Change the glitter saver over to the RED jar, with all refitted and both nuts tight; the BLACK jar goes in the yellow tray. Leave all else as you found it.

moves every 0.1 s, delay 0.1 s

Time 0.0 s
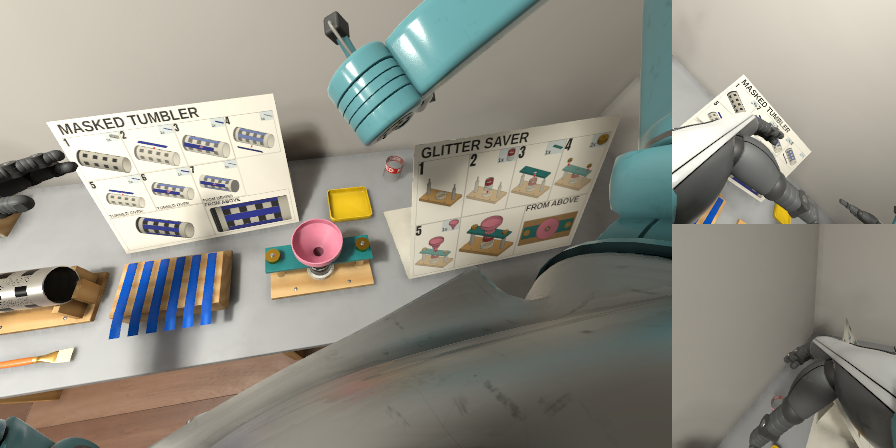C559 R521572354476571567593497536096t515488623i521606624m504606625e568506327 L418559300587500549546467418096t515512623i521394624m504394625e418609222

hold
R500493500
R500483500
R500475500
R500470500
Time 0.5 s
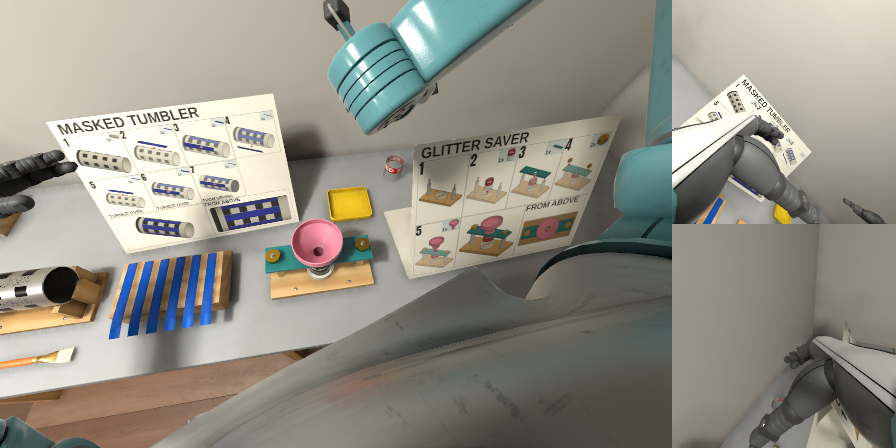C559 R521567354476571567593497536096t515488623i521606624m504606625e569504326 L418559300587500549546467418096t515512623i521394624m504394625e418609222

R500476500
R500489500
hold
hold
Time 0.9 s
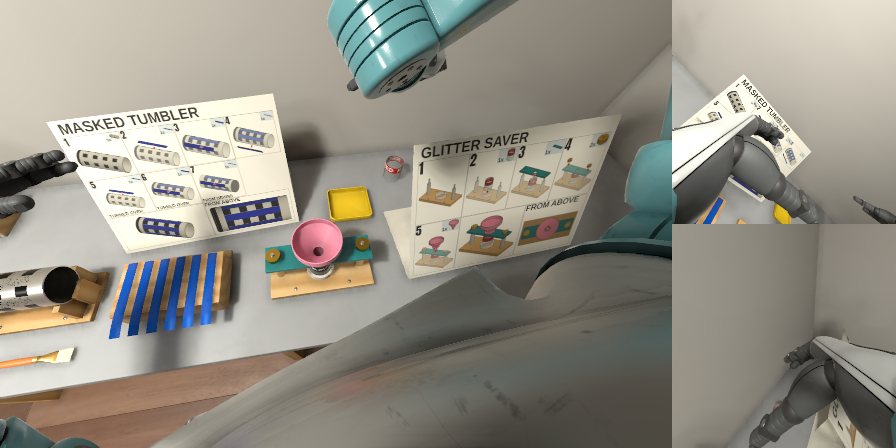C559 R521559354476571567593497536096t515488623i521606624m504606625e573501323 L418559300587500549546467418096t515512623i521394624m504394625e418609222

hold
B496501497
B487505488
B474510477
B462514466
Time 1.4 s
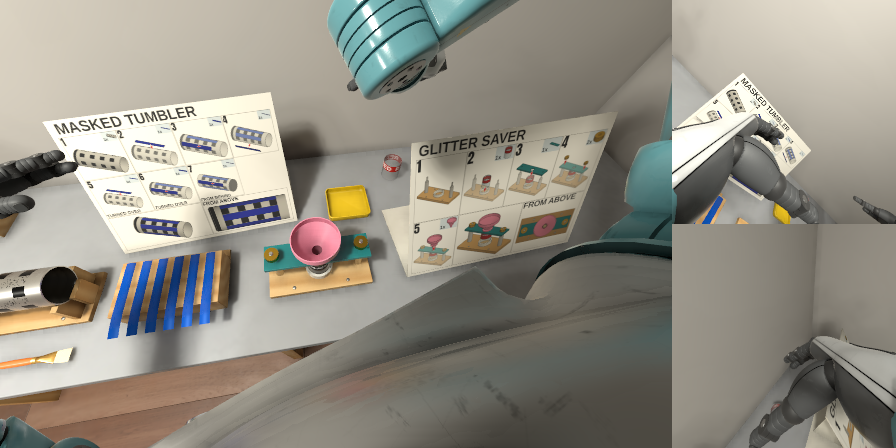C559 R522559353476571566593497536096t515488623i521606624m504606625e573500322 L418559299587500549546467418096t515512623i521394624m504394625e419608221

B453518458
B448521452
B445522450
B445521450
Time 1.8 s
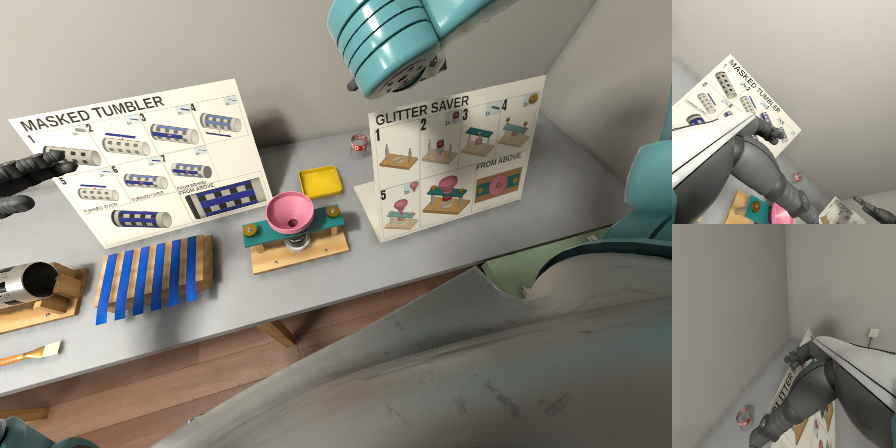C559 R521559354476571567593497536096t515488623i521606624m504606625e572501323 L418559300587500549546467417096t515512623i521394624m504394625e418609222

B448520453
B455518458
B464514467
B475509477
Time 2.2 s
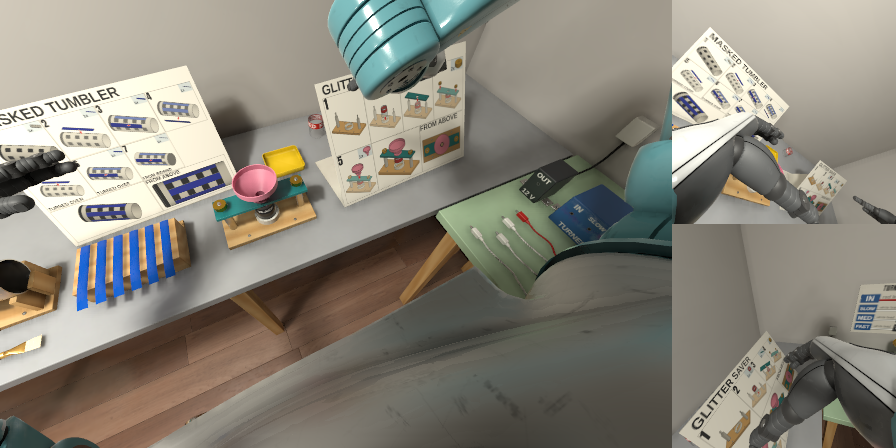C559 R521559354476570567593497536096t515488623i521606624m504606625e572501324 L418558300587500549546467417096t515512623i521394624m504394625e418609223

B488505488
hold
hold
hold
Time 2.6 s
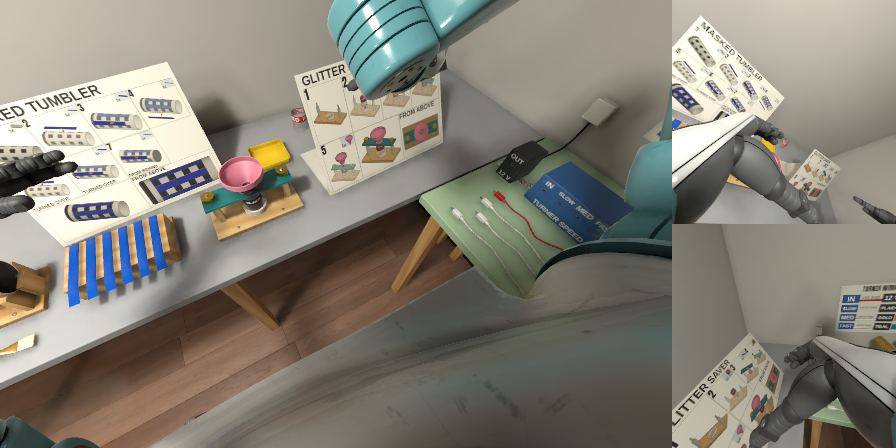C559 R521559354476570567593497536096t515488623i521606624m504606625e572501323 L418559300587500549546467418096t515512623i521394624m504394625e418609222

hold
hold
hold
hold
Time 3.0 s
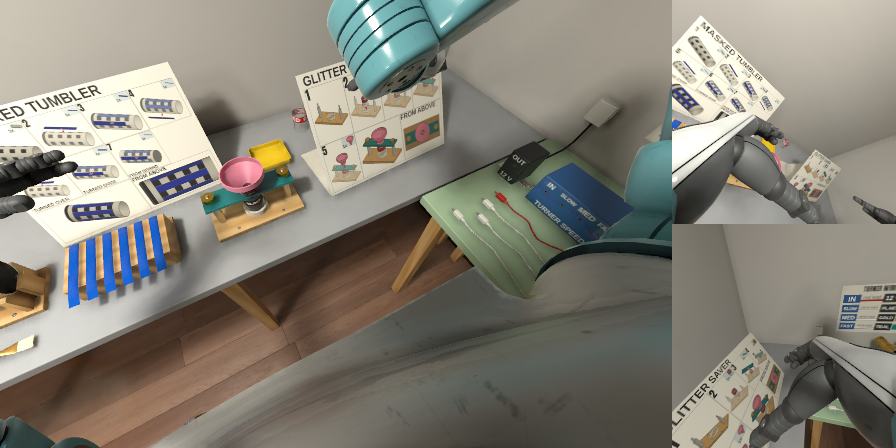C559 R521559354476571567593497536096t515488623i521606624m504606625e572501323 L418559300587500549546467417096t515512623i521394624m504394625e418609222

hold
R499503499498500501500
R497509497496499502500
R495514495493499504500
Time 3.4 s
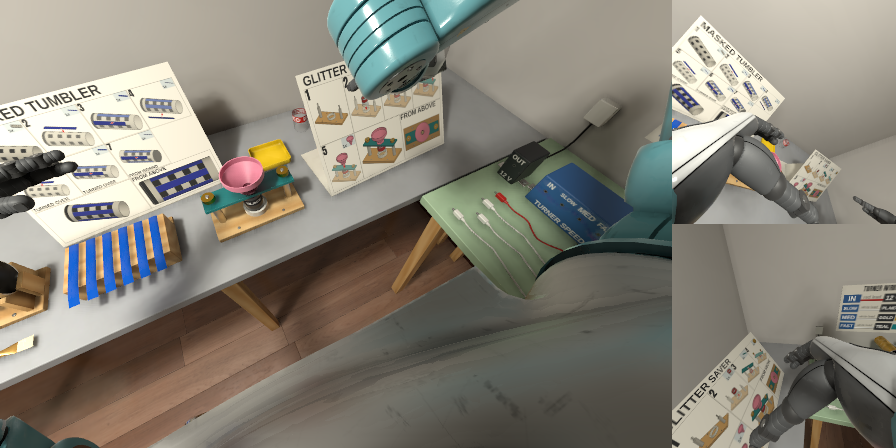C559 R521560354476571566593498536096t515488623i521606624m504606625e573501323 L418559300587500549546467418096t515512623i521394624m504394625e418609222

R493518493490499506500e502504502
R491523490487498508500e502505501
R488528486485498509500e503508504
R486530482482499511500e504511505
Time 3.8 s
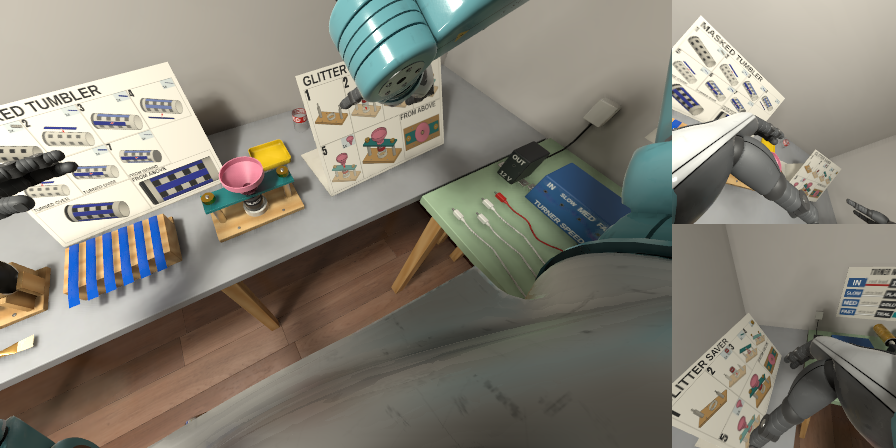C559 R518568350468577555592511537096t515488623i521606624m504606625e573503324 L418559300587500549546467418096t515512623i521394624m504394625e418609222

R483531479480499513500e505512505
R480531474478499515500e506514505
R477530469476501518500e507516505
R474526466474503520500e508515504
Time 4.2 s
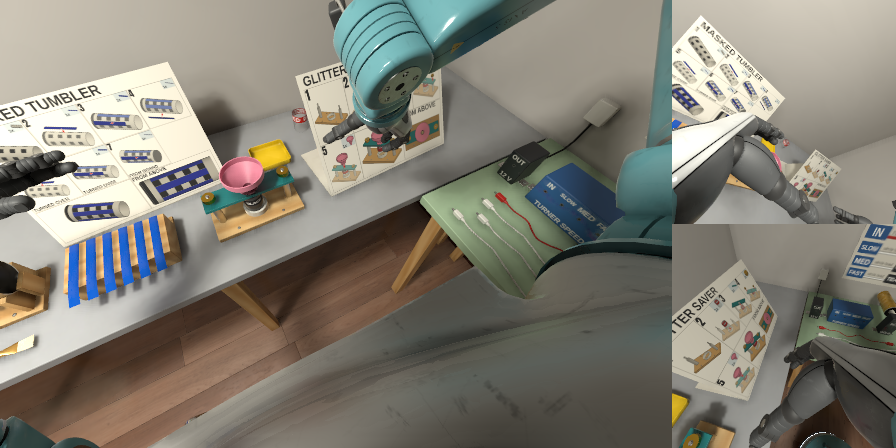C559 R510582340453582531587538531096t515488623i521606624m504606625e575508327 L418559300587500549546467418096t515512623i521394624m504394625e418609222

R471521464472504522500e509518504
R468514463471505523500e510519504
R466507464471508525500e509519503
R463498467470511527500e512521503
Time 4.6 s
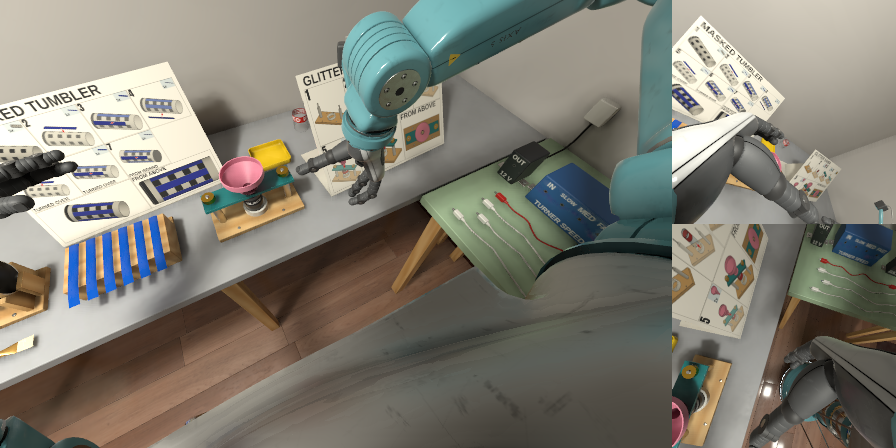C559 R497590323429570504571571504096t515488623i521606624m504606625e578515329 L418559300587500549546467418096t515512623i521394624m504394625e418609222

R462488473469515528500e512522502
R461480482469518529500e510520501
R461472493469521529500e509520501
R463465507468524529500e509521501
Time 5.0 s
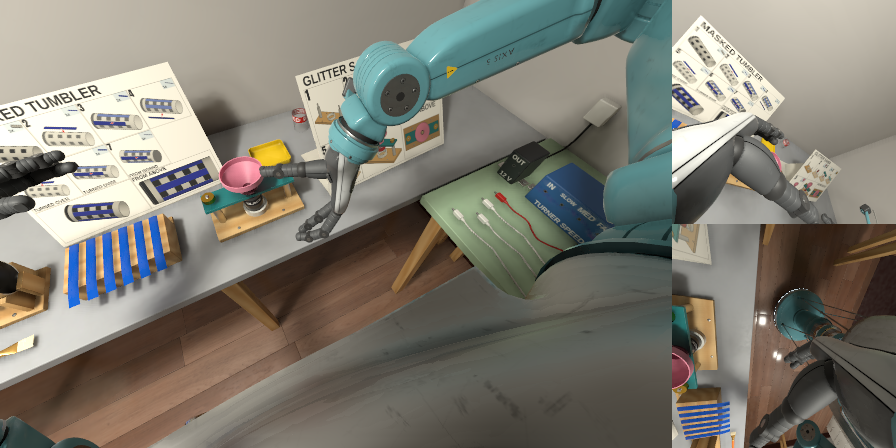C559 R479585311407536498533584456096t515488623i521606624m504606625e581523330 L418558300587500549546467418096t515512623i521394624m504394625e418609222

R467460520468528529500
R472460534468532528500
R478460548466534526500
R483462558464536525500e499522502
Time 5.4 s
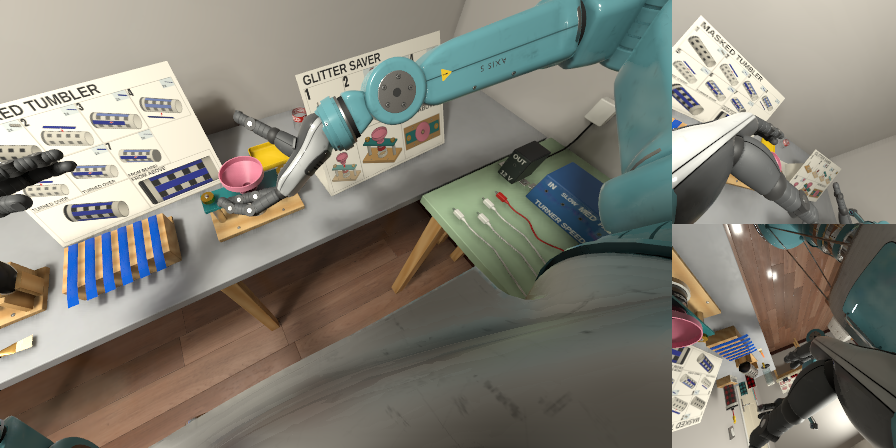C559 R465567320405501530476555420096t515488623i521606624m504606625e584531330 L418558299587500549546467418096t515512623i521394624m504394625e418608222

R487466562462536523500e493521504
R491473559461533520500e487516506
R494481553461529518500e485516506
R497488548461527516500e483516505
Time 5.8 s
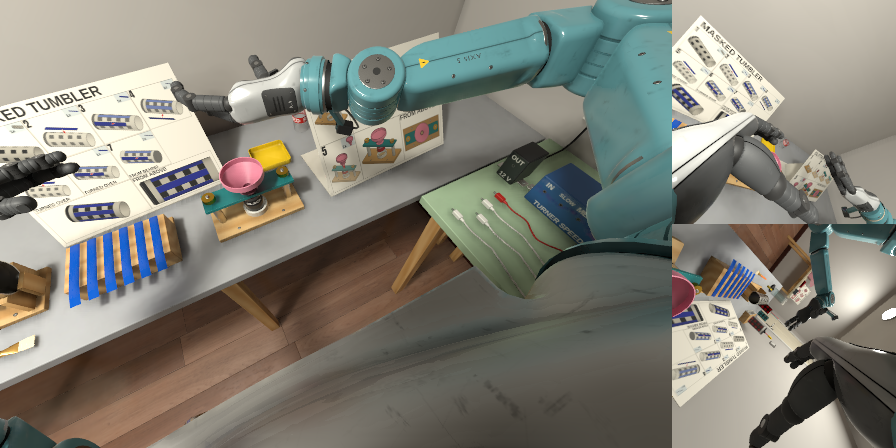C559 R460554348432504574426495433096t515488623i521606624m504606625e581539332 L418559300587500549546467418096t515512623i521394624m504394625e418609222

R501497542461526514500e483515505
R503506535461524511500e483514505
R504514528462522509500e484516503
R506519520463520508500e486515502
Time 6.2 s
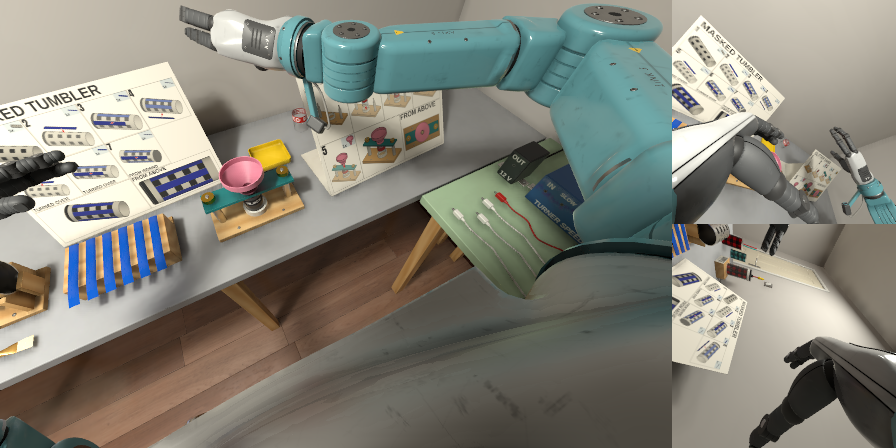C559 R461553367460540582414452481096t515488623i521606624m504606625e574544334 L418558300587500549546467418096t515512623i521394624m504394625e418609222

R508523512464519506500e487514501
R509527506466517503500e488514501
R510529500468515501500e490513500
R512531495470514498500e492511500
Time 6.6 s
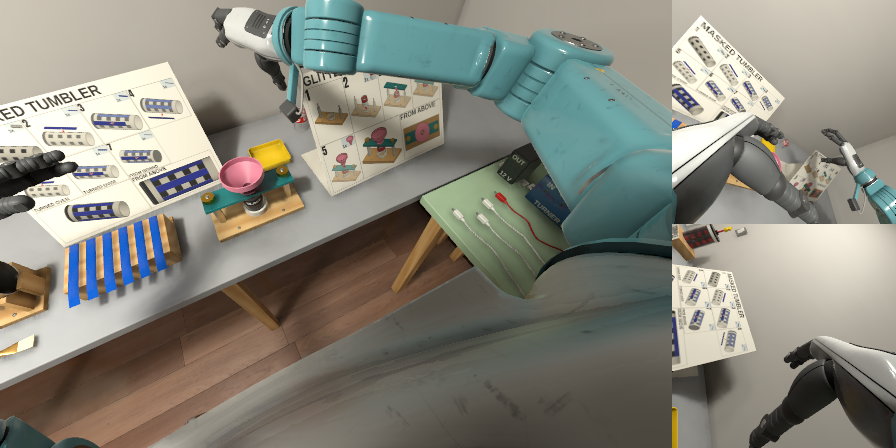C559 R465565372476577559421449534096t515488623i521606624m504606625e568551335 L418559300587500549546467418096t515512623i521394624m504394625e418609222

R514530492472512496500e494510499
R516530489475511495500e496511498
R518529488478510494500e498510498
R517525488482508493500e499507499
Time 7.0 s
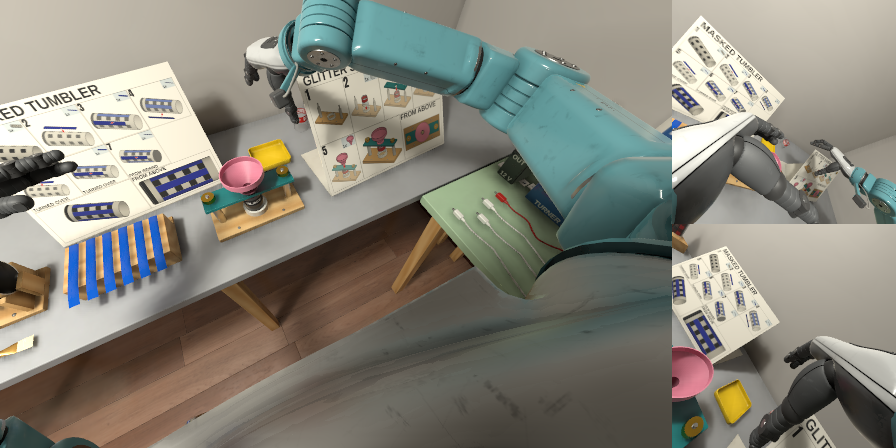C559 R471579367488596526429474565096t515488623i521606624m504606625e566556334 L418559300587500549546467418096t515512623i521394624m504394625e418609222

R514519489485506493500e499505499
R511514490489504495500e499504499
R507509493493503496500e500503499
R505505497496501498500
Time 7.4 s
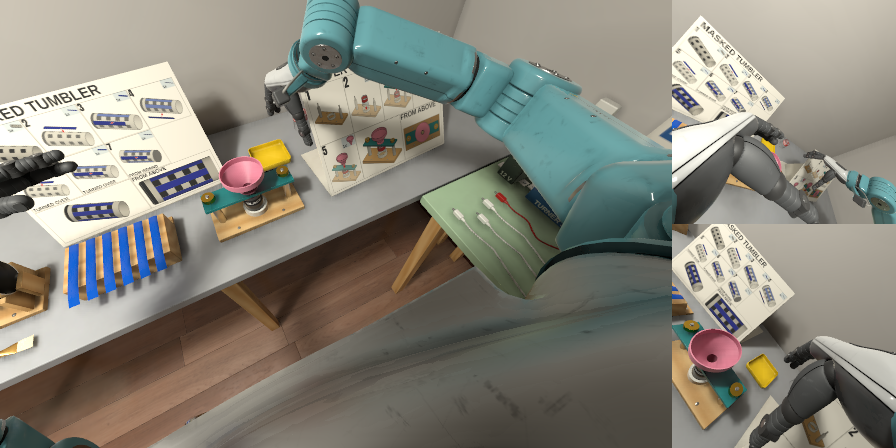C559 R478588362498600503434496575096t515488623i521606624m504606625e566559334 L418559300587500549546467418096t515512623i521394624m504394625e418609222

R501502499498500499500
hold
hold
hold
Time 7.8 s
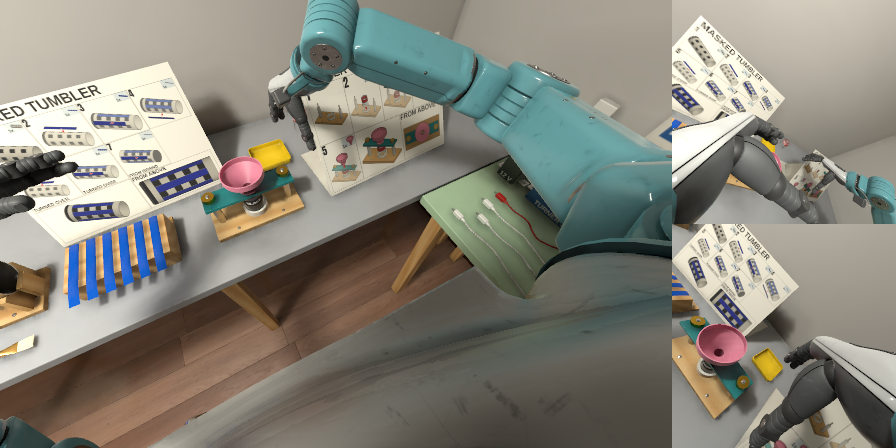C559 R479589360500600500435500576096t515488623i521606624m504606625e566559334 L418559300587500549546467418096t515512623i521394624m504394625e418609222

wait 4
R499502501t500503501i500497501m500497500 L509500510500503504500t500497501i500503501m500503500
R497505501t500508501i500492501m500491500 L518500522500507509500t500492501i500508501m500509500
R495507502t500512501i500489501m500488500 L527501533499510515500t500488501i500511501m500512500
R494508502t500512500i500488500m500488500 L532504538498512519500t500488500i500512500m500512500
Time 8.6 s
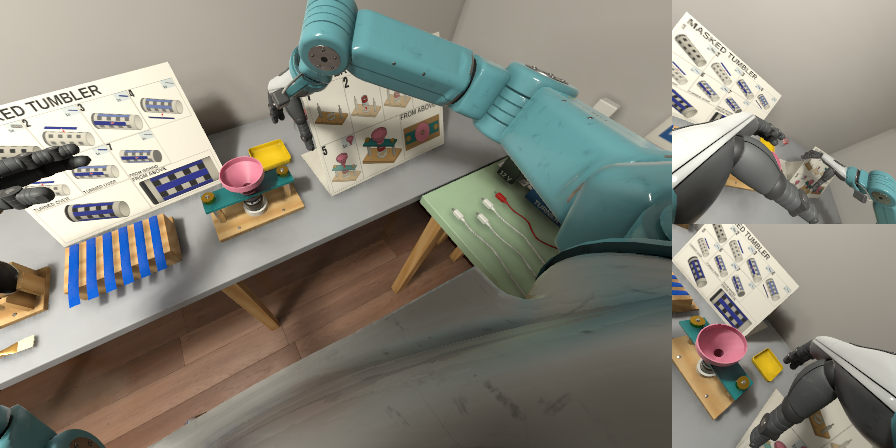C559 R478590361500600500435500576096t515491624i521601625m504603625e565560334 L422559304590506544544470415095t515508624i521399625m504398625e417607226

R494510502t500511500i500489500m500488500 L535507539498513522500t500489500i500511500m500512500
R493511502t500512500i500489500m500488500 L534511537498512524500t500488500i500511500m500512500e494480534
R491512503t500514500i500489500m500488500 L530516533498511525500t500487500i500511500m500512500e496481531
R491514503t500512500i500489500m500488500 L526520529497509525500t500488500i500511500m500512500
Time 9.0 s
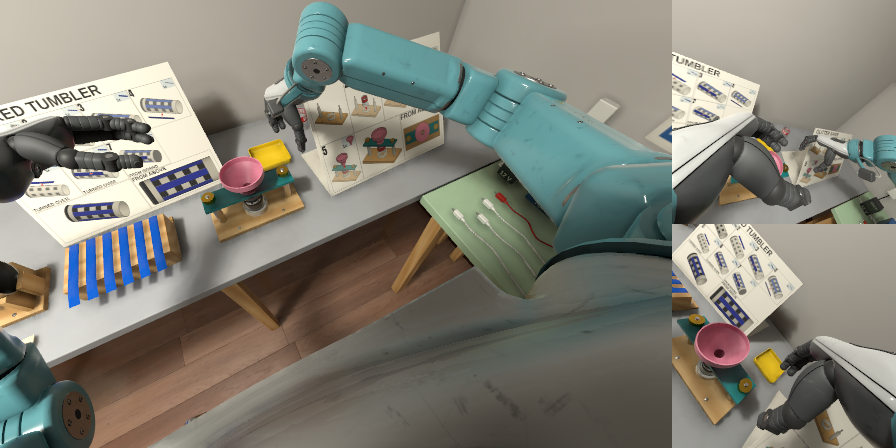C559 R476594362500600500435500576065t515507624i521586626m504586625e563561333 L437563320590535527535480408064t515493624i521414626m504414625e412599240

R491514502t500510500i500489500m500489500 L519522525497508526500t500490500i500511500m500511500
R492512503t500503500i500496500m500498500 L513524523498507527500t500497500i500505500m500505500
R493510503t501520496i500486497m500493498 L506526520498507527500t500498500i500504500m500504500
R493509502501500501500t500502500i500498500m500497500 L499527518497506527500t500497500
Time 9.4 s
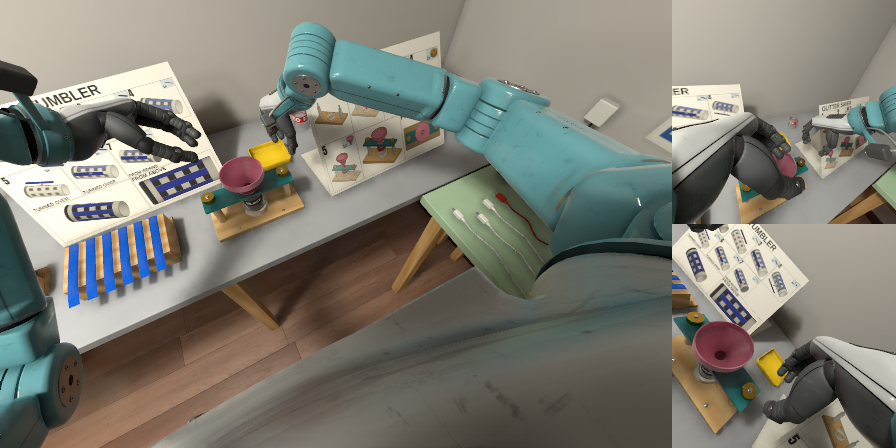C559 R472600363500600500435501576039t515519625i521574626m504574625e559564333 L445574330572568513529488405039t515481625i521427626m504427625e410591250

R494508501t500507499i500493499m500496500 L491526516497504527500t500490498i500508498m500504499
R496507501t499493501i500504501m500501501 L485525514497504527500t500499500i500501500m500501500
R496505501 L478524512497503527500t500501500m500499500
R497504501 L472523511497503526500
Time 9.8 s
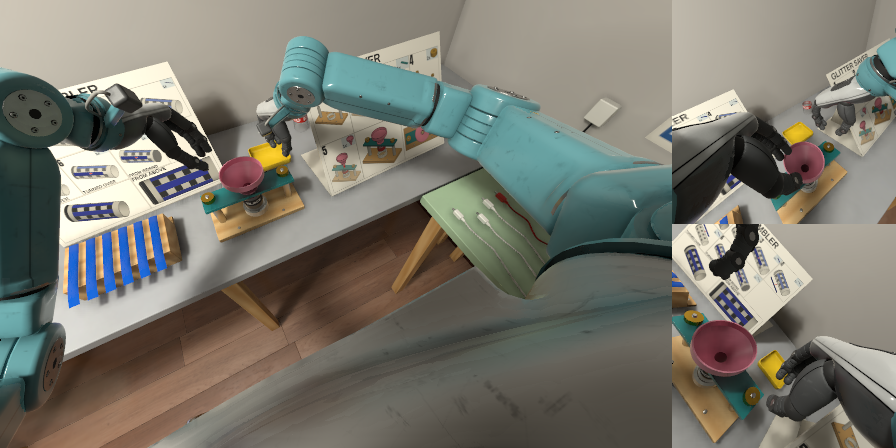C559 R470603364500600500435500576027t515527624i521567625m504570625e557566332 L440586337540591505524495403029t515475624i521432625m504430625e408584255

L470527510498502524500
R500501500 L473531508498502522500
L483529505499501514500
L492523502500500506500
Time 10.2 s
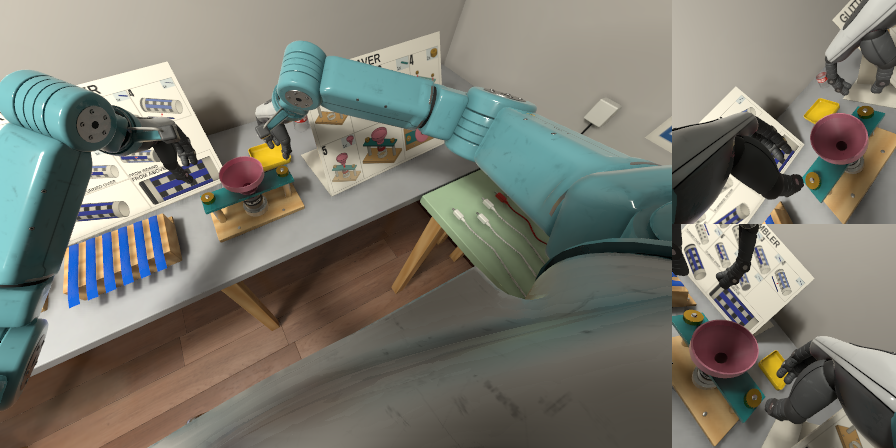C559 R469604364500600500435499576034t515522624i521571625m504571625e557566332 L427598341505600500522499402034t515478624i521429626m504428625e406581256

L498514500
hold
hold
L500500500
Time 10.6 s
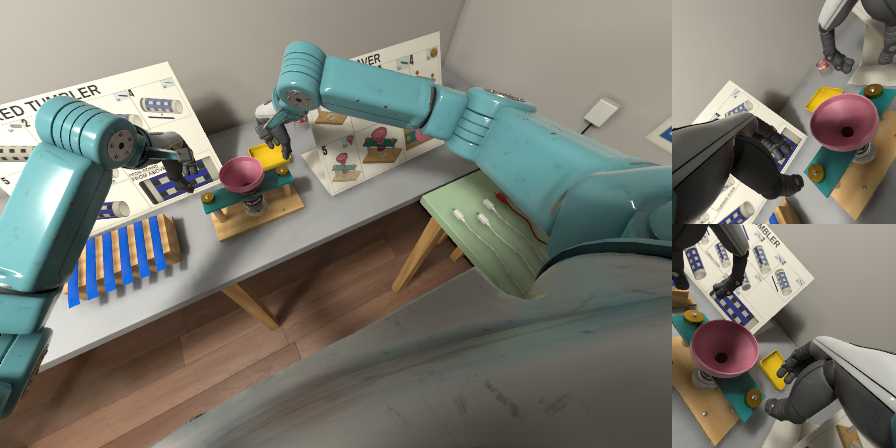C559 R469605364500600500435499576034t515522624i521571625m504571625e557566332 L425605342500600500522500402034t515478624i521429626m504428625e406582254

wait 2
R499509498 L503509499
R499519496 L506518497500499500500
R499525494499500499500 L508523497
R499525495 L508525497
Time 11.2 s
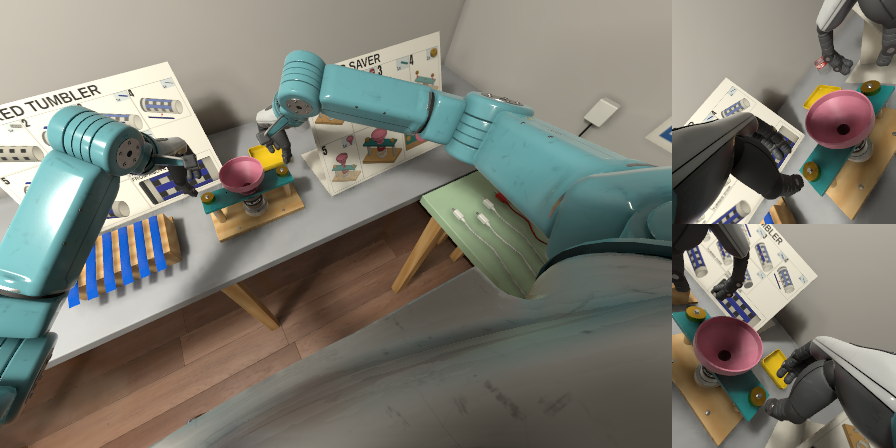C559 R468608363500600500435499576034t515522624i521571625m504571625e557568332 L426609341500600500522500402034t515478624i521429626m504428625e407584253

R499524497 L505524498
R499520499 L502520500500499500500
R497512502 L500511504
R496503507 L499503508500500500500
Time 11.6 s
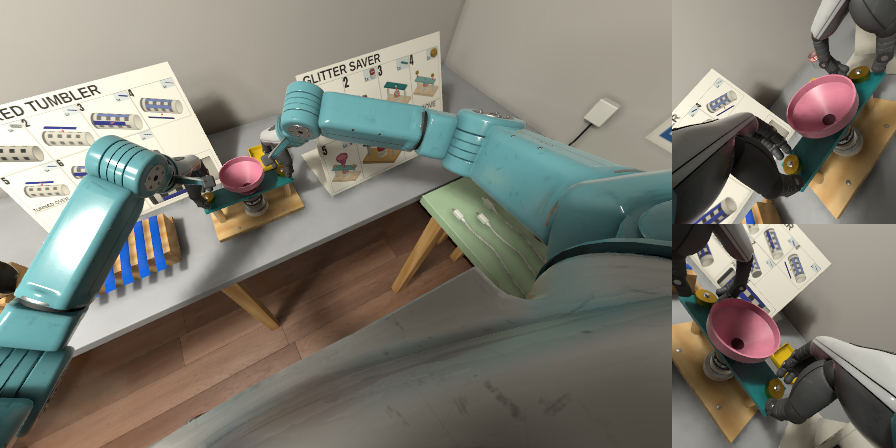C559 R468618362501600500435501576034t515522624i521571625m504571625e556573330 L428618341500600500523500403034t515478624i521429626m504428625e409589251

R499500513 L505500512
R503499517 L510500514
R498499519t500504500e495493503 L507500517t501496500
R491500517t500506500 L499500519
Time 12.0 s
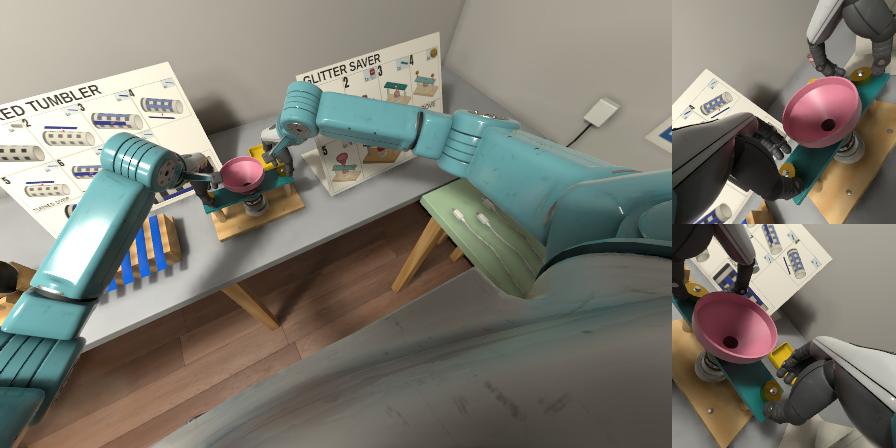C559 R468619366501600499435501576039t515517624i521571625m504571625e555572330 L430619345500600499523499403039t514482625i521429626m504428625e412588255

R483500509t501508500 L489500516t500493500
R480500499 L481500508t499492499
R482499488t504506499 L479500498t496493499
R488500480t506503500 L480500488t493497499
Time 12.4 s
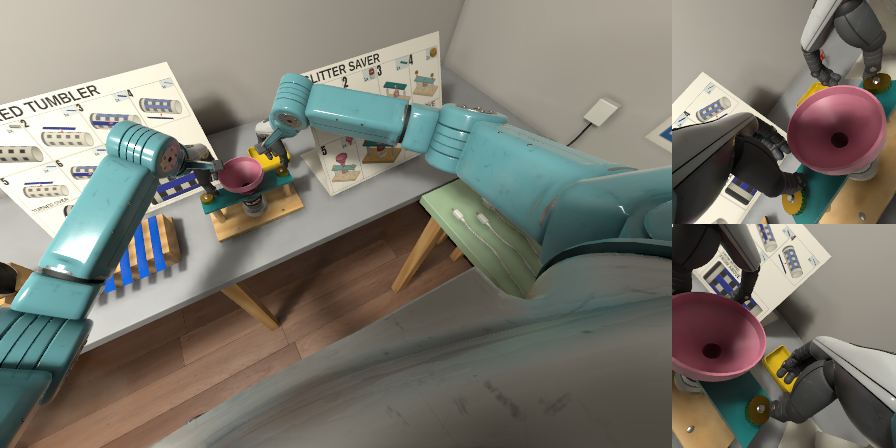C559 R463619371501600500435501576033t510523624i521571625m504571625e548571330 L427619351500600500523500403033t521476625i521429626m504428625e413585258

R498501478t507498501 L489501481t492503500
R509502481500500500500t506493502 L500502479t493508501
R518502491t503491501 L511502484t497510502
R521501501t500490501 L519501491t500511502
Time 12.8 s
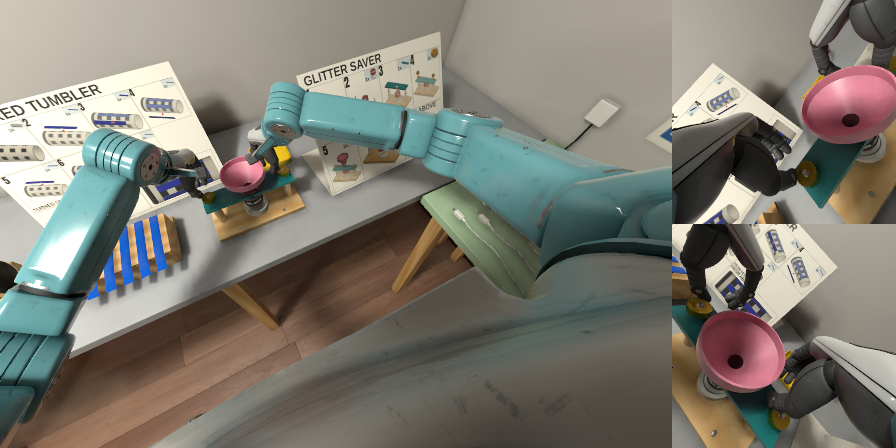C559 R462619363500600500435500576026t519530623i521571625m504571625e550572330 L423619345500600500523500403026t512469623i521429626m504428625e409587253

R518501511t496492501 L520500502t503507501
R511501518t493495500 L518500511t505504501
R501501520t492500500 L509500517t506499500
R491500518t493505499 L499500519t505496500
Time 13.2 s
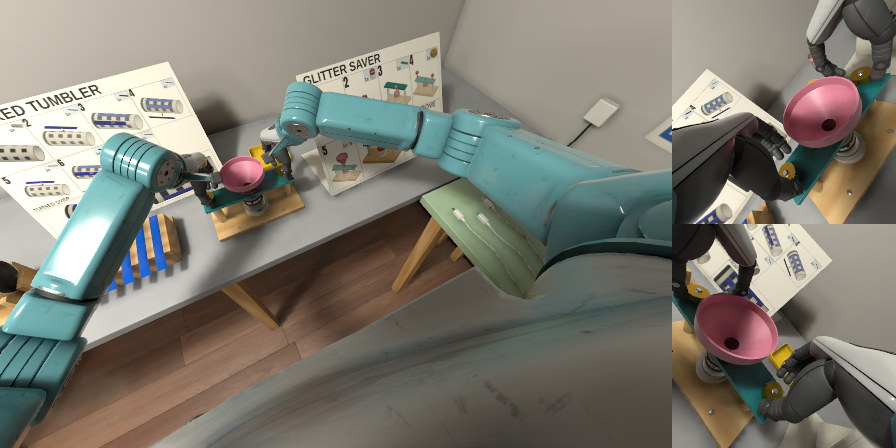C559 R468619366500600500435500576041t520515625i521571625m504571625e554572330 L430619345500600500523500403040t512484625i521429626m504428625e412588255

R483499509t496508499 L488500515t502495499
R480499499t500509499 L481500508t500493499e493491503
R483499488t503509500 L479500497t496494499
R488500480t507507500 L480501487t493496500
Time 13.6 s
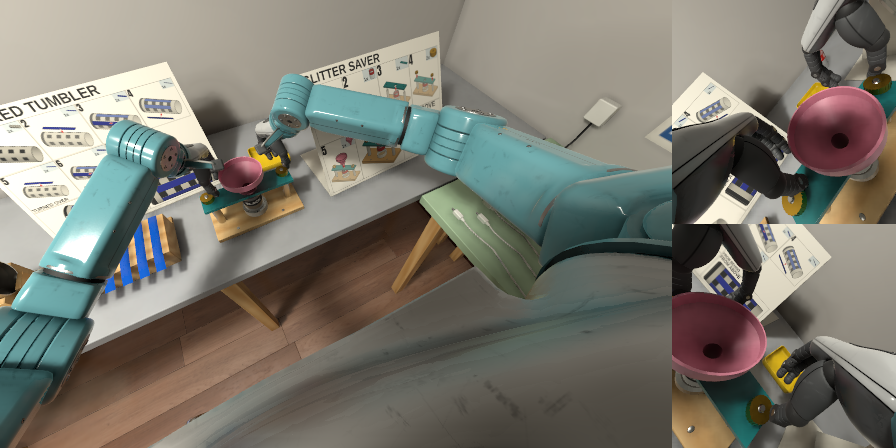C559 R463619370501600500435501576037t508519624i521571625m504571625e548571330 L428619351500600500523500403036t522479624i521429626m504428625e413584258

R497501477t510501501e505502500 L488502480t491502500
R508502479t511494502 L498503478t490508501
R518503489t507489503 L511503482t493513502
R522503500t502487503 L519502490t498513502
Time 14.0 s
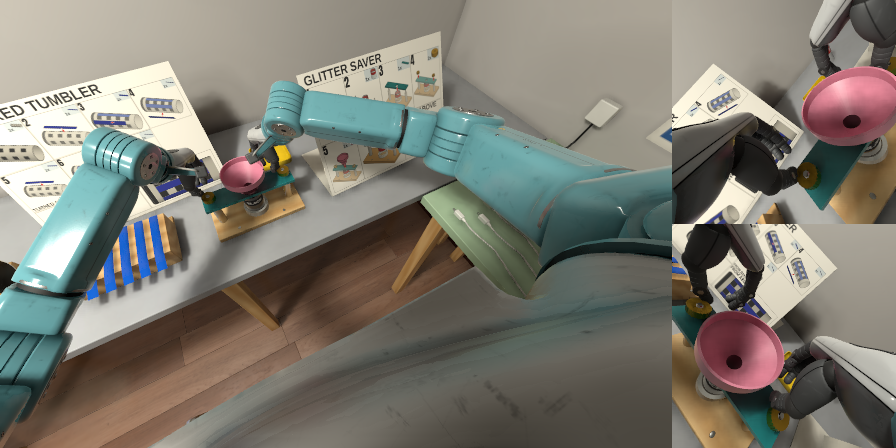C559 R462618364500600500434500576023t517533622i521571625m504571625e550572330 L423619345500600500523500403025t513468622i521429626m504428625e409586253

R518501511t498489502 L520501501t502510502
R512501518t494492501 L518501511t505505501
R502501521t492498500 L508500517t504501501
R492501518t492504499 L498500519t504497500
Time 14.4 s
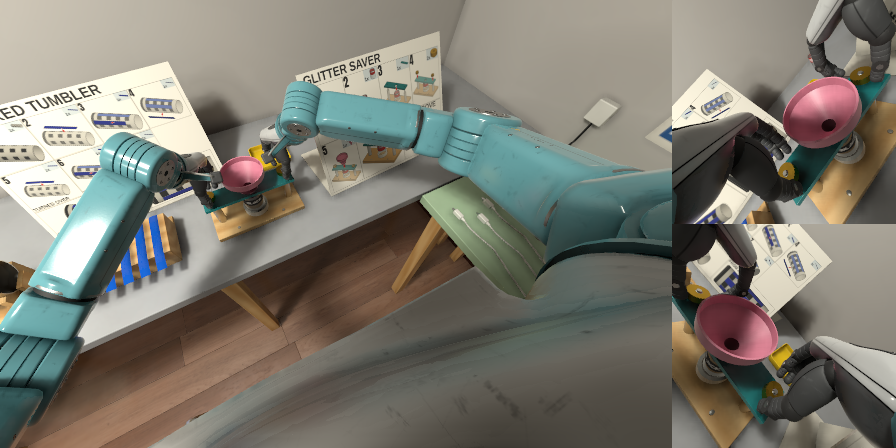C559 R468619366500600500435500576041t522515626i521571625m504571625e555572330 L430619345500600500523500403040t511484625i521429626m504428625e411587255

R483500509t495507499 L488500514t503494500
R479499499t498509499 L481500508t501491499
R482499489t503510499 L478501498t497490499
R487499481t508509499 L479501488t492491499
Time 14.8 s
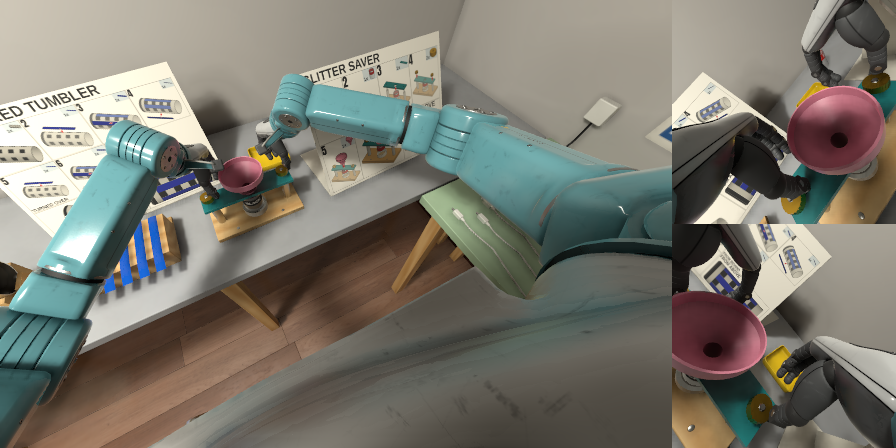C559 R463619370501600500435501576040t507516624i521571625m504571625e548571330 L428619351501600500523500403040t523484625i521429626m504428625e413584258

R495500476t512505500 L486502480t489498499
R505501476t514497502 L496503477t487505500
R517504486t512489504 L509504481t491512502
R522504500t505486503e520499501 L519503490t496514502
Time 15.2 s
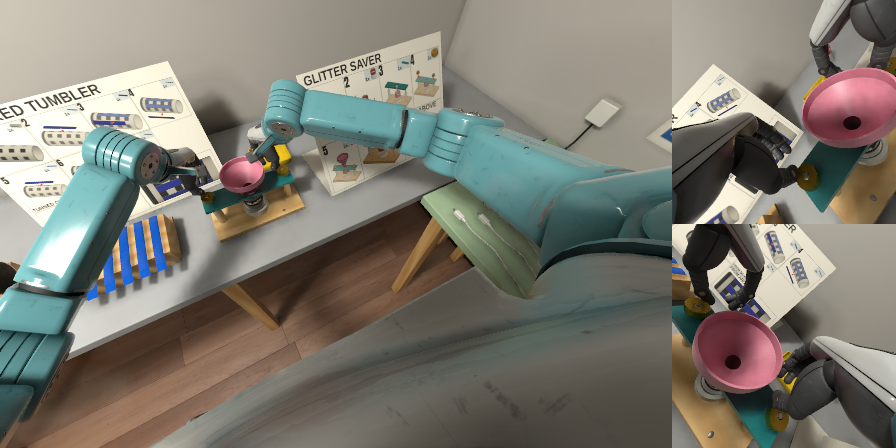C559 R462618363500600500434500575021t516535621i521571625m504571625e550572330 L423619346500600500524500403023t513466622i521429626m504428625e409586253

R518502512t500488502 L521501502t500510501
R512501518t495490501 L518500510t504506501
R502501520t494496501 L509500516t507501501
R492501519t493502500 L499500519t508496501
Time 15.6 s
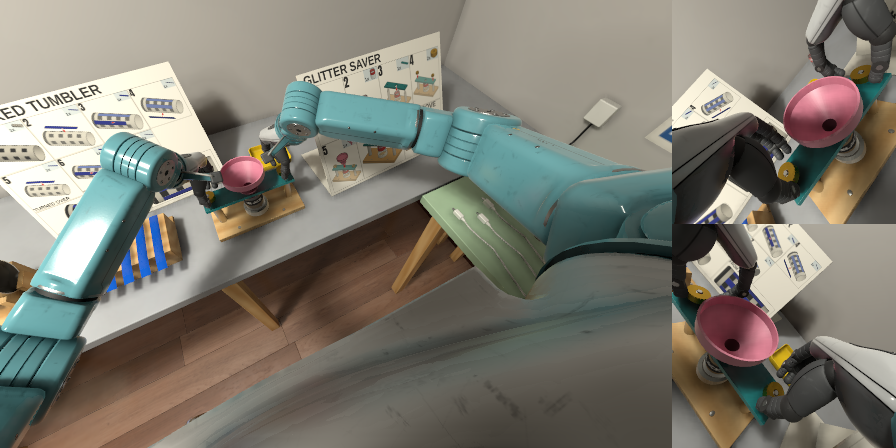C559 R467619366500600500435500576041t525515625i521571625m504571625e555571331 L430619345500600500523500403041t507485624i521429626m504428625e412588255

R484500510t492509500 L489501516t506491500
R479500500t495514499 L481501509t503489500
R481500489t501514499 L478500498t498488499
R487500481t507511499 L478501488t494491499
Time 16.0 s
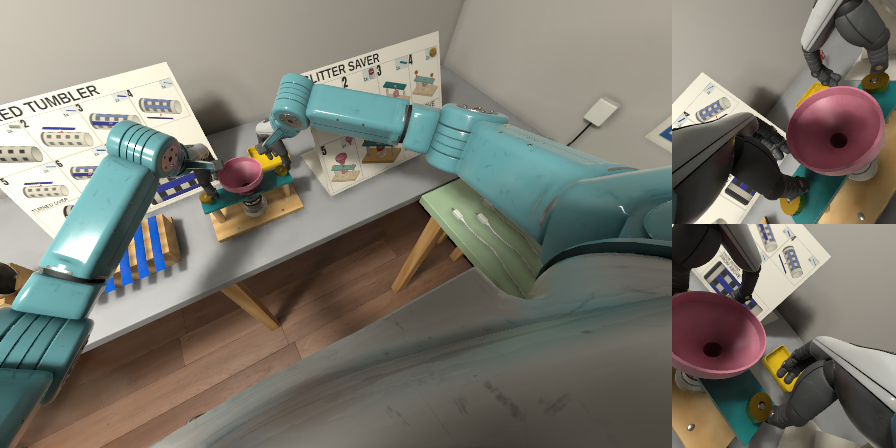C559 R463619370501600500435501576040t507516624i521571625m504571625e548571330 L428619351501600500523500403039t522483625i521429626m504428625e413585258

R496500476t511505500 L486502480t490498500
R508502478t511496502 L498504477t489506501e488507483
R518502490t506492502 L511504482t492512502
R521501502t502492502 L519503490t497513502
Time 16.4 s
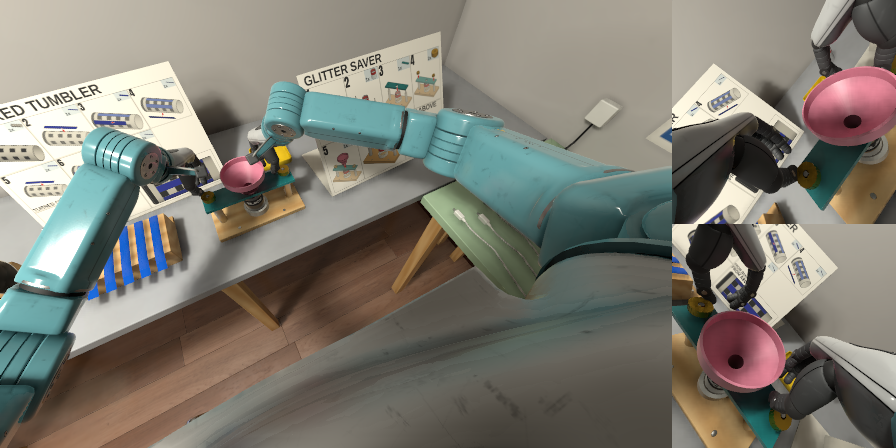C559 R462619363500600500434500576025t517531623i521571625m504572625e550572330 L423619346500600500524500403022t514466623i521429626m504428625e409586253

R517501512t498493501 L520501501t502511501
R510501518t495496500 L518500511t506507501
R500501520t494501500 L508501517t506501500
R490501517t495505499 L498501519t504497500
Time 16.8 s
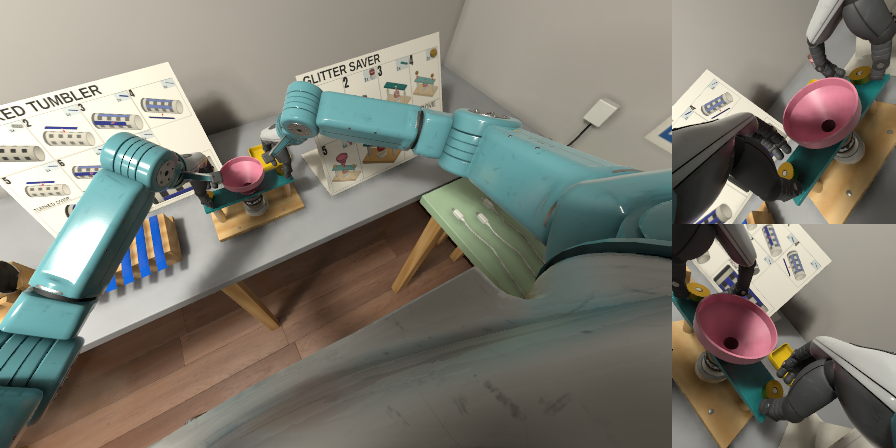C559 R468619366500600500435500576040t519516625i521571625m504572625e554572330 L430619345500600500523500403040t511484625i521429626m504428625e411587255

R482500507t498506499 L488501513t502496500
R480499498t501506499e482496501 L481500506t500495500
R483500488 L479501497t497495500
R488501480t507502501 L480501488t493497499
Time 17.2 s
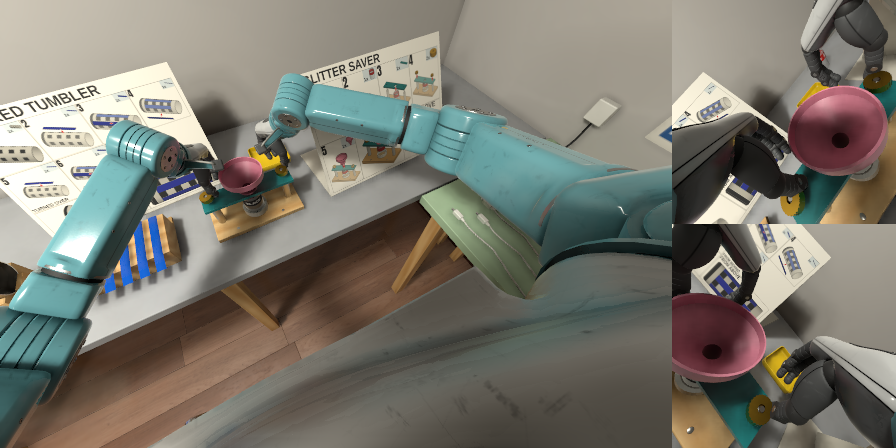C559 R463619371501600500435500576033t509523623i521571625m504572625e548570330 L427619351500600500523500403036t522479625i521429626m504428625e413584258

R498502477t508496502 L488502480t491502500
R510502480t506491502 L500503477t493508501
R519501491t502491501 L513502484t497509501
R520500500500501500500t500494501 L518500491500501500500t500506501
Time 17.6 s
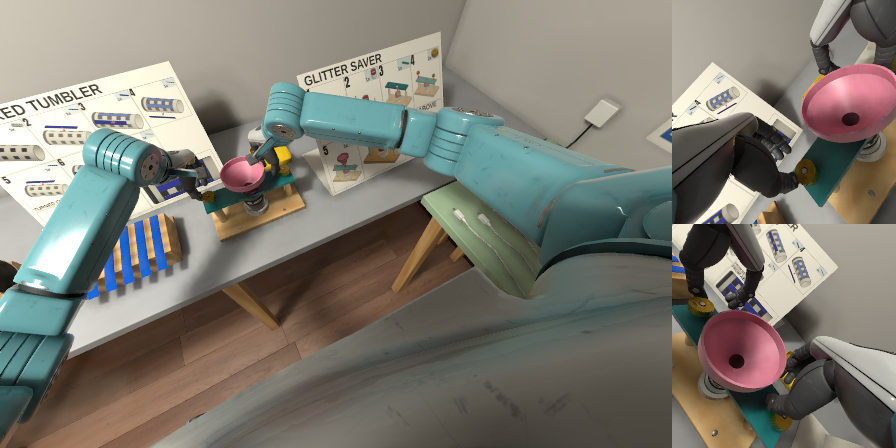C559 R462619363500600500435500576030t518526624i521571625m504572625e550572330 L423619345500600500523500403031t512474624i521429626m504428625e409587253

R514499501500506500500t498496501 L514499493500506500500t501503500
R508497497500510500500t497499500 L506498493500510500500t502501500
R503497496500508500500t497502500 L501498495499508500500t503498500
Rt498503499
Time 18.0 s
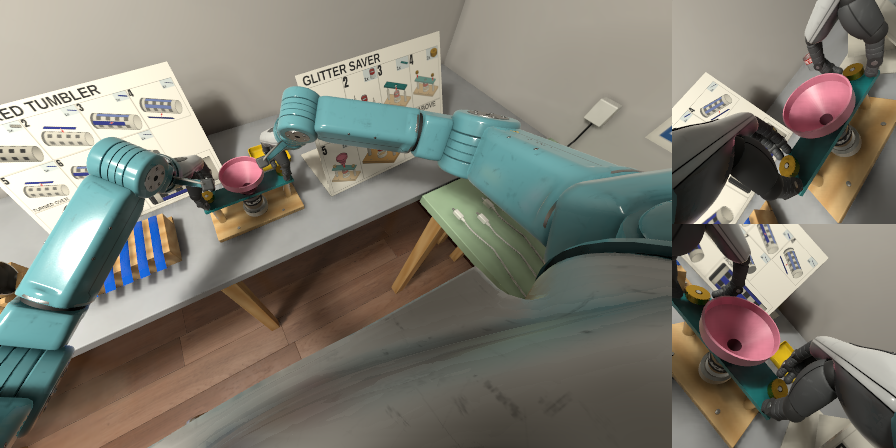C559 R468619362500600500441500581037t517519625i521571625m504572625e555573329 L428619341500600500515500401037t512481624i521429626m504428625e408588250

Lt502497500
hold
Rt499503500i500498500m500497500 Lt501497500i500504500m500503500
Rt499504500i500495500m500495500 Lt500495500i500506500m500505500
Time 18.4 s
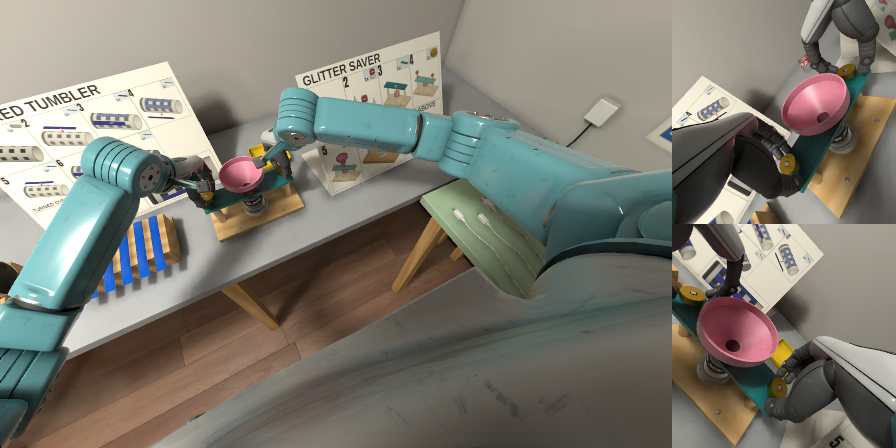C559 R468618362500600500443500582034t516522624i521571625m504572625e555573329 L428618341500600499513499401034t515478624i521429626m504428625e407588250

Rt500504500m500495500 Lt500495500i500506500
Rt500504500i500495500m500495500 Lt500495500i500506500m500505500
Rt500504500i500495500m500495500 Lt500495500i500506500m500505500
Rt500499500i500495500m500495500 Lt500501500i500501499m500505500
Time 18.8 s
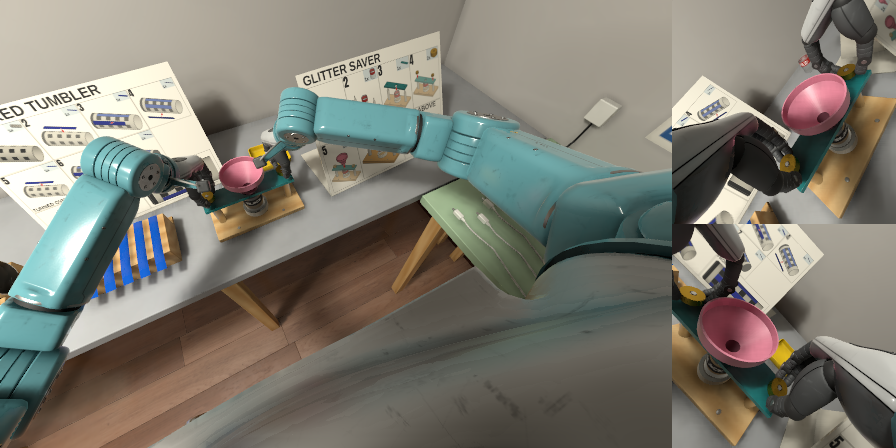C559 R468618362500600500443500582025t515526624i521566625m504566625e555573330 L428618341500600499513499401024t515473625i521435626m504434625e407588250

Ri500501500m500495500 Lm500505500
Ri500501500m500495500 Lt500495499i500506499m500500499
Rt500502500i500498500m500499500 Lt501489498i500509499m500500499
Rt500507499i500494499m500499499 Li499509498m500502499
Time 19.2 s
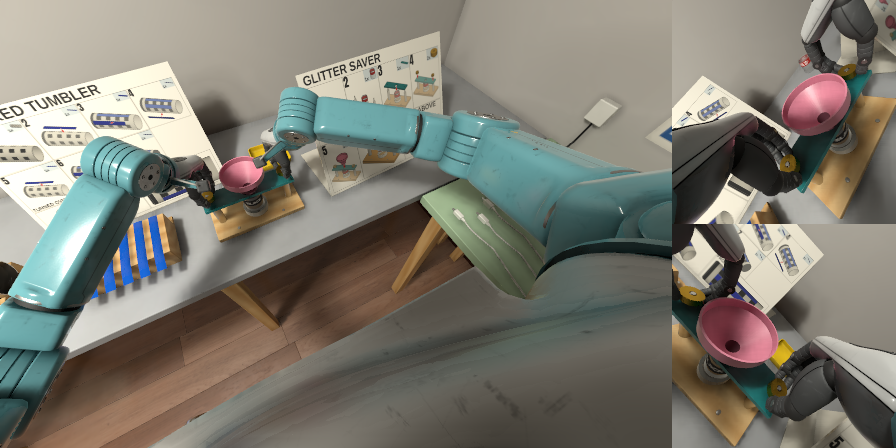C559 R468618362500600500443500582023t515525624i521565626m504561626e555573329 L428618341500600499513500401022t515474625i521436626m504437626e408588250

Lm500503499
Rt501507499m500498499 Li499509497
Rt501507498i499495498
Rt501509498i499494498m500497499
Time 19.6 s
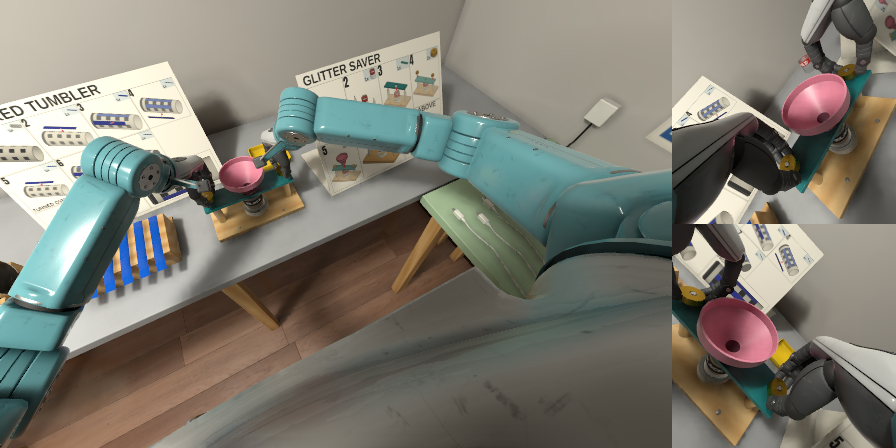C559 R468618362500600500443500582020t515527624i521563626m504561626e554573329 L428618341500600500513500401020t515472625i521437626m504437625e407588250

Rt501508498
R500500500500498500500 L500500499500498500500
R500500500500486500500 L500500499500486500500
R500499500500476500500 L500498500500476500500
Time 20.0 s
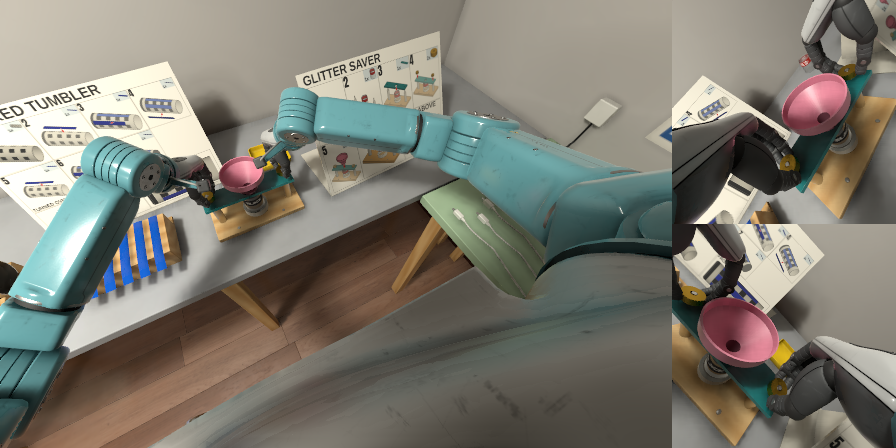C559 R468618362500600500442500582020t515527624i521563625m504560625e555573329 L428618341500600500514500401020t515472625i521437626m504437625e408588250

R501494500500482500500 L500494500500482500500t502489497i499511497
R500489499t501509498i500493498 L500490499t502488497m500503499
R500486499t501508498i500494498 L500485499t502487497
R501485498 L501484498i500512496
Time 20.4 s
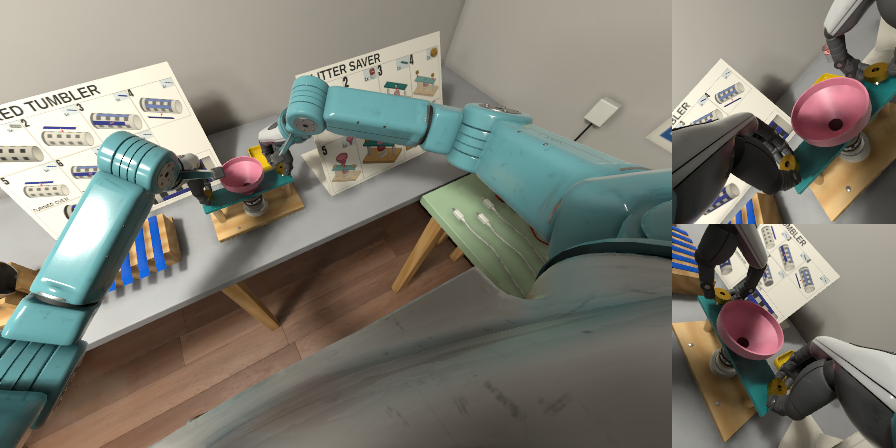C559 R468616362500600500425500566020t515527624i521563625m504560625e558570330 L428616341500600500536499407020t515472625i521436626m504437625e411589253

R506488488499500500500e508493502 L507488489t501488497
R512494476t501509498i500493498 L512494477
R518498465t501508499i500494499 L518498464t501489497i499510497m500502499e494511482
R522502457 L522502457t502490498i499509498e495514478
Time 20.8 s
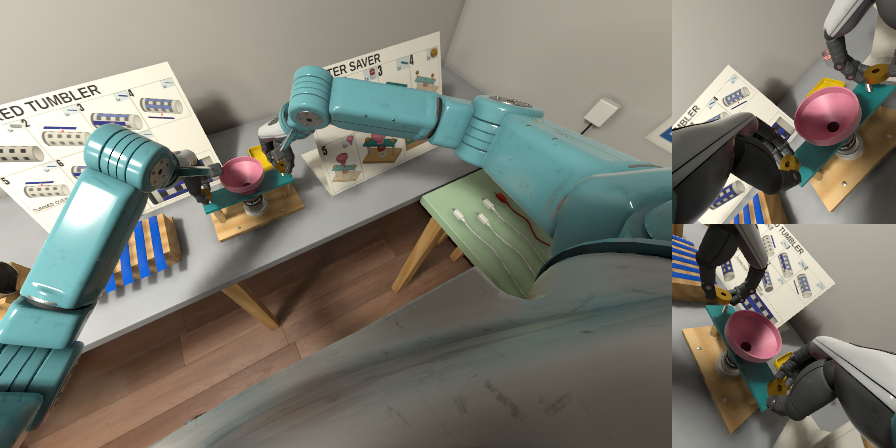C559 R471611357500600500425500566020t515527624i521563625m504560625e561568331 L431612336500600500536500407020t515472625i522437626m504438625e410589251

R522513457t501509498 L522513457t502489497i498510497e498518475
R519527462t501510498i499493498 L520527463t502487497e501520472
R512541475t501509498 L512540476i499511496e503518472
R506548487t501508498i499494498 L506548488t502489497i500510497m501501500e504515475
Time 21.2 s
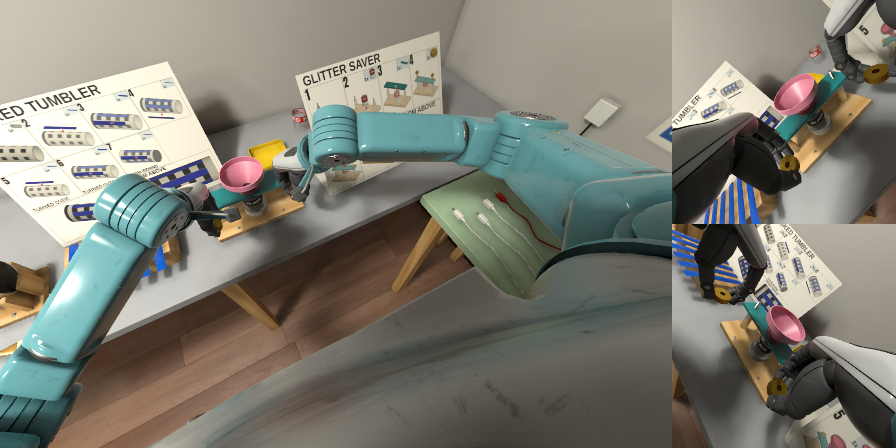C559 R479617339500600500425500566020t515527624i521563626m504560625e571573328 L440617319500600500536500407020t515472625i521437626m504438625e409597240

R502549495 L502550495t502490497i500509497e505512480
R500545498 L501545498e505510485
R500533500t501510498i500493498 L500533499t502488497i499510497e504506490
R501521500t501511497i500492498m500497498 L500521500t502487497m500502499e503504494
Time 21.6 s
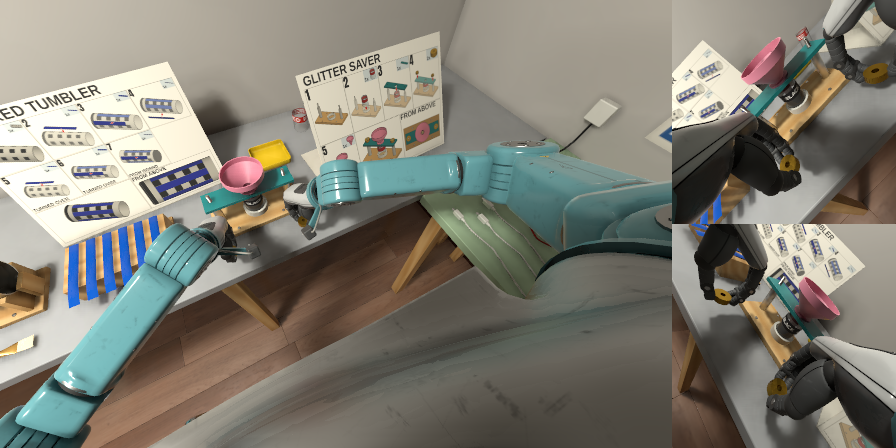C559 R481637336500600499425501566020t515527624i521563626m504560625e572581322 L442637315500600499536499407020t515473624i522437626m504437625e411602231

R501510500t501512497 L500509500i499511497e502502498
R500503500t501508498i500494498m500498499 Lt501491498i499509497m500501500e500501499
L500500500
hold
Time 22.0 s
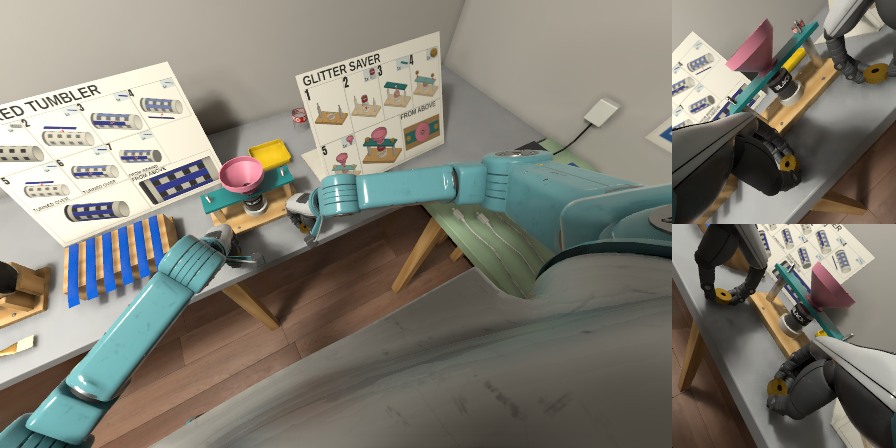C559 R481643336500600500425500566019t515527624i521563626m504560625e572583321 L442643315500600500536500407020t515472624i522437626m504437625e412603230

Lt502490498
hold
Rt500504499i499497499m500499499 Lt501495499i499504499
Rt499500500i500499500m500499500 Lt500499500i500500501m500499500
Rt500499500i500501500m500501500 Lt500501500i500499500
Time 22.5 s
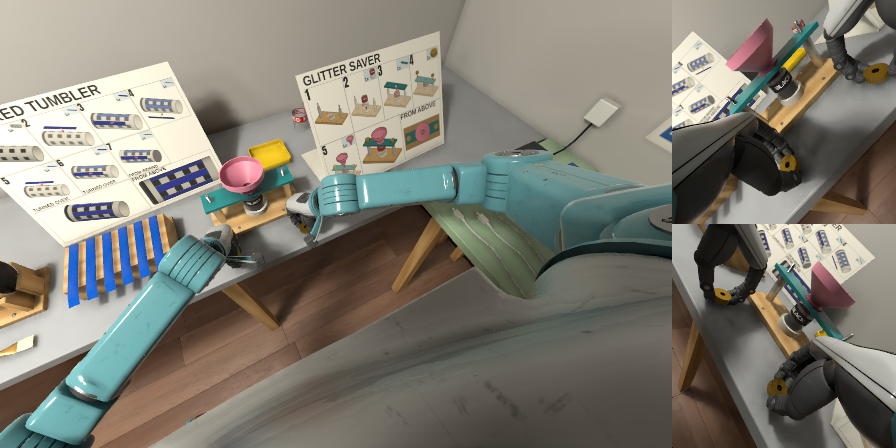C559 R481643336500600500425501566020t515527624i522563625m504560625e572583321 L442643315500600500536500407021t515473625i522437626m504438625e412603230

Rt500499500i500502500m500502500 Lt500502500i500499500m500498500
Rt500498500i500502500m500503500 Lt500502500i500498499m500497500
Rt500497500i500503500m500503500 Lt500503500i500497500m500497500
Rt501492500i500508500m500511500 Lt500507500i500490500m500491500
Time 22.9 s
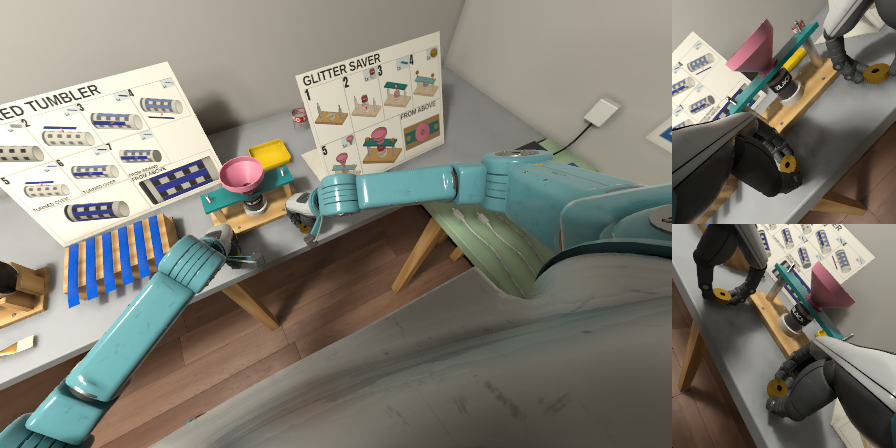C559 R481643336500600499425501566024t514525624i522565625m504562625e572583321 L442643315500600500536500407025t514475625i522435626m504435625e412603230

Rt501488500i500513500m500516500 Lt501512500i500486500m500487500
Rt501485500i500517500m500519500 Lt501515500i500484499m500483500
Rt500485500i500516500m500517500 Lt500515500i500485500m500484500
Rt500491500 Lt500509500i499490500
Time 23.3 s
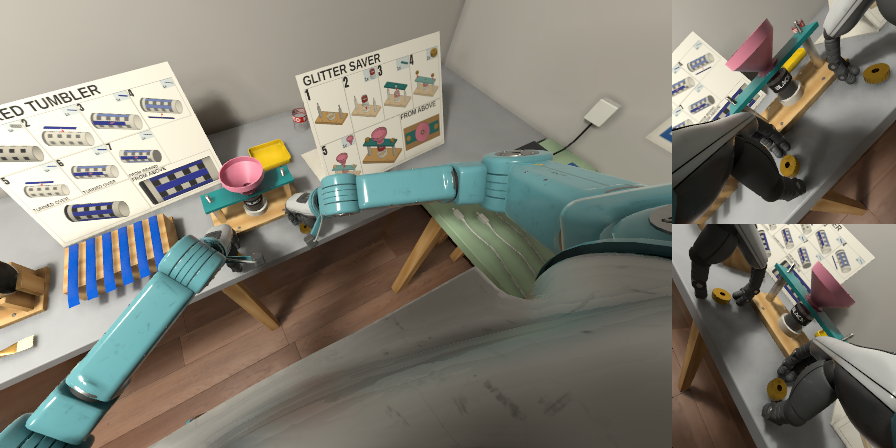C559 R481643336500600500425501566051t515513625i522579626m504579625e572583321 L442643315500600500536500407051t515487625i522421626m504421626e412603230

hold
hold
hold
R500495500 L500495500
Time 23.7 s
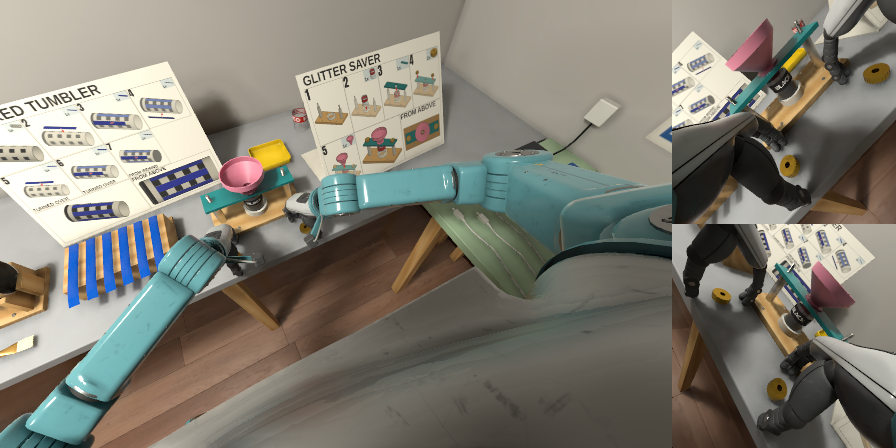C559 R481643336500600500425501566070t515504625i522589626m504589625e572583321 L442643315500600500536500407070t515496625i521411626m504411625e412603230

R500484500 L500485500
R499470502499502501500 L499471501501499499500
R499458504498506503500 L497460503502498497500
R498454507495512506500 L495454507503497493500
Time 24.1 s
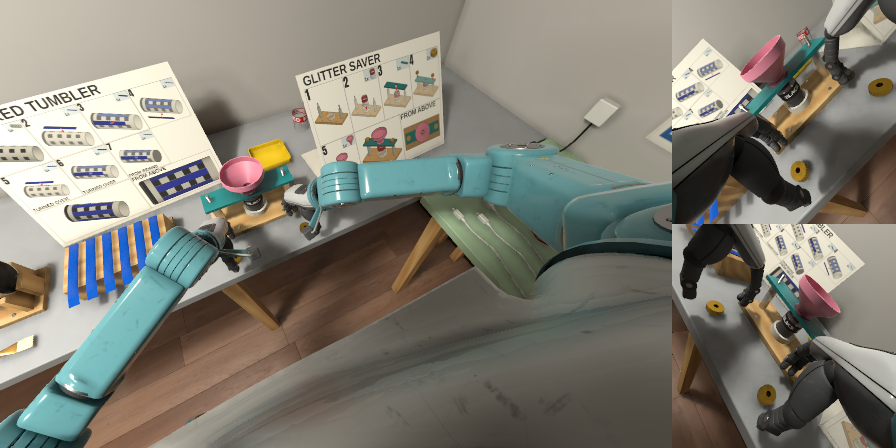C559 R481634336499600499426500568070t515504625i522589626m504589625e573581322 L441634315501600501537500407070t515496625i521411626m504411625e411602231

R497456511493517510500e502487507 L492452511505495488500e491489510
R493460519492519511500 L488456518506494486500
R488465527492519510500 L483464527505495488500
R483475536493515507500 L481477536503496492500
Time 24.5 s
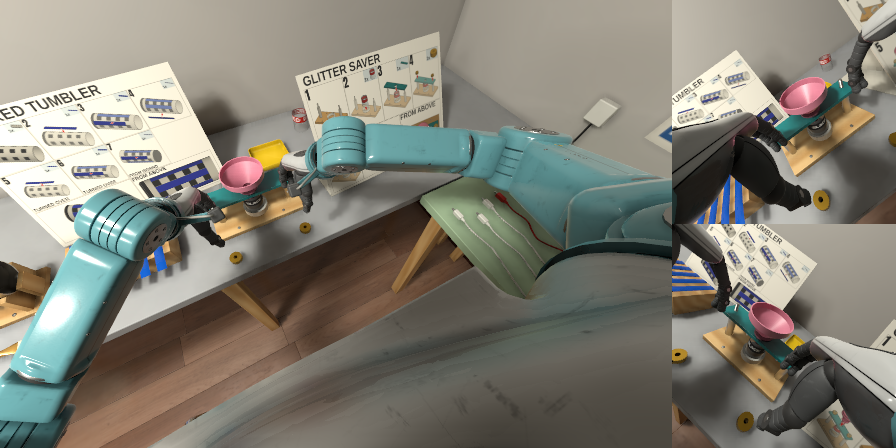C559 R478615343484598491446499584070t515504625i522589626m504589625e573576325 L438615322518598509543500410070t515496625i521411626m504411625e408598236

R479488542497508504500 L479490542502498496500
R480505540 L481507539
R484523530500500501500 L486524528
R490530517 L491530515
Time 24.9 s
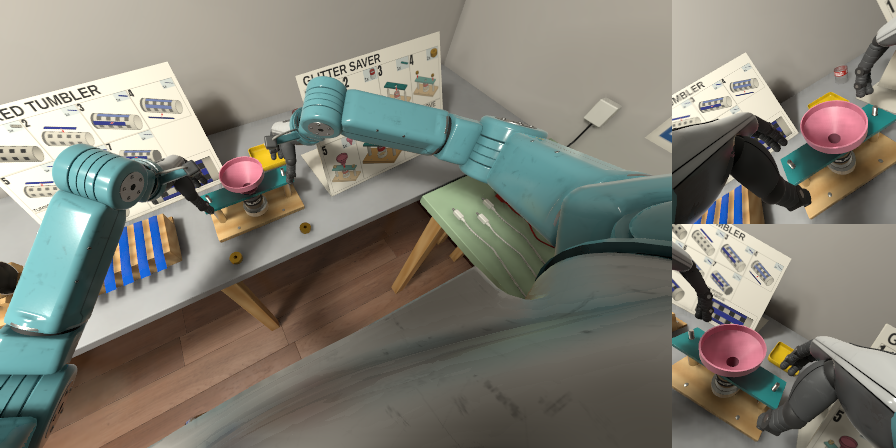C559 R470613359477597488455501589070t515504625i522589626m504589625e564574328 L430613338523597511546499411070t515496625i521411626m504411625e409593245

R496527507501500500500 L497526506
R500518501 L500517501
R501509499 L500508499
hold
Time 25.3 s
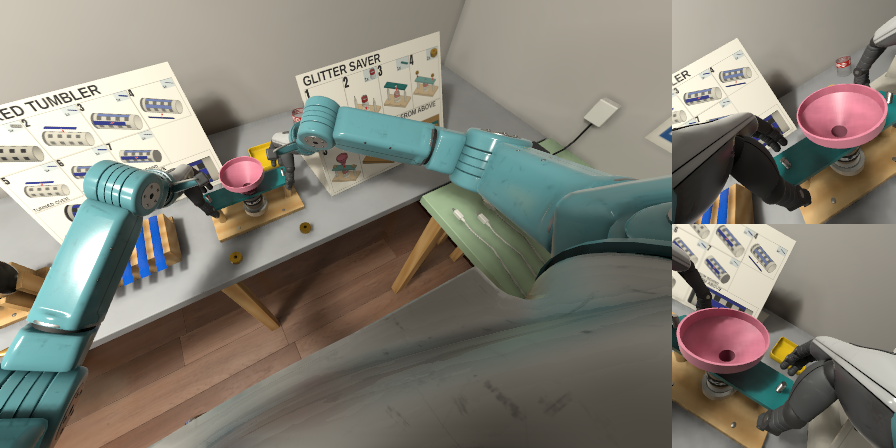C559 R468622362477597488455501589070t515504625i522589626m504589625e561578326 L428622341523597511546500411070t515496625i521411626m504411625e411595245

L500501500
hold
Rt500505500i499495500m501494500 Lt500496500i500503500m500506500
Rt500511500i499490500m501489500 Lt500491500i500509500m500511500
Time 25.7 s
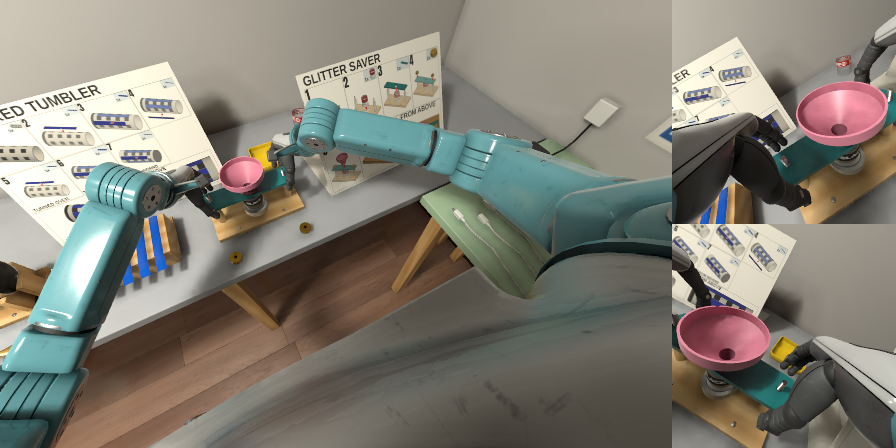C559 R468622362477597488455500589070t515504625i522589626m504589625e561578326 L428623341523597512546500411070t515496625i521411626m504411625e411595245

Rt500511500i500489500m500488500 Lt500490500i500510500m500512500
Rt500510500i500490500m500495500 Lt500490500i500510500m500505500
Rt500498500i500495500m500501500 Lt500492500i500505500m500500499
Rt500504499m500498499 Lt500498499i500503499m500503499
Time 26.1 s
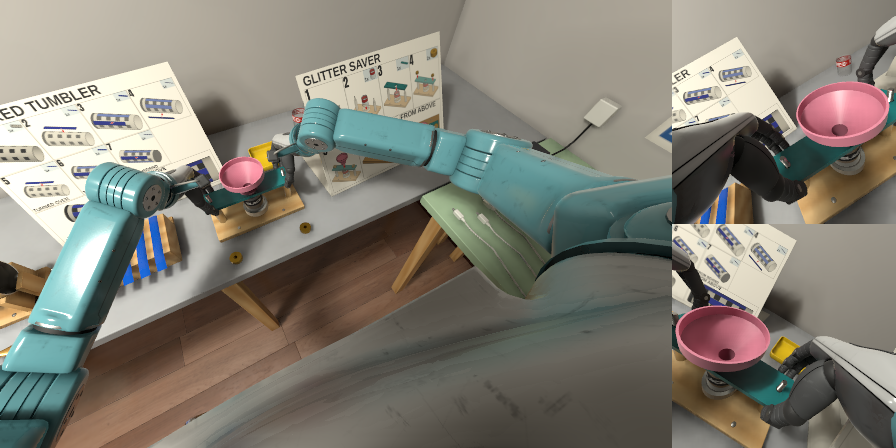C559 R468622362477597488455500589052t515512625i521578626m504580625e561578326 L428623341523597512546500411051t515486625i521421626m504420626e411595245

Rt501516498i500490498m500494499 Lt501487498i500510498m500507499
Rt502527495i499483497m500490499 Lt502476495i500517497m500511498
Rt502528494i499482496m500491498 Lt502473494i500518496m500511497
Rt502530493i499480495m500489497 Lt502471493i500520496m500513497
Rm500488497
Ri500480496 Li499520496
hold
R500495500 L500495500
R500487500e501492505 L500486500
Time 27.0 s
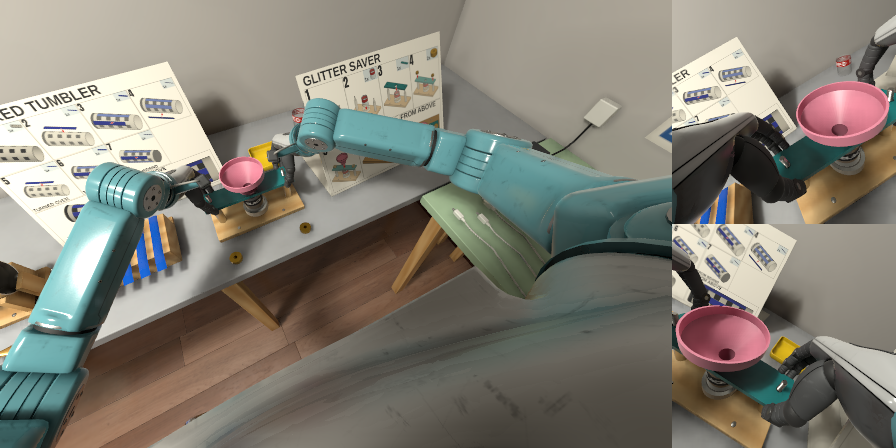C559 R468622362477597488455500589048t515514624i521577625m504578625e561578326 L428623341523597512546500411048t515485624i521422625m504422625e411595245

R500478499 L500478499
R501473497 L501474497
R507475487 L506477488e494495499
R515483471 L514483473e493503488
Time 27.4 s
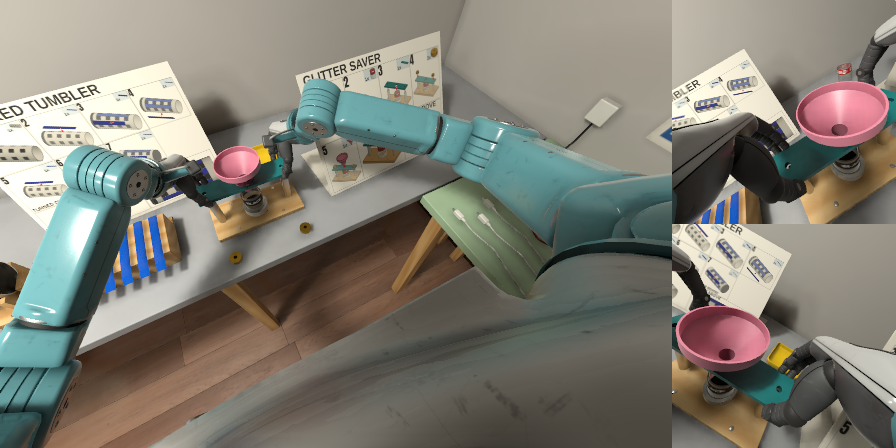C559 R468613360477597488455500589048t515514624i521577625m504578625e562575328 L429613340523597512546500411048t515485624i521423625m504422625e410593246

R520494460 L520493461e496511480
R522502457 L522500457e498515475
R520512460 L521511460e501515473
R517525466 L518524466
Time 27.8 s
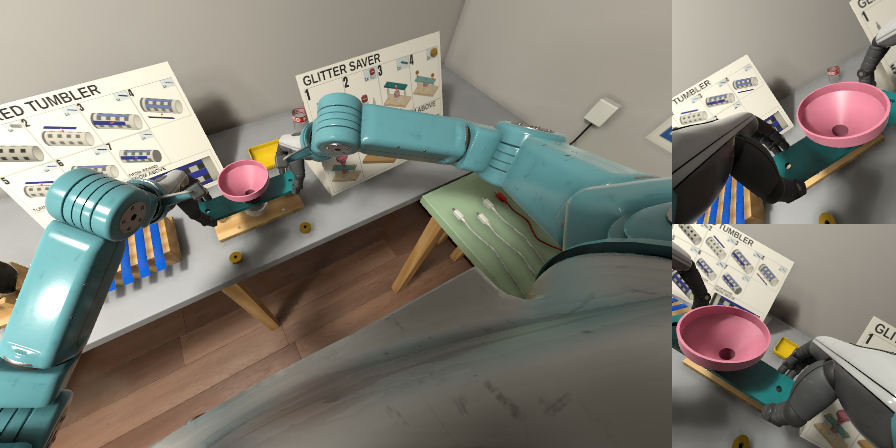C559 R477611344477597489455500589048t515514624i521577625m504578625e571575326 L437611324522597512546501411048t515486624i521423625m504422625e407596239

R511536477 L513536476
R505544489 L507545488
R502545496 L502546496
R500540499e500512491 L501541499
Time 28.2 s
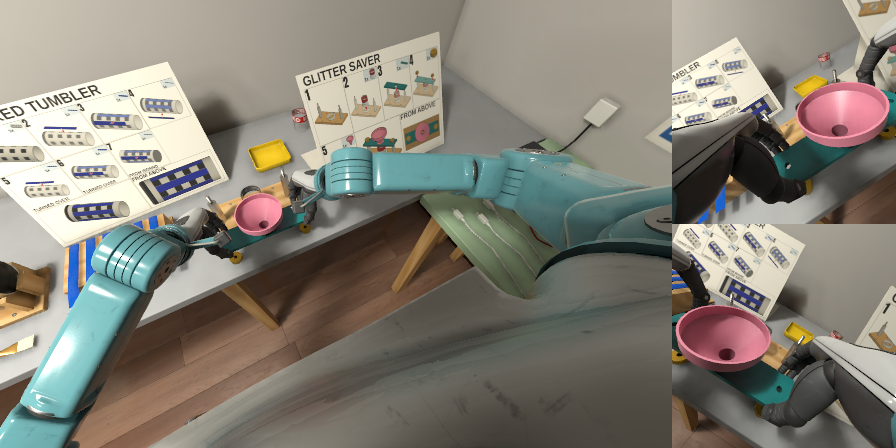C559 R481627336477597488455500589048t515514624i521577625m504578625e577582320 L441627315523597512546500411048t515486624i521423625m504423625e410603226

R500531500 L500531499
R500522500 L500522500
R500513500 L500513500
R500505500 L500505500
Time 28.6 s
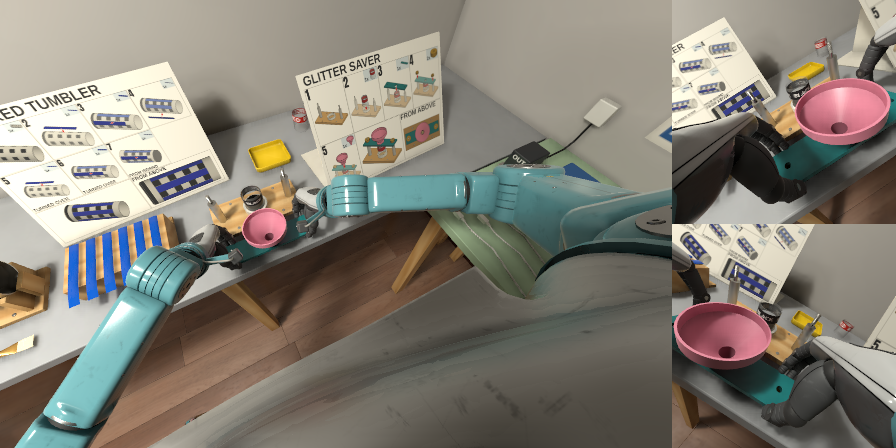C559 R481640336477597488455500589048t515514624i521577625m504578625e577586317 L441640315523597512546500411048t515486624i521423625m504423625e412606222

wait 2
Rt501515498i500490499m500494499 L500500500t501485498i500510499m500506499
Rt499500500i500499500m500499500 Lt499500500i500501500m500501500
Rt500499500i500501500m500501500 Lt500501500i500499500m500499500
Rt500499500i500502500m500502500 Lt500501500i500498500m500498500
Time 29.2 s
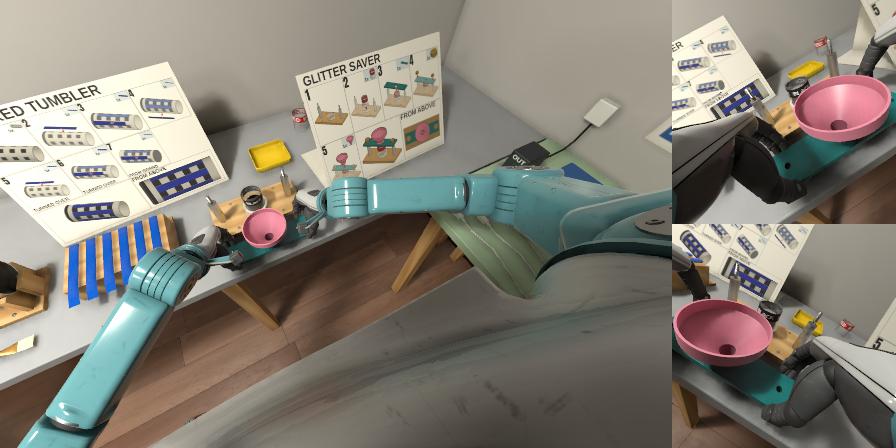C559 R481640336477597488455500589050t515513624i521578626m504578625e577587317 L441640315523597512546500411050t515487624i521422625m504422625e412606221

Rt500499500i500502500m500502500 Lt500501500i500498500m500498500
Rt500498500i500503500m500503500 Lt500502500i500497500m500497500
Rt500493500i500507500m500508500 Lt500507500i500492500m500492500
Rt500489500i500512500m500513500 Lt500511500i500487500m500487500
Rt500492500m500509500 Lt500511500i500488500m500487500
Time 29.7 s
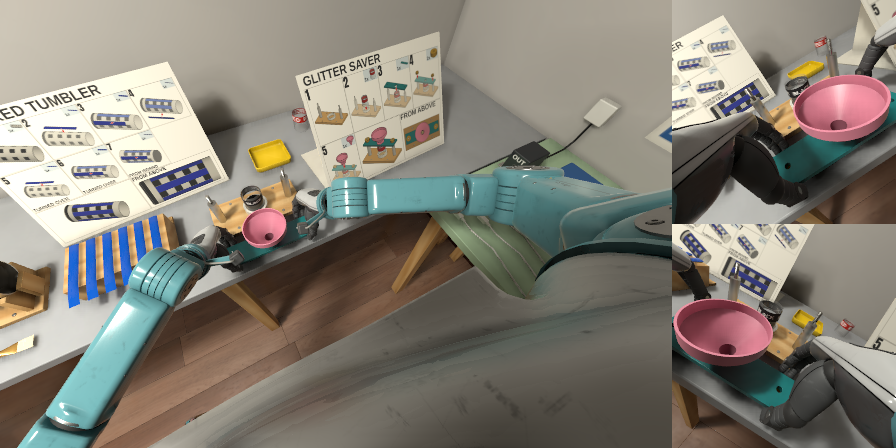C559 R481640336477597488455500589059t515509624i521582626m504583625e577587316 L442640315523597512546500411059t515491624i521417625m504417626e412606221

hold
Li500497500
hold
R500495500 L500495500
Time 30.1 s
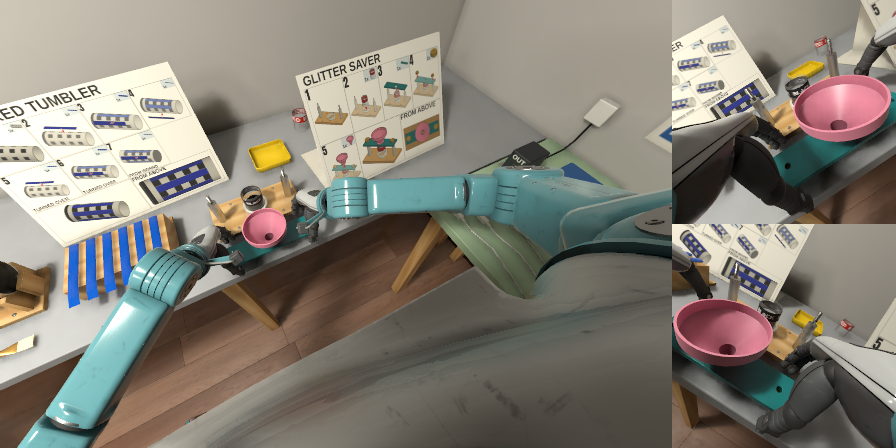C559 R481640336477597488455500589076t515501624i521592626m504592625e577587316 L441640315523597512546500411082t515502624i521405626m504405626e412606221

R500486500 L500484500
R505477502 L500471503499501502500e493493514
R512471506 L501460508498503506500e493488527
R517474509 L504456517496505510500e498484542
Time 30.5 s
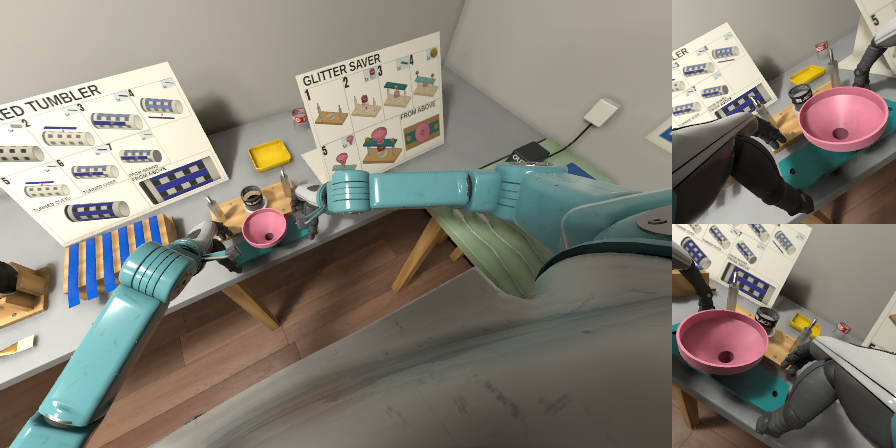C559 R482634336477597488455500589076t515501624i521592626m504592625e578585318 L441633316522597511545500411083t515502624i521405626m504404626e411605224

R517481509 L509457527494508515500
R512490506 L513466536493510518500
R506496503 L516478544493510520500
L516489548494510521500
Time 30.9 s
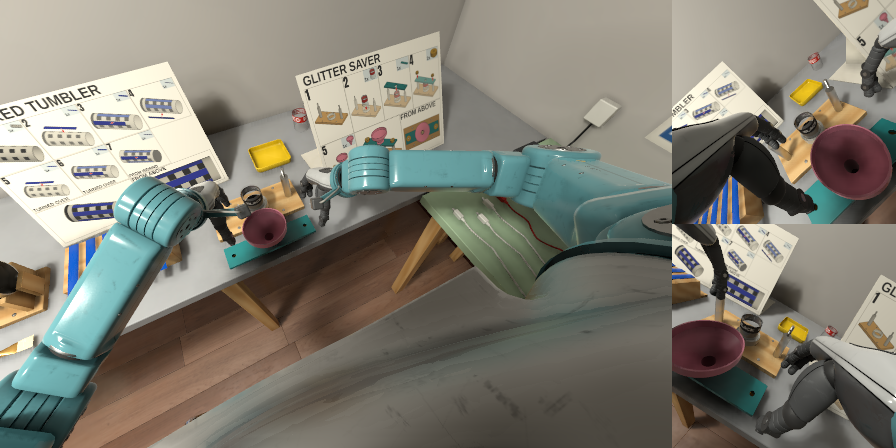C559 R488626339477597488455500589076t515501624i521592626m504592625e584579319 L444616326502600503535502406083t515502624i521405626m504404626e413596246

L514496549494511520500
L509500543495510517500e525468537
L503501533497507513500e516471527
L500501521498504508500e508480516
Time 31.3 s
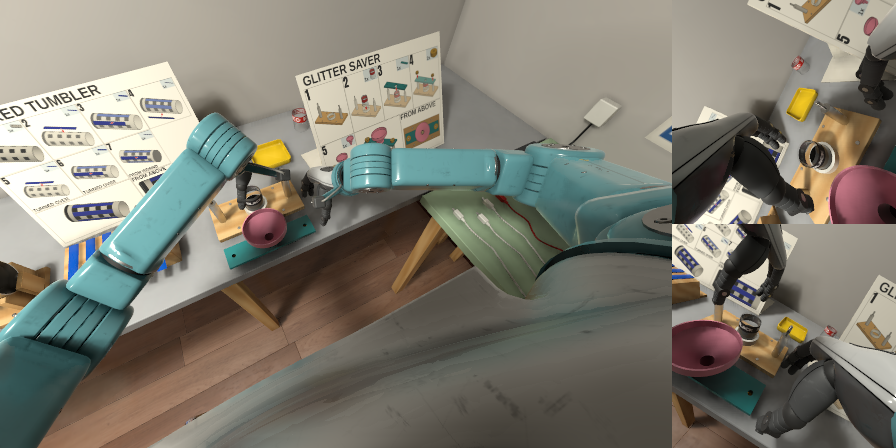C559 R488626339477597488455500589076t515501624i521592626m504592625e584579319 L449613346473596494520500402083t515502624i521405626m504404626e425582266

Le503492506
L499501502
L500501500
hold
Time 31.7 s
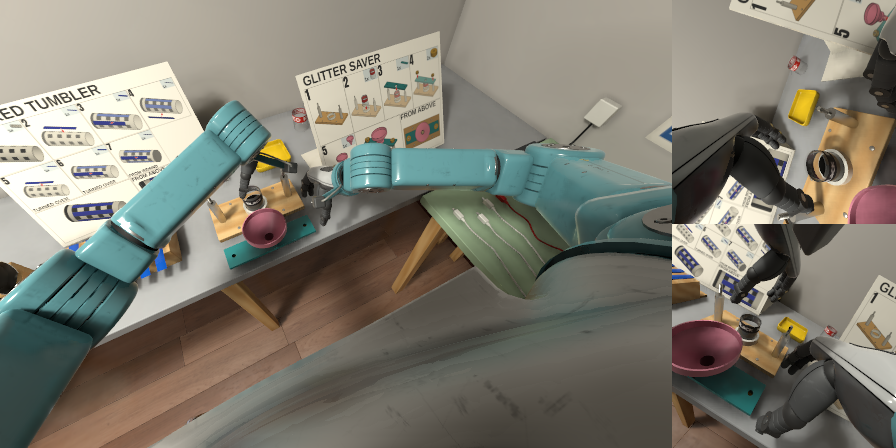C559 R488626339477597488455500589076t515501624i521592626m504592625e584579319 L448613351466594493517499401083t515502624i521405626m504404626e427576270

L500506500t500494500i500505500m500505500
L500515500t500489500i500510500m500511500e497500499
L500524500t500488500i500511500m500512500e495498500
L500529500t500489500i500511500m500512500e496497500
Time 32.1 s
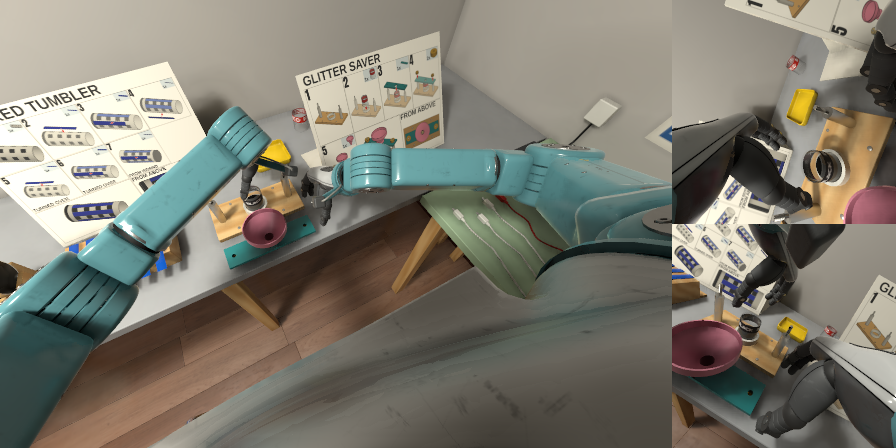C559 R489626339477597488455500589076t515501624i521592626m504592625e584579319 L448617351466594494517499401072t515497624i521410626m504410626e427577270

L499530500t500489500i500511500m500512500e497497500
L499524500t500490500i500511500m500507500e498497501
L500516500t500492500i500505500m500506500e499498501
Lt501500500m500501500e500499500
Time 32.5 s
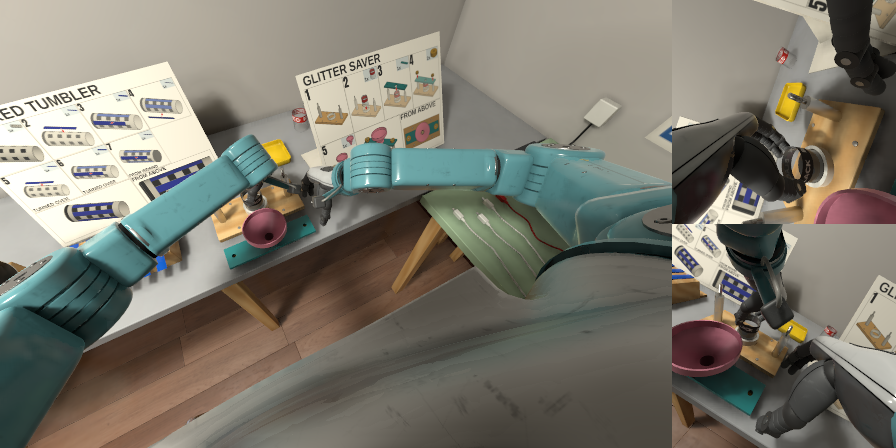C559 R489626339477597488455500589076t515501624i521592626m504592625e584579319 L448628351466594494517500401045t515484625i521423626m504424626e426575271

Lt501492499i500507499m500503499
Lt502484497i500512498m501505498
Lt502482496i500512497m501506498
Lt502480496i500515497m501509498
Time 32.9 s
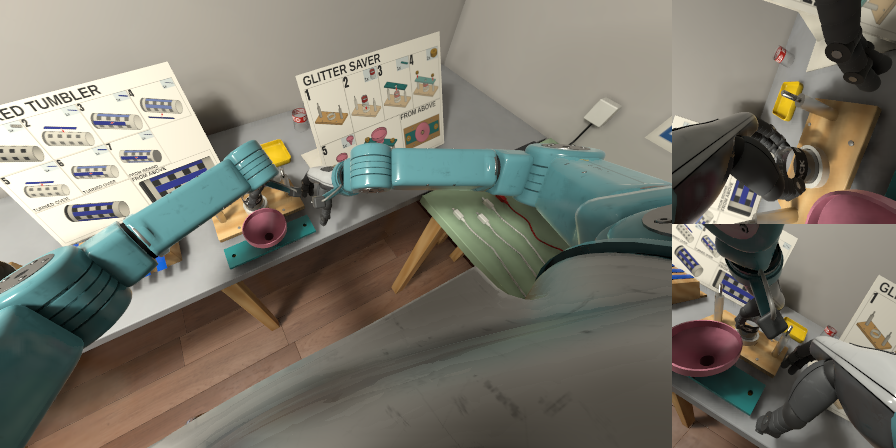C559 R489626339477597488455500589076t515501624i521592626m504592625e584579319 L448630351466594494517500401042t515483624i521425626m504426625e426575271

Li499515497
R501495503 L500495500
R504487508 L500484500
R507478515 L498470495
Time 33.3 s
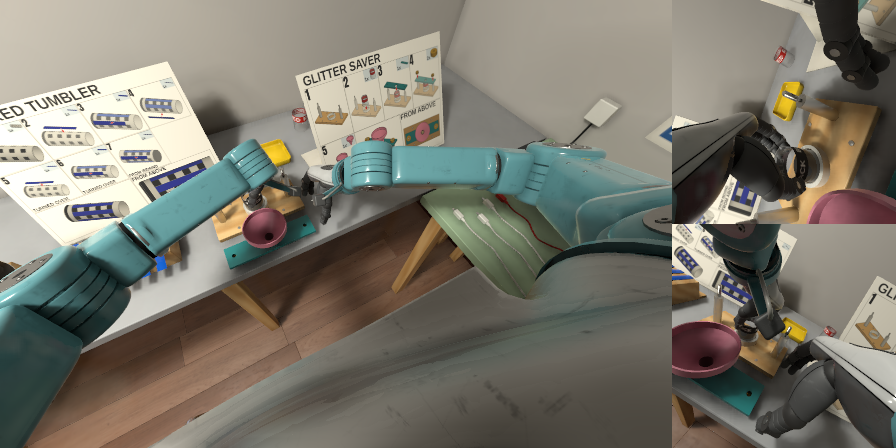C559 R489624340477597488455500589076t515501624i521592626m504592625e585578319 L448628351466594494517499401042t516483624i521426625m504427625e426575271

R510470519 L496460487
R512465522 L493457478
R512464522e509476507 L490458471e470487492
R510469520e507479506 L489459467e470486490
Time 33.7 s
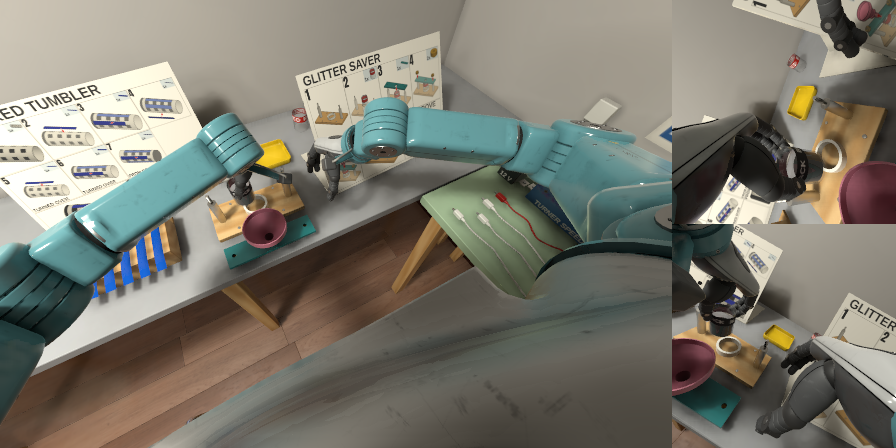C559 R493611349477597488455500589076t515501624i521592626m504592625e588571322 L446612344466594494516500401042t516483624i521426625m504427625e418571270

R507476515 L489459466
R505485509 L489460466
L489460466
L489460466e478478492
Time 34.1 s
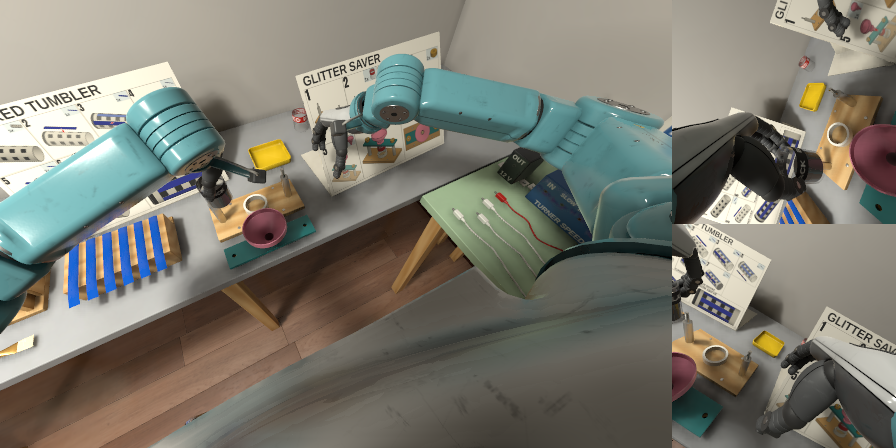C559 R496602354477597488455500589076t515501624i521592626m504592625e590564323 L442595330466594495516500401042t516483624i521426625m504427625e406566265

L489460466e475464492
L489460466e474455490
L489460466e476451487
L490465470e479455485
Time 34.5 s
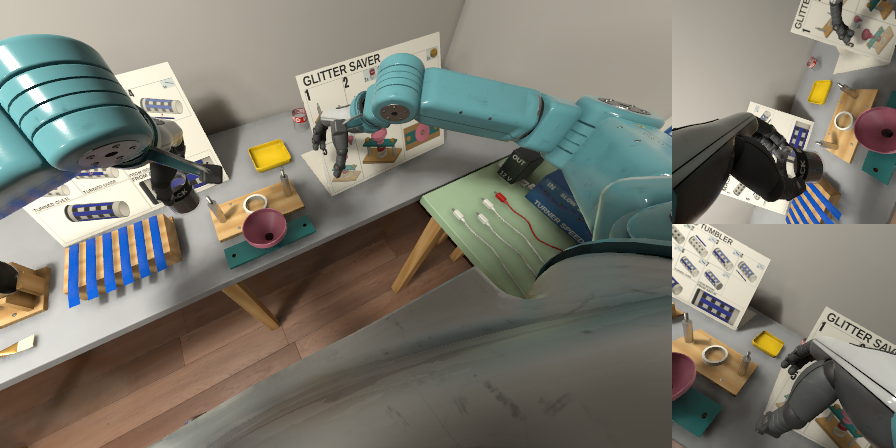C559 R496602354477597488455500589076t515501624i521592626m504592625e590564323 L437578315466594495516500401042t516483624i521426625m504427625e396553261

L492473477e486464487
L495483485e492477491
L498492494
L500498499
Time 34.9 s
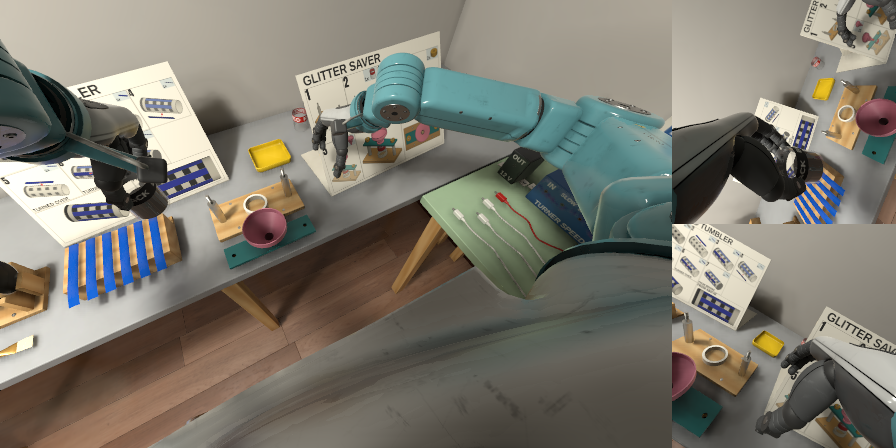C559 R496602354477597488455500589076t515501624i521592626m504592625e590564323 L434567306466594494517500401042t516483624i521426625m504427625e389537256

hold
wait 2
B501500499
B504498494
B509494483
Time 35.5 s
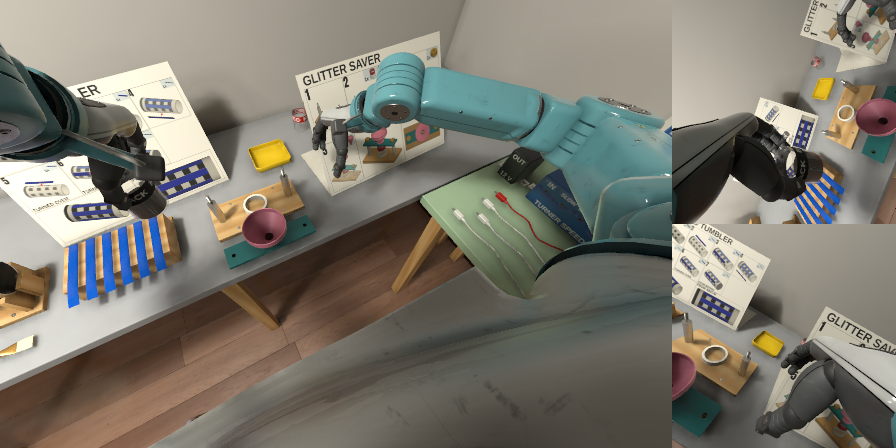C559 R496602354477597488455500589076t515501624i521592626m504592625e590564324 L434567306466594494517500401042t516483624i521426625m504427625e389537256

B515490469
R501501502 B521487457
B526483447
B530480439
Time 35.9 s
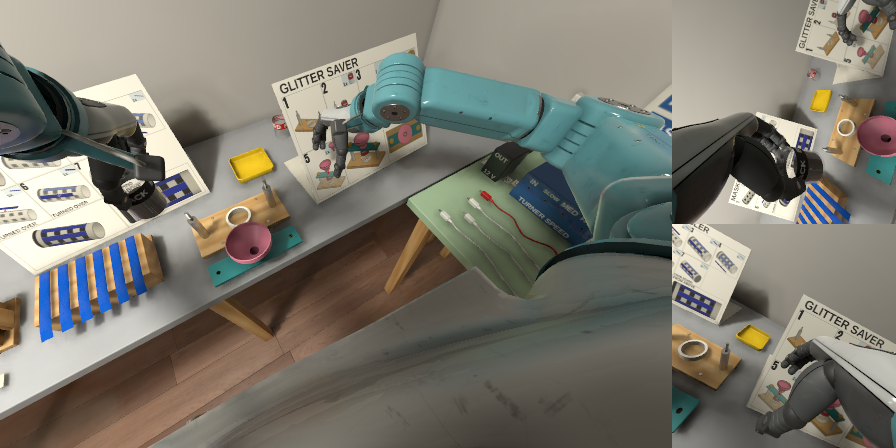C559 R496602354477597488455500589076t515501624i521592626m504592625e590564324 L434567306466594494517500401042t516483624i521426625m504427625e389537256

B533478433
B535477428
B535476426
B535475426
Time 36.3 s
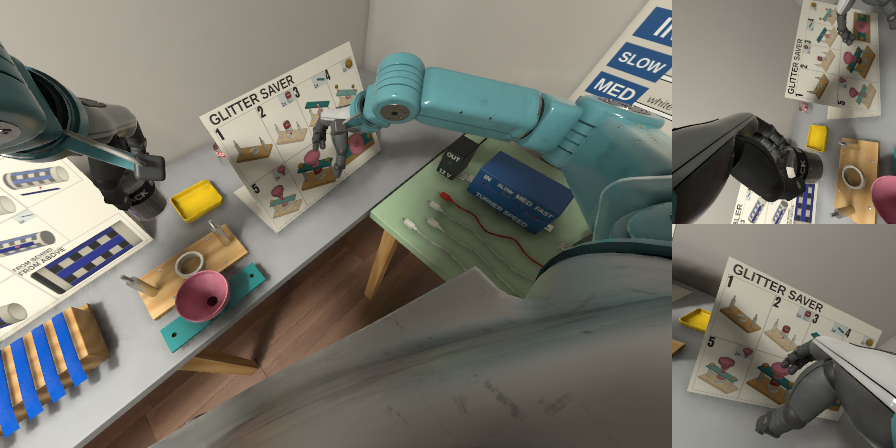C559 R496602354477597488455500589076t515501624i521592626m504592625e590564323 L434567306466594494517499401042t516483624i521426625m504427625e389537256

B534476428
B532478433
B529481440
B525484449
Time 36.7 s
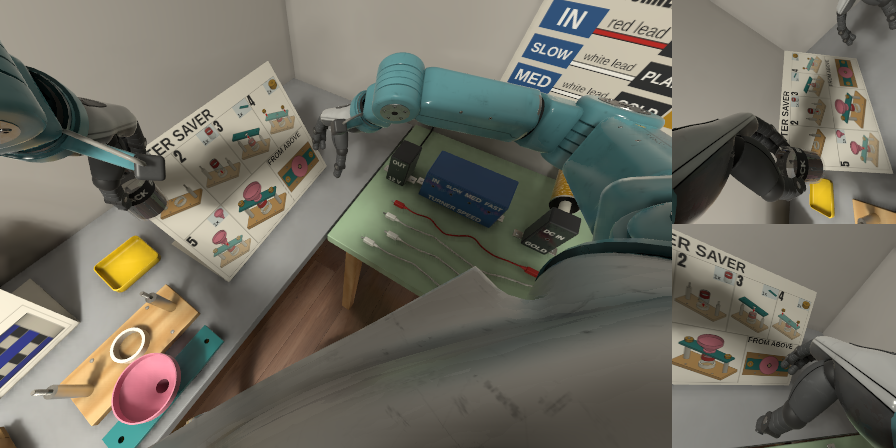C559 R496602354477597488455500589076t515501624i521592626m504592625e590564323 L434567306466594493517499401042t516483624i521426625m504427625e389537255

B520487459
B515491470
B509495482
hold
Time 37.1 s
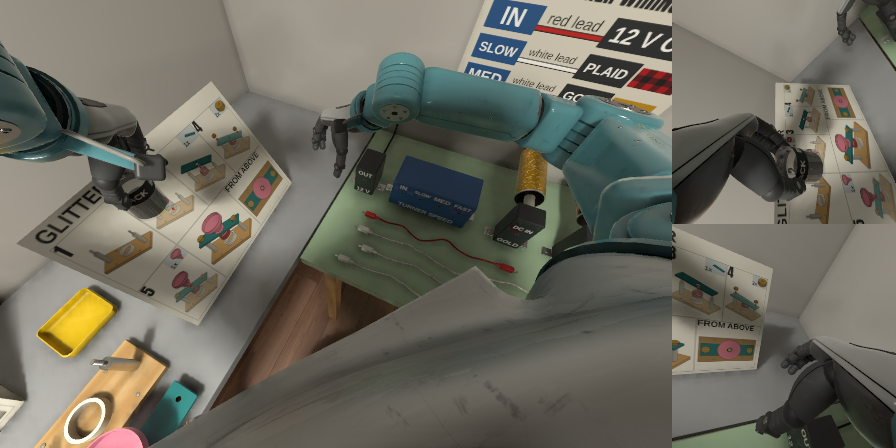C559 R496602354477597488455500589076t515501624i521592626m504592625e590564323 L434567306466594493517499401042t516483624i521426625m504427625e389537255

hold
Lt500480496m500507499
hold
Li499513497
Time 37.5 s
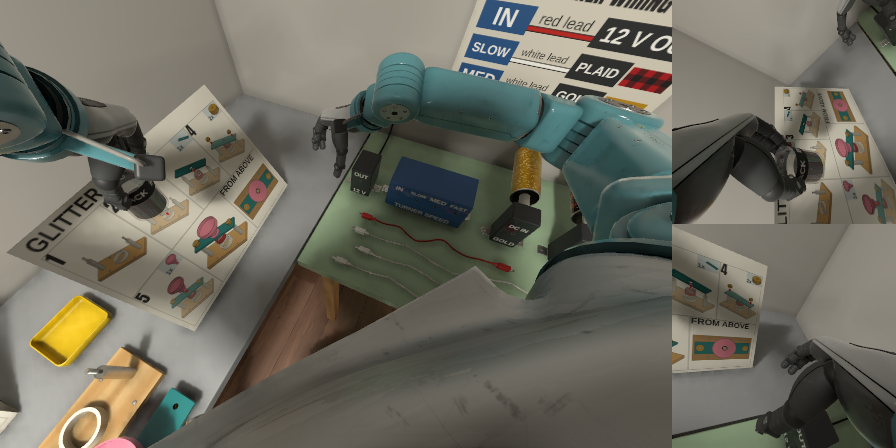C559 R496602354477597488455500589076t515501624i521592626m504592625e590564324 L434567306466594494517500401042t516483624i521426625m504427625e389537256

Lt500485497i500510498m500505498
hold
hold
Lt502483497
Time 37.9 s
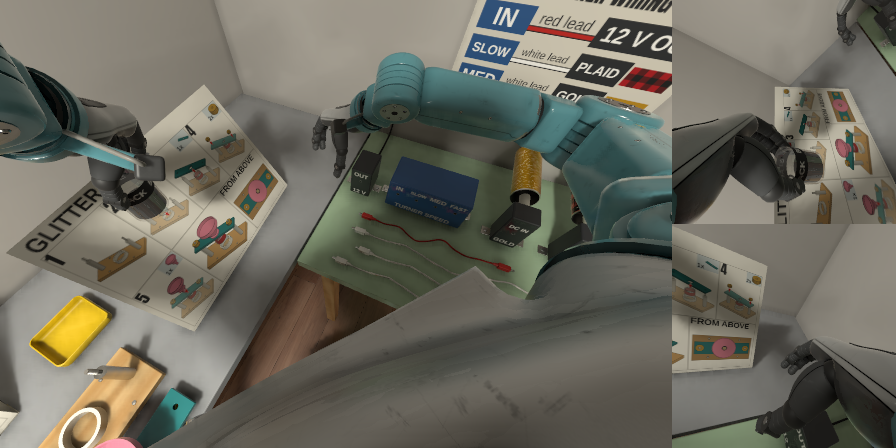C559 R496602354477597488455500589076t515501624i521592626m504592625e590564323 L434567306466594494517500401042t514483624i522426625m504427625e389537256

Lt502481497i499512498m501506499
Lt502479496i499513497m501507498
L493496497t502479496e494491492
L483490493e487479480
L471483487e479473465
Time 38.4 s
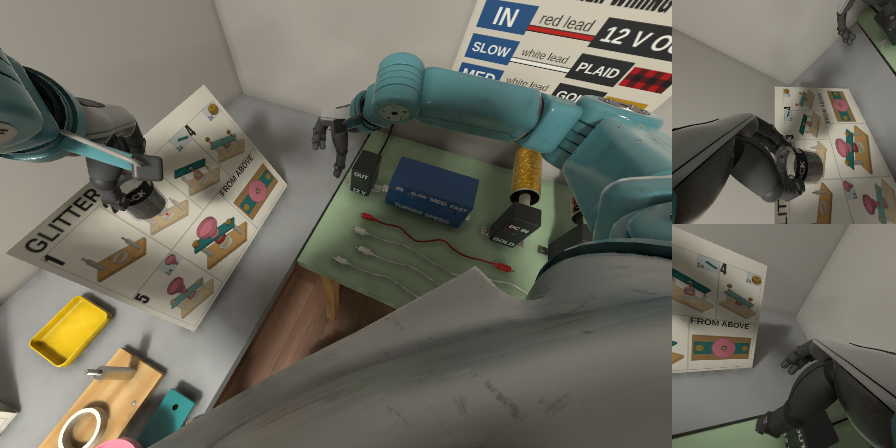C559 R496602354477597488455500589076t515501624i521592626m504592625e590564323 L433567306466594494517499401042t514483624i522426625m504427625e388535254

L462480483e476473454
L456481480e477485450
L454484480e479499449
L453490480e482506450
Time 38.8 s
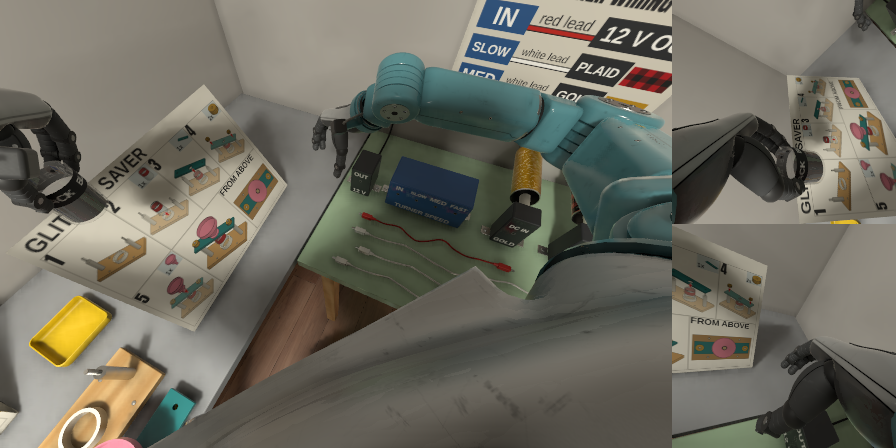C559 R496602354477597488455500589076t515501624i521592626m504592625e590564323 L418559299466594494517500401042t514483624i522426625m504427625e379526236

L453497479e486510449
L453505479t503479496e488514450
L454512479e494519451
L456519480
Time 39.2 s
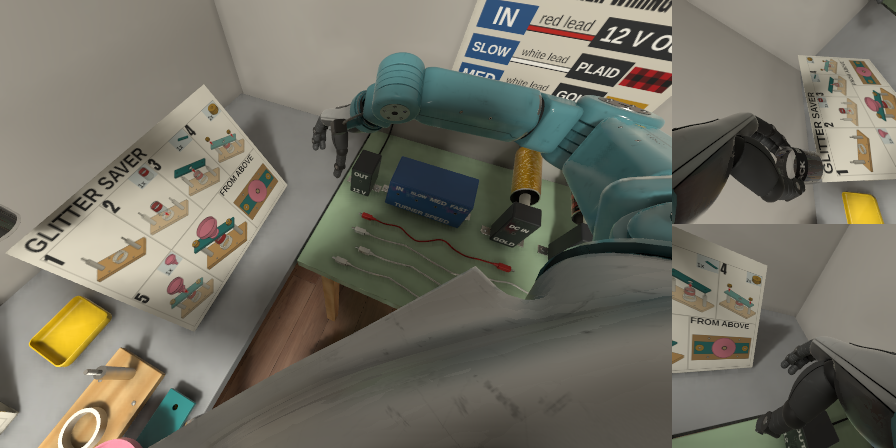C559 R496602354477597488455500589076t515501624i521592626m504592625e590564323 L397557290467594494517500401042t515483624i522426625m504427625e372530214

L459525481
L463532483
L467537485
L472542487
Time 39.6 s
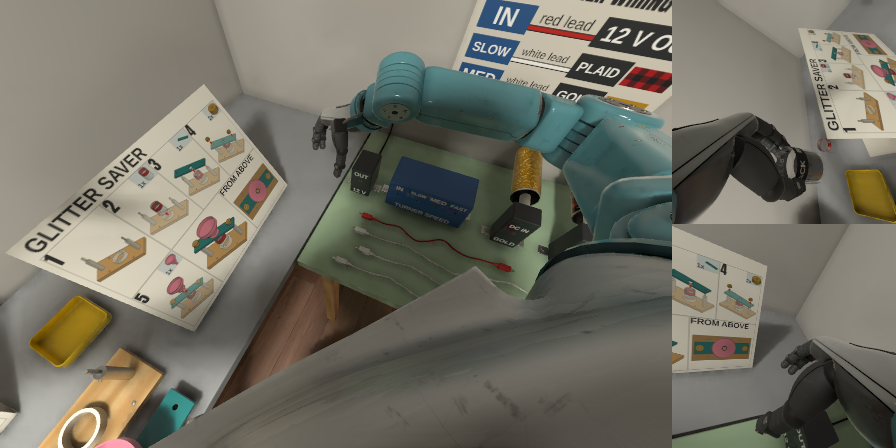C559 R496602354477597488455500589076t515501624i521592626m504592625e590564323 L379568282467594494517499401042t515483624i522426625m504427625e372537195

L477545489
L482548491
L487550493
L493551496
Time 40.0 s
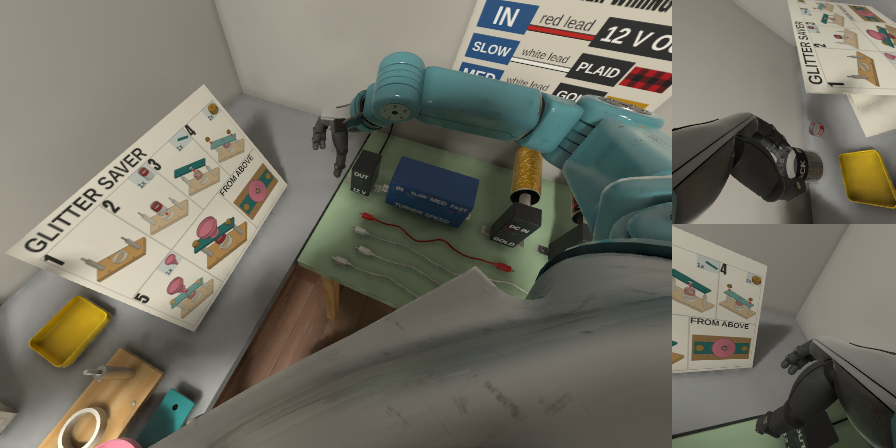C559 R496602354477597488455500589076t515501624i521592626m504592625e590564323 L369588277466594494517499401042t515483624i522426625m504427625e375541185

L497552498
L500551500500501500500
L502549500
L503540500
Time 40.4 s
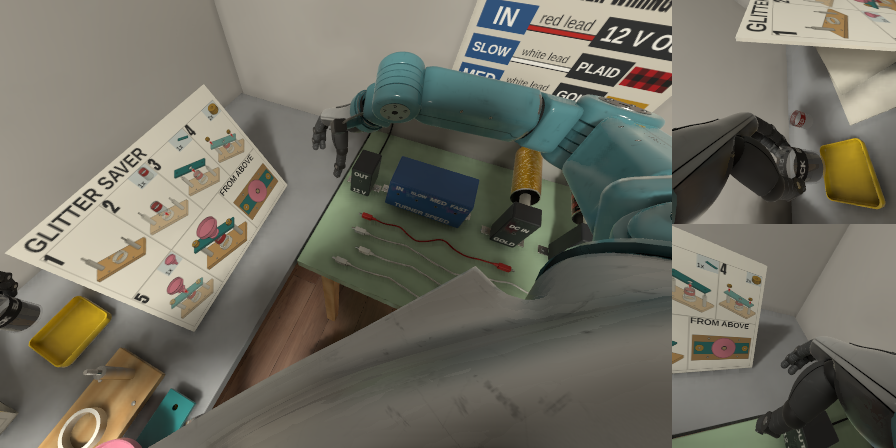C559 R496602354477597488455500589076t515501624i521592626m504592625e590564323 L367610276466594494516499401042t515483624i522426625m504427625e374545186

L502529500
L500516500e499502506
hold
hold
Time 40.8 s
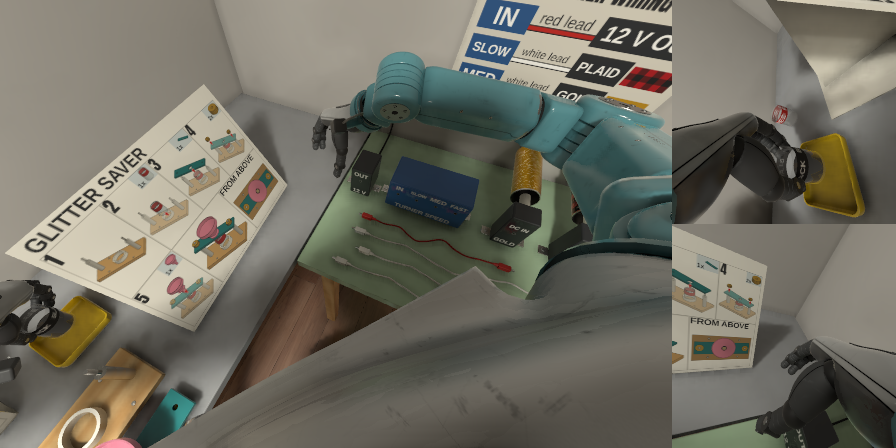C559 R496602354477597488455500589076t515501624i521592626m504592625e590564323 L368624276466594494516499401042t515483624i522426625m504427625e374548190

L501500500
hold
hold
L500511500
L499521499501500499500
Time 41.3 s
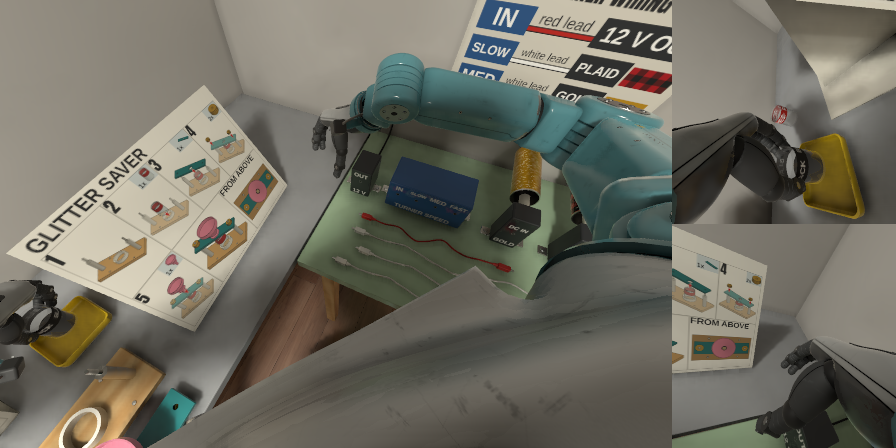C559 R496602354477597488455500589076t515501624i521592626m504592625e590564323 L368624276466594494516499401042t515483624i522426625m504427625e374548190

L499521499
L500515500
L500508500
hold
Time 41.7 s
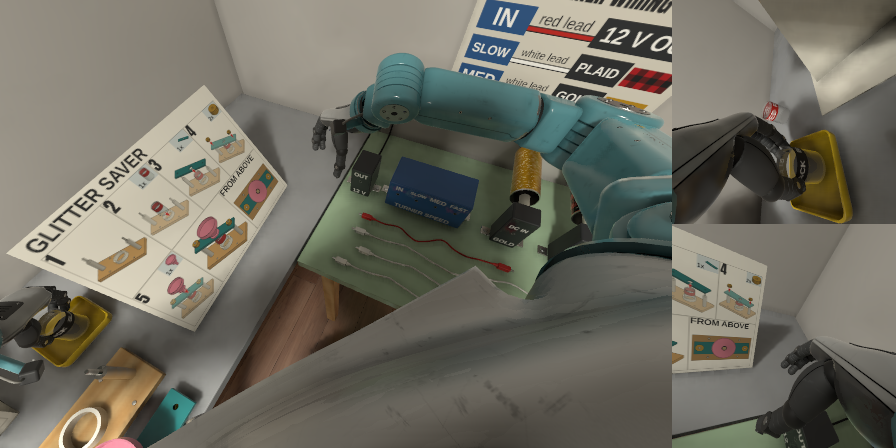C559 R496602354477597488455500589076t515501624i521592626m504592625e590564323 L368632276467594495516500401042t515483624i522426625m504427625e374551192

hold
L500502500
L500504500
L500505500
hold
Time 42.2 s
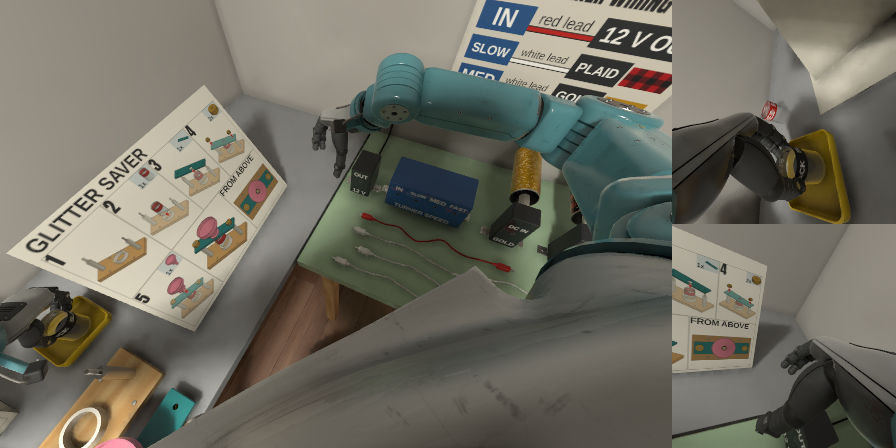C559 R496602354477597488455500589076t515501624i521592626m504592625e590564324 L367633276467594495516500401042t515483624i522426625m504427625e373552192

L499505500
hold
L500505499t504479496i499513498
hold
Lt503484497i499510498m500505499
Lt501495500i500503500m500502500
Lt500501500i500499500m500499500
Lt500501500
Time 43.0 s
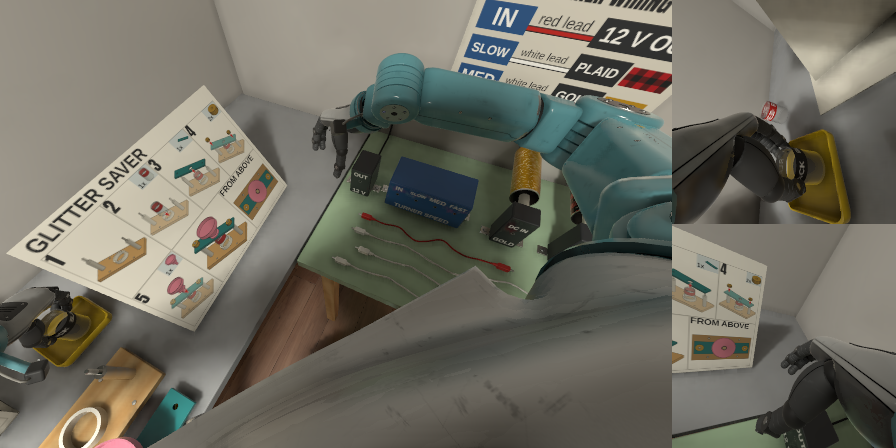C559 R496602354477597488455500589076t515501624i521592626m504592625e590564323 L367633276467594495516500401043t515485624i521426625m504427625e373552192

Lt500501500i500498500m500498500
Lt500502500i500498500m500498500
Lt500505500i500494500m500493500
Lt500510500i500489500m500488500
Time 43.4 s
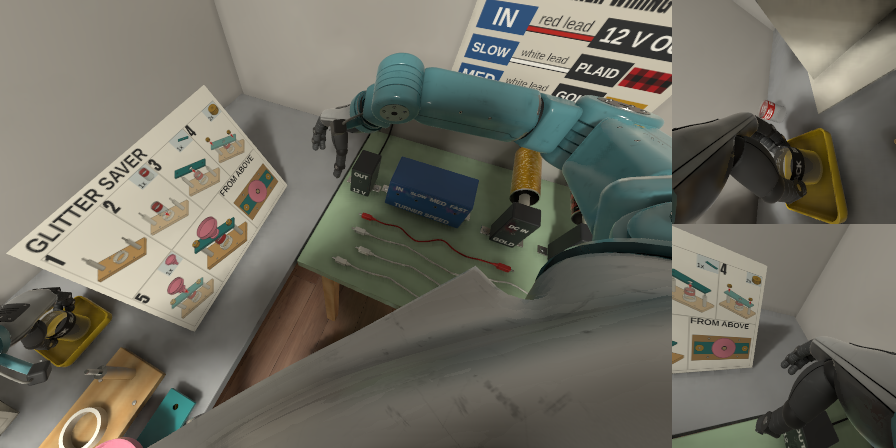C559 R496602354477597488455500589076t515501624i521592626m504592625e590564323 L368634276467594495516500401048t515487624i521423625m504424625e374552193

Lt500513500i500485500m500484500
Lt500512500i500486500m500485500
hold
hold
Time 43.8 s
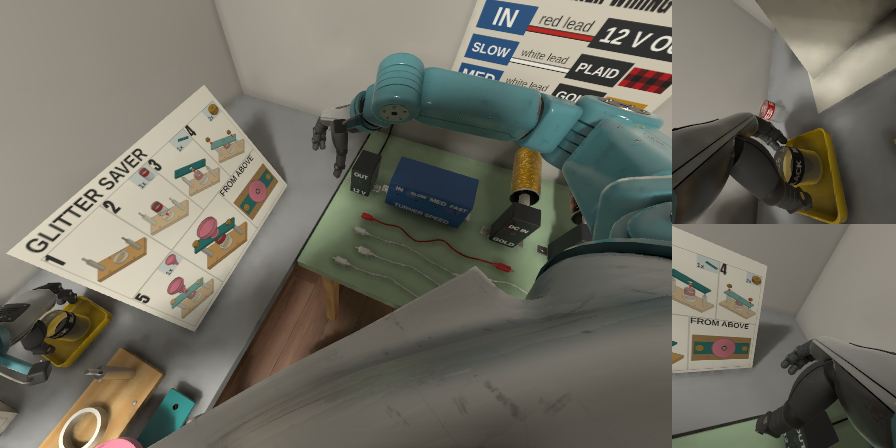C559 R496602354477597488455500589076t515501624i521592626m504592625e590564323 L368634276467594495516500401080t515501624i521406626m504406625e374552193

L500498500
L500490500
L499480501
L499468502500501500500
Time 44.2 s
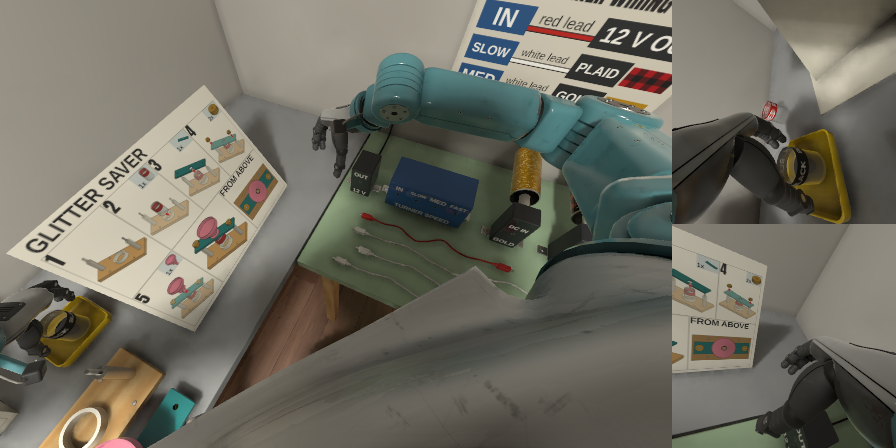C559 R496602354477597488455500589076t515501624i521592626m504592625e590564323 L368631276467594495516500401084t515503624i521404626m504404625e374551192

L497460507500504500500
L493467521500511500500
L489479536500518500500
L490486545500522500500e494497532
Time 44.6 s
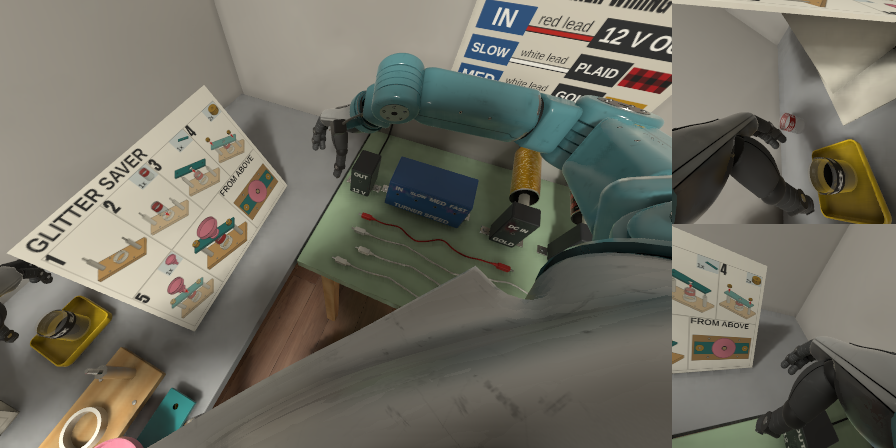C559 R496602354477597488455500589076t515501624i521592626m504592625e590564324 L365617283467594499505500400084t515503624i521404626m504404625e373547190

L494488547500523500500e495498536
L497489547500524501500e497500538
L498492545500525501500
L497493542501525501500
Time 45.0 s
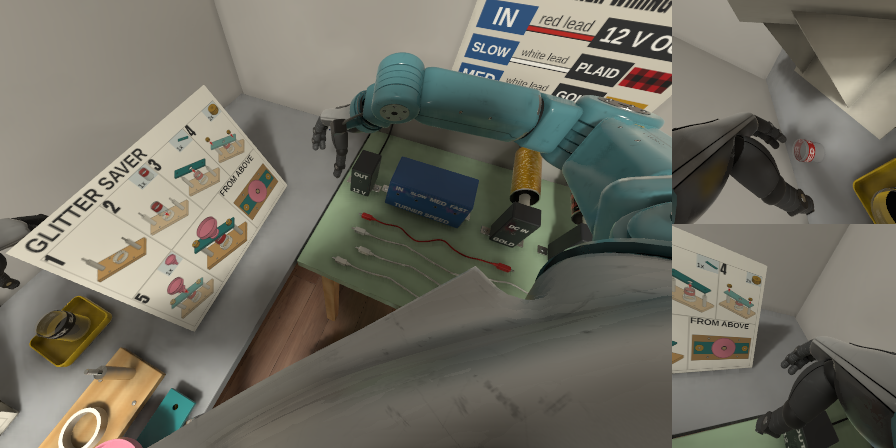C559 R496602354477597488455500589076t515501624i521592626m504592625e590564324 L363612303468594509470499405084t515503624i521404626m504404625e372547205

L497497536501522501500
L498507522501515500500
L499514509500507500500
L499511502
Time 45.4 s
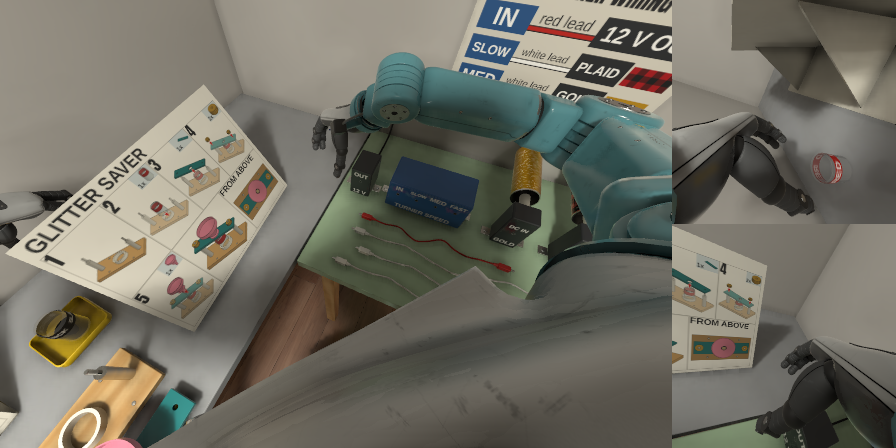C559 R496602354477597488455500589076t515501624i521592626m504592625e590564323 L362613316472594519446500416084t515503624i521404626m504404625e373549220

L500504501
hold
hold
L500512499t501497500i500502500m500503500
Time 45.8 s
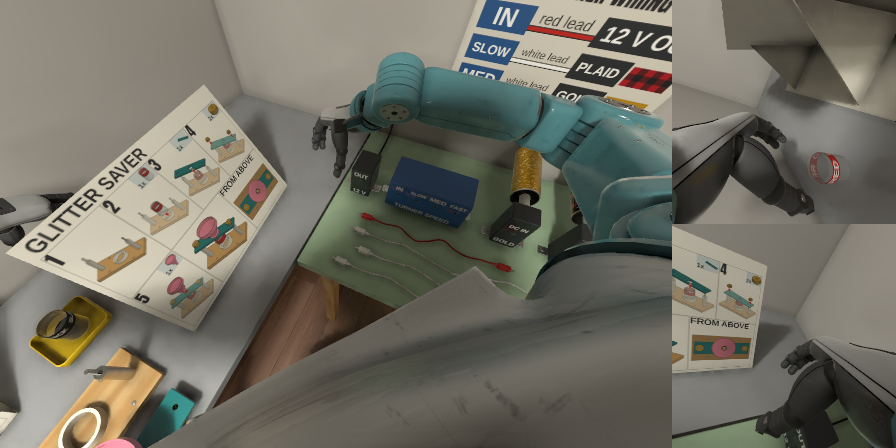C559 R496602354477597488455500589076t515501624i521592626m504592625e590564323 L362615317471594519445500416084t515503624i521404626m504404625e373551221

L499524500t501492500i500508500m500509500
L499532501t500488500i500511500m500512500
L500534501t500488500i500511500m500512500
L500531500t500489500i500511500m500512500e505513507
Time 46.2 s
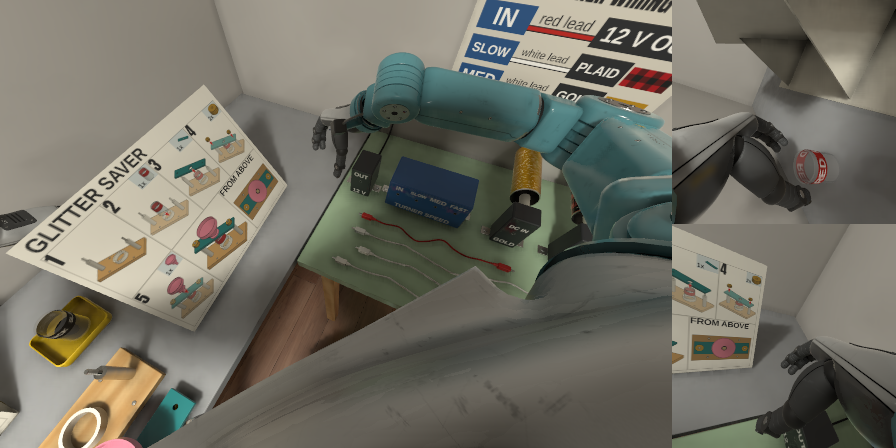C559 R496602354477597488455500589076t515501624i521592626m504592625e590564323 L362625317471594518445500416065t515493624i521414626m504414625e375555223

L500524500t500490500i500511500m500512500e504510506
L499514500t500491500i500505500m500505500e503506503
Lt500498500i500505500m500504500
Lt500498499i500504499m500501499
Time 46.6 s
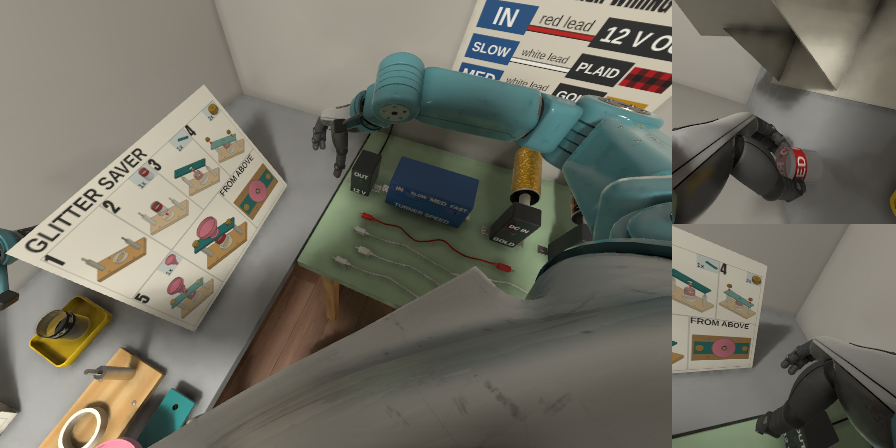C559 R496602354477597488455500589076t515501624i521592626m504592625e590564323 L362633317471594519445500416045t515484625i521423626m504425625e376560225

Lt501491498i499509498m500504499
Lt502482497i499512498m500505499
Lt502481497
L500499500t502480497i500514498m501507499
L500490500
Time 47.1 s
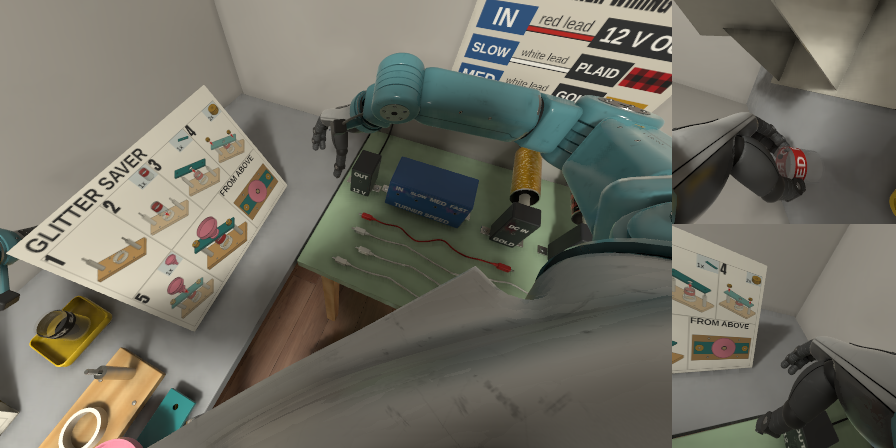C559 R496602354477597488455500589076t515501624i521592626m504592625e590564323 L362634317471594519445500416042t515483624i521425625m504426625e376560226

L500479499i499515497
L501465497t501480496i499514497m500507498
L503455495
L504449493
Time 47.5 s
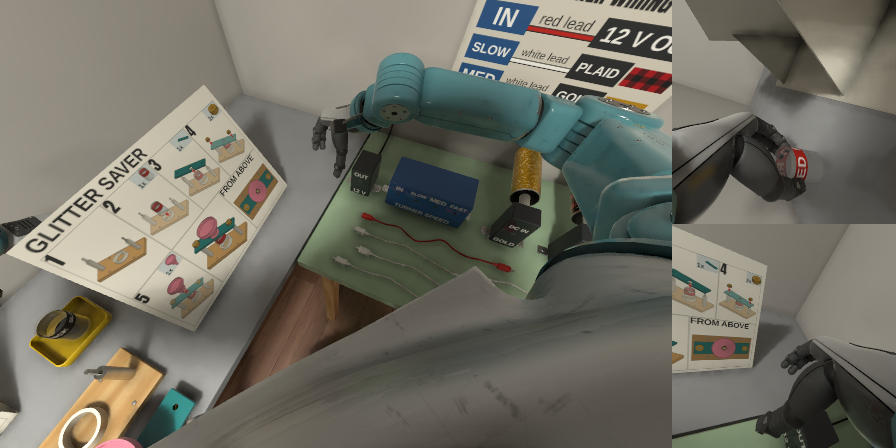C559 R496602354477597488455500589076t515501624i521592626m504592625e590564323 L362625316471594519445500416042t515483624i521426626m504427625e375556223

L505448491e494475482
L505448490e495476484
L505448490e497480485
L505448491e498483488
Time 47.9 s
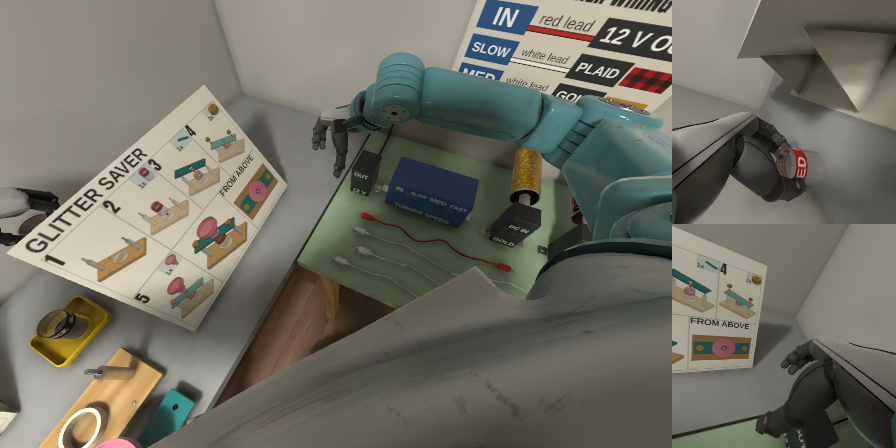C559 R496602354477597488455500589076t515501624i521592626m504592625e590564323 L364603312471594519445500416042t515483624i522426626m504427625e372545215

L505448491e499483490
L505449491e500484490
L504451491
L503461493
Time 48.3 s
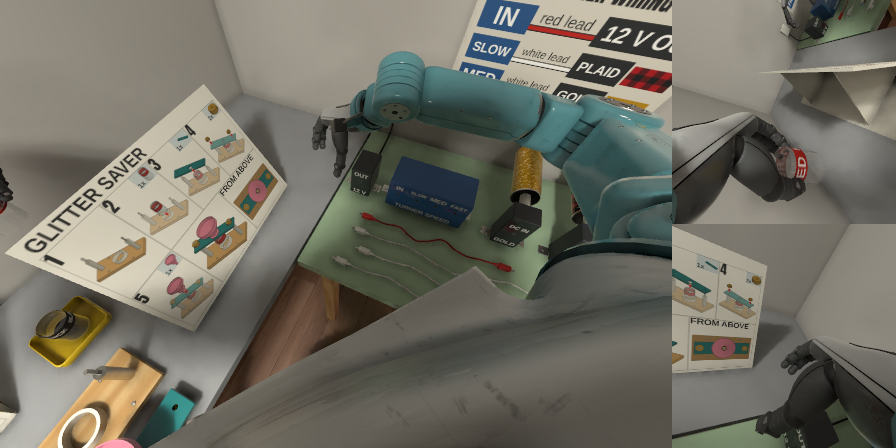C559 R496602354477597488455500589076t515501624i521592626m504592625e590564323 L366580308471594519445500416042t515483624i522426626m504427625e371538210

L503472495500501500500
L502485498
L500495499
hold
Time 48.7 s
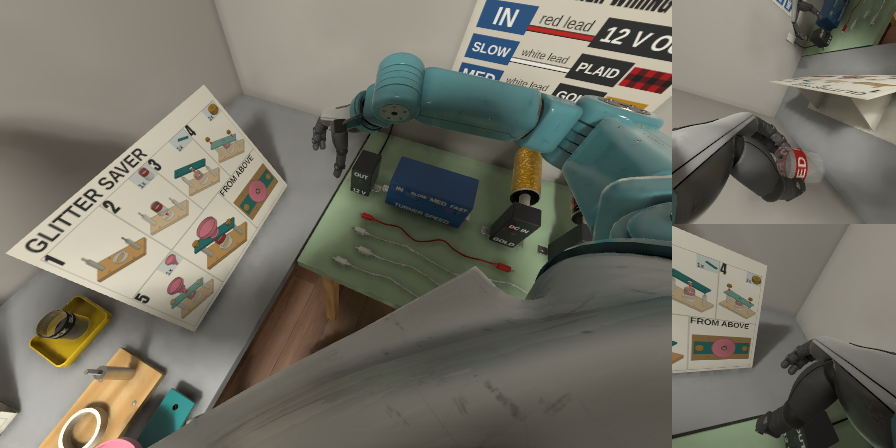C559 R496602354477597488455500589076t515501624i521592626m504592625e590564323 L367568306471594519445500417042t515483624i522426626m504427625e372535209

hold
B500500501
B497501507
B491504517
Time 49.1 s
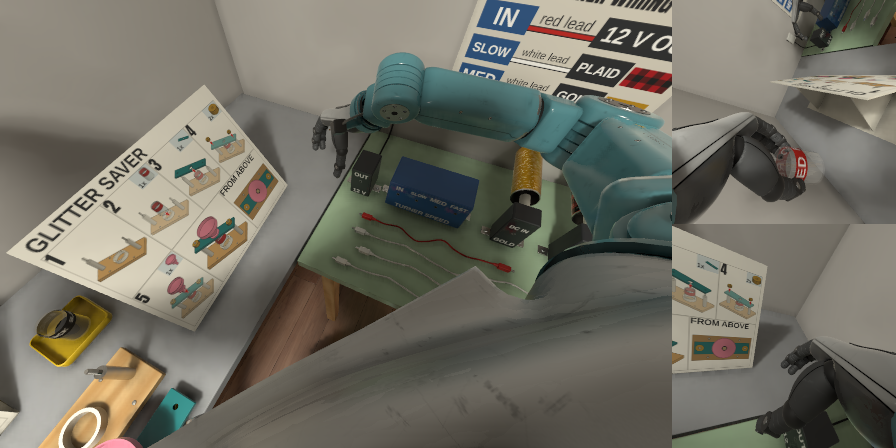C559 R496602354477597488455500589076t515501624i521592626m504592625e590564323 L367567306471594519445500417042t515483624i522426626m504427625e371535208

B484506530
B477508542
B472510552
B468512561
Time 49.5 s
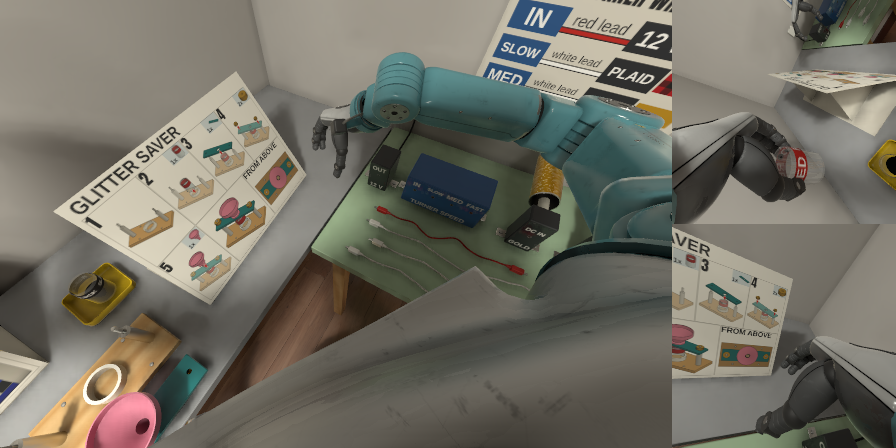C559 R496602354477597488455500589076t515501624i521592626m504592625e592564323 L367567306471594519445500417042t515483624i522426626m504427625e371535213

B465513567
B463513571
B461513574
B461513574
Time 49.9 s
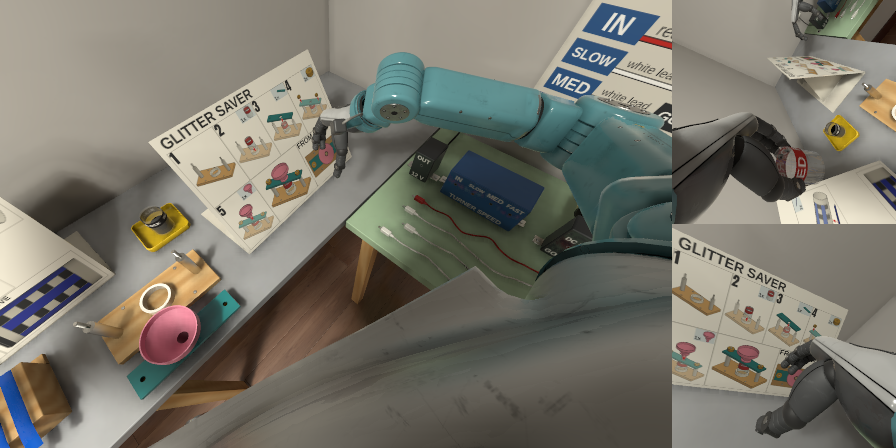C559 R496602354477597488455501589076t515501624i521592626m504592625e590564323 L367568306471594519445500417042t515483624i522426626m504427625e372535208

B462513571
B465512567
B469511561
B473509552
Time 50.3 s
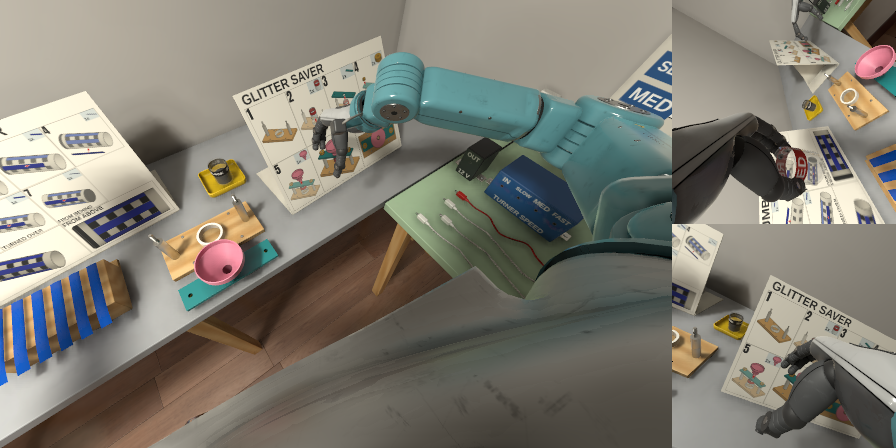C559 R496602354477597488455500589076t515501624i521592626m504592625e593564324 L367567306471594520445500417042t515483624i522426626m504427625e371535214

Lt503480496 B478508542
B484506531
B491504519
hold
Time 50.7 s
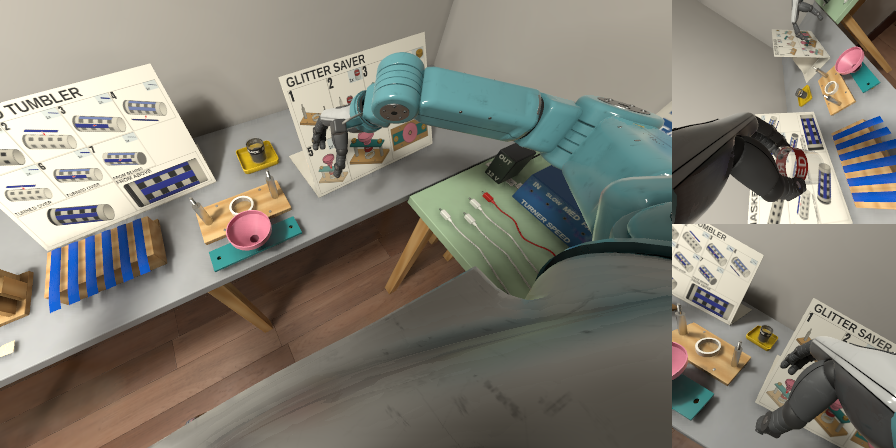C559 R496602354477597488455500589076t515501624i521592626m504592625e591564324 L367567306471594520445500417042t516483624i522426626m504427625e372535211

hold
hold
hold
hold
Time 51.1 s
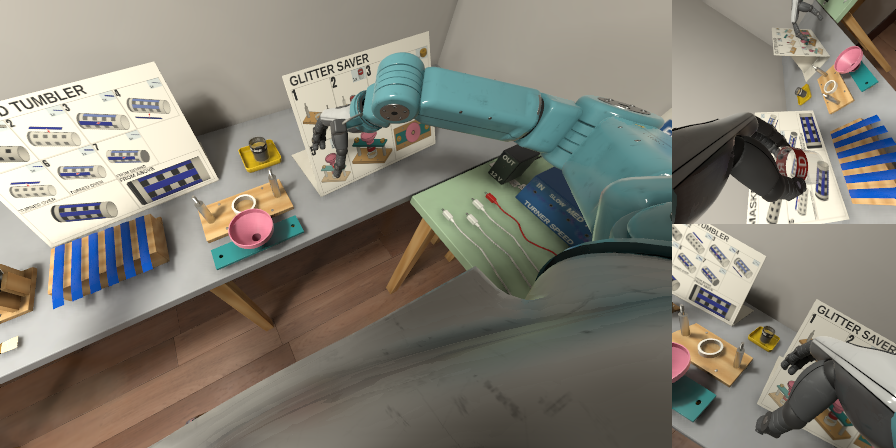C559 R496602354477597488455500589076t515501624i521592626m504592625e590564323 L367567306471594519445500417042t516483624i522426626m504427625e371535208

hold
Lt500480496
hold
hold
R494509494 L510504506500499500500
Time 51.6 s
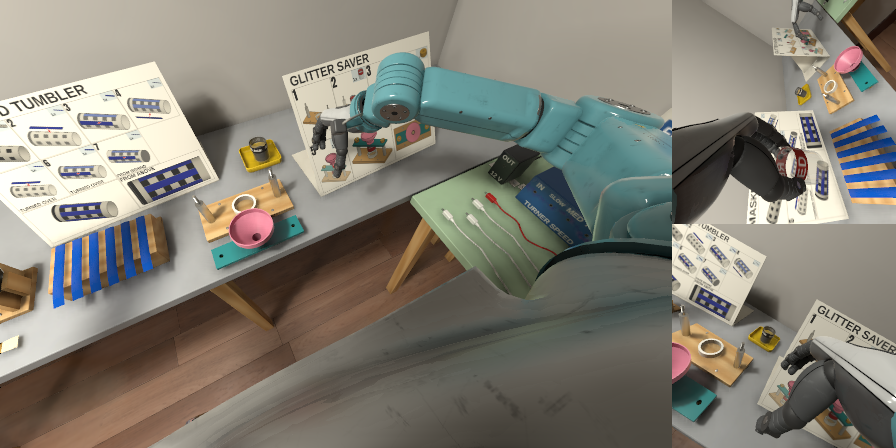C559 R496602354477597488455500589076t515501624i521592626m504592625e590564323 L367567306471594519445500417042t516483624i522426626m504427625e372535209

R488519488 L521509513500498501500
R483529483 L530513520501497502500
R479534479 L537516523501496502500
R478537477 L541518524501496501500
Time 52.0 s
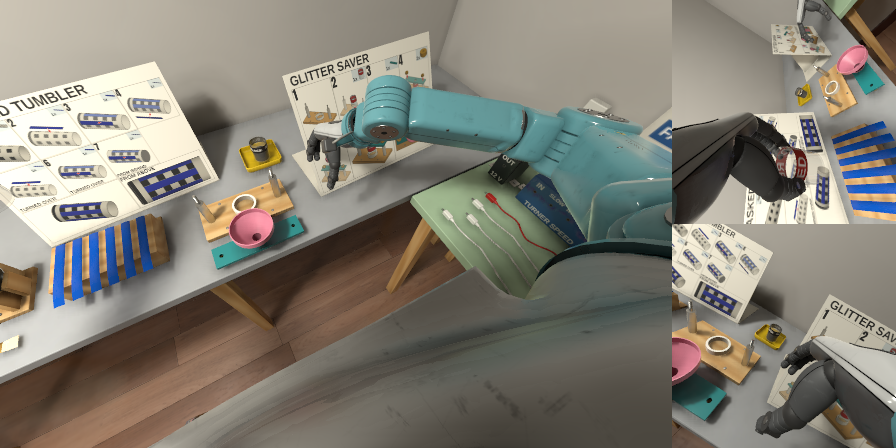C559 R492609350477597488455500589076t515501624i521592626m504592625e587569323 L375571311469593519447500415042t515483624i522426626m504427625e372535212

R479535479 L542519524501496501500e504500527
R483527483 L543519523501497501500e506499530
R488519488 L543518522501497501500
R495510494 L542520522501496501500
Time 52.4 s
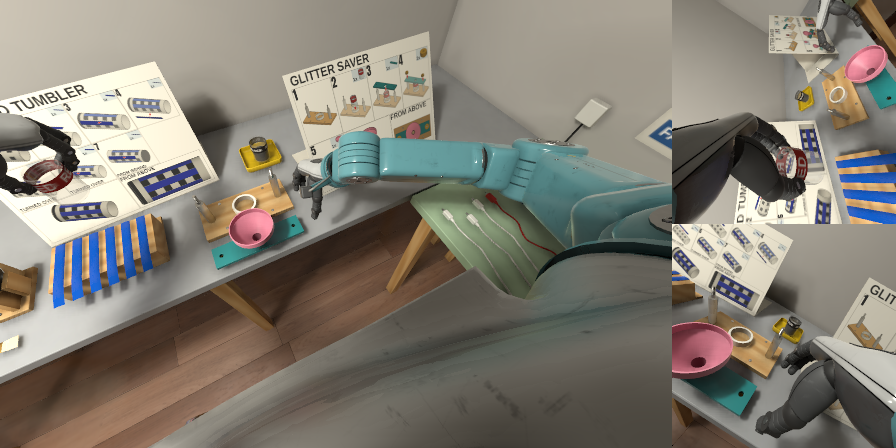C559 R483624341477597488455501589076t515501624i521592626m504592625e579579321 L393579321466592518452499412042t515483624i522426626m504427625e374535224

L542521522501496502500
L542521522501496502500
R500499500 L542522521501496501500
L541523522501497501500e521510537
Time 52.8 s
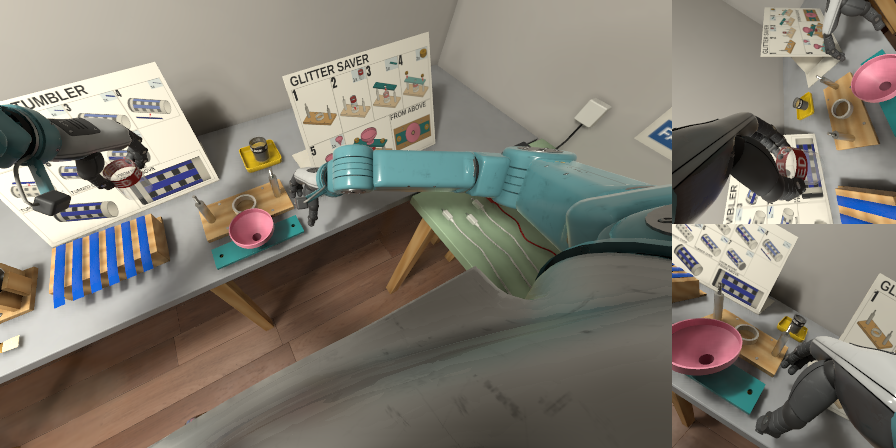C559 R482627339477597488455500589076t515501624i521592626m504592625e578581320 L411588331463591516457499410042t515483624i522426626m504427625e379539240

L540524522501497501500e525510538
L539525522501496502500
L538526523501496502500
L535528524502495502500
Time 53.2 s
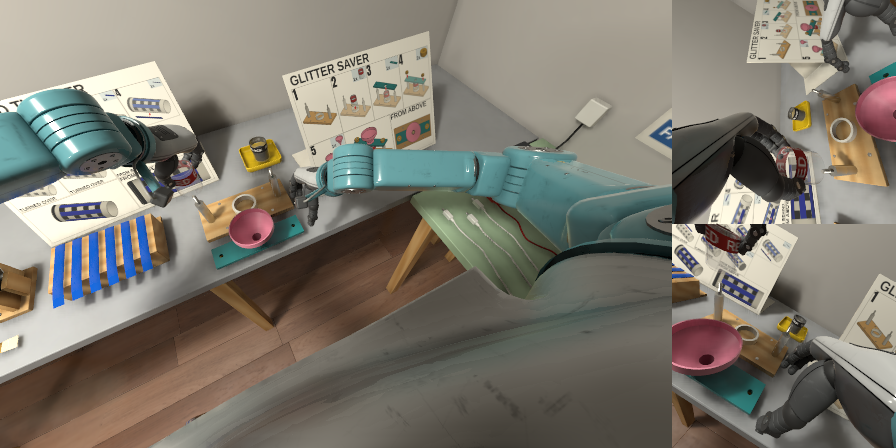C559 R482626339477597488455500589076t515501624i521592626m504592625e578581321 L430599341460590515463499407042t515483624i522426626m504427625e393546260

L531531523502495502500
L522537518501496501500
L513540512501498501500e523521511
L505534505
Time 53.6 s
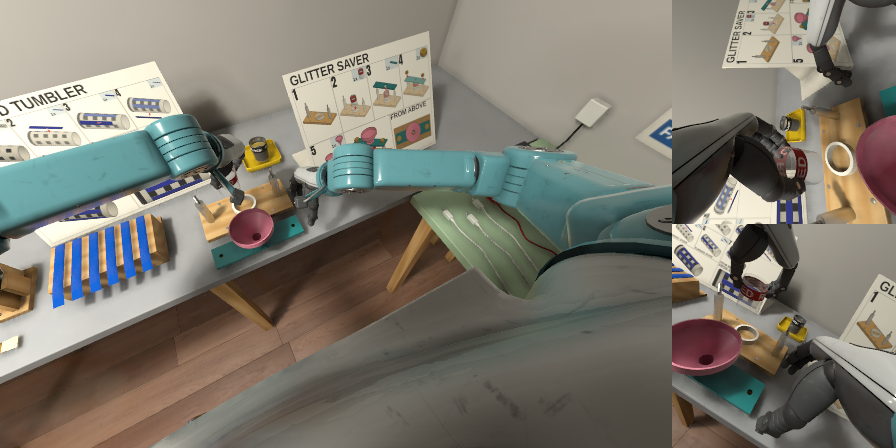C559 R482626339477597488455500589076t515501624i521592626m504592625e577581321 L441612349457589513469499405042t515483624i522426626m504427625e404553268

L501524501
L499513500
L499504500
hold
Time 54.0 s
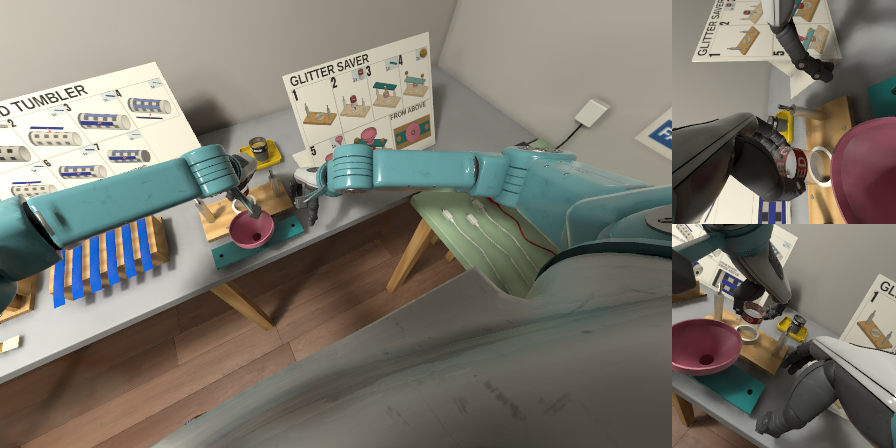C559 R482626339477597488455500589076t515501624i521592626m504592625e578581321 L442623351457589514470500405042t515483624i522426626m504427625e408559269

hold
L500500500
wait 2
L499505500499500499500
L499509501499500498500
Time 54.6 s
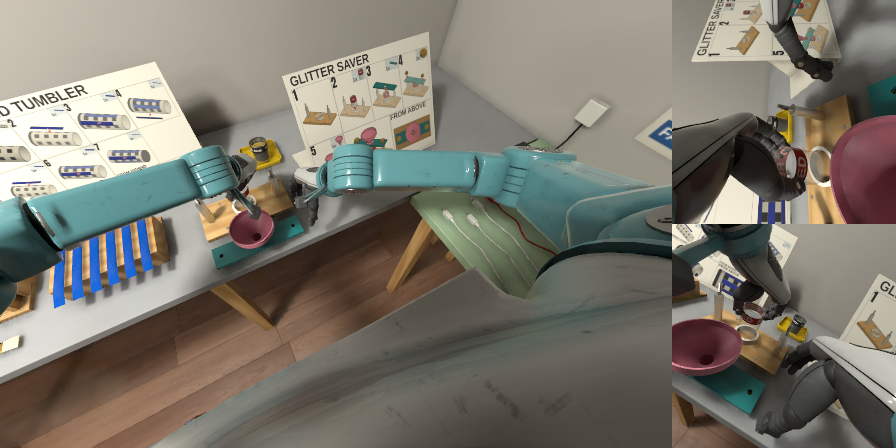C559 R482626339477597488455500589076t515501624i521592626m504592625e578581321 L442623351457589514470500405042t515483624i522426626m504427625e408559269

L499509501
L501506500500500499500
L503503499
L504501499
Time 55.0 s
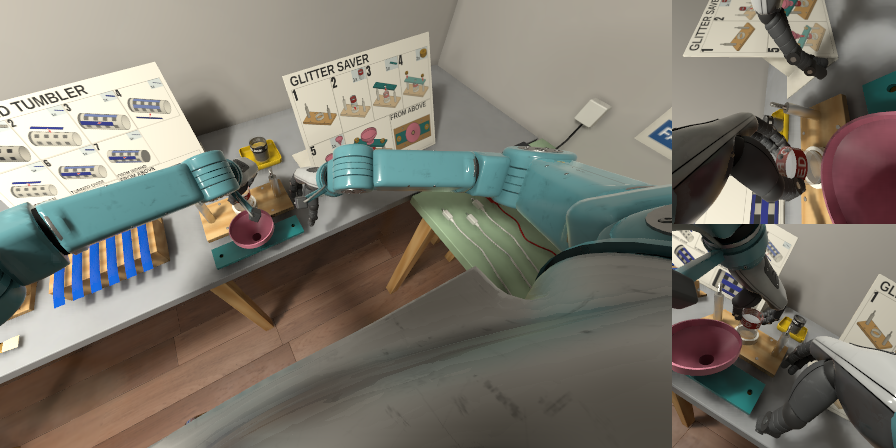C559 R482626339477597488455500589076t515501624i521592626m504592625e578581321 L442627351459590513470500405042t515483624i522426626m504427625e409561269

L503501499
L501503499
L498504500499500497500
L496505501498500494500
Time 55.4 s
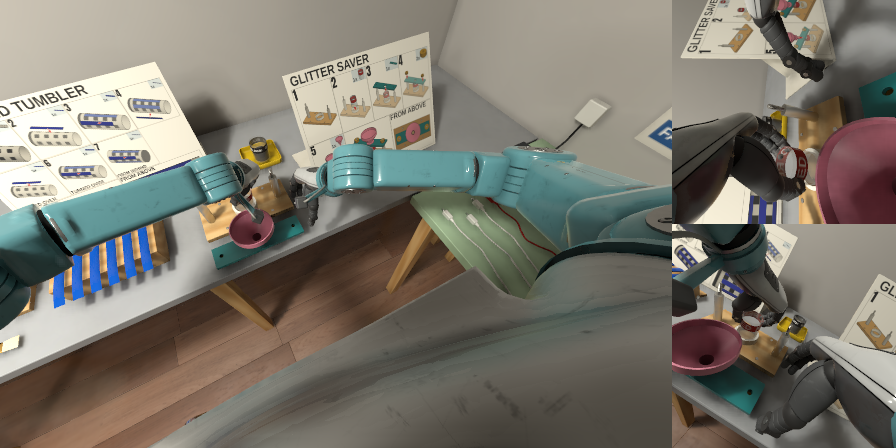C559 R482626339477597488455500589076t515501624i521592626m504592625e578581321 L443628351459590513470500405042t515483624i522426626m504427625e409562269

L494506502498500492500
L494506502498500492500
L496504501498500495500
hold
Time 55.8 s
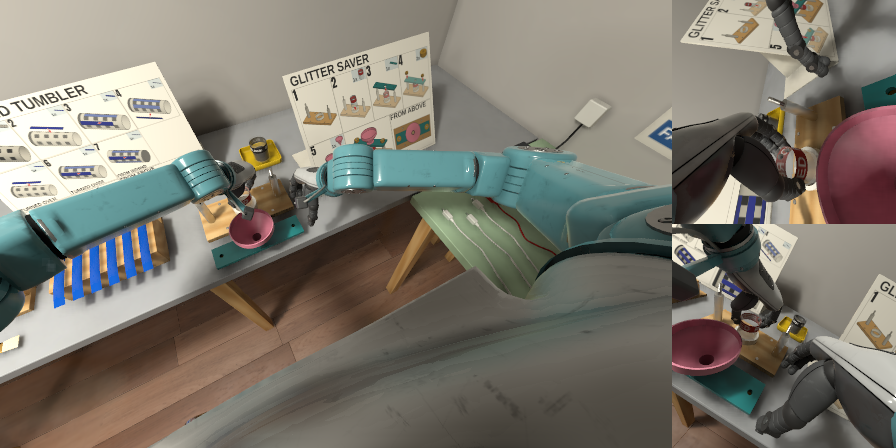C559 R482626339477597488455500589076t515501624i521592626m504592625e578581321 L441630351469595510470500405042t515483624i522426626m504427625e407563267

L500501500
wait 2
Lt502485498i499510498m501505499
Lt501495500i500504500m500502500
Lt500501500i500499500m500499500
Lt500501500i500499500m500499500
Lt500501500i500498500m500498500
Lt500502500i500498500m500498500
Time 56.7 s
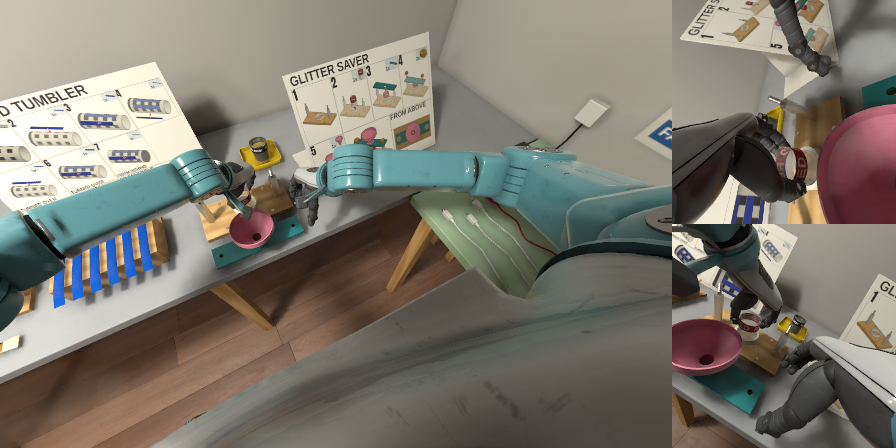C559 R482626339477597488455500589076t515501624i521592626m504592625e578581321 L441630351469595509470500405046t515485625i522424626m504426625e407563267

Lt500505500i500493500m500493500
Lt500510500i500489500m500488500
Lt500513500i500486500m500485500
Lt500509500
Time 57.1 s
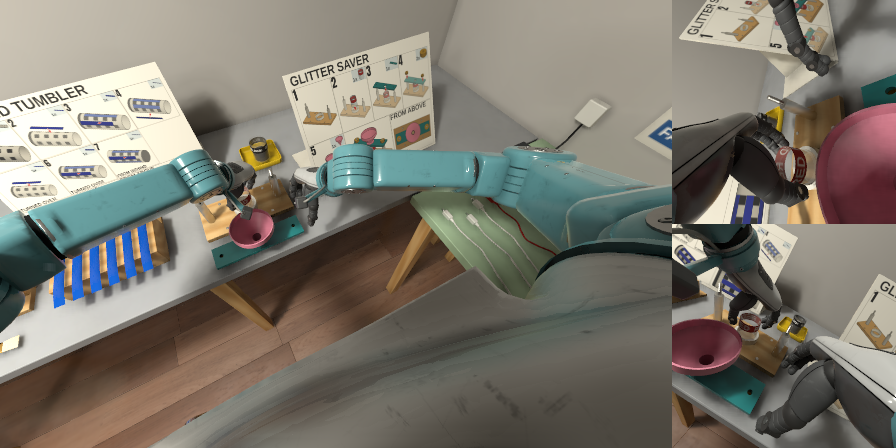C559 R482626339477597488455500589076t515501624i521592626m504592625e578581321 L441631351469595509470500405062t515493625i522415626m504416626e407563267

Lt500504500
hold
R499501499 L500498500
R492503496 L500489500
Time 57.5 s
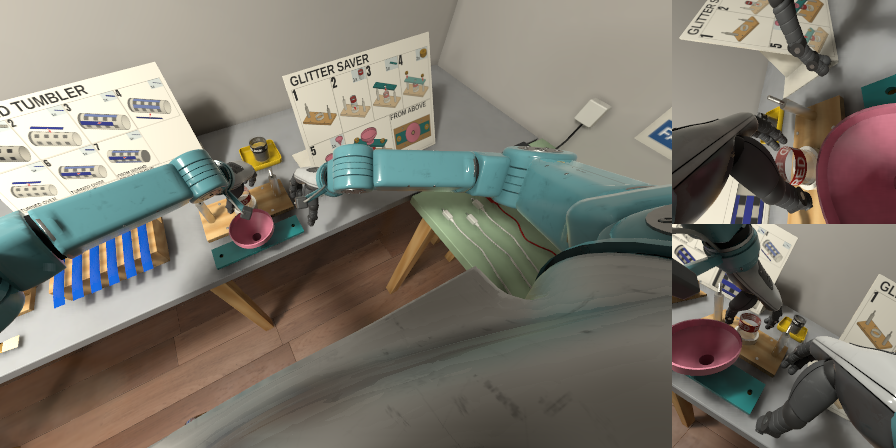C559 R481626339477597488455500589076t515501624i521592626m504592625e578581321 L441630351469595509470500405076t515499625i522408626m504408626e407563267

R484505493500499501500 L499478499500499500500
R482506491 L496469492500496497500e484482495
R485506492 L492467482501492494500e476482488
R491503495 L487480469501487489500
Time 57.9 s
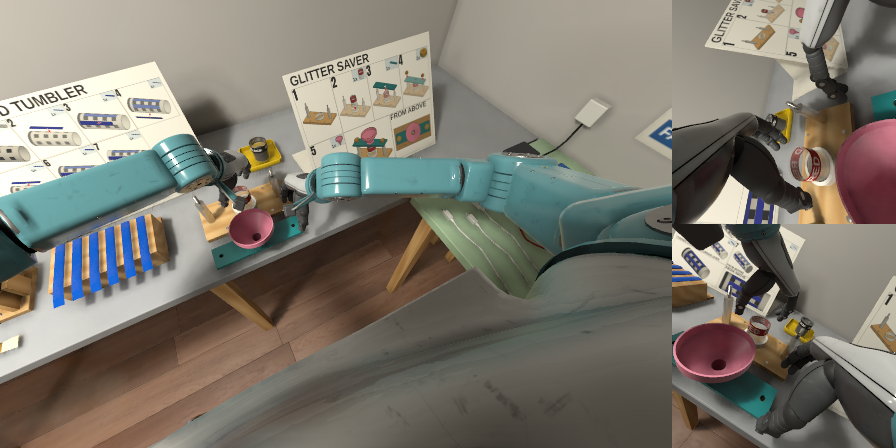C559 R476628336477596488454500589076t515501624i521592626m504592625e573584320 L440620349472596509474501404076t515499625i522408626m504408626e404558266

L484496459501482485500
L486508457501479484500
L490512460501478483500
L494514465501479483500
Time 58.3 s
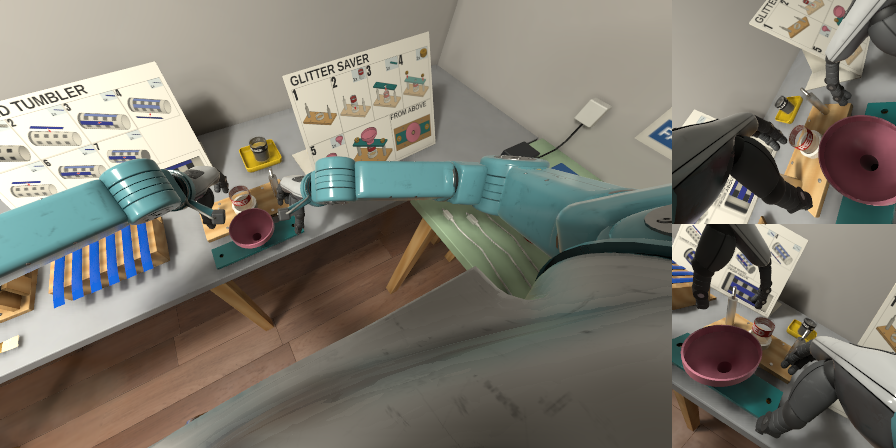C559 R474629336476596488454500589076t515501624i521592626m504592625e571585320 L435619332491599506501506400076t515499625i522408626m504408626e391560254

L496515468501479483500
L497516472501479484500e492517473
L498516476501481485500e495515477
L499513483500485488500
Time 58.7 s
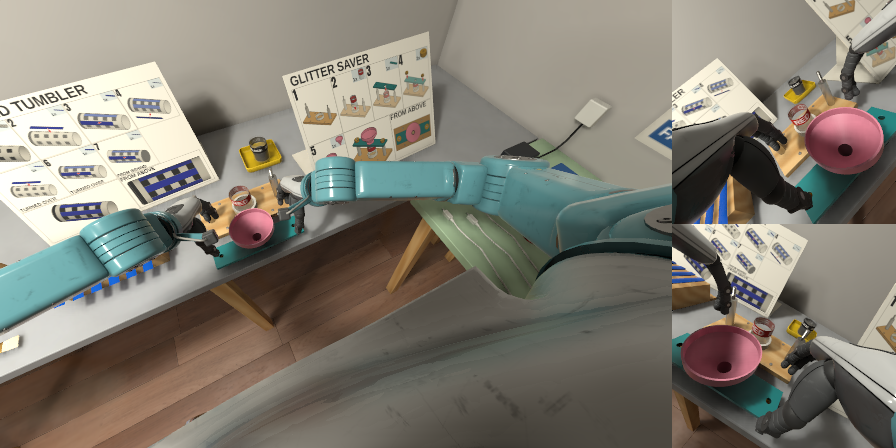C559 R474629336476596488454500589076t515501624i521592626m504592625e571585320 L434625319514599509533504406076t515499625i522408626m504408626e385569240

L499509489500489491500
L499504495500494495500
L500502498
hold
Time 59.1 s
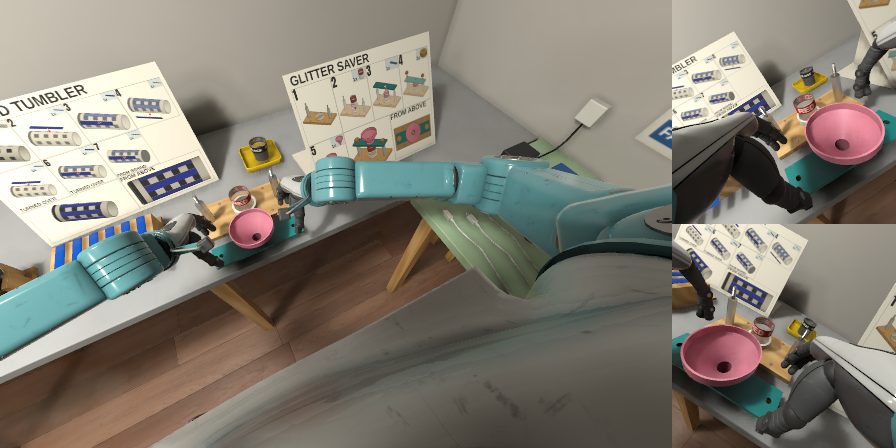C559 R474629336476596488454500589076t515501624i521592626m504592625e571585320 L434628315523597512546500411076t515499625i522408626m504408626e384573234

hold
hold
R500512500t500504500i500496500m500496500 L500513500t500497500i499503500m500504500
R500524499501500499500t501507500m500497500e499506496 L500525499
R500527499t500501500i500499500m500498500 L500528498t500497500
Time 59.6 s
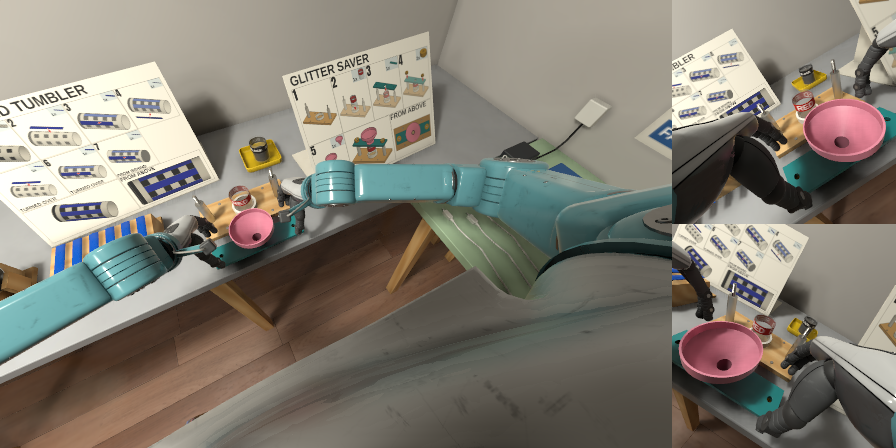C559 R474632336477597488454500589072t515503624i521590626m504590625e571586320 L434632315523597511546499411073t515498625i521409626m504410626e385574234

R500522500t500504500i500498500m500498500 L500524499501501501500i500500499
R500514499t500499500i500499500m500499500 L500515499t500492500i500504500m500503499
Rt500500499 L500505500500500500500t500501500i500499500m500500499
Rt500499500 L500500500t500493500i500505500m500502500
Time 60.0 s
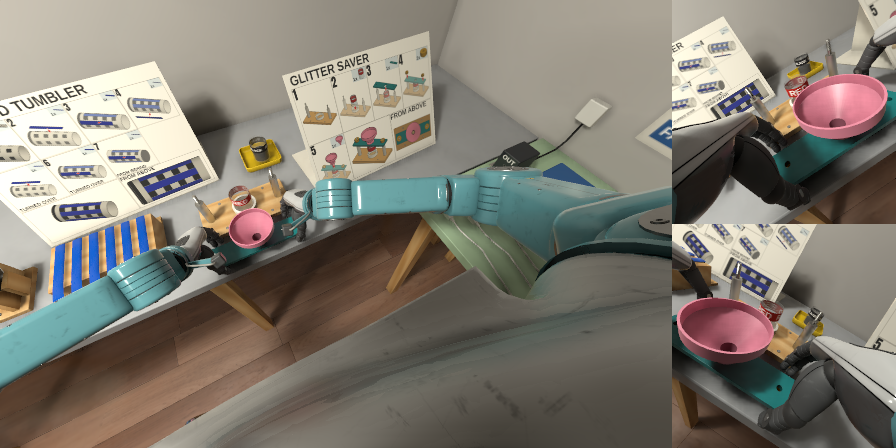C559 R474640335477597489454500589067t515506624i521588626m504588625e570588317 L434640314523597512545500411065t515493625i521412626m504413625e387578233

Lt500502500i501500500m500498501
Rt500504500i500498500m500497500 Lt500500499i500501500m500503501
Rt500510500i500493500m500492500 Lt500496500i500505500m500508500
Rt500512500i500489500m500488500 Lt500489500i500511500m500512500
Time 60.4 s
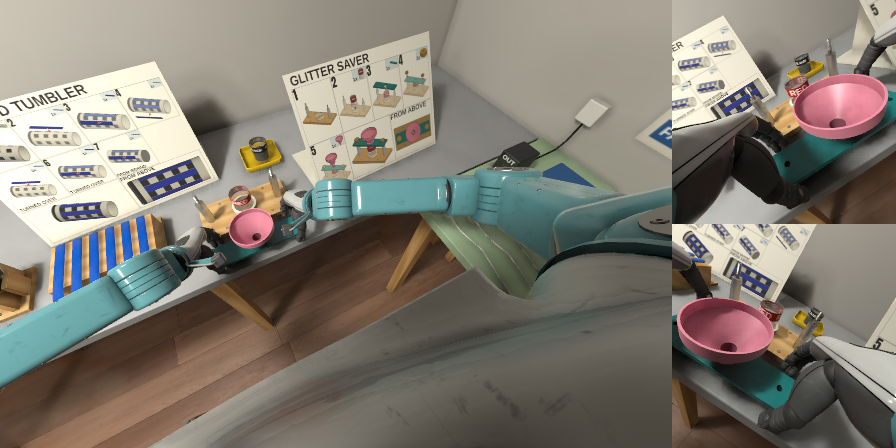C559 R474640335477597489454500589064t515507624i521587626m504586625e570588317 L434640314523597512546500411064t515492624i521413626m504414626e387578233

Rt500510500i500489500m500490500 Lt500489500i500511500m500505500
Rt500505500i500498500m500499500 Lt500502500i500505500m500502500
Rt501516498i499494499m500497499 Lt501496499m500503499
Rt502527495i499487498m500494498 Lt501484497i500509498m500507498
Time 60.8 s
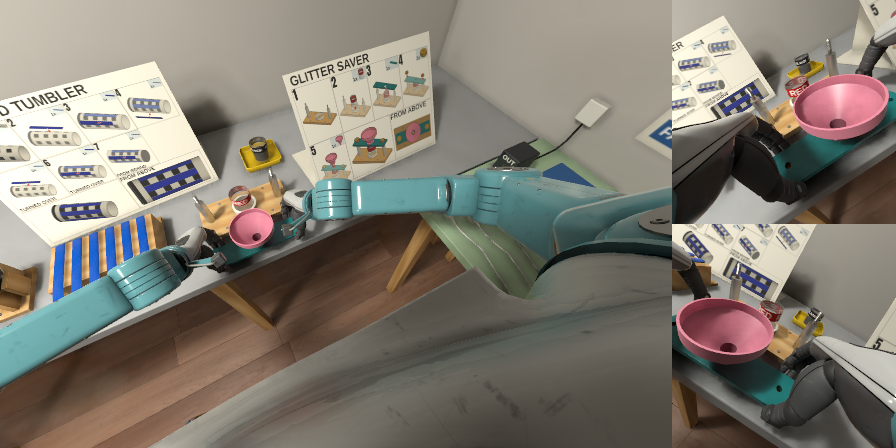C559 R474640335477597489454500589051t515514625i521579626m504580626e570588317 L434640314523597512546500411052t515488625i521421626m504421626e387578233

Rt502528494i499484497m501491498 Lt502472495i499516497m500509498
Rt503529493i500480496m501487497 Lt502471494i499518496m500510497
Lt502470493i499520496m501512497
Rm500487497
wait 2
R500491501 L500491501
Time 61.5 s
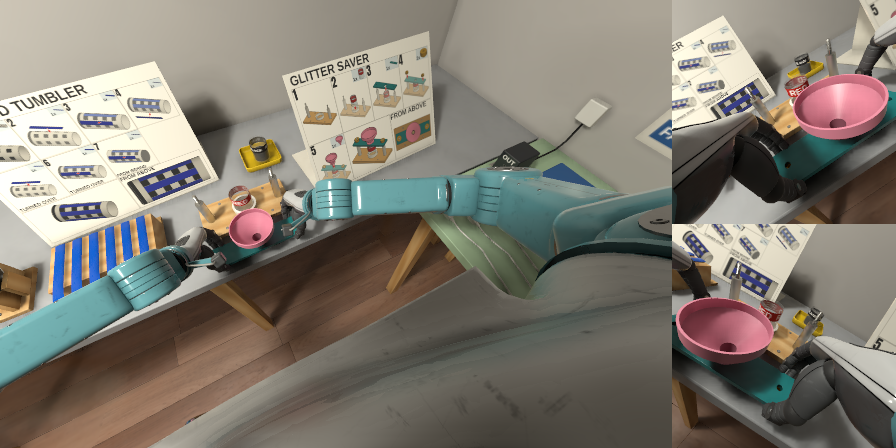C559 R474640335477597489454500589048t515516625i522579625m504579625e570588317 L434640314523597512546500411048t515485624i521422625m504422625e387578233

R499481501 L499481502e495489503
R499469502 L499468503e492483504
R498461503 L499460503e492480505
R496454507 L496454507e492478507
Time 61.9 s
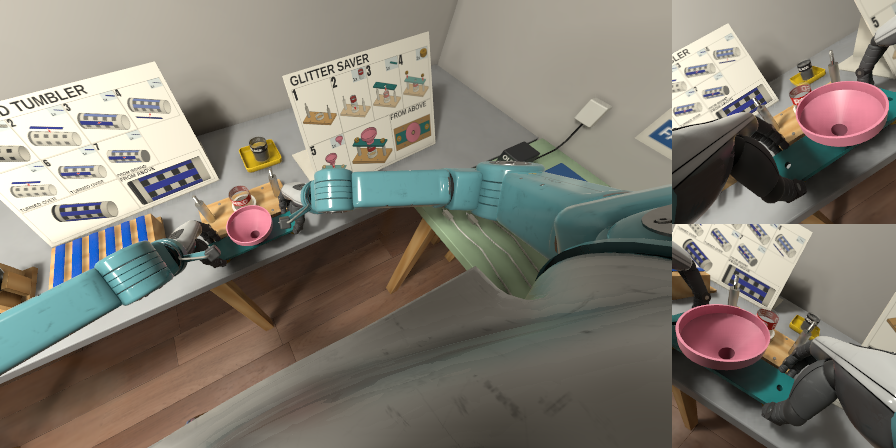C559 R474630336477597489454499589048t515516625i522579625m504579625e570584321 L434630315523597512546500411048t515485624i521423625m504422625e384572234

R494453512 L493453514e494477510
R488463524 L487463526e498479515
R482476536 L482476537e503484519
R479490541 L479492543e507492520
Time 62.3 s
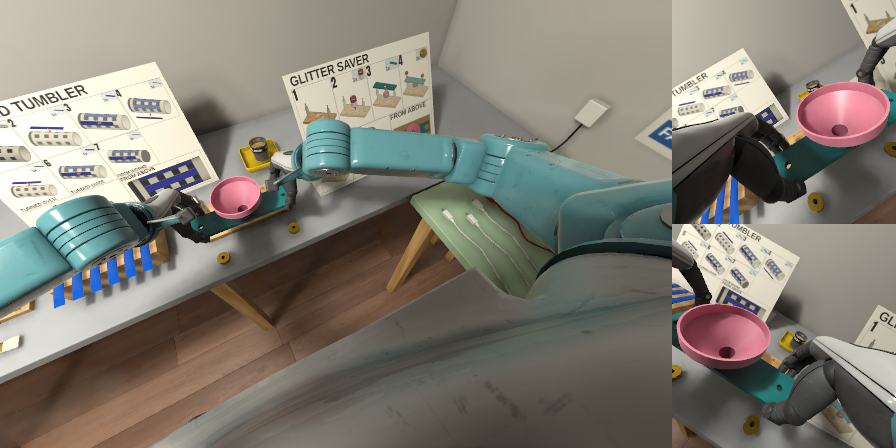C559 R471614342477597489454499589048t516516625i522579625m504579625e566578326 L431614322523597512545500411048t515485624i521423625m504422625e383565238

R480500540 L480501542e510497520
R484504532 L484504533e510499517
R489503522 L489503522e507499512
R494502511 L494502511
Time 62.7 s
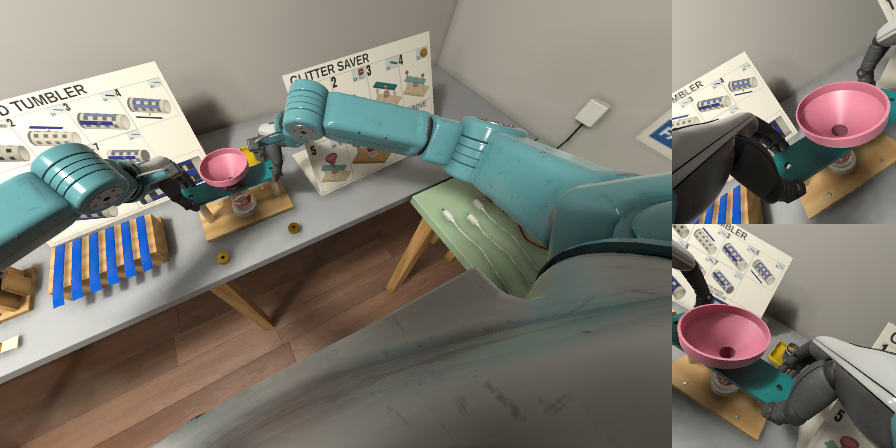C559 R463612358478597488454500589048t516516625i521579625m504579625e557575328 L423613338523597511545499411048t514485624i521423625m504422625e387563246

hold
hold
hold
hold
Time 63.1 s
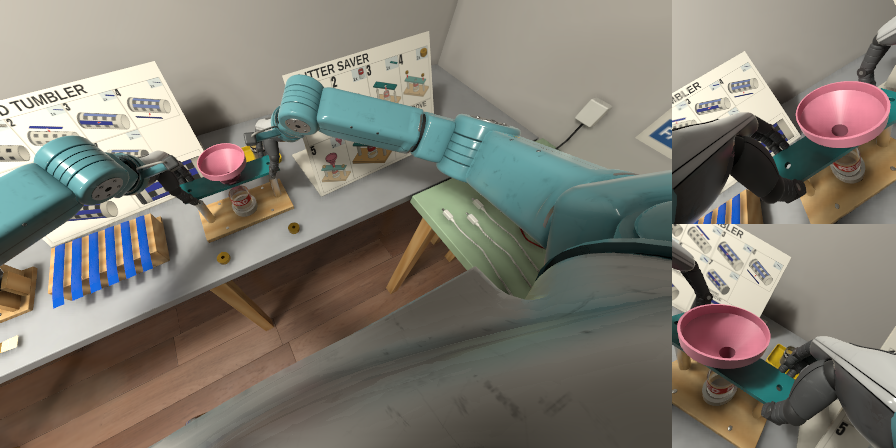C559 R461613361477597489454500589048t516516625i521579625m504579625e555574329 L421613341523597511545500411048t514485624i521423625m504422625e387562248

Rt501530492
hold
R500500499
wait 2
R500502500499500500500 L500502501
R501504500 L500504501
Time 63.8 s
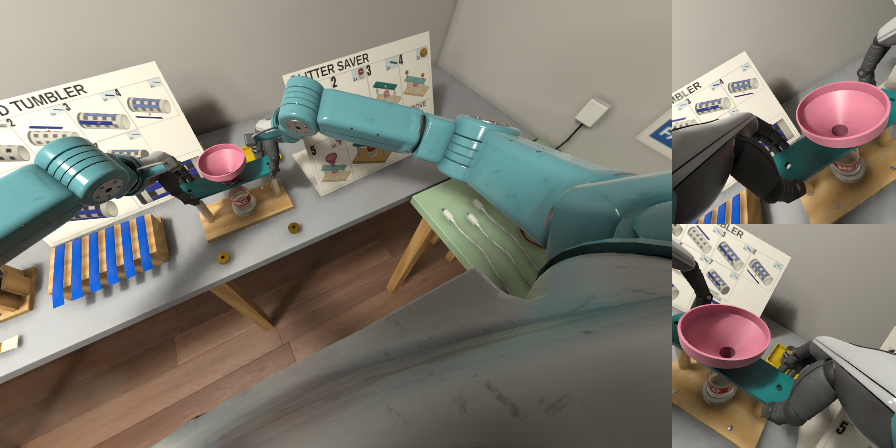C559 R461613361477597489454500589048t516516624i521579625m504579625e555574329 L421613341523597512545500411048t514486624i521423625m504422625e387562248

R500506500 L501506500
R500507500 L500507500
R500507499 L500507500
R500506499 L500506500
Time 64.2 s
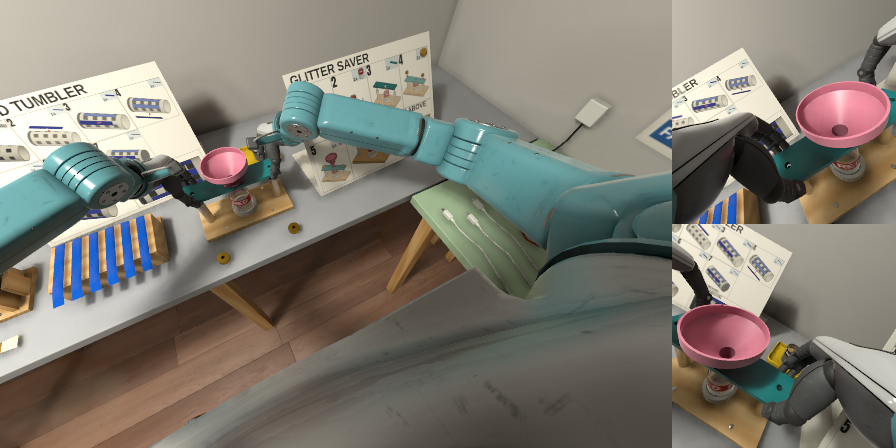C559 R461615361477597488454500589048t516516624i521579625m504579625e555575328 L421616341523597511545500411048t514486624i521423625m504422625e388564248

R501505499
L500501500501500500500
hold
hold
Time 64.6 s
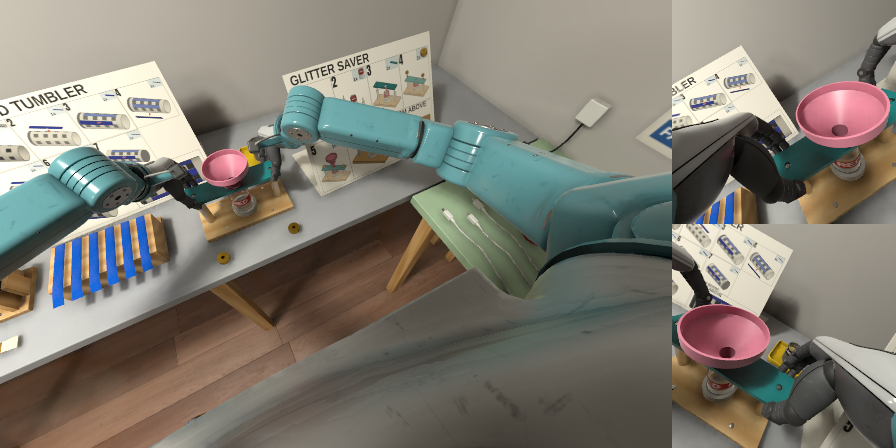C559 R461617361477597488454500589048t516516624i521579625m504579625e555576328 L421617341523597512545500411048t514486624i521423625m504422625e388564248

R501503498503500502500 L501502499503500502500
R502505496506500503500 L501505497507500503500
R502506496506500503500 L502506497507500503500
R502507496504500502500t500529493 L501505498505500503500
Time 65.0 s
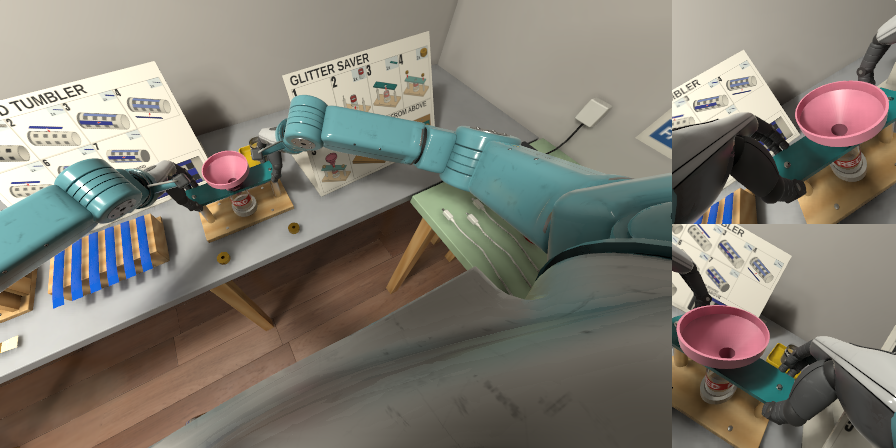C559 R461618361474596494455493589048t516517624i522580625m504580625e557578327 L421618341520596518545507411048t515485624i521423625m504422625e388566246

R501508497502500501500 L501506499
R501508498 L501506499
R501507499497500498500 L500506500497500498500
R500506500493499497500 L499506501494500496500
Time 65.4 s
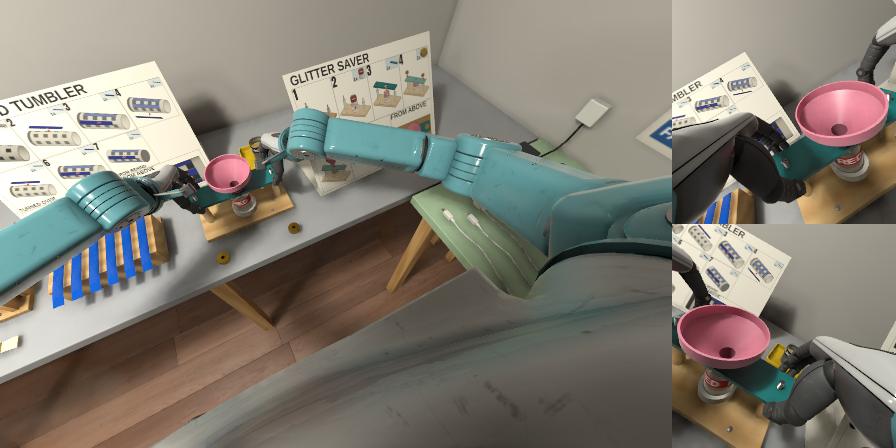C559 R461620361473596497455490589048t515517624i521580625m504580625e558580325 L422621341519596521545510411048t515485624i521422625m504422625e388569245

R500506501493499496500 L499506502493500497500
R500507500494500497500 L500507502494500498500
R500507500 L500507501
Lt504470493i500519496m499511498
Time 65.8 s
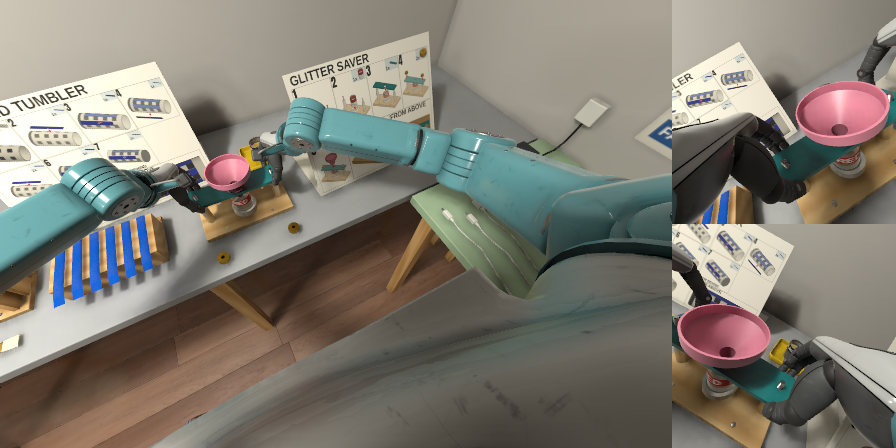C559 R461621361476596489455499589048t515517624i521579625m504580625e555578327 L421621342523597513545501411048t515486624i521423625m504423625e389567248

hold
hold
R502501498503499500500 L501501499502499502500
R503495497506499502500e509499500 L502495498506499503500
R503496497506500503500 L503495498506500503500
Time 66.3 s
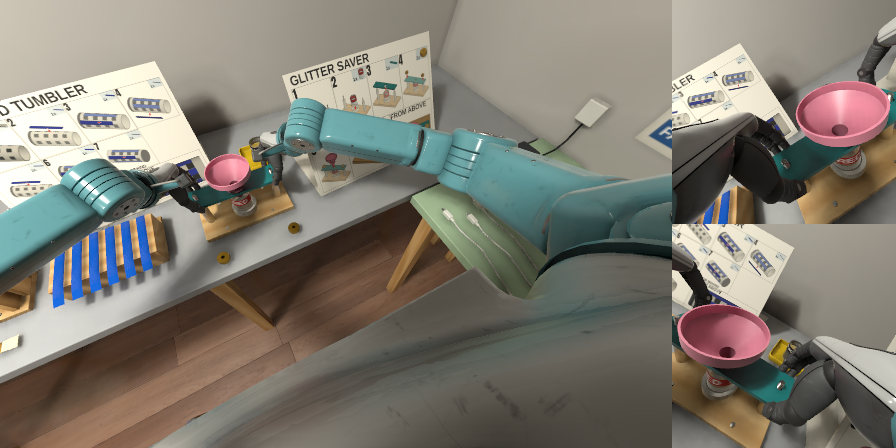C559 R462620361475596492455496589048t515517624i521579625m504580625e556578326 L421620341521597515545504411048t515486624i521423625m503423625e389567247

R503497497505500502500 L503497498505500502500
R502502497 L502501499503500501500
R502504498500500500500 L501504499
R501506500496500498500 L500506500497500498500
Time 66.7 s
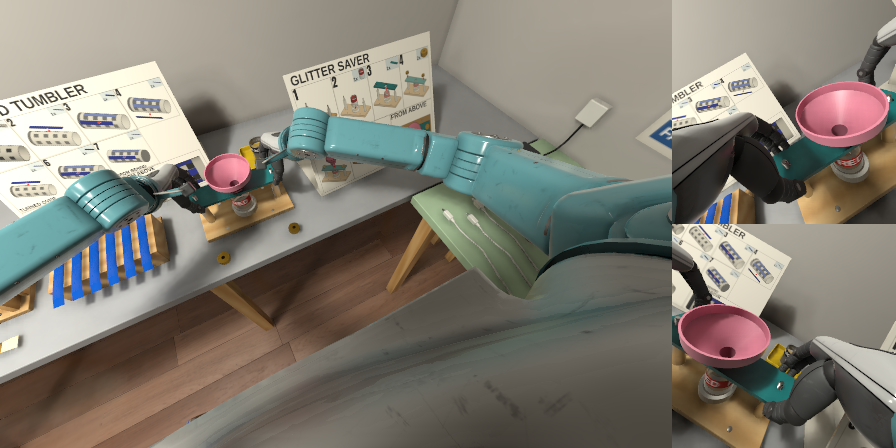C559 R462620361473596497455490589048t515517624i521580625m504580626e559579326 L422620341518596521545511411048t515486624i521423625m503422625e388569245

R500508501493500497500 L500507502493500497500e503493509
R500506501493500497500 L500506502493500497500
R500507500495499497500 L500507502494500497500
R500507500 L500507501
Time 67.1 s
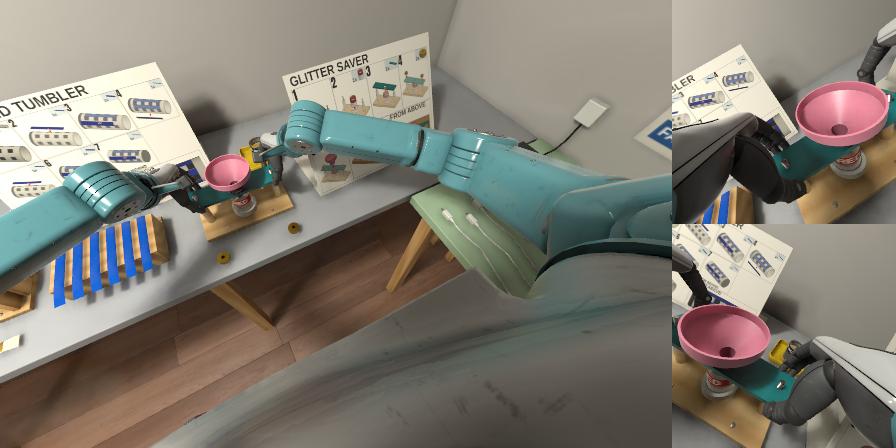C559 R461621361475596490455498589048t515517624i522580625m504580625e556578327 L421621342522596514545503411048t515486624i521423625m503423625e388567248

hold
R500507499499500499500
hold
R500506499 L500506500
R501501498502500501500 L500501499502499502500
R501496496506500502500 L501496497506499504500
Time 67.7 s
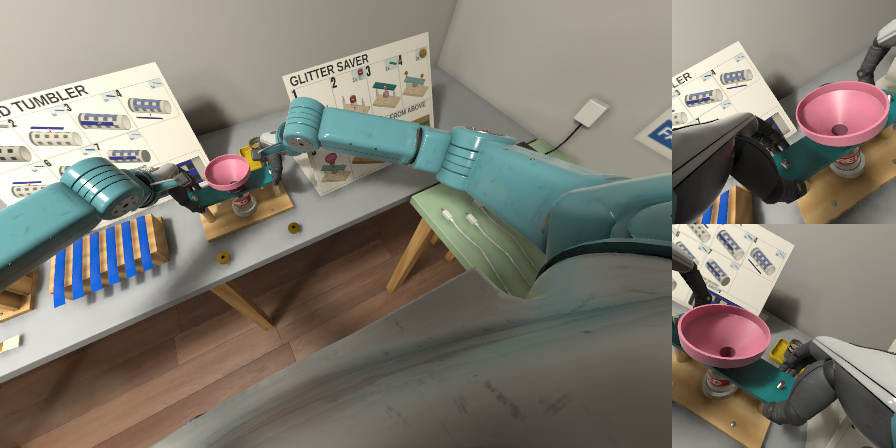C559 R461621362476596489455499589048t515517624i521580625m504580625e555578327 L421621342523596513545501411048t515486624i521423625m503423625e389566248

R501495496506499503500 L501495497506500503500
R501497496505499502500 L501497497505500502500
R501502497t502528493 L501502498
R501505498500500500500 L500505499
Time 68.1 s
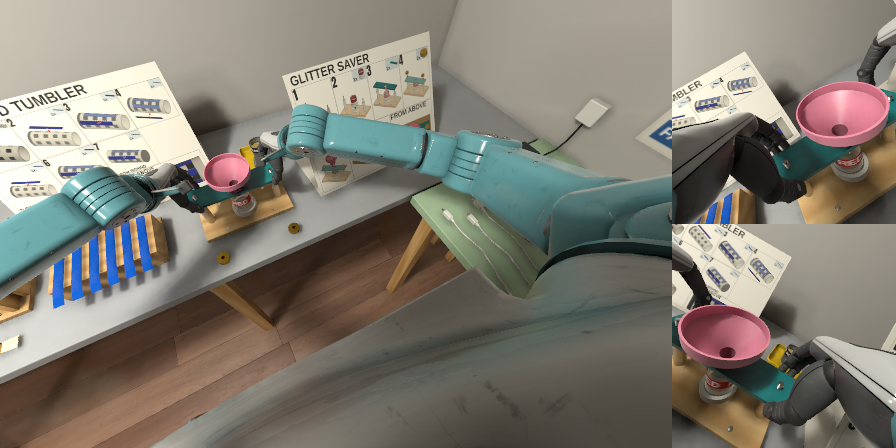C559 R461619361473596497455490589048t515517624i521580625m504580625e558579326 L421620341519596520545510411048t515486624i521423625m503422625e388567245

R500507499496500498500 L500506500496500498500
R500507500493500497500 L500506502493500497500
R500505501494499497500 L500504502494500497500
R500503501495499498500 L500502502496499498500
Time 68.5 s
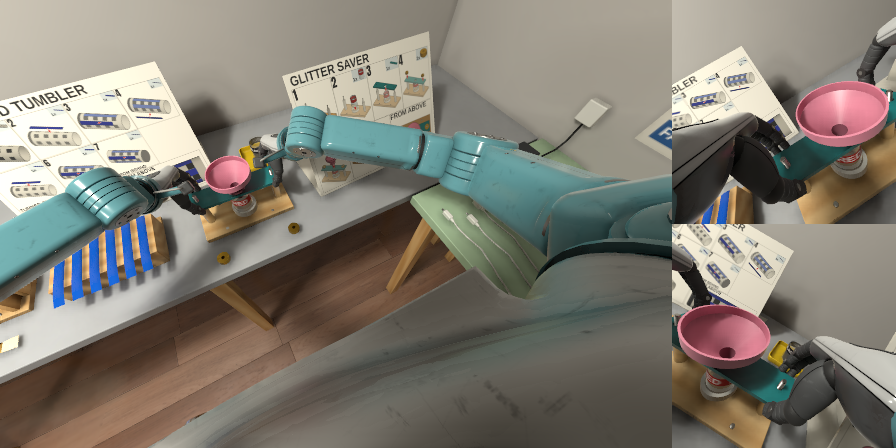C559 R461622361475596492455495589048t515517624i521580625m504580625e557579326 L421622341521596516545505411048t515486624i521423625m503423625e389567246

hold
L500500501499500499500
hold
hold
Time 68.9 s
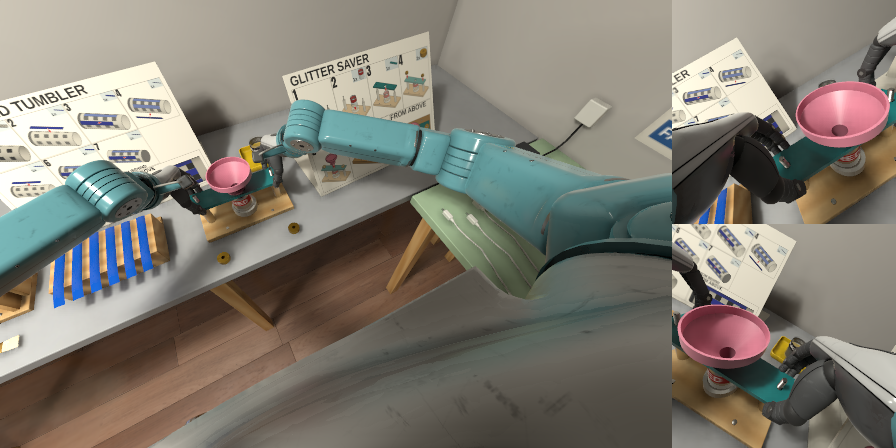C559 R461623361476596488455500589048t515517624i521580625m504580625e555578327 L421623341523597512545500411048t515486624i521423625m503423625e389567248

Rt501522496i499485498m500490498 Lt502477496i499514497m501509498
Rt500507499i500495499m500497499 Lt501492499i500505499m500503499
Rt500499500i500501500m500501500 Lt500501500i500499500m500499500
Rt500499500i500501500m500501500 Lt500501500i500499500
Rt500499500i500502500m500502500 Lt500501500i500498500m500498500
Rt500498500i500502500m500502500 Lt501501500i500498500m500497500
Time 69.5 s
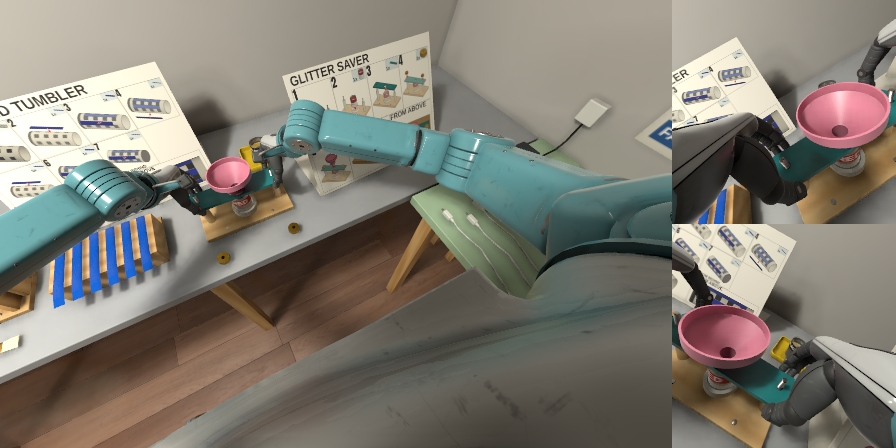C559 R461623361476596488454500589052t515515625i521582625m504582625e555578327 L421623341523597512545500411052t514488624i521421625m503421625e389567248

Rt500493500i500505500m500505500 Lt501505500i500495500m500494500
Rt500493500i500505500m500505500 Li500494500
Ri500503500m500502500 Lt500503500i500496500
Rt500499500i500499500m500499500 Lm501499500
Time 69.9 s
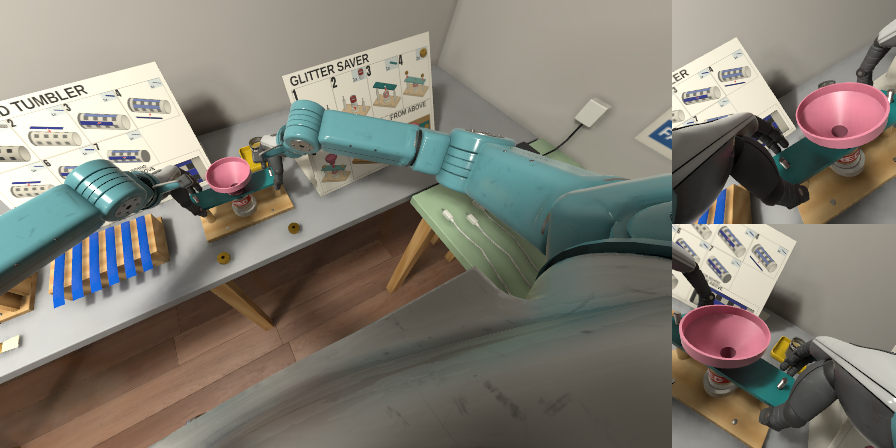C559 R461623361476596488454500589063t515509625i521587625m504587625e555578327 L421623341523596512545500411062t515493624i521416625m503415625e389567248

R500499500 L500499500t500499500
R500491500 L500491500
R501481499500500499500 L500481498500500501500
R505474491502496497500e505485508 L504474490499501503500e493484499
R509473482504490494500 L510472481497503506500
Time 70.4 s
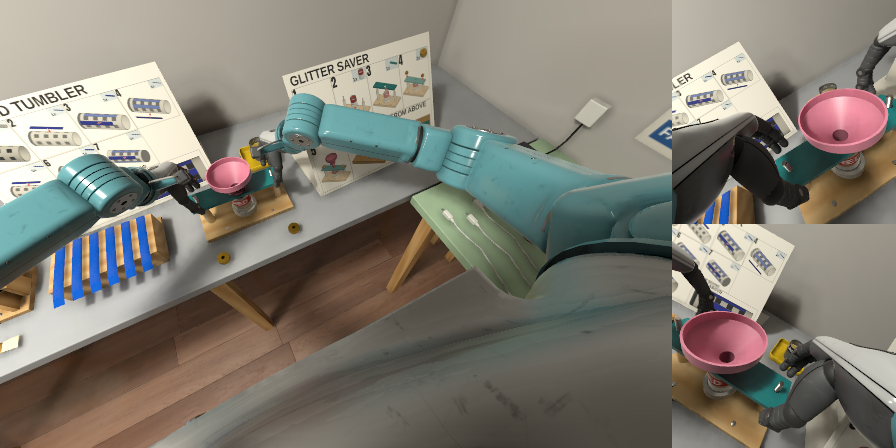C559 R461619361477597488454500589062t515508625i521586625m504586625e555577327 L421619341523597512545501411062t515492624i521415625m504415625e388565248

R515483472506485492500 L515483470495505510500
R518497465508481490500 L519498462494505512500
R519512462508481490500 L520513460494505512500
R517523464506484491500 L519523464495504510500
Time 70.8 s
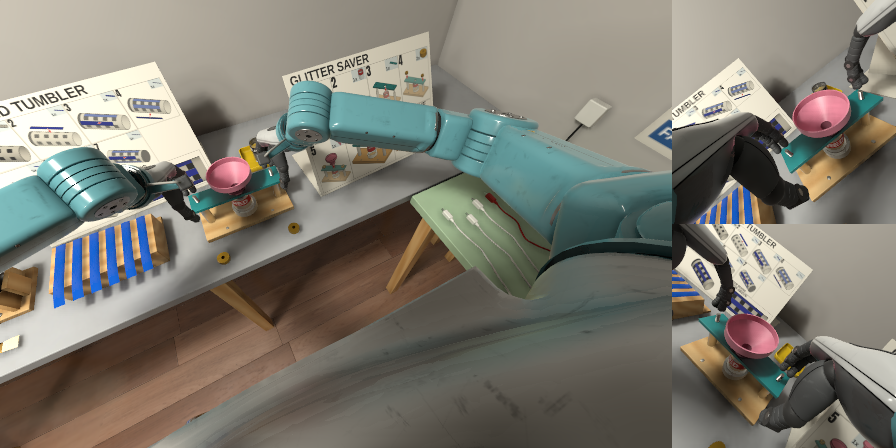C559 R468612350490599494437498578062t515508625i521586625m504586625e561572330 L427612329510599506540501408062t515492624i521415625m504415625e385560246

R513533471504490493500 L515532473496503506500e504513499
R508536479502494496500 L512536482498502503500e505515499
R505532487 L508532488e505515498
R503523492 L505523493
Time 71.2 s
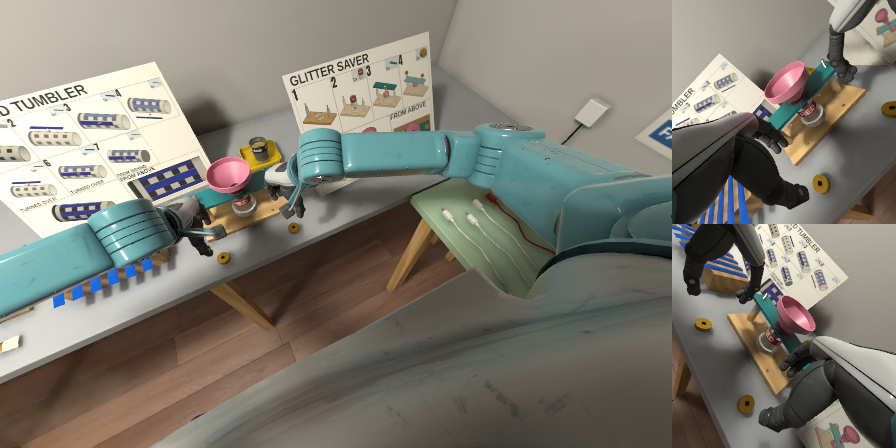C559 R474624337500600500425500566062t515508625i521586625m504586625e566577327 L433624317500600501536501407062t515492624i521415625m504415625e387566245

R501512496 L502511497
R500504499
hold
hold
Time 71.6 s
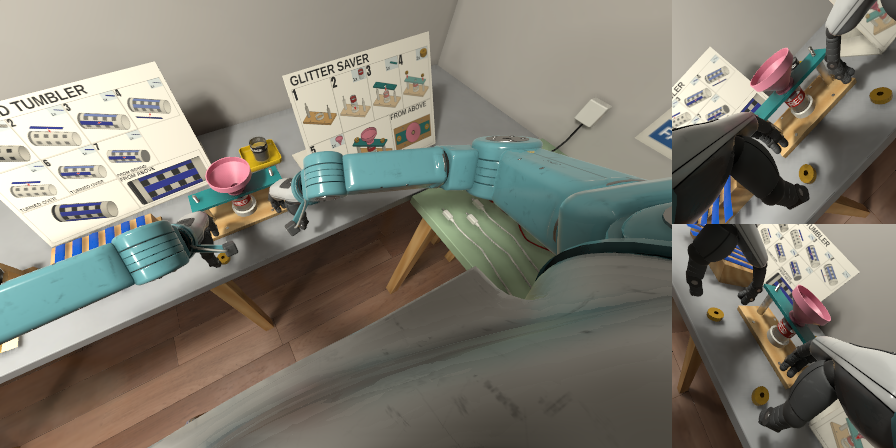C559 R474630335500600500425500566062t515508625i521586625m504586625e566580325 L434630315500600501536501407062t515492624i521415625m504415625e388569244

R500507499t500504500i500495500m500495500 L501508500t500494500i500505500m500505500
R499516499 L501516499
R499522498t500504500i500495500m500495500 L501522498499499500500t500495500i500505500m500505500
R499524497t500504500i500495500m500495500e499507495 L501523499t500496500i500505500m500505500
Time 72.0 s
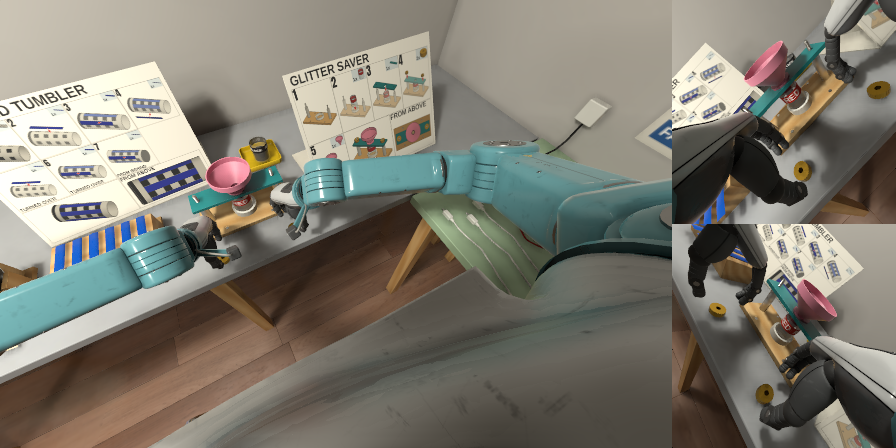C559 R474635335500600500425500566055t515511625i521581625m504581626e566581324 L434635314500600500536500407053t515487624i521419625m504419626e388571244

R499520498t500504500i500495500m500495500 L501521499t500496500i500505500m500505500
R500515499t500504500i500495500m500495500 L501515499t500496500i500505500m500505500
R500508499t500504500i500495500m500495500 L501508499t500496500i500505500m500505500
Rt500504500i500495500m500494500 Lt500496500i500505500m500505500
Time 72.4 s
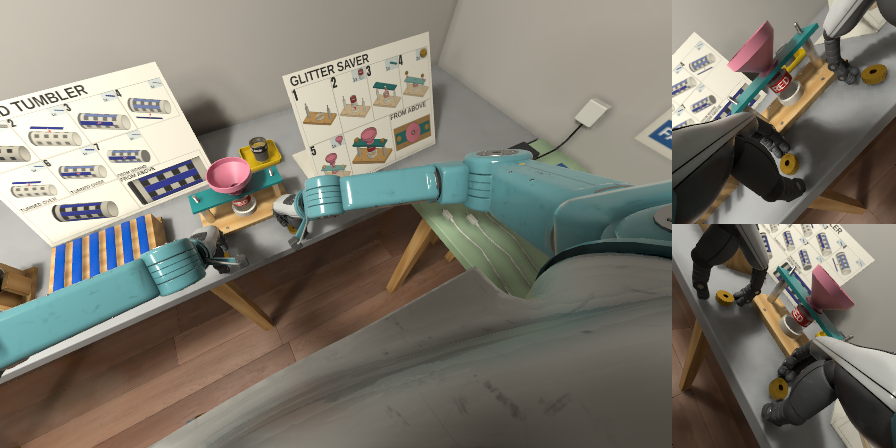C559 R474643334500600500425501566044t515516625i521575625m504575626e565584322 L435643314500600500536500407043t515483624i521425625m504425626e391575243

R500500500t500504500i500495500m500494500 Lt500496500i500505500m500505500
Rt500505500i500495500m500494500 Lt500496500i500505500m500505500
Rt500505500i500495500m500494500 Lt500496500i500505500m500505500
Rt500505500i500495500m500494500 Lt500496500i500505500m500505500
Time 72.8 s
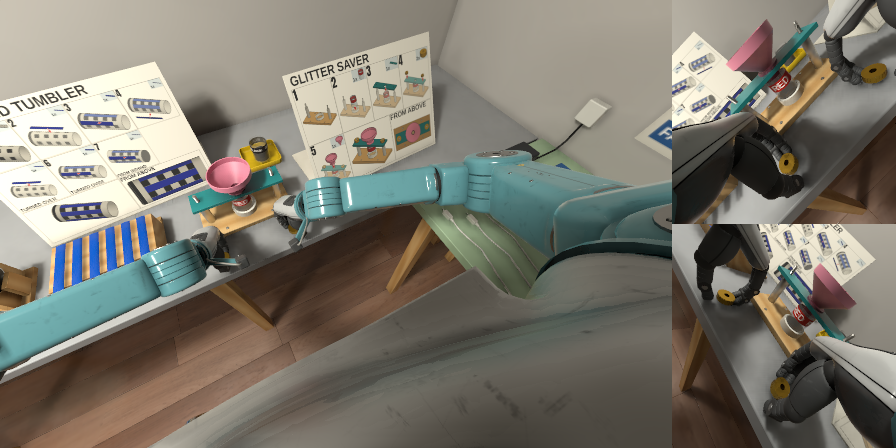C559 R474643334500600500425500566032t515521625i521569625m504568626e565584322 L435643314500600500536500407032t515478624i521432625m504432626e391575243

Rt500505500i500495500m500494500 Lt500496500i500505500m500506500
Rt500505500i500495500m500494500 Lt500496500i500505500m500506500
Rt500506500i500495500m500494500 Lt500496500i500505500m500506500
Rt499502500i500499500m500498499 Lt500498499i500501499m500501499
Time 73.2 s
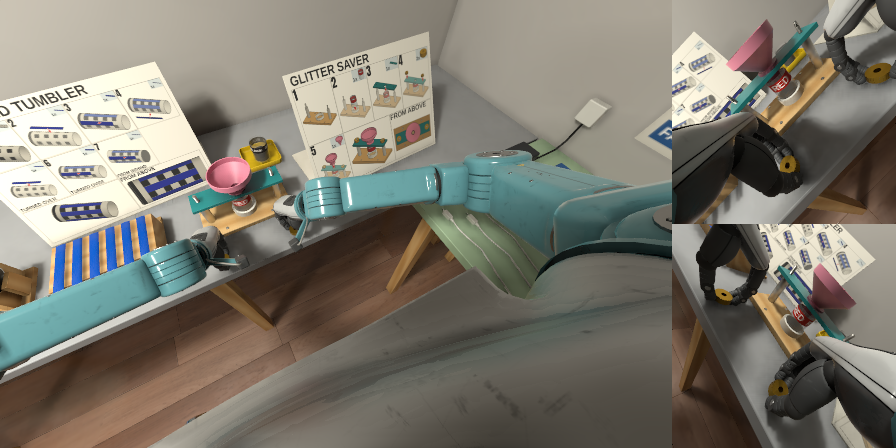C559 R474643334500600500425500566022t516526625i521563626m504562627e565584322 L435643314500600500536500407022t515475625i521437626m504438626e391575243

Rt500506498i500497499m501497498 Lt500494499i500503499m500502499
Rt500511497i500494498m501496498 Lt500489497i500505498m500503498
Rt501514496i500492497m500495498 Lt501487497i499507498m500504498
Rt500512497i499493498m500495498 Lm500505498
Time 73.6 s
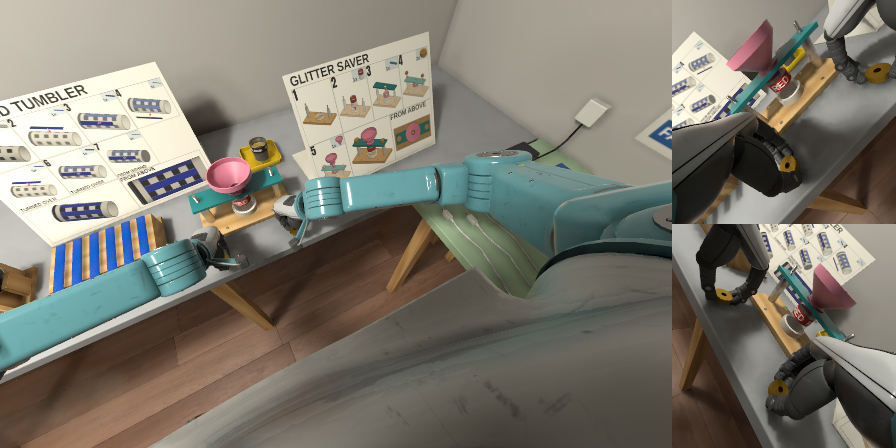C559 R474643334500600500425500566020t516527625i521562625m504562626e565584322 L435643314500600500536500407021t515474624i521438625m504438626e391575243

R500497500t500509498i499496499m500496498 L500497500t500492499i500506499m500504499
R499487501 L500487501
R499474503 L499475503e494486504
R498461504i500495498 L498461504499500500500i499505498e492478506
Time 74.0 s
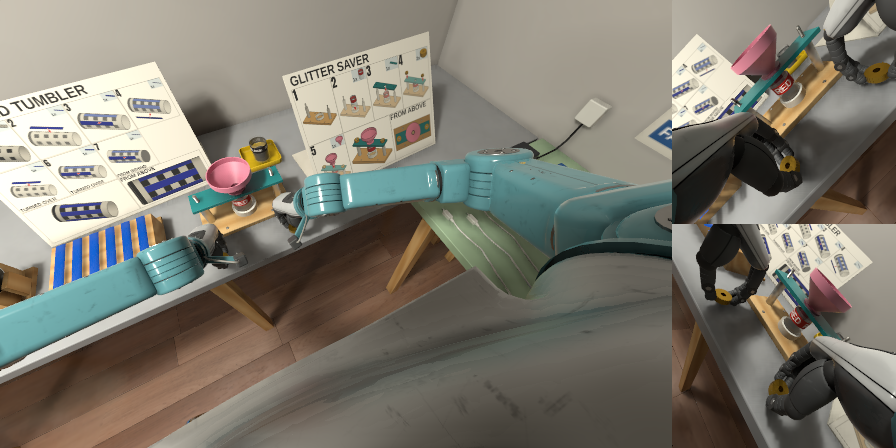C559 R474639334500600500425500566020t516527624i521563626m504562626e565584322 L435639314500600500536500407021t515474625i522438626m504438626e390575243

R497453505499500500500 L497452506e491475506
R495450509 L495449510499500499500t501490497i499505498e493474507
R492454517 L491454517t501489497i500506498e496475509
R485464529499500500500 L485465530e501478513
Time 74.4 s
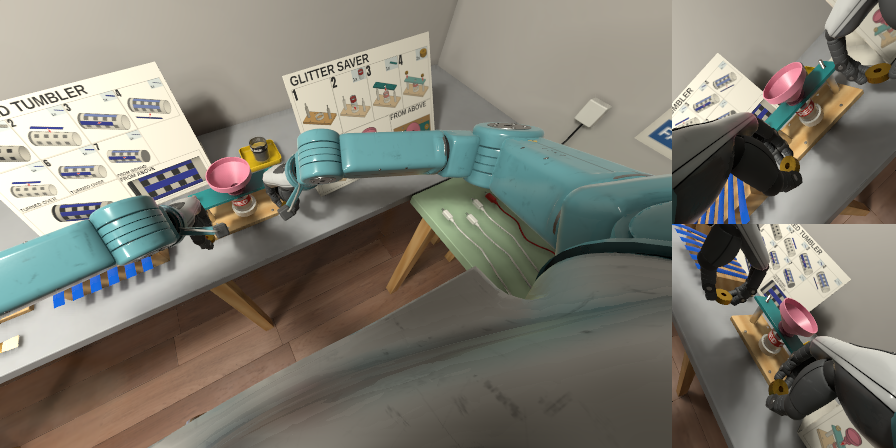C559 R472619338500600499425500566020t516527624i521562625m504562626e565576327 L433619318501600499536499407020t515474624i521438625m504439626e387564246

R480477538 L481478539499500500500t500492498i500505498
R478491543 L478492543t500491498
R480500541t500510498i499495499 L479500541t500490497i499506498
R485503532t501511497i499494498m501495498 L484503531t501489497i499507498m500504498
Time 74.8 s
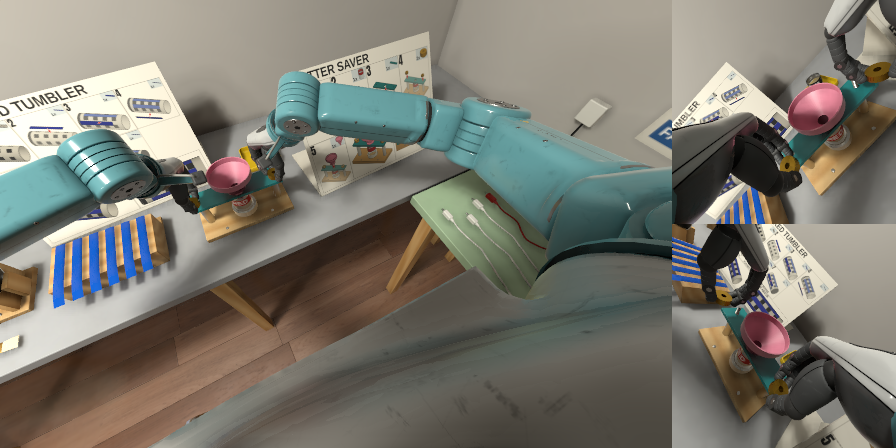C559 R464611354500600498425502566020t516527624i521562625m504562626e556569331 L425611334501600497536497407020t515474624i521438625m504438626e389558252

R490502521t501512497i499493498 L490503520t501488497
R495502509 L495502509m501505498
Rt500509498i500494499 Lm501504498
R500500500t500508498i500495499m500496499 L500500500t500492499i500505499
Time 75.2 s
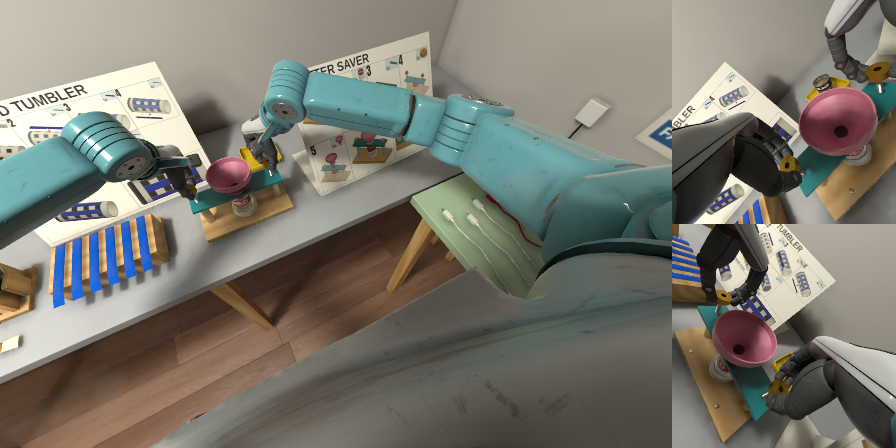C559 R460612362500600498425501566020t516527624i521562625m504562626e550568331 L421612341501600497536497407020t516473624i521438625m504439626e392558256

hold
Lm500503499
Lt500491498
hold
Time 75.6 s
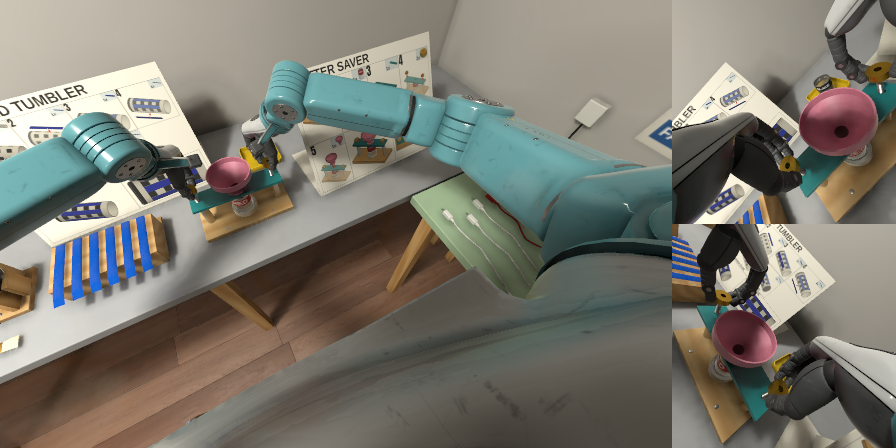C559 R460612362500600498425501566020t516527624i521562625m504562626e550568331 L421612341501600498536498407021t515474625i521438625m504438625e392558256

L500500500
R500501500 L500501500500500499500
R500503499 L500502500500500498500
R500504498501499500500 L500503500500501497500
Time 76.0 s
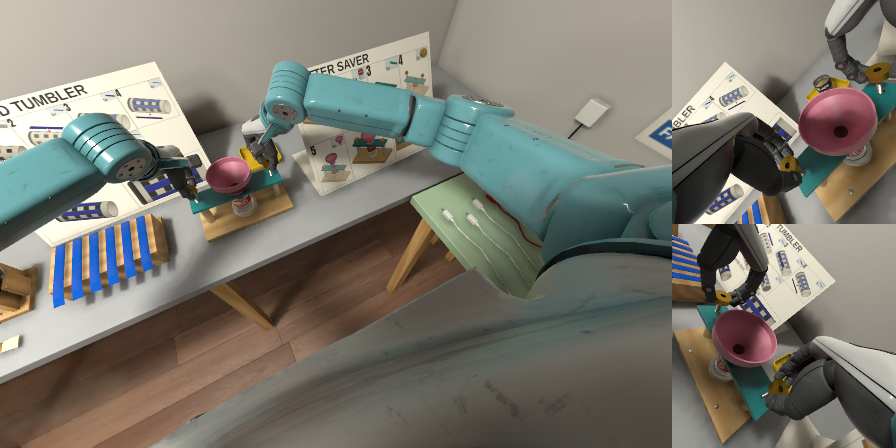C559 R460612362500600498425501566020t516527624i521562625m504562626e550568331 L421613341502600498536497407021t515474625i521438625m504438626e392558256

R499505498 L500505500
R500505500 L499505499500500499500
R500505500 L500504500
R500503500e501498501 L500503500
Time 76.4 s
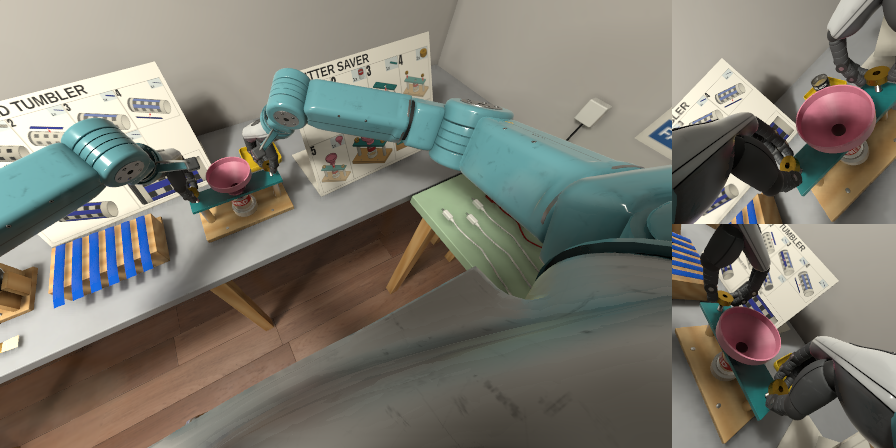C559 R460614361500600499424500565020t516527624i521562625m504562626e551569331 L421615341504600498536496407021t515474625i521438625m504438626e392559255

hold
R500500500
hold
hold
R500504500 L500504500500500501500
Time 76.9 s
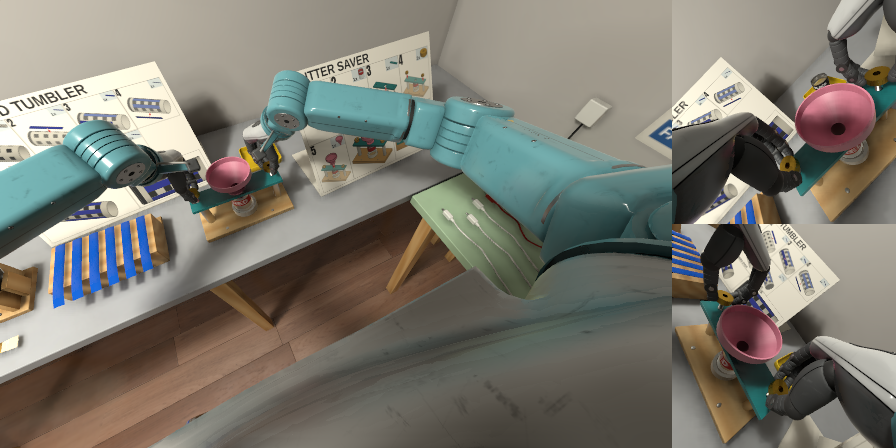C559 R460615361500600499424500565020t516527624i521562625m504562626e551569331 L421615341504600498536496407021t515474625i521438625m504438626e392560255

R500508500500501500500 L501508500501501502500e501500501
R501509500500504500500 L501508500501504501500
R501506500500509501500 L500506500500508501500
R500503500501516500500 L500504500500515500500
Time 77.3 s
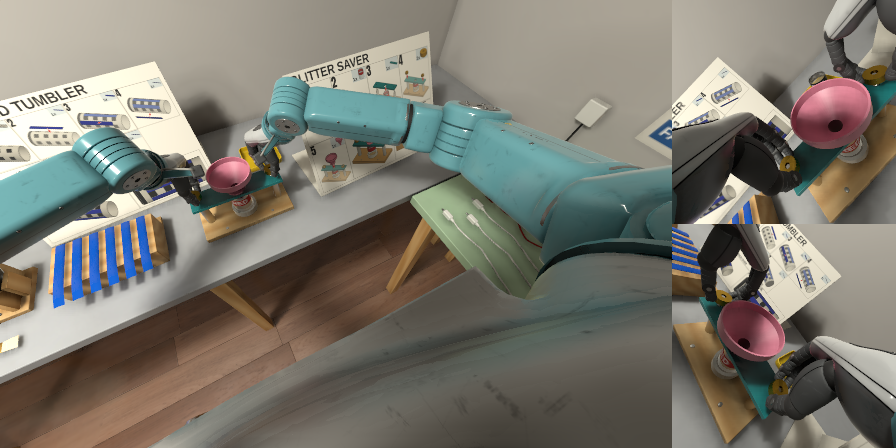C559 R460618361500600499426500567020t516527624i521562625m504562626e550570331 L421618341503600498533498406021t515474625i521438625m504438626e392560255

R500501500500520500500 L501501500500520500500
R500501500500514500500t500509498i499494498m500495498 L501501500500515500500t501490498i499505499
Rt501510498i499493498 Lt501489497i499506498m500504499
R501500500500501500500t501512497i499492497m501494497 Lt501487497i499507498
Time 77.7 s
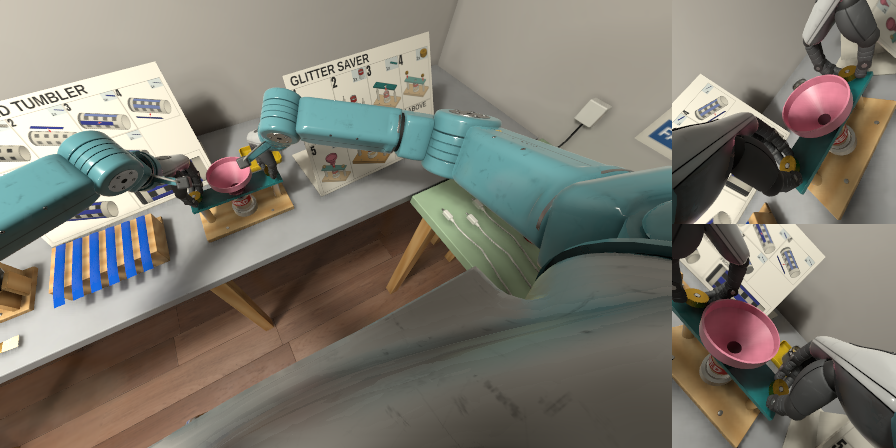C559 R460618361499600500443500582020t515527624i521562625m504562626e548572330 L421618341502600498511498401020t516474625i521438625m504439625e391560253

Rt501511498i500493498 L500501500
Rt501508498i500495498m500496498 Lt500490498i500505499m501503499
Rt500503500i500498500m500498500 Lt500497500i500502500m500501500
Rt500499500i499500500m499500500 Lt500501500i500499500m500499500
Rt500498500i499501500m500501500 Lt500501500m500498500
R500501501t500498500i500502500m500502500 Lt500502500i500498500m500498500
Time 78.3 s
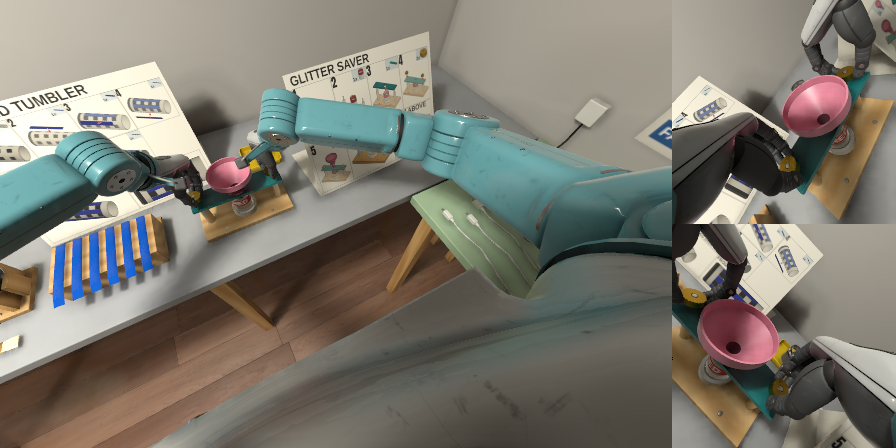C559 R460618361499600500443500583022t515526625i521564626m503563626e547572329 L421618341502600498511498401023t516475625i521437626m504438626e390559253

Rt500497500i500502500m500502500 Lt500502500i500498500m500497500
R500500500t500495500i500506500m500507500 Lt500505500i500493500m500493500
Ri500506500m500507500 Lt500503500i500493500m500492500
Rt500499500 Lt500501500
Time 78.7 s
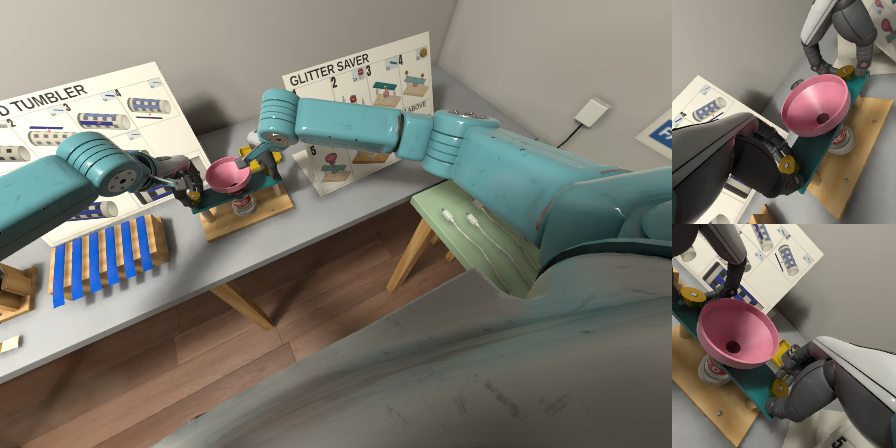C559 R460619361499600500444500583031t515522625i521568626m503568626e547572329 L421619341502600498511498401031t516479625i521432626m504432626e390560253

Rm501502499 Lt500499500
R500500501500499500500 L500500501500499500500
R499502503500493499500 L499501502501493501500
R496503505500488499500 L496503504502488502500
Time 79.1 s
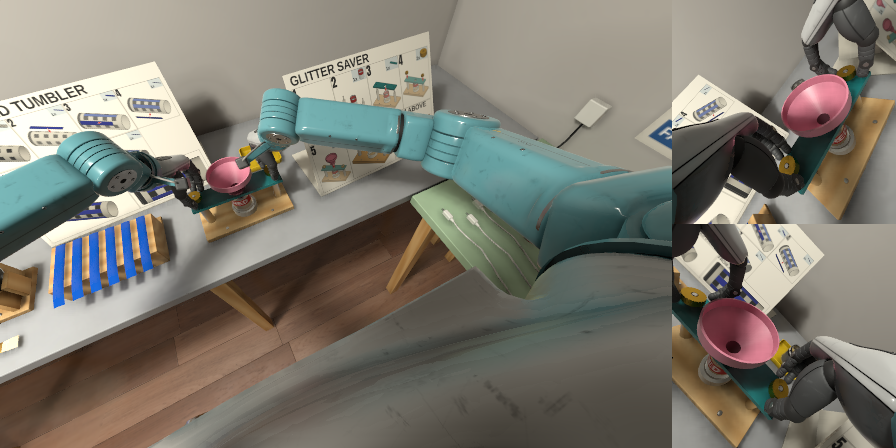C559 R460619362499600500442500581034t515522625i521571626m504571625e547572329 L421619342502600498512498401035t516478625i521429626m504428626e390560253

R490502502500491500500 L490502505502491502500
R483501499 L484501507
R481501504t501504499 L485500512t499496499
R484500512t501507499 L491500518
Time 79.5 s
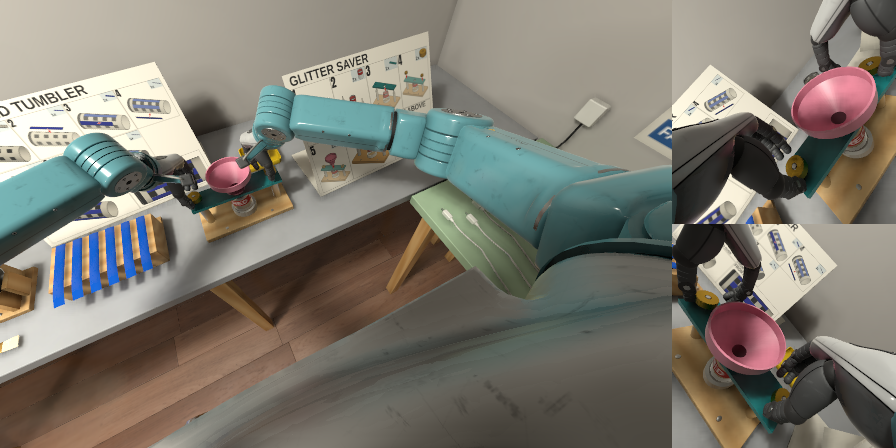C559 R455620363500600499434500575040t514517625i521571626m504571625e544572330 L416620344500600500523500403040t516483625i521429626m504428626e391561254

R494500519t500508499 L503500520t500492499
R505499520t498508499 L513499517t502492499
R515500516t496506499 L521499508t505493500e509496510
R521501509t493502500 L524500499t508496500e504498505
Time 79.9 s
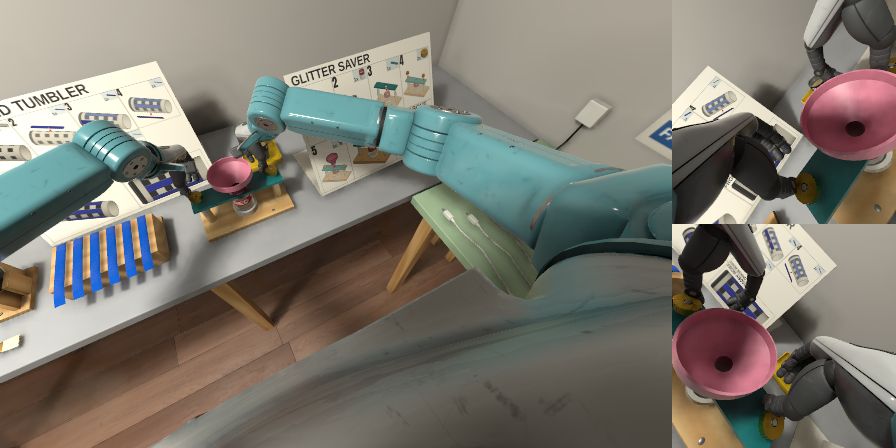C559 R454619369499600500434500575030t521527624i521571626m504571625e540570329 L418619351500600500523500403031t508475623i521429626m504428626e396561259

R522502498t492497500e521500503 L520501488t509502501
R517503487500500499500t494492501e520501502 L511502481t507508502
R506502481t497490501 L497502480t503510502
R496500481t499492501 L487501484t500508501
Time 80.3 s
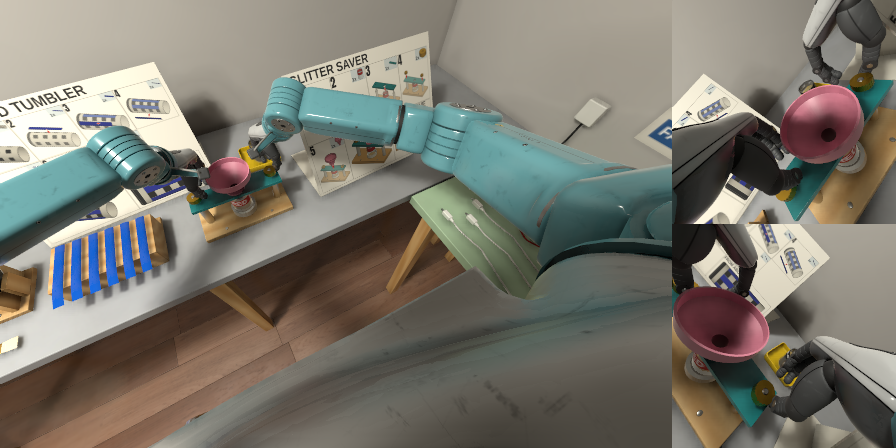C559 R461619367500600500434500575030t512526623i521571626m504571625e547570330 L423619346500600500523500403029t519473624i521429626m504428626e395560258

R487500486t502494501 L482500494t498506501
R481500492t505497501 L480500502t494504500
R481500503t506501501 L483501511t493500500
R484500512t506505500 L490500519t493495499
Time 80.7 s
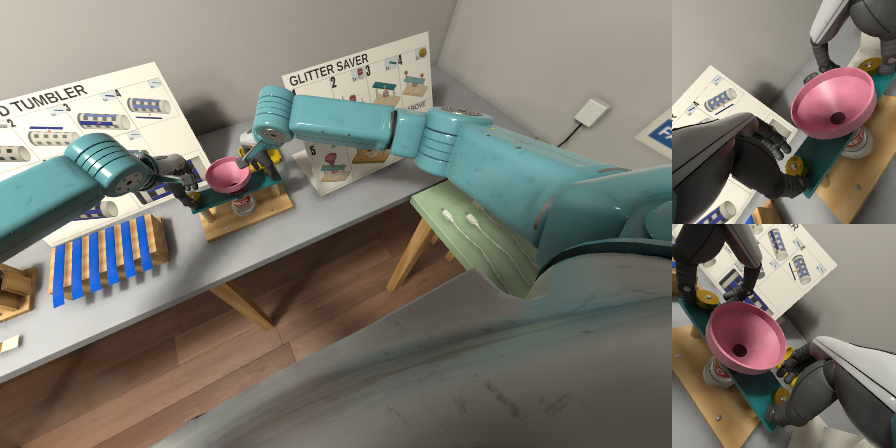C559 R456619362500600500434500575041t511515625i521571626m504571625e544571330 L417619344500600500523500403042t519485625i521429626m504428626e391560255

R494500519t504508500 L503499520t496492499
R504500521t501510499 L513499517t499490499
R514500517t497509499 L520499509t503491499
R521500511t492506499 L524499500t508492500
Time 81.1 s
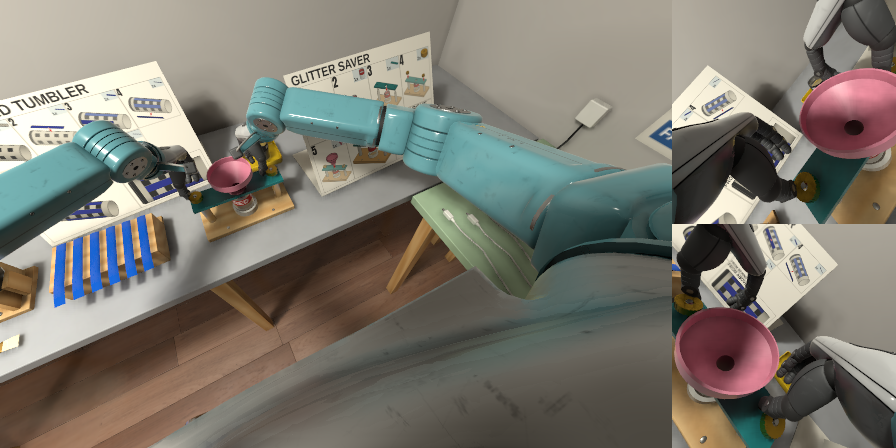C559 R454619368500600500434500575034t524523624i521571626m504571625e540570330 L418619350499600500523500403036t505479623i521429626m504428626e396560259

R524501500t490500500 L522500490t512498501
R520503489t489493501 L515501482t513506502
R508503481t493489502 L500503479t509512503e488499488
R496501480t498489502 L487502483t504513503
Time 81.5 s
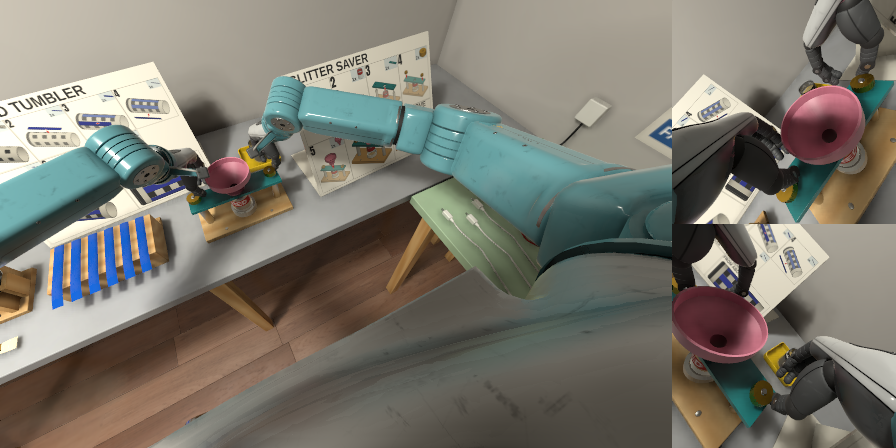C559 R460619367500600500434500575028t512529623i521571626m504571625e546570330 L423619346499600500522500403025t519469623i521429626m504428626e395561258

R487500486t501493501 L481501494t499510502
R481500492t504495501 L480501503t496506501
R481500503t506499500 L484501511t494502500
R484500512t507504500 L490500518t493496499
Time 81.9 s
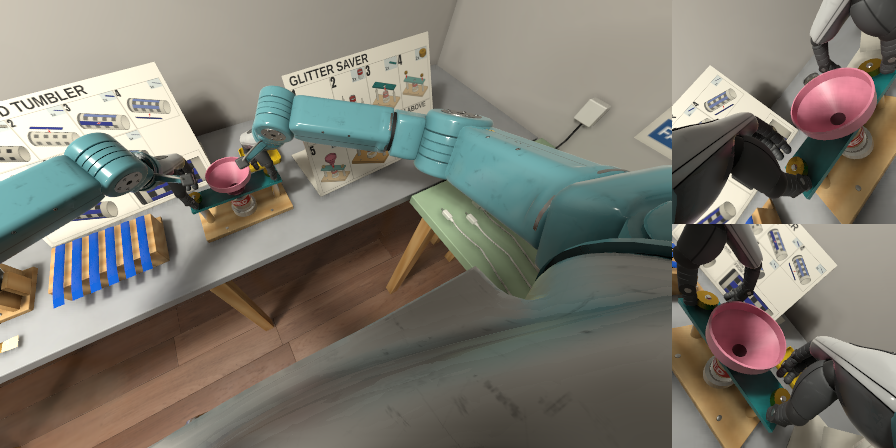C559 R455619362500600500434500575042t510515625i521571626m504571625e544572330 L417619344500600500523500403043t522487625i521429626m504428626e391560255

R493500519t506508499e490492501 L502500520t493491499
R503500522t502511499 L512499518t497487499
R514500518t498511499 L520498509t502486499
R522500512t493508499 L524499501t508487499
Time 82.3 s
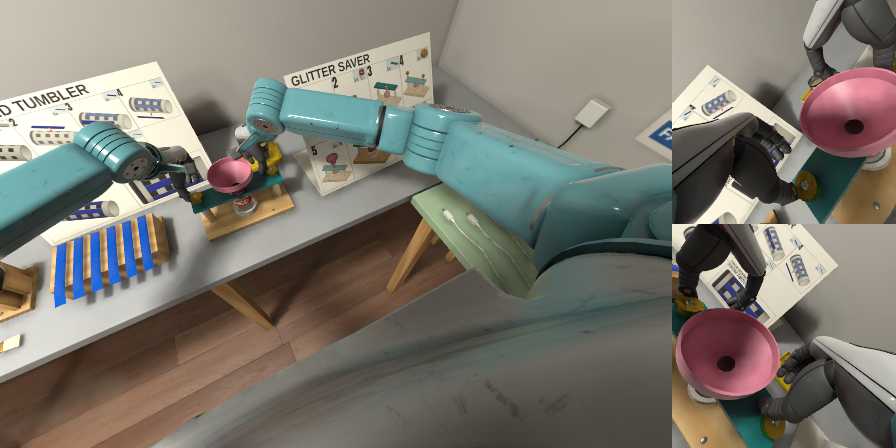C559 R453619368500600500434500575035t523521624i521571626m504571625e540570330 L417620350499600500523500403039t505483624i521429626m504428626e396560259

R524501501t490502500 L523499491t513492500
R521503490t489494501 L518500483t515501502
R509503482t492489502 L502503480t512510503
R496501479t497487502 L488503483t506512503
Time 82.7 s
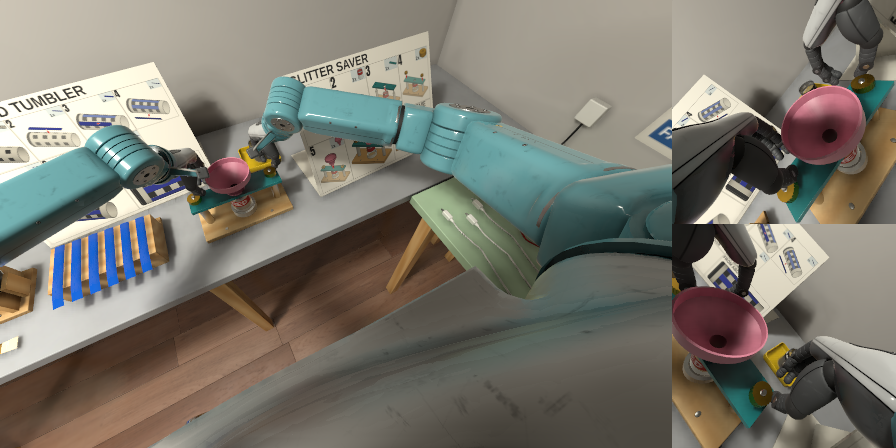C559 R461620367500600500434500575026t512530623i521571626m504571625e546570330 L423619346499600500522501402022t518466622i521429626m504428626e394561258

R489500486t500491501 L482502491t501512502e489495490
R485500492t504494501 L482501499t496510502e494495496
R484500500t506499501 L484500507t494506501
R485500505t506502501 L487500512t493501500
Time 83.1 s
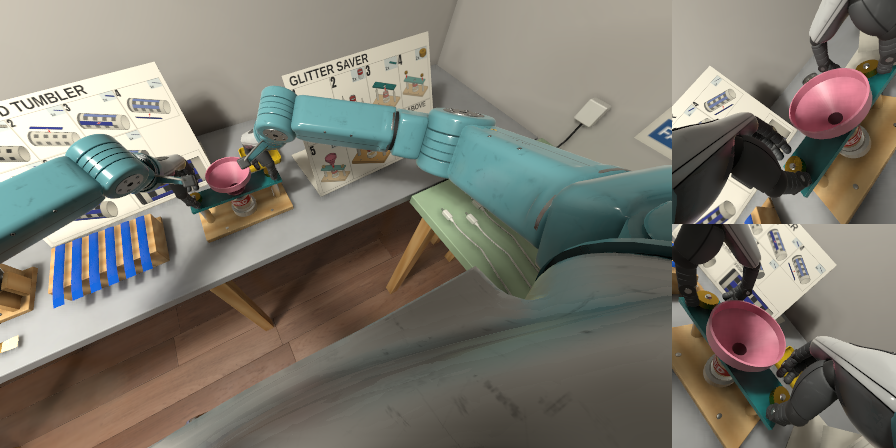C559 R456619362500600500434500575040t511516624i521571626m504571625e545572330 L418619343500600500523500403040t525483625i521429626m504428626e391560254

R489500511t505506500 L493500515t492495499
R494500515t503508500 L500500517t492490499
R501500516t500507499 L508499516t496488499
R507500516t498507499 L514499512t500487499
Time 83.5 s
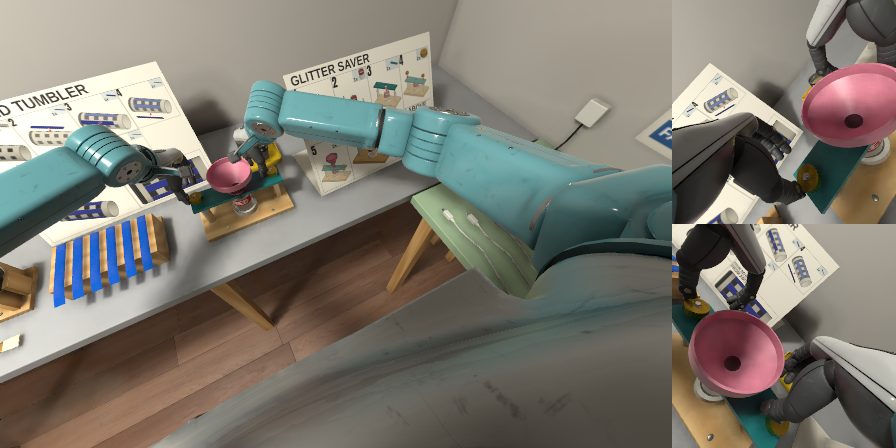C559 R452619366500600500434500575038t519518625i521571626m504571625e540571329 L416620349500600500523500403043t510486625i521429626m504428626e394560257

R513501514t495506499 L517499507t505488499
R517502509t493502499 L520499502t509490500
R519502502t492498500 L520499496t513495500
R517502495t493494501 L519500490t516500502
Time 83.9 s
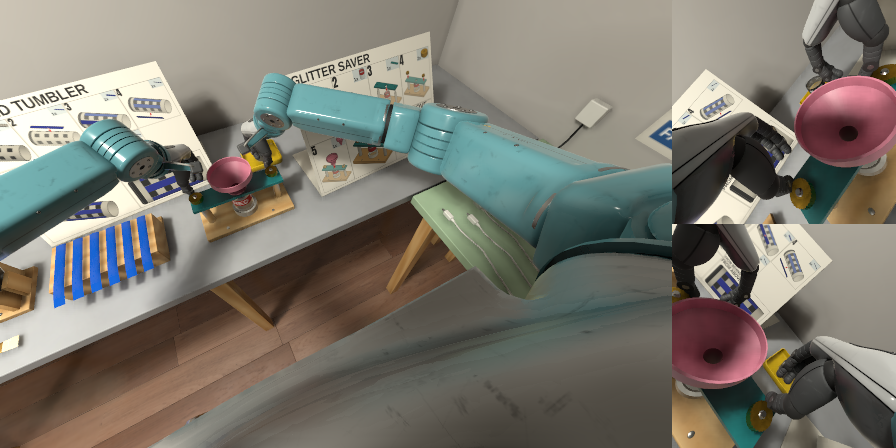C559 R457619370500600500434500575026t518530623i521571626m504571625e542570330 L420619350499600500523500403026t504469622i521429626m504428626e397560260

R515502489t495492501e517501502 L511502484t513507502
R509501485t498492501 L502501483t506508502
R501500484t502497500 L493500485t499506501
R497501484500499500500 L490500489500498499500t495505501
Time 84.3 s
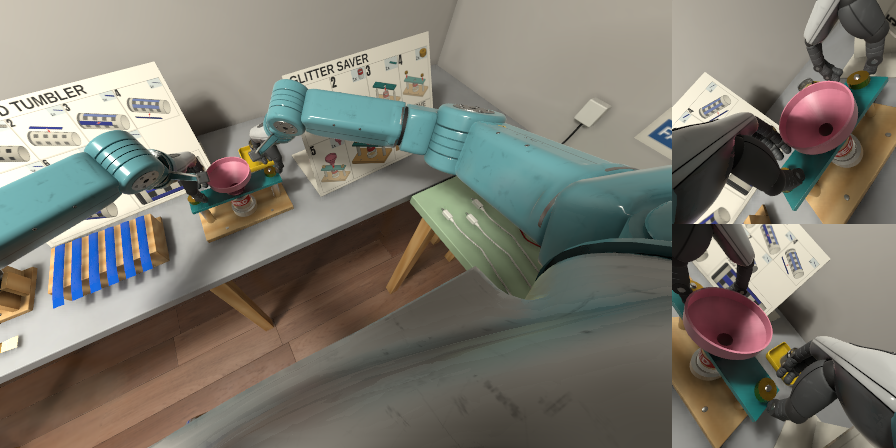C559 R461619366500600500434500575034t512522624i521571626m504571625e549571330 L423619344500600500522500403031t521474624i521429626m504428626e394561257

R497500489500495500500t503500500 L493500493499486499500e499498499
R499500495500490500500 L496500496499473500500t495501500e508501509
R501500498499487500500 L500500498500468501500e515504514
R502501498499488500500 L501500498500469501500t499500500
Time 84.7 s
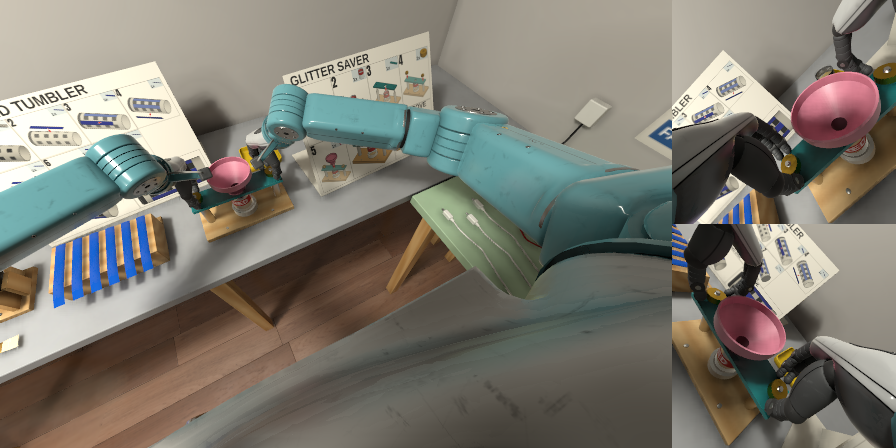C559 R460619362500600500427500568035t515522624i521571626m504571625e550571330 L420619341500600500547500412034t515478625i521429626m504428626e393561256

R500500499500493500500 L500499499500480500500
hold
L500501500500499500500
hold
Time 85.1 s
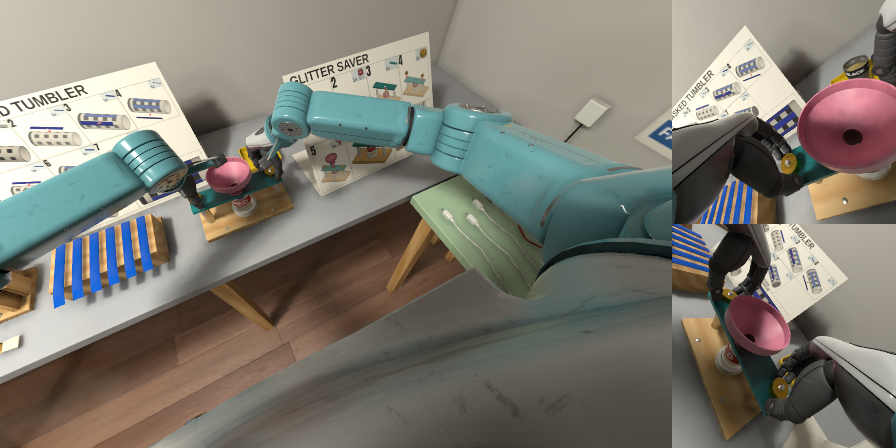C559 R461620361500600500421500561035t515522624i521571626m504571625e551570331 L421619341500600500567500426034t515478625i521429626m504428626e398563260

hold
L500500500500516500500
L500500500500532500500
L499500500500539500500e480491483
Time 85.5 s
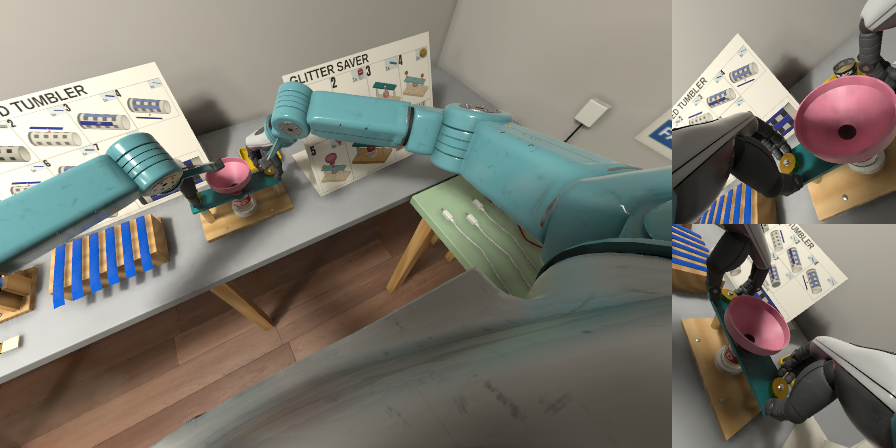C559 R460620361500600500421500561035t515522624i521571626m504571625e551570330 L421620340500600500548500412034t515478625i521429626m504428626e394562256

L500500501500539500500
L501499501500539500500
L500499501500537499500
L499499501501523499500
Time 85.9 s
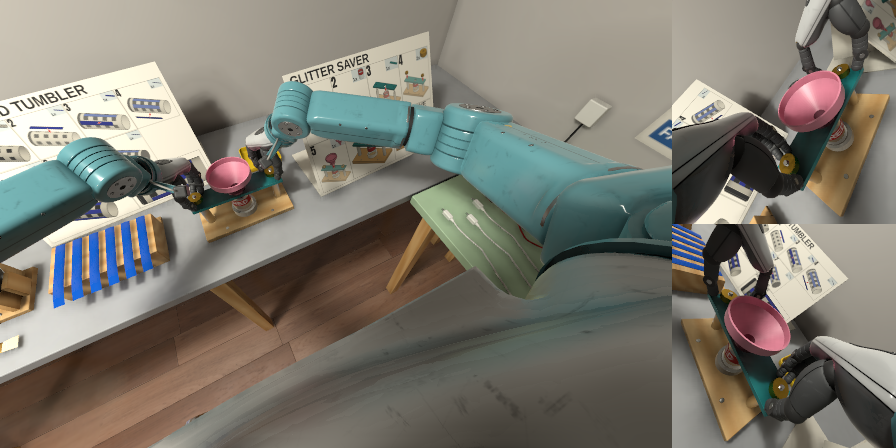C559 R461619361500600500421500561035t515522624i521571626m504571625e551570330 L421620341499600499500499400034t515478625i521429626m504428626e389559252

hold
L501500500500501500500
hold
R500500500500501500500 L500500500
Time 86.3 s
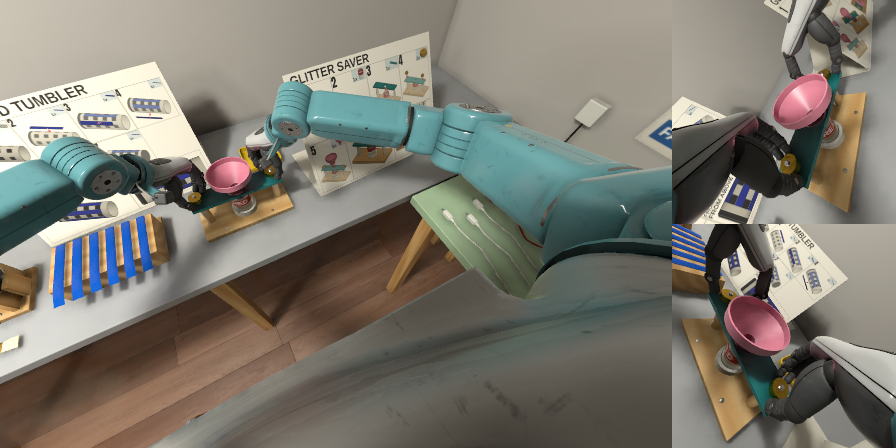C559 R461619361500600500421500561035t515522624i521571626m504571625e551570331 L421619341500600500486500401034t515478625i521429626m504428626e388558251

R498500503500510500500
R496500505500518500500
R491500502500514500500
R487500498500506500500t500501500
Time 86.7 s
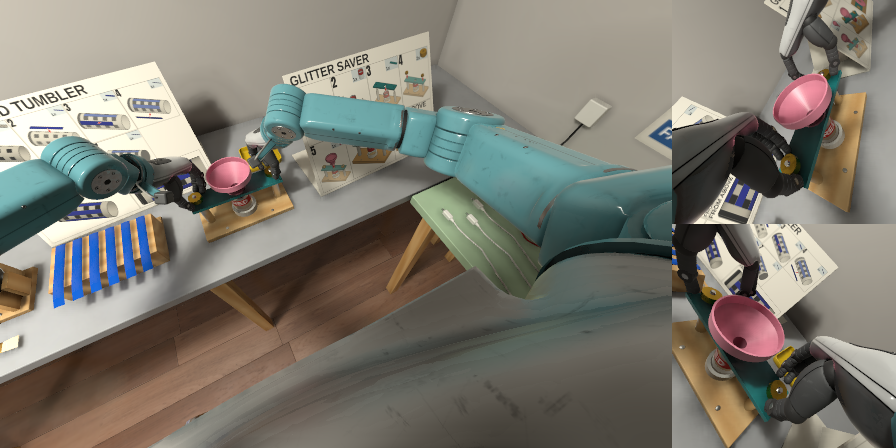C559 R459620363500600500432500574036t515521624i521571626m504571625e549571330 L421619341500600500486500401034t515478625i521429626m504428626e388558251

R485499501
R485499505t502505500
R489500511t501507500
R494500515
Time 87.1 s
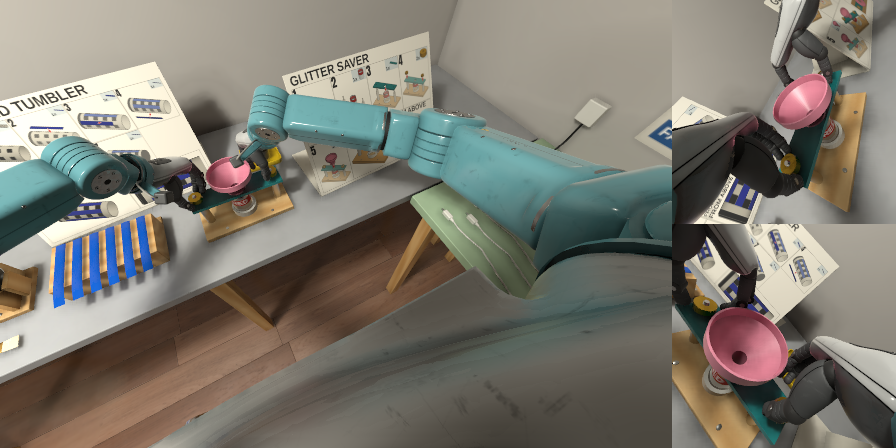C559 R454620363500600499434501575038t516518625i521571626m504571625e542571329 L421619341500600500486500401034t515478625i521429626m504428626e388558252

R500499517t498506499
R506499517
R512500515t494503499
R516501510t495499500
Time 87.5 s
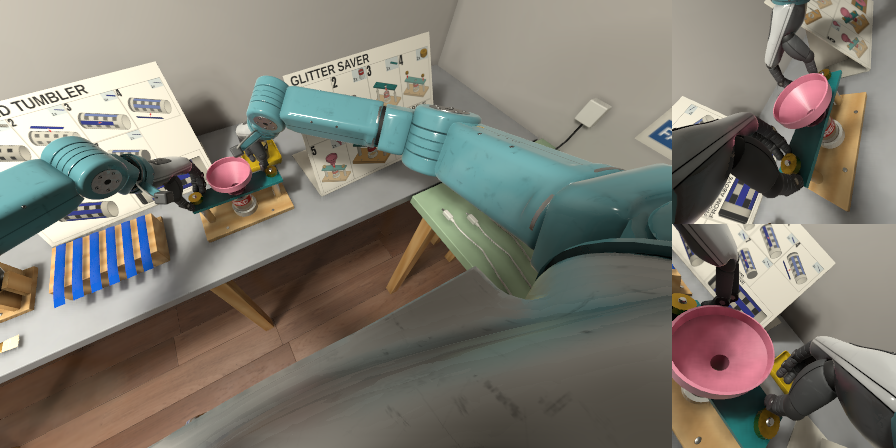C559 R454619370500600500434500576029t518527624i521571626m504571625e539570329 L421619341500600500486500401034t515478625i521429626m504428626e389558251

R519502502t495496500
R516500494t498496500e520499503
R512500488t501497500
R507499485t502498501
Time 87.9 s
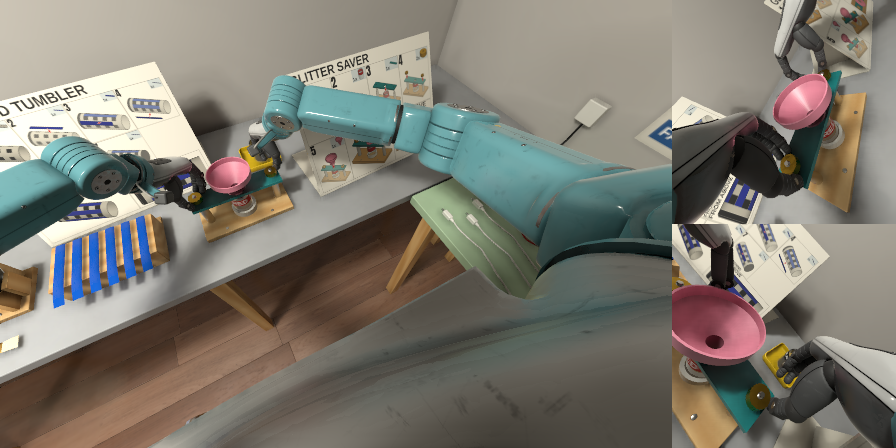C559 R461619369500600500434500575032t513524624i521571626m504571625e546570330 L421619341500600500486500401034t515478625i521429626m504428626e388558251

R500500483
R495500484500499500500
R495501489500494500500t501500500
R498500495500490500500
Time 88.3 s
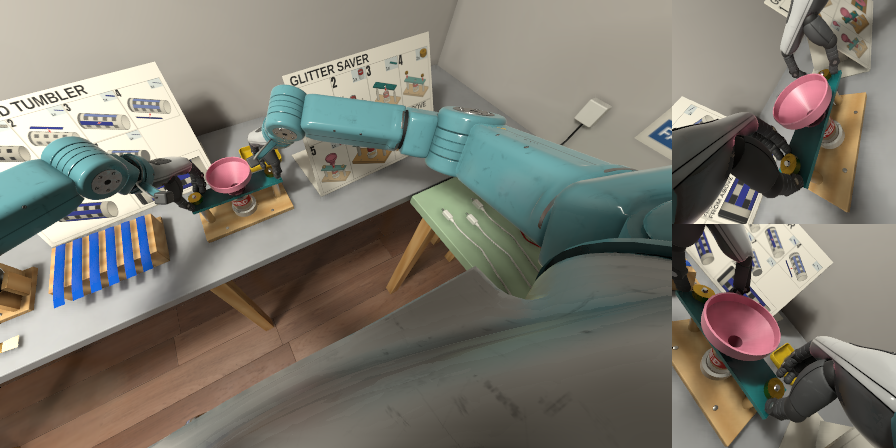C559 R460619362500600500433500574034t515522625i521571626m504571625e549571330 L421619341500600500486500401034t515478625i521429626m504428626e388558251

R501500498500488500500
R501500498500488500500
R501500499500492500500
hold
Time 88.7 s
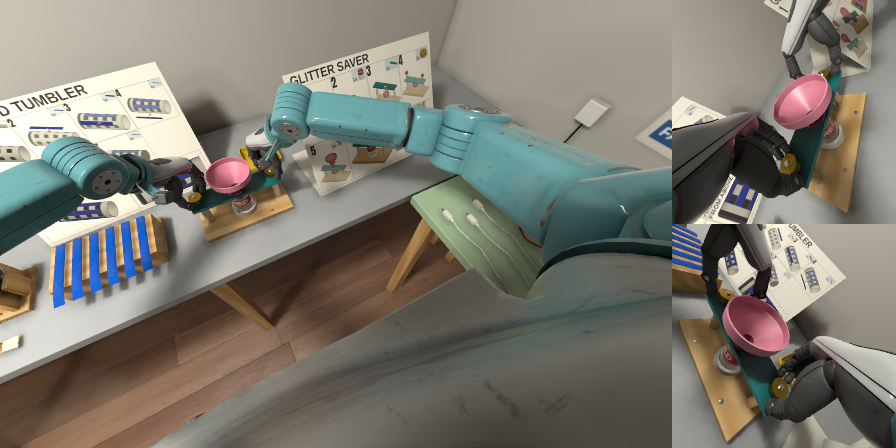C559 R460619361500600501421500562034t515522624i521571626m504571625e551571330 L421619341500600500486500401034t515478625i521429626m504428626e388558251

R500500500
hold
L500500500500498500500
L500500500500488500500
L500501499500477500500
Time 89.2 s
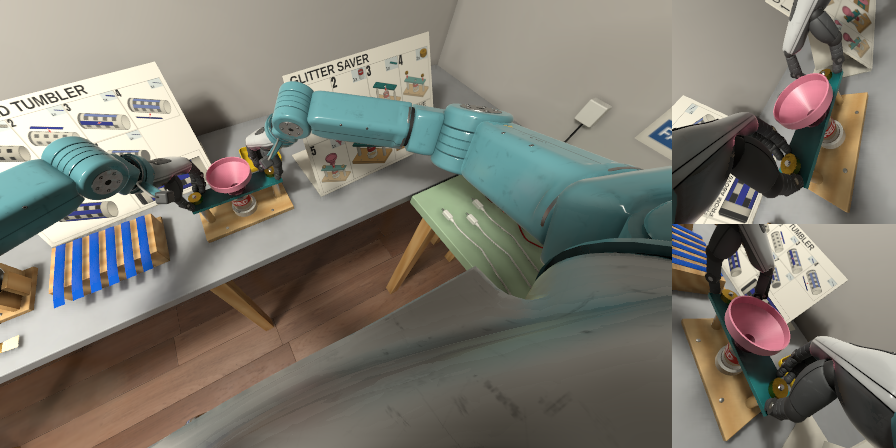C559 R461619361500600500421500561034t515522624i521571626m504571625e551571330 L421619341500600500490500401034t515478625i521429626m504428626e389558251

L500500499500472500500
L500500500500471500500e508503509
L500500500500471500500
L500500500500471500500
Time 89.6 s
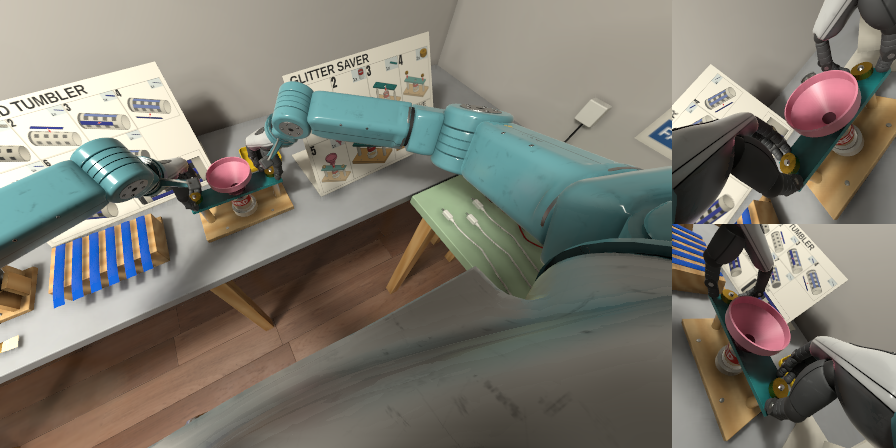C559 R461619361500600500421500561034t515522624i521571626m504571625e551571330 L421619341500600500530500405034t515478625i521429626m504428626e391560254

L500500500500471500500
L500500500500473501500
L500500500500483501500
L500500500500494500500
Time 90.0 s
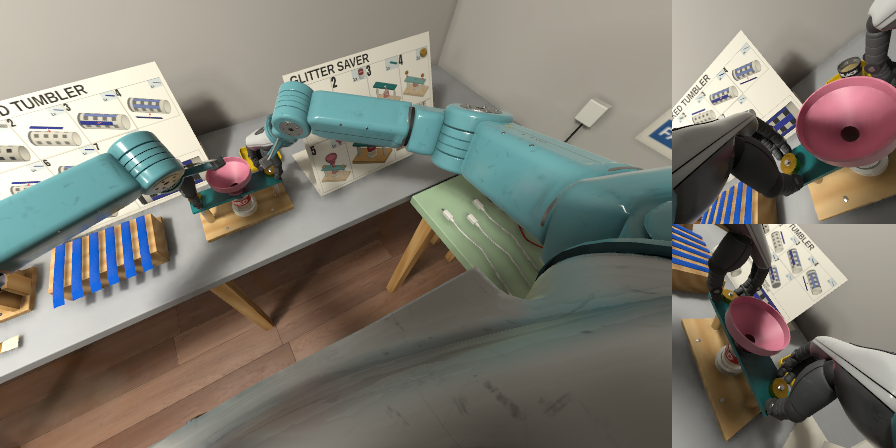C559 R461619361500600500421500561034t515522624i521571626m504571625e551571330 L421619341500600500565500424034t515478625i521429626m504428626e397563259

hold
hold
Rt500503500i500496500m500498500 Lt500496500i500504500m500504500
Rt500509500i500490500m500492500 Lt500490500i500509500m500509500
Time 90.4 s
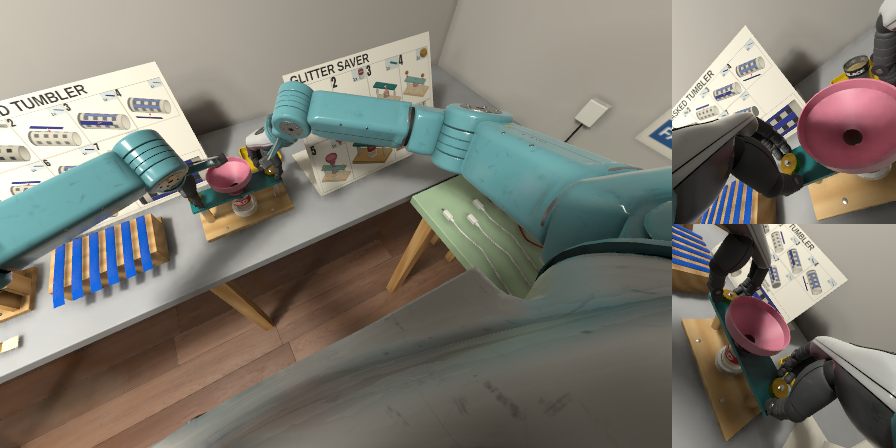C559 R461619361500600500421500561034t515522624i521571626m504571625e551571330 L421619341500600500567500426034t515478625i521429626m504428626e398563260

Rt500504500i500498500m500497501 Lt500494500i500506500m500511500
Rt501508498i500495498m500498499 Lt500499500i500506500m500506500
Rt501514496i499491497m500497498 Lt501494498i500505499m500501499
Rt502520494i499488496m500495498 Lt501485496i500510497m501502498
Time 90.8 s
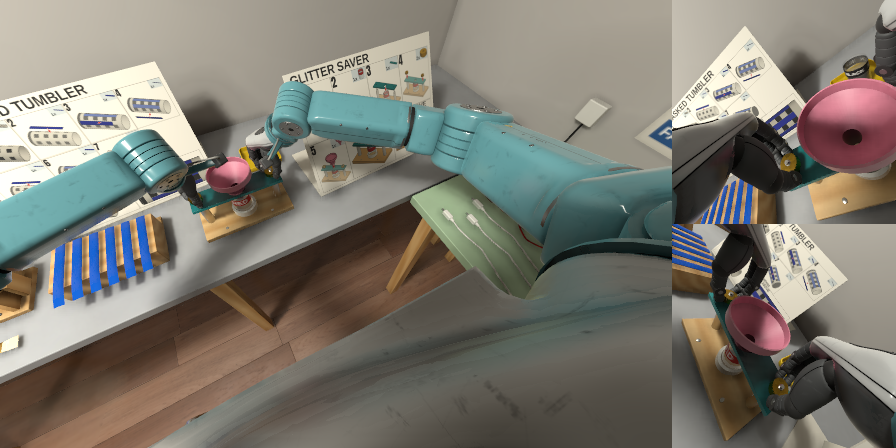C559 R461619361500600500421500561023t515528624i521565625m504566625e551571330 L421619341500600500567500426023t515474625i521435626m504437626e398563260

R499500500500502500500i499488497 L500500500500502500500t502480494i499512496m501504497
R499500501500512500500t503521493i500487496m500496499 L500500500500512500500e492495495
R500500501500523500500 L500500500500523500500t502481494i499512496m500505498
R500500501500529500500t503523492i499485495m500495498 L500500501500528500500i500513496
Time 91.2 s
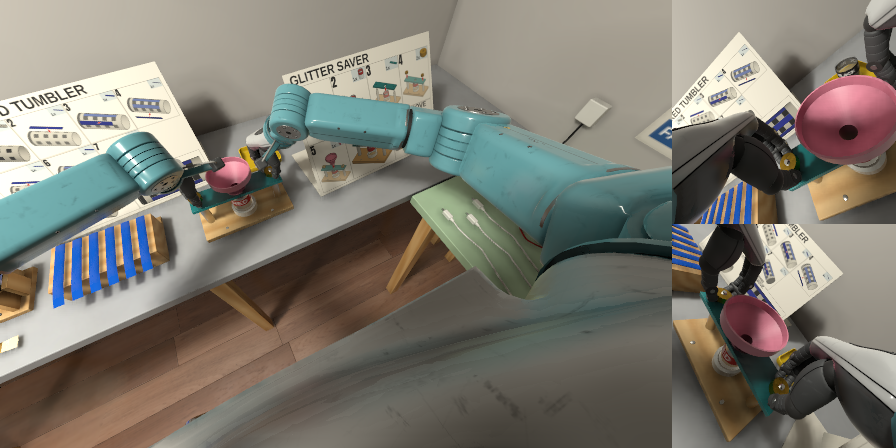C559 R461619361500600500429500570019t514529624i522564625m504563624e550571330 L421619340500600500557500418020t516471624i521436626m504437625e396562259

R499500501500530500500e482503496 L500500501500529500500t500480494i500514495
R500500502500530500500t506522492 L501500501500529500500t499478493i500516495m500504499
R500499502500530500500 L501500501500530499500t498476492i499518494
R501499502500530500500 L502500501500530499500
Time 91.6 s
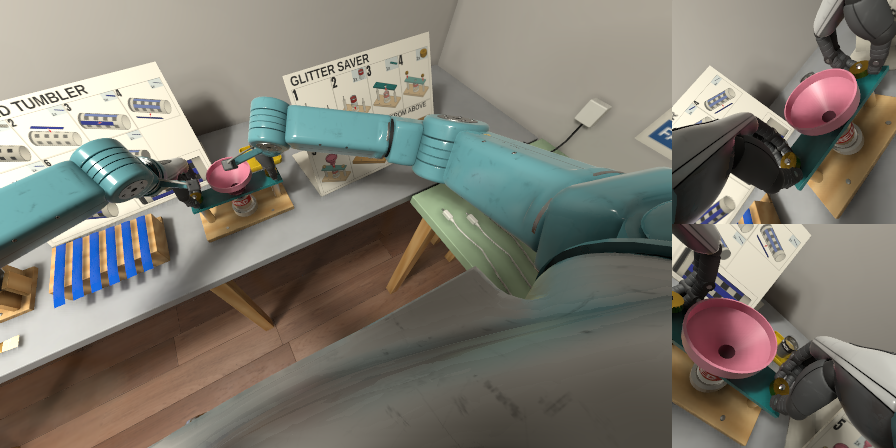C559 R461620361500600500465500594019t511530624i521563625m504564624e544573329 L421620341499600500518500402018t518470624i521435626m504440624e391560254

R501500502500528499500t509523493 L502500501500528500500t497477492
R501500501500517499500 L502499501500517500500t496477492
Le499496501
R502500501501502500500t512524492i499488496 L503499501500502500500t494477492i501519493
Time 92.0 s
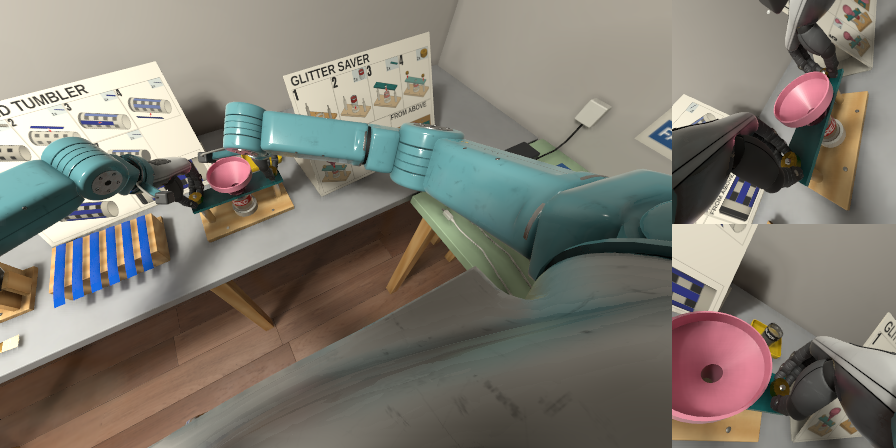C559 R461619361500600500495500600019t510529624i522562625m504564624e535575326 L421619341500600500487500401017t520470624i520435626m504441624e389558251

hold
Lt493477491
Rt510518495i498491497m500496499 Lt494482494i500514495m501501499
Rt503506499i499497499m500498500 Lt498494499i500505499m500501500
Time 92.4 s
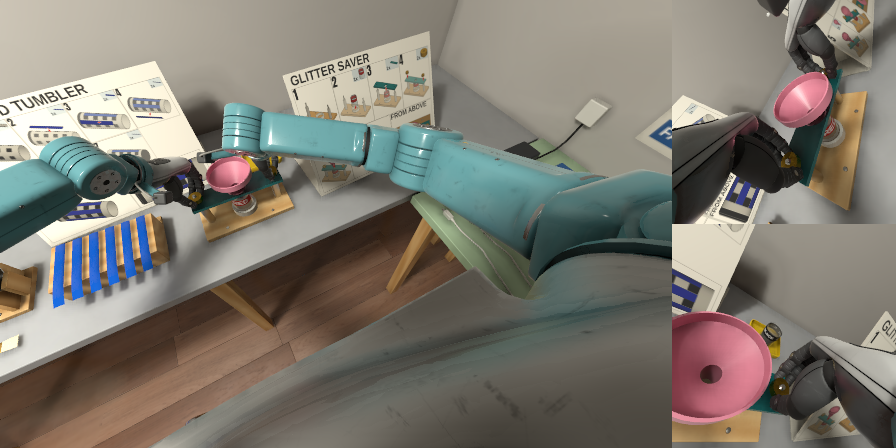C559 R461619361500600500496500600019t511529624i522562625m504564624e535575326 L421619341500600500487500401017t519470624i521435626m504441624e388557251

Rt499500500i500501500m500501500 Lt501500500i500499500m500499500
Rt500499500i500501500 Lt500501500i500499500m500499500
R501500501t500499500i500502500m500502500 Lt500501500i499498500m500498500
Rt500499500i500502500m500503500 L501500500t500501500i499497500m500498500
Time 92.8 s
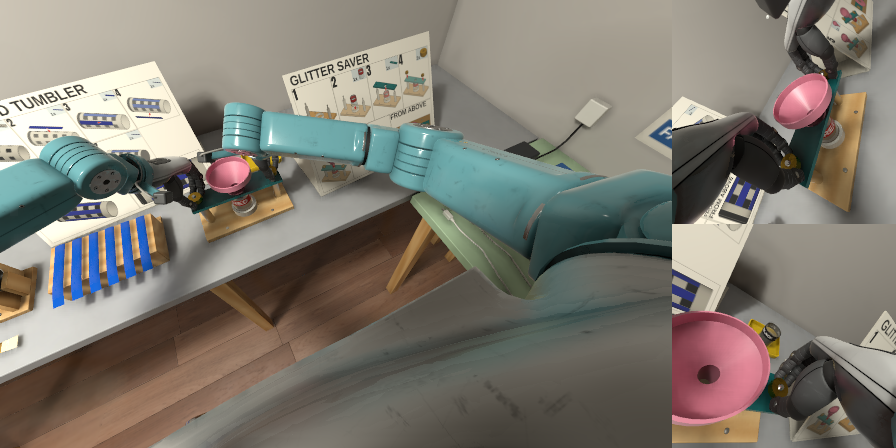C559 R461619362500600500496500600023t510526624i522564625m504565624e535575326 L421619341500600500486500401022t519473625i521434626m504439625e388557251

Rt501495499i500505500m500506500 Lt500504499i500495500m500493500
Rt504495499i500505500 Lt498506499m500490500
Rt504496500i499504500m500503501 Lt497504499
Rt503499501 Lt497502500m500496501
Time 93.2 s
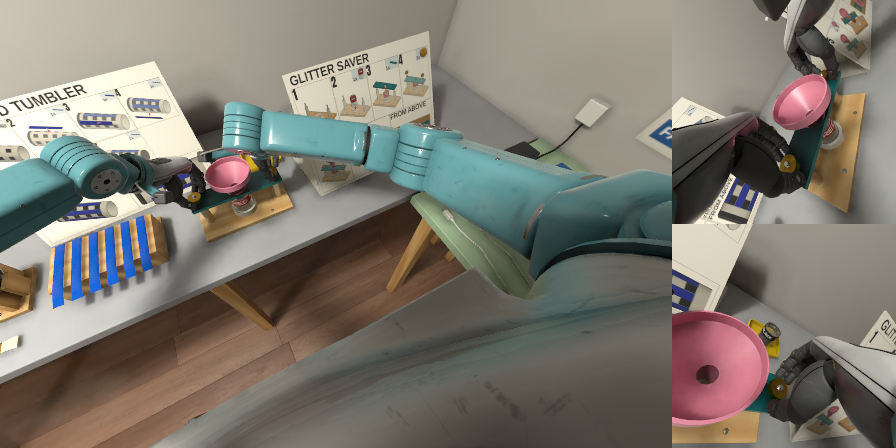C559 R461619362500600500496500600033t512522624i522569625m504571624e535575326 L421619341500600500486500401033t518478624i521429626m504430625e388557252

R500500500499498500500t502501501 L500501500500498500500t498500500
R500500500499490500500i500501500 L500501500500490500500m501501500
R500500499500481500500e517496506 L500500500500482500500t499499500
R500500499500477500500 L500500500500478500500
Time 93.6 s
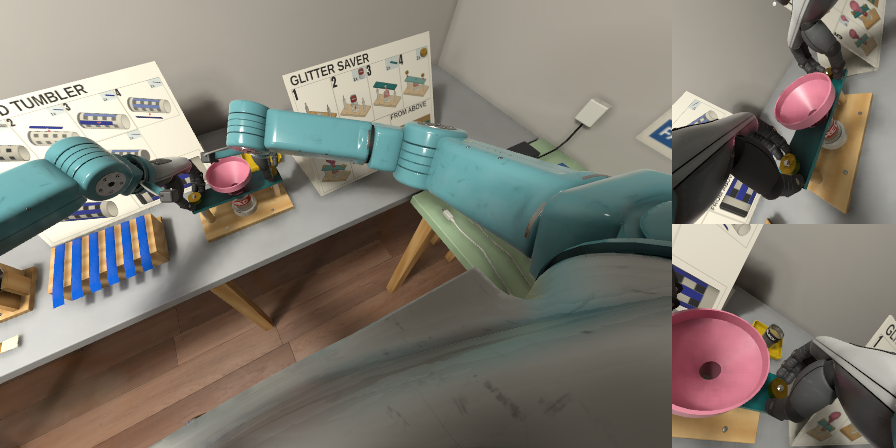C559 R461619362500600500486500599034t515522625i521571625m504571625e536575326 L421619341500600500496500400035t516478624i521428626m504428625e389558252

R500500500500477500500 L500500500500476500500
R500500500500477500500 L499500499500476500500
R500500500500478500500 L499500500500479500500
R500499500500487501500 L500500500500487500500
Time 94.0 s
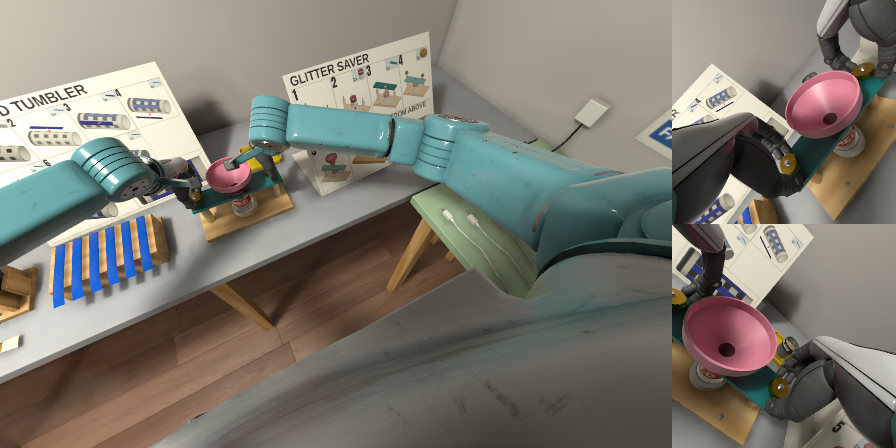C559 R461619362501600500453500589034t515522625i521571625m504571625e544573328 L421619341500600500530500405034t515478624i521428626m505429625e391560254

R500500500500496501500
hold
hold
R500500500t500504500i500498500m500497500 Lt500498500i500505499m500502500
Rt500509500i500493500m500492500 Lt500492500i500507499m500508500
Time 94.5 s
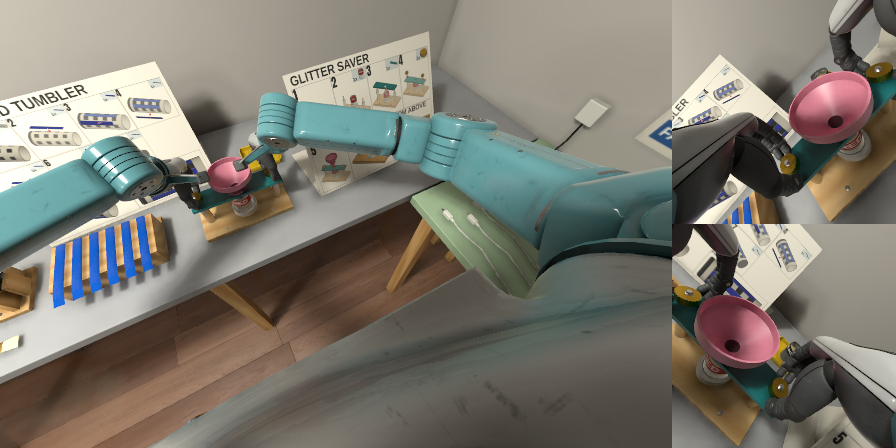C559 R461619361500600500447500585034t515522625i521571625m504571625e547573329 L421619341500600500537500407034t515478624i521428626m505429625e392561255

Rt500506500i500489500m500489500 Lt500489500m500511500
Rt500505500i500493500m500495500 Li500504500m500504500
Rt501502499i499500500m500500499 Lt500502500i500499500m500502500
Rt501511497i499495498m500499499 Lt500492498i500504499m500502499
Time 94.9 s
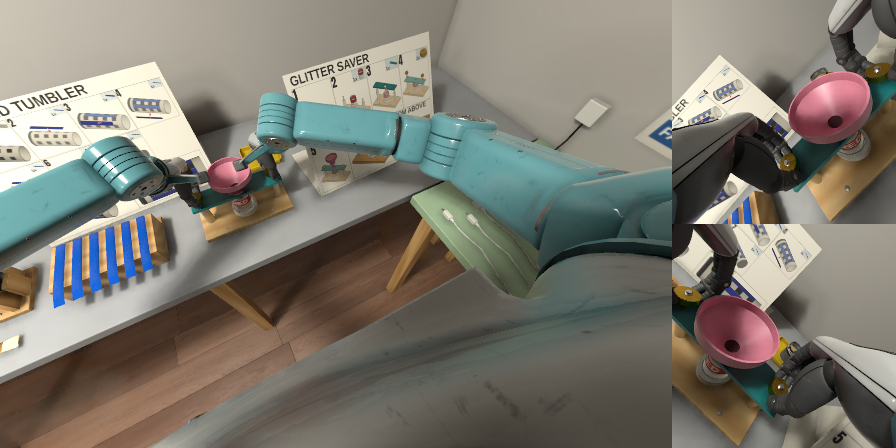C559 R461619361500600500447500585022t515527625i521565626m504563625e547573329 L421619341500600500537500407023t515473625i521434625m504436625e392561255

Rt502519494i499489496m500495498 Lt501482494i500510497m500505498
Rt503524492i500485495m500493498 Lt502475492i500514496m500507497
R500499500500501500500 L500500500500501500500m500507497
R499499501500509500500t502524492i499485495 L499500501500509500500t502477492i499514496m500508497
R499500501500518500500t502523492 L499500501500518500500e493493494
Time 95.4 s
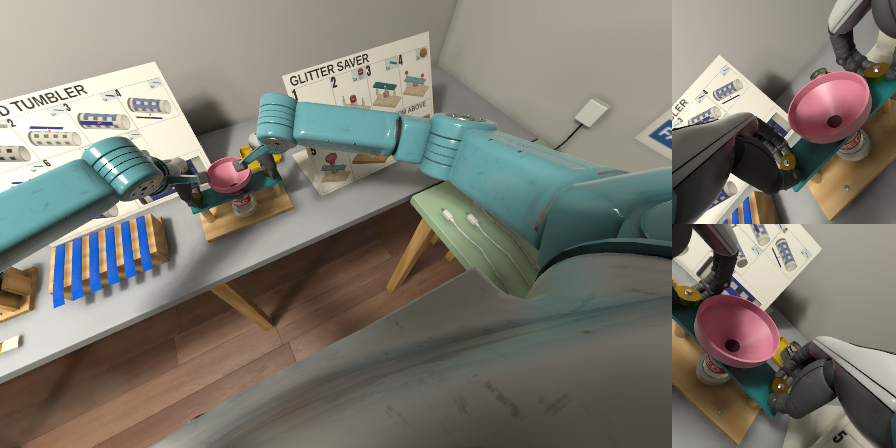C559 R461619361500600500447500585018t515530624i522565625m504562625e547573329 L421619341500600500536500407019t516471624i521436625m504437625e392561255

R499500501500523500500 L500500501500523500500
R500500501500524500500 L500500501500524500500t500477492
R501500501500524500500t508523492m501493497e480500496 L501500501500524500500
R501499502500522499500 L502500501500522500500
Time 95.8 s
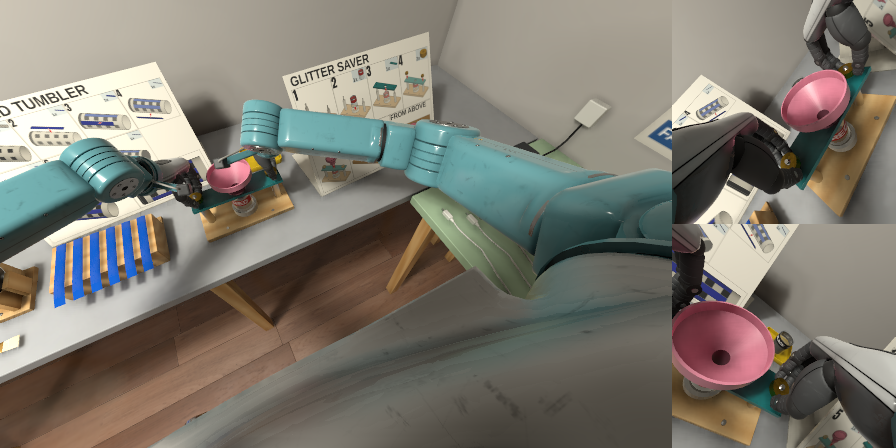C559 R461620361499600500475500597018t510530624i521563625m504563625e540575327 L421620341500600500507500400018t519470624i520435625m504440624e389559252

R501499501500514499500 L502500501501514499500t496478492i500515494m501503498
Rt512524492i499488496
hold
Rt514524492 Lt493478492m500502499
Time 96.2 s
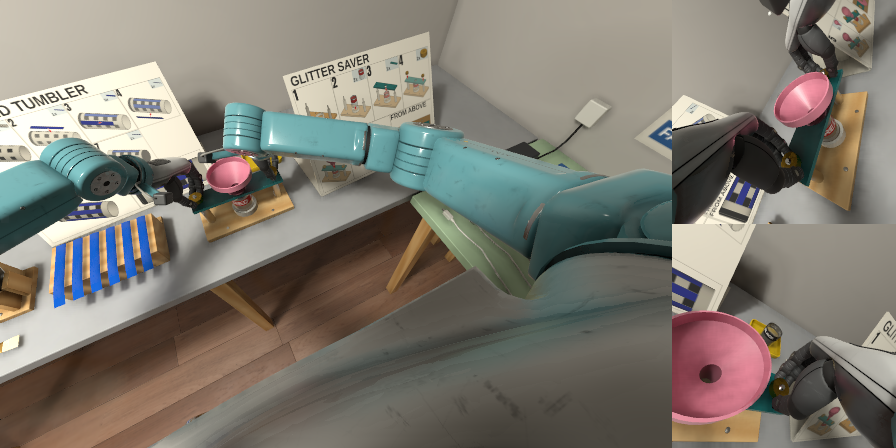C559 R461620362500600500495500600018t508530624i522562625m505563625e535574326 L420620341500600501487501401017t520470624i520435625m504441624e388558251

Rt511518495i499491497m500494498 Lt495483495i500512497m500502500
Rt504506499i499497499m500498499 Lt498494499i500504499m500501500
Rt499500500i500501500m500501500 Lt500501500i500499500m500499500
Rt500499500i500501500m500501500 Lt500501500i500499500
Rt500499500i500502500m500502500 Lt500501500i500498500m500498500
Rt500498500i500502500m500503500 Lt500501500i500498500m500497500
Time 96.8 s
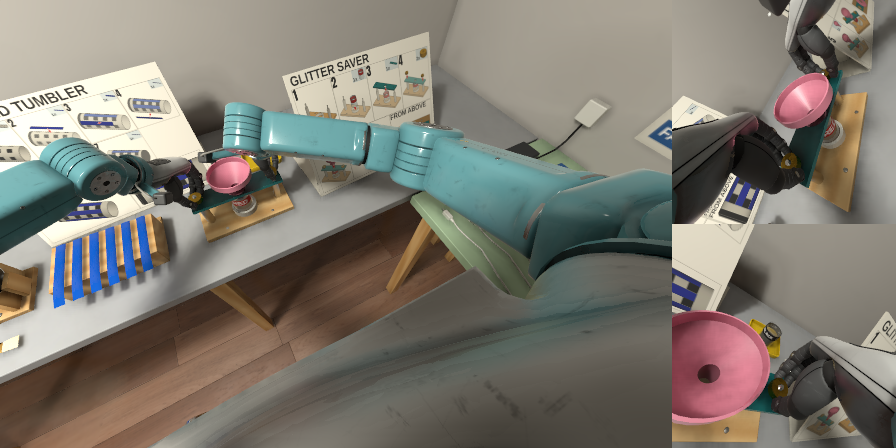C559 R461620362500600500496500600021t507528624i522564625m505564625e535574326 L421619341500600501486501401021t520473625i520434625m504439624e388558251

Rt502494500i500506500m500506500 Lt499505499i500494500m500492500
Rt505489500i499511500m500510500 Lt497512499i501489500m501484500
Rt506486500i499516500m500514500 L500500500t496515500i501485501m500481501
Ri499511500m500512500 Lt497511500i501490500m500487501
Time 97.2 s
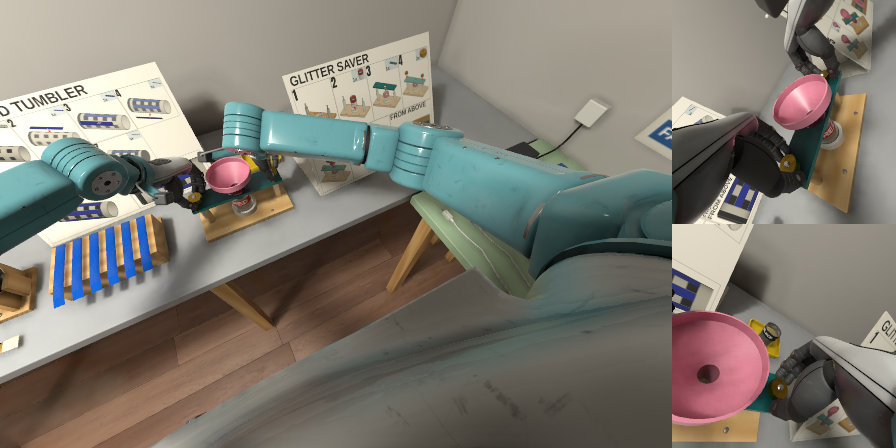C559 R461619362500600500496500600034t510522624i522571625m505571625e535574326 L421619341500600501486501401035t519478624i520427625m504430624e388558251

Rt503494500 Lt498505500i500496500m500495501
Ri500502500 Lm500499500
Lt499500500
hold
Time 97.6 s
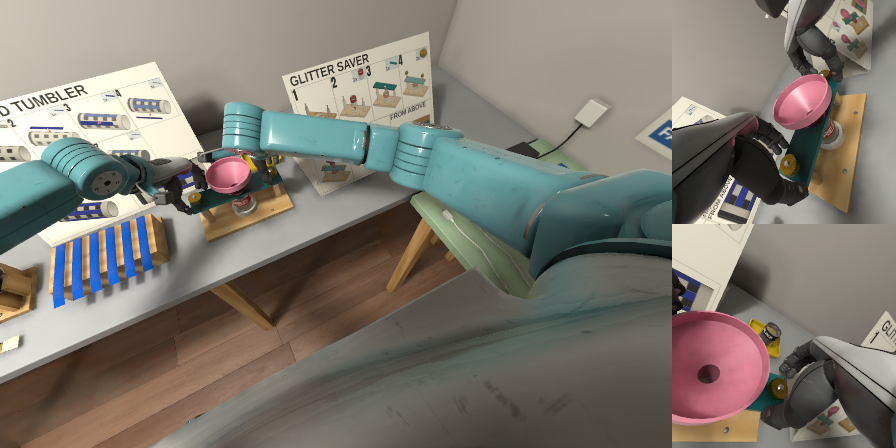C559 R461619362500600500496500600056t515511624i521582625m504583625e535574326 L421619341500600501486501401056t516489624i521418625m504418625e388558251

R500499500 L500499500
R500491500 L500493500
R501481500 L500484499
R504469499502497501500 L500474498
R508464498503493502500 L500468497501498500500e493483496
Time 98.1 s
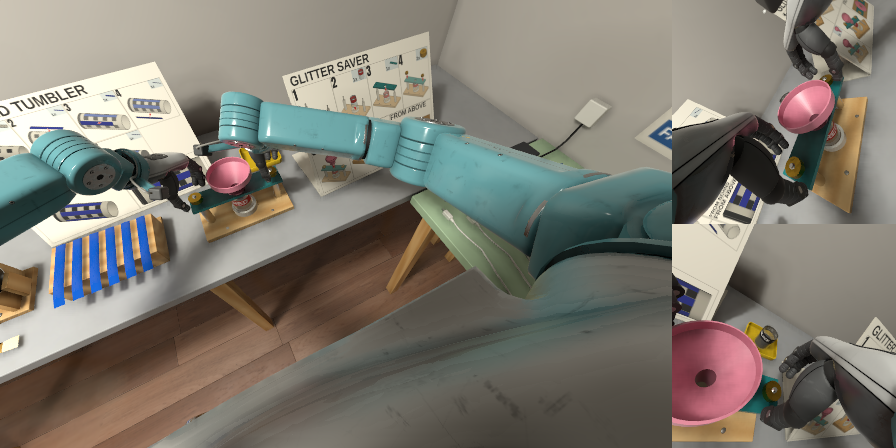C559 R461614361500600500495500600056t515511624i521582625m504583625e535573326 L421615341500600501486501401056t516489624i521418625m504418625e388556251

R516473497506487503500 L499472490505492500500
R522485495508481505500 L499480482509486499500
R525492493509479506500e555500505 L499487478512483499500
R525494493509479506500 L499491478512483499500
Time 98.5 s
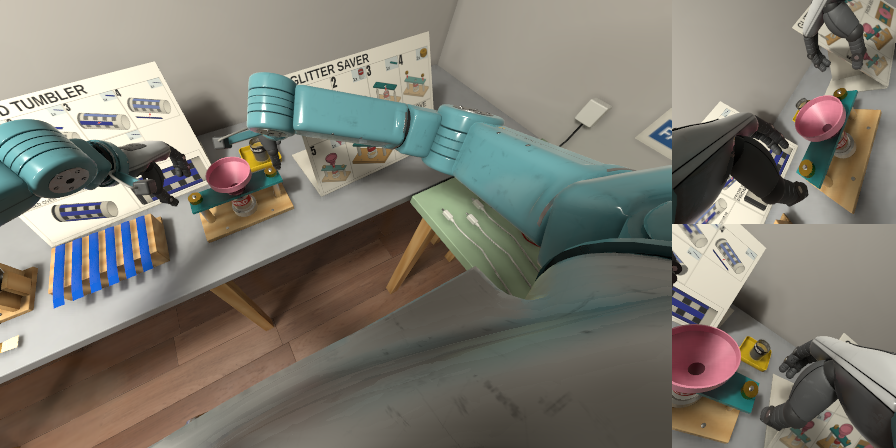C559 R468603360493599510474489596056t515511624i521582625m505583625e548571330 L421604336500599510501510401056t516489624i521418625m504418625e383552245

R525495493509479505500 L500494479512484499500
R523495494509480505500 L500494481511485499500
R519495495507484504500 L500496485508488499500
R513497496505489503500 L499497490506492499500
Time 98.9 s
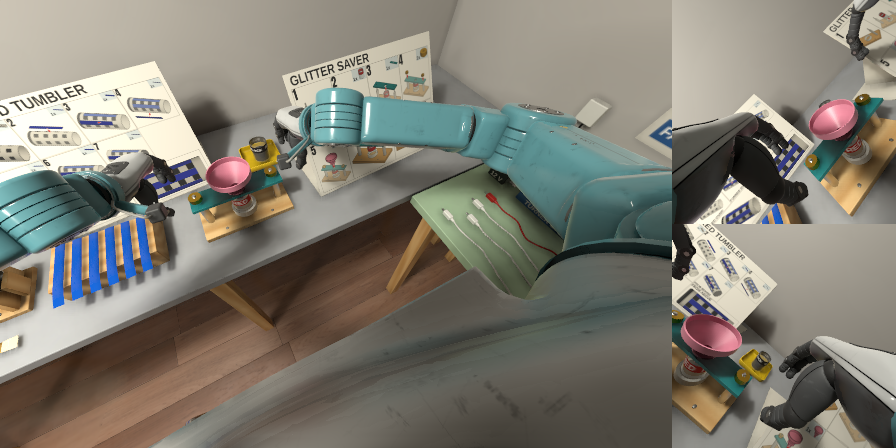C559 R478601358481596520448473581056t515511624i521582625m505583625e571570329 L420600327497596527523527407056t516489624i521418625m504418625e379557236

R507499498502494501500 L499499495
hold
hold
hold
hold
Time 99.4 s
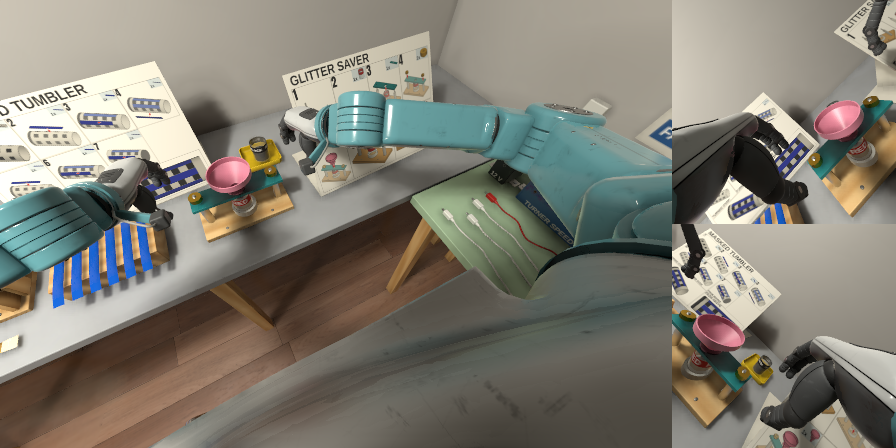C559 R480600357478595521443470576056t515511624i521582625m505583625e579568327 L420600326496595531528530409056t516489624i521418625m504418625e379559234

L500500500500499500500
hold
L500500500500500500500
hold
L500500500
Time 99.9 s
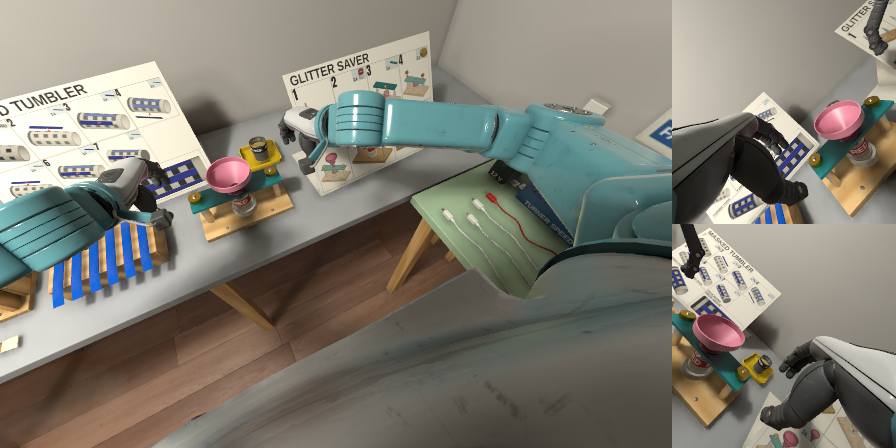C559 R480600357478595521443470576056t515511624i521582625m505583625e579568327 L420600326496595531529530409056t516489624i521418625m504418625e379559234

hold
hold
hold
hold
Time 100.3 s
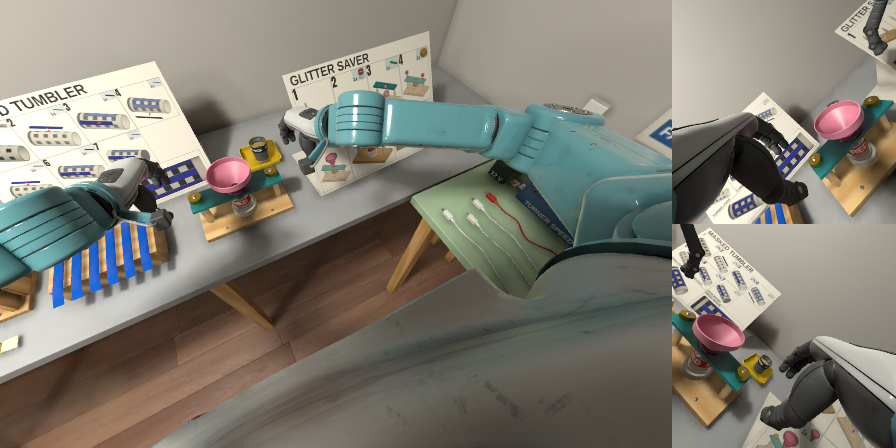C559 R480600357478595521443470576056t515511624i521582625m505583625e579568327 L420600326496595531529530409056t516489624i521418625m504418625e379559234

hold
hold
hold
hold
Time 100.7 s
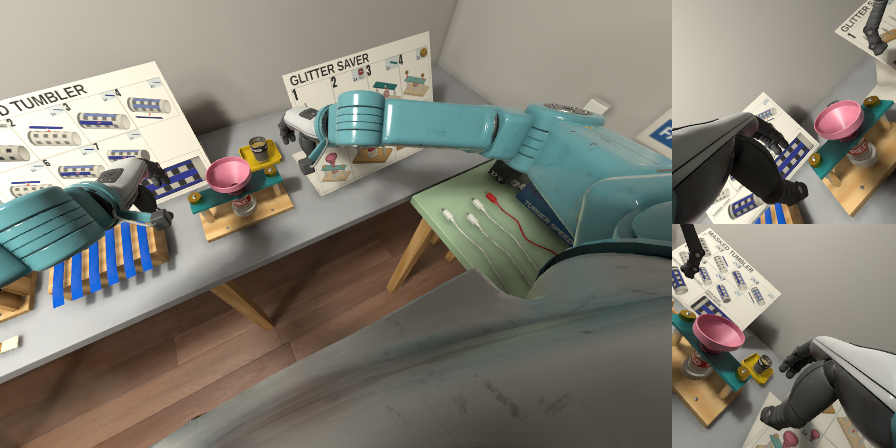C559 R480600357478595521443470576056t515511624i521582625m505583625e579568327 L420600326496595531529530409056t516489624i521418625m504418625e379559234

done
